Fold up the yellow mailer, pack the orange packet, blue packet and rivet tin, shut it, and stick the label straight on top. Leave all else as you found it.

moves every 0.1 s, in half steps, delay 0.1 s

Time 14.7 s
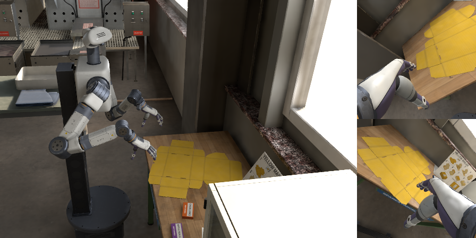C528 R462764628500600500598500519096t515488623i521606624m504606625r487607622l472604602e362739605 L468764717500600500402500481096t515512623i521394624m504394625r487393622l472396602e401768760

hold
R500494500 L500494500
R500480500e500482500 L500480500e501482498
R500462500e500464500 L500462500e500464500
R500450500e501452498 L500450500e501452498
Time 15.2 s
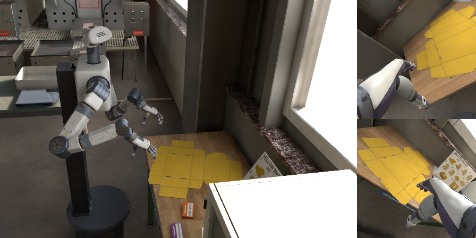C528 R462760628500600500598500519096t515488623i521606624m504606625r487607622l472604602e362735605 L468760717500600500402500481096t515512623i521394624m504394625r487393622l472396602e401765760

R500450500e502454497 L500450500e503454499
R500456500e500456500 L500458500e500456500
R500470500e497462505 L500470500e494462506
Re497480505
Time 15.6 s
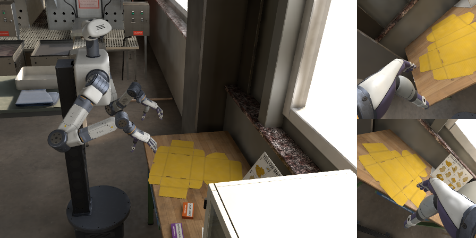C528 R462751628500600500598500519096t515488623i521606624m504606625r487607622l472604602e362726605 L468751717500600500402500481096t515512623i521394624m504394625r487393622l472396602e401756760

hold
hold
hold
hold
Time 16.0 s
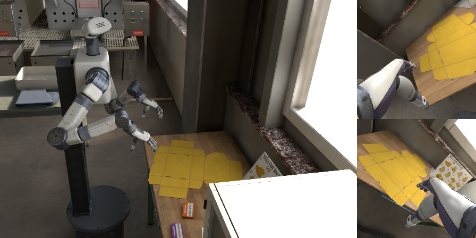C528 R462751628500600500598500519096t515488623i521606624m504606625r487607622l472604602e362726606 L468751717500600500402500481096t515512623i521394624m504394625r487393622l472396602e401755760

hold
Le510498511
Le526494527
Le534492536
hold
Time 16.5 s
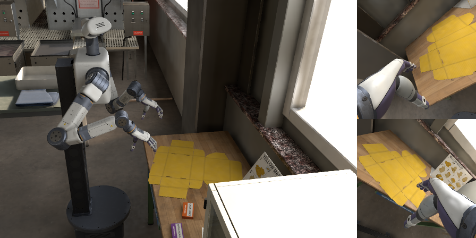C528 R462751628500600500598500519096t515488623i521606624m504606625r487607622l472604602e362725606 L468751717500600500402500481096t515512623i521394624m504394625r487393622l472396602e405754765

hold
hold
B500498499
B500489495
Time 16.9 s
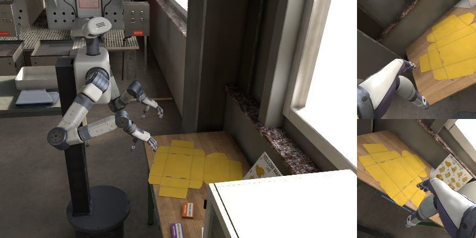C528 R462751628500600500598500519096t515488623i521606624m504606625r487607622l472604602e362725605 L468751717500600500402500481096t515512623i521394624m504394625r487393622l472396602e406754765

B500474489
B501460482
B502451478
B502450478
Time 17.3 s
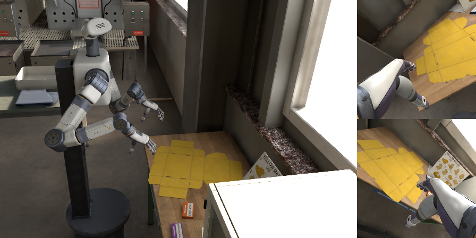C528 R461750613500600500599500515096t515488623i521606624m504606625r487607622l472604602e360725591 L470751702500600500401500485096t515512623i521394624m504394625r487393622l472396602e411754749

B502457482
B502471487
B501488494
hold
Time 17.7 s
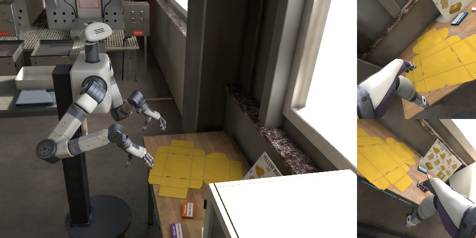C528 R460751591500600501599500510096t515488623i521606624m504606625r487607622l472604602e358725578 L474751679500600501400500490096t515512623i521394624m504394625r487393622l472396602e416754733

hold
hold
hold
hold
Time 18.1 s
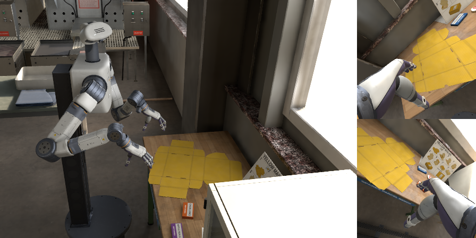C528 R460751593500600500599500510096t515488623i521606624m504606625r487607622l472604602e358725579 L473751681500600500400500490096t515512623i521394624m504394625r487393622l472396602e416754734

hold
hold
hold
hold
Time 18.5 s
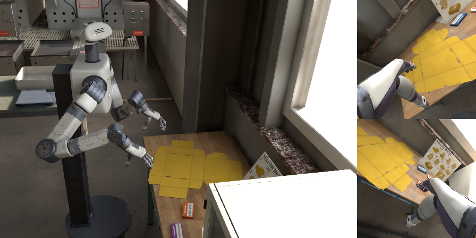C528 R460751593500600500599500510096t515488623i521606624m504606625r487607622l472604602e358725579 L473751681500600500400500490096t515512623i521394624m504394625r487393622l472396602e416754734

hold
Lt505497501i500497499m500499500
Lt534476501i501487494m500492499r500497499
Lt557446489i503478488m500478495r499488496l498496497
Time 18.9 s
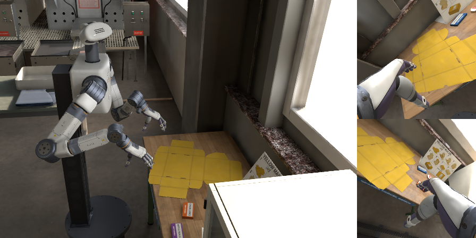C528 R460751592500600500599500510096t515488623i521606624m504606625r487607622l472604602e358725579 L473751680500600500400500490096t518510624i521393624m504393625r487393622l472396602e416754734

Lt553420469i505468477m500465486r497476488l494493495
Lt516411454i505474479m500468484r496472484l491487489
Lt486433461m501480486r497480487l490484486
Li501495495m501490491r498490492l493489489
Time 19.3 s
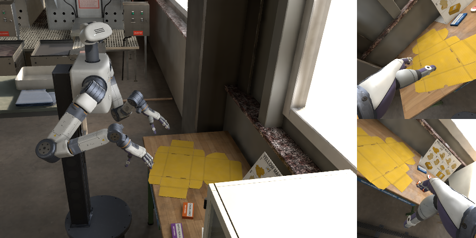C528 R460751592500600500599500510096t515488623i521606624m504606625r487607622l472604602e358725579 L473751680500600500400500490047t578420588i526361602m504356611r484366608l466388597e416754734

Lt488488493i500497496m500492492r499494494l496494493
Lt493495498i500497496m500495495r499495495l499497496
Rt505503501i500503499 Lm500497497r499495494l499495494
Rt534524502i501513494m500508499r500503499 Lt496498499i500499499
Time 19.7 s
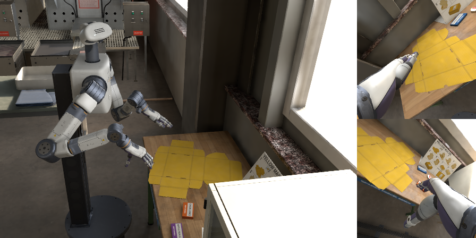C528 R460751592500600500599500510096t515488623i521606624m504606625r487607622l472604602e358725579 L473751680500600500400500490031t558397575i527357597m504347602r483357600l461382591e416754734

Rt557554489i503522488m500522494r499512496l498504497 Lr500500499l499496495
Rt553580469i505532477m500535486r497525488l494507495 Lr500501500
Rt516589453i505526479m500532484r496528484l491513489 Lr500497496
Rt486567460i503514487m501522486r497520486l490516486
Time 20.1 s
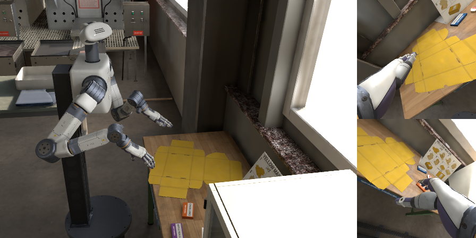C528 R460751592500600500599500510068t578551606i525633609m504635617r486625614l469607601e358725579 L473751680500600500400500490030t555396574i527356597m504347602r483360603l461379588e416754734

Ri501505495m501513489r498511491l493511489
Rt487513492i500503496m500507493r499507493l496506493
Rt494505498r499506493l499503496
R502502501t496502499i500503496l500502498 Lr500501500
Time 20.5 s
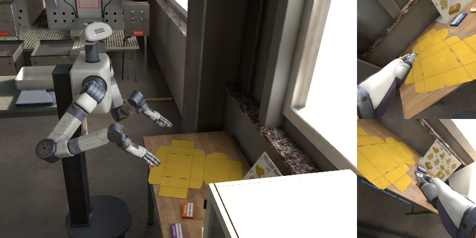C528 R460751592500600500599500510029t559602575i526640601m504653603r483643600l461618591e358725579 L473751680500600500400500490030t555396574i527356597m504347602r483358601l461379588e416754734

R508506507503496499500t497501501l499505494 Lr500497496
R519512516505488499500t499500500l499504495
R531522527507478500500
R542532539510470499500t501500499
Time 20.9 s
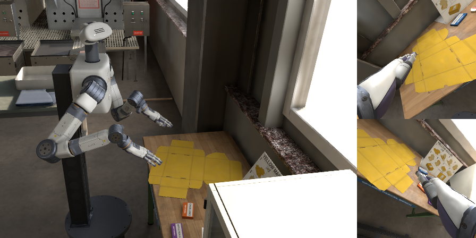C528 R462752595501600503599499516028t556604575i526640601m504653602r483645597l461621588e361726577 L473751680500600500400500490030t555396574i527356597m504347602r483358602l461379588e416754734

R552540549513464498500t500501500
R557546554515460497500
R558550555514458496500
R557556549511458497500t501500500e583496465
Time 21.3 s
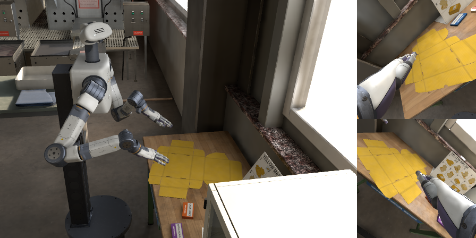C528 R473761605500599511591496541028t556604574i526640601m504653602r483645597l461621588e375727570 L473751680500600500400500490030t555396574i527356597m504347602r483358601l461379588e416754734

R555560541506460497500t501500500e586486460
R552564526504464498500e586476460
R546564508500468496500t498501500e581470464
R542562487496474495500e572464468
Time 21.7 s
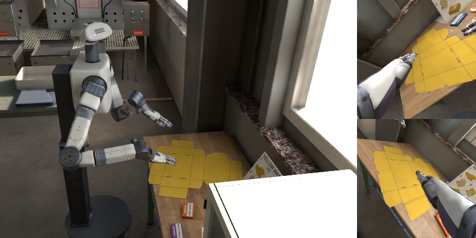C528 R484773612497599515577493564028t557604574i526640601m504653602r483645597l461621588e393723562 L473751680500600500400500490030t555396574i527356597m504347602r483358601l461379588e416754734

R537560468492480498500t499500500e565462471
R533554452489488496500e555460474
R527546442487492495500e544460477
R522536439486494496500e534462481
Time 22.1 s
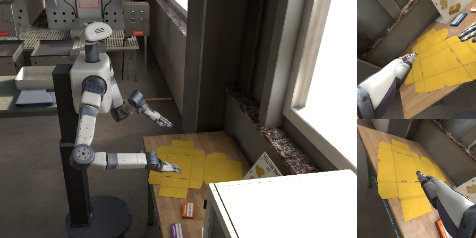C528 R491785605498600508568496574028t555604574i526640601m504653602r483645597l461621588e405715556 L473751680500600500400500490030t555396574i527356597m504347602r483358601l461379588e416754734

R517526443488496497500e527468486
R512518456490500497500e518476489
R506510474494500499500e508486493
hold
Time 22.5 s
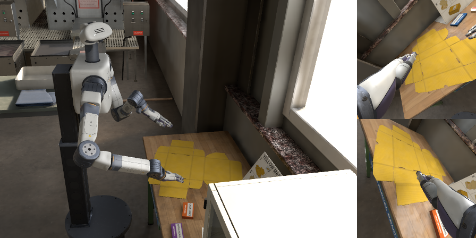C528 R494791594500600500566500575028t555604574i526640601m504653602r482645597l461621588e409710554 L473751680500600500400500490030t555396574i527356597m504347602r483358601l461379588e416754734

R501500498
R500500500
hold
hold
L515512534500516500500e518496564
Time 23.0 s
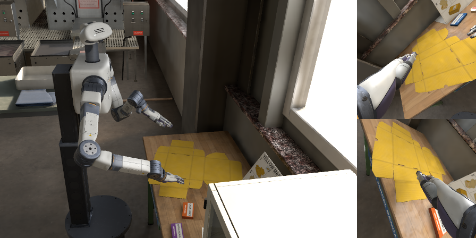C528 R495791593499600500566501575028t555604574i526640601m504653602r483645597l461621588e409710554 L473751680500600500400500490030t555396574i527356597m504347602r483358601l461379588e416754734

L532524567500532500500e518494612
L544532591500538500500r499497496e507490631
L544534591500538500500e499482629
L546536587500540500500
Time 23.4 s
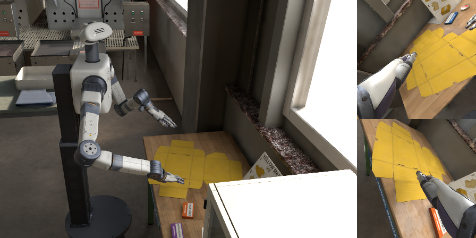C528 R495791593499600500566501575028t555604574i526640601m504653602r483645597l461621588e409710554 L481757696500600501401500514030t555396574i527356597m505347602r483358601l461379588e418752758

L548542584498540499500
L551548583497538501500
L553554584500538500500
L555560581500536500500
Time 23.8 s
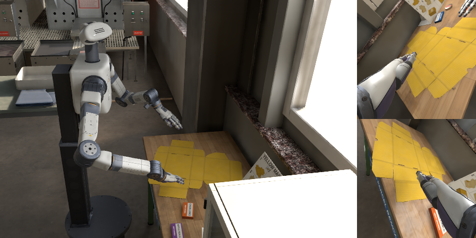C528 R495791593499600500566501575028t555604574i526640601m504653602r482645597l461621588e409710554 L492767713499600501409499542030t555396574i527356597m505347602r483358601l461379588e416745780

L553566575498534499500
L550576569498530499500
R500506500l500499500 L545584558500528500500
R500536500 L533594542500520500500
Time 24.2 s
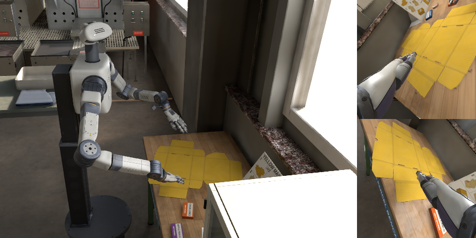C528 R495791593499600500566501575028t555604574i526641601m504653602r482645597l461621588e409710554 L502782727499600501421499561030t555396574i527356597m505347602r482358601l461379588e417739789

R500568500 L522602529500514500500
R500578500l499504495 L509604512
R501566498 L502598504
R498552499l499504495 L498580499
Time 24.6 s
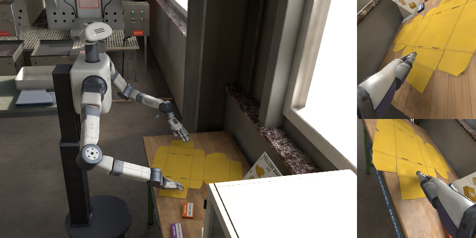C528 R495805593499600500566501575028t555604574i526641601m504653602r482645597l461620589e410720560 L505802731499600500425499566030t555396574i527356597m505347602r482358601l461379588e417741786

R500540500 L498558499
R500524500 L500530500
hold
Ri501502498m501497504 Lr500499498
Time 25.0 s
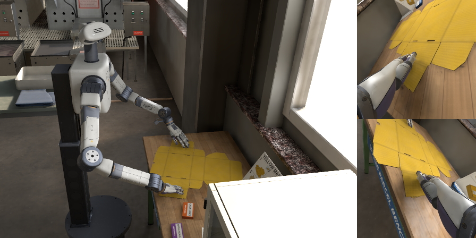C528 R495809593502600501566498575030t555604574i526642598m504656599r483645597l461620588e409724563 L505809731502600499425502566031t555396574i527356597m504344598r482356599l461379588e417743784

Ri501502497 Li500499499m500503504r500499498
Rm500496505 Lm500504505r500499497
R495508504i501501497r500500501 L488506500503500506500i500501500r500499497
R489504507494498506500m500495506 L470502503m500505506r500499497
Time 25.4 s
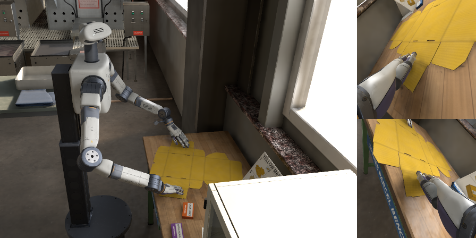C528 R495809593502600502566497575031t555604574i526643598m504656599r482646597l461620588e409724563 L505809731503600499425503566031t555396574i527356596m504344599r482356598l461379588e416743784

R482502508494496506500i501501497m501495506 L451502509503498506500i500501501m501506507r501499496
R475502511496494507500i502501496m502494507 L435502513503496506500r501499496
R471504511497494505500i502502496 L425502514m502507508
R470504512495494504500i501503495m503493507 L420504514502496504500r500500501
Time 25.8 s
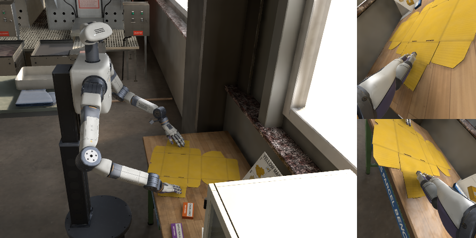C528 R491808595501600501564498576031t555604574i527644595m503656599r483645597l461620588e407722561 L493808733501600499423502564031t555396574i527356597m503344599r483355595l461379588e406742789

R468504511495494504500i499500500m503493508 L419504513502496504500m502508509r500501503
R467506513497494505500i499498503m504492508 L416504513501496505500r500502504
R466506515498494503500 L413504514501496505500m502508509r500500501
R465506517498492503500m504492509 L411506513502496504500m502508509
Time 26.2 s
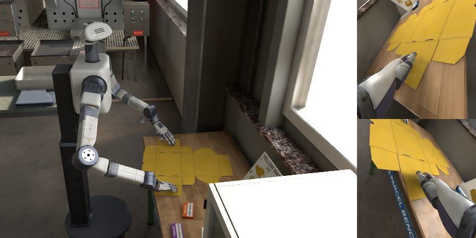C528 R485808598502600501562498578030t555604574i527644596m503655600r483645598l461621588e404720559 L477808736502600499421502561030t555396574i527357597m504345600r483356598l460379587e392740795

R465506517497492505500 L411506513504494505500m502508509l500501500
R465506517497494505500m504492509 L414506512
R468506516497494505500 L420504511501496505500
R468506516497492505500m504491509 L423504509501496505500m502509510l499496495
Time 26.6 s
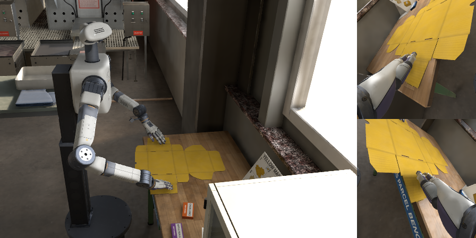C528 R479808601502600501559498580030t555604574i527643597m503655600r483645598l461621588e401718558 L461808738502600499419502558030t555396574i527357597m504345600r483355597l461382591e377736799

R470506515m504491510 L430506508m502509509
R471506513495494504500 L436506507503498506500m502509509
R479508509m505491509 L452506507503498506500
R485508505 Lm502510509
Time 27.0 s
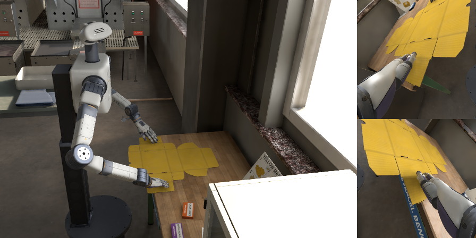C528 R475808604502600501557498582030t555604574i527643597m504654601r483645598l461621588e399717557 L449808739502600499417502556030t555396574i527357597m504345600r483355597l460379588e367731800

R492508502 L490506501m502510510
hold
Rm505491509 L495504501m502510510
hold
Re494516510 Lm502511511
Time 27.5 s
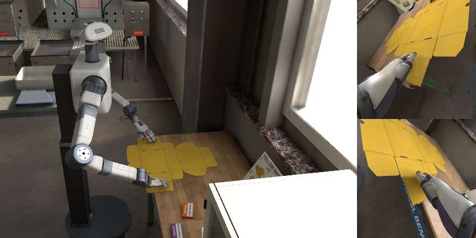C528 R475808604502600501557498582030t555604574i527643597m504654601r483645598l461621588e399716557 L448808740502600499417502556030t555396574i527357597m505346601r483355597l460379588e367731800

Re477536524
Rm504491509e465550535 Lm501511511
Re466554543 Lm501512512
Re467556548
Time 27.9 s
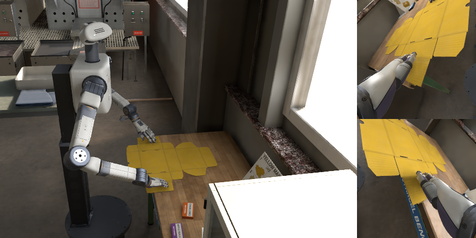C528 R475808604502600502557497582030t555604574i527643597m505653602r483645598l461621588e392725564 L448808740502600499417502556029t555396574i527357597m505346601r483355597l460379588e367731800

Rm504491510e472556553
Re475556559
Rl500499500e479554564
R494508499m504492509e488544553 L496508502m501511511
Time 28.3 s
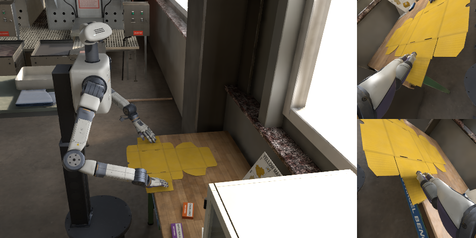C528 R475808604502600502557497582030t555604574i527643597m505654602r483645598l461621588e386736576 L448808740502600499417502556029t555396574i527357597m505347602r483355597l460379588e367731800

Rm504491509e498524527
Rm504489511l499504495
Rm504488512 Lm501511511
Rm504490510
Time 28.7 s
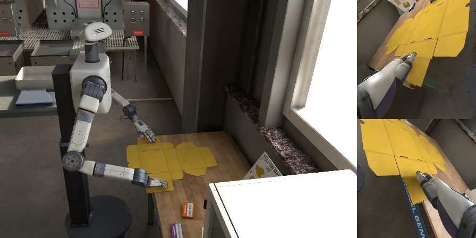C528 R475808604502600502557497582030t555604574i527643597m505654602r483645598l461620589e385740579 L448808740502600499418502557029t555396574i527357597m505347602r483355597l460379588e367731801

hold
Rm503491509 Le496506491
Lm500511511e481516473
Rm503492508 Le467528453
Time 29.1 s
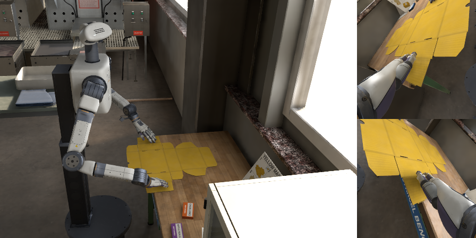C528 R475808604502600502557497582030t555604574i527643597m504654602r483645598l461621588e385739580 L448808740502600499418502557029t555396574i527357597m505347602r483355597l460379588e365732798

Le460534442
Rm504491509 Lm500510511e462534434
Rm504490509 Le463534428
Rm504490510 Lm500510510e466534420
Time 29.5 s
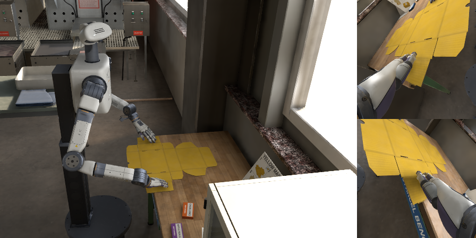C528 R475808604502600502557498582030t555604574i527643597m504654601r483645598l460621588e385739579 L448808740502600499418503557029t555396574i527357597m505346602r483355597l460379588e356738786

Lm500510510e471532418
Rm504490510
Lm500509509
L496508502503500506500
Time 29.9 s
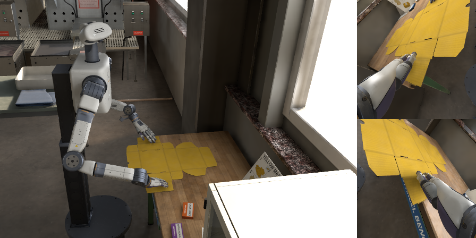C528 R475808604502600502557498582030t555604574i527643597m504654601r483645598l460621588e385739580 L448808739502600499418503556029t555396574i527357597m504347602r483355597l460379588e352741777

hold
Rm504490511 Lm500509509
Rm504489511 L497506501l500501500
R496490500m504489511 L497484501
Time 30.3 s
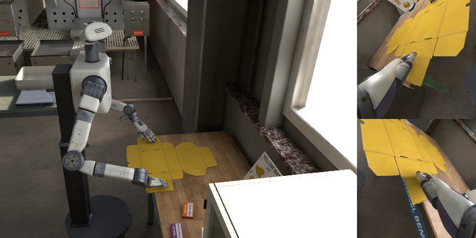C528 R475808604502600502557498582030t555604574i527643597m504654601r483645598l460621588e385739580 L448808740502600499417503556030t555396574i527357597m505346602r483355597l460379588e352741776

R496468500 L496454502m500510509e495500497
R490462506 L508448507502500504500m500508507l499496495e502500504
R482472515499496502500m499498502 L522462513500502500500m500497497e519502516
R464486534503496499500m497507493 L549484526496506495500m500493493
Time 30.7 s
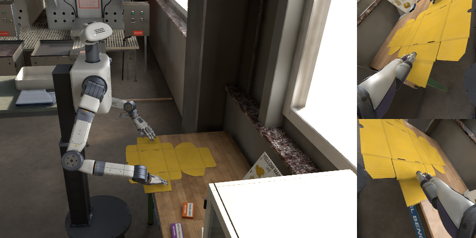C528 R473803605500600500556500583025t555604574i527643597m508643612r483645598l460621588e383737577 L449801740501600500418501557025t555396574i527357597m505356611r483355597l461381590e353741778

R447494555504494498500m497509491 L578498541493508492500m500492493
R435498568505494499500m498508492l500499500 L596504549491510488500m500495495
R432500574506494497500m499504496 L601508549489512487500e586504543
R433504575506496497500 L599510544489512487500e586506531
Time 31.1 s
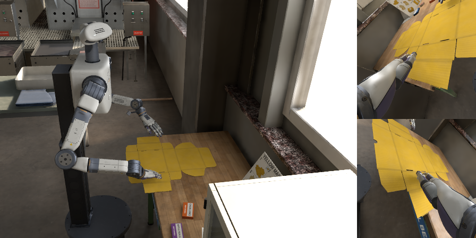C528 R462801616502600503553496585029t555604574i527643597m505653603r483645598l461620589e372736581 L465800748507600494422509562029t555396574i527357597m505347603r483355597l460379588e368742787

R432506576505496496500l499504495 L601514538488512484500e587510518
R439508578504500498500 L592520526488512484500e581514501
R443512578504502498500 L580528514487512486500e573518482
R447520580505506499500e447504564 L576546500486512485500
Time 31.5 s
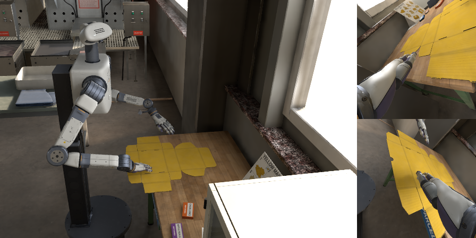C528 R449802632504600506552492585029t555604574i527643597m505653602r483645598l460620589e360735589 L485803755516598485429522567029t555396574i527357597m505347602r483355597l460379588e385745788

R448530578503510499500 L576562489484512484500
R463532559503510499500 L558550488487510486500
R484530528 L527524493
R497530505
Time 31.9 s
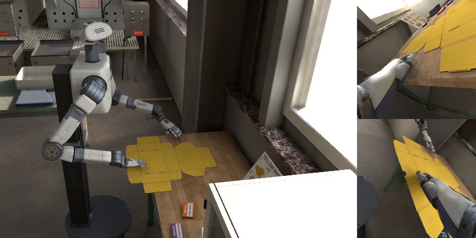C528 R441809647506600508557490582029t555604574i527643597m505653602r483645598l460621588e353736600 L499813752524593474437536569029t555396574i527357597m505347602r483355597l460379588e399749780

R499528497500500500500
R499520497 L507502481498500499500
R500514500m499497503r500496503 L523508456498502499500
Rm499497504r500496503 L534508437498504499500
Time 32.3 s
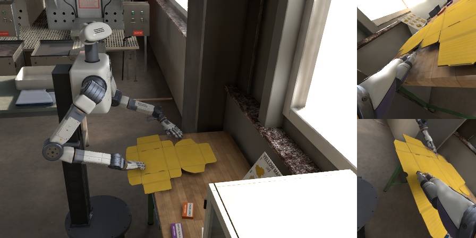C528 R441812646507599509557489582031t555604574i527643597m505655599r482646597l460621588e354737600 L499813750524593473437536569029t555396574i527357597m505347602r483355597l460379588e400750777

Rm499497504r500498501 L535504432
L530502432500502500500
Rr499501500 L528500433498502499500
R501494498499500502500m500497503 L519500451
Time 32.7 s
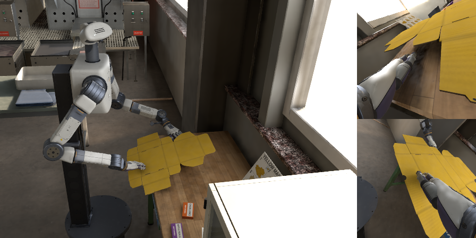C528 R441813647507599509556489582030t555604574i527643597m504655601r483645597l460621588e354737600 L506814736524593472439537570029t555396574i527357597m505347602r483355597l460379588e407752771

R505482499502498501500r500499501 L509500477500502500500
R512472500503498499500r500499501
R519470504505498499500e507504495 Li500499499
R532474509509502501500m500501499 L500498500
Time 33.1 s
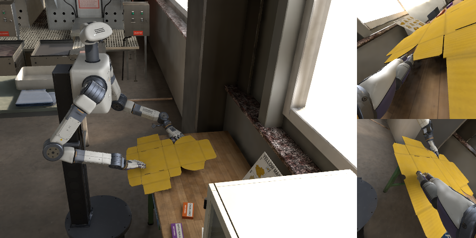C528 R442809647507599511556487582029t555604574i527643597m504652604r482645598l460621588e355737598 L508814731524593472440537571029t555396574i527357597m505347602r483355597l460379588e408752769

R546478517514504504500
R563492523519508507500m500502498 Li500501500
R577510526524510510500m500501499e568546519
R569522524524510510500
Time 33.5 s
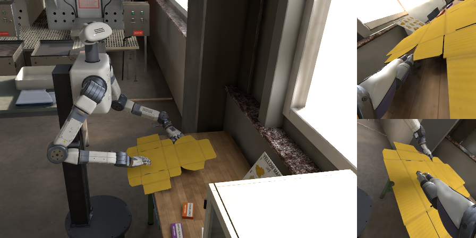C528 R452806651505598522559480578029t555604574i527643597m504653602r482645598l460621588e365744600 L508814731524593472440537571029t555396574i527357597m505347602r483355597l460379588e408752769

R550524518518508508500 Li500500501
R524528510510504503500l500499500 Li500501501
R507532504 Li500500501
R500536500l500502498 Li500499499
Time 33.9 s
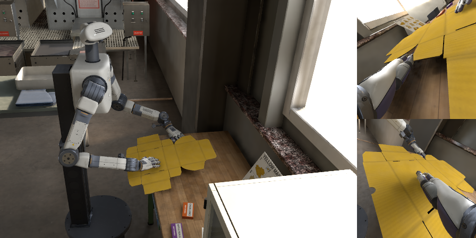C528 R461811654502595532563474573030t555604574i527643597m504653602r483645597l461620588e372748603 L508814731524593472440537571029t555396574i527358598m505347602r483355597l460379588e408752769

R498538499
R498532499l499502497 Li500502502
R497522501l498501499 Li500503502
R496516500498500508500r499496505l498500499 Li501498496
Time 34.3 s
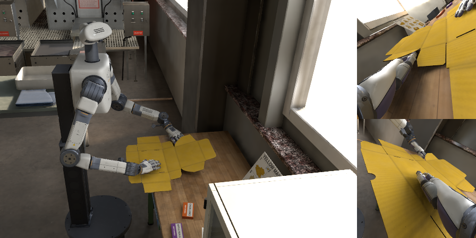C528 R462815654505594533563471572031t555604574i527643597m505656599r483648593l462625583e372749604 L508814731524593472440537571028t555396574i526359601m505347603r483355597l460379588e408752769

Rm499496504l498499500 Lm500499499
Rm499496505r498495506l498498501 Li500495494
Rm499495506r498494507l497498501 L502496501i500497496
Rr498493508l497498501 L501486498500502500500i499500500
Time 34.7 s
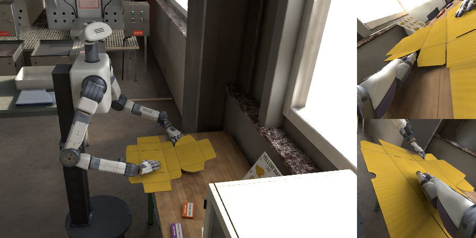C528 R462815654506594534563470572031t555604574i527643597m505656599r483648593l461625583e372749604 L508814731524593472440537571028t555396574i527359600m505347602r483355597l460379588e408752769

Rm499494506r498493508l497498500 L499474497500506500500i500498498m500499499
Rm499494507r498492509l497499499 L498460499500510504500i501497496
Rm499494507r498492509l497499498 L498448503499512509500
Rm499494507r498491510l496500497 L493438505498514511500i501496495m500501500
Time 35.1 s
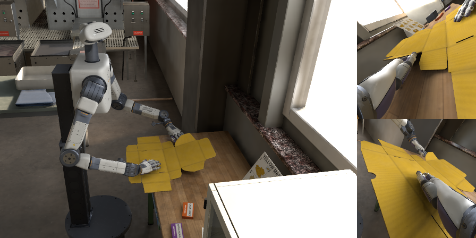C528 R462815655506594534563470572030t555604574i527643597m504655600r482647594l460625583e372749604 L507808731520594471443535574028t555396574i526360602m505346601r483355597l460379588e409750773

Rm499493507l497501497 L484430504496516514500m500501501
Rm499493508r499490511l499497501 L473424503496518519500i501495493
Rm500492508r499489511l501499502 L460420502497520521500i502495492
Rr499489512l503496506 L446422501497522526500i502494491l500501500
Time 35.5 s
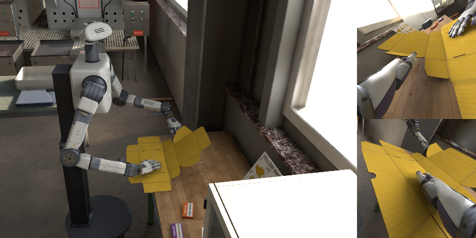C528 R462815655506594535563470572030t555604574i527643597m504655600r482647594l457624581e372749604 L502794732507595468448530580027t555396574i525361602m505347602r483355597l460379588e410746782

Rm500492508r499488512l502499503 L436428499496522530500i503494491
Rm499492508l502499503 L431440499497520529500i503494490
Rm499492509r498488512 L428456497501516522500i503494490l499496495
Rl502499502 L416472493504514514500i504494489
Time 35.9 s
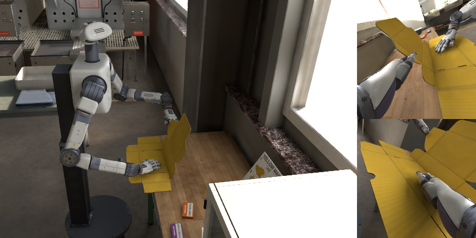C528 R462815655506594535563469571030t555604574i527643597m505654601r483646596l459624583e372749604 L488780732484593468454522586029t555396574i525357598m505347602r483355597l461382591e408741790

Rl502498503 L408484491506514506500i504494489
Rr497488512 L408498491506514501500i504495489
Rr497487512 L413510491507514500500i504497492
Rm498492508l501498503 L413526491511510497500i504499497l500498497
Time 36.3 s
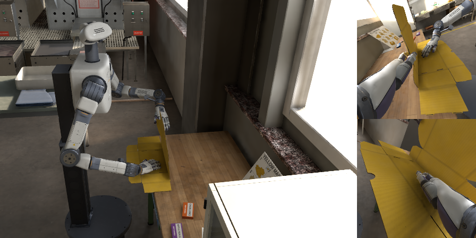C528 R462815655506593535563469571030t555604574i527643597m505653602r483646596l460624584e372749604 L469778731478594474462516591033t555396574i527351586m505347602r483355597l460379588e397739796

Rr497487512 L413538491516504493500i504501501
Rr497487513l501497503 L414550492520498486500i504502504
Rm498493507l501496504 L428552493521498484500i503503506
L456534495513500489500m500501501
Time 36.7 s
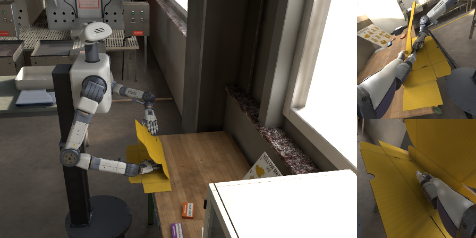C528 R462814655507593535563469571029t555604574i527643597m504653603r483645597l461623585e372749604 L452786730484598486463508593035t555397575i529349583m504345600r483355597l461380588e381736799

Rl500499501 L496506500503502499500i501504507
Rm498494506 L537476503491504511500i500506509m502504505
L569456508483506518500t499498498i500506510
Rm498495506 L589450510482502515500t499498498i499506510m501503504
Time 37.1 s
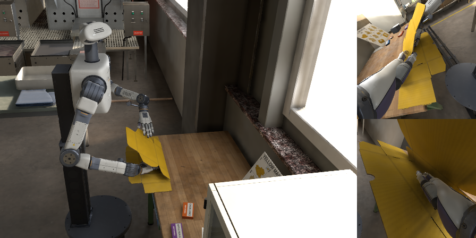C528 R462814655507593535562469572029t555604574i527643597m504652603r482645597l460623585e372749604 L453785730483597484464509593034t556397575i530350586m504346601r483355597l461380588e386736799

L596458510485498510500i499506509m500501500
Rm499495506 L595472507488494505500t499499500i499505507m500499499
Rm499493506 L594488506492490502500t498499500i499504506
Rm499493507r497487512l500498501 L597504508493488500500t497499500i499505506
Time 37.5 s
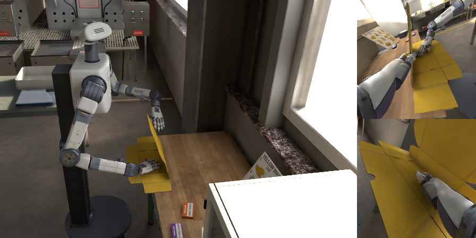C528 R462814655507593535562469572029t555604574i527643597m504653603r483645597l460623585e372749604 L471777731478594473462517591030t557396573i528356595m505347602r483355597l461380588e401739795

Rm498493506 L597516508493488496500t497499501i499504505
Rm498495505 L585524505494486490500t499500501i499500501
Rl499500501 L571532502497486485500t501501501i500498498
Rl499500500 L559542502500486479500t498500501i500498497
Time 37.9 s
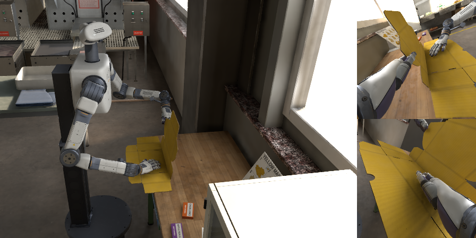C528 R462814655507593535562469572029t555604574i527643597m504653603r482645597l460623585e372749604 L491781732486593467454524585029t555395574i527358598m505346602r483355597l461379588e411742789

Rl499499501 L553548501502486476500t499500500
Rm499495505l500498502 L548554498504484477500t501500500
R495518497l500498503 L540550498504486481500
Rm499496505 L524532498502492489500i500500501
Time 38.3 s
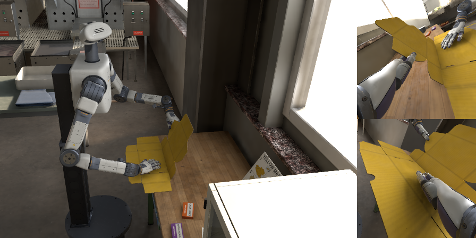C528 R462814655507593535562469572029t555604574i527643597m504653602r482645597l460623585e372749604 L500790732502594467450529581029t556396574i527357597m505346602r483355597l461379588e411745783

hold
Li501500500
Rm499496504 Li501499499
Rr497486512 Lt497500502i501499499
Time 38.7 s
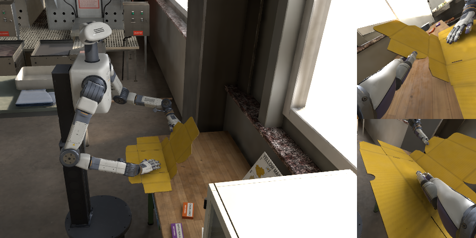C528 R462814655507593535562469572029t555604574i527643597m504653603r482645597l460623585e372749604 L502793732506594467449531580030t558396573i526357597m505346602r483355597l461379588e411746782

Rm499497503 L498508515502498497500
Rm499496504 L487522555502494492500t496500502
Rr497486513 L476530588503492488500
Rm499496504r497485514l500498502 L470530598502490489500t499500500i501499498
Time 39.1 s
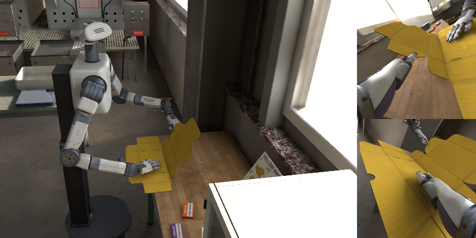C528 R462814655507593535562469572029t555604574i527643597m504653602r482645597l460623585e372749604 L500795739510594468448532579030t554396575i527356596m505346602r483355597l461379588e405745785

R495508497 L468522579501490494500t501500499i500499498
R495480497 L464510546502490501500t502500499
R491462492494500510500r498487512 L450498517503490506500i500499498
R481462484495498504500m500501499l500501499e479486485 L422488499502492513500i500499498
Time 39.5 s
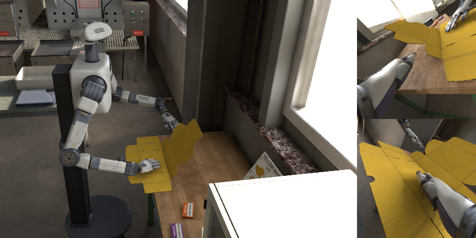C528 R462811655504594534563471572028t555604574i527643597m503650606r480638604l460621587e371748602 L493799753515594470443533575029t555396574i527357598m505346602r483355597l461379588e394744789

R464472474497496498500m501503497r500497502 L398480489501494519500i500499498
R443478462498492492500m501504496r502506495 L389476484500494523500i500498497
R429484452498488487500r503510491l500501499 L391476481500492528500
R422492448499488486500r502511490e434446471 L396476479499490530500i500497497
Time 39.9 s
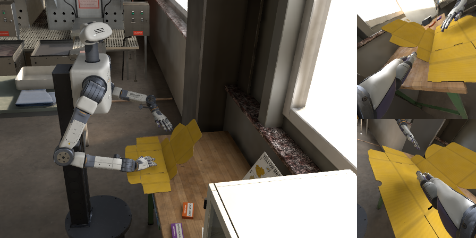C528 R453805649507594532559470575029t555604574i527643597m504653603r481635607l460622586e361740596 L472795751503596472435524573029t556396574i527359600m505346602r483355597l461379588e377737797

R417498452502488485500r501508493e435446485 L409476473499490534500
R411506458504488486500r500504496e438450496 L429476463498490536500i500497497
R407514465503488488500e444454505 L449478449499488537500i500498497l500501500
R409522470503488488500r500501498e451462513 L464478435498488538500
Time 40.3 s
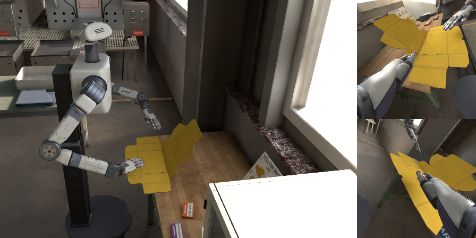C528 R436805639514593534549463579030t555604574i527643597m504653602r482644599l460623585e348730595 L455789745483594470426508567030t556396574i527356597m505346602r483355597l461379588e371732801

R415526471503488490500r500502497e460470516 L474476422498488538500
R428530477502492492500e474482517 L480476412500486539500i500499498l499496495
R446534485501494494500e486494515 L486478404500486539500i500499498
R466542494 L495480402500486539500i500499498
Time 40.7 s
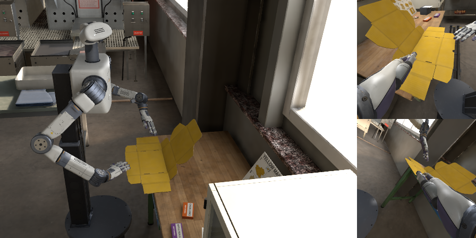C528 R420810634518591537541459581030t555604574i527643597m504653602r483642601l460623585e342725599 L448784728461586468421487560029t556396574i526358599m505346602r483355597l461381590e377739795

R480556502 L504482398501484538500e560560429
R487580511 L515484391502484536500e568560415
R490582513 L521488388503484534500e573552406
R495550509 L525494385507484532500
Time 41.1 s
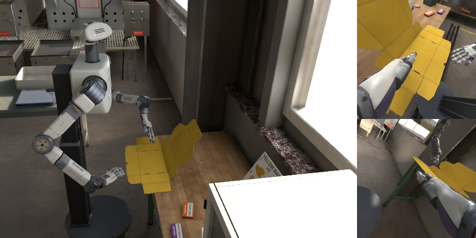C528 R415826635519591538539458582030t555604574i527643597m504653602r483642601l460623585e346733603 L449780703442572464422462550028t556396574i526359600m505346602r483355597l461379588e391750779

R499516502 L525504394507486527500
L521512413507488520500
R500500500 L515524439504490514500
L507538467
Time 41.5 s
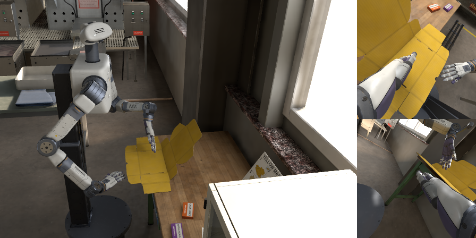C528 R415828636518591537539458582030t555604574i527643597m504653602r483642601l460623585e347734604 L453782685434564461425448541028t556396574i526359600m505346602r483355597l461379588e401755763

L502546489
L499542497500500500500
L500534500
L500530500r499502502
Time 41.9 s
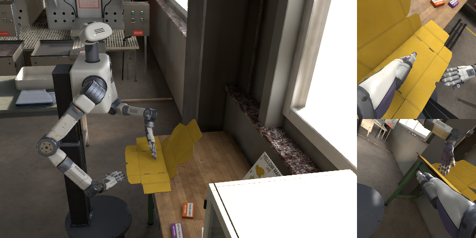C528 R415828636518591537539458582030t555604574i527643597m504653602r483642601l460623585e347734604 L453789683434564461425447541028t556396574i526359600m505346602r485354597l461379588e401756761

L499532502
L497526501r496502502
L496522502m498499498r492501501
Lr490502502
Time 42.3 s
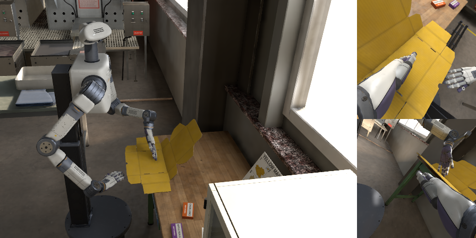C528 R415828636519591537539458582030t555604574i527643597m504653602r483642601l460623585e347734604 L454792683438567460422452540028t556396574i526359600m507346602r492353595l461379588e399756762

Lm496499499r489503503l499498496
Lm495500500r488504504
Lm495501501r486503504l499497496
Lm494500499r485504504l499497495
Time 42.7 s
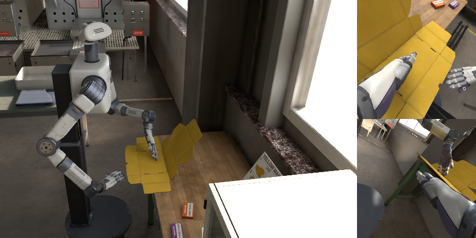C528 R415828636519591537539458582030t555604574i527643597m504653602r483642601l460623585e347734604 L454792683438568460422452540029t556396574i526359600m507346601r492353594l461379588e398756762

R504500498 Lm494501500r485504505l499497495
Lr484504504l500500499
Lm495502502r483505505l500501500
Lm496500500r483505505
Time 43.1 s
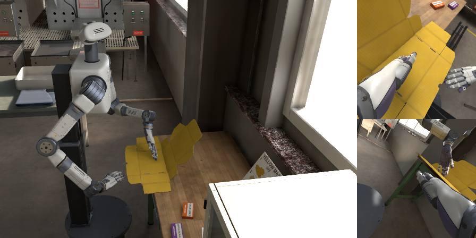C528 R415828636519591537539458582030t555604574i527643597m504653602r483642601l460623585e347734604 L454792683438568460422453541028t556396574i526359600m504346601r490354595l461379588e398756762

Lm496500500r482504504l499497496
R504502500 Lm496500501r481505505
R519502511 Lr481506505
R534502525 Lm498501502r480507506
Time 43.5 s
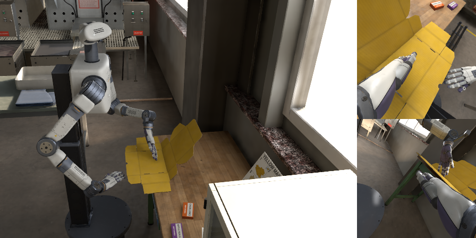C528 R415828636519591537539458582030t555604574i527643597m504653602r483642601l460623585e348734604 L454791683438568460422453541029t556396574i526359600m503346601r489353595l461379588e398756762

R545502533 Lr479508507
R545500533502498501500 Lm499501501r478508506
R525482524500500500500 Lm500502502r477508506
R501458514499502502500
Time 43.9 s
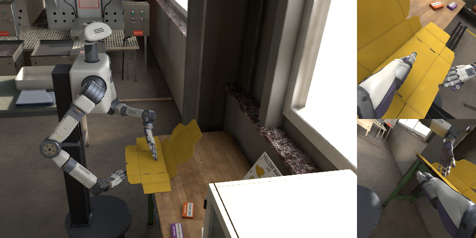C528 R423828642518591538539458582030t555604574i527643597m504653602r483642601l460623585e351737605 L454791683439568460422454542028t556396574i526359600m502347603r488354596l460379588e399756762

R488440509496506502500 Lm501500499r476508506
R492434509496508502500 Lm502499498r476508505
R505432515495512501500 Lr475509506
R521430519495514501500 Lm502499499r475511507
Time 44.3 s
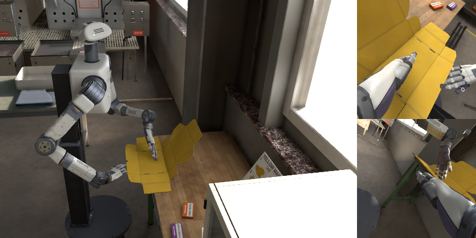C528 R421816644518592535544461581030t555604574i527643597m504653602r483642601l460621587e343729604 L454791683439568460422454542028t556396574i526359600m503348602r487354597l460379588e399756762

R539434520491514504500 Lr475512507
R552438521489512507500 Lr474513508
R562442520481512512500l499505494e507510500 Lr474510505
R565448519475512515500e516526516
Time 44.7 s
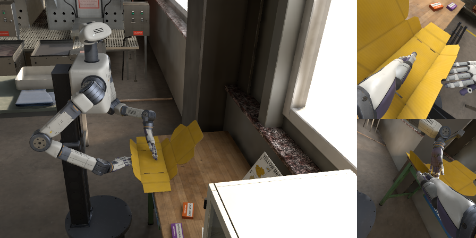C528 R428804647516595526553469579030t555604574i527643597m504653602r484641603l461619589e341727603 L454791683439569460421454542028t556396574i526359600m505347602r487355597l460379588e399756762

R570456515468510516500e533544524 Lr474511507
R572468507464504514500r497505493l499503496e552558521 Lr475512507l500501500
R566484502465502512500r495506492l499500500e566560510 Lr475513508
R558500499469500510500r495506491l500499501e566556510 Ll500498497
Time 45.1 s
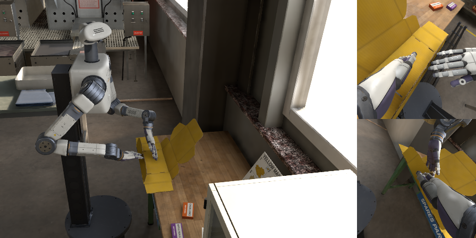C528 R440796649507600504559493581030t555604574i527643597m504654602r486641603l460625583e350737607 L454791683439568460422454542028t556396574i526359600m505347602r484352594l461380589e399756762

R543516497477500508500r494506491l500498502 Lr475513509
R526526499487500506500r493505492 Ll499496495
R512524500r493504492 Lr476513509
Rr493503493 Lr477515511
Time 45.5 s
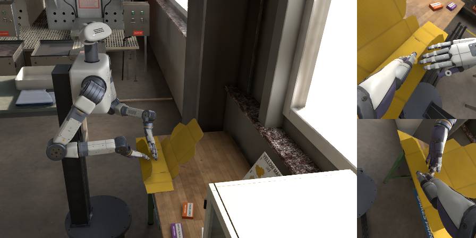C528 R447797648504600492558505581031t555604574i527643597m505656599r484645598l460623585e356742608 L454791683439569460421454542028t556396574i526359600m505347602r483351593l461380589e399756762

R501502498498502503500m499497504r494501495 Lr478516512
R494484499503502502500r494501496 Lr478517512
R477486500512502500500m498496504r498500499 Lr479517513
R462500498523502497500m498498502r501500501 Lr479518513
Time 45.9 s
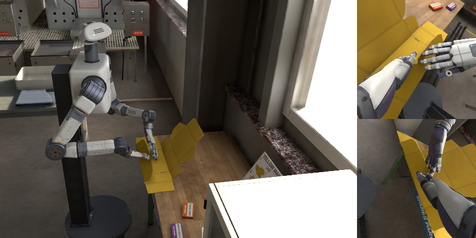C528 R445795648505600495558501581029t555604574i527643597m506653603r478647591l460623585e353739605 L454791683439569460421455542028t556396574i526359600m505347602r482353595l461380589e399756762

R448514498530502492500r504498505e453440454
R443526495532500489500r503497506e464432435 Lr479518513
R446532489528494488500m501501499r504496507e489436420 Lr479519513
R455534481520490489500r503496506 Lr479519514
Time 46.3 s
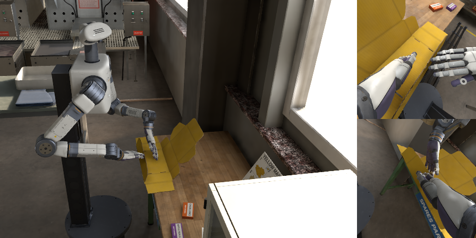C528 R435797649513598516558479579029t555604574i527643597m504652604r480648592l460623585e346726592 L454791683440569460421455542028t556396574i526359600m505347602r482353595l461380589e399756762

R471530462511488493500r504495507
R485524443505486499500m500501499r504494508e519476451 Lr480519514
R497520417501486503500r500495507e514484469 Lr480520514
R507518397498484503500r499494508e519488467
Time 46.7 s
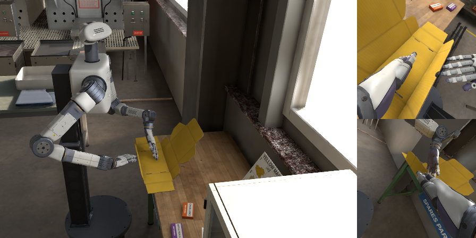C528 R430801639516595527548469582030t555604574i527643597m504654602r487649593l460623585e349719581 L455791683440569460421455542028t556396574i526359600m505347602r482354596l461380588e399756762

R515518386498484503500e531490463
R519518384499484502500r498499501e538496462 Lr480520514
R521520388497484501500r498502497 Lr480520514
R523522393496484502500
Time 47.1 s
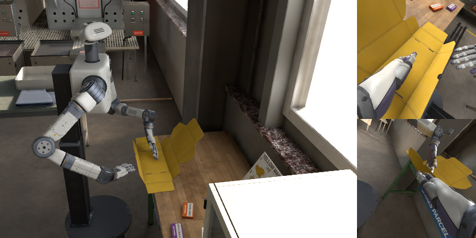C528 R432805618513595528540469586030t555604574i527643597m504654602r484644600l460623585e356719574 L455791683440569460421455542028t556396574i526359600m505347602r482355597l461380588e399756762

R519514428r499501499
R509506468 Lr481521514
hold
Rr500501499 Lr481520514
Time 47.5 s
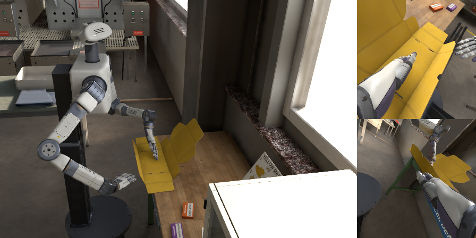C528 R435807606511596528535470589030t555604574i527643597m504654602r482645597l460623585e360719572 L455791683440569460421455542028t556396574i526359600m505347602r482355597l461379588e399756762

R502502501r500501498 Lr481521515
Re498506508
Re486524531
Rr500501498e477542556
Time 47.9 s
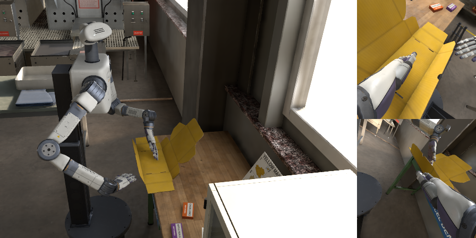C528 R435807606511596527535471589030t555604574i527643597m504654602r483644599l460623585e359721574 L455791683440569460421455542028t556396574i526359600m505347602r482355597l461379588e399755762

Re476552569
Re483552573
Re491552576
Rr499502497e497552577
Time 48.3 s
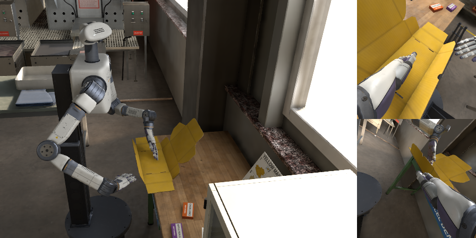C528 R435807606511596527535471589030t555604574i527643597m504654602r483643600l460623585e355732589 L455791683440569460421456542028t556396574i526359600m505347602r482355597l461379588e399755762

Re505550579
Re509542568 Lr482521515
hold
R500502500r500503496e504510514
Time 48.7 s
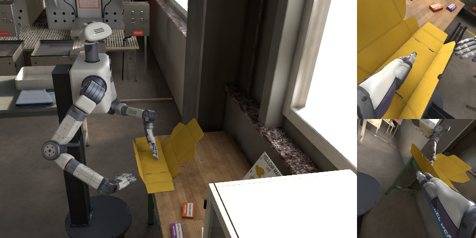C528 R435807606511596527535471589030t555604574i527643597m504654602r482642601l460623585e356740602 L455791683440569460421456542028t556396574i526359600m505347602r482355597l460379588e399756762

hold
hold
Lr482521516
R504502500
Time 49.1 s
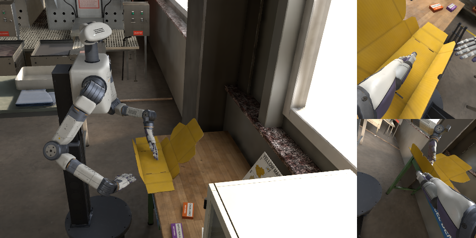C528 R434807606511596527535471589030t555604574i527643597m504654602r483642601l460623585e357740602 L455791683440569460421456542028t556396574i526359600m505347602r482355597l460379588e399756762

R526514492497496501500
R550526485497492501500 Lr482522516
R566518483495492501500 Lr483523516
R566498485491492504500
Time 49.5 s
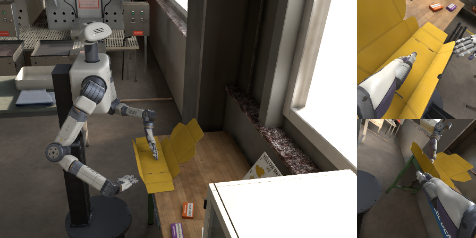C528 R441810604510596526532472590030t555604574i527643597m504654602r483642601l460623585e365743598 L455791683440569460421456542028t556396574i526359600m505347602r482355598l460379588e399756762

R570474492485488505500
R574458499478482506500 L484524507r482520514
R574456508475476506500 Lr483520514
R572462516475472504500
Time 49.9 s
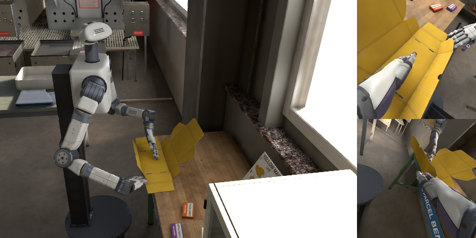C528 R455805602504599515523485596030t555604574i527643597m504654602r483642602l460623585e377744590 L455791683440569460421456542028t556396574i526359600m505347602r482355598l460379588e399756762

R564466526476470502500r499504495e572504475
R556470535476468502500
R547472539476468502500m498501499r500503496 Lr483520514
R541476540477466500500m499501498
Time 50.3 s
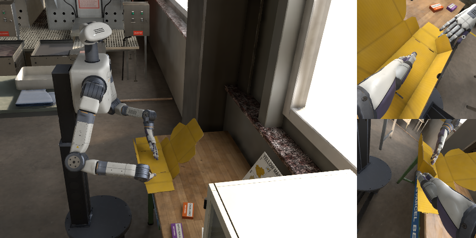C528 R467798607500600498501502600029t555604574i527643597m505653603r483643600l460623585e392744585 L455791683440569460421456542028t556396574i526359600m505347602r482355598l460379588e399756762

R537478540478466499500m499501498
R534480541480466498500 Lr483520514
R530484543484464495500
R530488543489462496500m499501499
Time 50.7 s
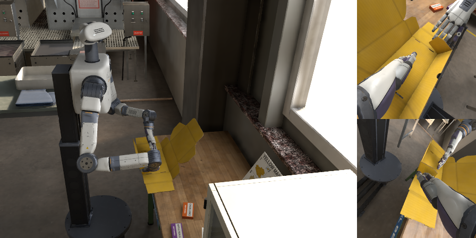C528 R474794614504598483477518596029t555604574i527643597m504653602r483642601l460623585e405744584 L455791683440569460421456542028t556396574i526359600m505347602r482355598l460379588e399756762

R528496544492460498500 Lr483520513
R523502544494460499500
R518506545497458498500e542506522
R512510546498458499500 Lr483520514
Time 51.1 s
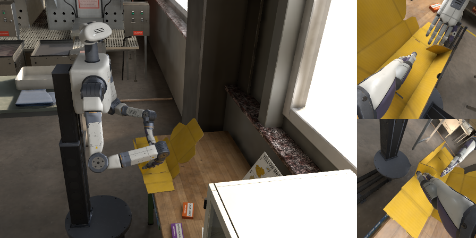C528 R479793623512597479451524584029t555604574i527643597m504653602r483642601l460623585e416745586 L455791683440569460421455542028t556396574i526359600m505347602r482356597l460379588e399756762

R500516548500460500500m500501499 Lr483519514
R489518547500464500500
R494490522500486500500e513492489
R510452494500514500500m501500501e520472461 Lr484521515
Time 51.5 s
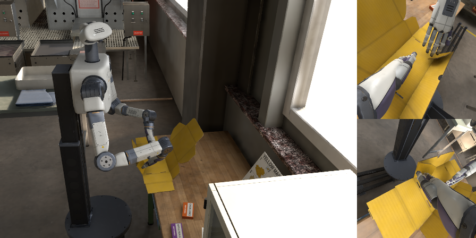C528 R479795632517597482431525568030t555604574i527643597m504654601r483642601l460623585e420745589 L455791683440569460421455542028t556396574i526359600m505347602r482355597l460379588e399756762

R534428481503526502500i500501500e536460454
R550430483505524503500e548454461
R545446478507518504500e538462471 Lr484521516
R530468464508518507500i500501499 Lr484522516
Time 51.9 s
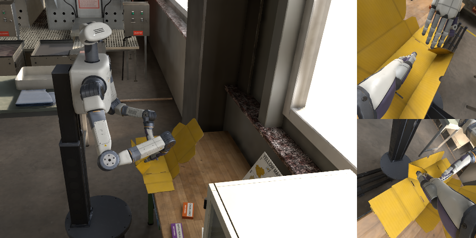C528 R486782629514597482442523578030t555604574i527644597m504654602r483642601l460623585e428736580 L455791683440569460421455542028t556396574i526359600m505347602r482355597l460379588e399755762

R516484437513522510500i500501498
R514494413517526510500 Lr484520515
R516506412518524508500
R524518426517520507500i500501498 Lr484520515
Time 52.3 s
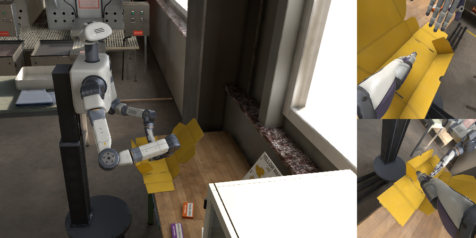C528 R489779615505599490454511588029t555604574i526643598m504654602r483642601l460623585e425732574 L455791683440569460421456542028t556396574i526359600m505347602r482355598l460379588e399755762

R539536437515516506500
R555552442515514506500
R567564453513514505500
R571570465511516504500i501502497 Ll500501500
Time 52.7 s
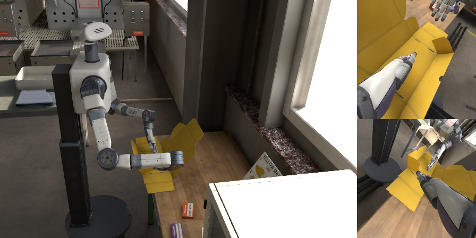C528 R497787603500600502465498594029t555604574i526642600m504654602r483642601l460623585e432732578 L455791683440569460421455542028t556396574i526359600m505347602r482355598l460379588e399755762

R566566483510520503500
R561558499508526502500
R554548511506532501500 Ll499496495
R548542514504536500500i500503497
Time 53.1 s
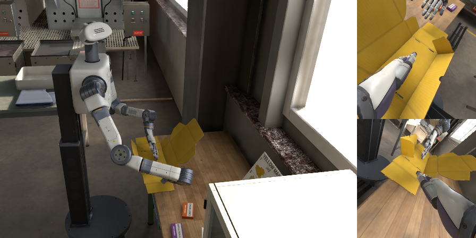C528 R510799600498599510481490598029t555604574i527641600m504654602r483642601l460623585e445731587 L455791683440569460421455542028t556396574i526359600m505347602r482355598l461382591e399755762

R539538516504536500500
R532534516503530499500i500503496 Lr484520514
R521528519500518500500i500502497
R508526526500506500500i500500499
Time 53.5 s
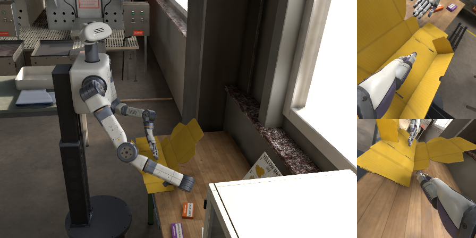C528 R517806603500599513504487599030t555604574i527644597m504654602r483642601l460623585e449732592 L455791683440569460421456542028t556396574i526359600m505347602r482355598l460380588e399755762

R499522546500494500500
R495520569500484500500i500499501
R497512561500478500500
R499506537500478500500
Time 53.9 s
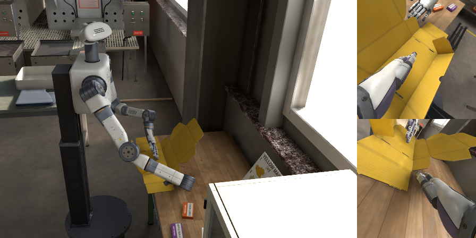C528 R517811614499599514498486599030t555604574i527643596m504654602r483642601l460623585e451734598 L455791683440569460421456542028t556396574i526359600m505347602r482355598l460380588e399755762

R502500513500486500500
R500500504
Lr484519514
hold
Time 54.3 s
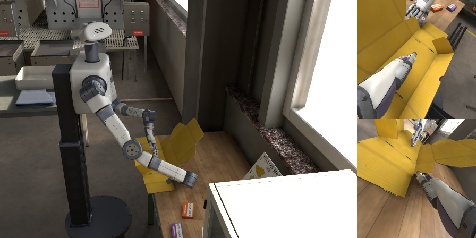C528 R517811616498599513489487599030t555604574i527643597m504654602r483642601l460623585e453733599 L455791683440569460421456542028t556396574i526359600m505347602r482356598l460380588e399755762

hold
R492486493500490500500
R481472484497482501500
R468462484488488505500
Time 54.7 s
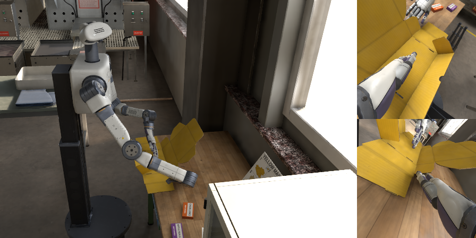C528 R514807614497599512482488598030t555604574i526643597m504654602r483642601l460623585e451733597 L455791683440569460421455542028t556396574i526359600m505347602r482355598l460380588e399755762

R458460489480500507500
R451458497474510508500e426526457
R451460504472516512500
R456464512473522514500i501501499
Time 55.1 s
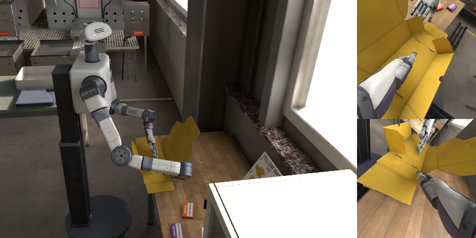C528 R505799613492600496489503599029t555604574i526643597m504654602r483642601l460623585e437738588 L455791683440569460421455542028t556396574i526359600m505347602r482355597l460380588e399756762

R459470515476526518500
R457474521479530516500
R453476526483534513500
R443474530486536513500i501502498
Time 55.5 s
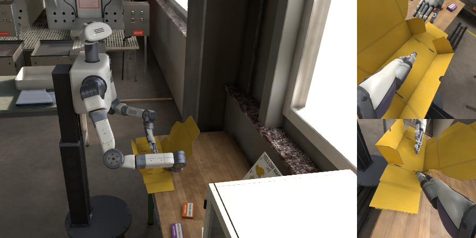C528 R496793617479596483508519598029t555604574i526643598m504654602r483642601l460623585e428739585 L455791683440569460421455542028t556396574i526359600m505347602r482355598l460380588e399755762

R434472531488536512500 Lr484519514
R430472536491538508500
R437476544490538506500i502502498
R449486556488536500500i502502497
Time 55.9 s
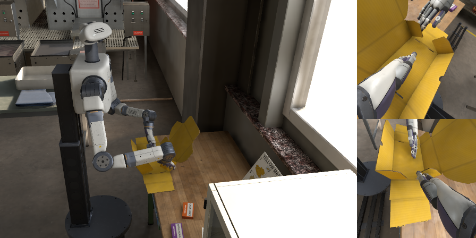C528 R481788624469594483532528591030t555604574i527644596m504654602r483642601l460623585e416742582 L455791683440569460421455542029t556396574i526359600m505347602r482355597l460380588e399755762

R462500568485532494500e456526528
R480514574485526486500i500501499m500497503
R502530573488518481500i499501498
R512524558492508482500i499501498m501498501
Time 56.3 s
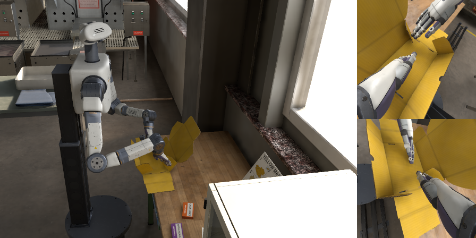C528 R477790638474594479552532579029t555604574i527645596m504651605r483642601l460623585e409747589 L455791683440569460421455542029t556396574i526359600m505347602r482355597l460380588e399755762

R505496531497496489500m501501498
R492478509501488494500i500501498m501503496
R481488505505484499500i500501498m500504495
R468508511509478501500i500501498 L487506506
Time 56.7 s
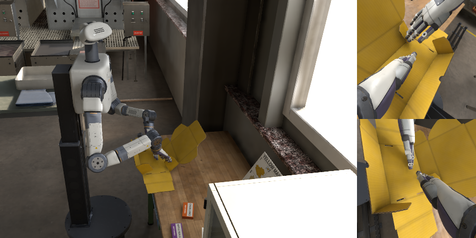C528 R476788642481596478549529582028t555604574i527642599m505652603r483643601l460623585e408747589 L455791683440569460421455542029t556396574i526359600m505347602r482355597l460380588e399755762

R458524520512474500500i500502497 L487468506
R460530521512474500500m500501500r499502497 L487446511504500516500r486517513
R470532515509482501500i500503497m500500501r499502496 L488448521500500504500r493511507
R482534508504490500500 L484462535497502489500r506493496
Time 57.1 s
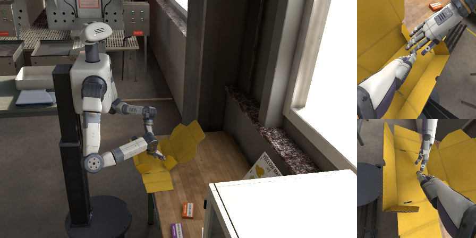C528 R468795646484597482534522591030t555604574i526643598m505654601r482642601l460623585e403746587 L452782686438568461422452541029t556396574i526359600m505347602r468374612l459380588e400755764

R491538504i501503497m500499501r500503496l500499501 L479480552495506476500r510488491
R497540501i501502497 L475492562496508467500r510487490
R500540500l501499501e492508514 L478502566495510465500r507490491
R500534500l501499501 L480506567496512463500r506493494
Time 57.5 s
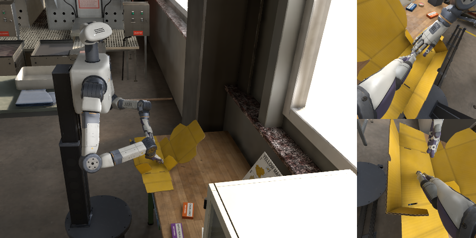C528 R467801646484597483533522592030t555604574i527643598m505654601r483642601l460622586e401747589 L449780697450578462417470546029t556396574i526358600m505347602r478360602l460379588e388751777

R500520500i500501498l500500501 L484508567498516464500r504495496
Ri500501498m499497503l500501500 L485510565499518467500
Ri500501498r499501498l500500501 L486514564499520469500e454454563
Rm499496505r499501497l500501499 L484514563498522471500e460450560
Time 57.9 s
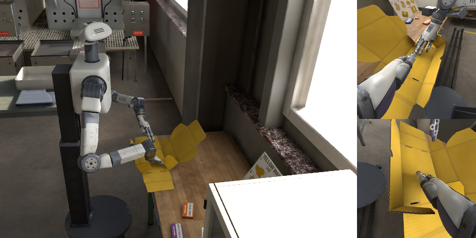C528 R468803647486598485534519592030t555604574i527641600m505656598r483644599l461622586e400748589 L446782710467588466418491557029t556396574i526358600m505347602r482355597l460379588e378742791

Rm499497504r499501497l499501499 L482514559498524471500
Rr499501497 L480514558498526471500
Rm499495506r499501497l499501498 L481514556501526470500
Rr499501497l500501498 L477514556501524470500
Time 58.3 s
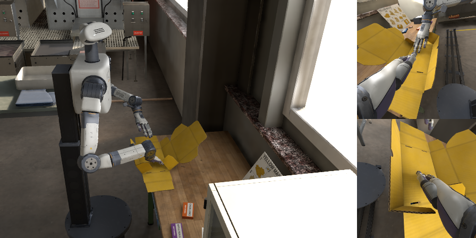C528 R468803647486598485534519592030t555604574i527641600m505657598r483645598l460623586e400748589 L442785724482594470432510572029t556396574i526358600m505347602r482355598l460379588e372730803

Rm499494507r499501496 L471516555502522469500
Rm499494508r499501495l500501499 L459522555503518467500
Rr499500497 L445530551504512465500
Rm499492509 L434538545506508466500e455434522
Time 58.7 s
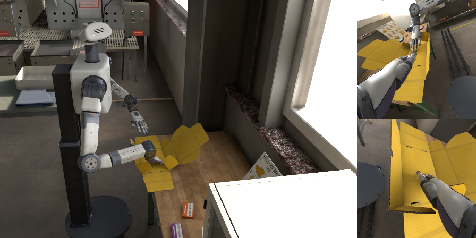C528 R468803647486598485534519592030t555604574i527641600m505657598r482645594l460624584e400748589 L435789734498596472443522579029t556396574i526358600m505347602r482355598l460379588e366714813

Rm499493509r500502500 L429544535506504469500e436460495
Rm499492509 L431548523505502475500e417490468
Rm499491510r501499502 L438546508505500484500
Rr501497504 L447542488
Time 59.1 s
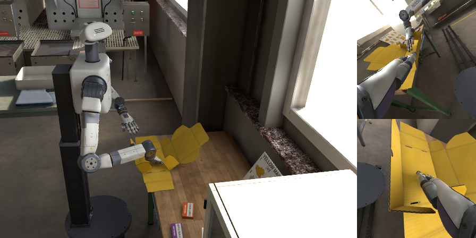C528 R468803647486598486534518592030t555604574i527641600m504656598r482647594l460624584e400748589 L422798739515596475448529580029t556396574i526358600m505347602r482355598l460379588e351710808

Rm499491510l500499501 L453548466
Rm499489511 L461546459
Rm499489512 L479528472
Rm500488512 Lm499502502
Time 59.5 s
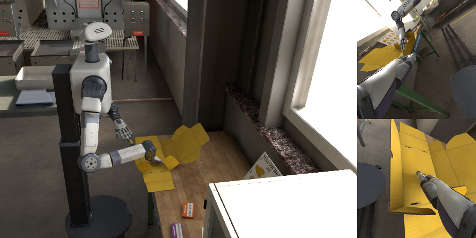C528 R468803647486598486534518592030t555604574i527641600m503655599r483645597l460623585e400748589 L414806732516596475449529581029t556396574i526358600m505346601r482355598l460379588e344716800

Rm500488512
Rm500487513
hold
Rm500488513
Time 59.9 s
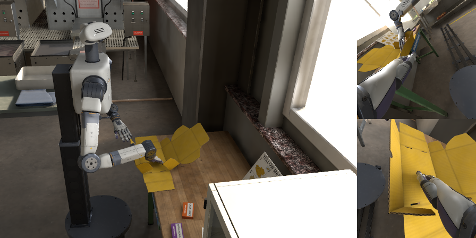C528 R468803647486598486534518592029t555604574i527641600m503655600r483645598l460623585e400748589 L414807733515596476449529581028t556396574i526358600m504347602r482355598l460379588e345716801

hold
Rm501487514
hold
Rm501487513
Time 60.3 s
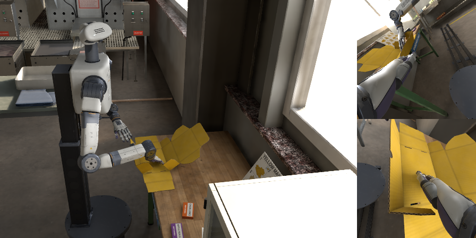C528 R468802647486598486534518592029t555604574i527641600m504655601r483645598l460623585e400748589 L414806732515596476449529581028t556396574i526358600m504347602r482355598l460379588e345716801

Rm501488512 L502506497
L511524485
Rm501487512 L519536479502498501500
L526526487503498502500
Rm501486513 L529502503507500504500
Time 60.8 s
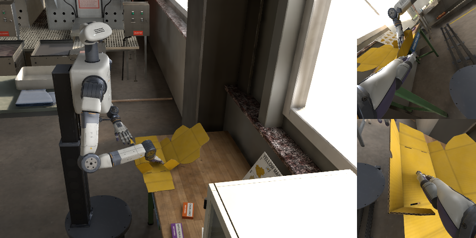C528 R468802647486598486534518592029t555604574i527641600m504654601r483645598l460623585e400748589 L416811730515596477448528581028t556396574i526358600m504347602r482355598l460379588e348721799

L536476518510502506500e535490532
L546456520515504511500r500502502e517496515
Rm500486514 L558448515520508514500r499503502e509520489
L568446507528510516500e523544476
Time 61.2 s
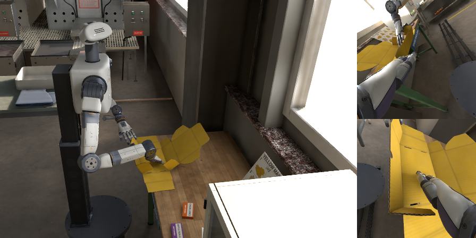C528 R468802647486598486534518592029t555604574i527641600m504654601r483645598l460623585e400748589 L424806733509598484449518584028t556396574i526358600m504347602r484357600l460379588e353722801

L569452494529514517500r498498498e547562472
L566458483530518515500r498497496
Rm501485514 L558464476527524513500m500501501r498496495
L554470476524528510500r500498498
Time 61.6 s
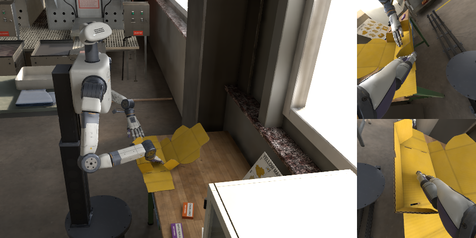C528 R468802647486598486534518592029t555604574i527641600m504654601r483645598l460623585e400748589 L437797732498600505459495591028t556396574i526358599m505348603r482356599l460379588e366735796

L547478479519532507500m499500501r500499499
L544482480518534506500r501501501
L541488478513538505500m499498499
L540494475510538503500i501498497m499497496
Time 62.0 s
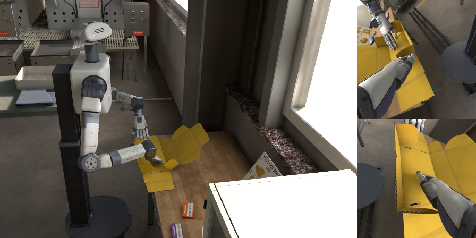C528 R468802647487598486534518592029t555604574i527641600m504653602r483645598l460623585e400748589 L447792728497598521484479597028t556396574i526358599m505349605r482355597l460379588e385742792

L538498474506538501500m499498497
L538502471504538500500m499499498
R495512493 L534508466503538499500m499497496
L529516462501540498500
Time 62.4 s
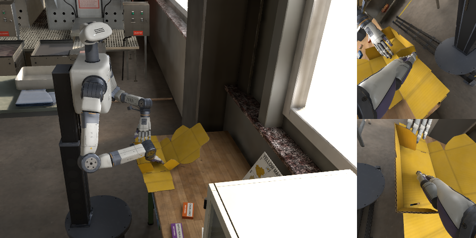C528 R468802647487598486534518592029t555604574i527641600m504653602r483645598l460623585e400748589 L454792723502597524508475597028t556396574i527359600m504348603r482355597l460379588e400745787

L519522455500540500500l500501500
L510516459499530502500m500498499
L500482484500504500500i500498497l500498497e508506486
L502448513500482500500i500497496m501501502
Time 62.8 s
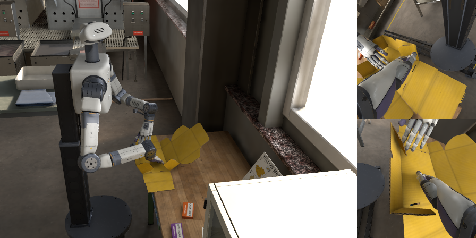C528 R468802647487598486534517592029t555604574i527641600m505653602r483645598l460623585e400748589 L458795715507597523531475592029t556396574i527359601m503345600r482355597l461382591e407747782

L521434531497476501500m501500500
L537440536495480501500m501501501
L534454536495484501500m500499499
L516468540493484500500m500501500
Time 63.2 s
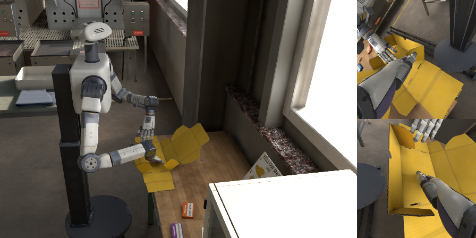C528 R468802647487598486534517592029t555604574i527641600m504653602r483645598l460623585e400748589 L462782721504598522516478596029t556396574i526359601m504346601r482355597l461380589e408744786

L492480558487480502500m500501501
L476490576483476502500m500501501
L474502584479474500500e408466558
L480516581479476500500e414468545
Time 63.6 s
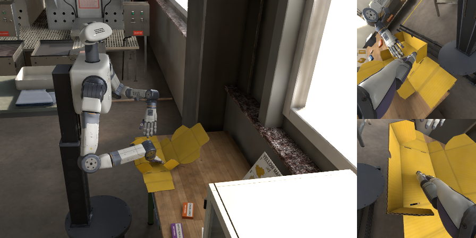C528 R468802647487598487534517592029t555604574i527641600m504653602r483645598l460623585e400748589 L460778734501599512502488599028t556396574i526359600m504346602r482355597l461380589e395738797

L494532578482480499500e431472531
L512546574485482498500e453482517
L529560573487482499500
L541568565487484499500
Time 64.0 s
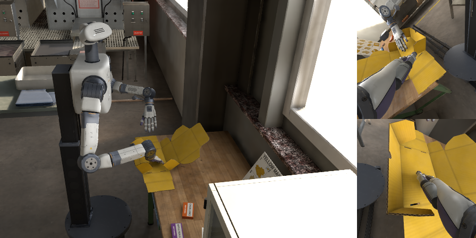C528 R468802647487598486534517592029t555604574i527642600m504653602r483645598l460623585e400748589 L461787751501600498486502599028t556396574i526359600m504346602r482355597l461380589e384734801

L551566551489488498500
L563558534490490497500
L579554523492492498500
L589550517494494499500
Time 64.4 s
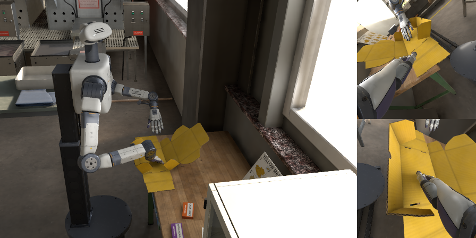C528 R468802647487598486534517592029t555604574i527642600m504653602r483645598l460623585e400748589 L471799758502600491479510597028t556396574i526359600m504346602r482355597l461380589e392739796

L580542514496496500500
L559536506497498498500
L533532491
L515526483
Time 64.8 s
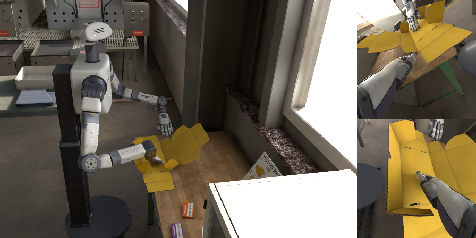C528 R468802647487598487534517592029t555604574i527642599m505653602r483645598l460623585e400748589 L486807760503599487477514596028t556396574i526359600m504346602r482355597l461380589e405742790

L504516486
hold
hold
hold
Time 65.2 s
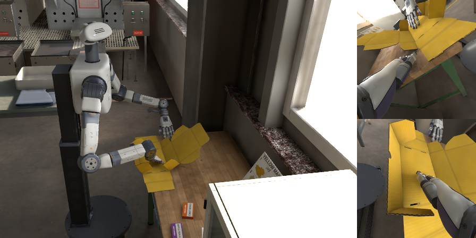C528 R468802647487598486534517592029t555604574i527642599m505653602r483645598l460623585e400748589 L487810758503599487477513596028t556396574i526359600m504346602r482355597l461380589e406743788

L508512466
Rm500486514 L514522436
L508516438
L496502467
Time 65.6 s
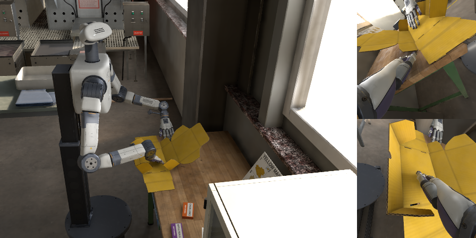C528 R468802647487598486534517592029t555604574i527642599m504654602r483645598l460623585e400748589 L488812750504599486477514596030t556396574i526358599m504345601r482355597l461380589e407745784

Rm500487513 L477486489m500501501
Rm500485514 L462468498504498505500i501498497
L452448495512492512500m500501501
Rm500486513 L452442483519486518500
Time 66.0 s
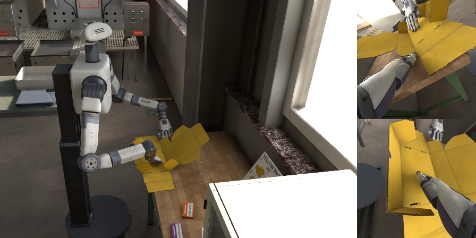C528 R468802647487598487534517592029t555604574i527642599m504653602r483645598l460623585e400748589 L483808748502599488475512596029t556396574i526359600m504346602r482355597l461380589e400744788

Rm500487512 L456446477522480522500
L463456472520476525500i501497495
L468464467516474528500i501496494
Rm500486513 L473468463512472528500i501496493
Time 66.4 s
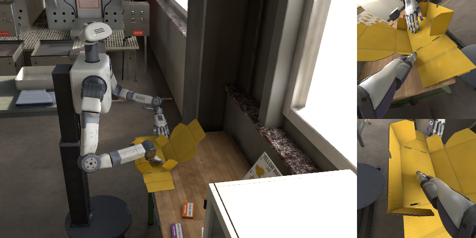C528 R468802647487598487534517592029t555604574i527642599m504654602r483645598l460623585e400748589 L473797744487599503461492592028t556396574i526359601m504347602r482355597l461380589e397743791

L471470458509468524500i501496493
L468472451508466518500i502496492e488516477
Ri500502497 L461470445507464516500i502495491e478520471
L456468437505462515500i502495491
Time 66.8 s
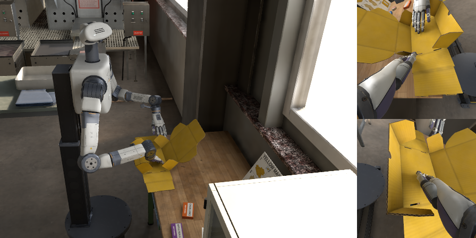C528 R468802647487598487534517592029t555604574i527642599m504653602r483645598l460623585e400748589 L466791735471596504443479580029t556396574i526357597m504347602r482355597l461380588e395746787

L459472432506462510500i502497493
L469480426509464508500i501498495
L488494421514466504500i501499498
L505508420517470498500i501499500
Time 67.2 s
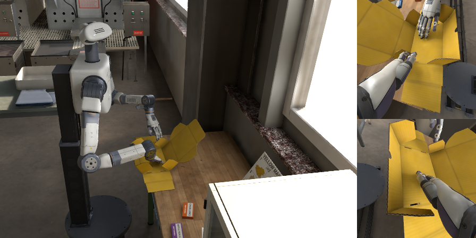C528 R468802647487598486534517592029t555604574i527641600m504653602r483645598l460623585e400748589 L458786721464593501426470561031t556396574i527354589m504347602r482355597l461379588e392751777

L523528425521478491500i500501504
L533536443521488487500i499503506m501499499
L525506473513502486500
L509466501502512489500i499502504
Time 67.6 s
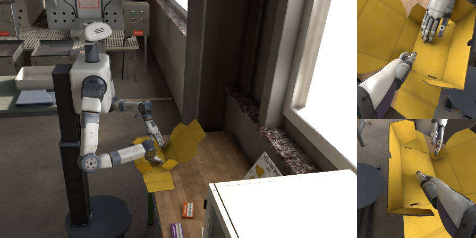C528 R468802647487598486534517592029t555604574i527641600m504654602r483645598l460623585e400748589 L463791708469595510417468545030t556396574i527355593m504347603r482355597l461379588e396755766

L481456512494516490500i499502503m501499499
Rm500486513 L453470510493514489500i500501502
L430486505490512485500
L425490505488512481500
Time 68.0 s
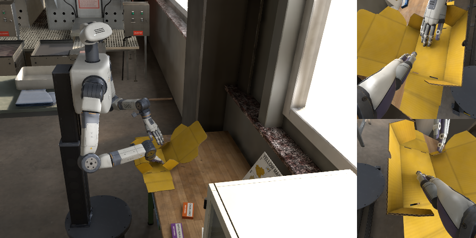C528 R468802647487598487534517592029t555604574i527641600m504653602r483645598l460623585e400748589 L457784710478597509419477554030t556396574i527357597m505346601r482355597l461379588e388752774

L446490506484514479500m499501501
L475490506480516479500
L498494503474518480500
L510498499470518480500
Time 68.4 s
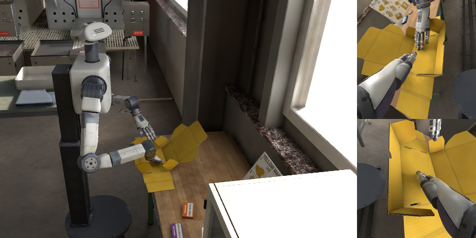C528 R468802647487598486534517592029t555604574i527641600m504653602r483645598l460623585e400748589 L449782710493600498423496564029t556396574i527357597m504347602r482355597l461379588e376745786

L516500493468520484500
L519502488469522486500
L527506486471526495500
L536510486473528503500e570482534
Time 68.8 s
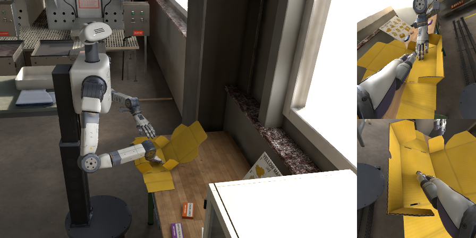C528 R468802647487598486534517592029t555604574i527641600m504653602r483645598l460623585e400748589 L452782708502597477435519573029t556396574i527357597m504347602r482355597l461379588e380739796

L554512490474528508500
L570512492474528513500
L583510493473528514500
Rm501486513 L588510491474528517500
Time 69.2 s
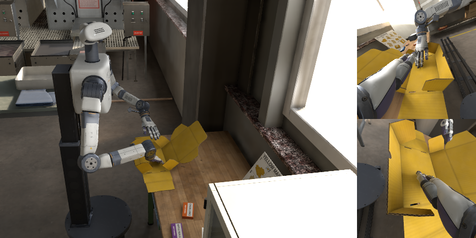C528 R468802647487598486534518592029t555604574i527641600m504653602r483645598l460623585e400748589 L463784705490591461449529581029t556396574i527357597m504347602r482355597l461379588e399738797

L594510490473528519500
L589510490476524518500
L560506493484516512500
hold
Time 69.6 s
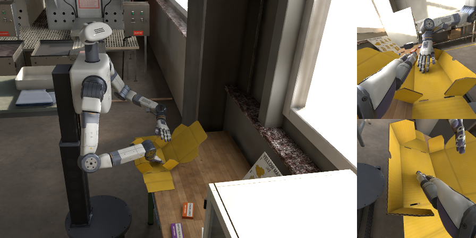C528 R468802647487598486534517592029t555604574i527641600m505653602r483645598l460623585e400748589 L481785703471581448460539583029t556396574i527357597m504347602r482355597l461379588e418742784

L502500501500500500500
L497500501
Rm500486513
hold
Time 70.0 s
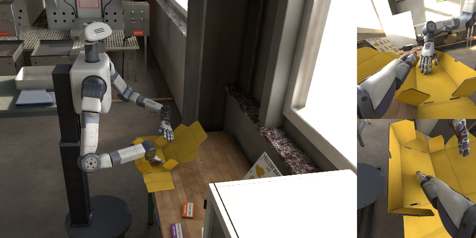C528 R468802647487598486534518592029t555604574i527641600m504653602r483645598l460623585e400748589 L481785703470580448461539583029t556396574i527357597m504347602r482355597l461379588e418742784

hold
L501502498
hold
Rm500487514
hold
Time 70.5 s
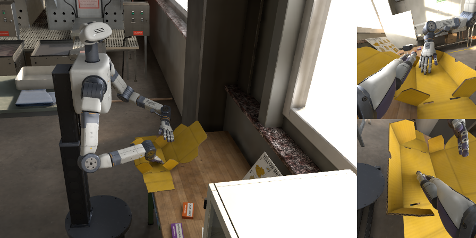C528 R468802647487598486534517592029t555604574i527641600m504653602r483645598l460623585e400748589 L481786703470580448461539583029t556396574i527357597m504347602r482355597l461379588e418742783

hold
hold
Rm500487512 Li498507508m500511511r502513512l503505505
Rm500486513 Li497505506m500516514r503515513l505510510
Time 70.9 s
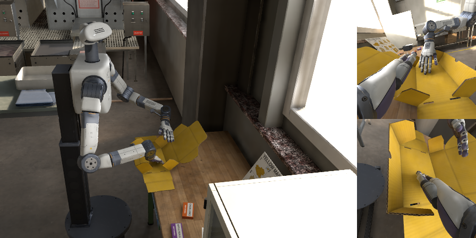C528 R468802647487598487534517592028t555604574i527641600m505653603r483645598l460623585e400748589 L481786703470580448461539583029t556396574i527357597m504347603r482356598l461379588e418742783

Rm500488511 Li496505506m500516514r503515512l506509509
Li497506506m500517512r503517510l504510508
Rm500488511 Li499506506m500516509r502517509l502508506
Li499508507r501516508l501506504
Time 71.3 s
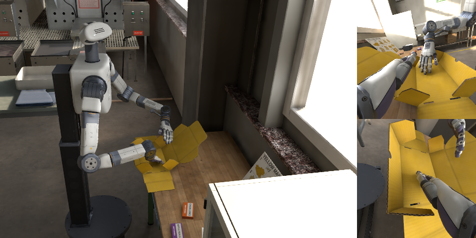C528 R468802647487598487534517592029t555604574i527642600m504654602r483645598l460623585e400748589 L481786703470580448461539583015t556396574i523364606m504368621r486377614l467392600e418742783

Rm500487512 Li499509507m500507503r501513506
Li499510508m500506501
Rm500486513 Li499510507m500506501
Li500510506m500505501
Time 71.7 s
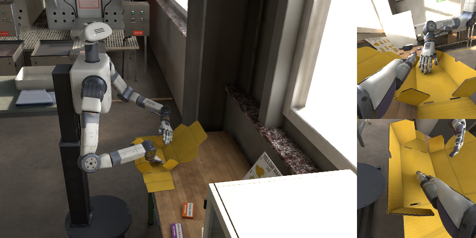C528 R468802647486598486534517592029t555604574i527642600m504654601r483645598l460623585e400748589 L481786703470580448461539583003t556396574i522375615m504380625r487393622l468397603e418742783

Li499513507m500506500
Li500511506m500506500
Li499510505m500505500
L497518501m500506500
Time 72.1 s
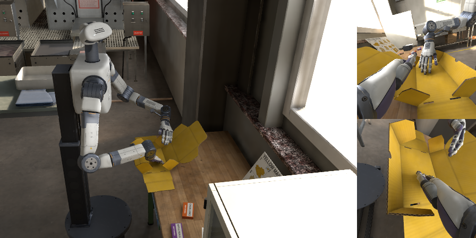C528 R468802647487598486534517592029t555604574i527642599m504653602r483645598l460623585e400748589 L481786703470580448461539583000t556396574i521390622m504388626r488393622l468397603e418742783

L489550503500502500500i500503501
L484562500
L488548497
L489528496500502500500
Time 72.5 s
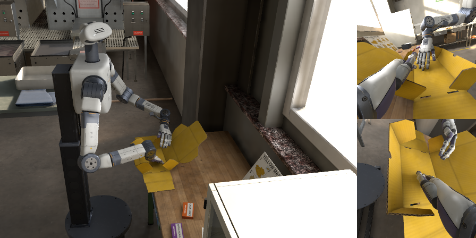C528 R468802647487598486534517592029t555604574i527642599m504653602r483645598l460623585e400748589 L479795703469580448461539583000t556396574i521397625m504393626r488393622l468397603e417745780

L481520496500504500500
L475518495501506498500
L472514493501508498500
L472516493505508491500
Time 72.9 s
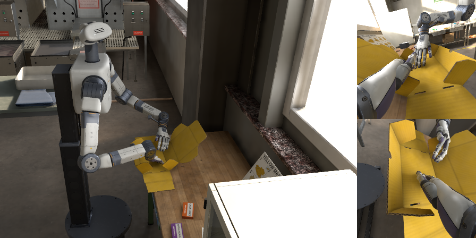C528 R468802647487598486534518592029t555604574i527642599m504653602r483645598l460623585e400748589 L476798702469580449464540585000t556396574i521397625m504393626r488393622l468399604e415745780

L475520492508506482500
L480526491512504472500
L483530490514504469500
Rm500487513 L483532493515502470500
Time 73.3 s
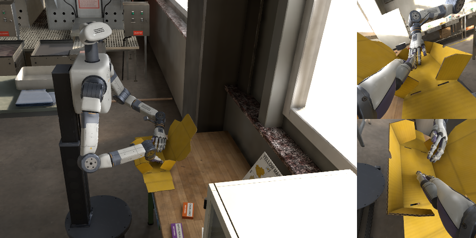C528 R468802647487598486534517592029t555604574i527642599m504653602r483645598l460623585e400748589 L472800701482588456474539588000t556396574i521397625m504393626r488393622l468399604e410746782

L485536494517500471500
L489538496521500473500
Rm501486514 L492542498522500474500
R499490495 L494536499517500482500
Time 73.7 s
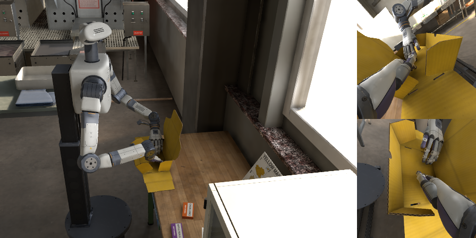C528 R468802647487598486534518592029t555604574i527642599m504654601r483645598l460623585e400748589 L471804700505595469483531593000t556396574i521397625m504393626r488393622l468399604e404746785

R500450493 L497528501510500494500
R500424484494498503500m502487512 Li500496499m499502500
R501420470498498499500m500500499 L500522500503502506500i500496499m499504500
R499434451502496497500m500509492 Lm499506501
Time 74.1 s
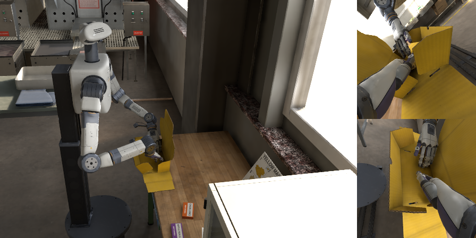C528 R467792645486598484533520592022t555604574i527642599m505640616r483645598l460623585e401745584 L471806701512596473485528595000t556396574i521394624m504391625r488393622l468399604e403746785

R499446434505496496500m499511490e479464448 Li501498499m499508502
R505462420511496493500m500508492e465458449 Li501500500m500510503
R513484410518498489500m500505494e453456454 Li502500500m500511504
R518506409524498486500e448462465
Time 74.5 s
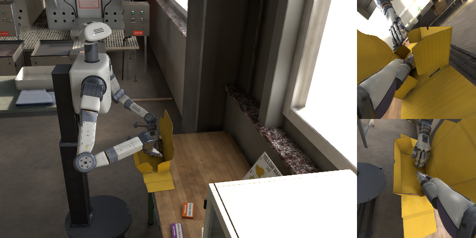C528 R467781631491599489532513594028t555604574i527642599m505651605r483645598l460623585e394736574 L471806700513595473485529595000t556396574i521394624m504393625r488393622l468399604e403746785

R519522412531498486500e451476481
R520530419535500483500e457492498 Li499500500m500501499l503497498
R517534427533502482500 Li498500500
R503538439531506483500 Li497500500m501501498
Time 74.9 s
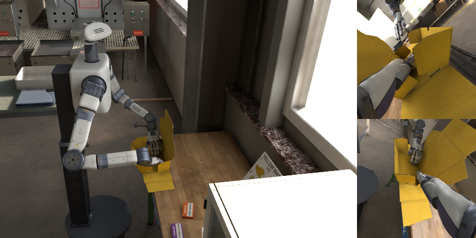C528 R471786613504599515531484594029t555604574i527642599m505653602r483645598l460623585e385734573 L471806700512595472485529594000t556396574i521394624m504393624r488393622l471398604e403746785

R480544451526512487500 Lm501503500
R453554461523520488500 Lm502504501
R430562469521528491500 Li500502501m502505503
R416566477517534494500
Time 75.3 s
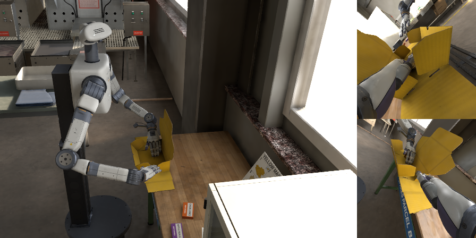C528 R465794606515594530539467586029t555604574i527642599m505653602r483645598l460623585e372737581 L471806700513596473485528595000t556396574i520393624m504392624r488393622l471398603e403746785

R409566489511536497500 Li501501501m500502502
R408566507504538498500 Li501502501m500503502
R409564521500540500500i500502497 Li502503501m500504502
R431550523500532500500 Lm500506503
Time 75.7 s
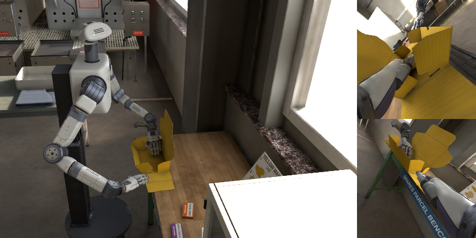C528 R446808605526591531558459570029t555604574i527642599m505653602r483645598l460623585e354737599 L471806700513595473485529595000t556396574i521394624m504392625r488393622l471398603e403746785

R468526511500516500500 Li501503501m500507503
Li500503501m500508503
R504502500499500502500i500502497
hold
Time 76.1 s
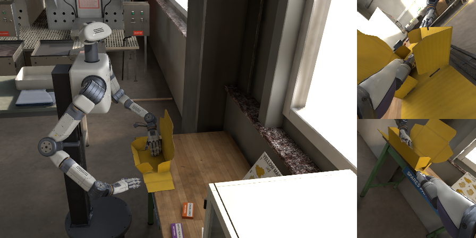C528 R440812607530591528566459563029t556604574i526642600m505653602r483645598l460623585e350736605 L471806700512595472485530594000t556396574i522395624m504393626r488393622l471397603e403746785

hold
R503502499
hold
Rt504492502i501505494r502487512l503494507
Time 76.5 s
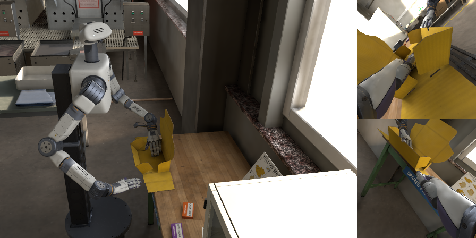C528 R439812607529592528566460564028t556604574i526641600m505653602r483645598l460623585e350736605 L471806700512595472485530594000t556396574i522395624m504393626r488393622l471397603e403746785

Rt508491503r503485513l504496505
Rt528479505r503485513l505496505
Rt536471503i500501499r503483510l504496505
Rt532467503r502483509
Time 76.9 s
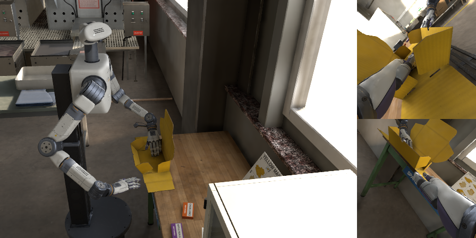C528 R440812607529592528566460564044t573591579i527646595m505653602r486629612l465618591e350736605 L471806700512595472485530594000t556396574i522395624m504393626r488393622l471397603e403746785

Rt519470503i500499501r501483508l502493506
Rt512475502r501488505l501490507
Rt509481500i500499501l501490507
Rt508483498i500499501r500496501
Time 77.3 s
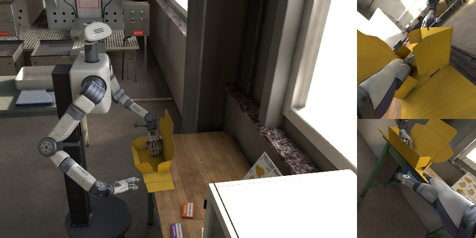C528 R440812607529592528566460564080t600554582i527645596m505653602r487609621l467606601e350736605 L471806700512595472485530594000t556396574i522395624m504393626r488393622l471397603e403746785

Rt508481495
Rt508477493
Rt507475492
Rt506473490
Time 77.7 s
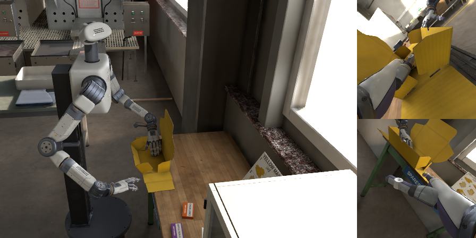C528 R440812607529592528566460564096t610531577i527644597m505653602r487607622l468603603e350736605 L471806700512595472485530594000t556396574i522395624m504393626r488393622l471397603e403746785

R502506501500502500500t503477491
R499528509499508502500e499498497
R500552516498514503500e502504504
R506558517499512502500e514512504
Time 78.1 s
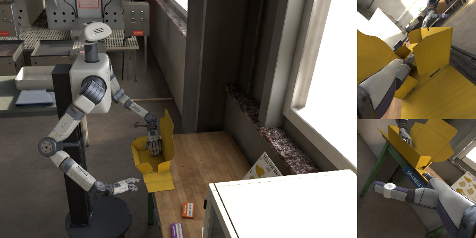C528 R439816608530592526568460561096t614505567i527644597m505653602r487607622l468603603e350737605 L471806700512595472485530594000t556396574i522395624m504393626r488393622l471397603e403746785

R522548518501508498500e525520501
R544528516501504498500e532520493
R559510518e534520490
R551490511499498502500
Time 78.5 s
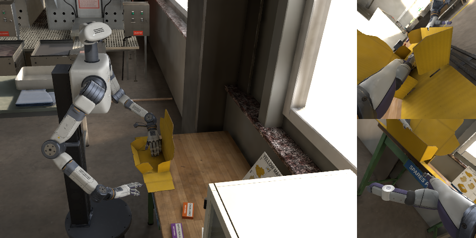C528 R445824612532591525571460558096t614504566i527644597m505653602r487607622l468603603e356741604 L471806700512595472485530594000t556396574i522395624m504393626r488393622l471397603e403746785

R534478501498494503500
R523458488497486505500
R522444483495476504500m499501499
R524438486496470502500m499502497
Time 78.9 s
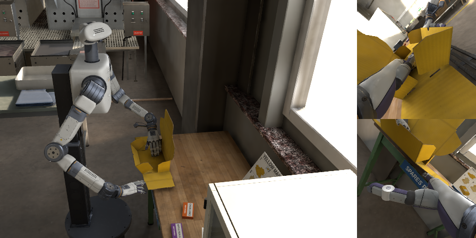C528 R451818611527593525568463563096t614504566i527644597m505652604r487607622l468603603e359738595 L471806700512595472485530594000t556396574i522395624m504393626r488393622l471397603e403746785

R527442497499468502500m498504495
R525446512505474499500i500503496
R521450528509482496500i500506492m500501500
R510460550510490494500i501508489m501499502
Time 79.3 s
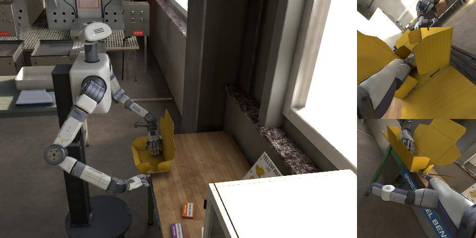C528 R455806612522593530554463575096t614504566i526641600m503656599r487607622l468603603e363735586 L471806700512595472485530594000t556396574i522395625m504393626r488393622l471397603e403746785

R506470557511496490500i502509488m501498503
R517492519507498481500i503507492
R536510470501498470500i503501499m500499501
R551516444499498474500i503495507
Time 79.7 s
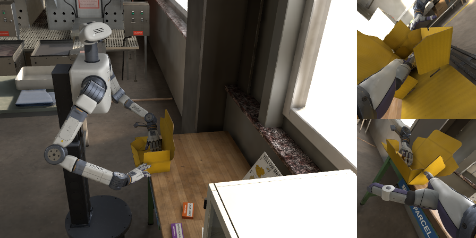C528 R460802617533588535546453575096t614504566i528649589m504654602r487607622l468603603e363738590 L471806700512595472485530594000t556396574i522395625m504393626r488393622l471397603e403746785

R557512445499498486500i502491511
R561508459i501497504
R562506476i499505493
R559504498i497506493e551512488
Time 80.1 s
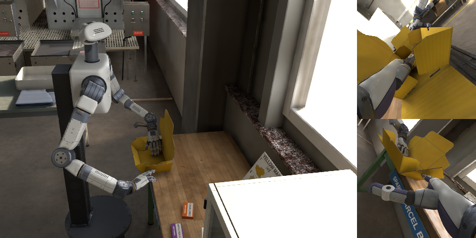C528 R470803609538585536541450576096t614504566i529641601m504654602r487607622l468603603e374742588 L471806700512595472485530594000t556396574i522395625m504393626r488393622l471397603e403746785

R556504514i498505493e542510495
R539504528i499505493
R524500535i500505493
R507494548i501505493
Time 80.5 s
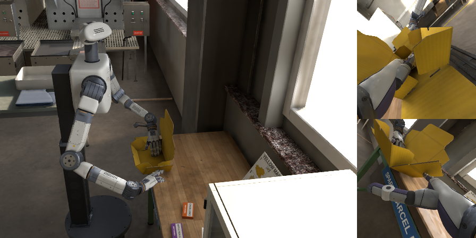C528 R479804612538586535542450576096t614504566i526646594m504654602r487607622l468603603e381744588 L471806700512595472485530594000t556396574i522395625m504393626r488393622l471397603e403746785

R496484555i502504493
R489468554i502503494
R491450548i503502496
R492440542i503503494
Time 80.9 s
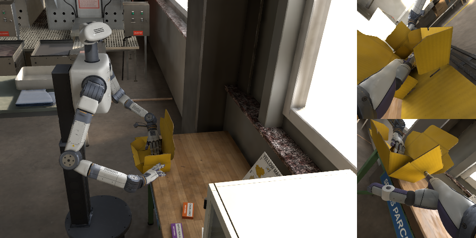C528 R478799622538586535542450576096t614504566i527649590m504654602r487607622l468603603e376744590 L471806700512595472485530594000t556396574i522395625m504393626r488393622l471397603e403746785

R493440540i503503494
R492456537
R493478535
R495506532i500503495
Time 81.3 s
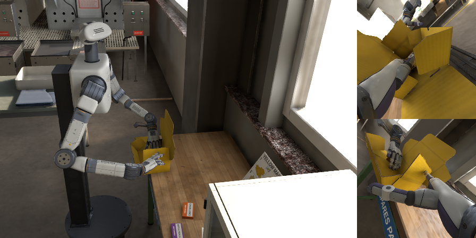C528 R476788630538586535542450576096t614504566i528649589m504654602r487607622l468603603e372741589 L471806700512595472485530594000t556396574i522395625m504393626r488393622l471397603e403746785

R497526529i500503496
R497536526i499501498
R498536524i500496505
R500524516i500489516
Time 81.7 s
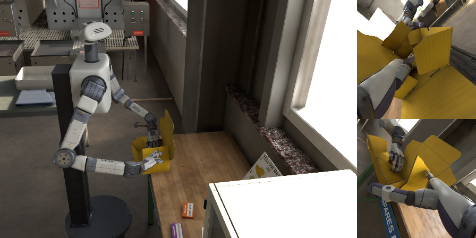C528 R475792636538585536542449575096t614504566i527653583m504654602r487607622l468603603e371744593 L471806700512595472485530594000t556396574i522395625m504393626r488393622l471397603e403746785

R501514505i501488516m501499501
Ri502488515
R504506498497500501500i503487514r501501500
Ri503487513
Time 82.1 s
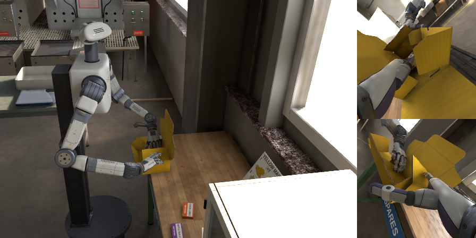C528 R474794638539585536542449575096t614504566i527644596m505653602r487606622l468603603e371744594 L471806700512595472485530594000t556396574i522395625m504393626r488393622l471397603e403746785

Rt495521507i502487512r502502500
Rt492530511i501489510r502502499
R501506498t489535513i499492508r502503499
Rt489528510i498496505r501504498
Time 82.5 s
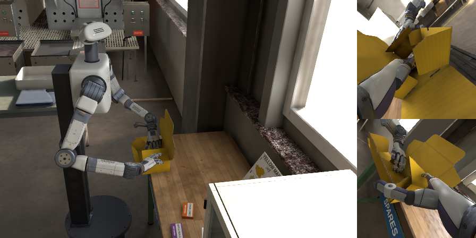C528 R474794638539585536542449575096t610525574i528639601m505653602r488606622l468603603e371744594 L471806700512595472485530594000t556396574i522395625m504393626r488393622l471397603e403746785

Rt482530509i496501500r501504498
Rt479529507i495505495
Rt477527505i496507492r501502499
Rt477524501i499506491r501501500
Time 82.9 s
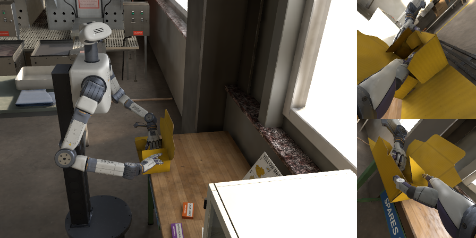C528 R474794637539585536542449576076t592558586i524643597m505653602r487609621l468603603e371744594 L471806700512595472485530594000t556396574i522395625m504393626r488393622l471397603e403746785

Rt484516499i504505493r501498501
Rt493506497i510504493r502497502
hold
hold
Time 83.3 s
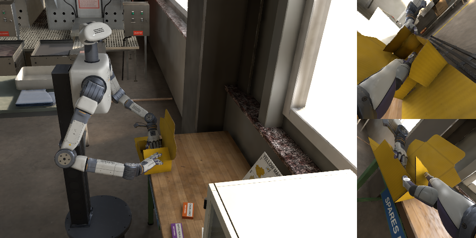C528 R474795637539585536541449576068t581568586i526649590m505653602r487606622l468603603e371744594 L471806700513595472485530594000t556396574i522395624m502393626r488393622l471397603e403746785

Rt523477493i500497504r500501499
Rt530468486r499503498
Rt522478491i499499501r499505497
Rt506488496i499502496r499507497
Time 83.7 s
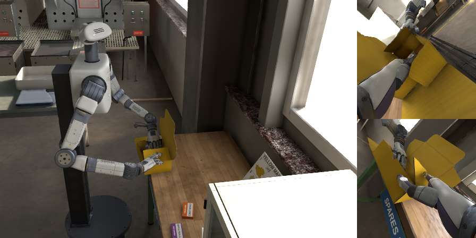C528 R474794638539585536542449576089t605545577i528646594m505653602r487605622l468603603e371744594 L471806700513595472485530594000t556396574i522395624m502392626r488393622l471397603e403746785

Rt496500503i499505493r501508497
Rt495501503i499505493r502507498
Rt496502502i500504493r503505499
Ri502502497r504501501
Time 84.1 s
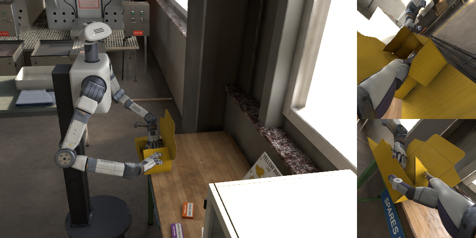C528 R474794637539585536542450575094t603543578i526651587m505654602r487609620l468603603e371744594 L471806700513595472485530594000t556396574i522395624m502393626r488393622l471397603e403746785

Ri503496505r504499502
Ri504489514m500499501r504497503
Ri504488515r503496502
Ri503488514r502496500
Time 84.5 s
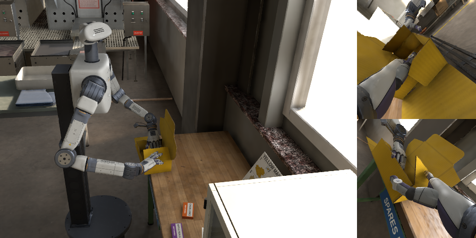C528 R475794637539585536542449575092t602543579i528647592m505653602r488607623l468603603e371744594 L471806700513595472485530594000t556396574i522395624m502392626r488393622l471397603e403746785

Ri500489512r501501498
Ri497490510r499507495
Ri494493508r498507495
Rt500501500i492498503r497509495
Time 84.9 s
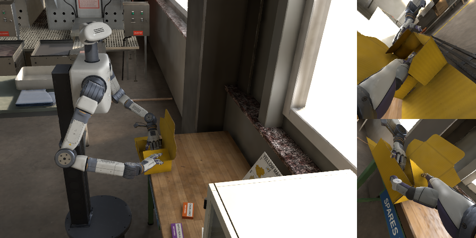C528 R474794638539585536542449575088t602543579i527639602m505653603r487606620l468603603e371744594 L471806700513595472485530594000t556396574i522395624m502392626r488393622l471397603e403746785

Rt499501500i492502498m500501499r498509497
R510514499499496502500i495506493r500505500
R519526499499494502500i501505493r502497503
R520534502497494501500t500501500i508505494r505493505
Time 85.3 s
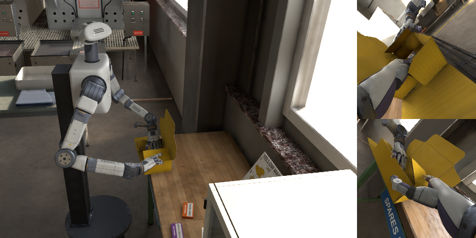C528 R475795637538585537541449576089t601544579i520643597m505654602r485612619l468603603e373745594 L471806700513595472485530594000t556396574i522395624m502392626r488393622l471397603e403746785

R512536503497496501500t500501500i514504494r506493504
R506534501t499501500i514503493r504493504
R502532501i514503493m500498502r502496501
R502524501i508501496m498495505r499500499
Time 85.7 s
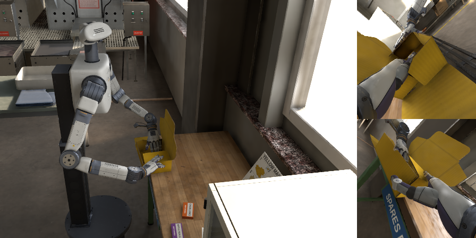C528 R477801637538585538539449577092t600545579i533649589m505656599r490602624l468603603e376747596 L471806700513595472485530594000t556396574i522395624m502392626r488393622l471397603e403746785

Ri500501498m498493508r497507496
Ri490496507m497490511r497506497
Rt500501500i485490515m497487513r498505498
Ri485489514m498487514r498505498
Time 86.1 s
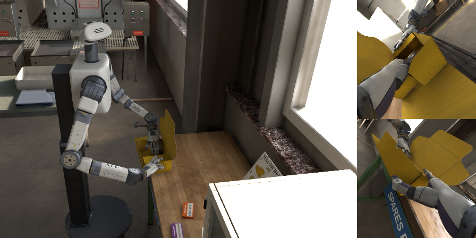C528 R477803638538585538538449577092t600545579i531649588m504655600r487605622l468603603e377747596 L471806700513595472485529594000t556396574i522395624m502392626r488393622l471397603e403746785

Rt499501500i486487513m499487513r499507497
Ri490487512m501489511r501509497
Ri497490510m503492508r504510497
Ri505494508m504495505r507509498
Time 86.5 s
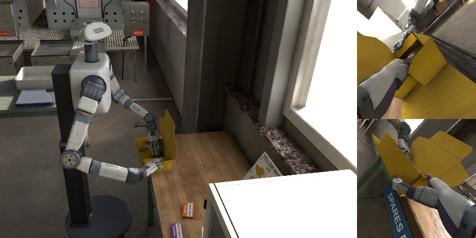C528 R477802638538584538538448577084t599546579i519640599m503650606r485605621l468603603e376747596 L471806700513595472485529594000t556396574i522395624m502392626r488393622l471397603e403746785

Ri511497504m505499501r509509497
Ri513499501m505502497r510510497 L497502501i504468480m503452472r495466481l491483486
Ri513497501m502505494r509512495 L496458500507498508500i507453459m503447465l489479481
Ri509502496m498507492r506513495 L494416494507490508500i506461465m503456468r496474482l490484484
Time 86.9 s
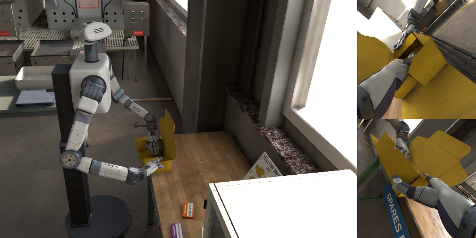C528 R477801638538584538539448576087t599546579i532645595m509652604r490606622l468603603e376747596 L470805701511596474484528595009t556396574i524378616m504367618r485374615l467389598e403745786

Ri502505493m494505494r501512495 L489398491507478511500i502488486m500491491r499492492
Ri492505493m496500500r494508496 L481416484509472512500i499503504m499504505r500496495
Ri486503496m498497504r489500499 L484442477512472512500i499504506m499505507r499495495l499498497
Ri486499502m500493508r490496501 L492466463516474512500i499502504
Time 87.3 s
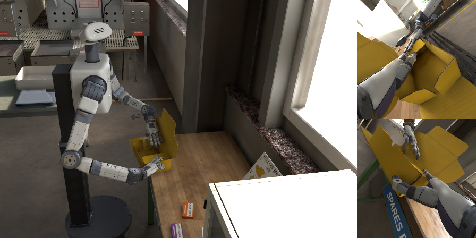C528 R477802638537585538540449576093t599546579i531651585m504657597r490617618l468603603e377747596 L467787699508598481468521593031t555396574i527355594m504345600r483358600l460379588e401744788

Ri486495506m501490511 L499482442521478512500
Ri492492511m504490512 L503494435518484508500i500501501
Ri500490514m505487514 L505508447513490505500i500500499
Ri510492511m507486513 L504530470507494504500r500500499
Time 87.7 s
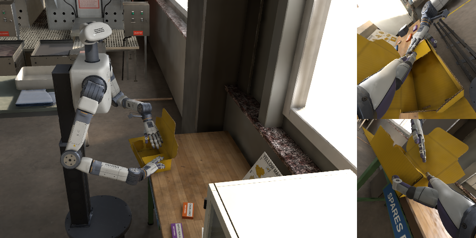C528 R477802638538584538538448576090t599546579i518648591m502654601r481612619l468603603e376747596 L466784688503600494455507589029t555396574i526357598m504346602r482355598l460380588e404751774

Ri513494508m509491509 L506550485i500499498
Ri513497503m508493506 L504564489i500498497r501500500
Ri514499498m506495504 L506566482
Ri510503494m502496503 L508562475i501497497
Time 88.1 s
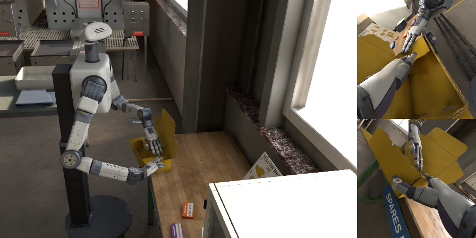C528 R478801638538584538539448576087t599546579i531645595m508651604r481612619l468603603e377747596 L467794685502600496453505588029t555396574i526359600m504346601r482355597l460380588e403753770

Ri504504493m497500500 L509552468m500500499
R495514497i496505493m491504496 L509542464i501497497
R497506498i488503495m486504496 L510534467i500498497m501502503r499500500
R497500498i486501499m485502498 L511526469m501502503
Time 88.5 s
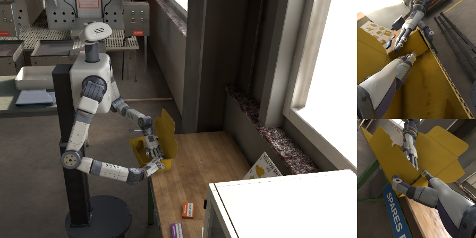C528 R477802638537585538539449576091t599546579i531651586m505654601r481612619l468603603e377747596 L469804678502600495453505588031t555396574i527356597m503345599r483355598l460380588e405754763

R500494500i486497504m489500499 L509520473m502503504
R497494505i492495507m503499502 L505516475i500499498m502502502
R491496511i503495508m510501500r503503499 L505512480i500499498m502502502
R483500518i509496506m510502498 L504508481i500499498m502502502
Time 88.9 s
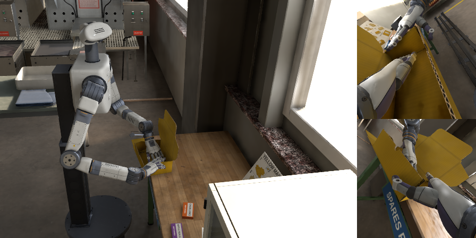C528 R477801637537585536541450576089t599546579i516648591m496654602r477606621l467602603e375746596 L470807674503600494452507588029t555396574i527358599m504347602r482355598l460379588e405755760

R478500522i509498503m506501499 L505506484
R478502522i505498502m502501499e490494497 L505506484
R483502520m501502497 Lm500499498
R488506516 L503504490m499497497
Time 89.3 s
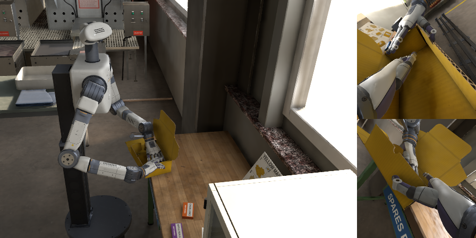C528 R475801638538585536542450575088t599546579i526644597m504655601r474605621l465601604e373746596 L471807672504600493453508588025t555396574i526359600m506353608r482355598l460379588e406755758

R492514514 Lm498496496
R493522512 L502502497m498494494
R493530512m500503496
R494538510m500506492 Lm499493493
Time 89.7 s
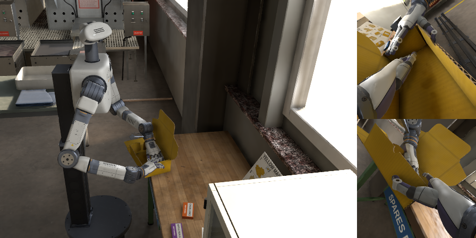C528 R475801639538585537542449575087t599546579i526643597m504653603r475606620l466602604e374746596 L471807672503600494453507588025t555396574i526359600m505353608r482355598l460379588e406755758

R494546510 Lm499492491
R494554510m500505492 L506502497m500491491
R494560510m500502497 L508502498m500491490
R496564511i501500500 Lm500491490
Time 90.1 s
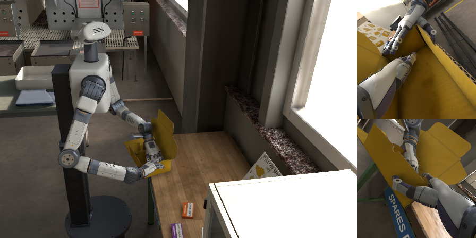C528 R475802638538585538541448575089t599546579i526643597m504658597r475608620l466603603e375746596 L470807672503600495453506588026t555396574i526359600m503351606r482355598l460379588e406755758

R507504500499500502500m500503495 L507504500500500500500m501490488
hold
Ri499500500m500498502 Lm500491489
R501506505500496496500m499499501 Lm500493491
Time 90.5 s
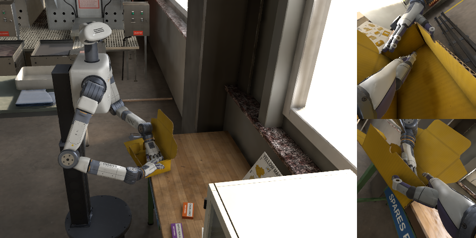C528 R476802638536585538544449574090t599546579i527644597m505658596r478608620l467603603e375746596 L471809672503600494453507588028t555396574i526359600m505346601r482355598l460379588e406755759

hold
R498506503i499500501m499505493 Lm500493490
R502480497m499505492 L502492508501502503500
R506440485i500499501m500505492 L497484526502502504500
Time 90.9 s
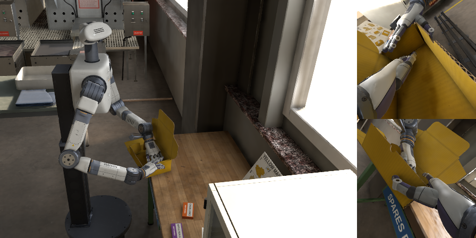C528 R476802638537585538543448574090t599546579i526644597m504658597r478608620l467603603e374746595 L470808673503600495453506588030t555396574i526359600m504344599r482355598l460379588e406755759

R508402482m500500499 L494492534i500498497m501496494
R501386487t499500500m501498502r498500499 L493508528m501499499
R497416494t499501500i501501499m501498503r496499499 L492496521
R499462497t499502501r496498500 L495468520m500501502
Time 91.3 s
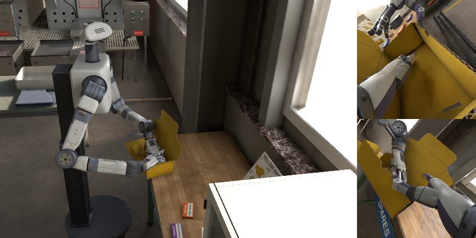C528 R477782635537585538541448575088t599546578i526643598m504656599r480611619l468603603e372740586 L469808678502600496453505588032t555396574i526359601m505339591r482355597l460379588e405754764

Rt498503501m500501499 L497462512m500503504
Rm500499500 L499480506m500503504
Rm500499501 Lm500504506
Rm500498502 Lm500502502
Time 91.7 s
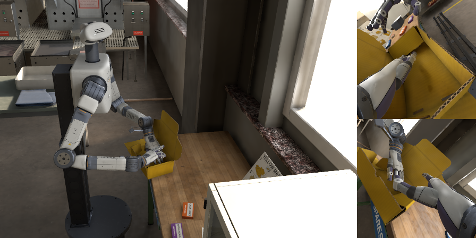C528 R477780635537585538541448575085t597549579i527644597m505655600r477610619l467603603e372740586 L468802681502600496453505588030t555396574i526359601m505344598r482355597l460379588e404753766

hold
Lm499501501
R500500500m500499501 Lm499502503
R498500499 Lm499503503
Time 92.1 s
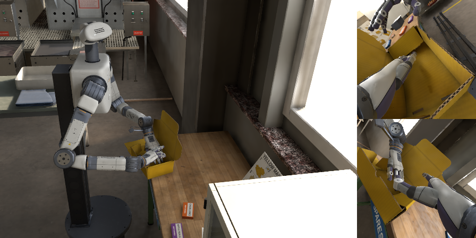C528 R477780635537585538541448575084t597549579i527644597m505654601r477610619l467603603e372740586 L468802681502600496453505588029t555396574i526359601m505345599r482355597l460379587e404753766

Lm499502502
Lm500502502
hold
hold
R510516483498486499500
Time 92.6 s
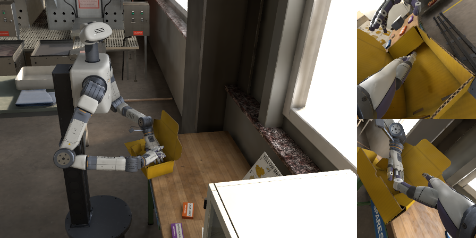C528 R477780634537585539541448575084t597549579i527644597m505653602r477610619l467603603e372740586 L468802681502600496453505588028t555396574i526359601m504347602r482355597l460379587e404753766

R519528467497472498500
R528540461497468498500
R524548467496472500500 Lm500499499
R515550483497482501500
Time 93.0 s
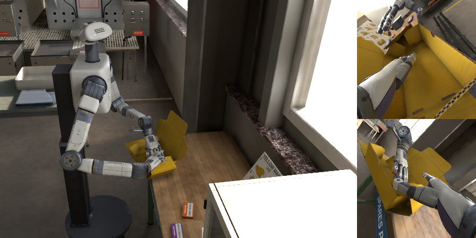C528 R481788628530585543525450583084t597549579i527644597m505653602r477610619l467603603e384741582 L468802680502600496453504588028t555396574i526359601m504347603r482355597l460379587e404753766

R505546499498492499500 Ll500500499
R502542508
R500546512t500494502 L498498499
R503546515t500495501 L495490493500492500500l500500499
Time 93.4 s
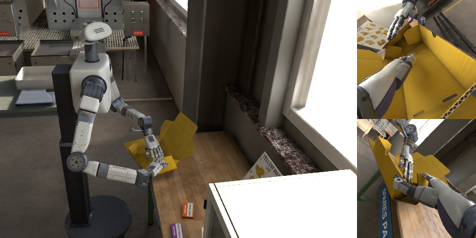C528 R482795628530584545521448583085t597549579i527644596m505653602r473619615l468603603e388744585 L468802681502600496453505588028t555396574i526359601m504347602r482355597l461380589e404753766

R504542516i500499500 L486482485500480500500l500497496
R504538514i500500499 L477478475501472498500
R499536509i501499500 L477482468501470498500l499496495
R501520505i501499501 L490498469500480500500
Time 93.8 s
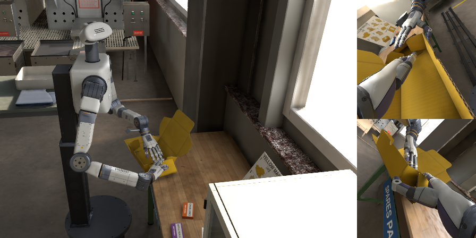C528 R482803631529585544522449583089t597545579i527644595m505653602r476612618l467602603e391746589 L464798675503600496437505578028t555396574i526359601m504347602r482355597l461380589e396756759

R502508501r498497500 L504516472
Ri500500501r495497500 L513530473
R500500500499500502500r494497499 L517534471
R500498500i499500501 L514530471501500498500
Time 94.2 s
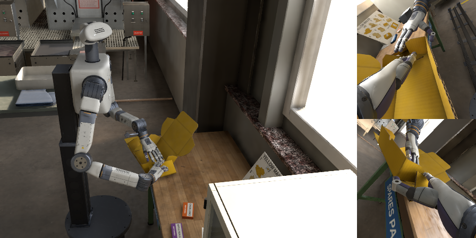C528 R483803631529585544522450584089t597545579i527644596m505653602r474610618l466602603e391747589 L466803670503600496436504577028t555396574i526359601m504347602r482355597l461380589e396757753

R501494498i498499502 L513522473
R500494500i498498503 L511518477
R500494500i498498502 L511514481
R494496503i500503496 L508510486
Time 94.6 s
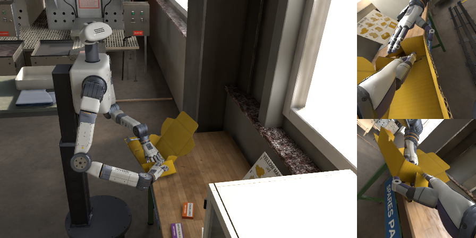C528 R482802631529585543522450584088t597545579i525642599m505653602r473610617l466602603e391746588 L469807665503600497436504577028t555396574i526359601m504347602r482355597l461380589e399758748

R487498506i501505493 L507504488
R482500511i502505493 L507502488
R482500511i502503496 L507502488
R489500507i502503495 Li501497496
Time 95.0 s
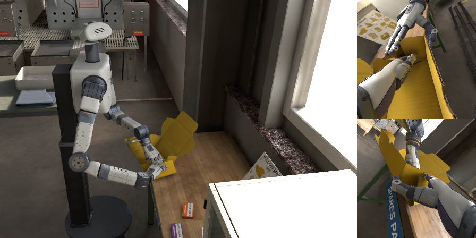C528 R480801632529585543523450584090t597545579i525646594m505653602r472610617l465602604e388746588 L470808663504600496436505577029t556396574i526360601m505346601r482355597l461380589e400758746

Ri504504493
Ri506504493 Li502496495
Ri507504493 Lt498499500i502496494
Ri507504493 Li502496493m499501501
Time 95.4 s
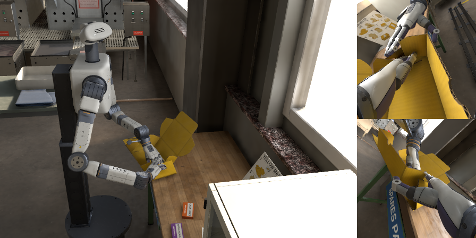C528 R479801633529585544523449583091t597545579i529649589m505653602r472610617l465602604e387746588 L470808663504600496436506577029t557397574i526359601m505346601r482355597l461380589e400758746

Ri504503494 Lt497499500i502496493m499502501
Ri499501499 Li502496493m499502502
Ri495497504 Li502496493
Ri491495508 L492500509t496499500i502496493m500502503
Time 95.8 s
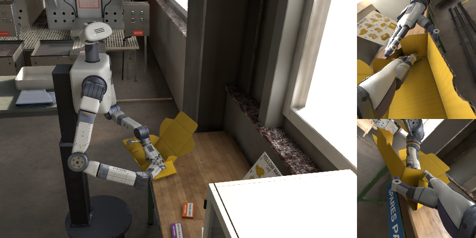C528 R479801633529585544523450583092t597545579i529650587m505653602r472610617l465602604e387746589 L470808662504600496436506577029t556396574i527358598m504346601r482355597l460380588e400758746

Ri491489514 L477500531i501496492
Ri496491511 L467500548t500500501i500498496
Ri502496504 L465498556t502500500i499500500
Ri505502498 L468488560i499502503m500500499
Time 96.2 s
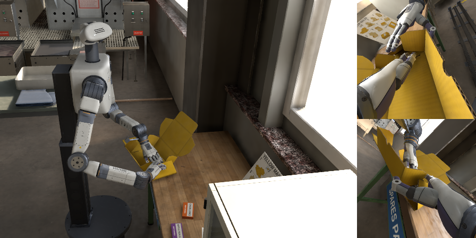C528 R479801633529585544522450584087t597545579i523640600m505653602r472610617l465602603e387746589 L465807671504600497436505577030t555396575i528354593m504348603r482355597l460379588e394757753

L467474564m500499499
L468454567
Ri502501499 L468434567501496503500t501501500m500499499
Ri503500499 L462426566497496498500
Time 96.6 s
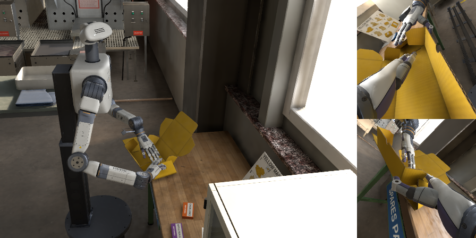C528 R479801633529585544522450584089t597545579i526644597m505653602r472610617l465602603e387746589 L458798684503600497435505576029t555396574i527357597m504347602r482355597l460379588e387755766

Ri503501498 L453428565492496493500t500501500
Ri502501497 L447442564487496490500t499500500
Ri500500499 L445452563486496487500t500499500
Ri498499501 L438464566490492489500t499499500
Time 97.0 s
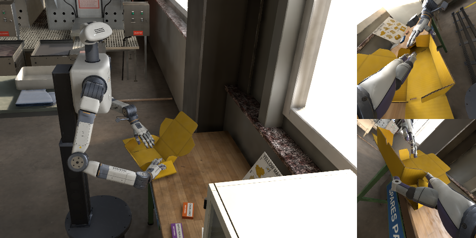C528 R479801633529585544522450584089t597545579i529644594m505653602r472610617l465602603e387746589 L448785697511599489434515573030t555396574i527357596m504347602r482355597l460379588e374746783

Ri498499502 L433470572494488494500t500499500
L432478576497482498500
L441486577498480499500
L453496577502480501500t498500500
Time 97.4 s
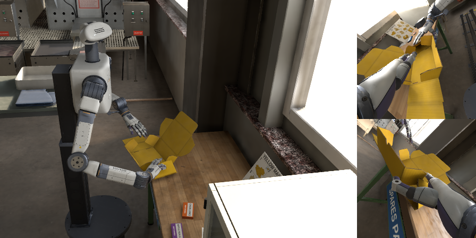C528 R479801633529585544522450584088t597545579i527644596m505653602r472610617l465602603e387746589 L435780713515598487426520565029t556396574i527357596m504347602r482355597l460379588e355730796

L468506579504480505500t499500500
L482514575507480508500t496499500
L490522568509482512500t493497500
L499534553511486513500t501500500
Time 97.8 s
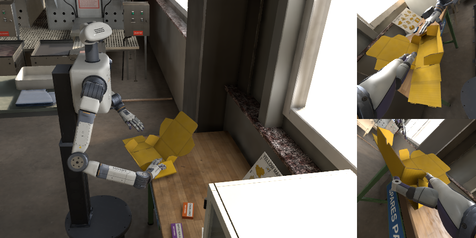C528 R479801633529585544522450584088t597545579i527644596m505653602r472610617l465602603e387746589 L430783728511599492417514555029t554395574i527357596m504347602r482355597l460379588e347718801

L508546535511488513500t498499500
L520562521510490515500t500500501
L530580513508494514500t501501500
L530570508506496510500t501501500
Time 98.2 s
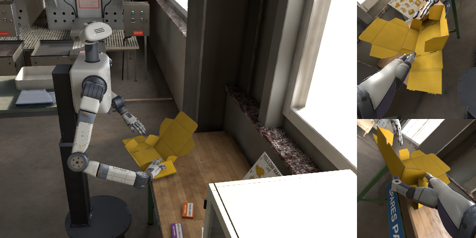C528 R479801633529585543522450584088t597545579i527644596m505653602r472610617l465602603e387746589 L433795734502600499413502549029t554396575i527357596m504347602r482355597l460379588e352725798

L514536504t502501500
Lt494498500
Lt500499500
hold
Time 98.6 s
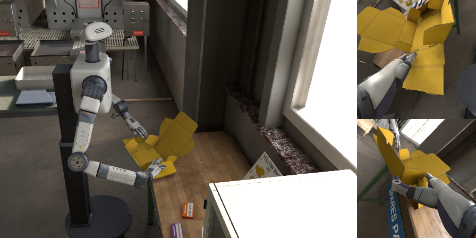C528 R479801633529585543522450584088t597545579i527644596m505653602r472610617l465602603e387746589 L435800734500600500413499549029t553395574i527357596m504347602r482355597l460379588e354727797

L502500501
hold
L502506492
L505516480
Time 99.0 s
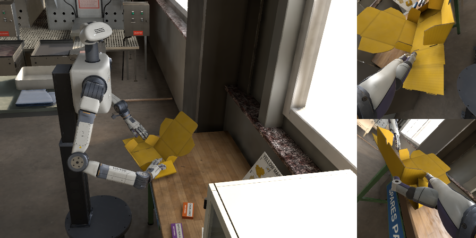C528 R479801633529585543522450584088t597545579i527644596m505653602r472610617l465602603e387746589 L435800734500600500413500549029t555396574i527357596m504347602r482355597l460379588e354728796

L507524476
L506526485
R501488498e500492488 L502526497
R502466497 L500524500
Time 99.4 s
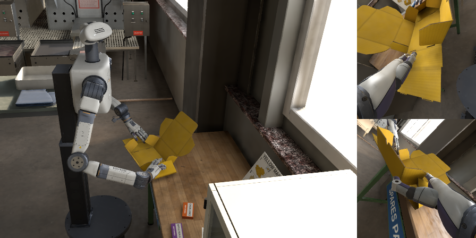C528 R479801633529585543522450584088t597545579i527644596m505653602r472610617l465602603e387745588 L436805731499600500413499549029t555396574i527357596m504347602r482355597l460379588e354732792

R503448495 L500518500
R503442495
R503436495
R502430497
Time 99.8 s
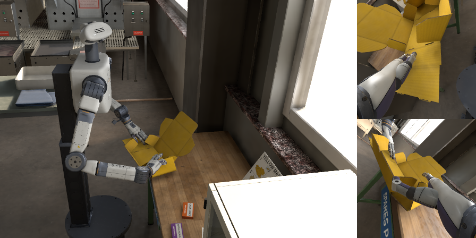C528 R479789632529586543522450584088t597545579i527643596m505653602r472610617l465602603e385742583 L436807731500600500413500549030t555396574i527357596m504346601r482355597l460379588e354733792

R502426497
R502424497 Lm501501501
R501442498
R502472501
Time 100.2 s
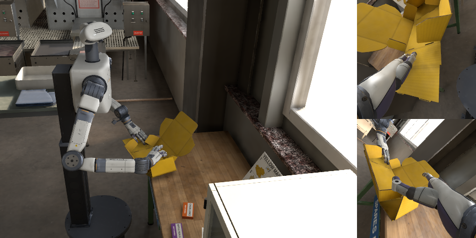C528 R480774631529586543522450584088t597545579i527644596m505653602r472610617l465602603e384737578 L436807731500600500413500549029t555396574i527357596m504346601r482355597l460379587e354733792

hold
Lm500501502
R500500500
hold
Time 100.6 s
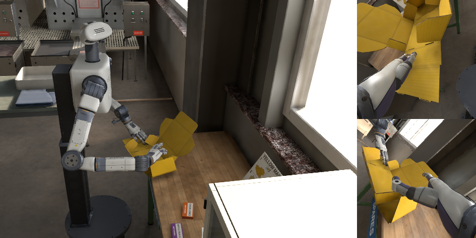C528 R480774631529585543522450584088t597545579i527643596m505653602r472610617l465602603e384737577 L436807731500600500413500548030t555396574i527357596m504346602r482355597l460379587e354733792

Rt500503501r498503499l502503498 Lm500501501
Rt492527499r507529486l495522481
Rt476547497r508530485l495519484
Rt459552496r507521488l495517484
Rt468534496r506509492l498503496 Lm501501501
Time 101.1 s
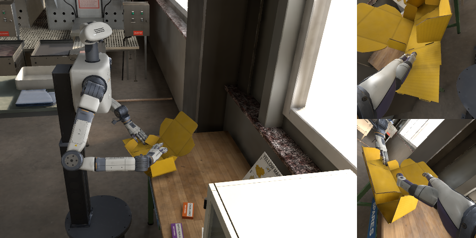C528 R480774631529585543522450584056t586578578i527643596m505653602r479637605l461620589e384737577 L436807731500600500413500549030t555396574i527357596m504346602r482355597l460379587e354733792

R496496507494498506500t482515497r503506494l499502497
R487488518484494516500t492506498
R481484528475492523500t494503499
R481486533473492523500 Ll500500499
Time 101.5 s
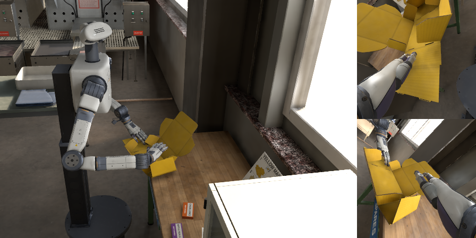C528 R478773633521590538523458588031t559602575i527643596m505653602r482644598l460623585e388734572 L436807731500600500413500548029t555396574i527357596m504346602r482355597l460379587e354733792

R484492535473492523500
R485496538470492520500t498501500
R487508539469490514500t500501500 Ll499497496
R488522541466490510500
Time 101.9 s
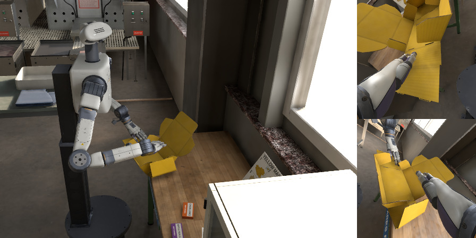C528 R474772640505598518523481596030t555604575i527643596m505653602r482645598l460623585e400731568 L436807731500600500413500548029t555396574i527357596m505346602r482355597l461381590e354733791

R492538542465490508500t502500500
R493552544466490506500 Lm500502502
R494562543466490506500t498501500
R494566543467490504500t495502500 Ll500498497
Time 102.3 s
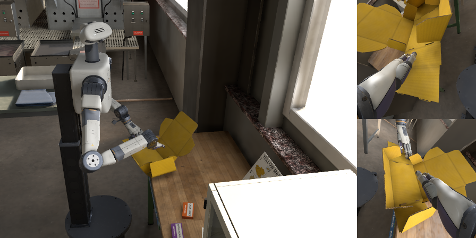C528 R472781648499600494516506599030t558603574i527643596m505653602r482645598l460623585e411737575 L436807731500600500413500548029t555396574i527357596m504347602r482355597l460379588e354733791

R496566535472492504500t494502500
R497566526480494502500t498501500
R499558513490496501500t502499500
R499550506t503499500
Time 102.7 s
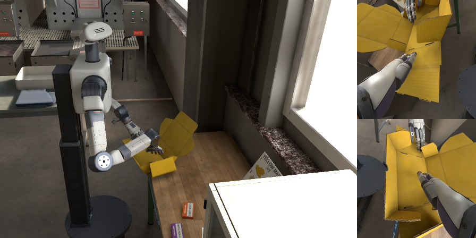C528 R471794653497597476510524596028t553605574i527643596m505653602r482645598l460623585e416743584 L436807731500600500413500549029t555396574i527357596m504347602r482355597l461380589e354733791

R500542500 L498506499m500501502
R498540499 L500514500
R499530497500502500500 L503514502502502501500
R498520496497506501500 L513510505501506503500
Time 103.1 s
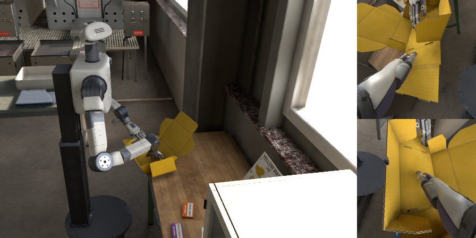C528 R471802654498597477510523597030t555604574i527643596m505655599r482645598l460623585e414743585 L436808731501600500413501549030t555396574i527357596m504345600r482355597l461380589e354733791

R498516496495510501500m499498503 L525508508502508504500
R499512497492510502500 L532508509501510505500m502504504
R500510496491512504500m497496505 L533506510501512505500
R500510493491514504500 L534506508501514505500m500505505
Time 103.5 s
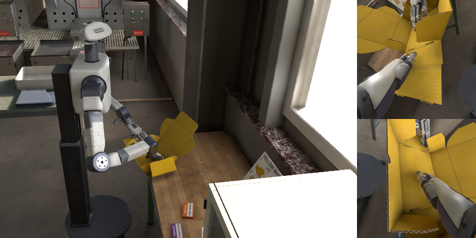C528 R470803653497598479516521596032t555604574i527643596m507658596r482645597l460623585e412744584 L440809732502600500416502554030t555396574i527357596m506344599r482355597l461380589e361733796

R500510493492514502500m495495507 L537506508503514506500
R501508491492514502500m495494508 L539506509503514506500m499504505
R499508490491516504500i500499501m495493509 L542506508503514506500m499504505
R499508490493516505500m496492510 L540508507503514506500
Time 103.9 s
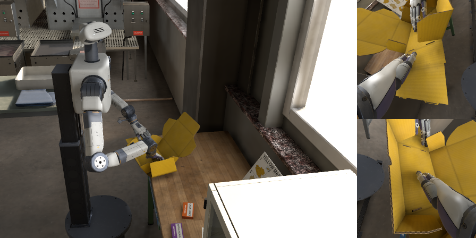C528 R470803652496598479525521594032t555604574i527644596m505659595r482645597l460623585e409744584 L447808733502600499421502562030t555396574i527357596m505345600r482355597l461380589e372732801

R498510492494516503500m497491511 L540506507504514505500m499505506
R498510492494514503500i500499502m497490512r501499501 L539506504504512505500
R498508492493514505500m498489513 L539506504503512506500
R499508490493512505500i500500501m498488513r501499501 L537508503503512506500m497505506
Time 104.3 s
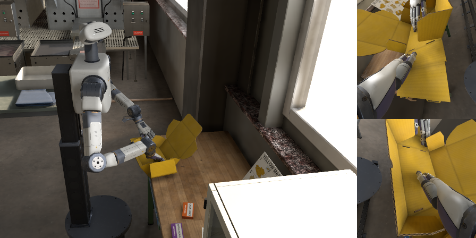C528 R470803652493598480534521592032t555604574i526643597m503658596r482645597l460623585e407744584 L455808734502600499427502569030t556396574i527357596m506346601r482355597l461380589e382732803

R498510492493512505500i501500500m499488514 L533508503504510505500
R498510492493510505500m500487514 L529508503504508505500
R498510492493508505500i501502498m500486515r500501500 L521506503505506507500m496506506
Ri500501498m501485515
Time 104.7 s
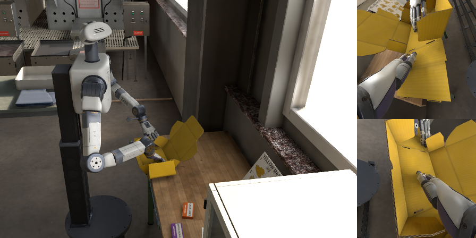C528 R470803651492598481541521589030t555604574i527642599m503657598r483644598l460623585e405745585 L461808734503600499433503574030t555396574i527357596m506346601r482355597l461380589e388731804

Rm501484515 Lm495505505
Ri500502497m501483516r499500499 Lm495505505
Ri500502497m500484515r499501498 L503508502504498505500m494505506
hold
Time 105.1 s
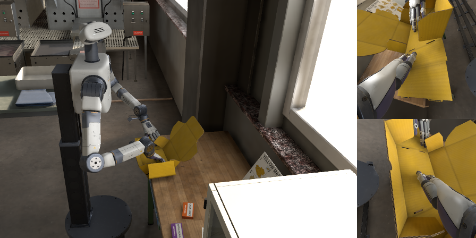C528 R470802652492598481542520589029t555604574i527642600m503655599r482645598l460623585e405745585 L461808734502600499434502575030t555396574i527357596m506346601r482355597l461380589e389731805

Ri500502496m501484515r500501498 L503508502m493506506
Ri500503495m501484515r500502497 L502498504m493506506
Ri500503495m501484516r500502497 L501458510
Ri500501498r500502498 L501416519504500505500
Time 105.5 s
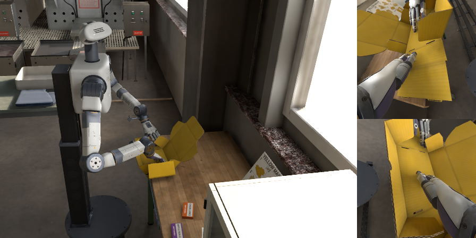C528 R470802652492598482542520589029t555604574i527642599m504655599r483643600l460623585e405745585 L461805735501600499434501575028t556396574i527357596m501350605r482355597l461380588e389730806

Ri500500499r500502497 L502392520502512504500m501499499
Rm500483517r500500499 L505398519501526503500m504496496
Ri500503496m500482517r500500499 L514416520498536499500m505495495
Ri501504495r500500499 L518434520497538498500m503497497
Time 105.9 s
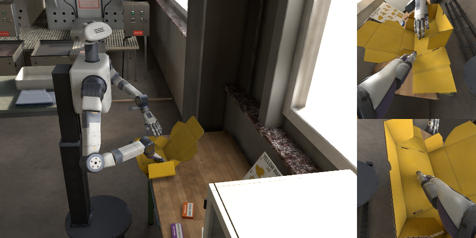C528 R470802652493598482542520589028t555604574i526640601m504654601r483642601l460623585e405744584 L462787739501600500443500582028t556396574i527357596m502349604r482355597l461380588e394717815

Rr500503497 L523454516496538500500
Rr499503496 L529468505494538499500
Ri500500499m500482516r499503495 L535484479488534497500
Rr499503496 L543496451482530494500
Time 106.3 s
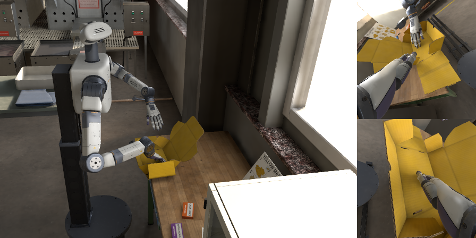C528 R470802652493598482542519589029t555604574i527642599m504654601r483642601l460623585e405744584 L467778741502600496468505595029t556396574i527357596m504347602r482355597l461379588e401714816

Rr500503496 L549508424478526494500
Ri500504495 L549514408474520497500
L543520402472512504500
Rm500482516 L533524408470502512500
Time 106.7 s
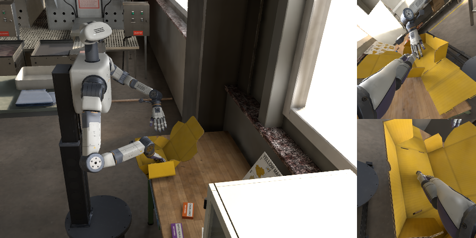C528 R470802652493598482542519589028t555604574i526640601m504653602r483642601l460623585e405744584 L476779725502598479484521596029t556396574i527357596m504347602r482355597l461379588e411727805

L520524422473496523500
L509520441476492530500
L502516453479492532500
L499516458481490533500
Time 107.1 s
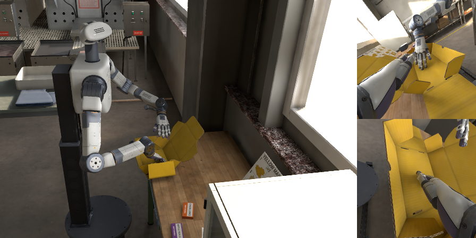C528 R470802652493598482542519589028t555604574i526641600m504653602r483642601l460623585e405744584 L479783709487591461477536590029t556396574i527357596m504347602r482355597l461379588e417736793

L497514461483488534500
L496512467485488530500
L498506480491492520500
hold
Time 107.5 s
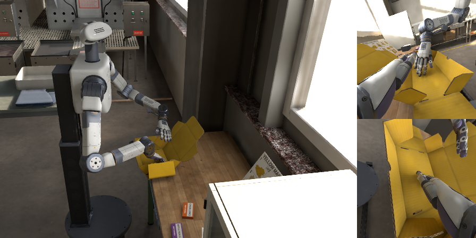C528 R470802652493598482542519589028t555604574i526641600m504653602r483642601l460623585e405744584 L477785701471581449462539584029t556396574i527357596m504347602r482355597l461379588e417740787

hold
Li499501502m500501501r501501501
Li498505507m500512511r503511511l503506507
Li497505506m500515514r504515514l506510509
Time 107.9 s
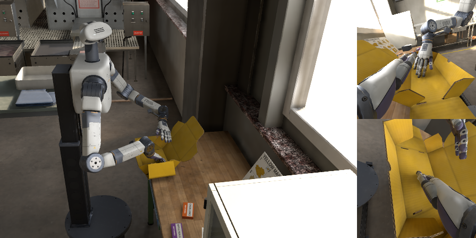C528 R470802652493598482542519589028t555604574i526641600m504653602r483642601l460623585e405744584 L477785701470580448460539583029t556396574i527357597m504347603r482356598l461380588e417740787

Li497506507m499516513r503515513l506509508
Li497507507m500517511r502516511l504510507
Li498507507m500516509r502517510l502506504
Li499509508m500514507r501514507
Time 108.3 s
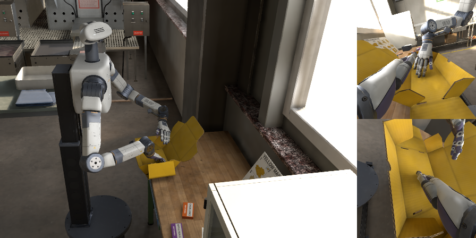C528 R470802652493598482542519589028t555604574i526641600m504653602r483642601l460623585e405744584 L477785701470580448461539583014t556396574i523365606m504369620r486376615l468396602e417740787

Li499510508m500511504r501510504
Li499510507m500508502r500506502
Li499511507m500506501r500506501
Li499513507m500506500r500505501
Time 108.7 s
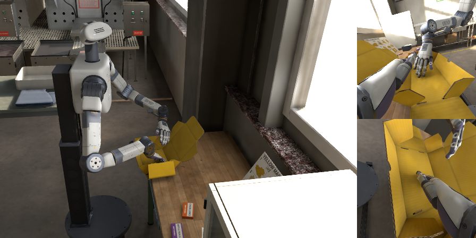C528 R470802652493598482542519589028t555604574i526641600m504653602r483642601l460623585e405744584 L477785701470580448461539583001t556396574i522378616m504383625r487389621l468397603e417740787

Li500513506m500506500r500503500
Li500511505m500506500
Lm500506500
L502518501
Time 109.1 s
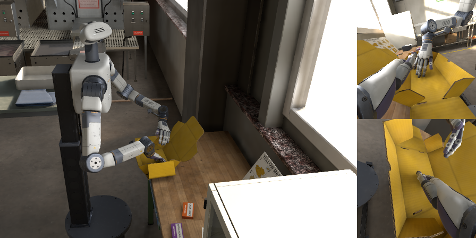C528 R470802652493598482542519589028t555604574i526641600m504653602r483642601l460623585e405744584 L477785701470580448461539583000t556396574i521392623m504390626r487393622l468397603e417740787

L504546505
Rm500482517 L502558504
L497546501
L492534498501502498500
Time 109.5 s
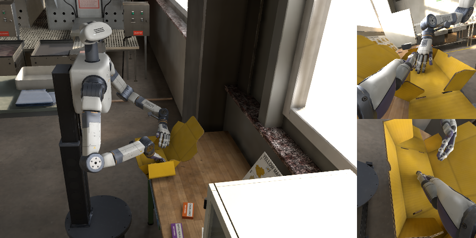C528 R470802652493598482542519589028t555604574i526641600m504654602r483642601l460623585e405744584 L478794702470580448461539583000t556396574i521394624m504394626r487393622l468399604e417742783

L487526495502504497500
Rm500481517 L483522493506504490500
L482522494509504480500
Rm500481516 L481526493512504472500
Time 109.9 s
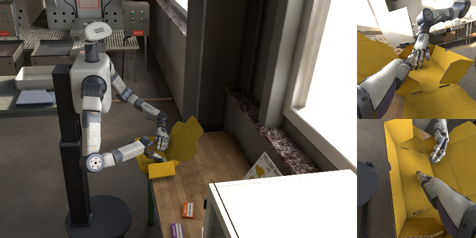C528 R470802652493598482542519589028t555604574i526641600m504654602r483642601l460623585e405744584 L475798701474583451465539585000t556396574i521394624m504394626r487393622l469399604e415743783

L482528492515502470500
Rm500482515 L483530490518502469500
L485532489522502471500
L489536491523502472500
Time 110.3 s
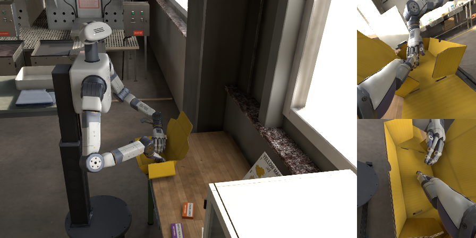C528 R470802652493598482542519589028t555604574i526641600m504653602r483642601l460623585e405744584 L473802700494592461475536590000t556396574i521394624m504394626r487393622l469399604e410743786

L491540495524500475500
R494490490 L494536499518500481500e494500503
R497448489e513496498
R505416484493498505500m501485513
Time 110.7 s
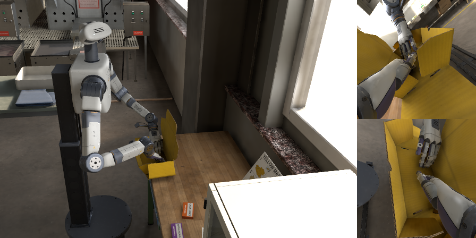C528 R469800651492598481542521588024t555604574i526641600m504645609r483642601l460623585e405744584 L473806700513596474481528594000t556396574i521393624m504392624r487393622l469399604e407743788

R514406476499492502500m501503498 L498520499503500506500i499502501m500504501
R517416459507488500500m500511492 Lm500505502
R524424442514484496500m500512490 Li499503501m499507503
R527440430520486493500m500510491 Lm500508503
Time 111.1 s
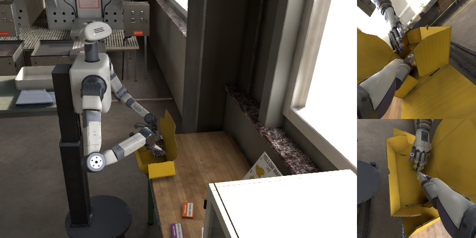C528 R472780643494598484535517592025t555604574i526641600m504646609r483642601l460623585e408737575 L473806700514595473481529594000t556396574i521394624m504393625r487393622l469399604e407743788

R524460424523494492500m500507493e468446440 Lm500509503
R522480415527500493500m500504495e449450449
R522494406531504490500e439456462
R522506402532506489500e439468478 L499522502
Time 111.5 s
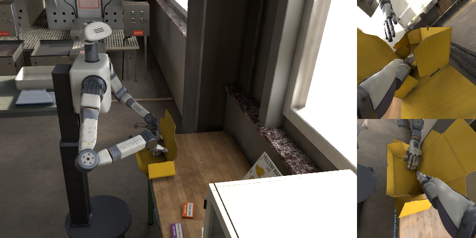C528 R476774629500600500533500594028t555604574i526641600m504653603r483642601l460623585e399726564 L473806699513595472481530594000t556396574i521395624m504393626r487393622l469399604e407743788

R519516407529508489500e447490495
R519528416524508491500
R515544426518508492500
R513560434515508495500
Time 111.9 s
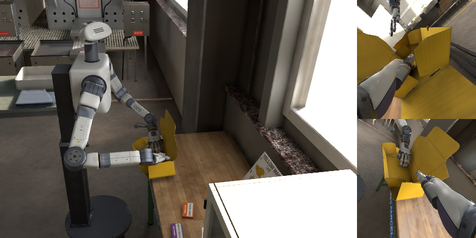C528 R479778612508598519537479591028t555604574i526641600m504653602r483642601l460623585e391726565 L473806699513595472481530593000t556396574i521395625m504394626r487393622l469399604e407743788

R510572439515508495500
R510580450513508494500
R510586467510506494500
R517592482509506496500
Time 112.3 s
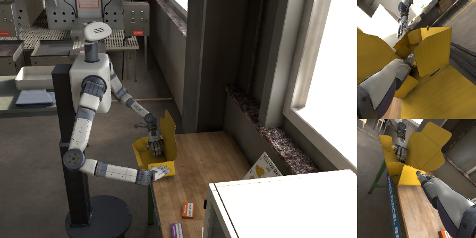C528 R481792601514595529541468585028t555604574i526641600m504653602r483642601l460623585e391734572 L473806699513595472481530593000t556396574i521395625m504394626r487393622l469398604e407743788

R526602495506506497500
R525584501504504498500
R515546502
hold
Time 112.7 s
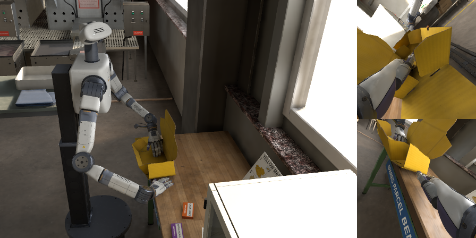C528 R485809600517593533543463582028t555604574i526641600m504653602r483642601l460623585e399741579 L473806699513595472481530593000t556396574i521395625m504394626r487393622l469398604e407743788

hold
hold
R493518512502502501500
R484534528503502499500
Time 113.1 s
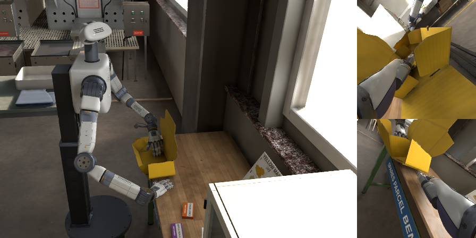C528 R485810600518593533543463583028t555604574i526641600m504653602r483642601l460623585e399742580 L473806699513595472481530593000t556396574i521395625m504394626r487393622l469398604e407743788

R481530537503500499500
R486514536
R492500534
R494490531
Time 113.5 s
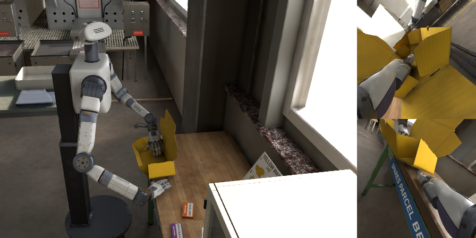C528 R481814608518592534543462582028t555604574i526641600m504653602r483642601l460623585e395744584 L473806699513595472481530593000t556396574i521395625m504394626r487393622l469398604e407743788

R495474529
R494462531
R490460541500502500500t501499501e467488490 Li501497499m500499499l503498499
R488462549501504498500 Li501496499m499498498
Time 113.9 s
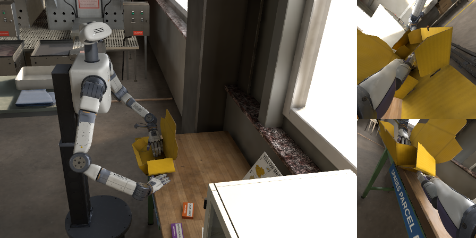C528 R480808613518592535543461581027t555605574i526641600m504653602r483642601l460623585e389742582 L473806699513595472481530593000t556396574i521396625m504394626r487393622l469398604e407743788

R487470550504506498500 Li502495498m499498498
R488482544504506498500i501504495 Lm499500499
R493492528i502504494 Li502498499m500502501
Ri502505493 Li501500500m500504503
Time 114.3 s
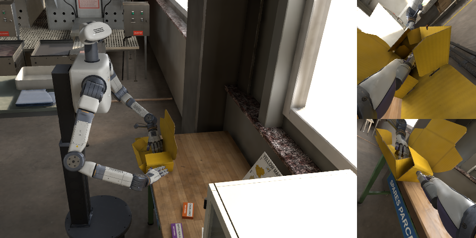C528 R477803623521591536545459579028t556604574i525640601m504653602r483642601l460623585e383742584 L473806700514596474481528594000t556396574i521393624m504392623r487393622l471396602e407743788

Ri503505493
Ri503505492 Li499501501m500503502
Ri504505492 Li499502501m500504502l499500500
Rt504493502i500502498r501498503l503495507 Lm500505502
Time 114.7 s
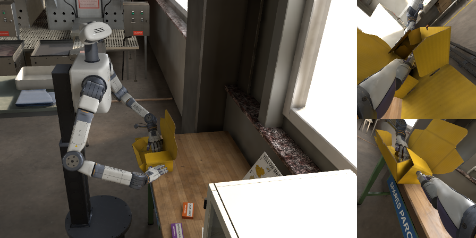C528 R477803623521591536546459579028t556604574i525641600m504653602r483642601l460623585e383742584 L473806699514595473481529594000t556396574i521393624m504392625r487393622l471396602e407743788

Rt506492503r503488511l505496505 Li499503501m500506503
Rt525481505i499501499r503485513l505496505 Li500504501m501507503
Rt535472503r503484512l504491508 Lm501508503
Rt533469502i501500500r502486509l503490508
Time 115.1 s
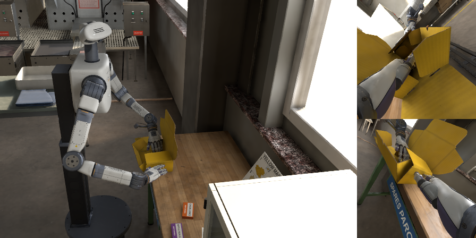C528 R477802623521591536545458579040t571592579i524642600m504653602r486630612l465617592e383742584 L473806699514595473481530594000t556396574i521395624m504393626r487393622l470396602e407743788

Rt521469504i502499501r501490506l502490508
R503502499500500500500t514473502i502498502r500492504l501493505
Rt511475500i503497504r500495502
R502502501t511476496i503495505l500498501
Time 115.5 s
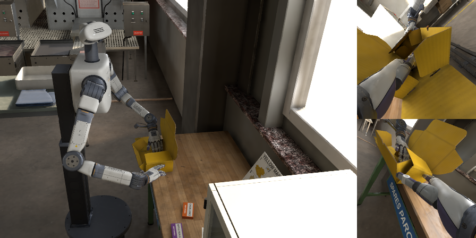C528 R477802623521591536545458579077t600555582i524640601m504653602r487617620l468604602e383742584 L473806699514595472481530593000t556396574i521396624m504393626r487393622l470396602e407743788

Rt510476494i504494506r500496500
Rt508475492i503497503r500496500
Rt506475491i502505495r500495501
Rt504474490i501511488r501495501
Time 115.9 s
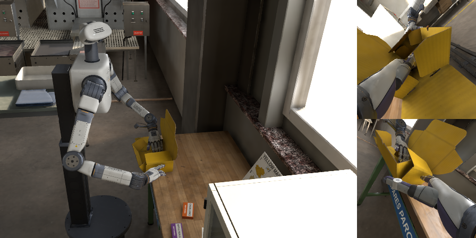C528 R477802623521591536545458579096t612526575i526634607m504653602r487611621l468603603e383742584 L473806699514595472481530593000t556396574i521396624m504393626r487393622l470396602e407743788

R503502502501500498500i500511487
R508500502501500487500i499511487
R513498505501502475500i499508489
R513490510501502475500i500506492
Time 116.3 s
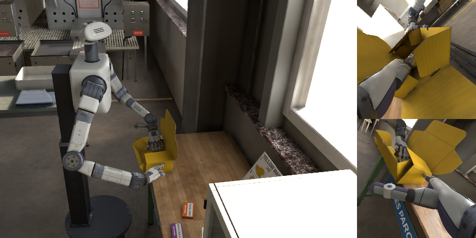C528 R478802623527589536543455578096t615504567i524644596m504653602r488607622l468603603e381743587 L473806699514595472481530593000t556396574i521396624m505394626r487393622l470396602e407743788

R514478513501502482500i502501498
R509470517501500491500i504494507
R506468522i505494508
R503470527i504495507
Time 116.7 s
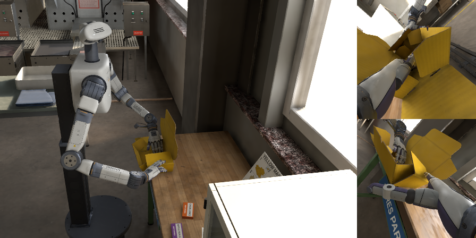C528 R480797627537585537539450577096t615504567i526645595m504653602r488607622l468603603e379744589 L473806699514595472481530593000t556396574i521396624m504393626r487393622l470396602e407743788

R502476529i502494507
R498486531i499494507
R497498533i497498502r500502499
R496510530i497502497r499504499
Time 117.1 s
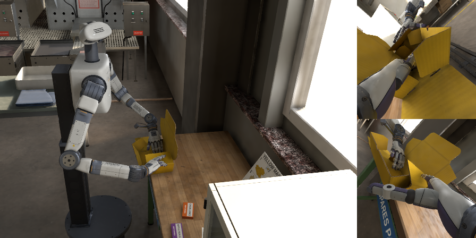C528 R480793633537586537539450578096t615504567i528638604m504653602r488605622l468603603e378744589 L473806699514595472481530593000t556396574i521396624m504393626r487393622l470396602e407743788

R495516525i498504495r500505498
R495514516r501505498
R499508506
Rr504501500
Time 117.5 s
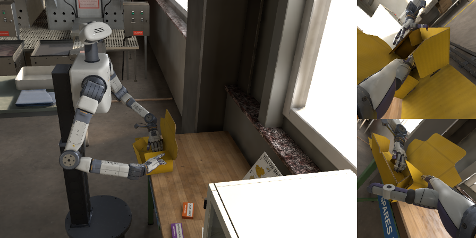C528 R478795637537585537539450577096t615504567i525638603m504653602r486609620l468603603e377745592 L473806699514595472481530593000t556396574i521396624m504393626r487393622l470396602e407743788

Rr505498501
Rr506496502
Rt497515505r502500500
Rt495522508r500502499
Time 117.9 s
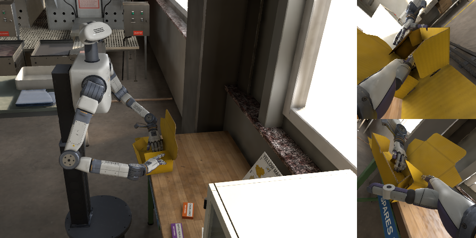C528 R479795637537585537539450577096t614507568i525638603m504653602r489606622l468603603e377745592 L473806699514595472481530593000t556396574i521396624m504393626r487393622l470396602e407743788

Rt490534512
Rt487533511r499501500
hold
Rt486523505r500501500
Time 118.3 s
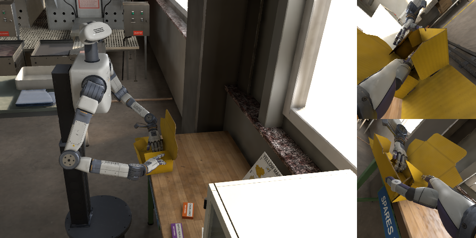C528 R478795637537585537539450577087t603544581i525638603m504653602r487607622l468603603e377745591 L473806699514595472481530593000t556396574i521396624m504393626r487393622l470396602e407743788

Rt487519503
Rt489515502r502502499
Rt494510499r503502499
Rt498507496r504502499
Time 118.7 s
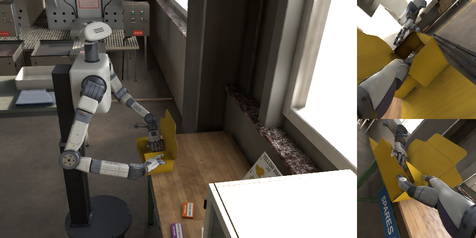C528 R478795637537585537539450577071t592560584i525638603m504653602r487607622l468603603e377745591 L473806699514595472481530593000t556396574i521396624m504393626r487393622l470396602e407743788

Rt500506495r505502499
hold
hold
R502516501 Li502481491m499470490r497475488l496491493
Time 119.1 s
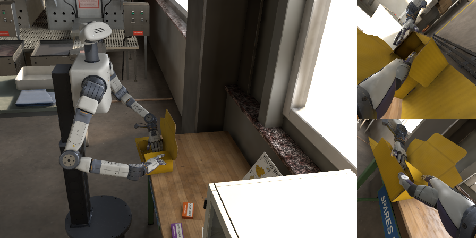C528 R479795637537585537539450577067t593563579i525638603m504653602r488607621l468603603e377745591 L473806699514595472481530593000t556396574i521396624m505394626r487393622l470396602e407743788

R501528503 Lt500500501i508453461m500446466r496467481l490481483
R502534504 Li508455460m500447461
R502534504t498501501i501504496r498499501 L500510504i504479479m500479482r498487490
R502532504t498500502i501506493r497499501 L498470503502498508500i500500501m500501501r499492492
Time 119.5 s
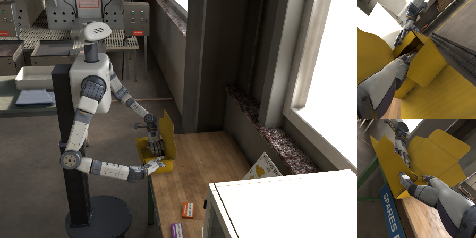C528 R478800637537585538539449577067t593565578i525641600m504653602r488607621l468603603e378746594 L472806699514596475481527594036t556396575i528351588m504340593r483360603l461377586e407743788

R502532504t498500503i502505494r496499501 L497426498501494510500i499504506m500507509l499499498
R502526501i502501499 L493400492503486511500i499503505r499497496l500500499
Rt498500503i502494508r501500500 L483406485507478511500i500501501
Ri503492511 L481432477511476513500i500499498
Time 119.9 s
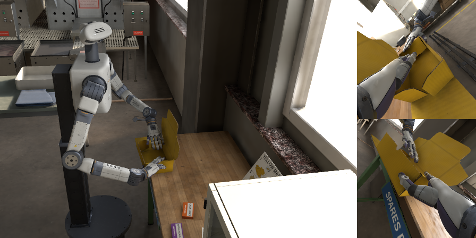C528 R479802637537584539538448576072t592564580i525649590m504653602r485606622l468603603e379747595 L470790698510597479471522593030t556396575i527356597m504346601r482355598l460377585e407740792

L488456470514476513500
L497478450518478513500i500499498
Rt499502500i499493508r502502499 L505490436519482511500i500499498
Rt499502499i499491510r503503498 L506504441517488507500
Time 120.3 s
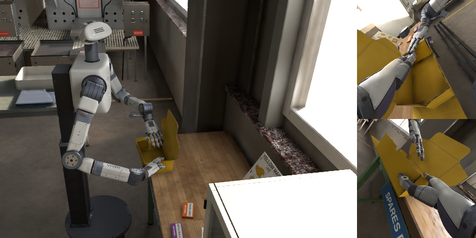C528 R479802637537584539538448576072t592563581i526646594m504653602r486605622l468603603e379747595 L468783690504600492455509589029t556396575i527358599m504347601r482355597l460377585e409747781

R501518498t499503498i499491510r504505497 L506522462510494503500
Rt499503498i499490511r505507497 L504546481
Rt499503498i500489512r505509497 L505560491
Ri500489512r505511497 L505566487
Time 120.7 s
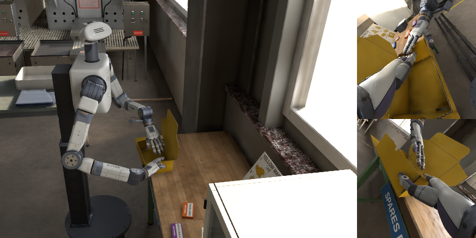C528 R479801637537584539538448576070t593564579i525644597m504653602r487605621l468603603e378747595 L469791685502600496453504588029t556396575i527359600m504347601r482355597l460377585e409750774

L509564477
L511556469
L514544464
R501516498 L513534466
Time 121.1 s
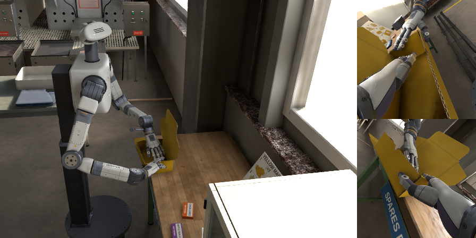C528 R479801637537584538539448576069t594564579i526643598m504653602r489606622l468603603e378747595 L470802679502600496453504588029t556396575i527359600m504346601r482355597l460377585e410752767

R501512498 L513526470m500501501
R500508500 L511522474
R498506503 L508520475m501500501
R491508508t498502501i500502498r500501499 L506514474m503499500
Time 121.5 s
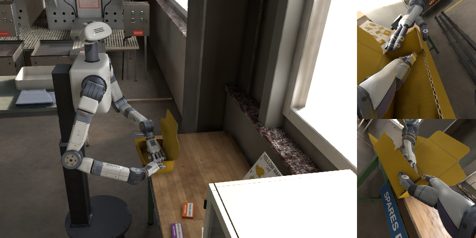C528 R479801636537585537540449576067t593564579i525639602m504653602r486605622l468603603e378747594 L472806675504600495452507588026t556396575i527359600m501351606r482355597l460377585e411753763

R484510516i501505495r502503499 L505510475m504497497
R481510521t498501501i503506493r505506498 L506506478m505496496
R481508521t499500501i504503496r510508497 L504504481m506495495
R483508520i504500499r510509497 Lm506494494
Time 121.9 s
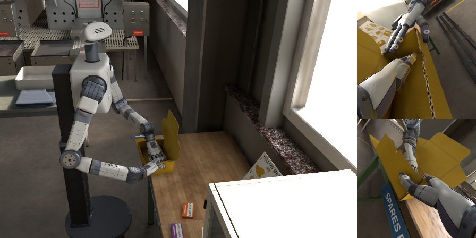C528 R477801638538585537541449576068t591566580i526645596m504653602r481605622l468603603e375746596 L473807671504600494452507587026t556396575i527359600m502352608r482355597l460377585e411753760

Rt500500499i502497504r510510497 L501502491m506493493
R491506511i499494507r510510497 Lm505493492
Ri496494507r510510497 Lm505492491
Ri495493507 Lm505492490
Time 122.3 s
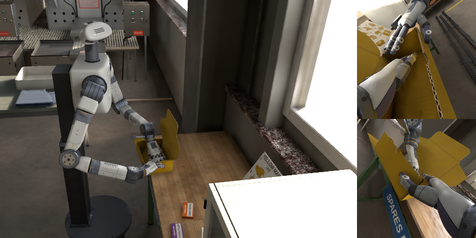C528 R477801638538585536542449575067t592565579i526641600m504653602r481606622l468603603e375746596 L473807671504600495452506587026t556396575i527359600m504352608r482355597l460377585e412753760

R493512512i494493507r510511497 Lm504491490
R494520510r510512496 Lm504491489
R494528510i498496504 Lm504490487
R494536510i501496504r510513494 Lm505487482
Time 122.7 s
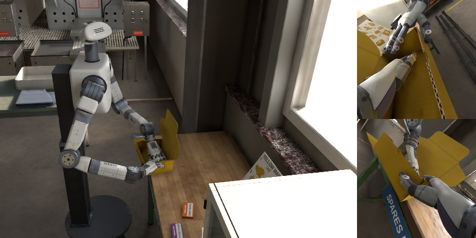C528 R476801639539584537541448575066t592565578i521640601m504653602r481606622l468603603e375746597 L473808671503600495452506587026t556396575i527359600m504351608r482355597l460377585e411753760

R495542509t500500501i505497503r510513494 Lm505488483
R493550508t499500502i508496504 Lm505488483
R493552508i510495505 Lm505488483
Rt498500503i509492509r510510496 Lm505488482
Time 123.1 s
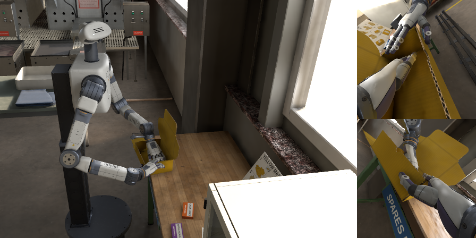C528 R477802639539583539541446574069t592565579i527645595m504653602r481608620l468603603e376747598 L472808672503600496451505587027t556396575i527359600m504350606r482355597l460377585e411753760

Ri507491510r511507498 Lm505488482
Ri503492508r511505499 Lm506488481
hold
R492544509 Lm506488481
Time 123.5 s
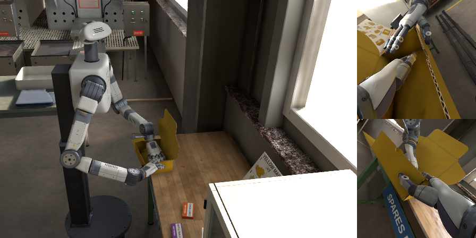C528 R477803638538584539541446573069t592564580i530644596m504653602r481610621l468603603e376747598 L472808672503600496451505587027t556396575i527359600m504349605r482355597l460377585e411753760

R499534506488488500500 L503498488502500501500m506488480
R504524500488484500500 L498498487502496501500m506489480
R510514499490482501500 L495496488501496503500m505490482
R514504496491484499500t499502499i492495506r508497501e529494473 L494496490501496503500m505493486
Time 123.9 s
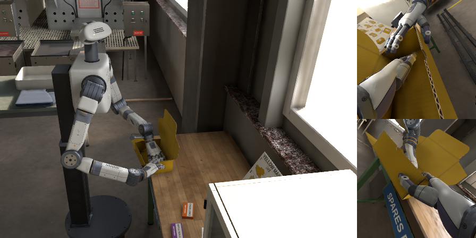C528 R478802638536584540538448576069t592564581i532642597m504653602r483609621l468603603e378747595 L471808672503600496448505585028t556396575i527359600m505348601r482355597l460377585e409754759

R512492495i486495506r511495501 L496498495m505491487
R508478493t499503498i486495506r510493501 L496498500
R504468493i487494505r510496499 L495502504
R501466494t499503498i494494505r508502498 L497504505m502495494
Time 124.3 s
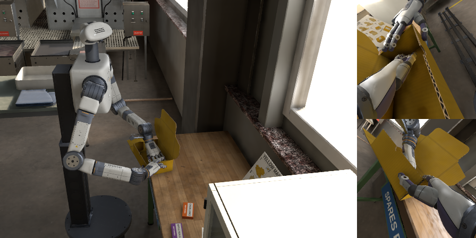C528 R479799636535585539535450579066t593564579i517637604m504653602r492600623l468603603e380745591 L471808672502600496447504585031t556396575i527357598m508343593r482355597l460377585e408754759

R502478497i503500501r502510497 L498504503m501496496
Lm500497498
Li500500498m499498499
Rt499501501i507506494r489506500 Li500500498m499499499
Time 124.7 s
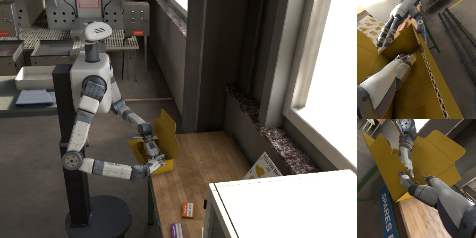C528 R480796635535585538534450580065t593565578i520637605m504653602r493605621l468603603e380744589 L471809672502600496447505585032t556396575i526357598m507341594r482355597l460377585e408754760

Rt498500502r489506500 Li500499497m499500500
Rr489506499 L492492502502494501500i501499497m499500501
Ri501501499r497500500 L483472509502484501500i501500499m499502503
Rr503497500 L475456520505478503500m499503504
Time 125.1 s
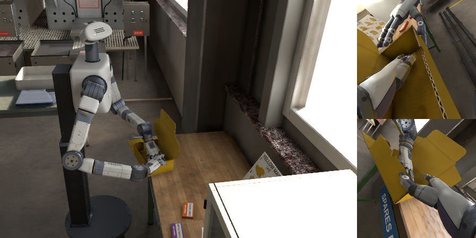C528 R480796636535585539534450580067t591565580i525642599m504653602r481611621l468603603e380744589 L469806673502600497443504582031t556396575i527358599m505342595r482355597l460377585e405755760

Rt500500499r506496501 L473448538512480507500i500500499m499505506
Rt501501499 L473452551515482514500i500500499m499503505
Ri500501499 L470462559518482517500i500496495
Ri501501498r501499500 L464476562516482521500i500496495m500501502
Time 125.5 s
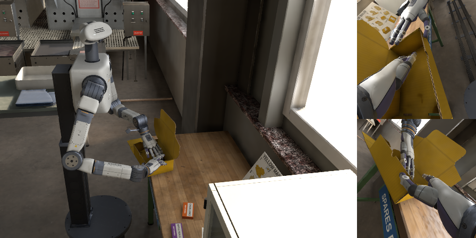C528 R480796636535585539534450580067t592566579i525642599m504653602r487607622l468603603e380744589 L462796684492599507431490572028t556396575i526360602m504346601r482355597l460377585e399755762

L459488566512480523500
Ri501502497 L461498558507482520500
Ri501505494 L471506541504486516500
R500500500 L485518521502492508500
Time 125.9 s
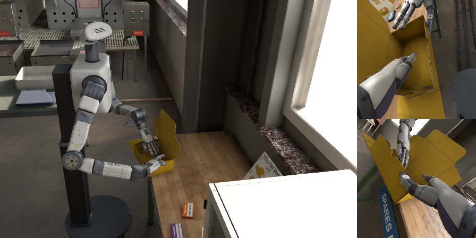C528 R480796636535585539534450580066t592566579i526642599m504653602r487607622l468603603e380744589 L455795694480597510426478564028t556396575i526360601m504346602r482355597l460377585e394754767

L495530509502496504500
Ri500500499 L499538502
L500540500
Ri500498502 L500530500
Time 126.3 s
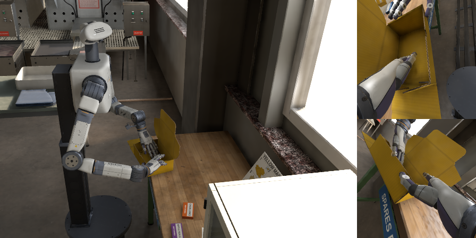C528 R480796636535585539534450580067t592566579i526644596m504653602r487606622l468603603e380744589 L454802695479597509425478562030t556396575i526360601m505344599r482355597l460377585e392754767

Lm500502502
Rr502502499 L499514502m500504505
Rr504503499 Li501497496m500505506
Rr505504499 Li501497495
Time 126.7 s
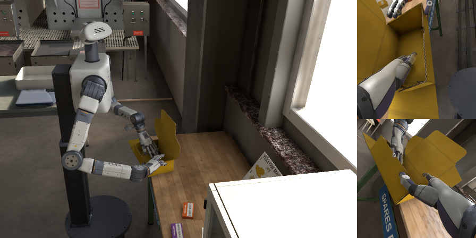C528 R480796635535585539534450580067t592566579i526643597m504653602r486606622l468603603e380744589 L454803695481598508424480562030t556396575i526359600m505343597r482355597l460377585e391754768

R499504502r506504499 Li501497495
R499518502r506505498 Li501497495m499506507
R498534503 Li500499498m499507508
R500544504r505502499 Li500500499m499508509
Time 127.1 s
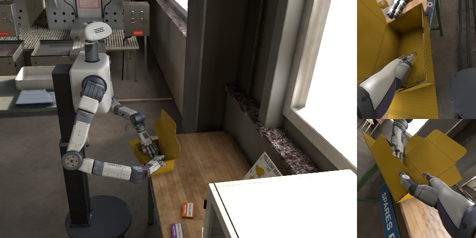C528 R480798635536585539535449579067t592566579i526643597m504653602r488609621l468603603e380745591 L454803695481598508424480562030t556396575i527358599m504343598r482355597l460377585e391754768

R499542506r504499500 Lr501500501
R494528506499500502500r503497501 L501512505504504509500i500498497m500508509
R488516505496506502500r502495501 L507512508504510509500m500508509
R484514504496508502500i502497504r501495501 L511512513505512507500i500497496r500501500
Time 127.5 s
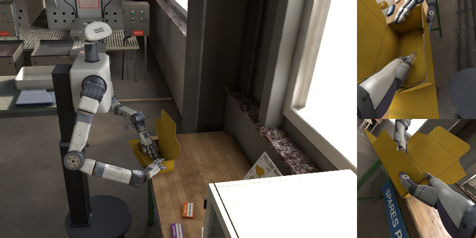C528 R479802635536585538538449577068t592566579i524646594m504653602r490605622l468603603e380746593 L455803696482598508427481565029t556396575i527360601m504345599r483355598l460377585e392753769

R481514505497510501500i504494507r498496501 L513512514507514508500i500496495m500509510r500503503
R479514504496512500500i507492509m500500501r497500501 L515512514507516508500i500496496r500504504
R476514502494514499500i508490510r498503500 L517512515507516508500m498509510r499498497
R476514502495514497500i509491509 L519514516508516509500i500497497r498496495
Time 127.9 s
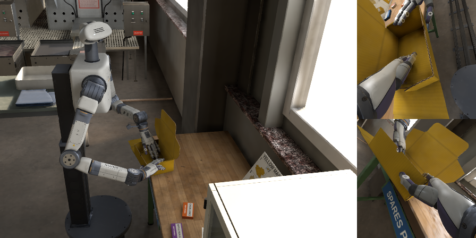C528 R476802636538585536545449574067t592566579i528641599m504654601r487605623l468603603e374746596 L458802698484598509433482572029t556396575i527357598m506347602r484359603l460377585e396752772

R477516503497516498500i506494506m500498502r500502499 L519514516508516509500i500498498r497495493
R479516504497514498500i501500500m501500499 L519514516508514509500m496507507
R479516504497514498500i494507493m501502497r501502499 L518514513508512509500i500499498r500500499
R482514503497512498500i488511487m502501498r502502499 L519514511508512509500i500500499l500501501
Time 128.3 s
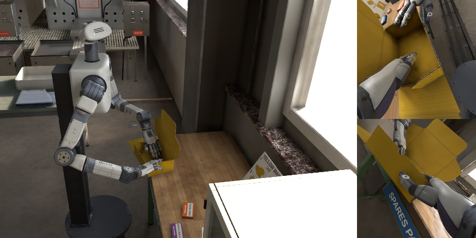C528 R473803636542586531553450569066t592566579i531640601m505654600r485607622l468603603e367745600 L461802700485598511442482579030t556396575i527355596m509348603r482357600l461377585e401751775

R485512503497510498500i488510486m500499501r505502499 L515514511508510509500i500501501m493506506
Ri488507488m500498503r507501499 L511514509m493505506r500497497l499501501
R495510504i495501497m499499502r508499499 L506514506511500509500m492505506r500496496
Ri504495508m499498503r509498500 Lm491505505r500496495
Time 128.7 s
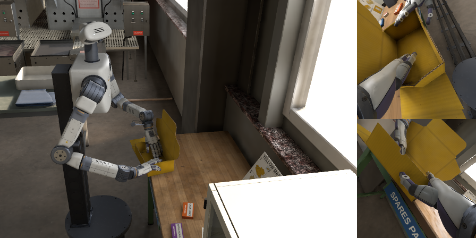C528 R471803636544586528556450566072t592566579i517651585m505655600r486608621l468603603e364744602 L463802701485598512446482582029t556396575i526356597m508348603r482357600l461378586e403750775

Ri513491513m499496505r510497501 Lm491505505r500497495l498500501
Ri513492512m499495506r510497501 Lm490505505
Ri512490511m498494506r510497501 L502502504509496508500m490505505l498499499
Ri509490510 L501480503509494508500m489505505l498498497
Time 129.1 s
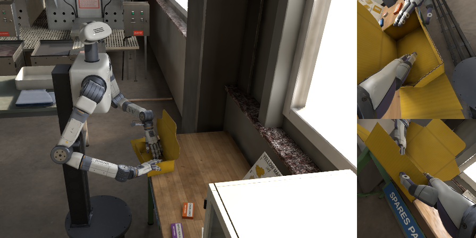C528 R471803636545585527556449565066t592566579i531642599m505652603r488606622l468603603e363744603 L463802701485598512446481582029t556396575i526356597m506348603r483357600l460378586e403750775

Ri504494505r509499500 L500470496509484508500m490505504l499498497
Ri496503497m497499500r507501499 L495474485505470507500l499498498
Ri487507493m497502497r503506497 L491484476501460505500m505496497
Ri487507493m498505495r500509495 L490492473502458504500m507494495
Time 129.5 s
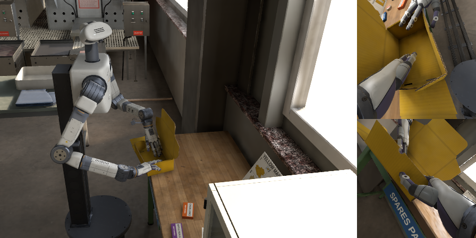C528 R471803637545585527556450566064t592566579i530638603m504651603r491604623l468603603e363744603 L461797699478597512434477571028t556396575i526356597m497351606r483357600l462378586e402752771

Ri487506493m499503498r497509495 L495496474501458503500m507496496l497499497
Ri490505492m500500501r495511495 L496498472501458503500l496499497
Ri496505493m502497504r495511496 L502500480501470503500m502500500
Ri506505494m504494507r497506499 L511500493500492500500m501501500l497500499
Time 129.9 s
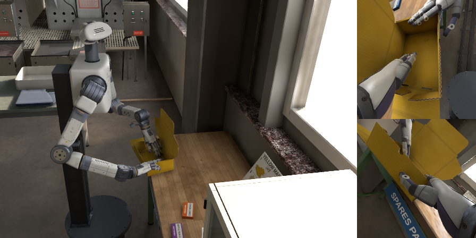C528 R470803637544585528556450566069t592566579i517644595m502656599r484613618l468603603e363744603 L460796693474596506418475551028t556396575i526356597m504350606r483357600l460377584e397755763

Ri514505494m506492509r502496503 L522500506500508500500l498500499
Ri514504494m507490510r506493505 L528500512500514500500
Ri514503493m506491509r509492504 L530500513500514500500m500494493
Ri511502495r511490504 L528500512500514500500
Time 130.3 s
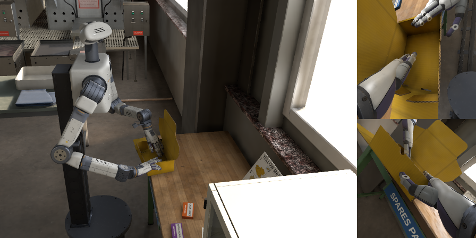C528 R471803637545585527556450566068t592566579i533650588m507650606r484609622l468603603e363744603 L464797694474596508422474557027t556396575i526356597m505352609r483357600l461379585e402754764

Ri503500499m502499502r510488503 L522500510501510498500m500494493
Ri492499502m498503497r510490501
Ri485494510m495505495r509500498 L505500503m500501500
Ri485489514m493505494r506507495
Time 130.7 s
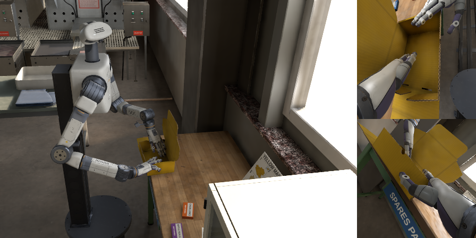C528 R471803637545585527556450566070t592566579i531649589m505654601r490597625l468603603e363744603 L467797696475596510425475561028t556396575i526356597m505350606r483357600l461378585e404754765

Ri485489513m493503496r504508495 Lm500501500l496498499
Ri488489511m496498502r502512495 Lm500495494
Ri494493508m500498502r501518495 Ll496499500
Ri503496506m505497503r500518495 Ll496500499
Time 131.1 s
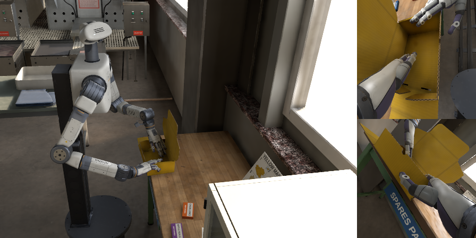C528 R470803637544586527557450566066t592566579i517639601m499656599r488597622l468603603e363744603 L467796696476597510425475561028t556396575i526356597m505351607r483357600l461377585e404754765

R502498497i513499502m509495505r501518495 L497500501500502500500l496501501
R504462489i514503496m505497504r503518494 L480494495498510496500l495498497
R509426484i514505493m501499502r506516494 L469488494496518491500
R510404487i506506491m498501500r503506499 L471480497496526486500l500499498
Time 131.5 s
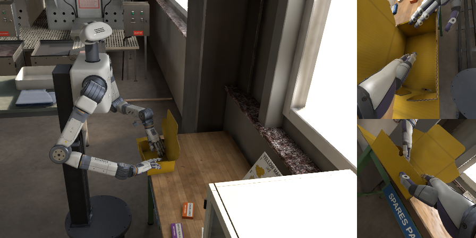C528 R471795635544586527556451567066t592566579i533642598m506653603r490616617l468603603e362741598 L464795695480597510428478566028t556396575i526356597m505350606r483357600l457377584e402753767

R508412491500496500500i497502497m498501499r499494504 L484478504496528484500l503500500
R511434490499492506500i492501500r497490505 L499476509496530484500
R515454486497486512500i493503497r497491504 L507480511496526486500l502500500
R516468481496480519500i497503496 Ll501501500
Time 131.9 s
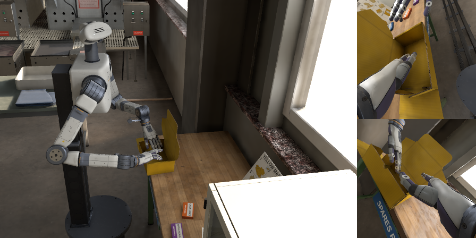C528 R473781633539588528554454570068t592566579i528644596m504654602r488609621l468603603e365737587 L463790697493599510441488580028t556396575i526356597m505350606r483357600l460379588e402751775

R515474479496478523500i499501499r499498501 L502498501498504499500
R513478478495476525500i499498502r500499500 Ll500497496
R511484481494478522500
R508492491 Lr500498497l499496495
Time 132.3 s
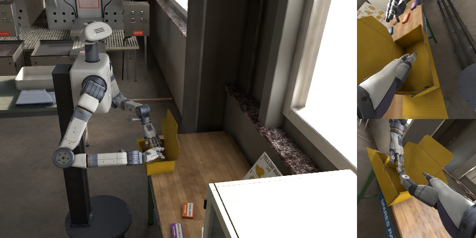C528 R475777629519594529549465580068t592566579i527644597m504654602r487607622l468603603e378733574 L463790697494599509442489581028t556396575i526356597m505350606r483357600l461380589e402750775

hold
R500500500 Lr499497496
R498500499
hold
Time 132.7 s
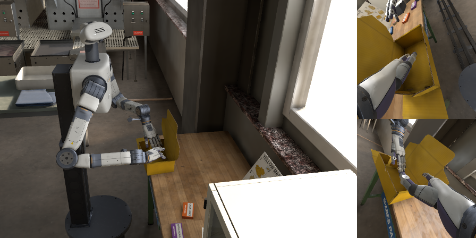C528 R475776628518594529548466581067t592566579i526644597m504654602r488607622l468603603e379732573 L463790697494599509442489581028t556396575i526356597m505350606r482356600l461380588e402750775

Lr500498497
hold
R499500502 L499500502 B500499500
R498500503 Lr500496495 B500498501
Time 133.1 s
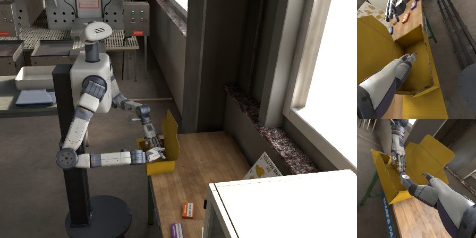C528 R475776628518594529548466581067t592566579i526644597m504654602r488607622l468603603e379732573 L463790697493599509442489581028t556396575i526356597m505350606r483357600l461380588e402750775

R497500505 L500500504 B500497501
R497502505 L499500506 B501496501
R496500507 L499500509500502500500 B501495502
R498500508500502500500 L499500509 B500495503
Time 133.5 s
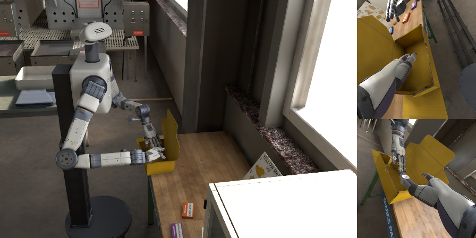C528 R475776628517594529548466581067t592566579i526644597m504654602r488607622l468603603e380732572 L463790697493599509442489581028t556396575i526356597m505350606r483355598l461380588e402750775

R494500510 L498500511r500498497 B500494503
R493500512 L496500511 B501493503
R495500513 L497500512500502500500 B501491503
R495500513499502502500 L499500513r499498497 B501490503
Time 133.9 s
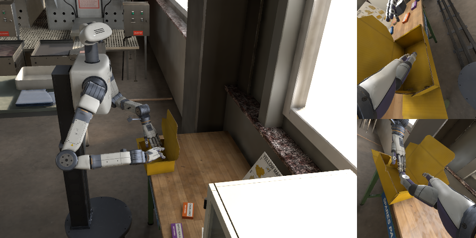C528 R475776628518594529548466581067t592566579i526644597m504654602r488607622l468603603e380733570 L463790697494599509442489581028t556396575i526356597m505350606r483355598l461380588e401749774

R492500514 L498500515500502500500r499498497 B501490504
R493500517500502500500 L496500519500502500500r500498497 B501489505
R491500520 L495500520r500498498 B501488505
R491500520500502500500 L495500520500502500500r500497496 B501487505
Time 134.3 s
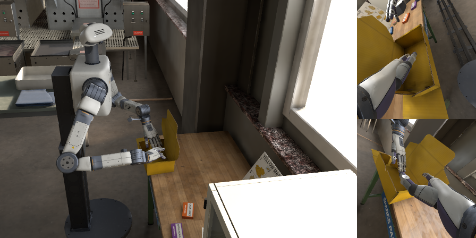C528 R475776628517594529548467581067t592566579i526644597m504654602r488607622l468603603e382733566 L463790697494599509442489581028t556396575i526356597m505350606r483356599l461380588e399747773

R492500518500502500500 L496502519r500498497 B501487505
R491500520 L497502521500502500500r500497497 B501486505
R490500522500502500500 L496500523500502500500r500498497 B501486505
R489500523500504500500 L497500526500504500500 B501485506
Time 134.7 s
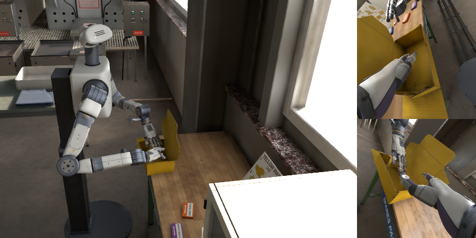C528 R475776628517594529548467581067t592566579i526644597m504654602r488607622l468603603e383734562 L463790697494599509442489581028t556396575i526356597m505350606r482354596l461379588e398745772

R490500524 L497500526r500501501 B501485507
R490500524500502500500 L497500526500502500500 B500484507
R490500524500504500500 L497500526500502500500 B500484506
R488500525 L495500525502504501500 B501484506
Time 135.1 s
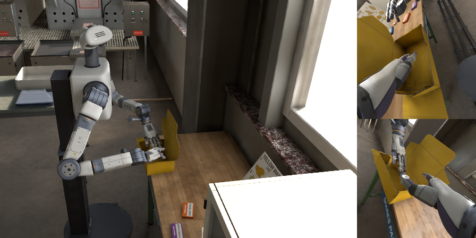C528 R475776628517594528548467581067t592566579i526644597m504654602r488607622l468603603e384736558 L463790697494599509442489581028t556396575i526356597m505350606r483355597l461379588e395742770

R489500526 L497500526 B501483506
R491500527501502498500 L497500529500502500500e488488516 B501483507
R491500527500504500500 L497500529500502500500 B500483507
R489500526500504500500 L497500529500504500500 B500483507
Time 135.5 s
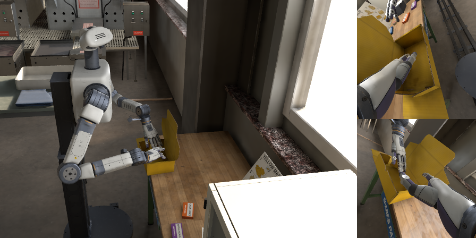C528 R475776628517594529548467581067t592566579i526644597m504654602r488607622l468603603e386738555 L463790697493599509442489581028t556396575i526356597m505350606r483355597l461379588e392739767

R489498526 L496500528 B501483507
R491500527502502501500 L499502530500502500500 B500482507
R494502526500504500500 L500502528500502500500 B500483507
R490500524 L498500527500504500500 B500483506
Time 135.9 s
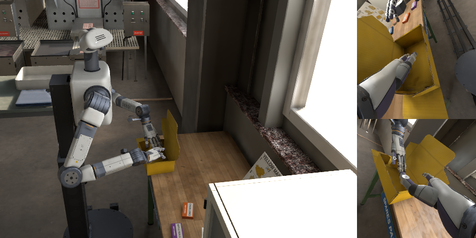C528 R475776628517594529548466581067t592566579i526644597m504654602r488607622l468603603e387741552 L463790697494599510442489581028t556396575i526356597m505350606r483355597l461379588e390736764

R489500526500502500500 L497500526 B500483506
R489500526500502500500 L497500529500502500500 B500484506
R492500525500504500500 L499500525500502500500 B499484507
R493500524 L499500525500502500500 B500484507
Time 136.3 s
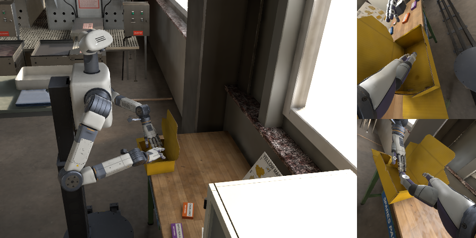C528 R475776628517594529548467581067t592566579i526644597m504654602r488607622l468603603e388743551 L463790697494599509442489581028t556396575i526356597m505350606r483355597l461379588e388732760

R491500523500502500500 L498500524500504500500 B500485506
R496500523 L499500525 B499486505
R494500522500502500500e487510530 L499500525500502500500 B500486505
R492500521500502500500 L499500522500502500500 B500487505
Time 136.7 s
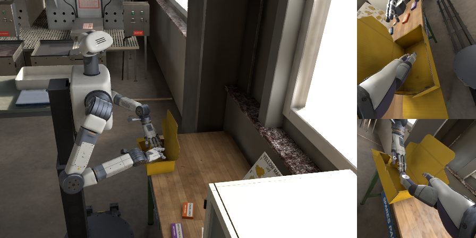C528 R475776628517594529548466581067t592566579i526644597m504654602r488607622l468603603e389745550 L463790697494599509442489581028t556396575i526356597m505350606r483355597l461379588e386729757

R492500521500502500500 L500502521 B499487505
R493500519500502500500 L501500519500502500500 B499488505
R494500518500502500500 L499500518 B499488505
R497500517 L501500519500502500500 B500490504
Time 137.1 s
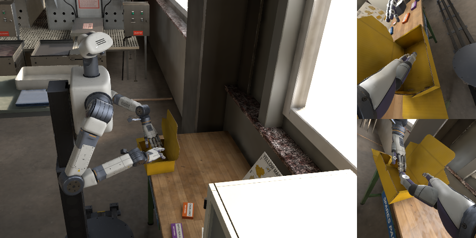C528 R475776628517594529548467581067t592566579i526644597m504654602r488607622l468603603e389746549 L463790697494599509442489581028t556396575i526356597m505350606r483355597l461379588e385727754

R497500517500502500500 L500500516 B500490504
R498500515 L503500515 B499491504
R495500513500502500500 L499500513500502500500 B499492503
R495498509 L497500512 B500494502
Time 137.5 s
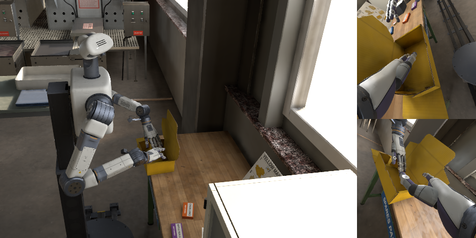C528 R475776628517594529548467581067t592566579i526644597m504654602r488607622l468603603e390747549 L463790697494599509442489581028t556396575i526356597m505350606r483355597l461379588e384725751

R497500510 L498500511 B500494502
R499500509 L502500508 B499495502
R499500506500502500500 L501500505 B500496502
R498500503 L500500504 B500497502
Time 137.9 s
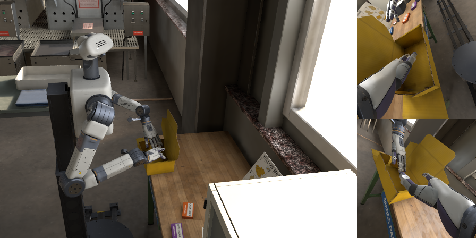C528 R475776628517594529548467581067t592566579i526644597m504654602r488607622l468603603e390747548 L463790697494599509442489581028t556396575i526356597m505350606r483355597l461379588e383724750

R500500504 L500500504
B500499500
hold
hold
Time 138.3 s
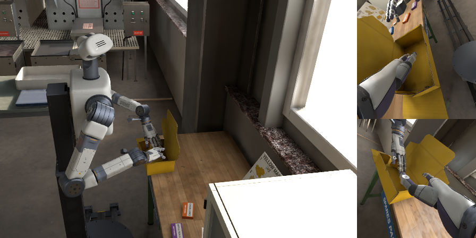C528 R475776628517594529548467581067t592566579i526644597m504654602r488607622l468603603e390747548 L463790697494599509442489581028t556396575i526356597m505350606r483355597l461379588e383723749

hold
hold
Le493512489
Le482532471
Le475548455
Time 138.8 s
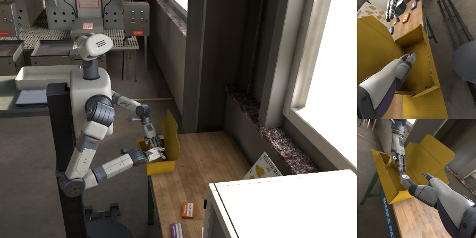C528 R475776628517594529548467581067t592566579i526644597m504654602r488607622l468603603e390747548 L463790697494599509442489581028t556396575i526356597m505350606r483355597l461379588e381726747

L500500500e474554445
Le477554440
Le480554435
Le483554430
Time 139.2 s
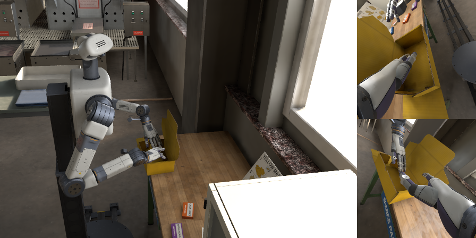C528 R475776628517594529548467581067t592566579i526644597m504654602r488607622l468603603e390747548 L463790697494599509442489581028t556396575i526356597m505350606r483355597l461379588e376737735

Le487552423
Le492546426
hold
hold
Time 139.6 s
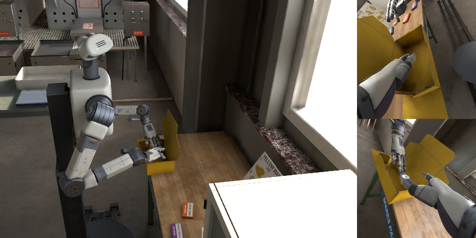C528 R475776628517594529548467581067t592566579i526644597m504654602r488607622l468603603e390748548 L463790697494599509442490581028t556396575i526356597m505350606r483355597l461379588e374746722

Le500502496
hold
hold
Rt498504499r499510496l499504497 L493488512488504493500
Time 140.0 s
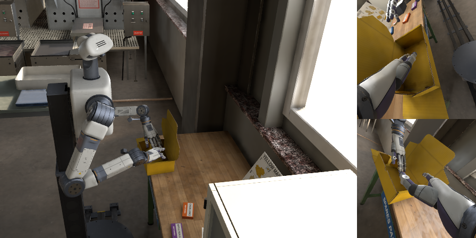C528 R475776628517594529548467581067t592566579i526644597m504654602r488607622l468603603e390747548 L463790697494599509442489581028t556396575i526356597m505350606r483355597l461379588e375746721

Rt483525496r495537477l493518485 L484476528475508483500
Rt464537496 L476472541468508479500
R498502508 L472476544466504478500
R500512539494492503500t480515499r499507493e544518505 L466484550469498477500e444482493
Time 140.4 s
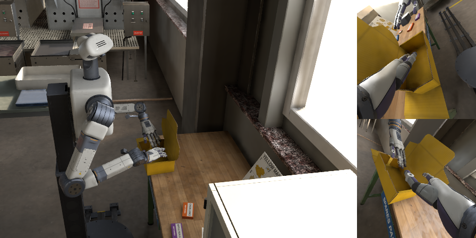C528 R475776628517594529548467581039t572594575i526644597m504654602r483641602l461619590e390748549 L460786702505600492446509584028t556396575i526356597m505350606r483355597l461379588e366741725

R502524573489484507500t491505499l499503496e587534509 L461492556471490478500e443488478
R501530582480482511500t496502500e610538522 L458496564474482480500
R497528572470484515500e609532536 L461494567479474485500
R496520558466486515500e609526543 L468492563487468490500
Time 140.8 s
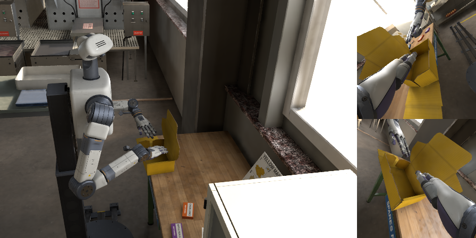C528 R475781641509598520542479588030t557604574i526644597m504654602r483645598l460623585e409754553 L453783713521594474442534574028t556396575i526356597m505350606r483355597l461379588e354739720

R496514546464490514500t501500500e609518543 L479492552492466493500
R497520540463490516500e611510544 L491492543498464496500
R500532535464492514500e608500545 L500492535498464499500
R504550533467492513500t499500500e599492537 L503494523500476500500
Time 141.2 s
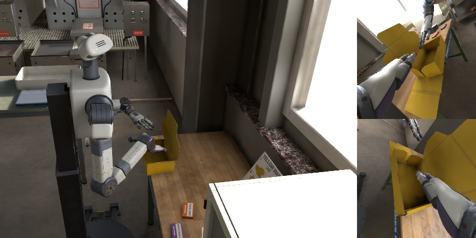C528 R474786650498600494535507593030t557603575i526644597m504654602r483645598l460623585e432757562 L450781724532592475428540556028t556396575i526356597m505350606r483355597l461379588e348738713

R504562525475494511500t498501500e582488527 L506498510500488500500
R503562515485496505500e546492513 L527500509500490500500
R501552505t500501500 L553500512500486500500
R500544500t500500499 L564498517
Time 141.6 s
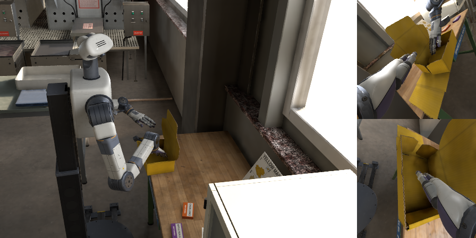C528 R474797654493597477531524592030t556604575i526644597m504654602r483645598l460623585e443755566 L454781727534591479422541547028t556396575i526356597m505350606r483355597l461379588e351740713

R500542500t501500500 L565500519
R500528500t499500500 L565500519
Rm500497503 L553502517
Rm501496505r500501499 L496506514500498500500m499496495
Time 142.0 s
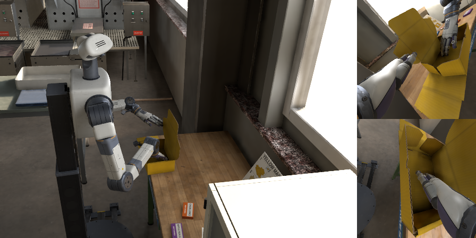C528 R474803654494598480531520593033t557603574i526644597m503658596r482645597l460623585e441755565 L467781730535591480420540545028t556396575i526356597m505350607r482355597l461379588e361743718

Rt498501500m502494508r500501498 L431514511500496500500m498496494
Rt498501500m502493509 L393522500500494500500m498496494
Rt499500500m502492510 L388528490500492500500m500501500
Rm502493508r500500499 L394538483500492500500
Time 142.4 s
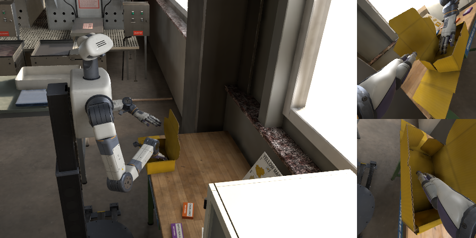C528 R474803654495598481532520593032t555604574i526644596m503658596r483645598l460623585e441755564 L453784731536591481419541543029t556396575i526356597m504349605r482355597l461379588e348740710

Rt501500500m502493509 L402546478500492500500
Rm502492510r499501498 L408556474500490500500m500495494
Rr499501498 L410562471502488501500
Rm502491510r499501497 L416568470499486502500m500494493
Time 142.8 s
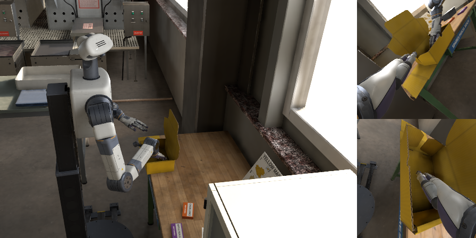C528 R475803654495598481531519593032t556604574i526644596m504657597r483644599l460623585e441755564 L433794727538591484417541537027t556396575i526356597m504352608r482355597l461379588e337736694

Rt501500500m502491510r499501497 L420572470499484502500e474484434
Rm502490511r499501496 L430576461500478500500e477484436
Rm502488513r499502495 L440574456502476501500m500501500e487490430
Rr499504493 L465548468499484502500
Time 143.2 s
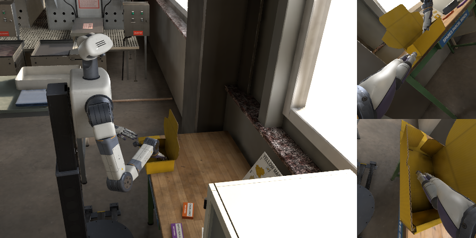C528 R475803655495598482531519593031t557604574i526644596m505656598r482644598l460623585e441756564 L417809720539591489412541525028t556396575i526356597m504349606r482355597l461379588e333734680

Rt499500500m501487514r500501499 L487518486499494502500m500497496
Rm501486514r500499502 Lm500494493
Rm500486514
Rm500486514r500499502
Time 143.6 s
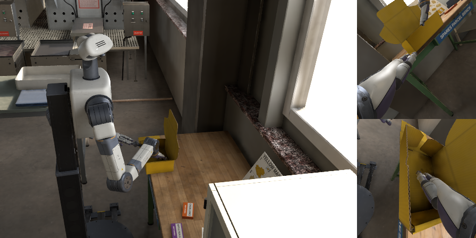C528 R475803655495598482531519593031t556604574i526644596m505655600r482645596l460623585e441755564 L414813717539592491411540521028t556396575i526356597m504350606r482355597l461379588e333734677

hold
Rm500486513 Lm500501500
Rm500486514 L501498503
Lm500501500
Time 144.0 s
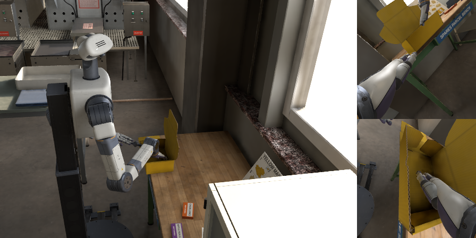C528 R475803655495598482531518593030t556604574i526644596m505654601r482645597l460623585e441755564 L414812717539592490411540521027t556396575i526356597m504352608r482355597l460379588e333734678

Rm500486514 Lm500495493
Rm500485514
Rm500485514
Ll500501500
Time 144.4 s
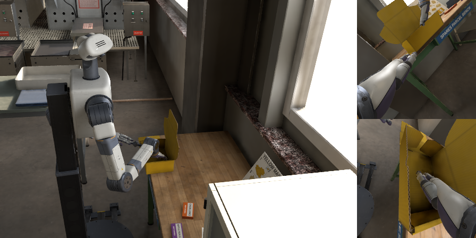C528 R475803655495598482531518593030t556604574i526644596m505654601r482645597l460623585e441755564 L414812717539592490411540521028t556396575i526356597m504350606r482355597l460379588e333734678

Rm500485514 Lt505507502m500494493r502511511l503505506
Lt503507502r503514514l505510510
Rm500485514 Lt506508503r503515513l506509508
Lt516512502m500499499r503516511l504508506
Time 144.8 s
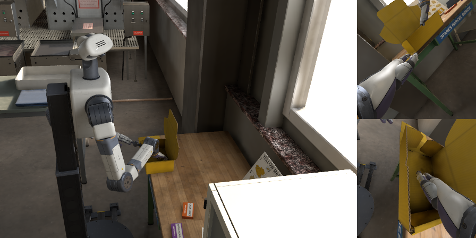C528 R475803655495598482531518593030t556604574i526644596m505654601r482645597l460623585e441755564 L414812717539592490411540521037t559403577i526356597m504345600r485368610l465388597e333734678

Rm500485515 Lt520515502r502516510l502508506
Lt519516502r501515508
Rm500484515 Lt517517501r501511505l501504503
Rm500485514 Lt515519502
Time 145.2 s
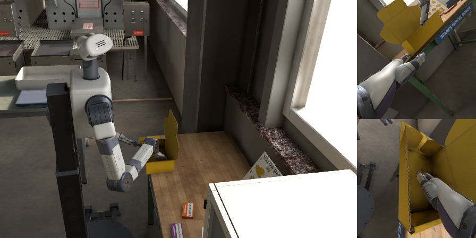C528 R475802655495598482531518593030t556604574i526644596m504654602r482645597l460623585e441755564 L414812717539592490411540521054t581420580i526356597m504345600r487386621l467396602e333734678

R498514492490500506500 Lt513521503r500505501
Rm500485514 Lt512522502r500504500
Lt510520500r500504500
Rm500484514
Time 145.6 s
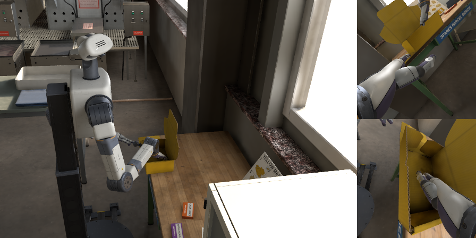C528 R475802655495598483531518593030t556604574i526644596m504654602r482645597l460623585e441755564 L414812717539592490411540521080t597445582i526356597m504345600r487392622l468397603e333734678

hold
L503504502
L508520509502498501500
L516540516501496503500e518516524
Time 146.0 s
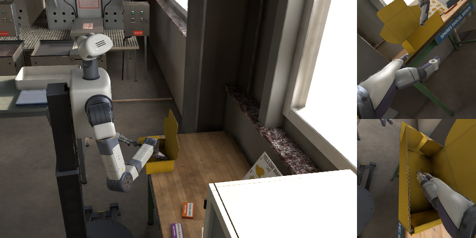C528 R475803655495598483531518593030t556604574i526644596m504653602r482645597l460623585e441755564 L415815718539592491411540521087t600452581i526356597m504345600r487393622l468397603e334735678

L524554514500494500500e521520540
Rm501484515 L534556508e522520545
L551536509501496498500e523518544
L560512512500498500500e521514540
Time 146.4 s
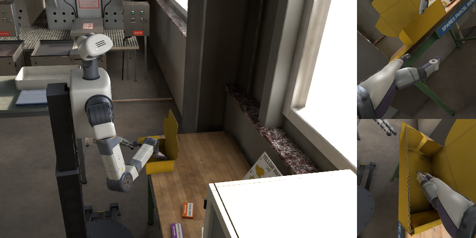C528 R475802655495598483531518593030t556604574i526644596m504653602r482645597l460623585e441755564 L423824721540591492410541518087t600452581i526356597m504345600r487393622l468397603e339739687

L547490511501502503500
L530476513501506503500
L513458517501514505500
Rm500485514 L510444522501524505500m500497495
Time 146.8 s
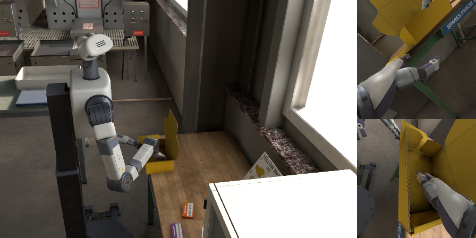C528 R475802655495598483531518593030t556604574i526644596m504653602r482645597l460623585e441756564 L429819723537592491410538522086t600452581i526356597m505346602r487393622l468397603e339738694

L513438521501530505500m500495492
L520438517501530503500m499495492
L526444499498526496500i500496495m499495492
R497516489 L532448481496520491500t500499500i501494491
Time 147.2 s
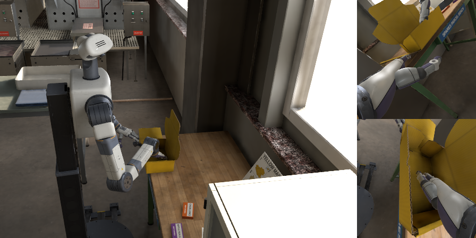C528 R475802655495599484531517593030t556604574i526644596m504653602r482645597l460623585e441755564 L432808726532593485416536540085t600452581i525359600m502346601r487393622l468397603e338733708

L534456457494512487500i503493490m503494492
Rm502485515 L535466448495506485500i506491488m508494492e497506482
L527488490504502477500i506492490m507495492e510518476
Rm502487512 L518508541512502472500i505498498m501502502
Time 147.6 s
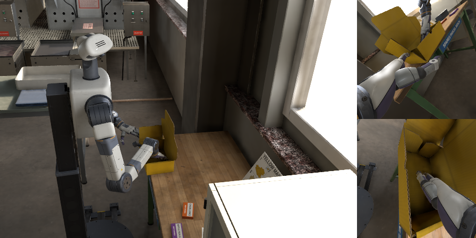C528 R475802654495599484531517593029t556604574i526644596m505651604r482645597l460623585e441756564 L438801719541589482422544544090t600452581i529352590m507341594r487393622l468397603e338734706

Rm501486512 L516516572513502478500i502503505m498505507
Rm501487512 L521514575507502488500t500501500i498505508m497506508
Rm501487512 L530508564i494507509m498504505
Rm501488511 L540504546i491510511
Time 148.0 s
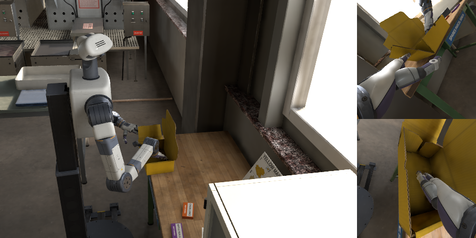C528 R474802655495598483531517593029t556604574i526644596m505651605r482645597l460623585e441755564 L442803734550585486428550547086t600452581i528357598m505346602r487393622l468397603e346739709

L551502527502500501500i492505504
L557502513i499499499
Rm501488511 L551502495t500499500i504495494
Rm501488510 L539500481i505495495m500499499
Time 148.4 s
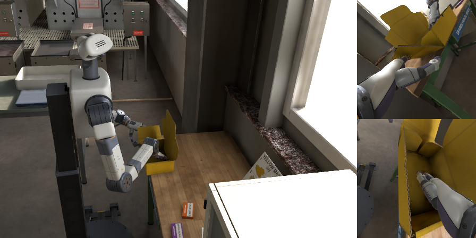C528 R474802655495598483531517593029t556604574i526644596m505651605r482645597l460623585e441755564 L453804737550585487428550548084t600452581i524359600m504347602r487393622l468397603e354742713

L527494462e497502494
Rm500489509 L520484449i502497497
Rm500490509 L516466449i503497496
L514450452i503497495
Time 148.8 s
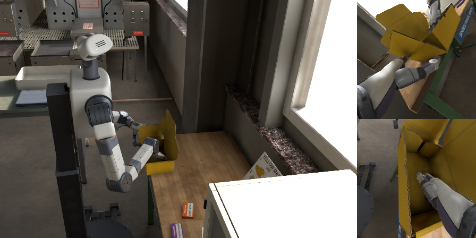C528 R474802655495598483531518593029t556604574i526644596m504651604r482645597l460623585e441755564 L457800728550586487428550548085t600452581i526357597m504346601r487393622l468397603e352742712

Rm501491509 L511440458t500501500i504496493
Rm501491509 L510440459i502497495
Rm501491509 L510456462i501499498
L511476465i499502504
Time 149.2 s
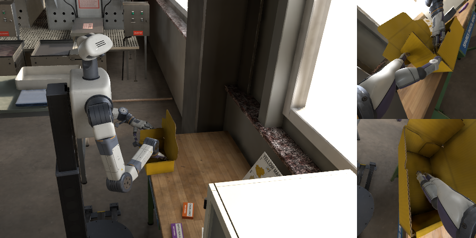C528 R474802654495598483531518593029t556604574i526644596m504652603r482645597l460623585e441755564 L459789719550586487427550548087t600452581i529354592m504346601r487393622l468397603e347738712

Rm501491509 L511504469i497504507
L509524473i497505507
L509536477t500499500i497507508
Rm501492509 L509538477i500507508
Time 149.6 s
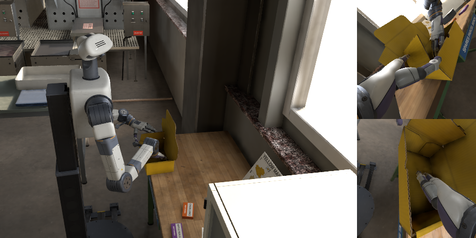C528 R474802654495598483531518593029t556604574i526644596m504652603r482645597l460623585e441755564 L461791713551585486428550547086t600452581i523357597m504346601r487393622l468397603e347740708

L505526487i504505505
Rm501492509 L503514495i508502502
Rm501492508 Li512496494
Rm500490509 Li512496494
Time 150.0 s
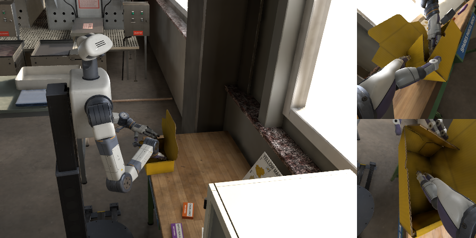C528 R474802654495598483531518593030t556604574i526644596m505653603r482645597l460623585e441755564 L461794711551585486428551547085t600452581i527357598m504346601r487393622l468397603e348741707

Lt500501500i511496493
Rm500492508 Li506496493
Rm500493507 L499506497502500501500i500496493
L494518490502498501500i493495492
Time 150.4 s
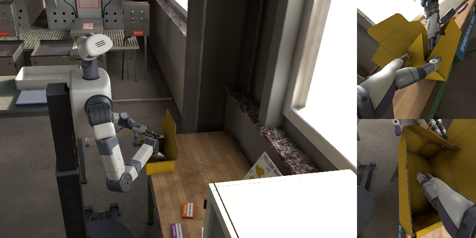C528 R474802654495598483531518593029t556604574i526644596m504653603r482645597l460623585e441755564 L461794711551585487427550547089t600452581i533351589m504346601r487393622l468397603e348741706

L492530486502496501500i488497495
Rm501493508 L494534490502496501500i487498496
R500498496m501493508 L498534496t500499500i491500499m502502503e505506491
R500458496491498504500 L499534502i498502503m504506507
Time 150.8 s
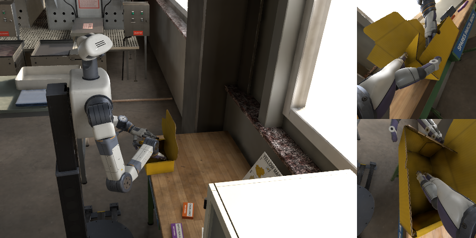C528 R474802654495598482531519593030t556604574i526644596m504653603r482645597l460623585e441755564 L460800709551585488427551545092t600452581i518349586m502342596r487393622l468397603e348743702

R503422495496494502500m501493507 L500528504i509504507m506511512
R505408491507484500500m500500499 Li513505508m506512513
R505424487515476497500m499505494 L497510501i513506508m504514514
R510450487519472495500m499507493 Li513507508m500512512
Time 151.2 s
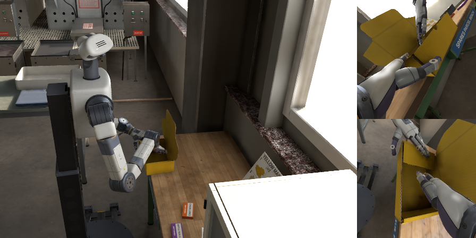C528 R475786652497599486522514597027t556604574i526644596m505649607r482645597l460623585e445754561 L460802709552585487427551545086t600452581i529353592m508348604r487393622l468397603e349744702

R511472497520472498500 Lt500501500i510506506m497510509
R509492517519474499500 Li505505504m494506506
R507500536516474500500 Li497500500m491502502r501498500
R503504550514476499500 Li490495493m489498498
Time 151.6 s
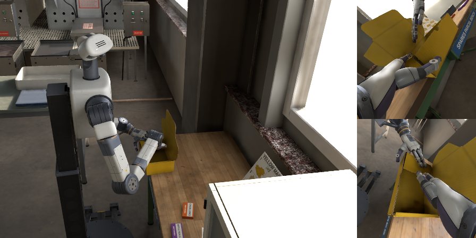C528 R477783655500600499503501600030t556604574i526644596m504654602r482645597l460623585e450752557 L460802709552585487427551545084t600452581i533356596m505350606r487394622l468397603e349744702

R501510549512482500500 Li487494492m489496495r502496499
R500520535506490501500 Li487495492m494496494r503496498
R499534518503496502500 Lt500499500i490496492m501497496r505497498
R499552509 Li498499498m509499498r506499498
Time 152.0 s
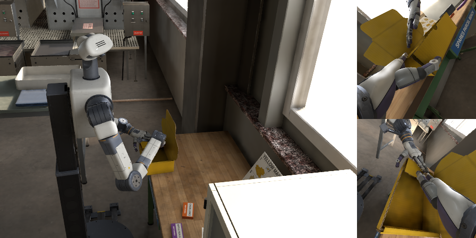C528 R477787663500600504494496600030t556604574i526644596m504654602r482645597l460623585e452752562 L460803709552585488427551545092t600452581i518348585m497342596r486391621l468397603e349744701

R498564508 Li508503506m515503504r507501499
R495564516m500501499 Li513508512m515507507r505503501
R492558525 Li512511516m503504505r503503502
R489548535m500501499 Lt500501500i512513516m495502502r500502503
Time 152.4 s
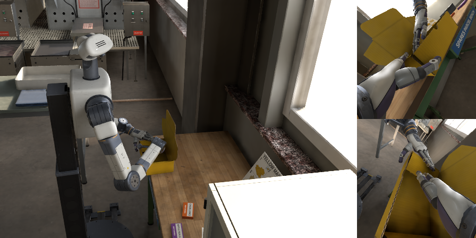C528 R476799666499600505494495600030t556604574i526644596m504654601r482645597l460623585e449753564 L460802709551585488426551544087t600452581i527352592m512348602r491395622l468397603e349744702

R490538538m501500499 L497510501i511511511m493499500r496500502
R492528534m501499500 L496506502i507508508r492496500
R493524528m501500500 L495504501i501504504m498499500r491494498
R493520524m501498502 L497498501i492502502m499500500r498497498
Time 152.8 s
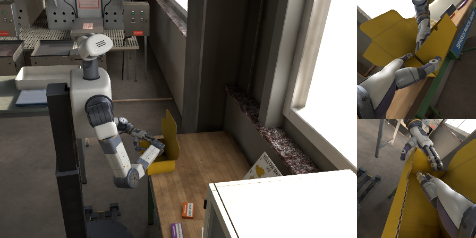C528 R474805672499600506494494600030t556604574i526644596m503654600r482645597l460623585e448754570 L460802710551585488426550544085t600452581i535359599m505346602r483396624l468397603e349743702

R491516523 L499496495t500499500i487499499r504494496
R491512523 L499498486i487497495r510492495
R492508518m504499501 L497500477i493496495r509491495
R492510518m503499501 L495500469i502498498r509485494
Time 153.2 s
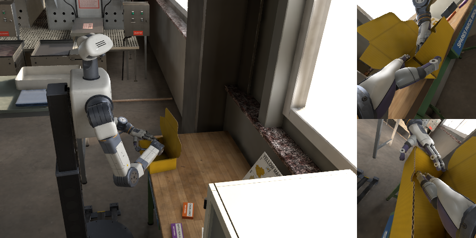C528 R474806675500600509495491599029t556604574i526644596m503651604r482645597l460623585e447754572 L459801710551586490425550543085t600452581i520357596m505347602r480400622l468397603e348743701

R492510518 L494500466i506499500r509482494
R494510515m503500500 Lt500501500r509483495
Rm503503497 Lr509485496
Ri501501499m503504496 Li502501501r510489497
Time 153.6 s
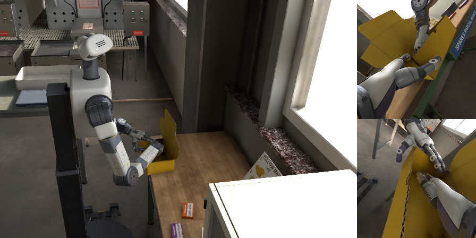C528 R473807677499600508495492600026t556604574i526643598m504647608r482645597l460623585e447754574 L458801707551586489425550543086t600452581i526356596m505347602r482395620l468397603e346743699

Ri501501499m503506494 Li503501502r510495500
Li503501502r510498501
Rm503507493 Lt500499500i500501501r510500502
Rm502508492 Li498499498r510499501
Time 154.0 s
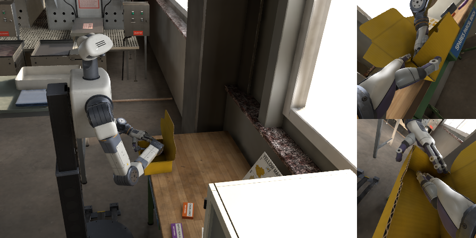C528 R473807677500600507495493600026t556604574i527643597m505647608r482645597l460623585e447754574 L459801707551585489425550543086t600452581i529357598m505347602r484398623l468397603e346742699

Ri500501498m502509491 Li496495493r510495499
R503502511i500500499m502509490 L507506492i496495493r510489497
R508500514m501510489 L513506494i497495493r510485494
R508500514m501510488 L514512492t500501500i501495493r510483493
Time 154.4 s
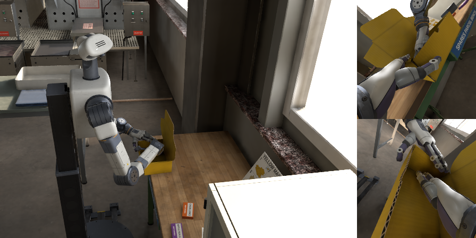C528 R474807677500600507495493600027t556604574i527643596m505647608r482645597l460623585e448754575 L460801707552585490425551543086t600452581i524355596m505347602r485398623l468397603e347743700

Rm501511487 L509520489i503497496
Rm502512486 L504526486i506496493r510484493
Ri500500501m502513485 L502528485i508498496r511484493
Rm502514484 L502534485i508502502
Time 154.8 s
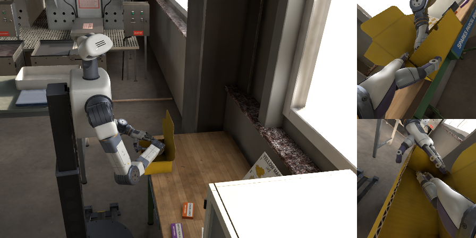C528 R475807677500600506495494600027t556604574i527643596m504648607r482645597l460623585e448754575 L460803708553584489425552542090t600452581i528349585m505345600r484391621l468397603e349744699

Rm503514483 L502536485t500499500i506511514m500502502r511488495
Rm503514482 L500536484i503512516m499504505r511491496
R499500513 L500536484i500512515m497506507r511494497
Li497510513m496506508r511496498
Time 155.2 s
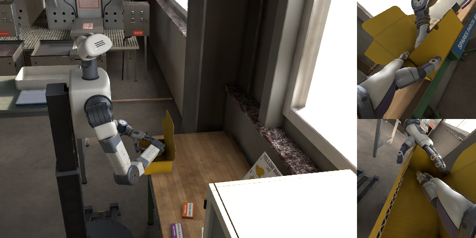C528 R475808677500600506495494600028t556604574i527643597m503650606r482645597l460623585e448754575 L461803708554584487426554541088t600452581i530353590m505346601r484391621l468397603e350745698

Rm504513482 Li495507510m496507509r511498499
Rm504514481 Lt500501500i495504507m496508509r511500500
Li496505507m498510511r511500500
Rm504514480 Li499506508m500507507r511500500
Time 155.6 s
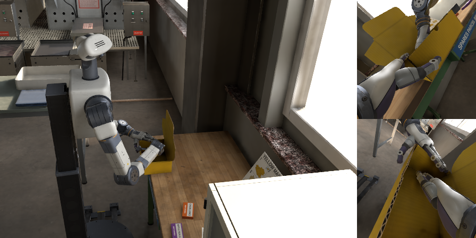C528 R475808677500600506495494600028t556604574i527643597m503651605r482645597l460623585e448754575 L461803707554583487427554541088t600452581i524352591m502347603r482394622l468397603e350745698

Li503511513m502503503r510499500
Rm505514480 Li506513515m504500500r510498500
Rm505515478 Lt500499500i509514514m505499497r510498499
Li509514513m505497495r510497498
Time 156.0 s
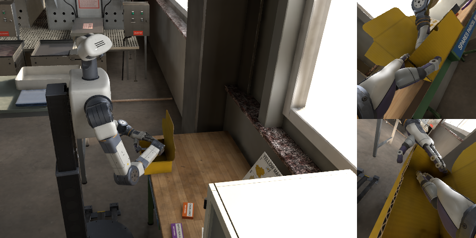C528 R475808676500600506495494600028t556604574i527643597m504651605r482645597l460623585e448754575 L461803707554583487427554541086t600452581i527355596m506348604r482395623l468397603e350745698

Rm505515477 Li508512511m502497496r510496497
Rm505516475 Li504510509m498498499r510496497
R494490503498500499500 L496536491i499505506m497500501r510495498
R487476471497506501500m504516475 L496526500509512508500t500501500i494504506m497501502
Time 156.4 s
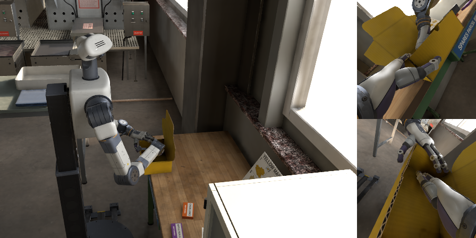C528 R474808676500600505496495600030t556604574i527643597m504654602r482645597l460623585e448754574 L461803707553584486426554541084t600452581i531359599m506346601r483393621l468397603e350745699

R484460451493516500500e464508454 L493514508510514506500i490505506r511497500
R488450445486524501500m503509482 L493504517510514503500i488505506r511499501
R493454448476530502500m500501497 L496500519508510502500i491506506r508501501
R499462453473532503500m497491517 L498502515i497503502r501503502
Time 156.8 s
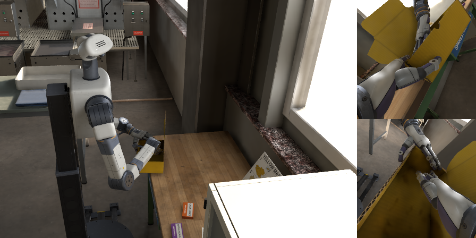C528 R471799665499600497512503599036t556604574i527643597m508666581r482645597l461623585e441756567 L460802709551585485428551548085t600452581i519359600m505346602r494392622l468397603e350744704

R500476456475532504500m496491515e500498493 L499504506t500499500i506498498r495504501
R501488454476534505500m497490515l497499501e507496488 Li514496494r490504500
R501504459481530505500e500498493 Li514495492r489499498
R499520474488520505500 Li514497493r495499499
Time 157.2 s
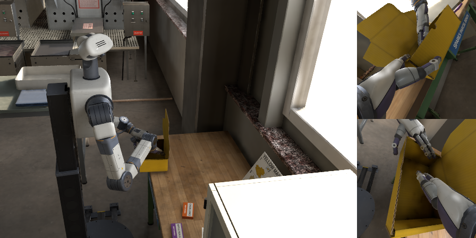C528 R471797656493598482533520592029t556604574i527643597m504652604r482645597l460623585e440756566 L460802710550585486429550549085t600452581i531356595m505346602r485396622l468397603e350743704

R500532488494510503500m500499500 Li508498496r501497499
R499540497m500499500 L501500503t500501500i497500502r504499500
R500534500498502499500m500499500 Li491502505
R498526496m500502497 Li490503505r502499500
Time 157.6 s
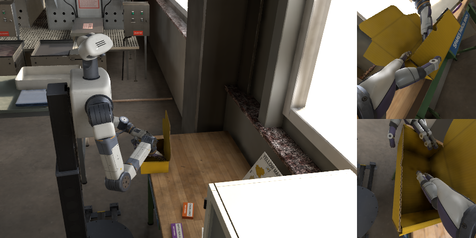C528 R471802655493598482538519591029t556604574i527643597m505652604r482645597l460623585e438756565 L460802710550585486429550549087t600452581i531355595m505346602r486395622l468397603e350743704

R499522497494500503500m500502497 Li490504505r504498500
R501518498m499502497 Lr505496500
Rm499502497 Li498500501r506496499
Lt500499500i502499499r506495498
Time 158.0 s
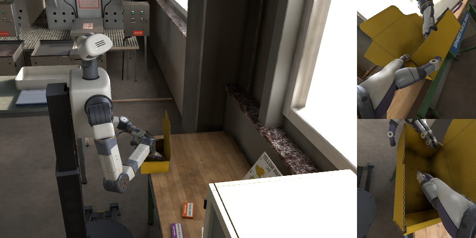C528 R471802654494598483538518591030t556604574i527643597m505653602r482645597l460623585e437756564 L460802710550585486429550549086t600453581i524356597m505346602r488394623l468397603e350743704

R504514500m499501497 L504504498i506499499r506494497
R508514498m499501497 L509504496i507501500r505493496
R515514497m499501497 L516504493i506501500r504493496
R524514495m498502496 L524504491i502501500r502492496
R532514493m498502495 L530502488i497501501r500491497
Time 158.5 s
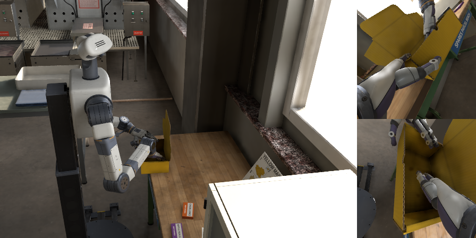C528 R472803654494598483538518591030t556604574i527643597m505654601r482645597l460623585e438756564 L461802710551585486428550548085t600452581i532357596m505346602r489394621l468397603e352744704

R538512490490498506500m498502495 L534502485t500501500i492501502r499491498
R544512488m499503494 L540502484500502500500i489501502r500494499
R546510488m499503494 L544500484i490501502r501495500
R551510488m499502495 L550500483i495501501r504495499
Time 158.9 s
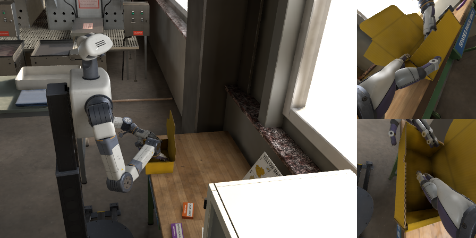C528 R480803652493598482537519591031t556604574i527643597m504657598r482645597l460623585e443755564 L468802708550585486428550548086t600452581i522357597m505346602r485394622l468397603e357747705

R555510488m499502494 L552502482502502501500i503501501r507494499
R558508488494498503500m498503493 L555504481i511500500r510492497e540514511
R559508486 L555506481t500499500i514496494r511490496e541514510
R562506485i499500500m499499498 L558506480500502500500i514496494r511488494e545514506
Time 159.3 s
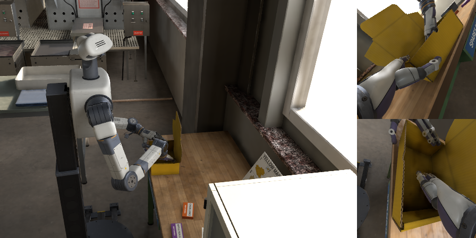C528 R490803650493598481536520591033t556604574i527643597m504660591r482645597l460622586e449753564 L478801706550585486428550547086t600453581i526357597m505346602r488395623l468397603e365749707

R564506486m501496507 L559506479i511496493r509489494
R562506485495498504500m501495509l500501499 L559504479502502501500i502496493r505491494
R561506487m501496508 L556502479i491496494r500491495
R556508487495498501500m501496506r501500501 L555502481i487496495m500501500r496491496
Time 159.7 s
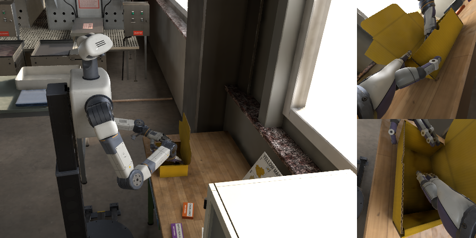C528 R502803647493598481535520591032t556604574i527643597m504659594r482645597l460622586e456750564 L490802703550586487427550547088t600452581i538352589m505346602r492393620l468397603e374752707

R555508488495498501500m501496506l500501498 L554502483501500498500t500501500i487497496r493493498
R554508487r501499501l499501498 L551500484i486499497m500501500r493497501
R549508487m501495507r501497503 L549500484i489501500r495504504
R545508487494498503500m501494508 L544500488i498503504m500499500r500507505
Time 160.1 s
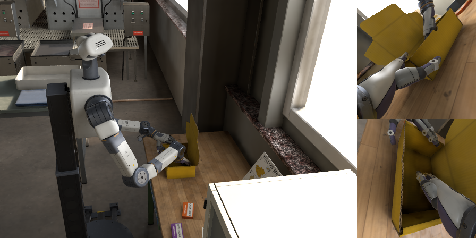C528 R513803645493598481535520592032t556604574i527644597m504659595r482645597l461622585e462748566 L500802700551585487427550546089t600452581i519350588m504347602r483389620l468397603e383754706

R540508486m501493509r500499501 L538502490i509502504r506510504
R535508488m500492510l498500499 L533502491i514501502r510510503
R529508489m500491511 L527504493t500499500i514499498r510506500
R521510491m499490512l497501499 L521504496i514500497r510496496
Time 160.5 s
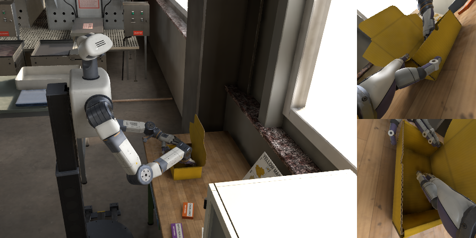C528 R520803643494598481533520592032t556604574i526644597m506658596r483645597l461622585e466746567 L507802698551585487427551547088t600453581i528353592m504346602r489401625l468397603e389754705

R516510493m499490512l497502498 L513498498i508499496r506493495
R508510493494500503500m498489513 L502462501i500497495r501492495
R505510496m498488513l497501499 L492420507i487494493r495486496
Rm498487514 L487410511500502500500i487497497r489482495
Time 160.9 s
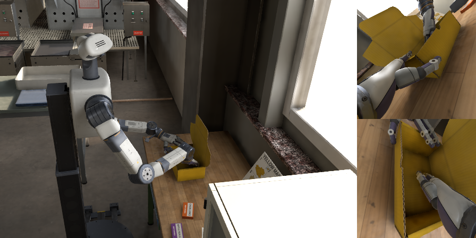C528 R522803642494598482533519592031t556604574i526644597m506657598r483645598l460623585e466745567 L508797698551585487427550546087t600452581i536353591m504346602r493398621l468397603e388753708

Rm498486514 L483430513499506502500t500501500i493501503r489491498
Rm498487513 L483456518495518504500i499504506r497502502
Rm498487514r500500499 L483472525494530506500i501504505r503508504
Rm498486514 L484484528493538505500i501504505r504507503
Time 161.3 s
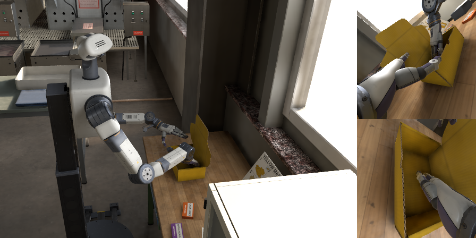C528 R522803643494598482533519592031t556604574i526644597m505655599r483644598l460622586e466745567 L504784700548586482430550552088t600452581i526353593m504346602r484387619l468397603e386750717

Rm498486515 L485492526492540507500
Rm498485515 L488494525490540506500t500499500
Rm498486514 L490498522492540507500r501501500
Rm498487513r500500501l499502497 L492500518492540507500
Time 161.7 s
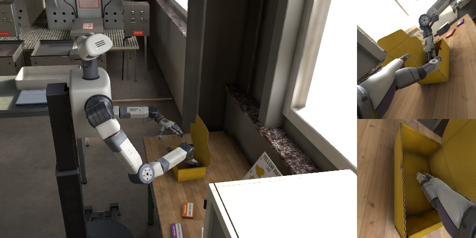C528 R522803643494598482533519592031t556604574i526644597m504655600r483644597l460622587e466745567 L501781705538586465445551566086t600452581i527356597m504346602r487393621l468397603e394746726

Rl499503495 L492502518492538507500
Rm498486513l499502497 L496502511494526506500
Rl499502497 L500502504t500501500
Rm498485514l499501498
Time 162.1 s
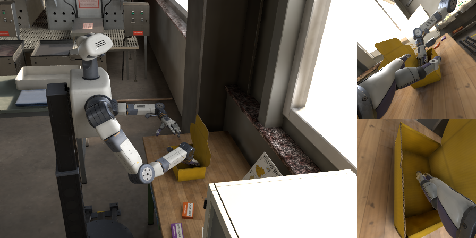C528 R522803643494598482533519593030t556604574i526644597m504655600r483644598l460622585e466745567 L498781707525585454459553575085t600452581i527356597m504346602r488393621l468397603e403743729

Rm498484515
Rr500500499l499501499
Rl499502498
hold
Rm498484515l499501499 L503504499t500499500
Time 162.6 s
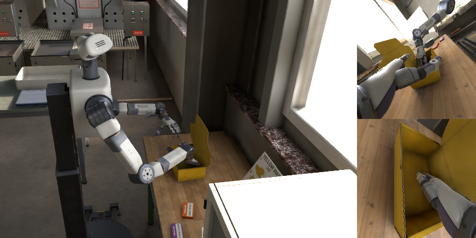C528 R522803643494598482533519593030t556604574i526644597m504654601r483644597l460622585e466745567 L498781707525585454459552575086t600453581i527356597m504346602r488393621l468397603e403743729

hold
Rm498483516
Rl499502498
hold
Rl498503497
Lt517531481i498509509m500509509
Rl498503496 Lt520533474i497506507m499515514
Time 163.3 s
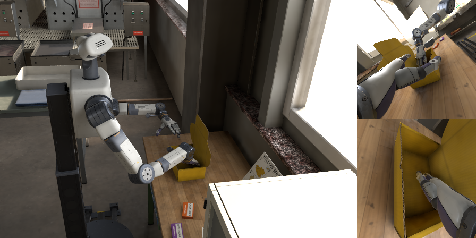C528 R522802643494598482533519593030t556604574i526644597m504654601r483644597l461623586e466745567 L498782707525585454459552575086t601452581i527357597m504347602r488393621l468397603e403743729

Rm499482516l498502497 Lt516528475i496505506m499516514
Rl498500499 Lt508511479i497506506m499517512
Rl498499500 Lt505500482i498508507m500516510
Rl498503496 Li499510508m500513507
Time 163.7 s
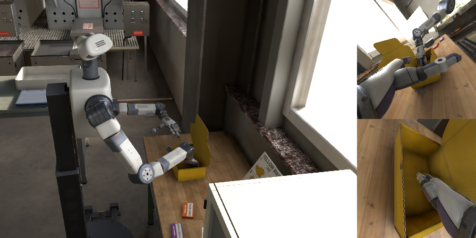C528 R522802643494598483533518593030t556604574i526644597m504653602r483644597l461622587e466745567 L498782707525585454459552575096t621484551i523365607m503367620r488393621l468397603e403743729

Rl498504494 Li500509507m500509504
Rl498504493 Li500508506m500506502
Rl498503494 Li500508505m500505501
Rl498503494 Li499511506m500505500
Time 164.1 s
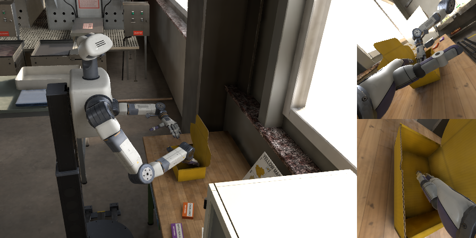C528 R522802643494598483533518593030t556604574i526644597m504653602r483644597l461622586e466745567 L498782707525585454459552575088t623481541i522376615m504379625r488393621l468397603e403743729

Rm500484515l498503494 Li499511506m500505500
Rl498503493 Lm500505500
Li499508504m500506500
Rl498501496 L502500504500498500500i500507503m500506500
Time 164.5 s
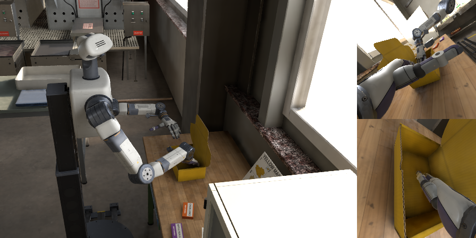C528 R522802643494598483533518593030t556604574i526644597m504653602r483644597l461623585e466745567 L498782707525585454459552575079t623481541i521388622m504386626r488393621l468397603e403743729

R501518491l497502496 L511490529500486500500i500505502m500506500
R501522491 L520478558500472500500m500504500
L530472571500466500500
Rl497502498 L541476568500466500500
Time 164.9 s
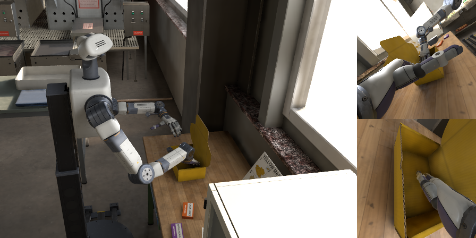C528 R522803643495598483533517593030t556604574i526644597m504654602r483644597l461623582e466746567 L501778715531585458450552569073t623481541i521394624m504393625r488393621l468397603e401742731

Rm500483516 L555484553500472500500
L565490536500478500500
Rl497501499 L584496523500484500500
L596500514500488500500
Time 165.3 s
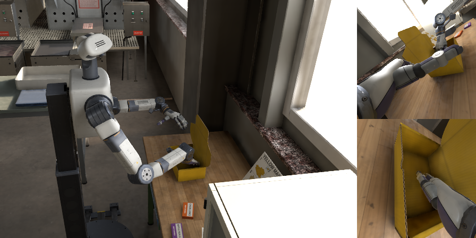C528 R522803643495599484533517593030t556604574i526644597m504654602r483644597l460624583e466746567 L512775725538585464438553558073t623481541i521394624m504393625r488393621l468397603e409740730

L587502481
Rm501483515l497501499 L563502447
L531502446
Rl496501499 L503502467
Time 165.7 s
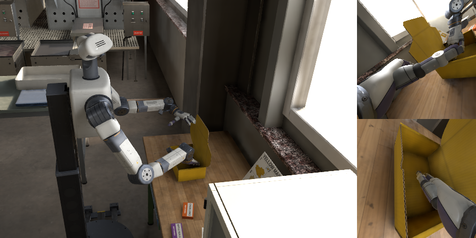C528 R523803643496599484533517593030t556604574i526644597m504653602r483644597l460623584e466746566 L527775719539585465436553556073t623481541i521394624m504393625r488393621l468397603e419740726

Rl496501498 L474502485
Rl496500499 L449504491
L438504483
Rl496500500 L437502468
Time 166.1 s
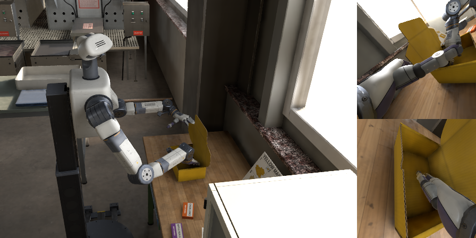C528 R523803643496599484533517593030t556604574i526644597m504653602r483644597l461623584e466746566 L520775716540585466436553556073t623481541i521394624m504393625r488393621l468397603e409743726

L451502453
L467502446500500500500
L486502432500496500500i502499500
L502502418500490500500i505498499
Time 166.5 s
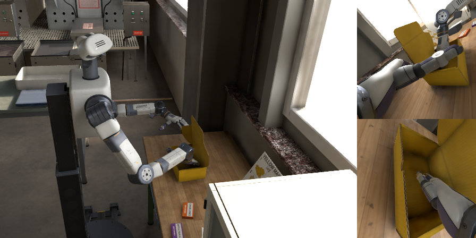C528 R523803643496599484533517593029t556604574i526644597m503653602r483644597l460623585e466746566 L511775707540585466435552555072t623481541i519396625m504393625r488393621l468397603e398746724

L511502421500480500500i506496499
Rm502485514 L516502433500468500500i507495498
L517502447500462500500i504500500
L518502453500460500500i500503501
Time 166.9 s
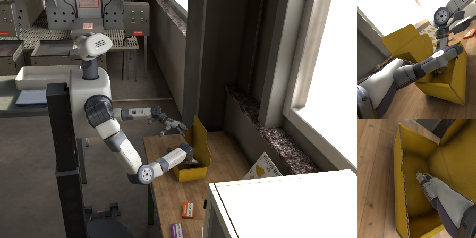C528 R523803643496599484533517593029t556604574i526644597m504653602r483644597l460623585e466746567 L512775692545585474427552543073t623481541i525393624m504393625r488393621l468397603e393751715

Rm502485514 L521502459500458500500i495508503
L519502467500462500500i492508502e493528401
L494502483500486500500i491508502e482506480
R498514492m502485514l498501499 L463502499502514501500i497498499m501499499e466482566
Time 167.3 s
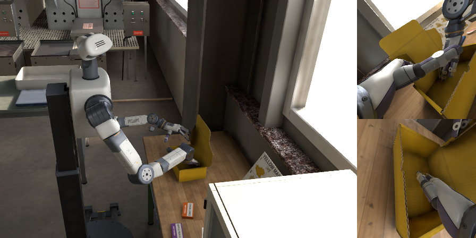C528 R523803643495599484533517593030t556604574i526644597m504653602r483644597l459623585e466746567 L515775685551585486418553522068t623481541i519402626m503395626r488393621l468397603e390756700

R495482493 L437500512503526506500i502492498m502498499e457470590
R490442489490500506500l498501498 L426494515505524515500i504491498m502497499
R485426478504498500500l499501498 L429486514509514524500i503495499m502497500
R483432462519494495500m500502498l501501498 L437480517512508530500m501499500
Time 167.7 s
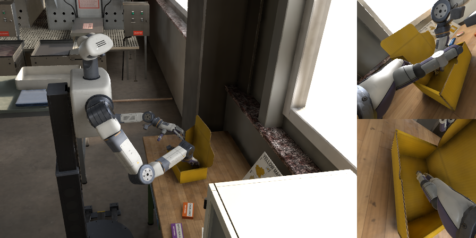C528 R521796642494598481533520592023t556604574i526643597m506640615r483644597l457623585e466745563 L502774687543589481419546536072t623481541i520395624m505393625r488393621l468397603e381750715

R480452451527490493500m499510492l502501499 L461486512510504522500i501499500m499501501
R483464450533488491500m499511490l502501499 L485496505505502512500
R489474452536488491500m499508492r500500501 L509508492505506515500
R494480450536488491500m499505494 L523516481512510523500m499501500
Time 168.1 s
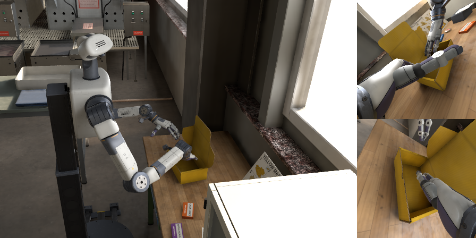C528 R518786633500600502527498596027t556604574i526643597m505649607r483644597l460622587e458745546 L495772689530594486415533540072t623481541i521395624m504393626r488393621l468397603e383749718

R499484446537486492500l500502498 L533522471515514530500
R505488443538484494500 L535528467517514531500
R510492443537484496500m500501499 L539532465518516529500
R513496445535486495500l500501498 L544538461517516526500
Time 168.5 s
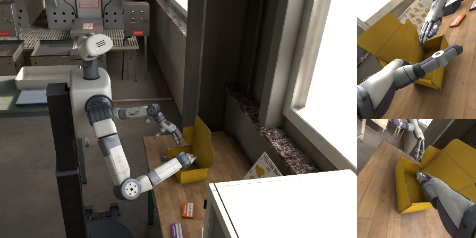C528 R518782623504596528516472594029t556604574i526643597m504653602r483645598l460623585e452742534 L500777683509599495415511551072t623481541i521395625m504394625r488393621l468397603e401749717

R514500448535484495500 L547546458516516523500
R515502451534484497500l500500499 L547556458515512522500
R509502468524488498500l500499501 L541564466512508516500
R504500489 L533568475508504509500
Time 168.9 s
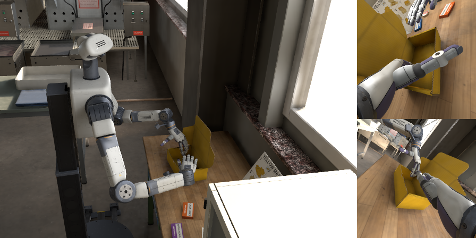C528 R521782613503586551506449586030t556604574i526643597m504653602r483644598l460624584e449743533 L509787676492599506420490559072t623481541i521395625m504394625r488393621l468397603e419748711

R500500500 L517560487504500505500
L506546497
L500536500
L500532500
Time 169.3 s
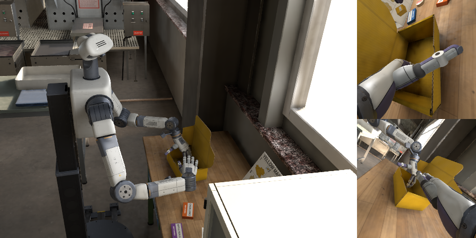C528 R521782613503585552504447585030t556604574i526643597m504653602r483644598l460623585e449743533 L512799673488599509421485560072t623481541i521395625m504394625r488393621l468397603e422748707

L497526501
Lm500495501
hold
hold
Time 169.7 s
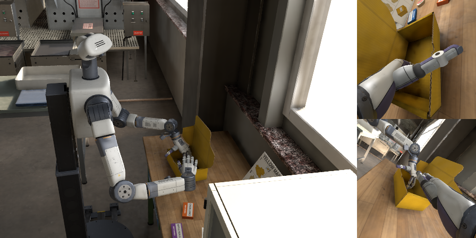C528 R520782613503585552504448585030t556604574i526643597m504653602r483644598l460623585e449743533 L513799673492599507421489560070t623481541i521395625m504397625r488393621l468397603e421749707

hold
Lm500494501
Lm499493500
R506502501 Lm499492500
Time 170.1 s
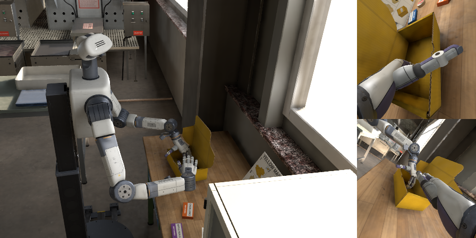C528 R520782613503585552504448585030t556604574i526643597m504653602r483644598l460623585e449743533 L513799673493599507420490560070t623481541i521395625m504396625r488393621l468397603e421749707

hold
Lm499492500
Lm499491500
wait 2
Rt506495498i499492509m500490510r502488511l502495506
Rt508494497i498494507m500485514r503485513l504496505
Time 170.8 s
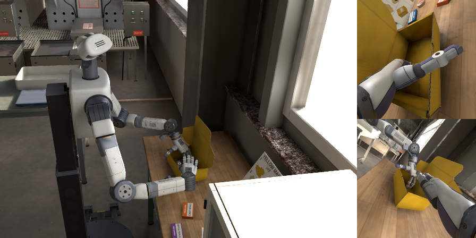C528 R521782613503585552504448585029t557603574i526642599m504652604r483642600l461622586e449743533 L513799673493599507420490560071t623481541i521395625m504396625r488393621l468397603e421749707

Rt527485496i497495506m499484514r503485513l505496505 Lm499491499
Rt538475494i497493507m500483512r502483511l504496505 Lm499490499
Rt536473493i498492507m500484509r502483509l502495505
Rt530470490i499490508m500487507r501484508l501495505 Lm499491500
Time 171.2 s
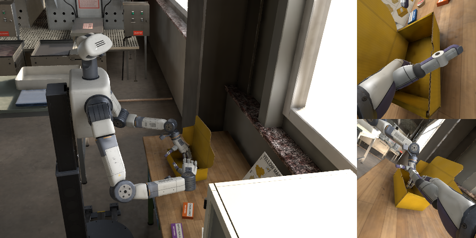C528 R521782613503585552504448585038t597576567i523631610m504627623r487617618l466615594e449743533 L513800673492599507420490560071t623481541i521395625m504395624r488393621l468397603e421749707

Rt521472489i499491507m500490504r501487505l501493505 Lm499492500
Rt517474489i499492506m500492502l501493505 Lm499493500
Rt513474488i499492505l501493505
Rt510474488i499489506m500495500r500499500l501495504 Lm500494501
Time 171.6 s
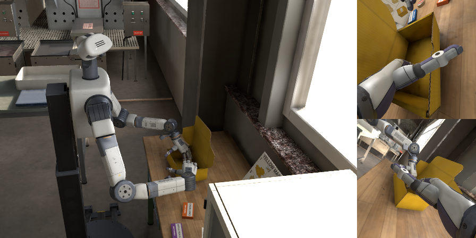C528 R521782613503585552504448585060t618544553i522620617m504617625r487607622l467607600e449743533 L513800673492599507420490560071t623481541i521395625m504396624r488393621l468397603e421749707

Rt506477489i500490506m500494500l501494504 L497520501m500495501
Rt504479490i500492504m500494500l500497502
Ri500491504m500494500l500499501 Lm500495501
R519496488500504500500m500494500
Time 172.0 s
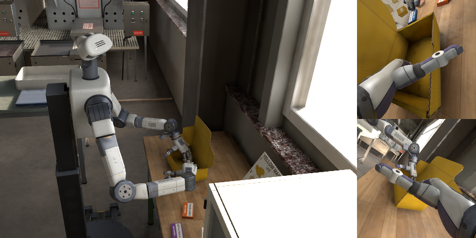C528 R521782613503585552504448585073t623522543i521608623m504611625r487607622l468603603e449743533 L513799673493599507420490560070t623481541i521395625m504396625r488393621l468397603e421749707

R544488461500508500500
R567480444500512500500
R578480446500514500500 Lm499494501
R584482459500514500500
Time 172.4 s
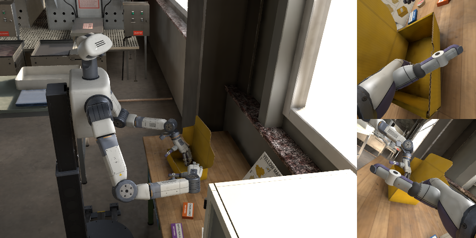C528 R532778604507585552510447584072t623519541i521605625m504606625r487607622l468602603e454741532 L513799673493599507420490560070t623481541i521395625m504397625r488393621l468397603e421749707

R585486473499512502500 Lm499492500
R583490488499510502500 Lm500491500
R582496502500510500500 Lm500490499
R582500518500510500500 Lm500489499
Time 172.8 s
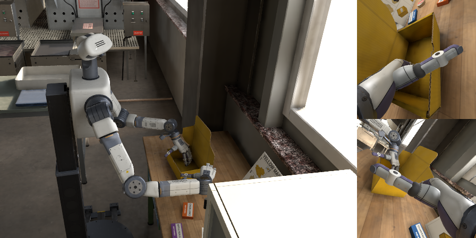C528 R548775600511585552517447583072t623519541i521605625m504606625r487607622l468602603e465738538 L513799673493599507420490560070t623481541i521395625m504396625r488393621l468397603e421749707

R580502533500510500500 Lm500488499
R564502553 Lm500488498
R531502574
R504504569 Lm499488498
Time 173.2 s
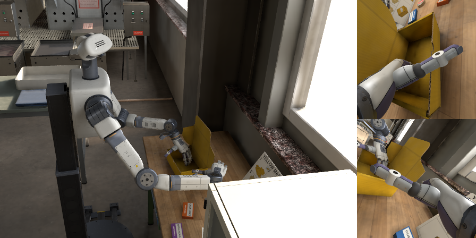C528 R560775610513585551521447582072t623519541i521605625m504606625r487607622l468602603e475735549 L513800673492599507420490560071t623481541i521395625m505395624r488393621l468397603e420749707

R493504544 Lm499490499
R487504511 Lm498492500
R477504489i500503499 Lm498493500
R459504479i501505498 Lm498495501
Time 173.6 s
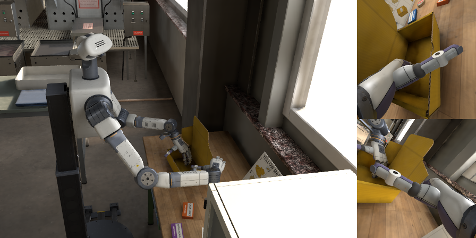C528 R557775614513585551521447582072t623519541i521605625m504606625r487607622l468602603e472738548 L513800673492599507420490560071t623481541i521395625m504396624r488393621l468397603e420749707

R439504481i501505498 Lm499495501
R432502490i502504498e438516448 Lm499496502
R438502503500500500500
R449502519i503503499 Lm500495501
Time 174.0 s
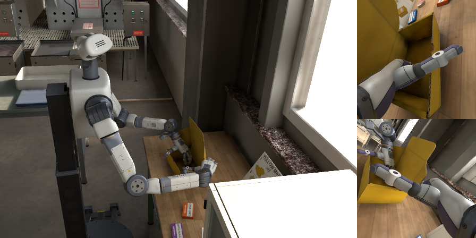C528 R544775612514585551521447582072t623519541i521606624m504606625r487607622l468602603e460741539 L513799673493599507421490560070t623481541i521395625m503397625r488393621l468397603e421749707

R453504537500500500500i503505498 Lm501493501
R458504552500506500500i504506497 Lm501491500
R466502563500512500500i505505498 Lm501490499
R474502561500522500500i505505498 Lm501487498
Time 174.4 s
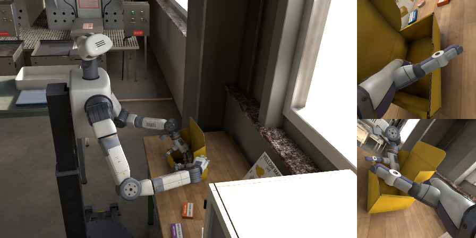C528 R535775621516585550525448581073t623519541i522607624m504606625r487607622l468602603e453744538 L513799673493599507420490560070t623481541i521395625m504396625r488393621l468397603e421749707

R481504552500530500500i504506498 Lm501487498
R488504544500536500500i501505498 Lm500487498
R492502542500536500500i497502499 Lm499488498
R495502541502536501500i493496501 Lm498489499
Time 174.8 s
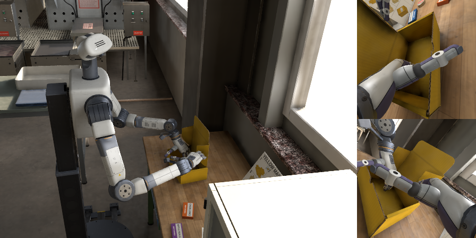C528 R532775630527585545544448573074t623519541i524611622m504606625r487607622l468602603e445748542 L513799673492599507420490559071t623481541i521395625m504395624r488393621l468397603e420749707

R498502538502536501500i492492502 Lm498490499
R493504519i494489503 Lm498492500
R478504490498494499500i498492503 Lm498493500
R468502460497480501500i502494502m500501500 L497498498m499494501
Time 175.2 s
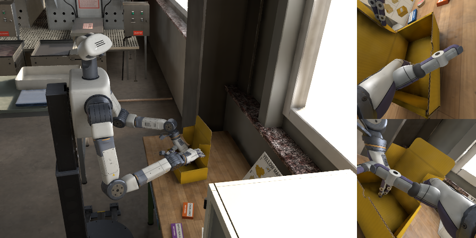C528 R529774634533585542553447566069t623519541i516600625m504605626r487607622l468602603e437753548 L512800673492599507420490560071t623481541i521395625m504394624r488393621l468397603e420749707

R462500443495484504500i504503500m501502499 L489456496m499496501
R461492431491494508500i504507498m501503499 L476422493501498505500m501497502
R462482413481498512500m501503499 L457408498499492497500m501503501e469504514
R474478402474498517500m500501500 L436420499495486493500m501504500e440514511
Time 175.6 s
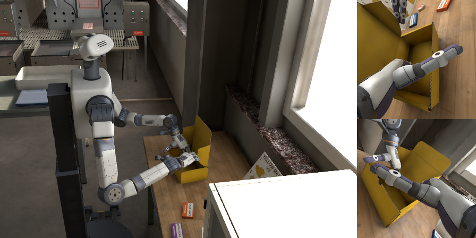C528 R521773620526589537551455573072t623519541i520604624m505608625r487607622l468602603e434746532 L508787672491599507419488558074t623481541i521395625m503390626r488393621l468397603e418749710

R489482399470494520500m500499500 L426428503491482488500
R504488405467492520500 L432436509488480484500
R514492416466490522500 L449444519489480482500
R514494441474492517500 L460448537489480482500
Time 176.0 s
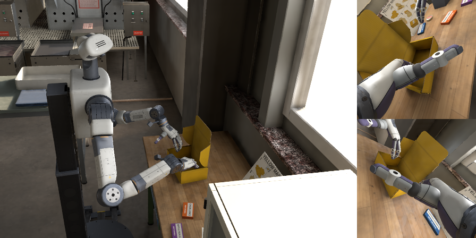C528 R520771600511598518551479583072t623519541i521605624m505607625r487607622l468602603e441736519 L495773674501600500412501547072t623481541i521395625m504394626r488393621l468397603e401752713

R508498470485496510500 L463448559489480480500
L462452577490480478500
L465460588492480477500
L468468595492484477500e411474529
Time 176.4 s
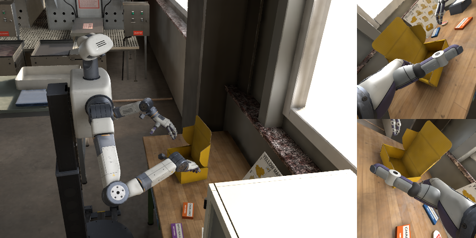C528 R520770596507599511551487585072t623519541i521605624m505607625r487607622l468602603e444733517 L488763688517598494407518533072t623481541i521395625m504394625r488393621l468397603e384749720

L472476600493486480500
L474484605493486480500
L475490606496486479500
L480496586496488484500
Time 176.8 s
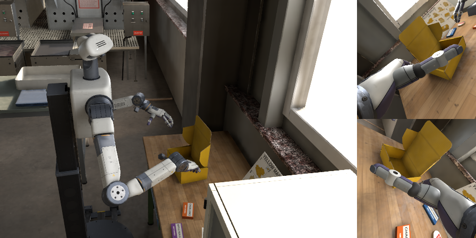C528 R520770596507599511551487585072t623519541i521605624m504607625r487607622l468602603e444733517 L483759709533594492409534523072t623481541i521395625m504394625r488393621l468397603e367741726

L490500545498494492500
hold
hold
hold
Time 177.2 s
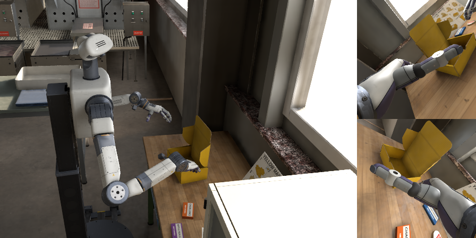C528 R521770596507599511551487585072t623519541i521605624m505607625r487607622l468602603e444733517 L482759715536593492409537520072t623481541i521395625m504394625r488393621l468397603e363739727

hold
hold
R497498501 L498500499
R497498501 L498500499
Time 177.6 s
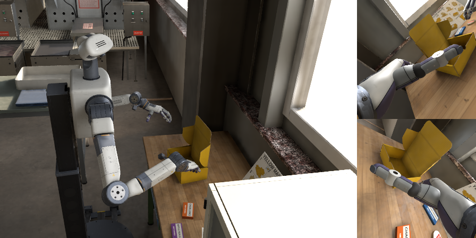C528 R520770596507599511551487585072t623519541i521605624m505607625r487607622l468602603e444733517 L482759715536593492409537520072t623481541i521395625m504394625r488393621l468397603e363739727

hold
R498500499
hold
hold
hold
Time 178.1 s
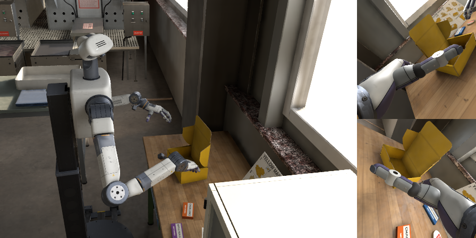C528 R520770596507599511551487585072t623519541i521605624m504607625r487607622l468602603e444733517 L482759715536593492409537520072t623481541i521395625m504394625r488393621l468397603e363739727

B500494507
B499482523
L499500497 B497468540
B495457554
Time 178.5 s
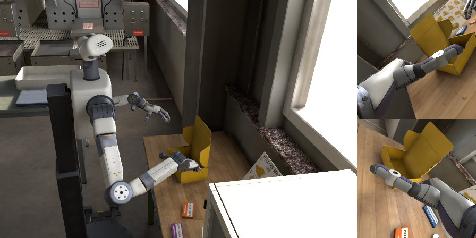C528 R523770598506599511545487588072t623519541i521605624m505607625r487607622l468602603e452733513 L477759715537593494408537514072t623481541i521395625m504394625r488393621l468397603e358739718

B493451561
B491451563
B490457556
B491466544
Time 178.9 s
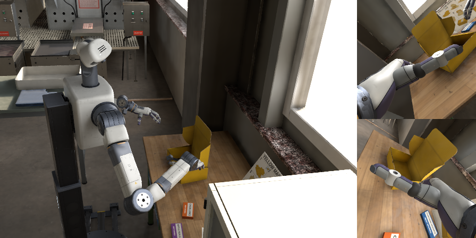C528 R528770600504599513528487595072t623519541i521605624m505607625r487607622l468602603e474733505 L462759706537593501407537498072t623481541i521395625m504394625r488393621l468397603e344738690

B493479529
B496492512
hold
hold
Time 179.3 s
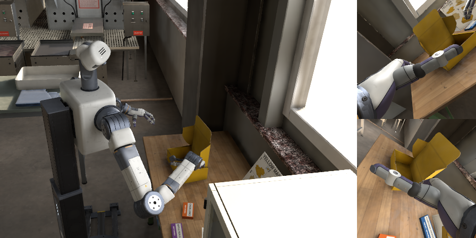C528 R529770601503599513523487596072t623519541i521605624m504607625r487607622l468602603e479733504 L457759704537593503407537493072t623481541i521395625m504394625r488393621l468397603e340739681

hold
hold
hold
hold
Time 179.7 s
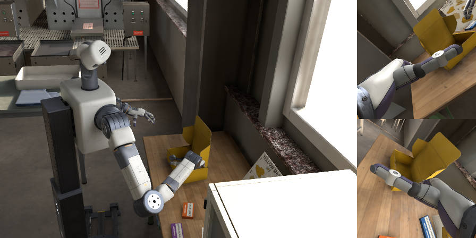C528 R529770601503599513523487596072t623519541i521605624m505607625r487607622l468602603e479733504 L458759704537593503407537493072t623481541i521395625m504394625r488393621l468397603e340739681

hold
hold
hold
hold
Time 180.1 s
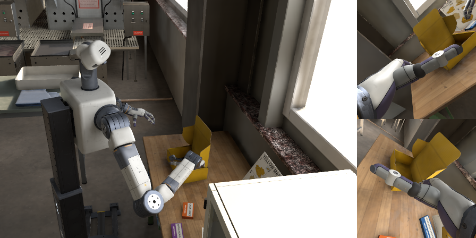C528 R529770602503599513523487596072t623519541i521605624m504607625r487607622l468602603e479733504 L458759704537593503407537493072t623481541i521395625m504394625r488393621l468397603e340739681

Rt499497506
Rt488484532
Rt466474556l501501499
Rt438473565l502502499
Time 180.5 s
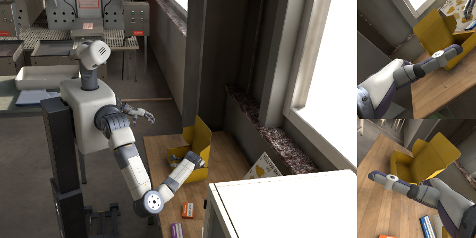C528 R529770602503599513523487596088t612504572i521605624m505607625r487607622l468602603e479733504 L457759704537593503407537493072t623481541i521395625m504394625r488393621l468397603e340739681

Rt412483551l503502499
Rt425494527l503503498
hold
hold
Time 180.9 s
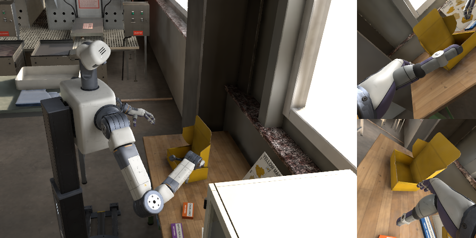C528 R529770601503599513523487596096t522487623i521605624m505607625r487607622l471604602e479733504 L457759704537593503407537493072t623481541i521395625m504394625r488393621l468397603e340739681

Rt493501500l501500500
R499502497500504500500t497511502i500491502m499490501r500492500l501495503 L509506505500504500500t495477511i503479490m500465487r495467481l495487490
R497506485499518502500m499486501r500488500l500492505 L535522520500520500500t478447524i506460471m501454477l492481483
R496510475498532503500i500492501m500487500r500489500 L560536535500534500500t450427530i505466474m501467484r496474484l493481482e557482582
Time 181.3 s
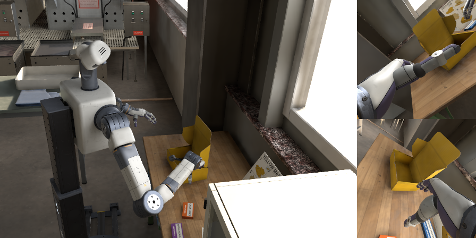C528 R528771600503599512528487595088t515495624i521599626m504599625r487600622l472600605e478733503 L460761705537593501407537498075t619460551i523376615m504363616r484368609l464387596e342737686

R496512472498540503500t500505500i500496500m500495500r500496500l500494503 L574544548500538500500t440438523i503481483m501487490r498490491e582488582
R496512472498540503500t500504500i500497500m500497500r500496500l500498501 L570538543500534500500m500494494r499494494l499496495e584498558
R495514469496540502500i500497500l500498501 L540520526500520500500i501499498l499500499
R496512467496540502500t500505501m500497500 Lr500497497
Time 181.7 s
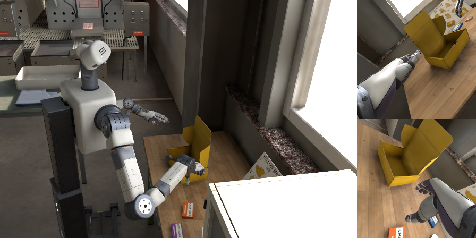C528 R528774593504600509557490582076t515501625i520593626m504592625r487593622l472595607e468737501 L473768713536593492409537519032t561399574i527357598m505347602r482356598l461379588e357736698

R493512468498538503500t499500500i501501500m500499500 Lt494497500i500500499l499500500
R493512468498538503500t500505500i500499500m500499500 Li500501500
R495514469496540502500t500513500i500494501m500497500 L500502500i500501500l500500499
R497514470496540502500t501522499i500488501m500494500 Li500497496l500498497
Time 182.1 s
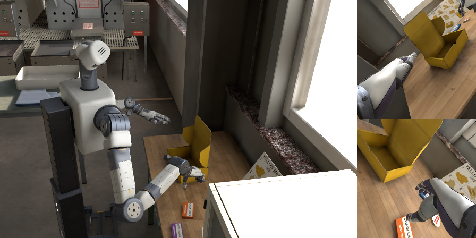C528 R526776588504600507575492565069t515507625i521592626m504590625r487592622l472594607e457742503 L473768713536593492409537519028t556396574i526361603m505347602r482355597l460379588e357736698

R497512470496540502500t500495500i500500499m500502500
R494512471496538502500
R496512472496538502500i500507499 Ll500498497
R497514470498540503500t500494499
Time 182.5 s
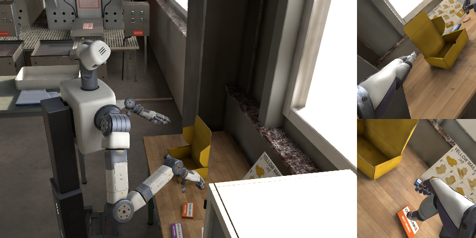C528 R525778581503600504591495542073t515504625i521591625m504592625r487592622l472594607e447747509 L473768713536593492409537519028t556396574i526360601m505347602r482355597l461379588e357736698

R497512470498540503500
R495512469496538502500
R495512469496538502500
R495514469498538503500
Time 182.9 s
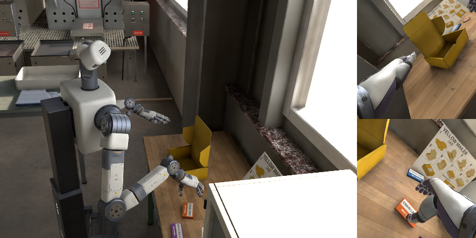C528 R525781575502600502599498515075t515502624i521592625m504592625r487592622l472594607e438750516 L473768713536593492409537519028t556396574i526360601m505347602r482355597l461380589e357736698

R497514470497540505500
R496512475496534502500
R499506486497520501500
hold
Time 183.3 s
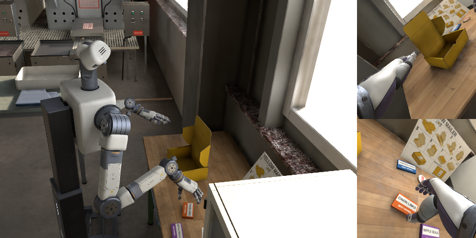C528 R524783570500600500600500492075t515502624i521592625m504592625r487592622l472594607e434753523 L473768713536593492409537519028t556396574i526360601m505347602r482355597l461380589e357736698

R500500500
hold
hold
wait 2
L502498501
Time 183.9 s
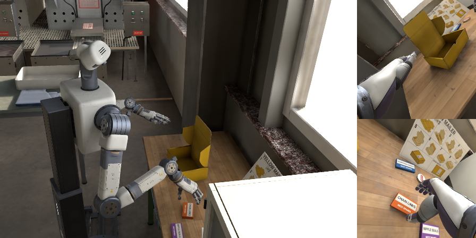C528 R524783570500600500600500492075t515502624i521592625m504592625r487592622l472594607e434753523 L473768713536593492409537519028t556396574i526360601m505347602r482355597l461380589e357736698

hold
hold
hold
R501546498
R503588495500498500500
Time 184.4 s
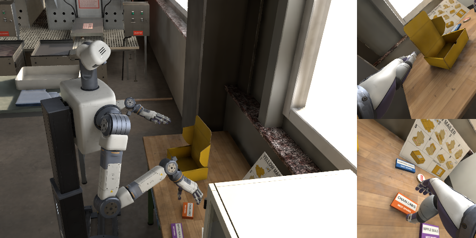C528 R524783570501600500600499492075t515502624i521592625m504592625r487592622l472594607e433753523 L473768713536593492409537519028t556396574i526360601m505347602r482355597l461380589e357736698

R500592496
R501564498 L500500500
R500532500
R500512500
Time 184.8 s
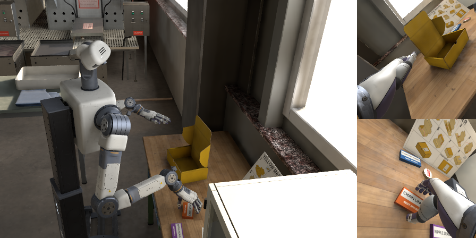C528 R524800569500600500600500493075t515502624i521592625m504592625r487592622l472594607e431753524 L473768713536593492409537519028t556396574i526360601m505347602r482355597l461380589e357736698

hold
hold
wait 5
R501500498t500505500i500495500m500495500r500495500l501496502
hold
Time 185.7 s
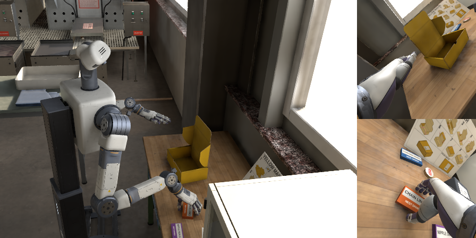C528 R524800569500600500600500493075t515502624i521592625m504592625r487592622l472594607e431753524 L473768713536593492409537519028t556396574i526360601m505347602r482355597l461380589e357736698

Rt500505500i500495500m500495500
R500500500t500505500i500495500m500495500r500495500l500494501
Rt500504500i500495500m500495500r500495500l500494500
Rt500504500i500495500m500495500r500495500l500495500
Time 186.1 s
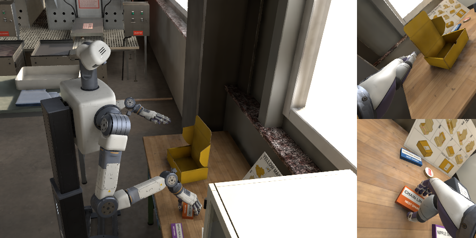C528 R524800569500600500600500493062t515508624i521585625m504585625r487586622l473587609e431753523 L473768713536593492409537519028t556396574i526360601m505347602r482355597l461380589e357736698

Rt500504500i500495500m500495500r500495500l500496500
Rt500504500i500495500m500495500r500495500l500495500
Rt500504500i500495500m500495500r500495500l500495500
Rt500499500i501500500m500498500r500495500l500496500
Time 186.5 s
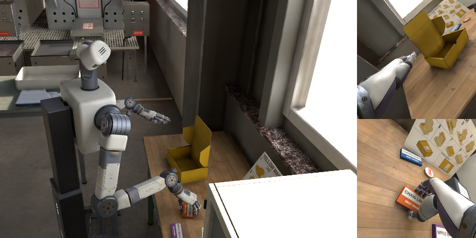C528 R524800569500600500600500493053t515512624i521580625m504580626r487580622l473580609e431753523 L473768713536593492409537519028t556396574i526360601m505347602r482355597l461380589e357736698

Rt500505500i500498500l500497500
Rt500511499i500496499m500499499r500499500
Rt500516498i500494499m500497499r500499500
Rt500514498
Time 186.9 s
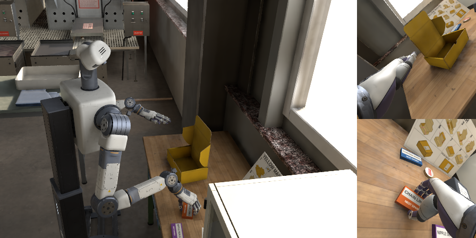C528 R524800569500600500600500493051t516513624i521579625m504579625r487578622l473577609e431753524 L473768713536593492409537519028t556396574i526360601m505347602r482355597l461380589e357736698

R500492500t500514498i500492499m500495499r500498499l500498500
R500476500
R500458500
R500442500
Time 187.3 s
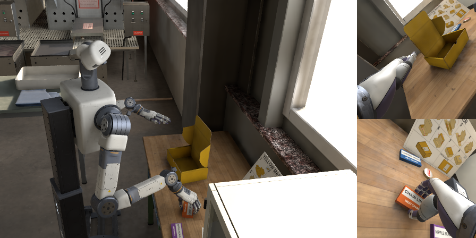C528 R524796569500600500600500493050t516514624i521579625m504578625r487578621l473575609e431752523 L473768713536593492409537519028t556396574i526360601m505347602r482355597l461380589e357736698

R500446500
hold
R500492500
hold
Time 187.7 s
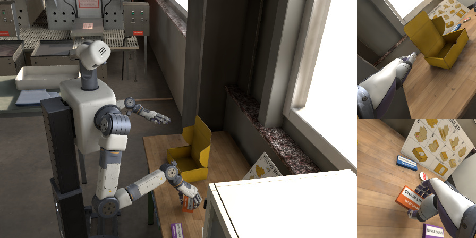C528 R524789569500600500600500493050t516514624i521579625m504578625r487578621l473575609e432752523 L473768713536593492409537519028t556396574i526360601m505347602r482355597l461380589e357736698

hold
R498468527500492496500
R497438554501484491500e521504503
R495436571503478488500t499513498
R496456579503474488500
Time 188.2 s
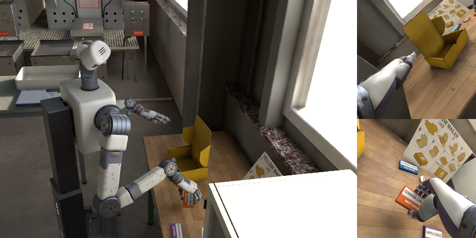C528 R524781576505600500600495500050t516514624i521579625m504578625r487578621l473575609e435753524 L473768713536593492409537519028t556396574i526360601m505347602r482355597l461380589e357736698

R496472590502470485500
R496478602503468483500
R493486612504470481500e524510530
R486490615504474481500e538506522
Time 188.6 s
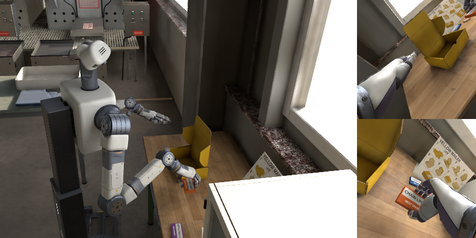C528 R524776595515599504597484521050t515513624i521578625m504578625r487578621l473575609e440755529 L473768713536593492409537519028t556396574i526360601m505347602r482355597l461380589e357736698

R474496612505480484500e530508529
R463498611506488485500e530506532
R461500607505494487500e538506538
R467500601503496490500e548504544
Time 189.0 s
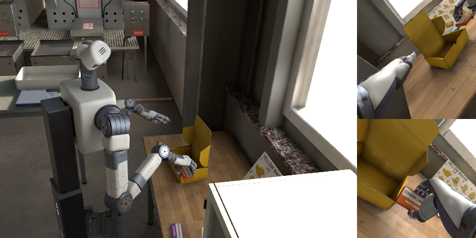C528 R518775621527596509590471532050t515513624i521578625m504578625r487578621l473575609e447756536 L473768713536593492409537519028t556396574i526360601m505347602r482355597l461380589e357736698

R485504593500498500500e562502557
R504506588498498508500e578496564
R525512577496500514500e590486564
R535518567495500520500e593478559
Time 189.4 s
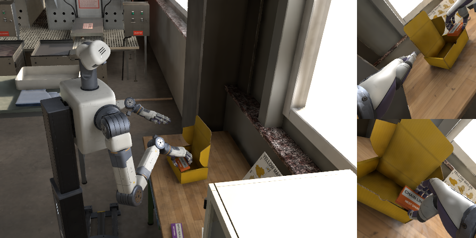C528 R517776637525596509590473533050t515513624i521578625m504578625r487578621l473575609e462756548 L473768713536593492409537519028t556396574i526360601m505347602r482355597l461380589e357736698

R543526553493500524500e593470552
R544538540491498523500e583468541
R540556526491500523500e557474533
R530570515491500523500
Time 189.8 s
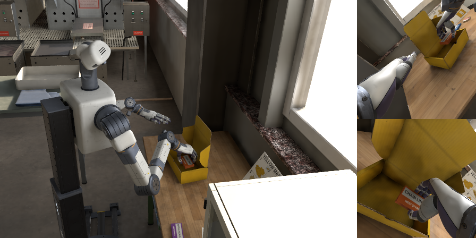C528 R525783647510599503593489534050t515513624i521578625m504578625r487578621l473575609e478750557 L473768713536593492409537519028t556396574i526360601m505347602r482355597l461380589e357736698

R517570507495500516500
R506560501498500508500
R500546500
R500532500
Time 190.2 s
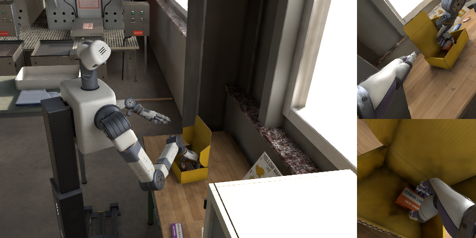C528 R528797649500600499594500534050t515513624i521578625m504578625r487578621l473575609e478749561 L473768713536593492409537519028t556396574i526360601m505347602r482355597l461380589e357736698

R500516500
hold
hold
Rt499510499i500495500m500497500r501499500
Rt500503500i500498500m500499500r500499500
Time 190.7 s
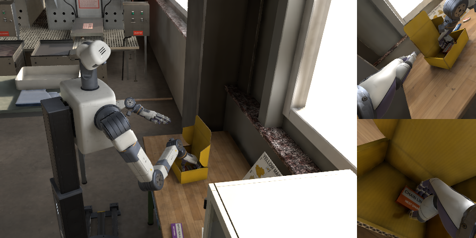C528 R528799649500600500594500534052t515512624i521579625m504579625r487578622l473575609e478750561 L473768713536593492409537519028t556396574i526360601m505347602r482355597l461380589e357736698

Rt500499500i500501500m500501500r500501500l500501500
R500502500t500497500i500503500m500503500r500503500l500504500
Rt500495500i500505500m500505500r500506500l500506500
Rt500487500i500514500m500514500r500515500l500519498
Rt500489500i500512500
Rt500493500
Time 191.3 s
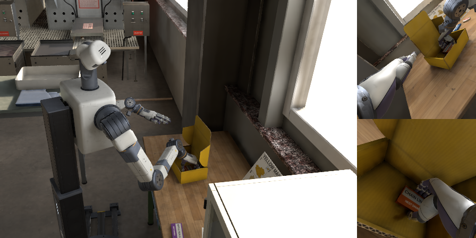C528 R528800649500600500594500534070t515503624i521588626m504588626r487589622l472589609e478750561 L473768713536593492409537519028t556396574i526360601m505347602r482355597l461380589e357736698

Rt500499500
hold
R498492499
R497454498502500497500
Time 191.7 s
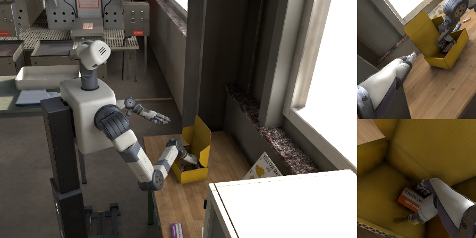C528 R528799649500600500594500534078t515500624i521593625m504593625r487594621l472595607e478750561 L473768713536593492409537519028t556396574i526360601m505347602r482355597l461380589e357736698

R491416495503500490500
R483408493506500485500e506500478
R475428488507500483500
R466446478507500481500
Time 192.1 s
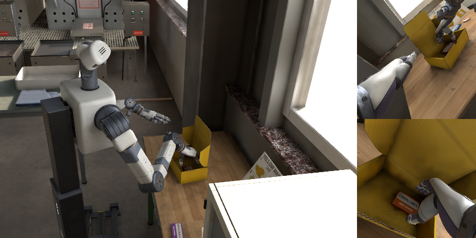C528 R524782647511599504593488534078t515500624i521593625m504593625r487594621l472595607e478750556 L473768713536593492409537519028t556396574i526360601m505347602r482355597l461380589e357736698

R459456467508500479500
R458470453508500479500
R462480438507500481500
R472488428505500484500
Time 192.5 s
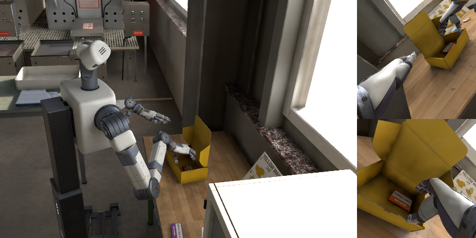C528 R517776638524597509591475533078t515500624i521593625m504593625r487594621l472595607e472752544 L473768713536593492409537519028t556396574i526360601m505347602r482355597l461380589e357736698

R486492420504500489500e490488411
R506496411502500497500e503476404
R522500402498500503500e512466400
R533500399496500507500e520456403
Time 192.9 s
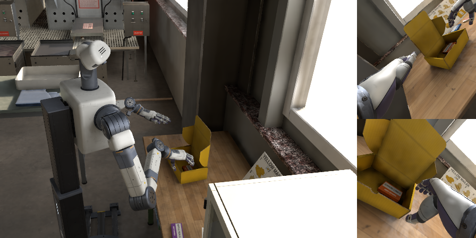C528 R518775620528596510590471533078t515500624i521593625m504593625r487594621l472595607e472748525 L473768713536593492409537519028t556396574i526360601m505347602r482355597l461380589e357736698

R542500400496500511500
R552502410495500513500
R561504422495498513500
R576508433495498513500
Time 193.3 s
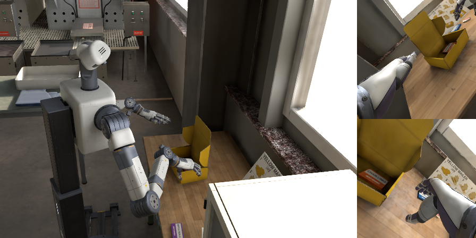C528 R527775602519598507592479534078t515500624i521593625m504593625r487594621l472595607e477737508 L473768713536593492409537519028t556396574i526360601m505347602r482355597l461380589e357736698

R590512441495498513500
R600514452495498513500e551450481
R605516462495496513500
R609518471495496513500
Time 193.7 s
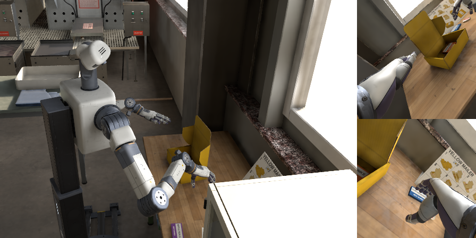C528 R546778591510599504593490537078t515500624i521593625m504593625r487594621l472595607e487727503 L473768713536593492409537519028t556396574i526360601m505347602r482355597l461380589e357736698

R611520481496496511500
R610520490494496510500
R603520498494496510500
R567512500
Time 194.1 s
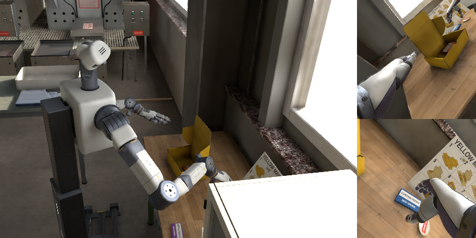C528 R569782588501600500592499540078t515500624i521593625m504593625r487594621l472595607e497725511 L473768713536593492409537519028t556396574i526360601m505347602r482355597l461380589e357736698

R525504501
R501500498500500500500
hold
hold
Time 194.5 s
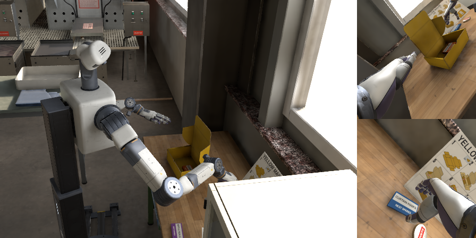C528 R572783588500600500592500540078t515500624i521593625m504593625r487594621l472595607e498724513 L473768713536593492409537519028t556396574i526360601m505347602r482355597l461380589e357736698

hold
hold
R501546498
R499588497
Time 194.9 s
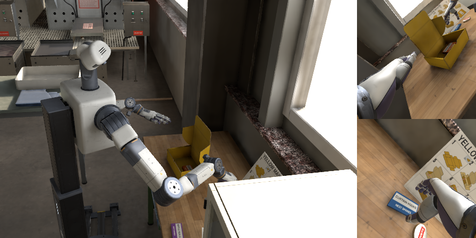C528 R572786588500600500592500540078t515500624i521593625m504594625r487594621l472595607e498725514 L473768713536593492409537519028t556396574i526360601m505347602r482355597l461380589e357736698

R497594498
R498564499
R500534500
hold
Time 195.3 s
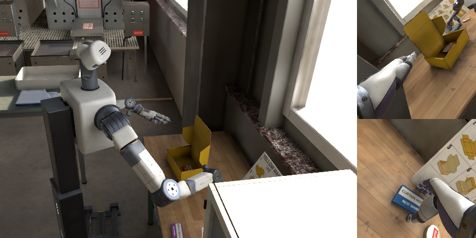C528 R572800588499600500592501540078t515500624i521593625m504593625r487594621l472595607e495731518 L473768713536593492409537519028t556396574i526360601m505347602r482355597l461380589e357736698

R501500498
hold
hold
Rt500505500i500495500m500495500r500495500l500496502
hold
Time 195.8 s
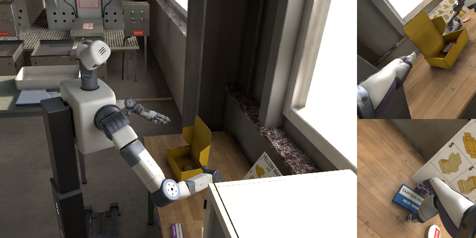C528 R572800587500600500592500540077t515501624i521592625m504593625r487593621l472594607e495731518 L473768713536593492409537519028t556396574i526360601m505347602r482355597l461380589e357736698

Rt500505500i500495500m500495500r500495500
Rt500505500i500495500m500495500r500495500l500493501
Rt500505500i500495500m500495500r500495500
Rt500505500i500495500m500495500r500495500l500494500
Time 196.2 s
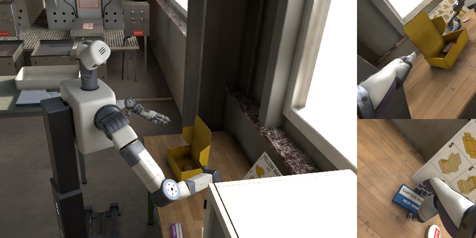C528 R572800587500600500592500540063t515507624i521585625m504586625r487586621l473586609e495731518 L473768713536593492409537519028t556396574i526360601m505347602r482355597l461380589e357736698

Rt500505500i500495500m500495500r500495500l500496500
Rt500505500i500495500m500495500r500495500l500495500
Rt500504500i500495500m500495500r500495500l500495500
Rt500501500i500499500m501500500r500494500
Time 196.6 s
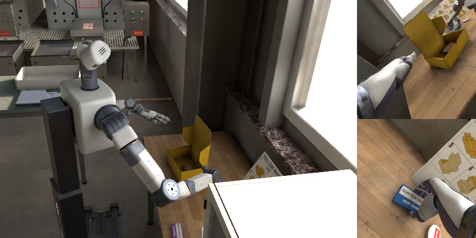C528 R572800587500600500592500540055t515510624i521581625m504581625r487581622l472580609e495731518 L473768713536593492409537519028t556396574i526360601m505347602r482355597l461380589e357736698

Rt500507500i500498500m500500499r500496500
Rt500512499i500496499m500499499r500499500
Rt500515499i500494500m500497500
Rm500497500
R500490500t500514499i500492500m500495500l500498500
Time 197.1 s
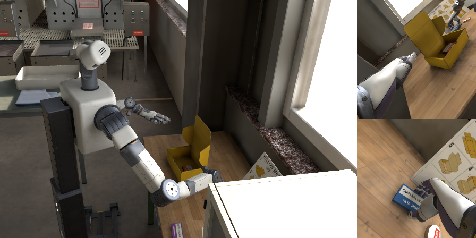C528 R572800587500600500592500540053t516512624i521581625m504581625r487580622l472578609e495731518 L473768713536593492409537519028t556396574i526360601m505347602r482355597l461380589e357736698

R500476500
R500458500
R500444500
R499450502
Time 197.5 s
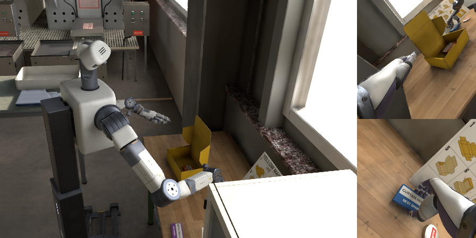C528 R572794587500600500592500540053t516512625i521580626m504580625r487580622l472577609e496728516 L473768713536593492409537519028t556396574i526360601m505347602r482355597l461380589e357736698

R500472500
R500492500
hold
hold
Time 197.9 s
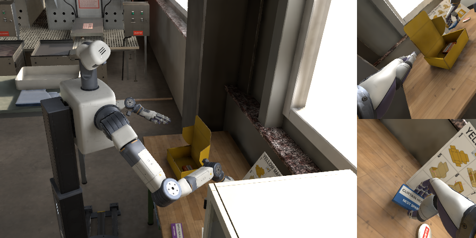C528 R572789587500600500592500540053t516512625i521580626m504580625r487580622l472577609e497727515 L473768713536593492409537519028t556396574i526360601m505347602r482355597l461380589e357736698

R468470511502500497500
R436442523503502490500e483490465
R418440529504502489500
R413460530503502490500
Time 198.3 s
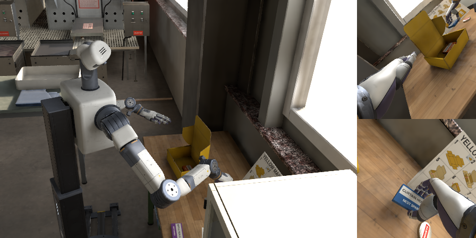C528 R564782590504600501592495539053t515512625i521580626m504580626r487580622l472576609e494726509 L473768713536593492409537519028t556396574i526360601m505347602r482355597l461380589e357736698

R402476529505504491500
R392482530505504491500t499514498
R387486531504502489500
R388488534504502489500
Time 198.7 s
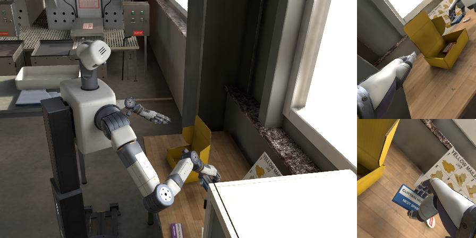C528 R541776598513599505592486537053t515512624i521580626m504580626r487580622l472576609e485731507 L473768713536593492409537519028t556396574i526360601m505347602r482355597l461380589e357736698

R399492538504502489500
R416494546503502490500e464542530
R436498562504502489500e471548550
R449500579505502487500e473552570
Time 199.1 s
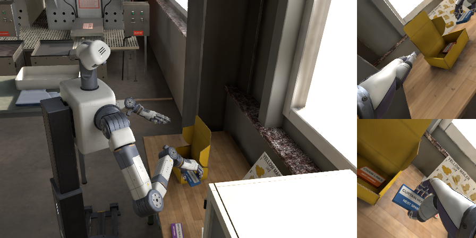C528 R524775605520598507591479535053t515512624i521580626m504580626r487580622l472576609e477740513 L473768713536593492409537519028t556396574i526360601m505347602r482355597l461380589e357736698

R457502598505500487500
R464502606504500489500
R477502603502500497500
R493504591500500504500
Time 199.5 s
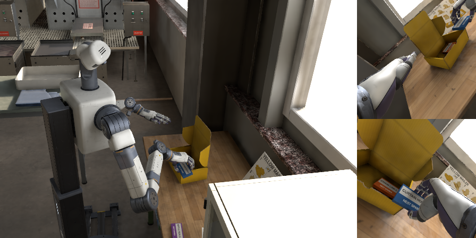C528 R516775625528595510589470533053t515512624i521580626m504580626r487580622l472576609e472750532 L473768713536593492409537519028t556396574i526360601m505347602r482355597l461380589e357736698

R512510583497500510500e517510591
R526516578494500515500
R542524564492500521500
R546534548492500525500
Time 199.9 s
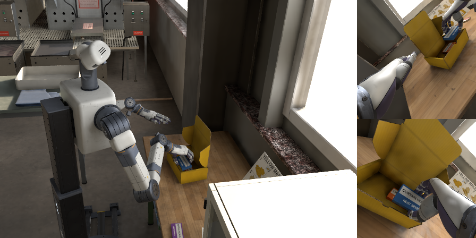C528 R519777642520598507592478534053t515512624i521580626m504580626r487580622l472576609e476751551 L473768713536593492409537519028t556396574i526360601m505347602r482355597l461380589e357736698

R544546532492500525500
R536554521492500525500
R524554510494500518500
R511548504497500510500
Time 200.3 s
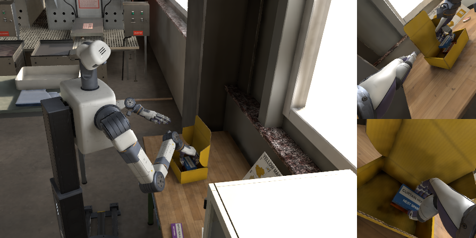C528 R527787648502600501594498534053t515512624i521580626m504580626r487580622l472576609e480749559 L473768713536593492409537519028t556396574i526360601m505347602r482355597l461380589e357736698

R504540500
R500530500
R498518499
hold
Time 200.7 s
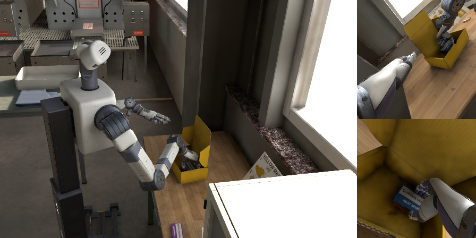C528 R528795649500600500594500534053t515512624i521580626m504580626r487580622l472576609e479749560 L473768713536593492409537519028t556396574i526360601m505347602r482355597l461380589e357736698

hold
Rt500510499i499494499m500497499
Rt500503500i500498500m500499500r500499500
Rt500499500i500501500m500501500r500501500l500501500
Rt500497500i500503500m500503500r500504500l500504500
Rt500495500i500505500m500505500r500506500l500506500
Rt500488500i500514500m500513500r500513500l500515499
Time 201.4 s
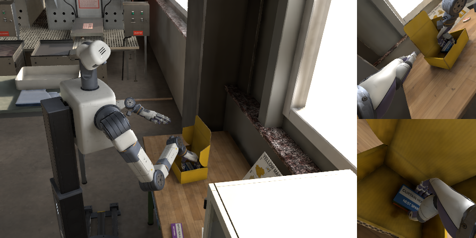C528 R528795648500600500594500534058t515510624i521582626m504582625r487583622l472579609e479749560 L473768713536593492409537519028t556396574i526360601m505347602r482355597l461380589e357736698

Rt500490500i500511500m500511500r500510500
Rt500494500m500507500
R500494500t500499500i500501500l500504499e508496498
R496460500503500495500
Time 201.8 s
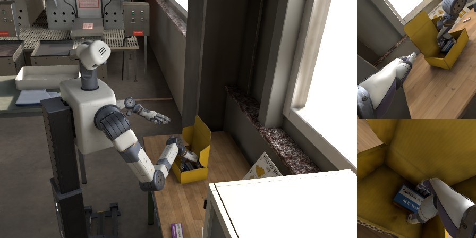C528 R528795648500600500594500534079t515500624i521594626m504594626r487594622l472593608e479749560 L473768713536593492409537519028t556396574i526360601m505347602r482355597l461380589e357736698

R489426496504500489500i500499500l500502499
R475422488507500481500
R465438480509500477500
R456456468510500476500
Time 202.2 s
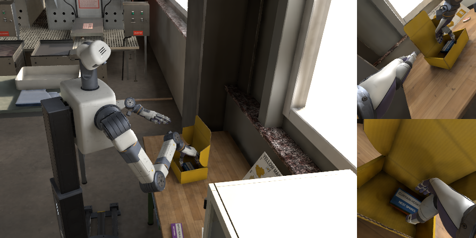C528 R525783647510599504593490534078t515500625i521593626m504594626r487594622l473592608e478750555 L473768713536593492409537519028t556396574i526360601m505347602r482355597l461380589e357736698

R455464453509500477500e477510436
R460476437507500481500e479504421
R471484423506500482500e481498410
R486494413e486490404
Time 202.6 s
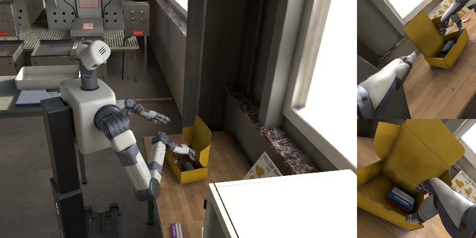C528 R517775637525596509590473533078t515500625i521593626m504594626r487594622l473592608e473751539 L473768713536593492409537519028t556396574i526360601m505347602r482355597l461380589e357736698

R504498410e498480404
R525500401498500503500e510466399
R538500395496500507500e519452395
R546500393496500511500e525440397
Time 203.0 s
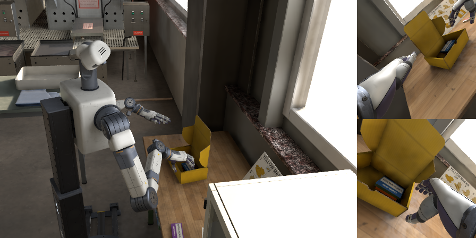C528 R519775617527596510590472533078t515500625i521593626m504594626r487594622l473592608e474745519 L473768713536593492409537519028t556396574i526360601m505347602r482355597l461380589e357736698

R551500393495500513500e528430400
R556502396495498513500e528420408
R562504402496498511500e528414417
R570508407496498511500e530412429
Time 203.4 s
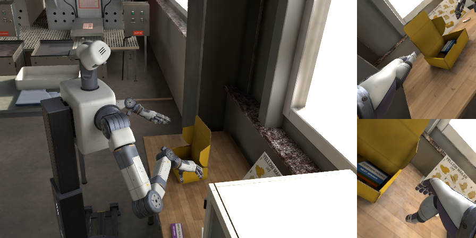C528 R529775596518598507592481535078t515500625i521593626m504594626r487594622l473592608e480729500 L473768713536593492409537519028t556396574i526360601m505347602r482355597l461380589e357736698

R576512410496496511500e529414443
R582516416494496510500e530420457
R584516419494494510500
R590516425496494511500
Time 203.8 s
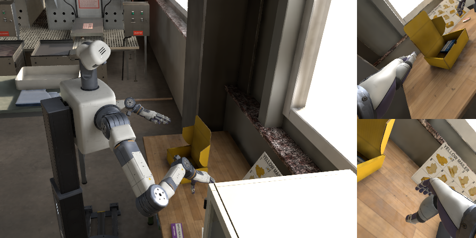C528 R544778577510599504592489538078t515500625i521593626m504594626r487594622l473592608e486712490 L473768713536593492409537519028t556396574i526360601m505347602r482355597l461380589e357736698

R594518430496494511500
R596520435496494511500
R592520442495494509500
R560512465497496505500
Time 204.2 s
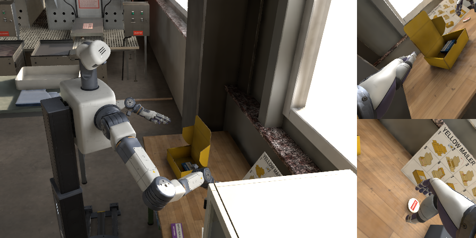C528 R563782563502600501591498542078t515500625i521593626m504594626r487594622l473592608e492706491 L473768713536593492409537519028t556396574i526360601m505347602r482355597l461380589e357736698

R521504487
hold
hold
hold
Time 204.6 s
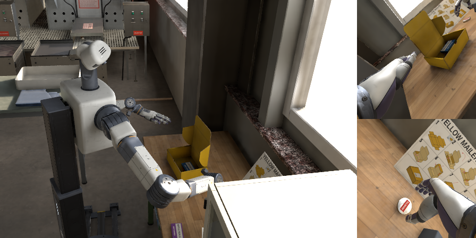C528 R568783560500600500590500544078t515500625i521593626m504594626r487594622l473592608e493706492 L473768713536593492409537519028t556396574i526360601m505347602r482355597l461380589e357736698

hold
R500502500
R500504500
hold
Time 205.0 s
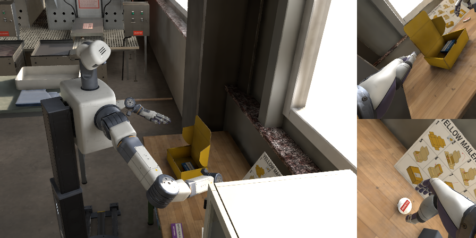C528 R568783560500600500590500544078t515500625i521593626m504594626r487594622l473592608e493706492 L473768713536593492409537519028t556396574i526360601m505347602r482355597l461380589e357736698

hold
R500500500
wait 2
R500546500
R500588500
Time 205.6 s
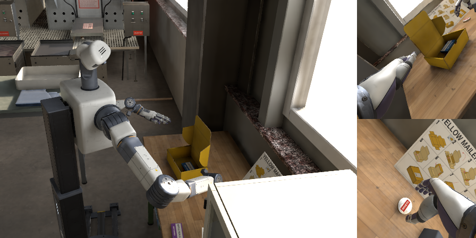C528 R568784560500600500590500544078t515500625i521593626m504594626r487594622l473592608e493708493 L473768713536593492409537519028t556396574i526360601m505347602r482355597l461380589e357736698

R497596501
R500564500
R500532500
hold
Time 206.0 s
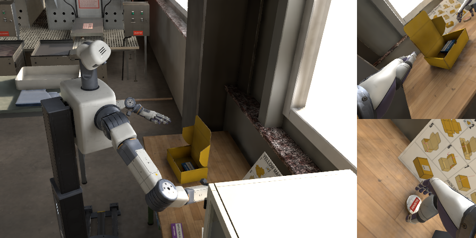C528 R568800560500600500590500544078t515500625i521593626m504594626r487594622l473592608e492717498 L473768713536593492409537519028t556396574i526360601m505347602r482355597l461380589e357736698

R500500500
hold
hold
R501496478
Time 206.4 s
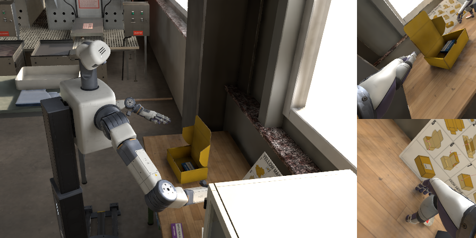C528 R568801560500600500590500544078t515500625i521593626m504594626r487594622l473592608e492717498 L473768713536593492409537519028t556396574i526360601m505347602r482355597l461380589e357736698

R505490456
R508492447
R508498454
R509506461
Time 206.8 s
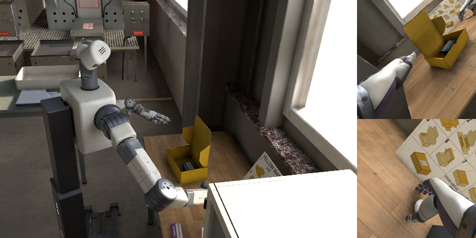C528 R569799552500600500590500544078t515500625i521593626m504594626r487594622l473592608e491712494 L473768713536593492409537519028t556396574i526360601m505347602r482355597l461380589e357736698

R510508467
R506506478
hold
hold
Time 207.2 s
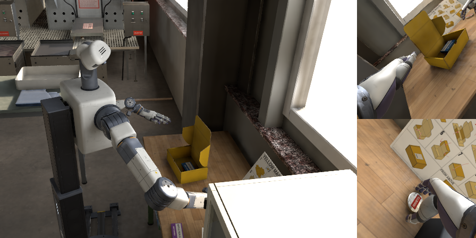C528 R571801546500600500590500544078t515500625i521593626m504594626r487594622l473592608e492710493 L473768713536593492409537519028t556396574i526360601m505347602r482355597l461380589e357736698

hold
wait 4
R500498500
hold
hold
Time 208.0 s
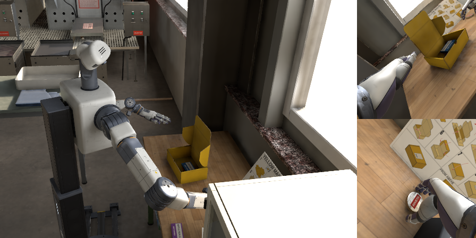C528 R570800546500600500590500544078t515500625i521593626m504594626r487594622l473592608e492710493 L473768713536593492409537519028t556396574i526360601m505347602r482355597l461380589e357736698

hold
Rt500504500i500497500m500495500r500496500l500494501
Rl500494501
Rt500504500i500497500m500495500r500496500
Rt500504500i500497500m500495500r500495500
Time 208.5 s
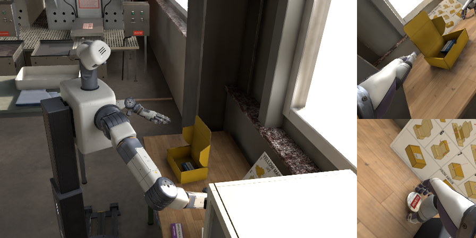C528 R570800546500600500590500544071t515503625i521590626m504589626r487590622l474583611e492710493 L473768713536593492409537519028t556396574i526360601m505347602r482355597l461380589e357736698

Rt500504500i500497500m500495500
Rt500504500i500497500m500495500r500495500l499503498
Rt500504500i500496500m500495500r500495500l499503498
Rt500504500m500495500r500495500l499503498
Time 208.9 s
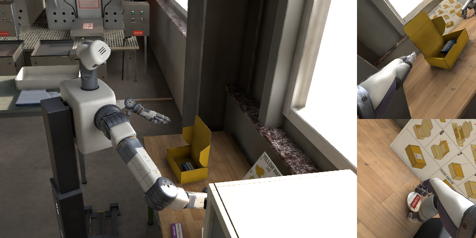C528 R570800546500600500590500544062t515508625i521586626m504583626r487584622l474583611e492710493 L473768713536593492409537519028t556396574i526360601m505347602r482355597l461380589e357736698

Rt500504500i500496500m500495500r500495500l499508498
Rt500504500i500496500m500494500r500495500
Rt500499500i500496500m500499500r500495500
Rt500499500i500496500r500495500
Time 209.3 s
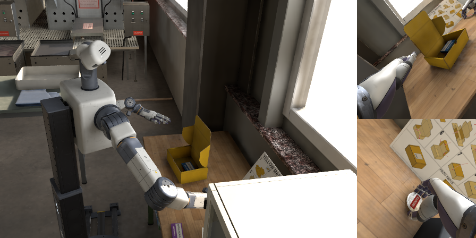C528 R571800546500600500590500544055t515510625i521581626m504579626r487578622l473590609e492710493 L473768713536593492409537519028t556396574i526360601m505347602r482355597l461380589e357736698

Ri500495500r500495500
Ri500495500r500495500
Ri500499500r500498500
Rt500506499i500498499m500498499
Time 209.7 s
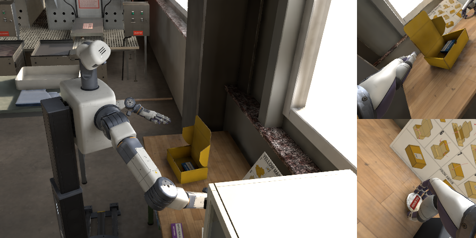C528 R571800546500600500590500544055t515508624i521578626m504579626r487572622l472590609e492710493 L473768713536593492409537519028t556396574i526360601m505347602r482355597l461380589e357736698

Rt501512499i500496499m500496499
Rt501515499i500494499m500496499
R500492500t501513499i500493499
R500476500t501513499i500491499m500494499r500499500
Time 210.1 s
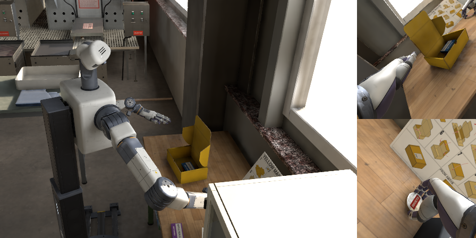C528 R570800546500600500590500544052t515512624i521578625m504579625r487573622l472590609e492710493 L473768713536593492409537519028t556396574i526360601m505347602r482355597l461380589e357736698

R500458500
R499442502t500513499
R499448502i499492499
R502470501
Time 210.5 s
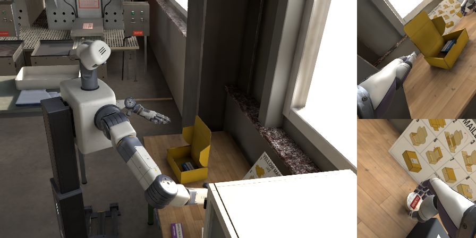C528 R571790546500600500590500543052t515511624i521578625m503578625r487572622l472590609e492703489 L473768713536593492409537519028t556396574i526360601m505347602r482355597l461380589e357736698

hold
hold
hold
R473476531501502498500
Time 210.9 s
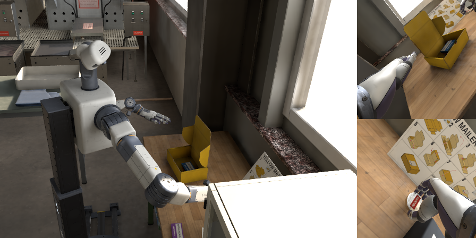C528 R571789546500600500590500544052t515511624i521578625m503578625r487572622l472590609e492702489 L473768713536593492409537519028t556396574i526360601m505347602r482355597l461380589e357736698

R449452560503504495500
R435444580503504490500
R432456581503504490500
R428472583504504493500
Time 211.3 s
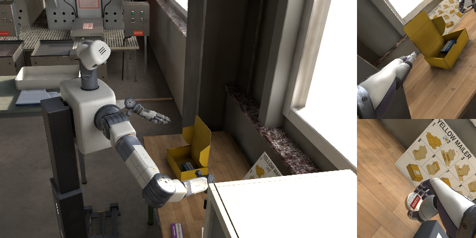C528 R559780560506600502591494541052t515511624i521578625m503578625r487572622l472590609e489702487 L473768713536593492409537519028t556396574i526360601m505347602r482355597l461380589e357736698

R426482584504504493500e487544511
R423486585504504493500
R420488585504502493500
R420490585504502493500
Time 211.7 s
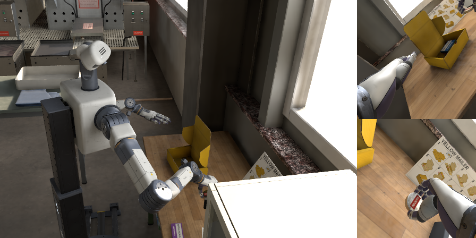C528 R544777578511599504592488538052t515511624i521578625m503578625r487572622l472590609e486713490 L473768713536593492409537519028t556396574i526360601m505347602r482355597l461380589e357736698

R422492586502504492500
R424494590502504492500
R430496593504504493500e474586573
R436498597505502491500e476580581
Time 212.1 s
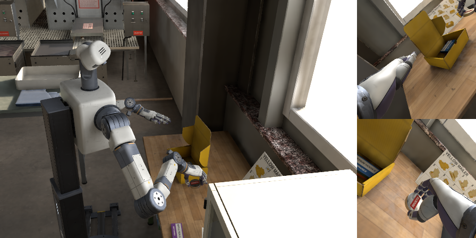C528 R529775596517598506592482535052t515511624i521578625m503578625r487572622l472590609e480731502 L473768713536593492409537519028t556396574i526360601m505347602r482355597l461380589e357736698

R442498603504502489500e474578592
R448500606505502487500e472572600
R453500609505502487500e470562603
R462502610504500489500e476550604
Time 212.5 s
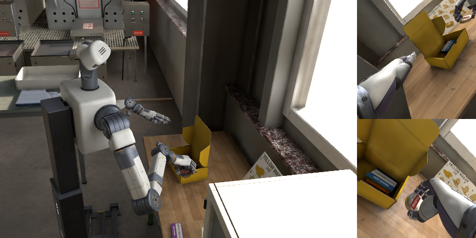C528 R518775618525596509590473533052t515511624i521578625m503578625r487572622l472590609e475746522 L473768713536593492409537519028t556396574i526360601m505347602r482355597l461380589e357736698

R467502613504500493500e484540611
R476502613
R479500615499500502500
R479502615498500503500
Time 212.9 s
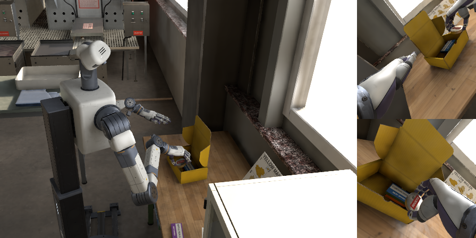C528 R513775641528595510590470533052t515511624i521578625m503578625r487572622l472590609e472753546 L473768713536593492409537519028t556396574i526360601m505347602r482355597l461380589e357736698

R480504613499498506500e494500614
R482506610498498508500e496490611
R488508604497500510500e497482605
R497510581496500511500
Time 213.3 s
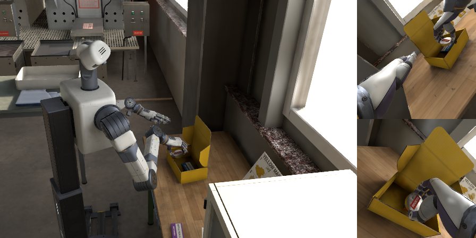C528 R509776664523597508591476534052t515511624i521578625m503578625r487572622l472590609e471751569 L473768713536593492409537519028t556396574i526360601m505347602r482355597l461380589e357736698

R511514557496500514500
R529526538494500518500e531474541
R540538530494500522500e546468536
R541556521493500524500e550466529
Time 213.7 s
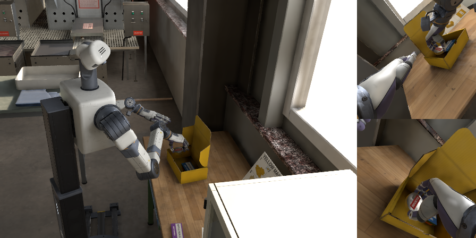C528 R514782674511599504593488534052t515511624i521578625m503578625r487572622l472590609e476746580 L473768713536593492409537519028t556396574i526360601m505347602r482355597l461380589e357736698

R531570514492500521500e534472525
R518570506495500513500e523480516
R505558503498500508500e516488509
R502542501e510494503
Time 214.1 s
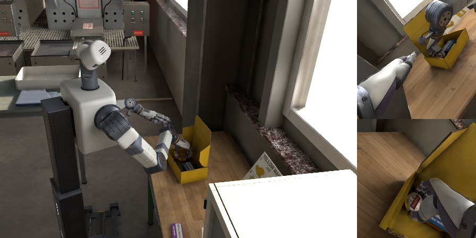C528 R518795676500600500594500534052t515511624i521578625m503578625r487572622l472590609e481741584 L473768713536593492409537519028t556396574i526360601m505347602r482355597l461380589e357736698

R501532498
R501518498
hold
hold
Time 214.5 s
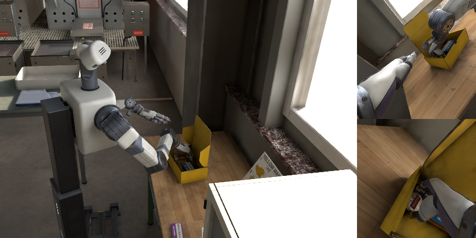C528 R518800675500600500594500534052t515511624i521578625m503578625r487572622l472590609e481741585 L473768713536593492409537519028t556396574i526360601m505347602r482355597l461380589e357736698

hold
Rt499510499i500494499m501496499
Rt500503500i500498500m500499500
Rt500499500i500501500m500501500r500501500l500501500
Rt500497500i500503500m500503500r500504500l500503499
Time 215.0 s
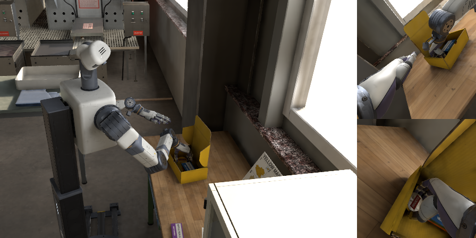C528 R518800675500600500594500534054t515510624i521579625m503579625r487572622l472591609e481741584 L473768713536593492409537519028t556396574i526360601m505347602r482355597l461380589e357736698

Rt500495500i500505500m500505500r500506500l500505498
Rt500488500i500514500m500514500r500519500l500508496
Rt500493500i500511500m500511500r500516500l500505498
Rr500513499l500501500
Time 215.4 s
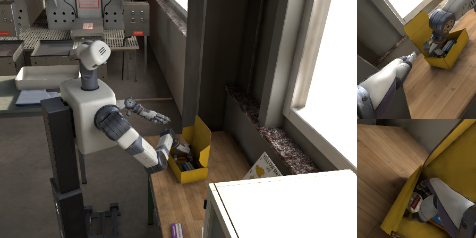C528 R518800675500600500594500534075t515501624i521591625m503591625r487588622l473595607e481741584 L473768713536593492409537519028t556396574i526360601m505347602r482355597l461380589e357736698

R499492502501500498500l500498501
R496452500503500495500
R490414497503500490500
R484408491504500486500
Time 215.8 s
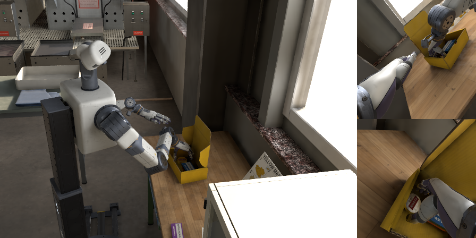C528 R517791675503600502594496534076t515501624i521592625m503592625r487593621l473594608e482742582 L473768713536593492409537519028t556396574i526360601m505347602r482355597l461380589e357736698

R476428486506500482500
R464448479508500479500e499514467
R458460469508500479500e495516460
R468474456506500482500e498516452
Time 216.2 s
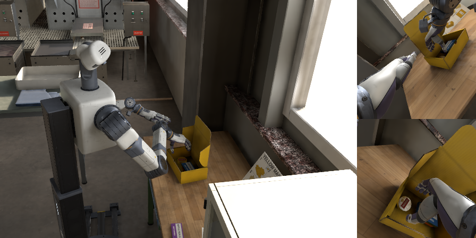C528 R511778671517598507592482534076t515501624i521592625m503592625r487593621l473593608e482744576 L473768713536593492409537519028t556396574i526360601m505347602r482355597l461380589e357736698

R488484442504500486500
R504490417504500489500
R513492394503500490500
R519496384502500492500e517502383
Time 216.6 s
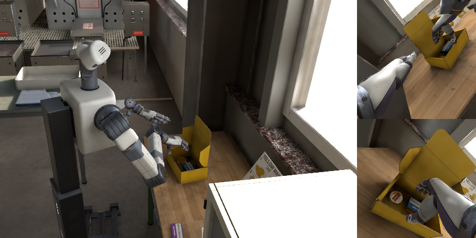C528 R510775655526596510590472533076t515501624i521592625m503592625r487593621l473593608e483747559 L473768713536593492409537519028t556396574i526360601m505347602r482355597l461380589e357736698

R520496382501500494500e518490381 L502494497
R522498383e517482380 L522468483499504497500
R521500385e511474382 L542440467500506493500
R525500385499500502500e513462383 L557424454499504490500
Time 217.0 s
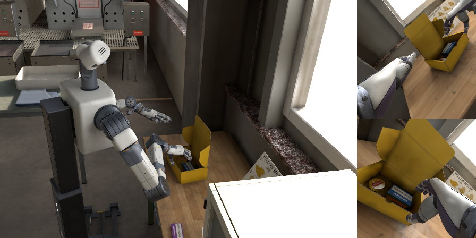C528 R514775631529595510589469533076t515501624i521592625m503592625r487593621l473593608e486744535 L477762710538592491410539521028t556396574i526360601m504347602r482355597l461380589e360736699

R530500388499500506500e513450387 L562426448498502492500
R533500399498500508500e514444400 L566432441498502492500
R533498415497500510500e515444419 L570440439499502490500
R537494445498496508500e518450441 L571452433499498490500
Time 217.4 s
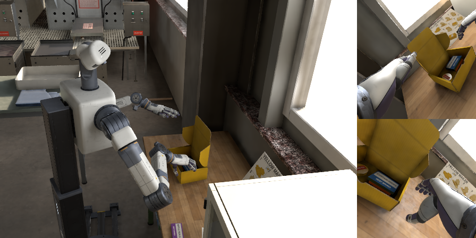C528 R520775610524597509591474533076t515501624i521592625m503592625r487593621l473593608e489733514 L491748698544589490413545521028t556396574i526360601m504347602r482355597l461380589e372739699

R539488472500490507500e523454460 L571462426499494490500
R547474490503478506500 L569468417499488490500
R555460497506468506500 L566472414499484490500
R556454500510462506500 L566476411498482492500
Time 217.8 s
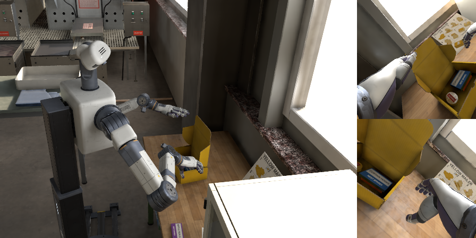C528 R529770607518597514586478545076t515501624i521592625m503592625r487593621l473593608e495722505 L505741682550586492415550514028t556396574i526360601m504347602r482355597l461380589e387746690

R555452502511462504500 L567480412498480492500
R552450502511462504500 L569482422500480493500e572518428
R551452504510460506500 L568486435501482494500e562500465
R550452506510460506500 L560492461500488496500e552486498
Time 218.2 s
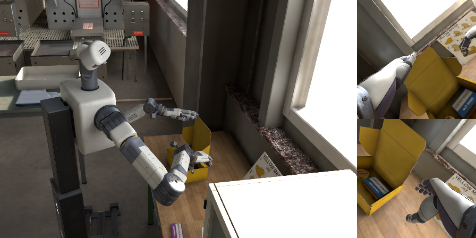C528 R541759608507596526569476568076t515501624i521592625m503592625r487593621l473593608e500706499 L521736664555584499416555502028t556396574i526360601m504347602r482355597l461380589e402750676

R551452509513462505500 L551502484499492497500e542482515
R546456508511466504500 L543516502e528480528
R541462505510470503500 L537528512e517480531
R532468505508476502500 L527536513e507488520
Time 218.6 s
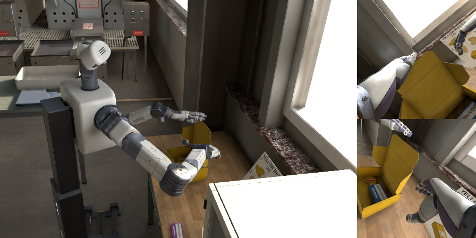C528 R549751609499595533554473580076t515501624i521592625m503592625r487593621l473593608e506695500 L529739664555583500417555499028t556396574i526359601m504347602r482355597l461380589e408746680

R519482504506486501500 L512536507e495500504
L496532500e485508494
L482522494
L476518490l499498497
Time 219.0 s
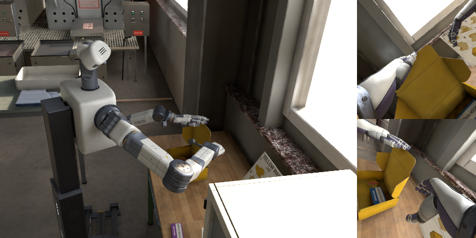C528 R551749610496594535549471582076t515501624i521592625m503592625r487593621l473593608e507694500 L529745665556583500417556500029t556396574i526358599m504347602r482355597l461378587e406747680

L474518489i501498496
L477520491l499499498
L484524495i501499497e480512486
L487528495i501499498l499500499e484512484
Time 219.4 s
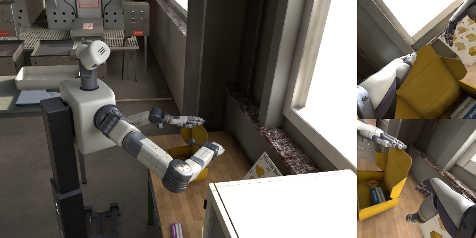C528 R551749610496594535549471582076t515501624i521592625m503592625r487593621l473593608e507694500 L525746663557582501418558500030t556396574i526356597m504347602r482355597l460376584e401749678

L485532494i501500498l500503502e481510484
L481536493i501503502l500504503e477510489
L475542492i502503502l500504503
L469550489i502503502l499504503
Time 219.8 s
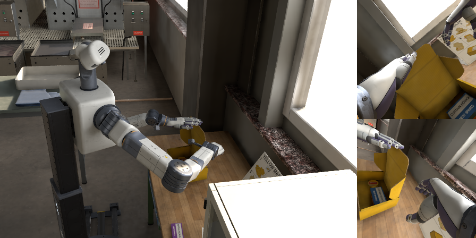C528 R551749610497594535549471582076t515501624i521592625m503592625r487593621l473593608e507694500 L520748661560580501420560500031t556396574i526355595m504347602r482355597l460375582e396751676

L469560489i502503501l499504502
L471574490i502502500l499503502
L473584491i502501499m500501501r500502502l499503501
L470578492496504514500i502503501r500503504l499504503
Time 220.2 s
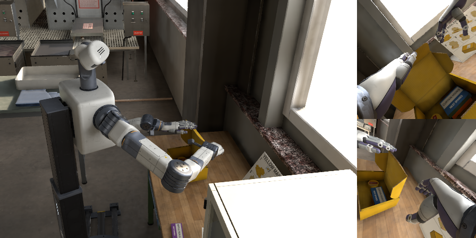C528 R551749610496594535549471582076t515501624i521592625m503592625r487593621l473593608e507694500 L514757659558581501419558500031t556396574i527355593m505346601r483354596l460375581e388754672

L461552496497510517500i501501500m500501502l499502502
L457534498499512522500i500501501r499502503l499502503
L468530502500510528500i500500502r499502502
L486532504500504532500i499501503m500503503r499502502l500501503
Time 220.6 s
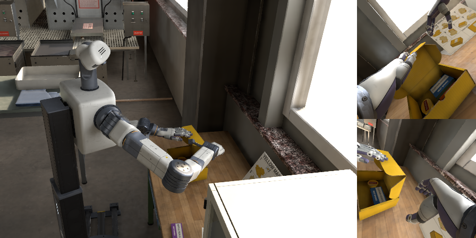C528 R551749610497594535549471582076t515501624i521592625m503592625r487593621l473593608e507694500 L506765658549587498413549506032t556396574i528355593m504344599r482353595l459377583e383752679

L507530508498502531500i499499501m500505505l501500501
L502520508499504530500i499501503m500504504r499504505l501500501
L468496502502510529500i499501502m500505505r500505506l501500501
L434478501502516524500r500506506
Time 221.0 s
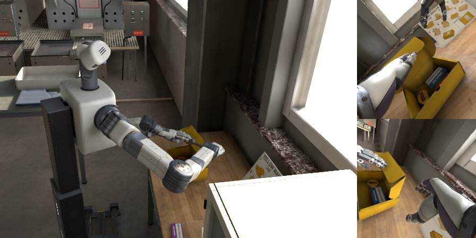C528 R551749610496594535549471582076t515501624i521592625m503592625r487593621l473593608e507694500 L501767659531595497405531511030t556396574i527356597m505346601r482355598l460377585e387749684

L426470512501516519500m499504504r500504504
L429472530500514516500
R500500500 L431472550501512514500m500499500r500499500
L438470566502512513500r500498498
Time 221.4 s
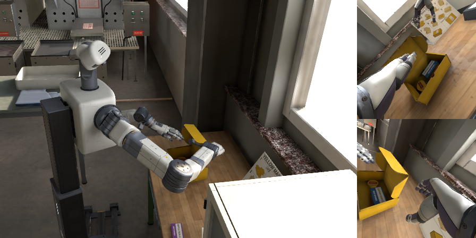C528 R551749610496594535549471582076t515501624i521592625m503592625r487593621l473593608e507694500 L488762664522597496404522519029t556396574i527357597m504349604r482358600l460377585e379742696

L451466576504510514500m500498498r500498497
L465462584503508515500m500499499
L477458591503506518500
L487452599505504519500
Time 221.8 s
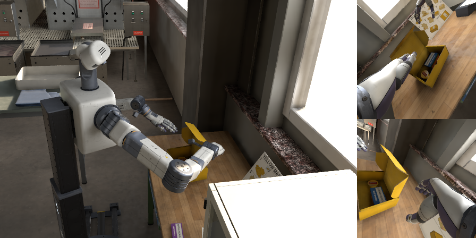C528 R551749610496594535549471582076t515501624i521592625m503592625r487593621l473593608e507694500 L479753684510599498404510526030t556396574i527357597m504346602r482356597l460377585e375729710

L493448603506504522500
L498456587505502519500
L500474548
L500492516
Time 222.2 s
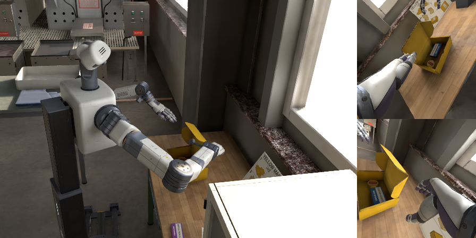C528 R551749610496594535549471582076t515501624i521592625m503592625r487593621l473593608e507694500 L479746698500600500404500527030t556396574i527357597m504346602r482356597l460377585e378720717

hold
hold
hold
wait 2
L501502498
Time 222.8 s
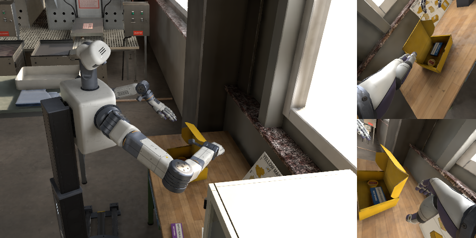C528 R551749610496594535549471582076t515501624i521592625m503592625r487593621l473593608e507694500 L479746698500600500404500527030t556396574i527357597m504346602r482356597l460377585e378720717

hold
L500502500
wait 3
Lt507505503i499503504m500502502
Lt522527517i498512513m500510509r501504504l500501501
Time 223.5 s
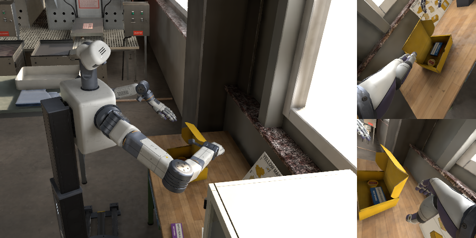C528 R551749610496594535549471582076t515501624i521592625m503592625r487593621l473593608e507694500 L479746698500600500404500527030t557397575i527357597m504347602r482356597l460377585e378720717

Lt518557535i496522519m500526518r503511511l503505506
Lt489582546i496529521m500536519r504525519l507511512
Lt443591534i497521513m500535513r504530519l509513513
Lt447564516i498517508m500523506r503523512l509513511
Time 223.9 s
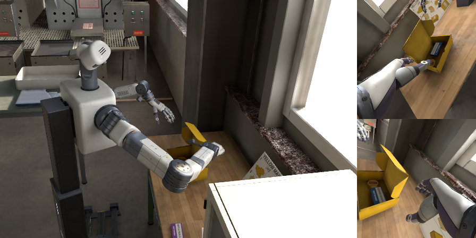C528 R551749610496594535549471582076t515501624i521592625m503592625r487593621l473593608e507694500 L479746698500600500404500527067t568462616i523382618m504378622r485373612l465384593e378720717

Lt461536500r502515506
Lt486513497l503505503
Lt492505498r500503501l501501501
hold
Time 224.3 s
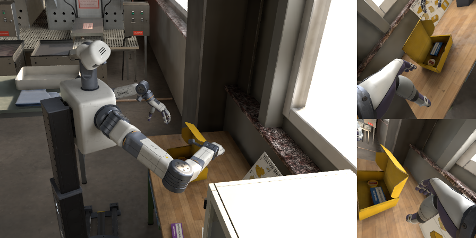C528 R551749610496594535549471582076t515501624i521592625m503592625r487593621l473593608e507694500 L479746698500600500404500527096t517512623i521398625m504394625r488393621l472398604e378720717

Lt498500500
hold
hold
hold
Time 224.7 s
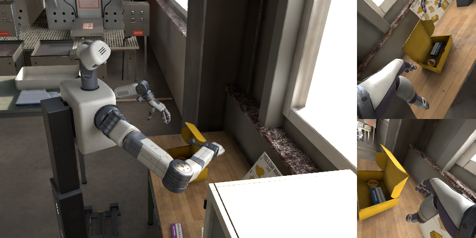C528 R551749610496594535549471582076t515501624i521592625m503592625r487593621l473593608e507694500 L479746698500600500404500527096t515512623i521398626m504394625r487393621l472396602e378720717

hold
hold
Re495518501
Re488530500
Re486540501
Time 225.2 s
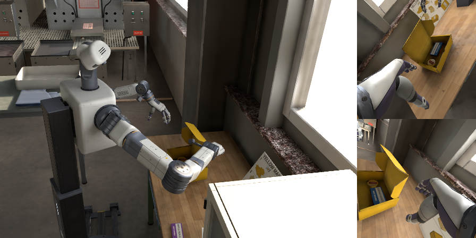C528 R551749610496594535549471582076t515501624i521592625m503592625r487593621l473593608e506697500 L479746698500600500404500527096t515512623i521398626m504394625r487393621l472396602e378720717

Re485542503
Re483548506
Re480548507
Re478552510
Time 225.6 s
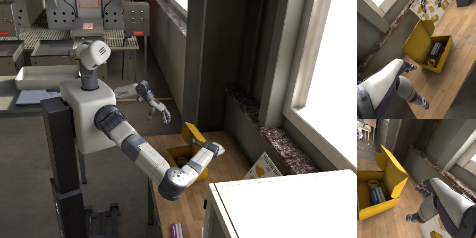C528 R551749610496594535549471582076t515501624i521592625m503592625r487593621l473593608e502707501 L479746698500600500404500527096t515512623i521398626m504394625r487393621l472396602e378720717

Re478556515
Re475560520
Re472564525
Re470566531
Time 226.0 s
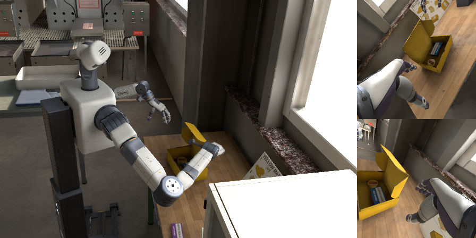C528 R551749610496594535549471582076t515501624i521592625m503592625r487593621l473593608e497719505 L479746698500600500404500527096t515512623i521398626m504394625r487393621l472396602e378720717

Re469566537
Re468566544
R500500500e473554542
Re485530526
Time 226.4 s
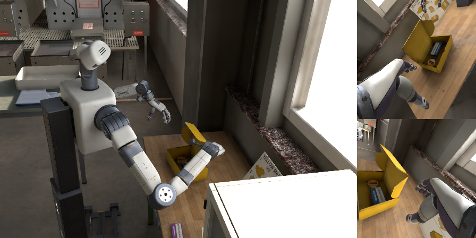C528 R551749610496594535549471582076t515501624i521592625m503592625r487593621l473593608e490732513 L479746698500600500404500527096t515512623i521398626m504394625r487393621l472396602e378720717

hold
hold
hold
R477476519t500513500i500487500m501488500r500487500l500489502 L527486497488504493500t500484501i500509500m500512500r500512500l500509505
R456454537 L555472497479506485500
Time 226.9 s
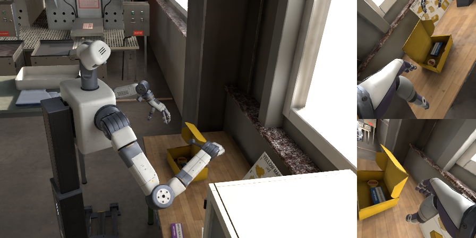C528 R551749610496594535549471582075t515501624i521592625m503592625r487592621l473593608e490733514 L479746698500600500404500527096t515512623i521398626m504394625r487393621l472396602e379721717

R450444550t500512500i500488500m500488500r500487500l500488501 L576466496473508479500t500486501i500509500m500512500r500512500l500509504
R461452551t500504500m500495500r500495500l500497500 L584468495473508479500t500489500i500508499m500512500r500512500l501509503
R474464552t500503500i500496500m500495500r500496500l500497499 L590472492476508481500t500487500i500510500m500512500r500512500l500508502
R483476548t500503500 L596476491480506483500t500488500i500510500m500512500r500512500l500510502
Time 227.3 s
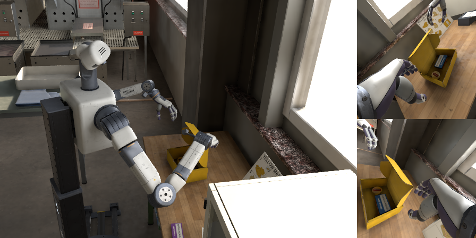C528 R541737621497594535549471582048t515514624i521577625m504578625r487578621l473580610e493733520 L497739696514597479407520532062t515490625i521413626m504413625r488413622l472410608e392724714

R495488544t500499500i500499500m500499500l500498500 L599482488486504487500t500497500i500511500m500511500r500511500l500507501
R506496541t501504500i500497500m500499500 L599488486491502492500t500498500i500504500m500505500r500505500l500506500
R524500542t501500500i500499500 L600494484t500498500i500505500m500504500r500504500l500504500
R539500541t501506500i500498500m500498500 L592500484l500504500
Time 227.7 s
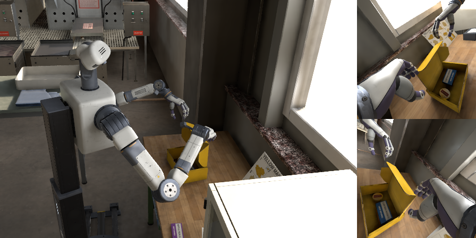C528 R542736629496594535549471582044t515517624i521575625m504576625r487576621l473578609e497734529 L516736693519594471409528532048t515485625i521422626m504423625r488422622l472418609e411723708

R532500528t500501500i500501500m499500500 L562502490i500503500
Rm500501500 Lt501488498i500508499m500504499
Rm500501500 Lt500499500i500500499m499500500
R496498500 Li500498500
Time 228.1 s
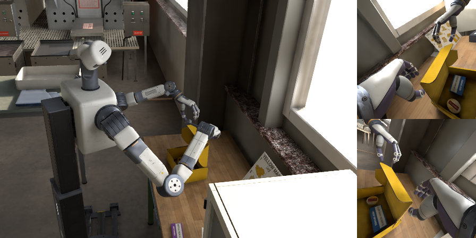C528 R547736634496594535549472582042t515518624i521575625m504576625r487576621l473578609e499733533 L526736691518594471409528532036t516478624i521428625m504426625r488423622l472421609e419721706

hold
L502500501
hold
R503502499 L502498501
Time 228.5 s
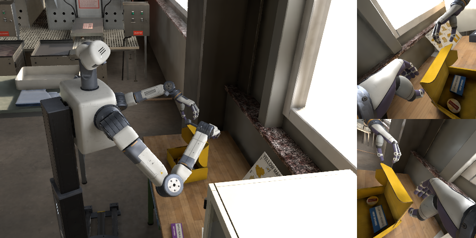C528 R547736634496594535549471582042t515518624i521575625m504576625r487576621l473578609e499733533 L526736692519594471409528532043t515482625i521424625m503424625r488423622l472421609e418721706

hold
hold
L502500501
hold
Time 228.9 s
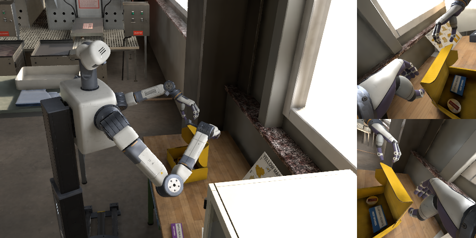C528 R547736634496594535549471582042t515518624i521575625m504576625r487576621l473578609e499733533 L526736692519594471409528532043t515482625i521424626m503424625r488423622l472421609e419721706

hold
R503542502 L504542500
R510580503 L511580502
R508590507 L510590499
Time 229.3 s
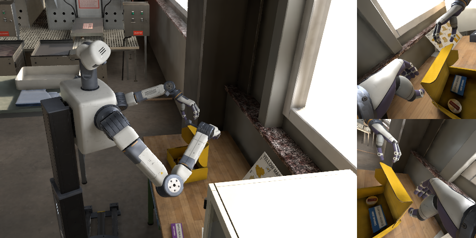C528 R548744634496594535549471582042t515518624i521575625m504576625r487576621l473578609e497735532 L527744692519594471409528532043t515482625i521424626m503424625r488423622l472421609e419723704

R502566508 L507566495499500497500
R486542515500500496500 L498542483501500494500
R474520522502500492500 L491522467503500490500
R462512517505500487500 L483512462505500487500
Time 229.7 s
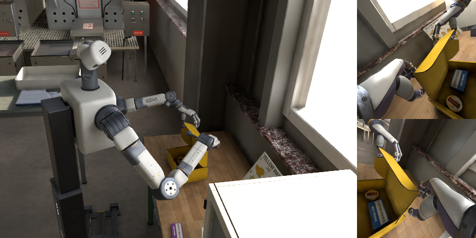C528 R547754636498594535549470582043t515518624i521576625m504576625r487576621l473578609e493739533 L528753690521593471410530532043t515482625i521424626m503424625r488423622l472421609e417728701

R458514508507500483500 L473514466506500485500
R455522497507500481500 L465520473507500483500
R454526492507500481500 L460526477507500481500
R456534488507500481500 L460534481507500481500i500501500
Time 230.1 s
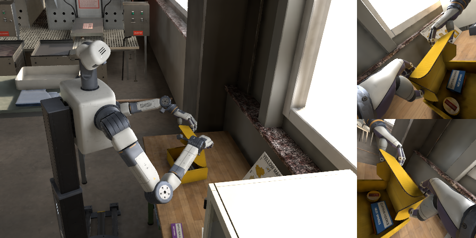C528 R539757637509592539545461581044t514517624i521576625m504576625r487576621l473578609e484744529 L522756683531592476414538533044t514483625i521424626m503424625r488423622l472421609e406736699

R460542489508500482500 L462542485507500481500
R466548487508500482500 L467546490507500481500
R470550485507500481500 L467550493508500479500
R473550482507500481500i500498500 L468550495507500481500t502499499i501501500
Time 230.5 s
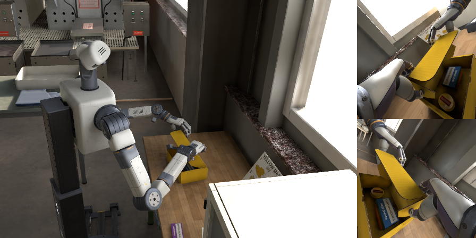C528 R531766635523586545538450578044t515517624i521577625m504576625r487576621l473578609e473747523 L514766681546587481421550536044t514483625i521424626m503424625r488423622l472421609e393742695

R474546480506500482500t501501500 L469546498506500482500
R485532486503500488500i500497500 L479530500
hold
Ri500496500 L502502501500500500500t501499500i500503499
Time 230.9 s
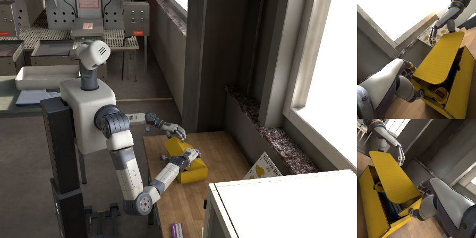C528 R528772632530583547533444576044t515517624i521578626m504576625r487576621l473578609e466748519 L510772680553583483425555537044t515482624i522423626m503424625r488423622l472421609e387745692

Rt501501500 Li499503499
Ri500496499 L500500500
Ri500496499 Lt500498501
Rt501502500 Li500502500
Ri500496500 L499500497
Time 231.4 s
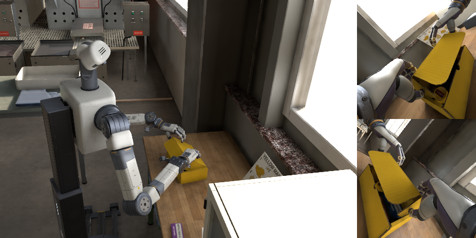C528 R528772632530583547533445576044t515517624i521576625m504576625r487576621l473578609e466748519 L510772681553583483425555537043t515482625i521424625m503424625r488423622l472421609e387745691

L498500496
hold
Ri500496500
Rt500502500
Ri499496499
R503492488t500489500i499509500m500512500r500512500l500511500 L496490511t500503499i500496500m501496500r500496500l500496500
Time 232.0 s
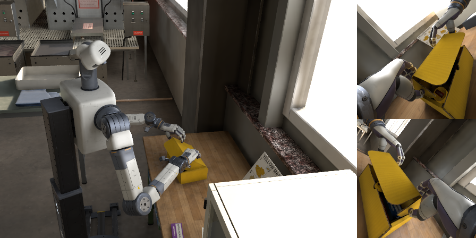C528 R528772632530583547533445576044t515517625i521576626m504576625r487576621l473578609e466748519 L510772680553583483425555537043t515482625i521425625m503424625r488423622l472421609e387745691

R510472467t500480499i499519499m500518500r500518500l500514498 L487476534t500504499i500495500
R522466458499500502500t500480499i500521499 L485456542500498500500t500505499
R532476470496498502500t500490499i500513499l500507497 L487442530501494503500t500503500i500498500
R546490488490490506500t500498500i501503500e573460487 L492426514499488506500
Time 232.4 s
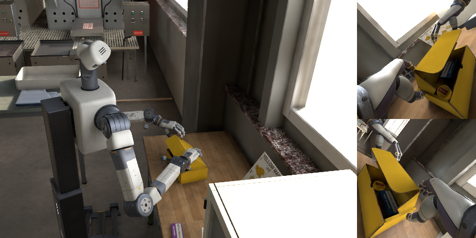C528 R531767626530583547533445577080t515499624i520595625m504593625r487593621l473589609e471743513 L508766686553583483425555536052t515486624i521419625m504420625r487420622l472418609e384742696

R568498503481484512500i500498501e612440503 L495414504497478512500i500500501
R587498506475480515500e631426518 L497412501498470515500i500501500
R588500507475478515500t500501500i500498500 L500420500498466515500i500502500
R579500507476476514500 L501438498496466514500
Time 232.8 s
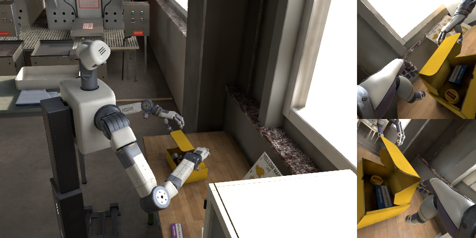C528 R544767626518591537528459587080t515499624i521595626m504594625r487594621l473592608e494730516 L506749688548587491416548523053t515487624i521419626m504420625r488420622l472418609e385740699

R567498511477476512500 L502458497495466516500
R549498515480476511500 L505476487497466517500
R529502522484472507500 L512486472498468515500
R512508535488470505500 L521492448499468513500
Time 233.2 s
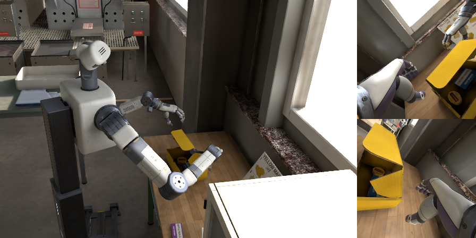C528 R556767628504597524515475596079t515500624i521594625m504594625r487594621l473592608e506724528 L507741686539592500408539501052t515487624i521420625m504420625r488420622l472418609e394744692

R503514555490468501500 L529494422498468515500
R493520575491466499500 L536496403498470515500e587512430
R490524593491464499500 L540496396497472512500e587490458
R487530599492466498500 L540498396498476511500e586470483
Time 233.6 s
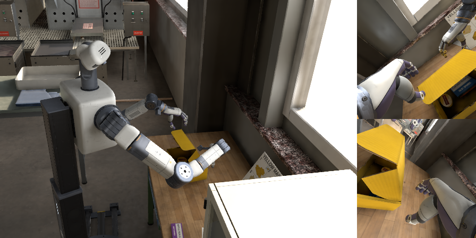C528 R556771639498598518492482598079t515500624i521594625m504594625r487594621l473592608e511723549 L513740670529596505407529480052t515487624i521420625m504420625r488420622l472418609e411746680

R487534594495470497500 L540498396498480511500e590458492
R488538572497478498500 L531500419500486507500e573462494
R492540542498488499500 L515500458501492503500e537480496
R493554517498496499500 L503500488
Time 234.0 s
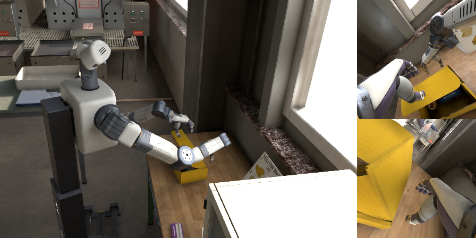C528 R554778657496599514472486595079t515500624i521594625m504594625r487594621l473592608e511719571 L519740652522597509409524467052t515487624i521420625m504420625r488420622l472418609e424739679

R489574503
R488570497
R492542498
hold
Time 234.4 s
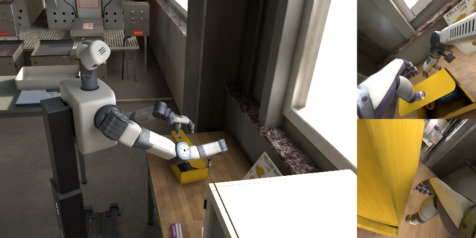C528 R552790657496599513472486595079t515500624i521594625m504594625r487594621l473592608e507721577 L519740651522597509409524467052t515487624i521420625m504420625r488420622l472418609e425739678

R501500498 L500500500
hold
hold
hold
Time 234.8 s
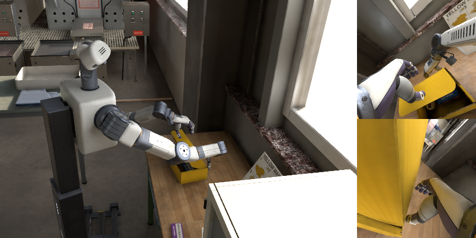C528 R552791657496599513472486595079t515500624i521594625m504594625r487594621l473592608e507722577 L519740651522597509409524467052t515487624i521420625m504420625r488420622l472418609e424739678

R500500500 L502502501
R498498499 L501502503
hold
hold
hold
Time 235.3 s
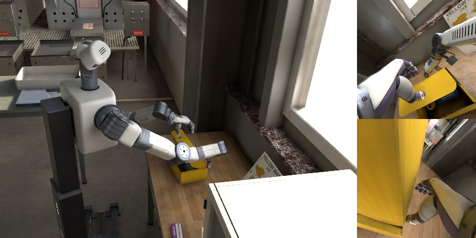C528 R552791657496599513472486595079t515500624i521594625m504594625r487594621l473592608e507722576 L519740651522597509409524467052t515487624i521420625m504420625r488420622l472418609e424739679

R497500501500498500500 L498534496497500505500
R492502498 L494566494495498509500
R490504497 L491574495497498505500
R490506494 L490558497502500497500t500499500
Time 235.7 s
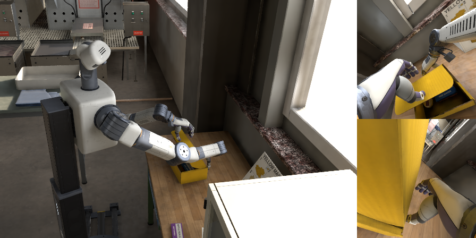C528 R551791657496599513471486595079t515500624i521594625m504594625r487594621l473592608e507723575 L518748651519598507408520466052t515487624i521420625m504420625r488420622l472418609e421742677

R489504496 L494554499506500485500
R490504497 L497556501509500477500e450524503
R497502498 L498558499511500469500e443524502
R498502499 L500556500513500466500
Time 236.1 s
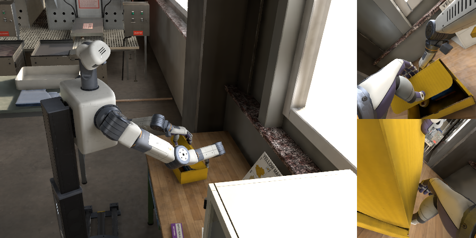C528 R549792656496599513471486595079t515500624i521594625m504594625r487594621l473592608e507725572 L518759650529595511411531467053t515488624i521420625m504420625r488420622l472418609e411747677

L498554499512500468500
L498552499512500472500t501498501
L498548499507500481500
L500544500
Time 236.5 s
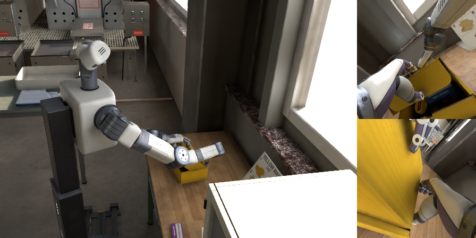C528 R548792656496599513471486595079t515500624i521594625m504594625r487594621l473592608e507725572 L518769650548586518420552470053t515487624i521420625m504420625r488420622l472418609e401751675

L499538502498500503500
L497534501495500516500t501497500m499500500
L499524502491500527500e523490509
L499518502488500532500t500493499i500504500m500502500r500505500l500505500e532486512
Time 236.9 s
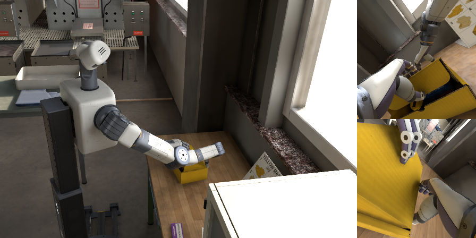C528 R548792656496599513471486595079t515500624i521594625m504594625r487594621l473592608e507725572 L517776650544588517417547470056t515489625i521419625m504418625r488420622l472418609e402751674

Rt500499501 L499512502490500524500t500492499m500503500
hold
Lr500501500
Rt501501500
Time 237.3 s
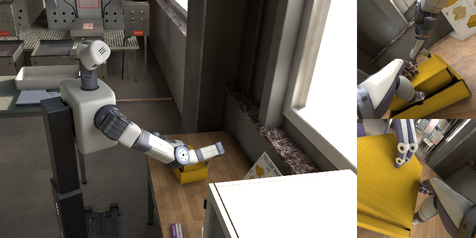C528 R548792656496599513471486595080t514498625i521594625m504594625r487594621l473592608e507725572 L516778649533594512412535468054t515488625i521420625m504418625r487423622l472422609e405749675

Rt501499500
Rt501504501i500497501m500498500 L497500501t500497500i500501500m500502500
Rt501510501i500494501m500497500 L489492496498498503500t500501500i500501500m500501500r500501500
Rt501512501i500493501m500497500 L482488492497498505500t500502500i500498500m500498500r500498500l500498500
Rt500509500m500498500 L477488489499500506500t500503500i500496500m500496500r500496500l500495500
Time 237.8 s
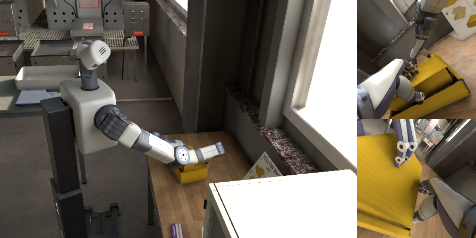C528 R548792656496599513471486595071t515505626i521590626m504592625r487594621l473592608e507725572 L514777649532594512412534467058t515491625i521419625m504417625r487422622l472422609e404750675

Rt499493498i500505499m500503500 L472494488499500506500t500504500i500493500m500494500r500490500l500489500
Ri500507499 L472502488t500504500i500494500m500496500r500490500l501492500
Rt500491499 L477514491t500502500
L483528493r500498500l500498499
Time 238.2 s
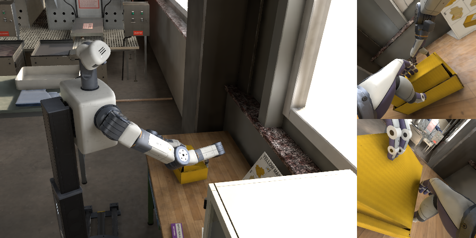C528 R548792656496599513471486595076t515502624i521593625m504594625r487594621l473592608e507725572 L509776647529595511411532467069t515494625i521411625m504410625r487412622l472412610e401751675

L489536496l500497499
L490536497m501504500e490502501
L492530498i500501500l500499500
L497524498
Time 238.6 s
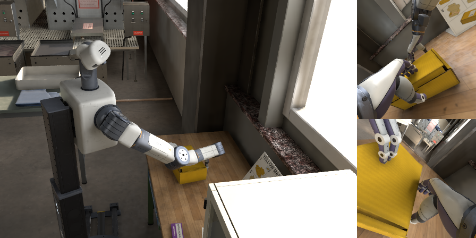C528 R548792656496599513471486595079t515500624i521594625m504594625r487594621l473592608e507725572 L506783646529595511411531467070t515495625i521411625m504409625r487412622l473409609e398752674

L498522499i500501500m500505500
L498518499
L500512500
Lm500505500
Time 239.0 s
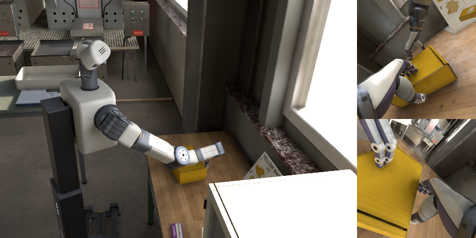C528 R548792656496599513471486595079t515500624i521594625m504594625r487594621l473592608e507725572 L506786646530595511411532467069t515495625i521412625m504410625r487412622l472410609e397752674

L500510500m500506500
L500510500498500503500
Lm500506500
Lm500507500
hold
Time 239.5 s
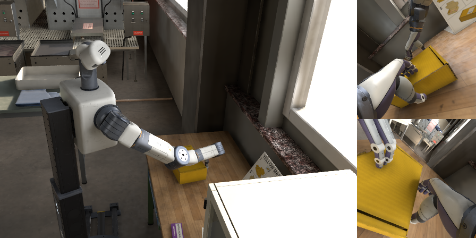C528 R548792656496599513471486595079t515500624i521594625m504594625r487594621l473592608e507725572 L506786646530595511411533467069t515495625i521412625m504410625r487412622l472410609e397752674

Re508492498
Re514486496 Lm501508501
Re516484493
Re515484495
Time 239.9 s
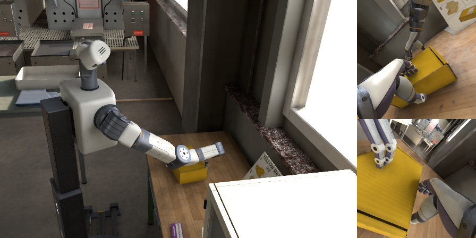C528 R548792656496599513471486595079t515500624i521594625m504594625r487594621l473592608e508722571 L506786646531595512411533467069t515495625i521412625m504411625r487412622l472410609e397752674

R505490499t500508500i500491500m500492500r500491500l499491501 L496500500
R519460499t500511500i500488500m500488500r500487500l499487501e521474487 L490470497m501508500
R525436494t500511500i500488500m500488500r500487500 L488442500500504504500m500508500
R521428480503508499500t500511500i500488500m500488500r500488500l500490500 L494434515500512504500m500499500
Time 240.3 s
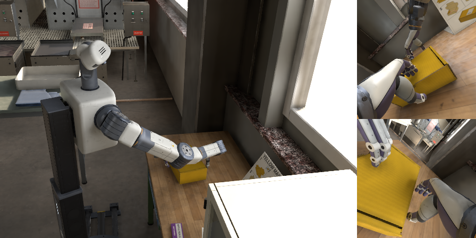C528 R551785655496599513471486595059t515509625i521583625m504584625r487582621l472580609e513718568 L505780645529595511411531468065t515495625i521412625m505418625r487412622l472410609e397752675

R511436460504516500500t500510500i500489500m500488500r500490500l500495500 L496448530500522507500m499495500
R508446442506528501500t500510500i500495500m500495500r500495500l500496500 L503462543502532508500m500494500
R510452432511536502500t500503500i500496500m500495500r500496500 L508470551504538509500
R509462429511540502500t500503500 L508478553503538511500m500498500
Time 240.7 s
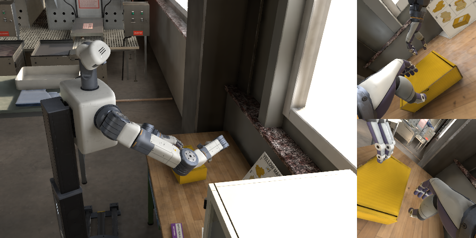C528 R554773645499598518488482598039t515520625i521574625m504574625r487574621l472575609e515717547 L505772653526596507404526487068t515495625i521412625m504413625r487412622l472410609e398745689

R507468428511540502500m500498500e494482388 L507484555503538511500
R506476430511540502500t500501500m500499500 L508488558500540512500
R505482431512538500500t500502500 L511490557500540512500
R505490436510538499500 L512492558501538510500
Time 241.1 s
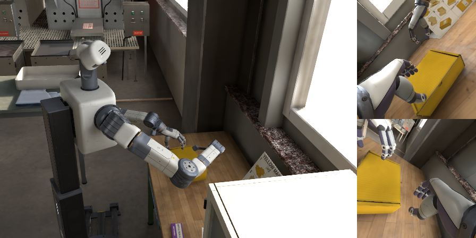C528 R555768631505597525516475595036t515521625i521572625m504572625r487572621l472575609e513713525 L506769664519598502403518515068t515495625i521412625m504412625r487412622l472410609e400732705

R505496436509540501500 L513494556503538511500
R502500441507540500500 L512494558503540511500
R499500446508540498500 L515494557501540510500
R497500450508540498500 L515496557501538510500
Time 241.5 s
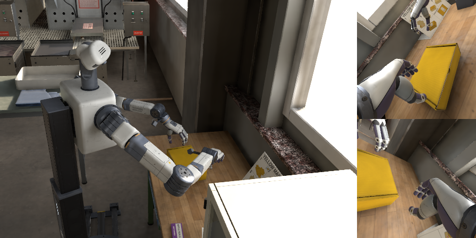C528 R556767619513595528541469586035t515522625i521572625m504572625r487572621l472575609e507711511 L509768676512599500410511541068t515495625i521412625m504412625r487412622l472410609e405719714

R496502451506540497500 L517496558502540513500
R498502452505540496500 L516498556503540511500
R497502454505542496500 L519498555503540511500
R497500454506542494500 L519500555503538511500
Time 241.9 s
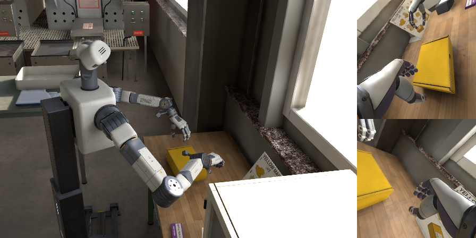C528 R555767609524593527563464569035t515522625i521572625m504572625r487572621l472575609e495720504 L512767688504600500424503565068t515495625i521412625m504412625r487412622l472410609e413712715

R494500455506540494500 L517498550502534508500
R493502452504540493500 L511498529501522505500
R491502451504540493500
R488502449504540493500
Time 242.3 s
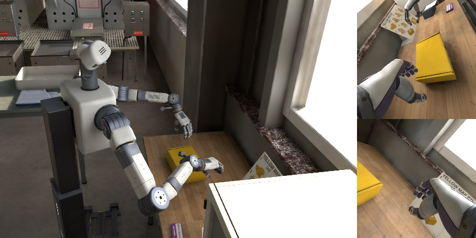C528 R554767599535591522578459547035t515522625i521572625m504572625r487572621l472575609e480731502 L515767695500600500435500576068t515495625i521412625m504412625r487412622l472410609e421710712

R487500446502540492500
R485502438501540491500
R484502428502538489500
R478504411502534485500e414514477
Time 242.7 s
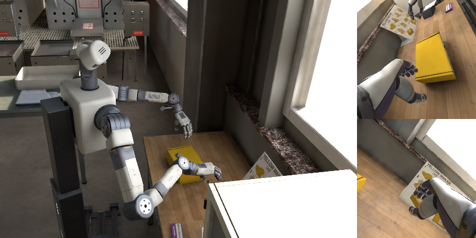C528 R552767586545588513585453523035t515522625i521572625m504572625r487572621l472575609e465738502 L515767695500600500435500576068t515495625i521412625m504412625r487412622l472410609e421710712

R467504398501528482500e402500466
R458506392500522479500e388490462
R451508393501518478500e375484469
R445512396500516477500e368480481
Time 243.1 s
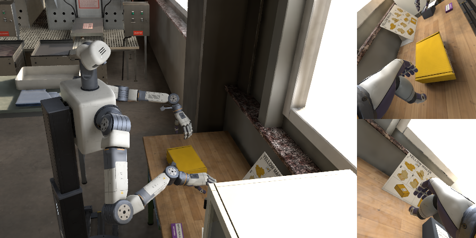C528 R544767564558581505581441508035t515522625i521572625m504572625r487572621l472575609e443737495 L515767694500600500435500576068t515495625i521412625m504412625r487412622l472410609e421710712

R442516397500514477500e363480497
R441518399501514475500e366480512
R440520400501512475500e369482530
R438524399500510477500e392472523
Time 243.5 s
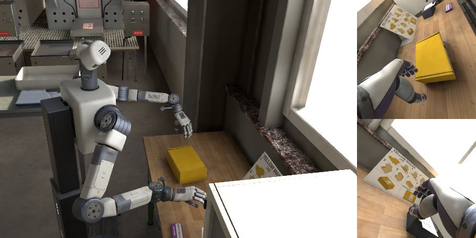C528 R533770543572570499570428500034t515522625i521572625m504572625r487572621l472575609e415732497 L515767695500600500435500576068t515495625i521412625m504412625r487412622l472410609e421710712

R439528402500510479500e433460496
R448532407500508479500
R459532419501506482500
R476532438502504489500
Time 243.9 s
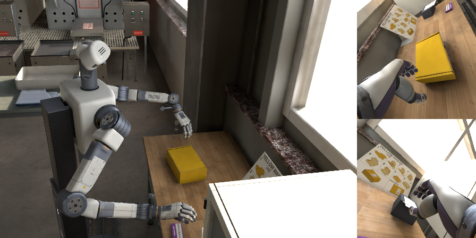C528 R522776523580559495559419497034t515522625i521572625m504572625r487572621l472575609e407724493 L515767695500600500435500576068t515495625i521412625m504412625r487412622l472410609e421710712

R498532464500502496500
R526538483e543518493
R542538495
R531526499
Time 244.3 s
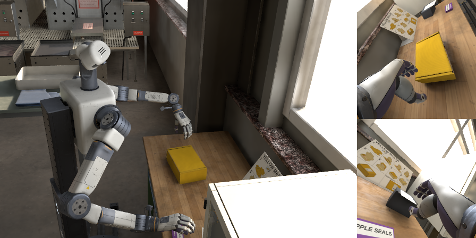C528 R525783518582557494557418496034t515522625i521572625m504572625r487572621l472575609e414726491 L514767695500600500435500576068t515495625i521412625m504412625r487412622l472410609e421710712

R512510500
hold
hold
hold
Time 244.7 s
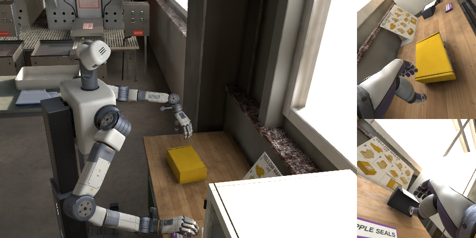C528 R526784518582557494557418496034t515522625i521572625m504572625r487572621l472575609e415727492 L514767695500600500435500576068t515495625i521412625m504412625r487412622l472410609e421710712

hold
R532504498 Lt500496500i500505500m500505500r500505500l500504500
R558506496
R557504498 Li500505500m500505500l500504500
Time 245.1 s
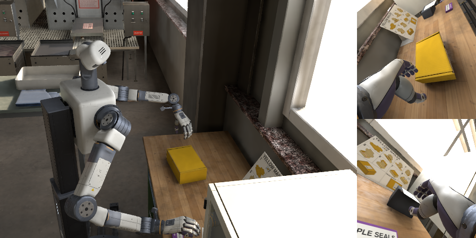C528 R532785518582557494557418496034t515522625i521572625m504572625r487572621l472575609e419729492 L514767695500600500435500576062t515492625i521415625m504415625r487415622l473414609e421710712

R536502498 Lt500497500i500505500m500505500r500505500l500505500
R522500499 Lt500497500i500505500m500505500r500505500l500505500
R517498498 Lt500496500i500505500m500505500r500505500l500505500
R512498500 Lt500496500i500505500m500505500r500505500l500505500
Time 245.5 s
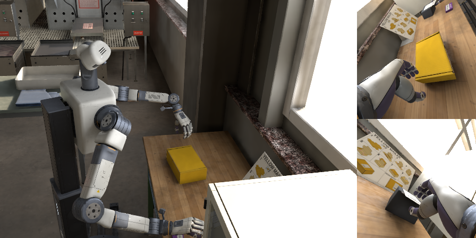C528 R538785517582558494557418496034t515522625i521572625m504572625r487572621l472575609e423731492 L515767695500600500435499576053t515489625i521421625m504421626r487421622l473419609e421710712

Lt500496500i500505500m500505500r500506500l500505500
Lt500496500i500505500m500505500r500506500l500505500
Lt500496500i500505500m500505500r500506500l500505500
Lt500495500i500505500m500505500r500506500l500505500
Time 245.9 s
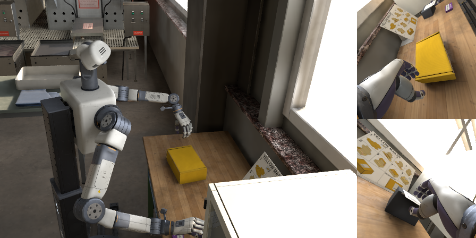C528 R539785517582558494557418496034t515522625i521572625m504572625r487572621l472575609e424731492 L515767695500600500435499576042t515484625i521427625m504427626r487428622l472425609e421710712

Lt500495500i500505500m500506500r500506500l500505500
Lt500495500i500505500m500505500r500506500l500505500
R500502500 Lt500494500i500505500m500506500r500506500l500505500
R498502499 Lt500494500i500505500m500506500r500506500l500505500
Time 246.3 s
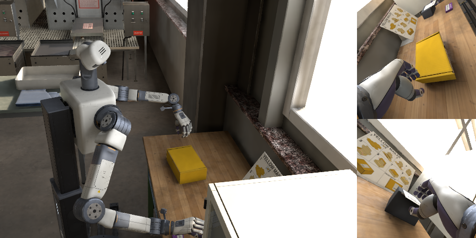C528 R539785517582558494557418496034t515522625i521572625m504572625r487572621l472575609e424731492 L515767695500600500435499576029t515478625i521433626m504434626r487435622l472432609e421710712

Lt500494500i500505500m500506500r500506500l500505500
Lt500494500i500506500m500506500r500506500l500505500
Lt500494500i500506500m500506500r500506499l500505500
Lt500494500i500506500m500506500r500506499l500505500
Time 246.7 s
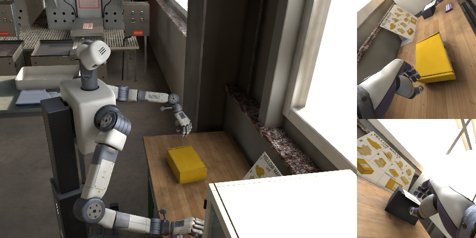C528 R539785517582558494557418496034t515522625i521572625m504572625r487572621l472575609e424731492 L515767695500600500435500576013t515470625i521441626m504442626r487444622l472439609e421710712

Rt500503500i500497500m500497500r500498500l500497500 Lt500494500i500506500m500506500r500506500l500505500
Rt500506500i500495500m500495500r500495500l500495500 Lt500494500i500506500m500506500l500505500
Ri500495500m500495500l500495500 Lt499494500i500506500r500503500l500505500
Rt500505500i500495500m500495500r500495500l501495500 Lt499494499l501505500
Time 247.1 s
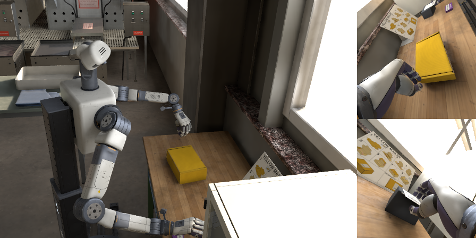C528 R539785517582558494557418496026t515527625i521568625m504567625r487568621l472570609e424731492 L515767695500600500435500576001t515464625i521447626m504449626r487449622l472444609e421710712

Rt500505500i500495500m500495500r500495500l501495500 Lt500494499
Rt500505500i500495500m500495500r500495500l500495500 Li500503499m500501499
Rt500505500i500495500m500495500r500495500l500495500 Lt501490496i500506497m500503498
Rt500505500i500495500m500495500r500495500l500495500 Lt502485494i499509496m500504497
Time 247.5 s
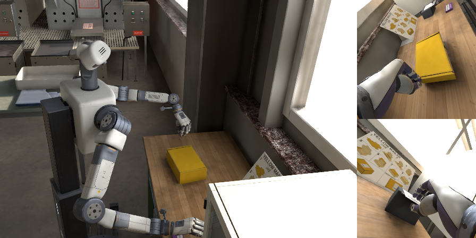C528 R539785517582558494557418496014t515532625i521562626m504561626r487562621l472564609e424731492 L515767695500600500435499576000t515459624i521449626m504450625r487449622l473447609e421710712

Rt500505500i500494500m500495500r500495500l500495500 Lt501494498i499504498m500501499
Rt499505500i500494500m500494500r500495500l500495500 Lt501498500i499503499
Rt499505500i500494500m500494500r500495500l500495500 Li500503499m500500501
Rt500505500i500494500m500494500r500495500l500495500 Lt501498499
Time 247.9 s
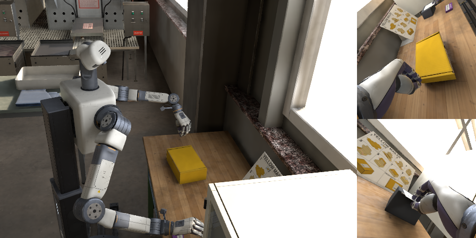C528 R538785517582557494557418496004t515536625i521555626m504556627r487555622l472557609e424731492 L515767695500600500435500576000t515459624i521449626m504450625r487449622l473448609e421710712

Rt500504499i500497499m500498499r500493500l500493500 Li500503499
Rt501510496i500495497m500497497
hold
R500494500t501512496i500494498m500495498l501497500
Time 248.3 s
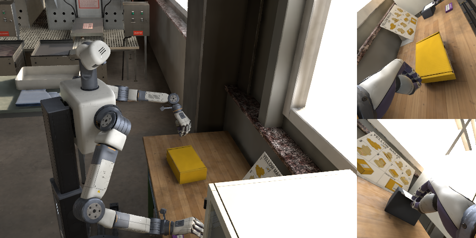C528 R539785517582557494557418497001t515538625i521554625m504555625r487551622l472551609e424731492 L515767695500600500435500576000t515459623i521449626m504450625r487449622l473448609e421710712

R500482500t501511497 L500500500500502500500
R497474501t501510497i499493498r501496498
R497470501t501510497i499493498m501496499l500499500
R496458500t501510497i499492498r501496498 L498500499i500503499
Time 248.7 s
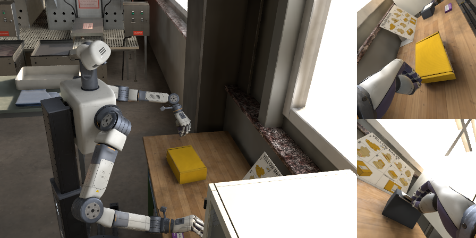C528 R538780517581558494558418497000t515541624i521553626m504552625r487549621l473549609e422729491 L515767695500600500436500577000t515459623i521449626m504450625r487449622l473448609e421710712

R493442500t501512496i499492497r500499500
R490430501
R490426501501500498500t501513495i499491496m500495498
R497442512501498498500t501514494i499490496r500499500
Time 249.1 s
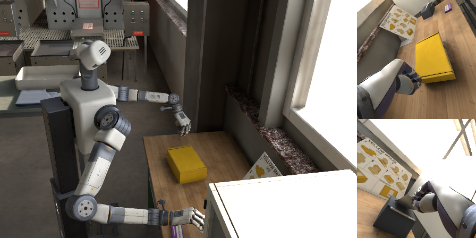C528 R537767517582558494557418496000t515542624i521553626m504553626r487548621l472549609e416724489 L514767694500600500436500577000t515459623i521449626m504450625r487449622l473448609e421710712

R508462530t502515494m500494497
R523480560499494497500t502516494i500489496
R535486587499490497500
R541490605501486498500t502518493i499487495r500499500
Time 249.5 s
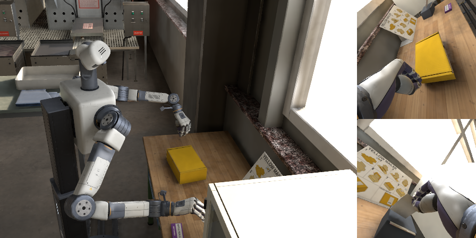C528 R540761528582557497557418499000t515542624i522552626m504552626r488547621l472549609e418729492 L514767694500600500436499577000t515459623i521449626m504450625r487449622l473448609e421710712

R541492609501486498500t502519492i498487494m500494497
R539494608499486497500
R536496609499486497500r501498499
R531496610501486498500
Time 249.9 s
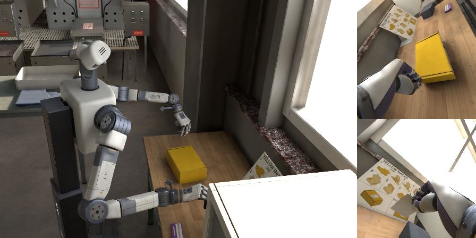C528 R549760551583555505555417504000t515542624i520552626m503552626r488546621l472549609e428740501 L514767694500600500436499577000t515459623i521449626m504450625r487449622l473448609e421710712

R526498615501486498500
R517500614501486498500
R506498612500486496500
R493500612500486496500e527528548
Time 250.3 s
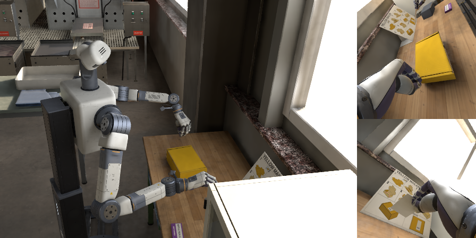C528 R553760575583554514553416509000t515542624i520552626m503552626r488545620l472549609e437748512 L514767694500600500436499577000t515459623i521449626m504450625r487449622l473448609e421710712

R478500610501486494500e519522546
R467502608502486492500
R456502607503486490500
R451502604503486490500
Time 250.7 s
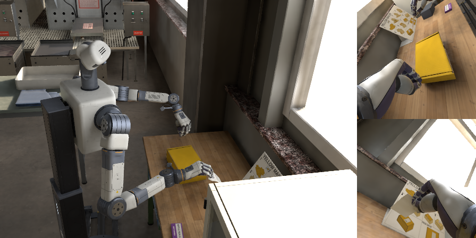C528 R547760598584549522547413513000t515542624i520552626m503552626r488545620l472549609e440753522 L514767694500600500436499577000t515459623i521449626m504450625r487449622l473448609e421710712

R449502604503486490500
R447502603503488490500
R446500605503492490500e519514546
R445500602503496490500e527512548
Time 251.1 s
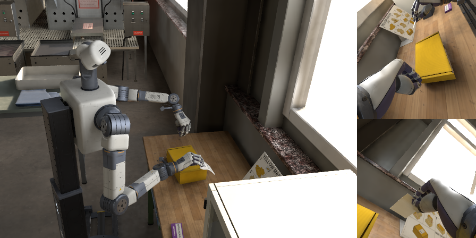C528 R536760619586542529540409514000t515542624i520552626m503552626r488545620l472549609e442756531 L514767694500600500436499577000t515459623i521449626m504450625r487449622l473448609e421710712

R444502604502498492500e540510551
R442504603503498495500e547508555
R442504600503498495500e544506563
R439504597503500495500e517504575
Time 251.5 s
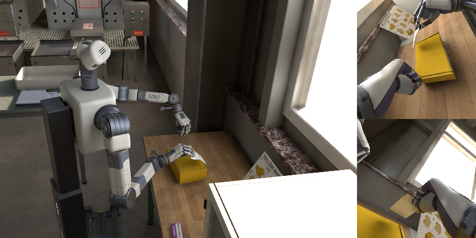C528 R523760643588536531534407512000t515542624i520552626m503552626r488545620l472549609e450757543 L514767694500600500436499577000t515459623i521449626m504450625r487449622l473448609e421710712

R436502597501500494500
R452502571
R478500534t502518492i500486494m501493496r500501500
hold
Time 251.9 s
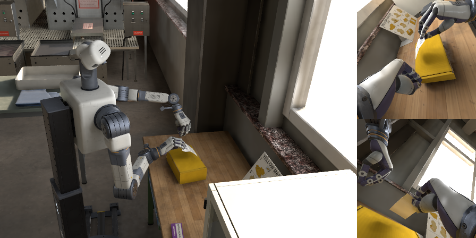C528 R515760655589534531532406512000t515542624i521552626m503552626r488545620l472549609e449758555 L514767695500600500436500577000t515459623i521449626m504450625r487449622l473448609e421710712

hold
hold
hold
hold
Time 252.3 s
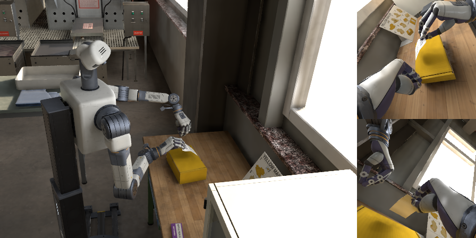C528 R515760655589534531532406512000t516542624i523552625m503552625r488546620l472549609e449758555 L514767694500600500436500577000t515459623i521449626m504450625r487449622l473448609e421710712

R501502498
R501502498
hold
hold
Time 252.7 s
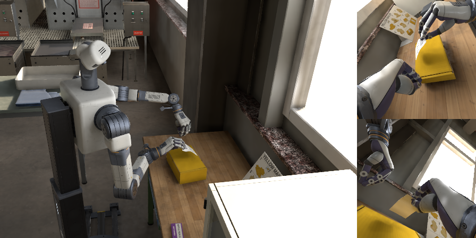C528 R515760654589534531532406512000t516542624i523552625m503552625r488546620l472549609e449758555 L514767694500600500436500577000t515459623i521449626m504450625r487449622l473448609e421710712

hold
R502524504502504501500
R504548505504506500500
R503550502
R500536500500502500500
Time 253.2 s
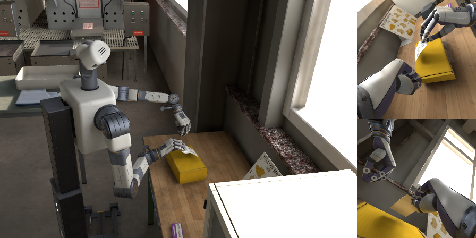C528 R516766655589534530533406509000t516542624i523552625m503552625r488546620l472549609e450757558 L514767694500600500436500577000t515459623i521449626m504450625r487449622l473448609e421710712

R497530498497502505500
R490528497498500508500 L501500494
R489530496497500510500 L512512472
R489530496496500511500 L523524444
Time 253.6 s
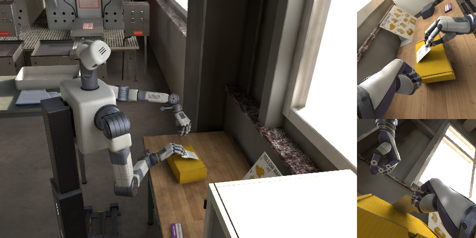C528 R515773655588537529536407510000t516542624i523552625m503552625r488546620l472549609e448757558 L515767694500600500436500577000t515459623i521449626m504450625r487449622l473448609e422710711

R490528497496500511500 L529532427
R493526496497500510500t501518493i496486493 L527528430e527512474
R493522496498500508500 L519516455
R495522497498500508500 L507506483
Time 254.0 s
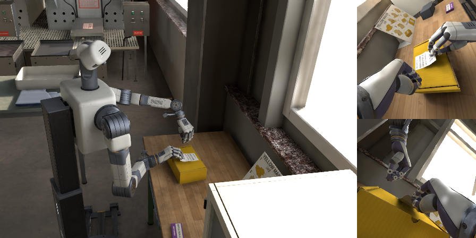C528 R513779654585544528542410513000t515542624i519552625m503552625r488547621l472549609e446758558 L520773680499600500436499577000t515459623i521449626m504450625r487449622l473448609e427713706

R497514501i503488495
hold
Rt502520492m501496498r500498499
hold
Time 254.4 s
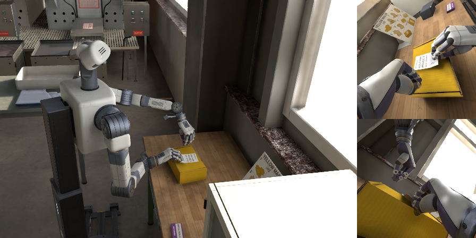C528 R512781654584547527545411513000t516541624i521551625m504550624r488548621l472549609e446758558 L520773679500600500436499577000t515459623i521449626m504450625r487449622l473448609e427713706

hold
R498500496499492502500t500520492i498487495m500497499r501497498
R494500494499486502500
R493500492500482500500
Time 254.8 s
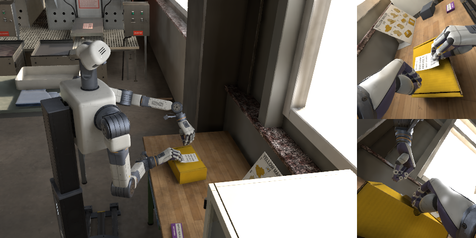C528 R512781653583547530545412515000t516540625i522551625m504551625r488548621l472549609e446758555 L520773679500600500436500577000t515459623i521449626m504450625r487449622l473448609e427713706

R493500492501482498500
R495500493500488500500
hold
hold
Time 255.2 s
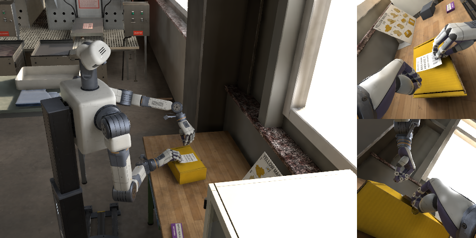C528 R511781652580547538543412519000t516540625i523551626m504551625r488547620l472549609e448758550 L520773679500600500436499577000t515459623i521449626m504450625r487449622l473448609e427713706

hold
R500500500500498500500 L520510458500498500500
R498500499500496500500 L538520418500496500500
R498498499500494500500 L543528402
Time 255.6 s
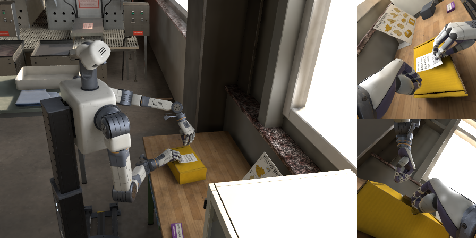C528 R510781652580547538543412520000t516540625i523551626m504551625r488547620l472549609e449758549 L523774674500600500435500576000t515459623i521449626m504450625r487449622l473448609e431715701

R499498497 L535528421
R498500499500496500500 L520528449
Rt499520492i497486494 L509526477
L501524494
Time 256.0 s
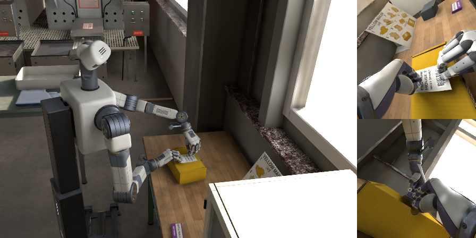C528 R510781652578547540542412521000t516540625i522551626m504551625r488547620l472549609e450758548 L529781660499600500435499576000t515459623i521449626m504450625r487449622l473448609e437717693

L500522500
R500500500i499488494m501497499 L499518502
Lt501489497i499506498m500501499
Lt502482493i499510496m500503498
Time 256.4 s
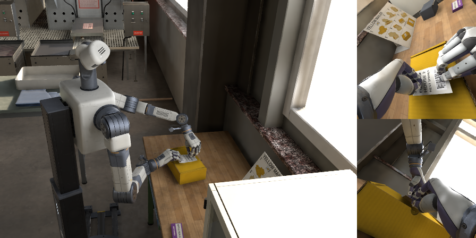C528 R510780652579547541542412521000t515541625i521551625m504551625r488547620l472549609e450758548 L529781660500600500435500576000t515460624i521450625m504452625r487449622l473448609e437718693

Lt503479492i499511496m500504498
hold
R500500500t500510496i499493497m500499499r500499499
R500496500t501500500i499500500m500499500r500499500 Lt503485494i497508497m501502499
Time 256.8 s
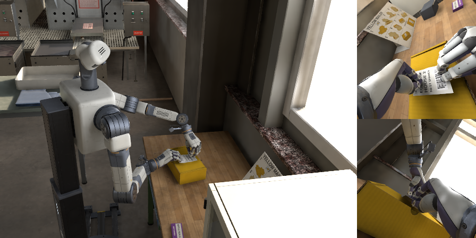C528 R510780652579547541542412521000t515541625i522551625m505551625r488547620l472549609e450758548 L529782660500600500434500576000t514457623i523452625m504452624r487449622l473448609e437718693

R500494500t500498500i500502500m500502500r500502500l500502500 Li497507497
R500494500t500496500i500504500m500504500r500505500l500504500
R500494500t500491499i501511499m500511500r500514501l500513500 Lt504482492i499511495m500504498
R500492500t499490499i500510500l500512500
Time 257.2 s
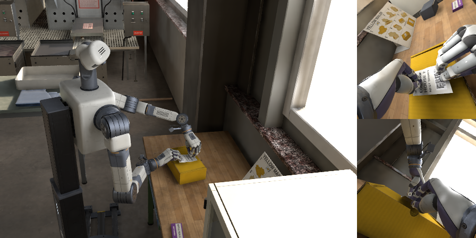C528 R510779652578547541542412521002t516537625i522554625m504554625r488550620l473552609e450758548 L529782660500600500435500576000t514457623i521450625m504452624r487449622l473448609e437718693

Rt499492499r499510501
Rt499495499i499502501r499505501l500506500 Lt503484494i499509496m501503499
R493498496 Lt504482492i498510495m501503498
R485496494t499499500
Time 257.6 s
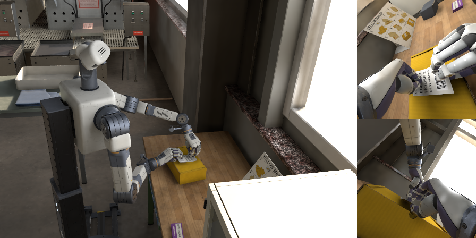C528 R511779652578547541542412521020t516528624i521563625m504563625r487562621l472564609e450758547 L529781660500600500435500576000t514456623i522452625m504452624r487449622l473448609e437718693

R477496491t499500500
R471498490t499502500
R469496489
R465496489t500503500 L499518506
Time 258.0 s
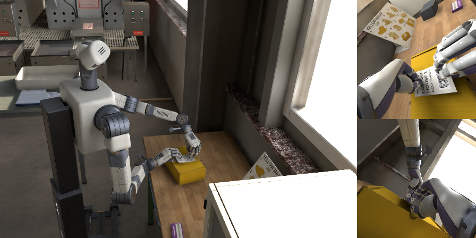C528 R507778651579547541542411521019t514528624i521562626m504563625r487563622l472565609e447758545 L529781659500600500435500576000t513456623i520451625m504451624r487449622l473448609e437718693

R459496488t501503499 L499518506
R455494485
R475490467498502503500t501501500
R495486437495504509500e469490438
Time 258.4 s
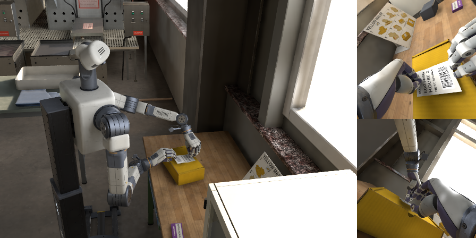C528 R499776648578547541542412521016t515531624i521562626m504563625r487563622l472565609e443757540 L529781659500600500435500576000t513456623i520451625m504451624r487449622l473448609e437718692

R512484412493504512500 L499506506
R522484402494500510500 L497486505e497486517
R535486405495492509500 L483478497t504483493
R544488408494484506500 L456488484
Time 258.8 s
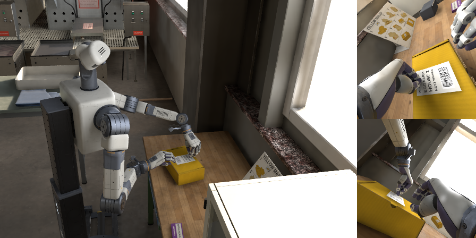C528 R502773627574555539549417526017t515531624i521562626m504563625r487563622l472565609e441753521 L528779659500600500435500576000t513455623i520450625m504450624r487449622l473448609e436716696

R553488413495478504500 L447510480
R560488417498472503500 L468518488
R567492428498468503500 L495518497
R572498436498466503500 L503522499
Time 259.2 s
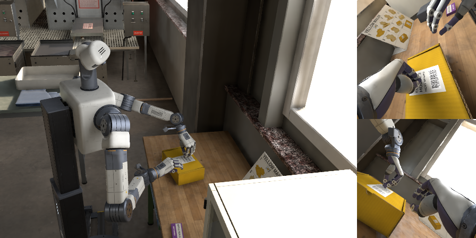C528 R512771612565558549546419535017t515531624i521562626m504563625r487563622l472565609e456739499 L521781657500600501435500576000t513455623i520449625m504450625r487449622l473448609e431719699

R557498454499472502500 L502518501t503491497i500508497m500503499
R529500478 Lt502500500i501501500m500500501
R507502495 L498504503t503493497i500504498m500502499
L499484502t504485493i499508496m500504498
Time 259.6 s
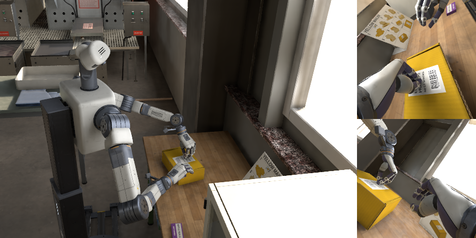C528 R520771605556559558541419543017t515531624i521562626m504563625r487563622l472565609e466729493 L521782657500600500435500576000t513457623i521451625m504450625r487449622l473448609e431719698

R502500501500500500500 L481476493t504481492i498511495m501505497
L451486481t504483493m501505498
L440508476
R497500501 L464518486
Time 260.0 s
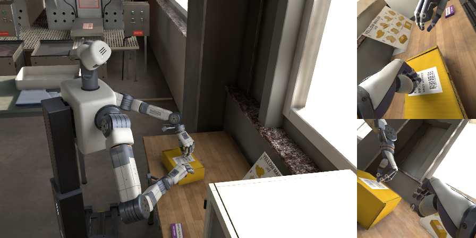C528 R521771605556559558541419543017t515531624i521562626m504563625r487563622l472565609e467729493 L515779655500600501435499576000t513454622i520448626m504450625r487449622l473448609e425719703

L492520498i500513495
L502522501
L503516499t503488495i501510496m500504498
L500514500500500500500t502496498i501504499m500501500
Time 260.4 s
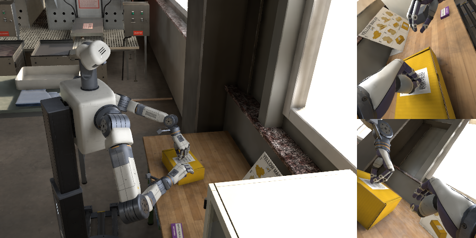C528 R520771605556559558541419543017t515531624i521562626m504563625r487563622l472565609e467729493 L513782654500600500434500576000t513455623i520450625m504451625r487449622l473448609e424721703

L499500502t501502500i501500500m499499501
L497476501e502484513
L500464500
hold
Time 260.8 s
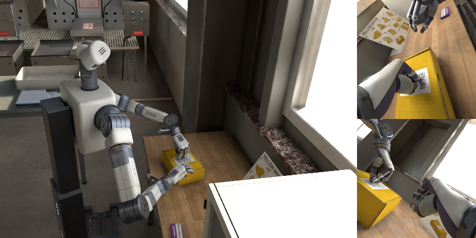C528 R521771605556559558541419543017t515531624i521562626m504563625r487563622l472565609e467730493 L513779654500600500435500576000t513458623i522451625m503450626r487449622l473448609e424718704

L498492499t501499499
L500498500
hold
Lm501500499
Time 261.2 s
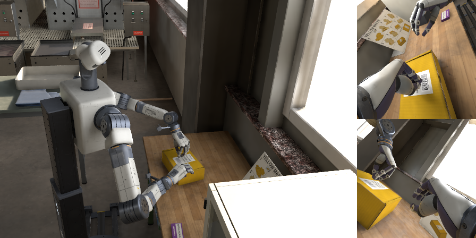C528 R520771605556559558541419543017t515531624i521562626m504563625r487563622l472565609e466730493 L512777653500600500434500576000t513459623i521452625m503450626r487449622l473448609e424718705

Lm501501499
L492506498500496500500
L477516491500490500500
L474522489500490500500i501497501
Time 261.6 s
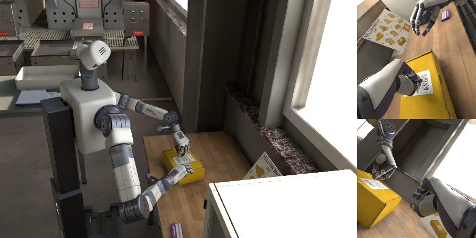C528 R520771605556559558541419543017t515531624i521562626m504563625r487563622l472565609e466730493 L511778653500600500433500574000t513459623i521452625m504450625r487449622l473448609e422719705

L483522493
L494522499
L500522500
L501516498i500499500
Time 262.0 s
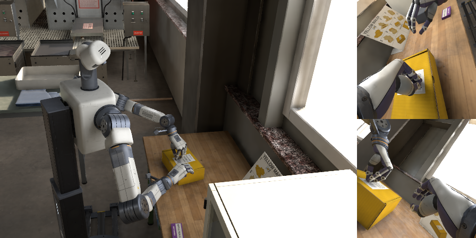C528 R520771605556559558541419543017t515531624i521562626m504563625r487563622l472565609e467729493 L509782652500600500431500572000t513459623i522451625m504451624r487449622l473448609e420721705

L499512502
L499506502t502491497i499502499m500501500
L499492502t503483494i499506497m500503499
L499478502t504480492i499508496m500504498
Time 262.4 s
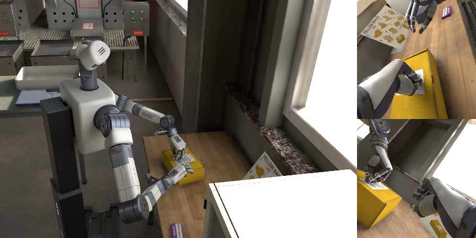C528 R520771605556559558541419543017t515531624i521562626m504563625r487563622l472565609e466730493 L509782652500600500431500572000t513459623i522453625m504451624r487449622l473448609e420721705

L500466500
L498470499t504483493
Li498506497
L502496501
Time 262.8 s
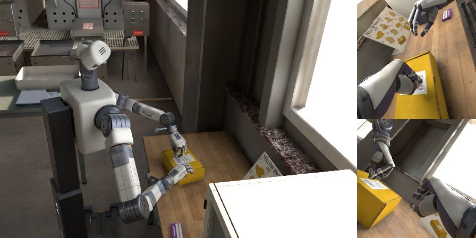C528 R520771605556559558541419543017t515531624i521562626m504563625r487563622l472565609e467730493 L508777652500600500431500572000t512456622i523454624m503450625r487449622l473448609e420719706

Lt505483493
hold
Lt504491497i499502499m501503499
Lt503500500i499497501m501501500
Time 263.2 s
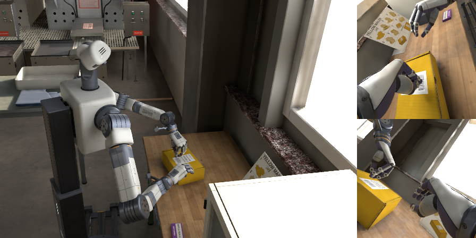C528 R520771605556559558541419543017t515531624i521562626m504563625r487563622l472565609e467730493 L509777652500600500431500572000t512456622i522454624m503450625r487449622l473448609e421719706

L499498497t502500500i500497501
Lt502500500
Lm500501499
Li500498500
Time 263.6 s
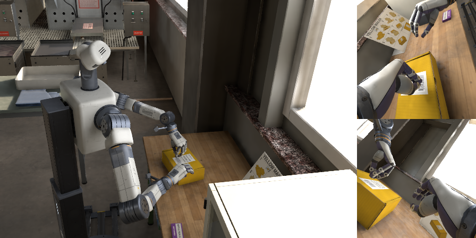C528 R520771605556559558541419543017t515531624i521562626m504563625r487563622l472565609e467730493 L508776652500600500431500572000t512458623i522452625m504449625r487449622l473448609e421719706

hold
Li501498500
R502496497t500494500i500506500m500506500r500506500l500506500 L497496505t501499500i501497501l499499500
R507478483t500482500i500518500m500516500r500514500l499517500 L484476528497496498500t501508501i502489503m500493501r499492501l498492502
R515458467t500480500i500521500m500517500r500520500l500517500 L471454555496490495500t501523502i503475504m500481502r500480502l497482502
R517448459m500515500l501512500 L462448573494488494500t501532501i502468502m500470501r499470500l500474501
R517448459r500509500l501506499 L459454578494488494500t500526500i501472499m500477499r501478499l500479499e431470548
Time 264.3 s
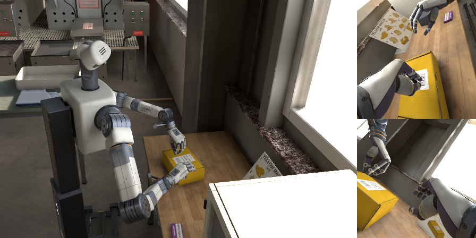C528 R523765600556559558541419543050t515514624i521580626m504578625r487579622l472581610e469722487 L505770659502600498428503569019t513472625i524438628m504437627r487436623l470435611e412716713

R511468474l500504500 L459464583494488494500t501514499i498483497m500485498l501486499
R505488491 L461468584494488494500m500493499r501493499l502491498
Rl500501500 L459474587494488494500i498497499
L459476590496488495500i499500499l501497499
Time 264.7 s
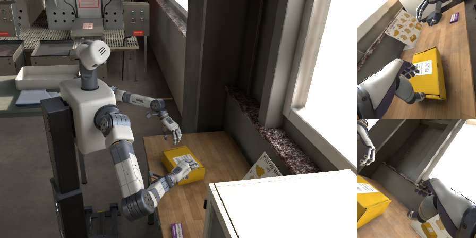C528 R524760596556559558541419543059t515510624i521584626m504583625r487584622l472587610e471716484 L497763676507600494422509562060t514491624i523415626m504417625r488417622l472416610e396711721

R500500500 L459484590496488495500t501499500i499501499
L463490583496490495500
L478496554
L492498521
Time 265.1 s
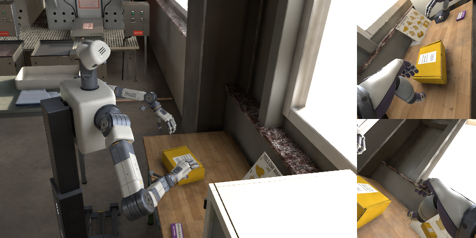C528 R524759596556559558541419543059t515510624i521584626m504584625r487584622l472586609e471716484 L489759693511599492418514556059t515491624i521416625m504416625r488415621l472414609e384707724

hold
hold
hold
hold
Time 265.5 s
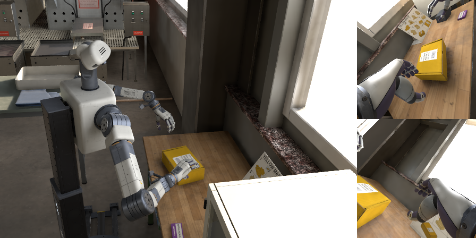C528 R524760596556559558541419543059t515510624i521584626m504584625r487584622l472586609e471716484 L489759694511599492418514556059t515490624i521416625m504416625r488415621l472414609e384707724

hold
hold
hold
hold
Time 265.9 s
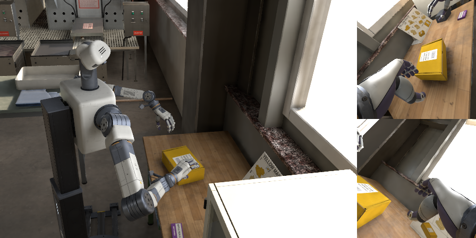C528 R524760596556559558541419543059t515510624i521584626m504584625r487584622l472586609e471716484 L489759694511599492418514556059t515490624i521416625m504416625r488415621l472414609e385707724

hold
hold
hold
hold
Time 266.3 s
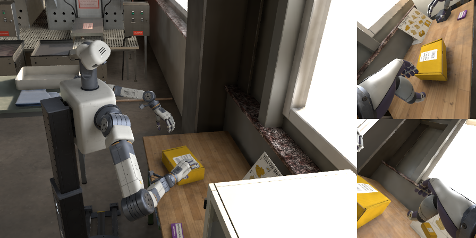C528 R524760596556559558541419543059t515510624i521584626m504584625r487584622l472586609e471716484 L489759694511599492418514556059t515490624i521416625m504416625r488415621l472414609e385707724

done
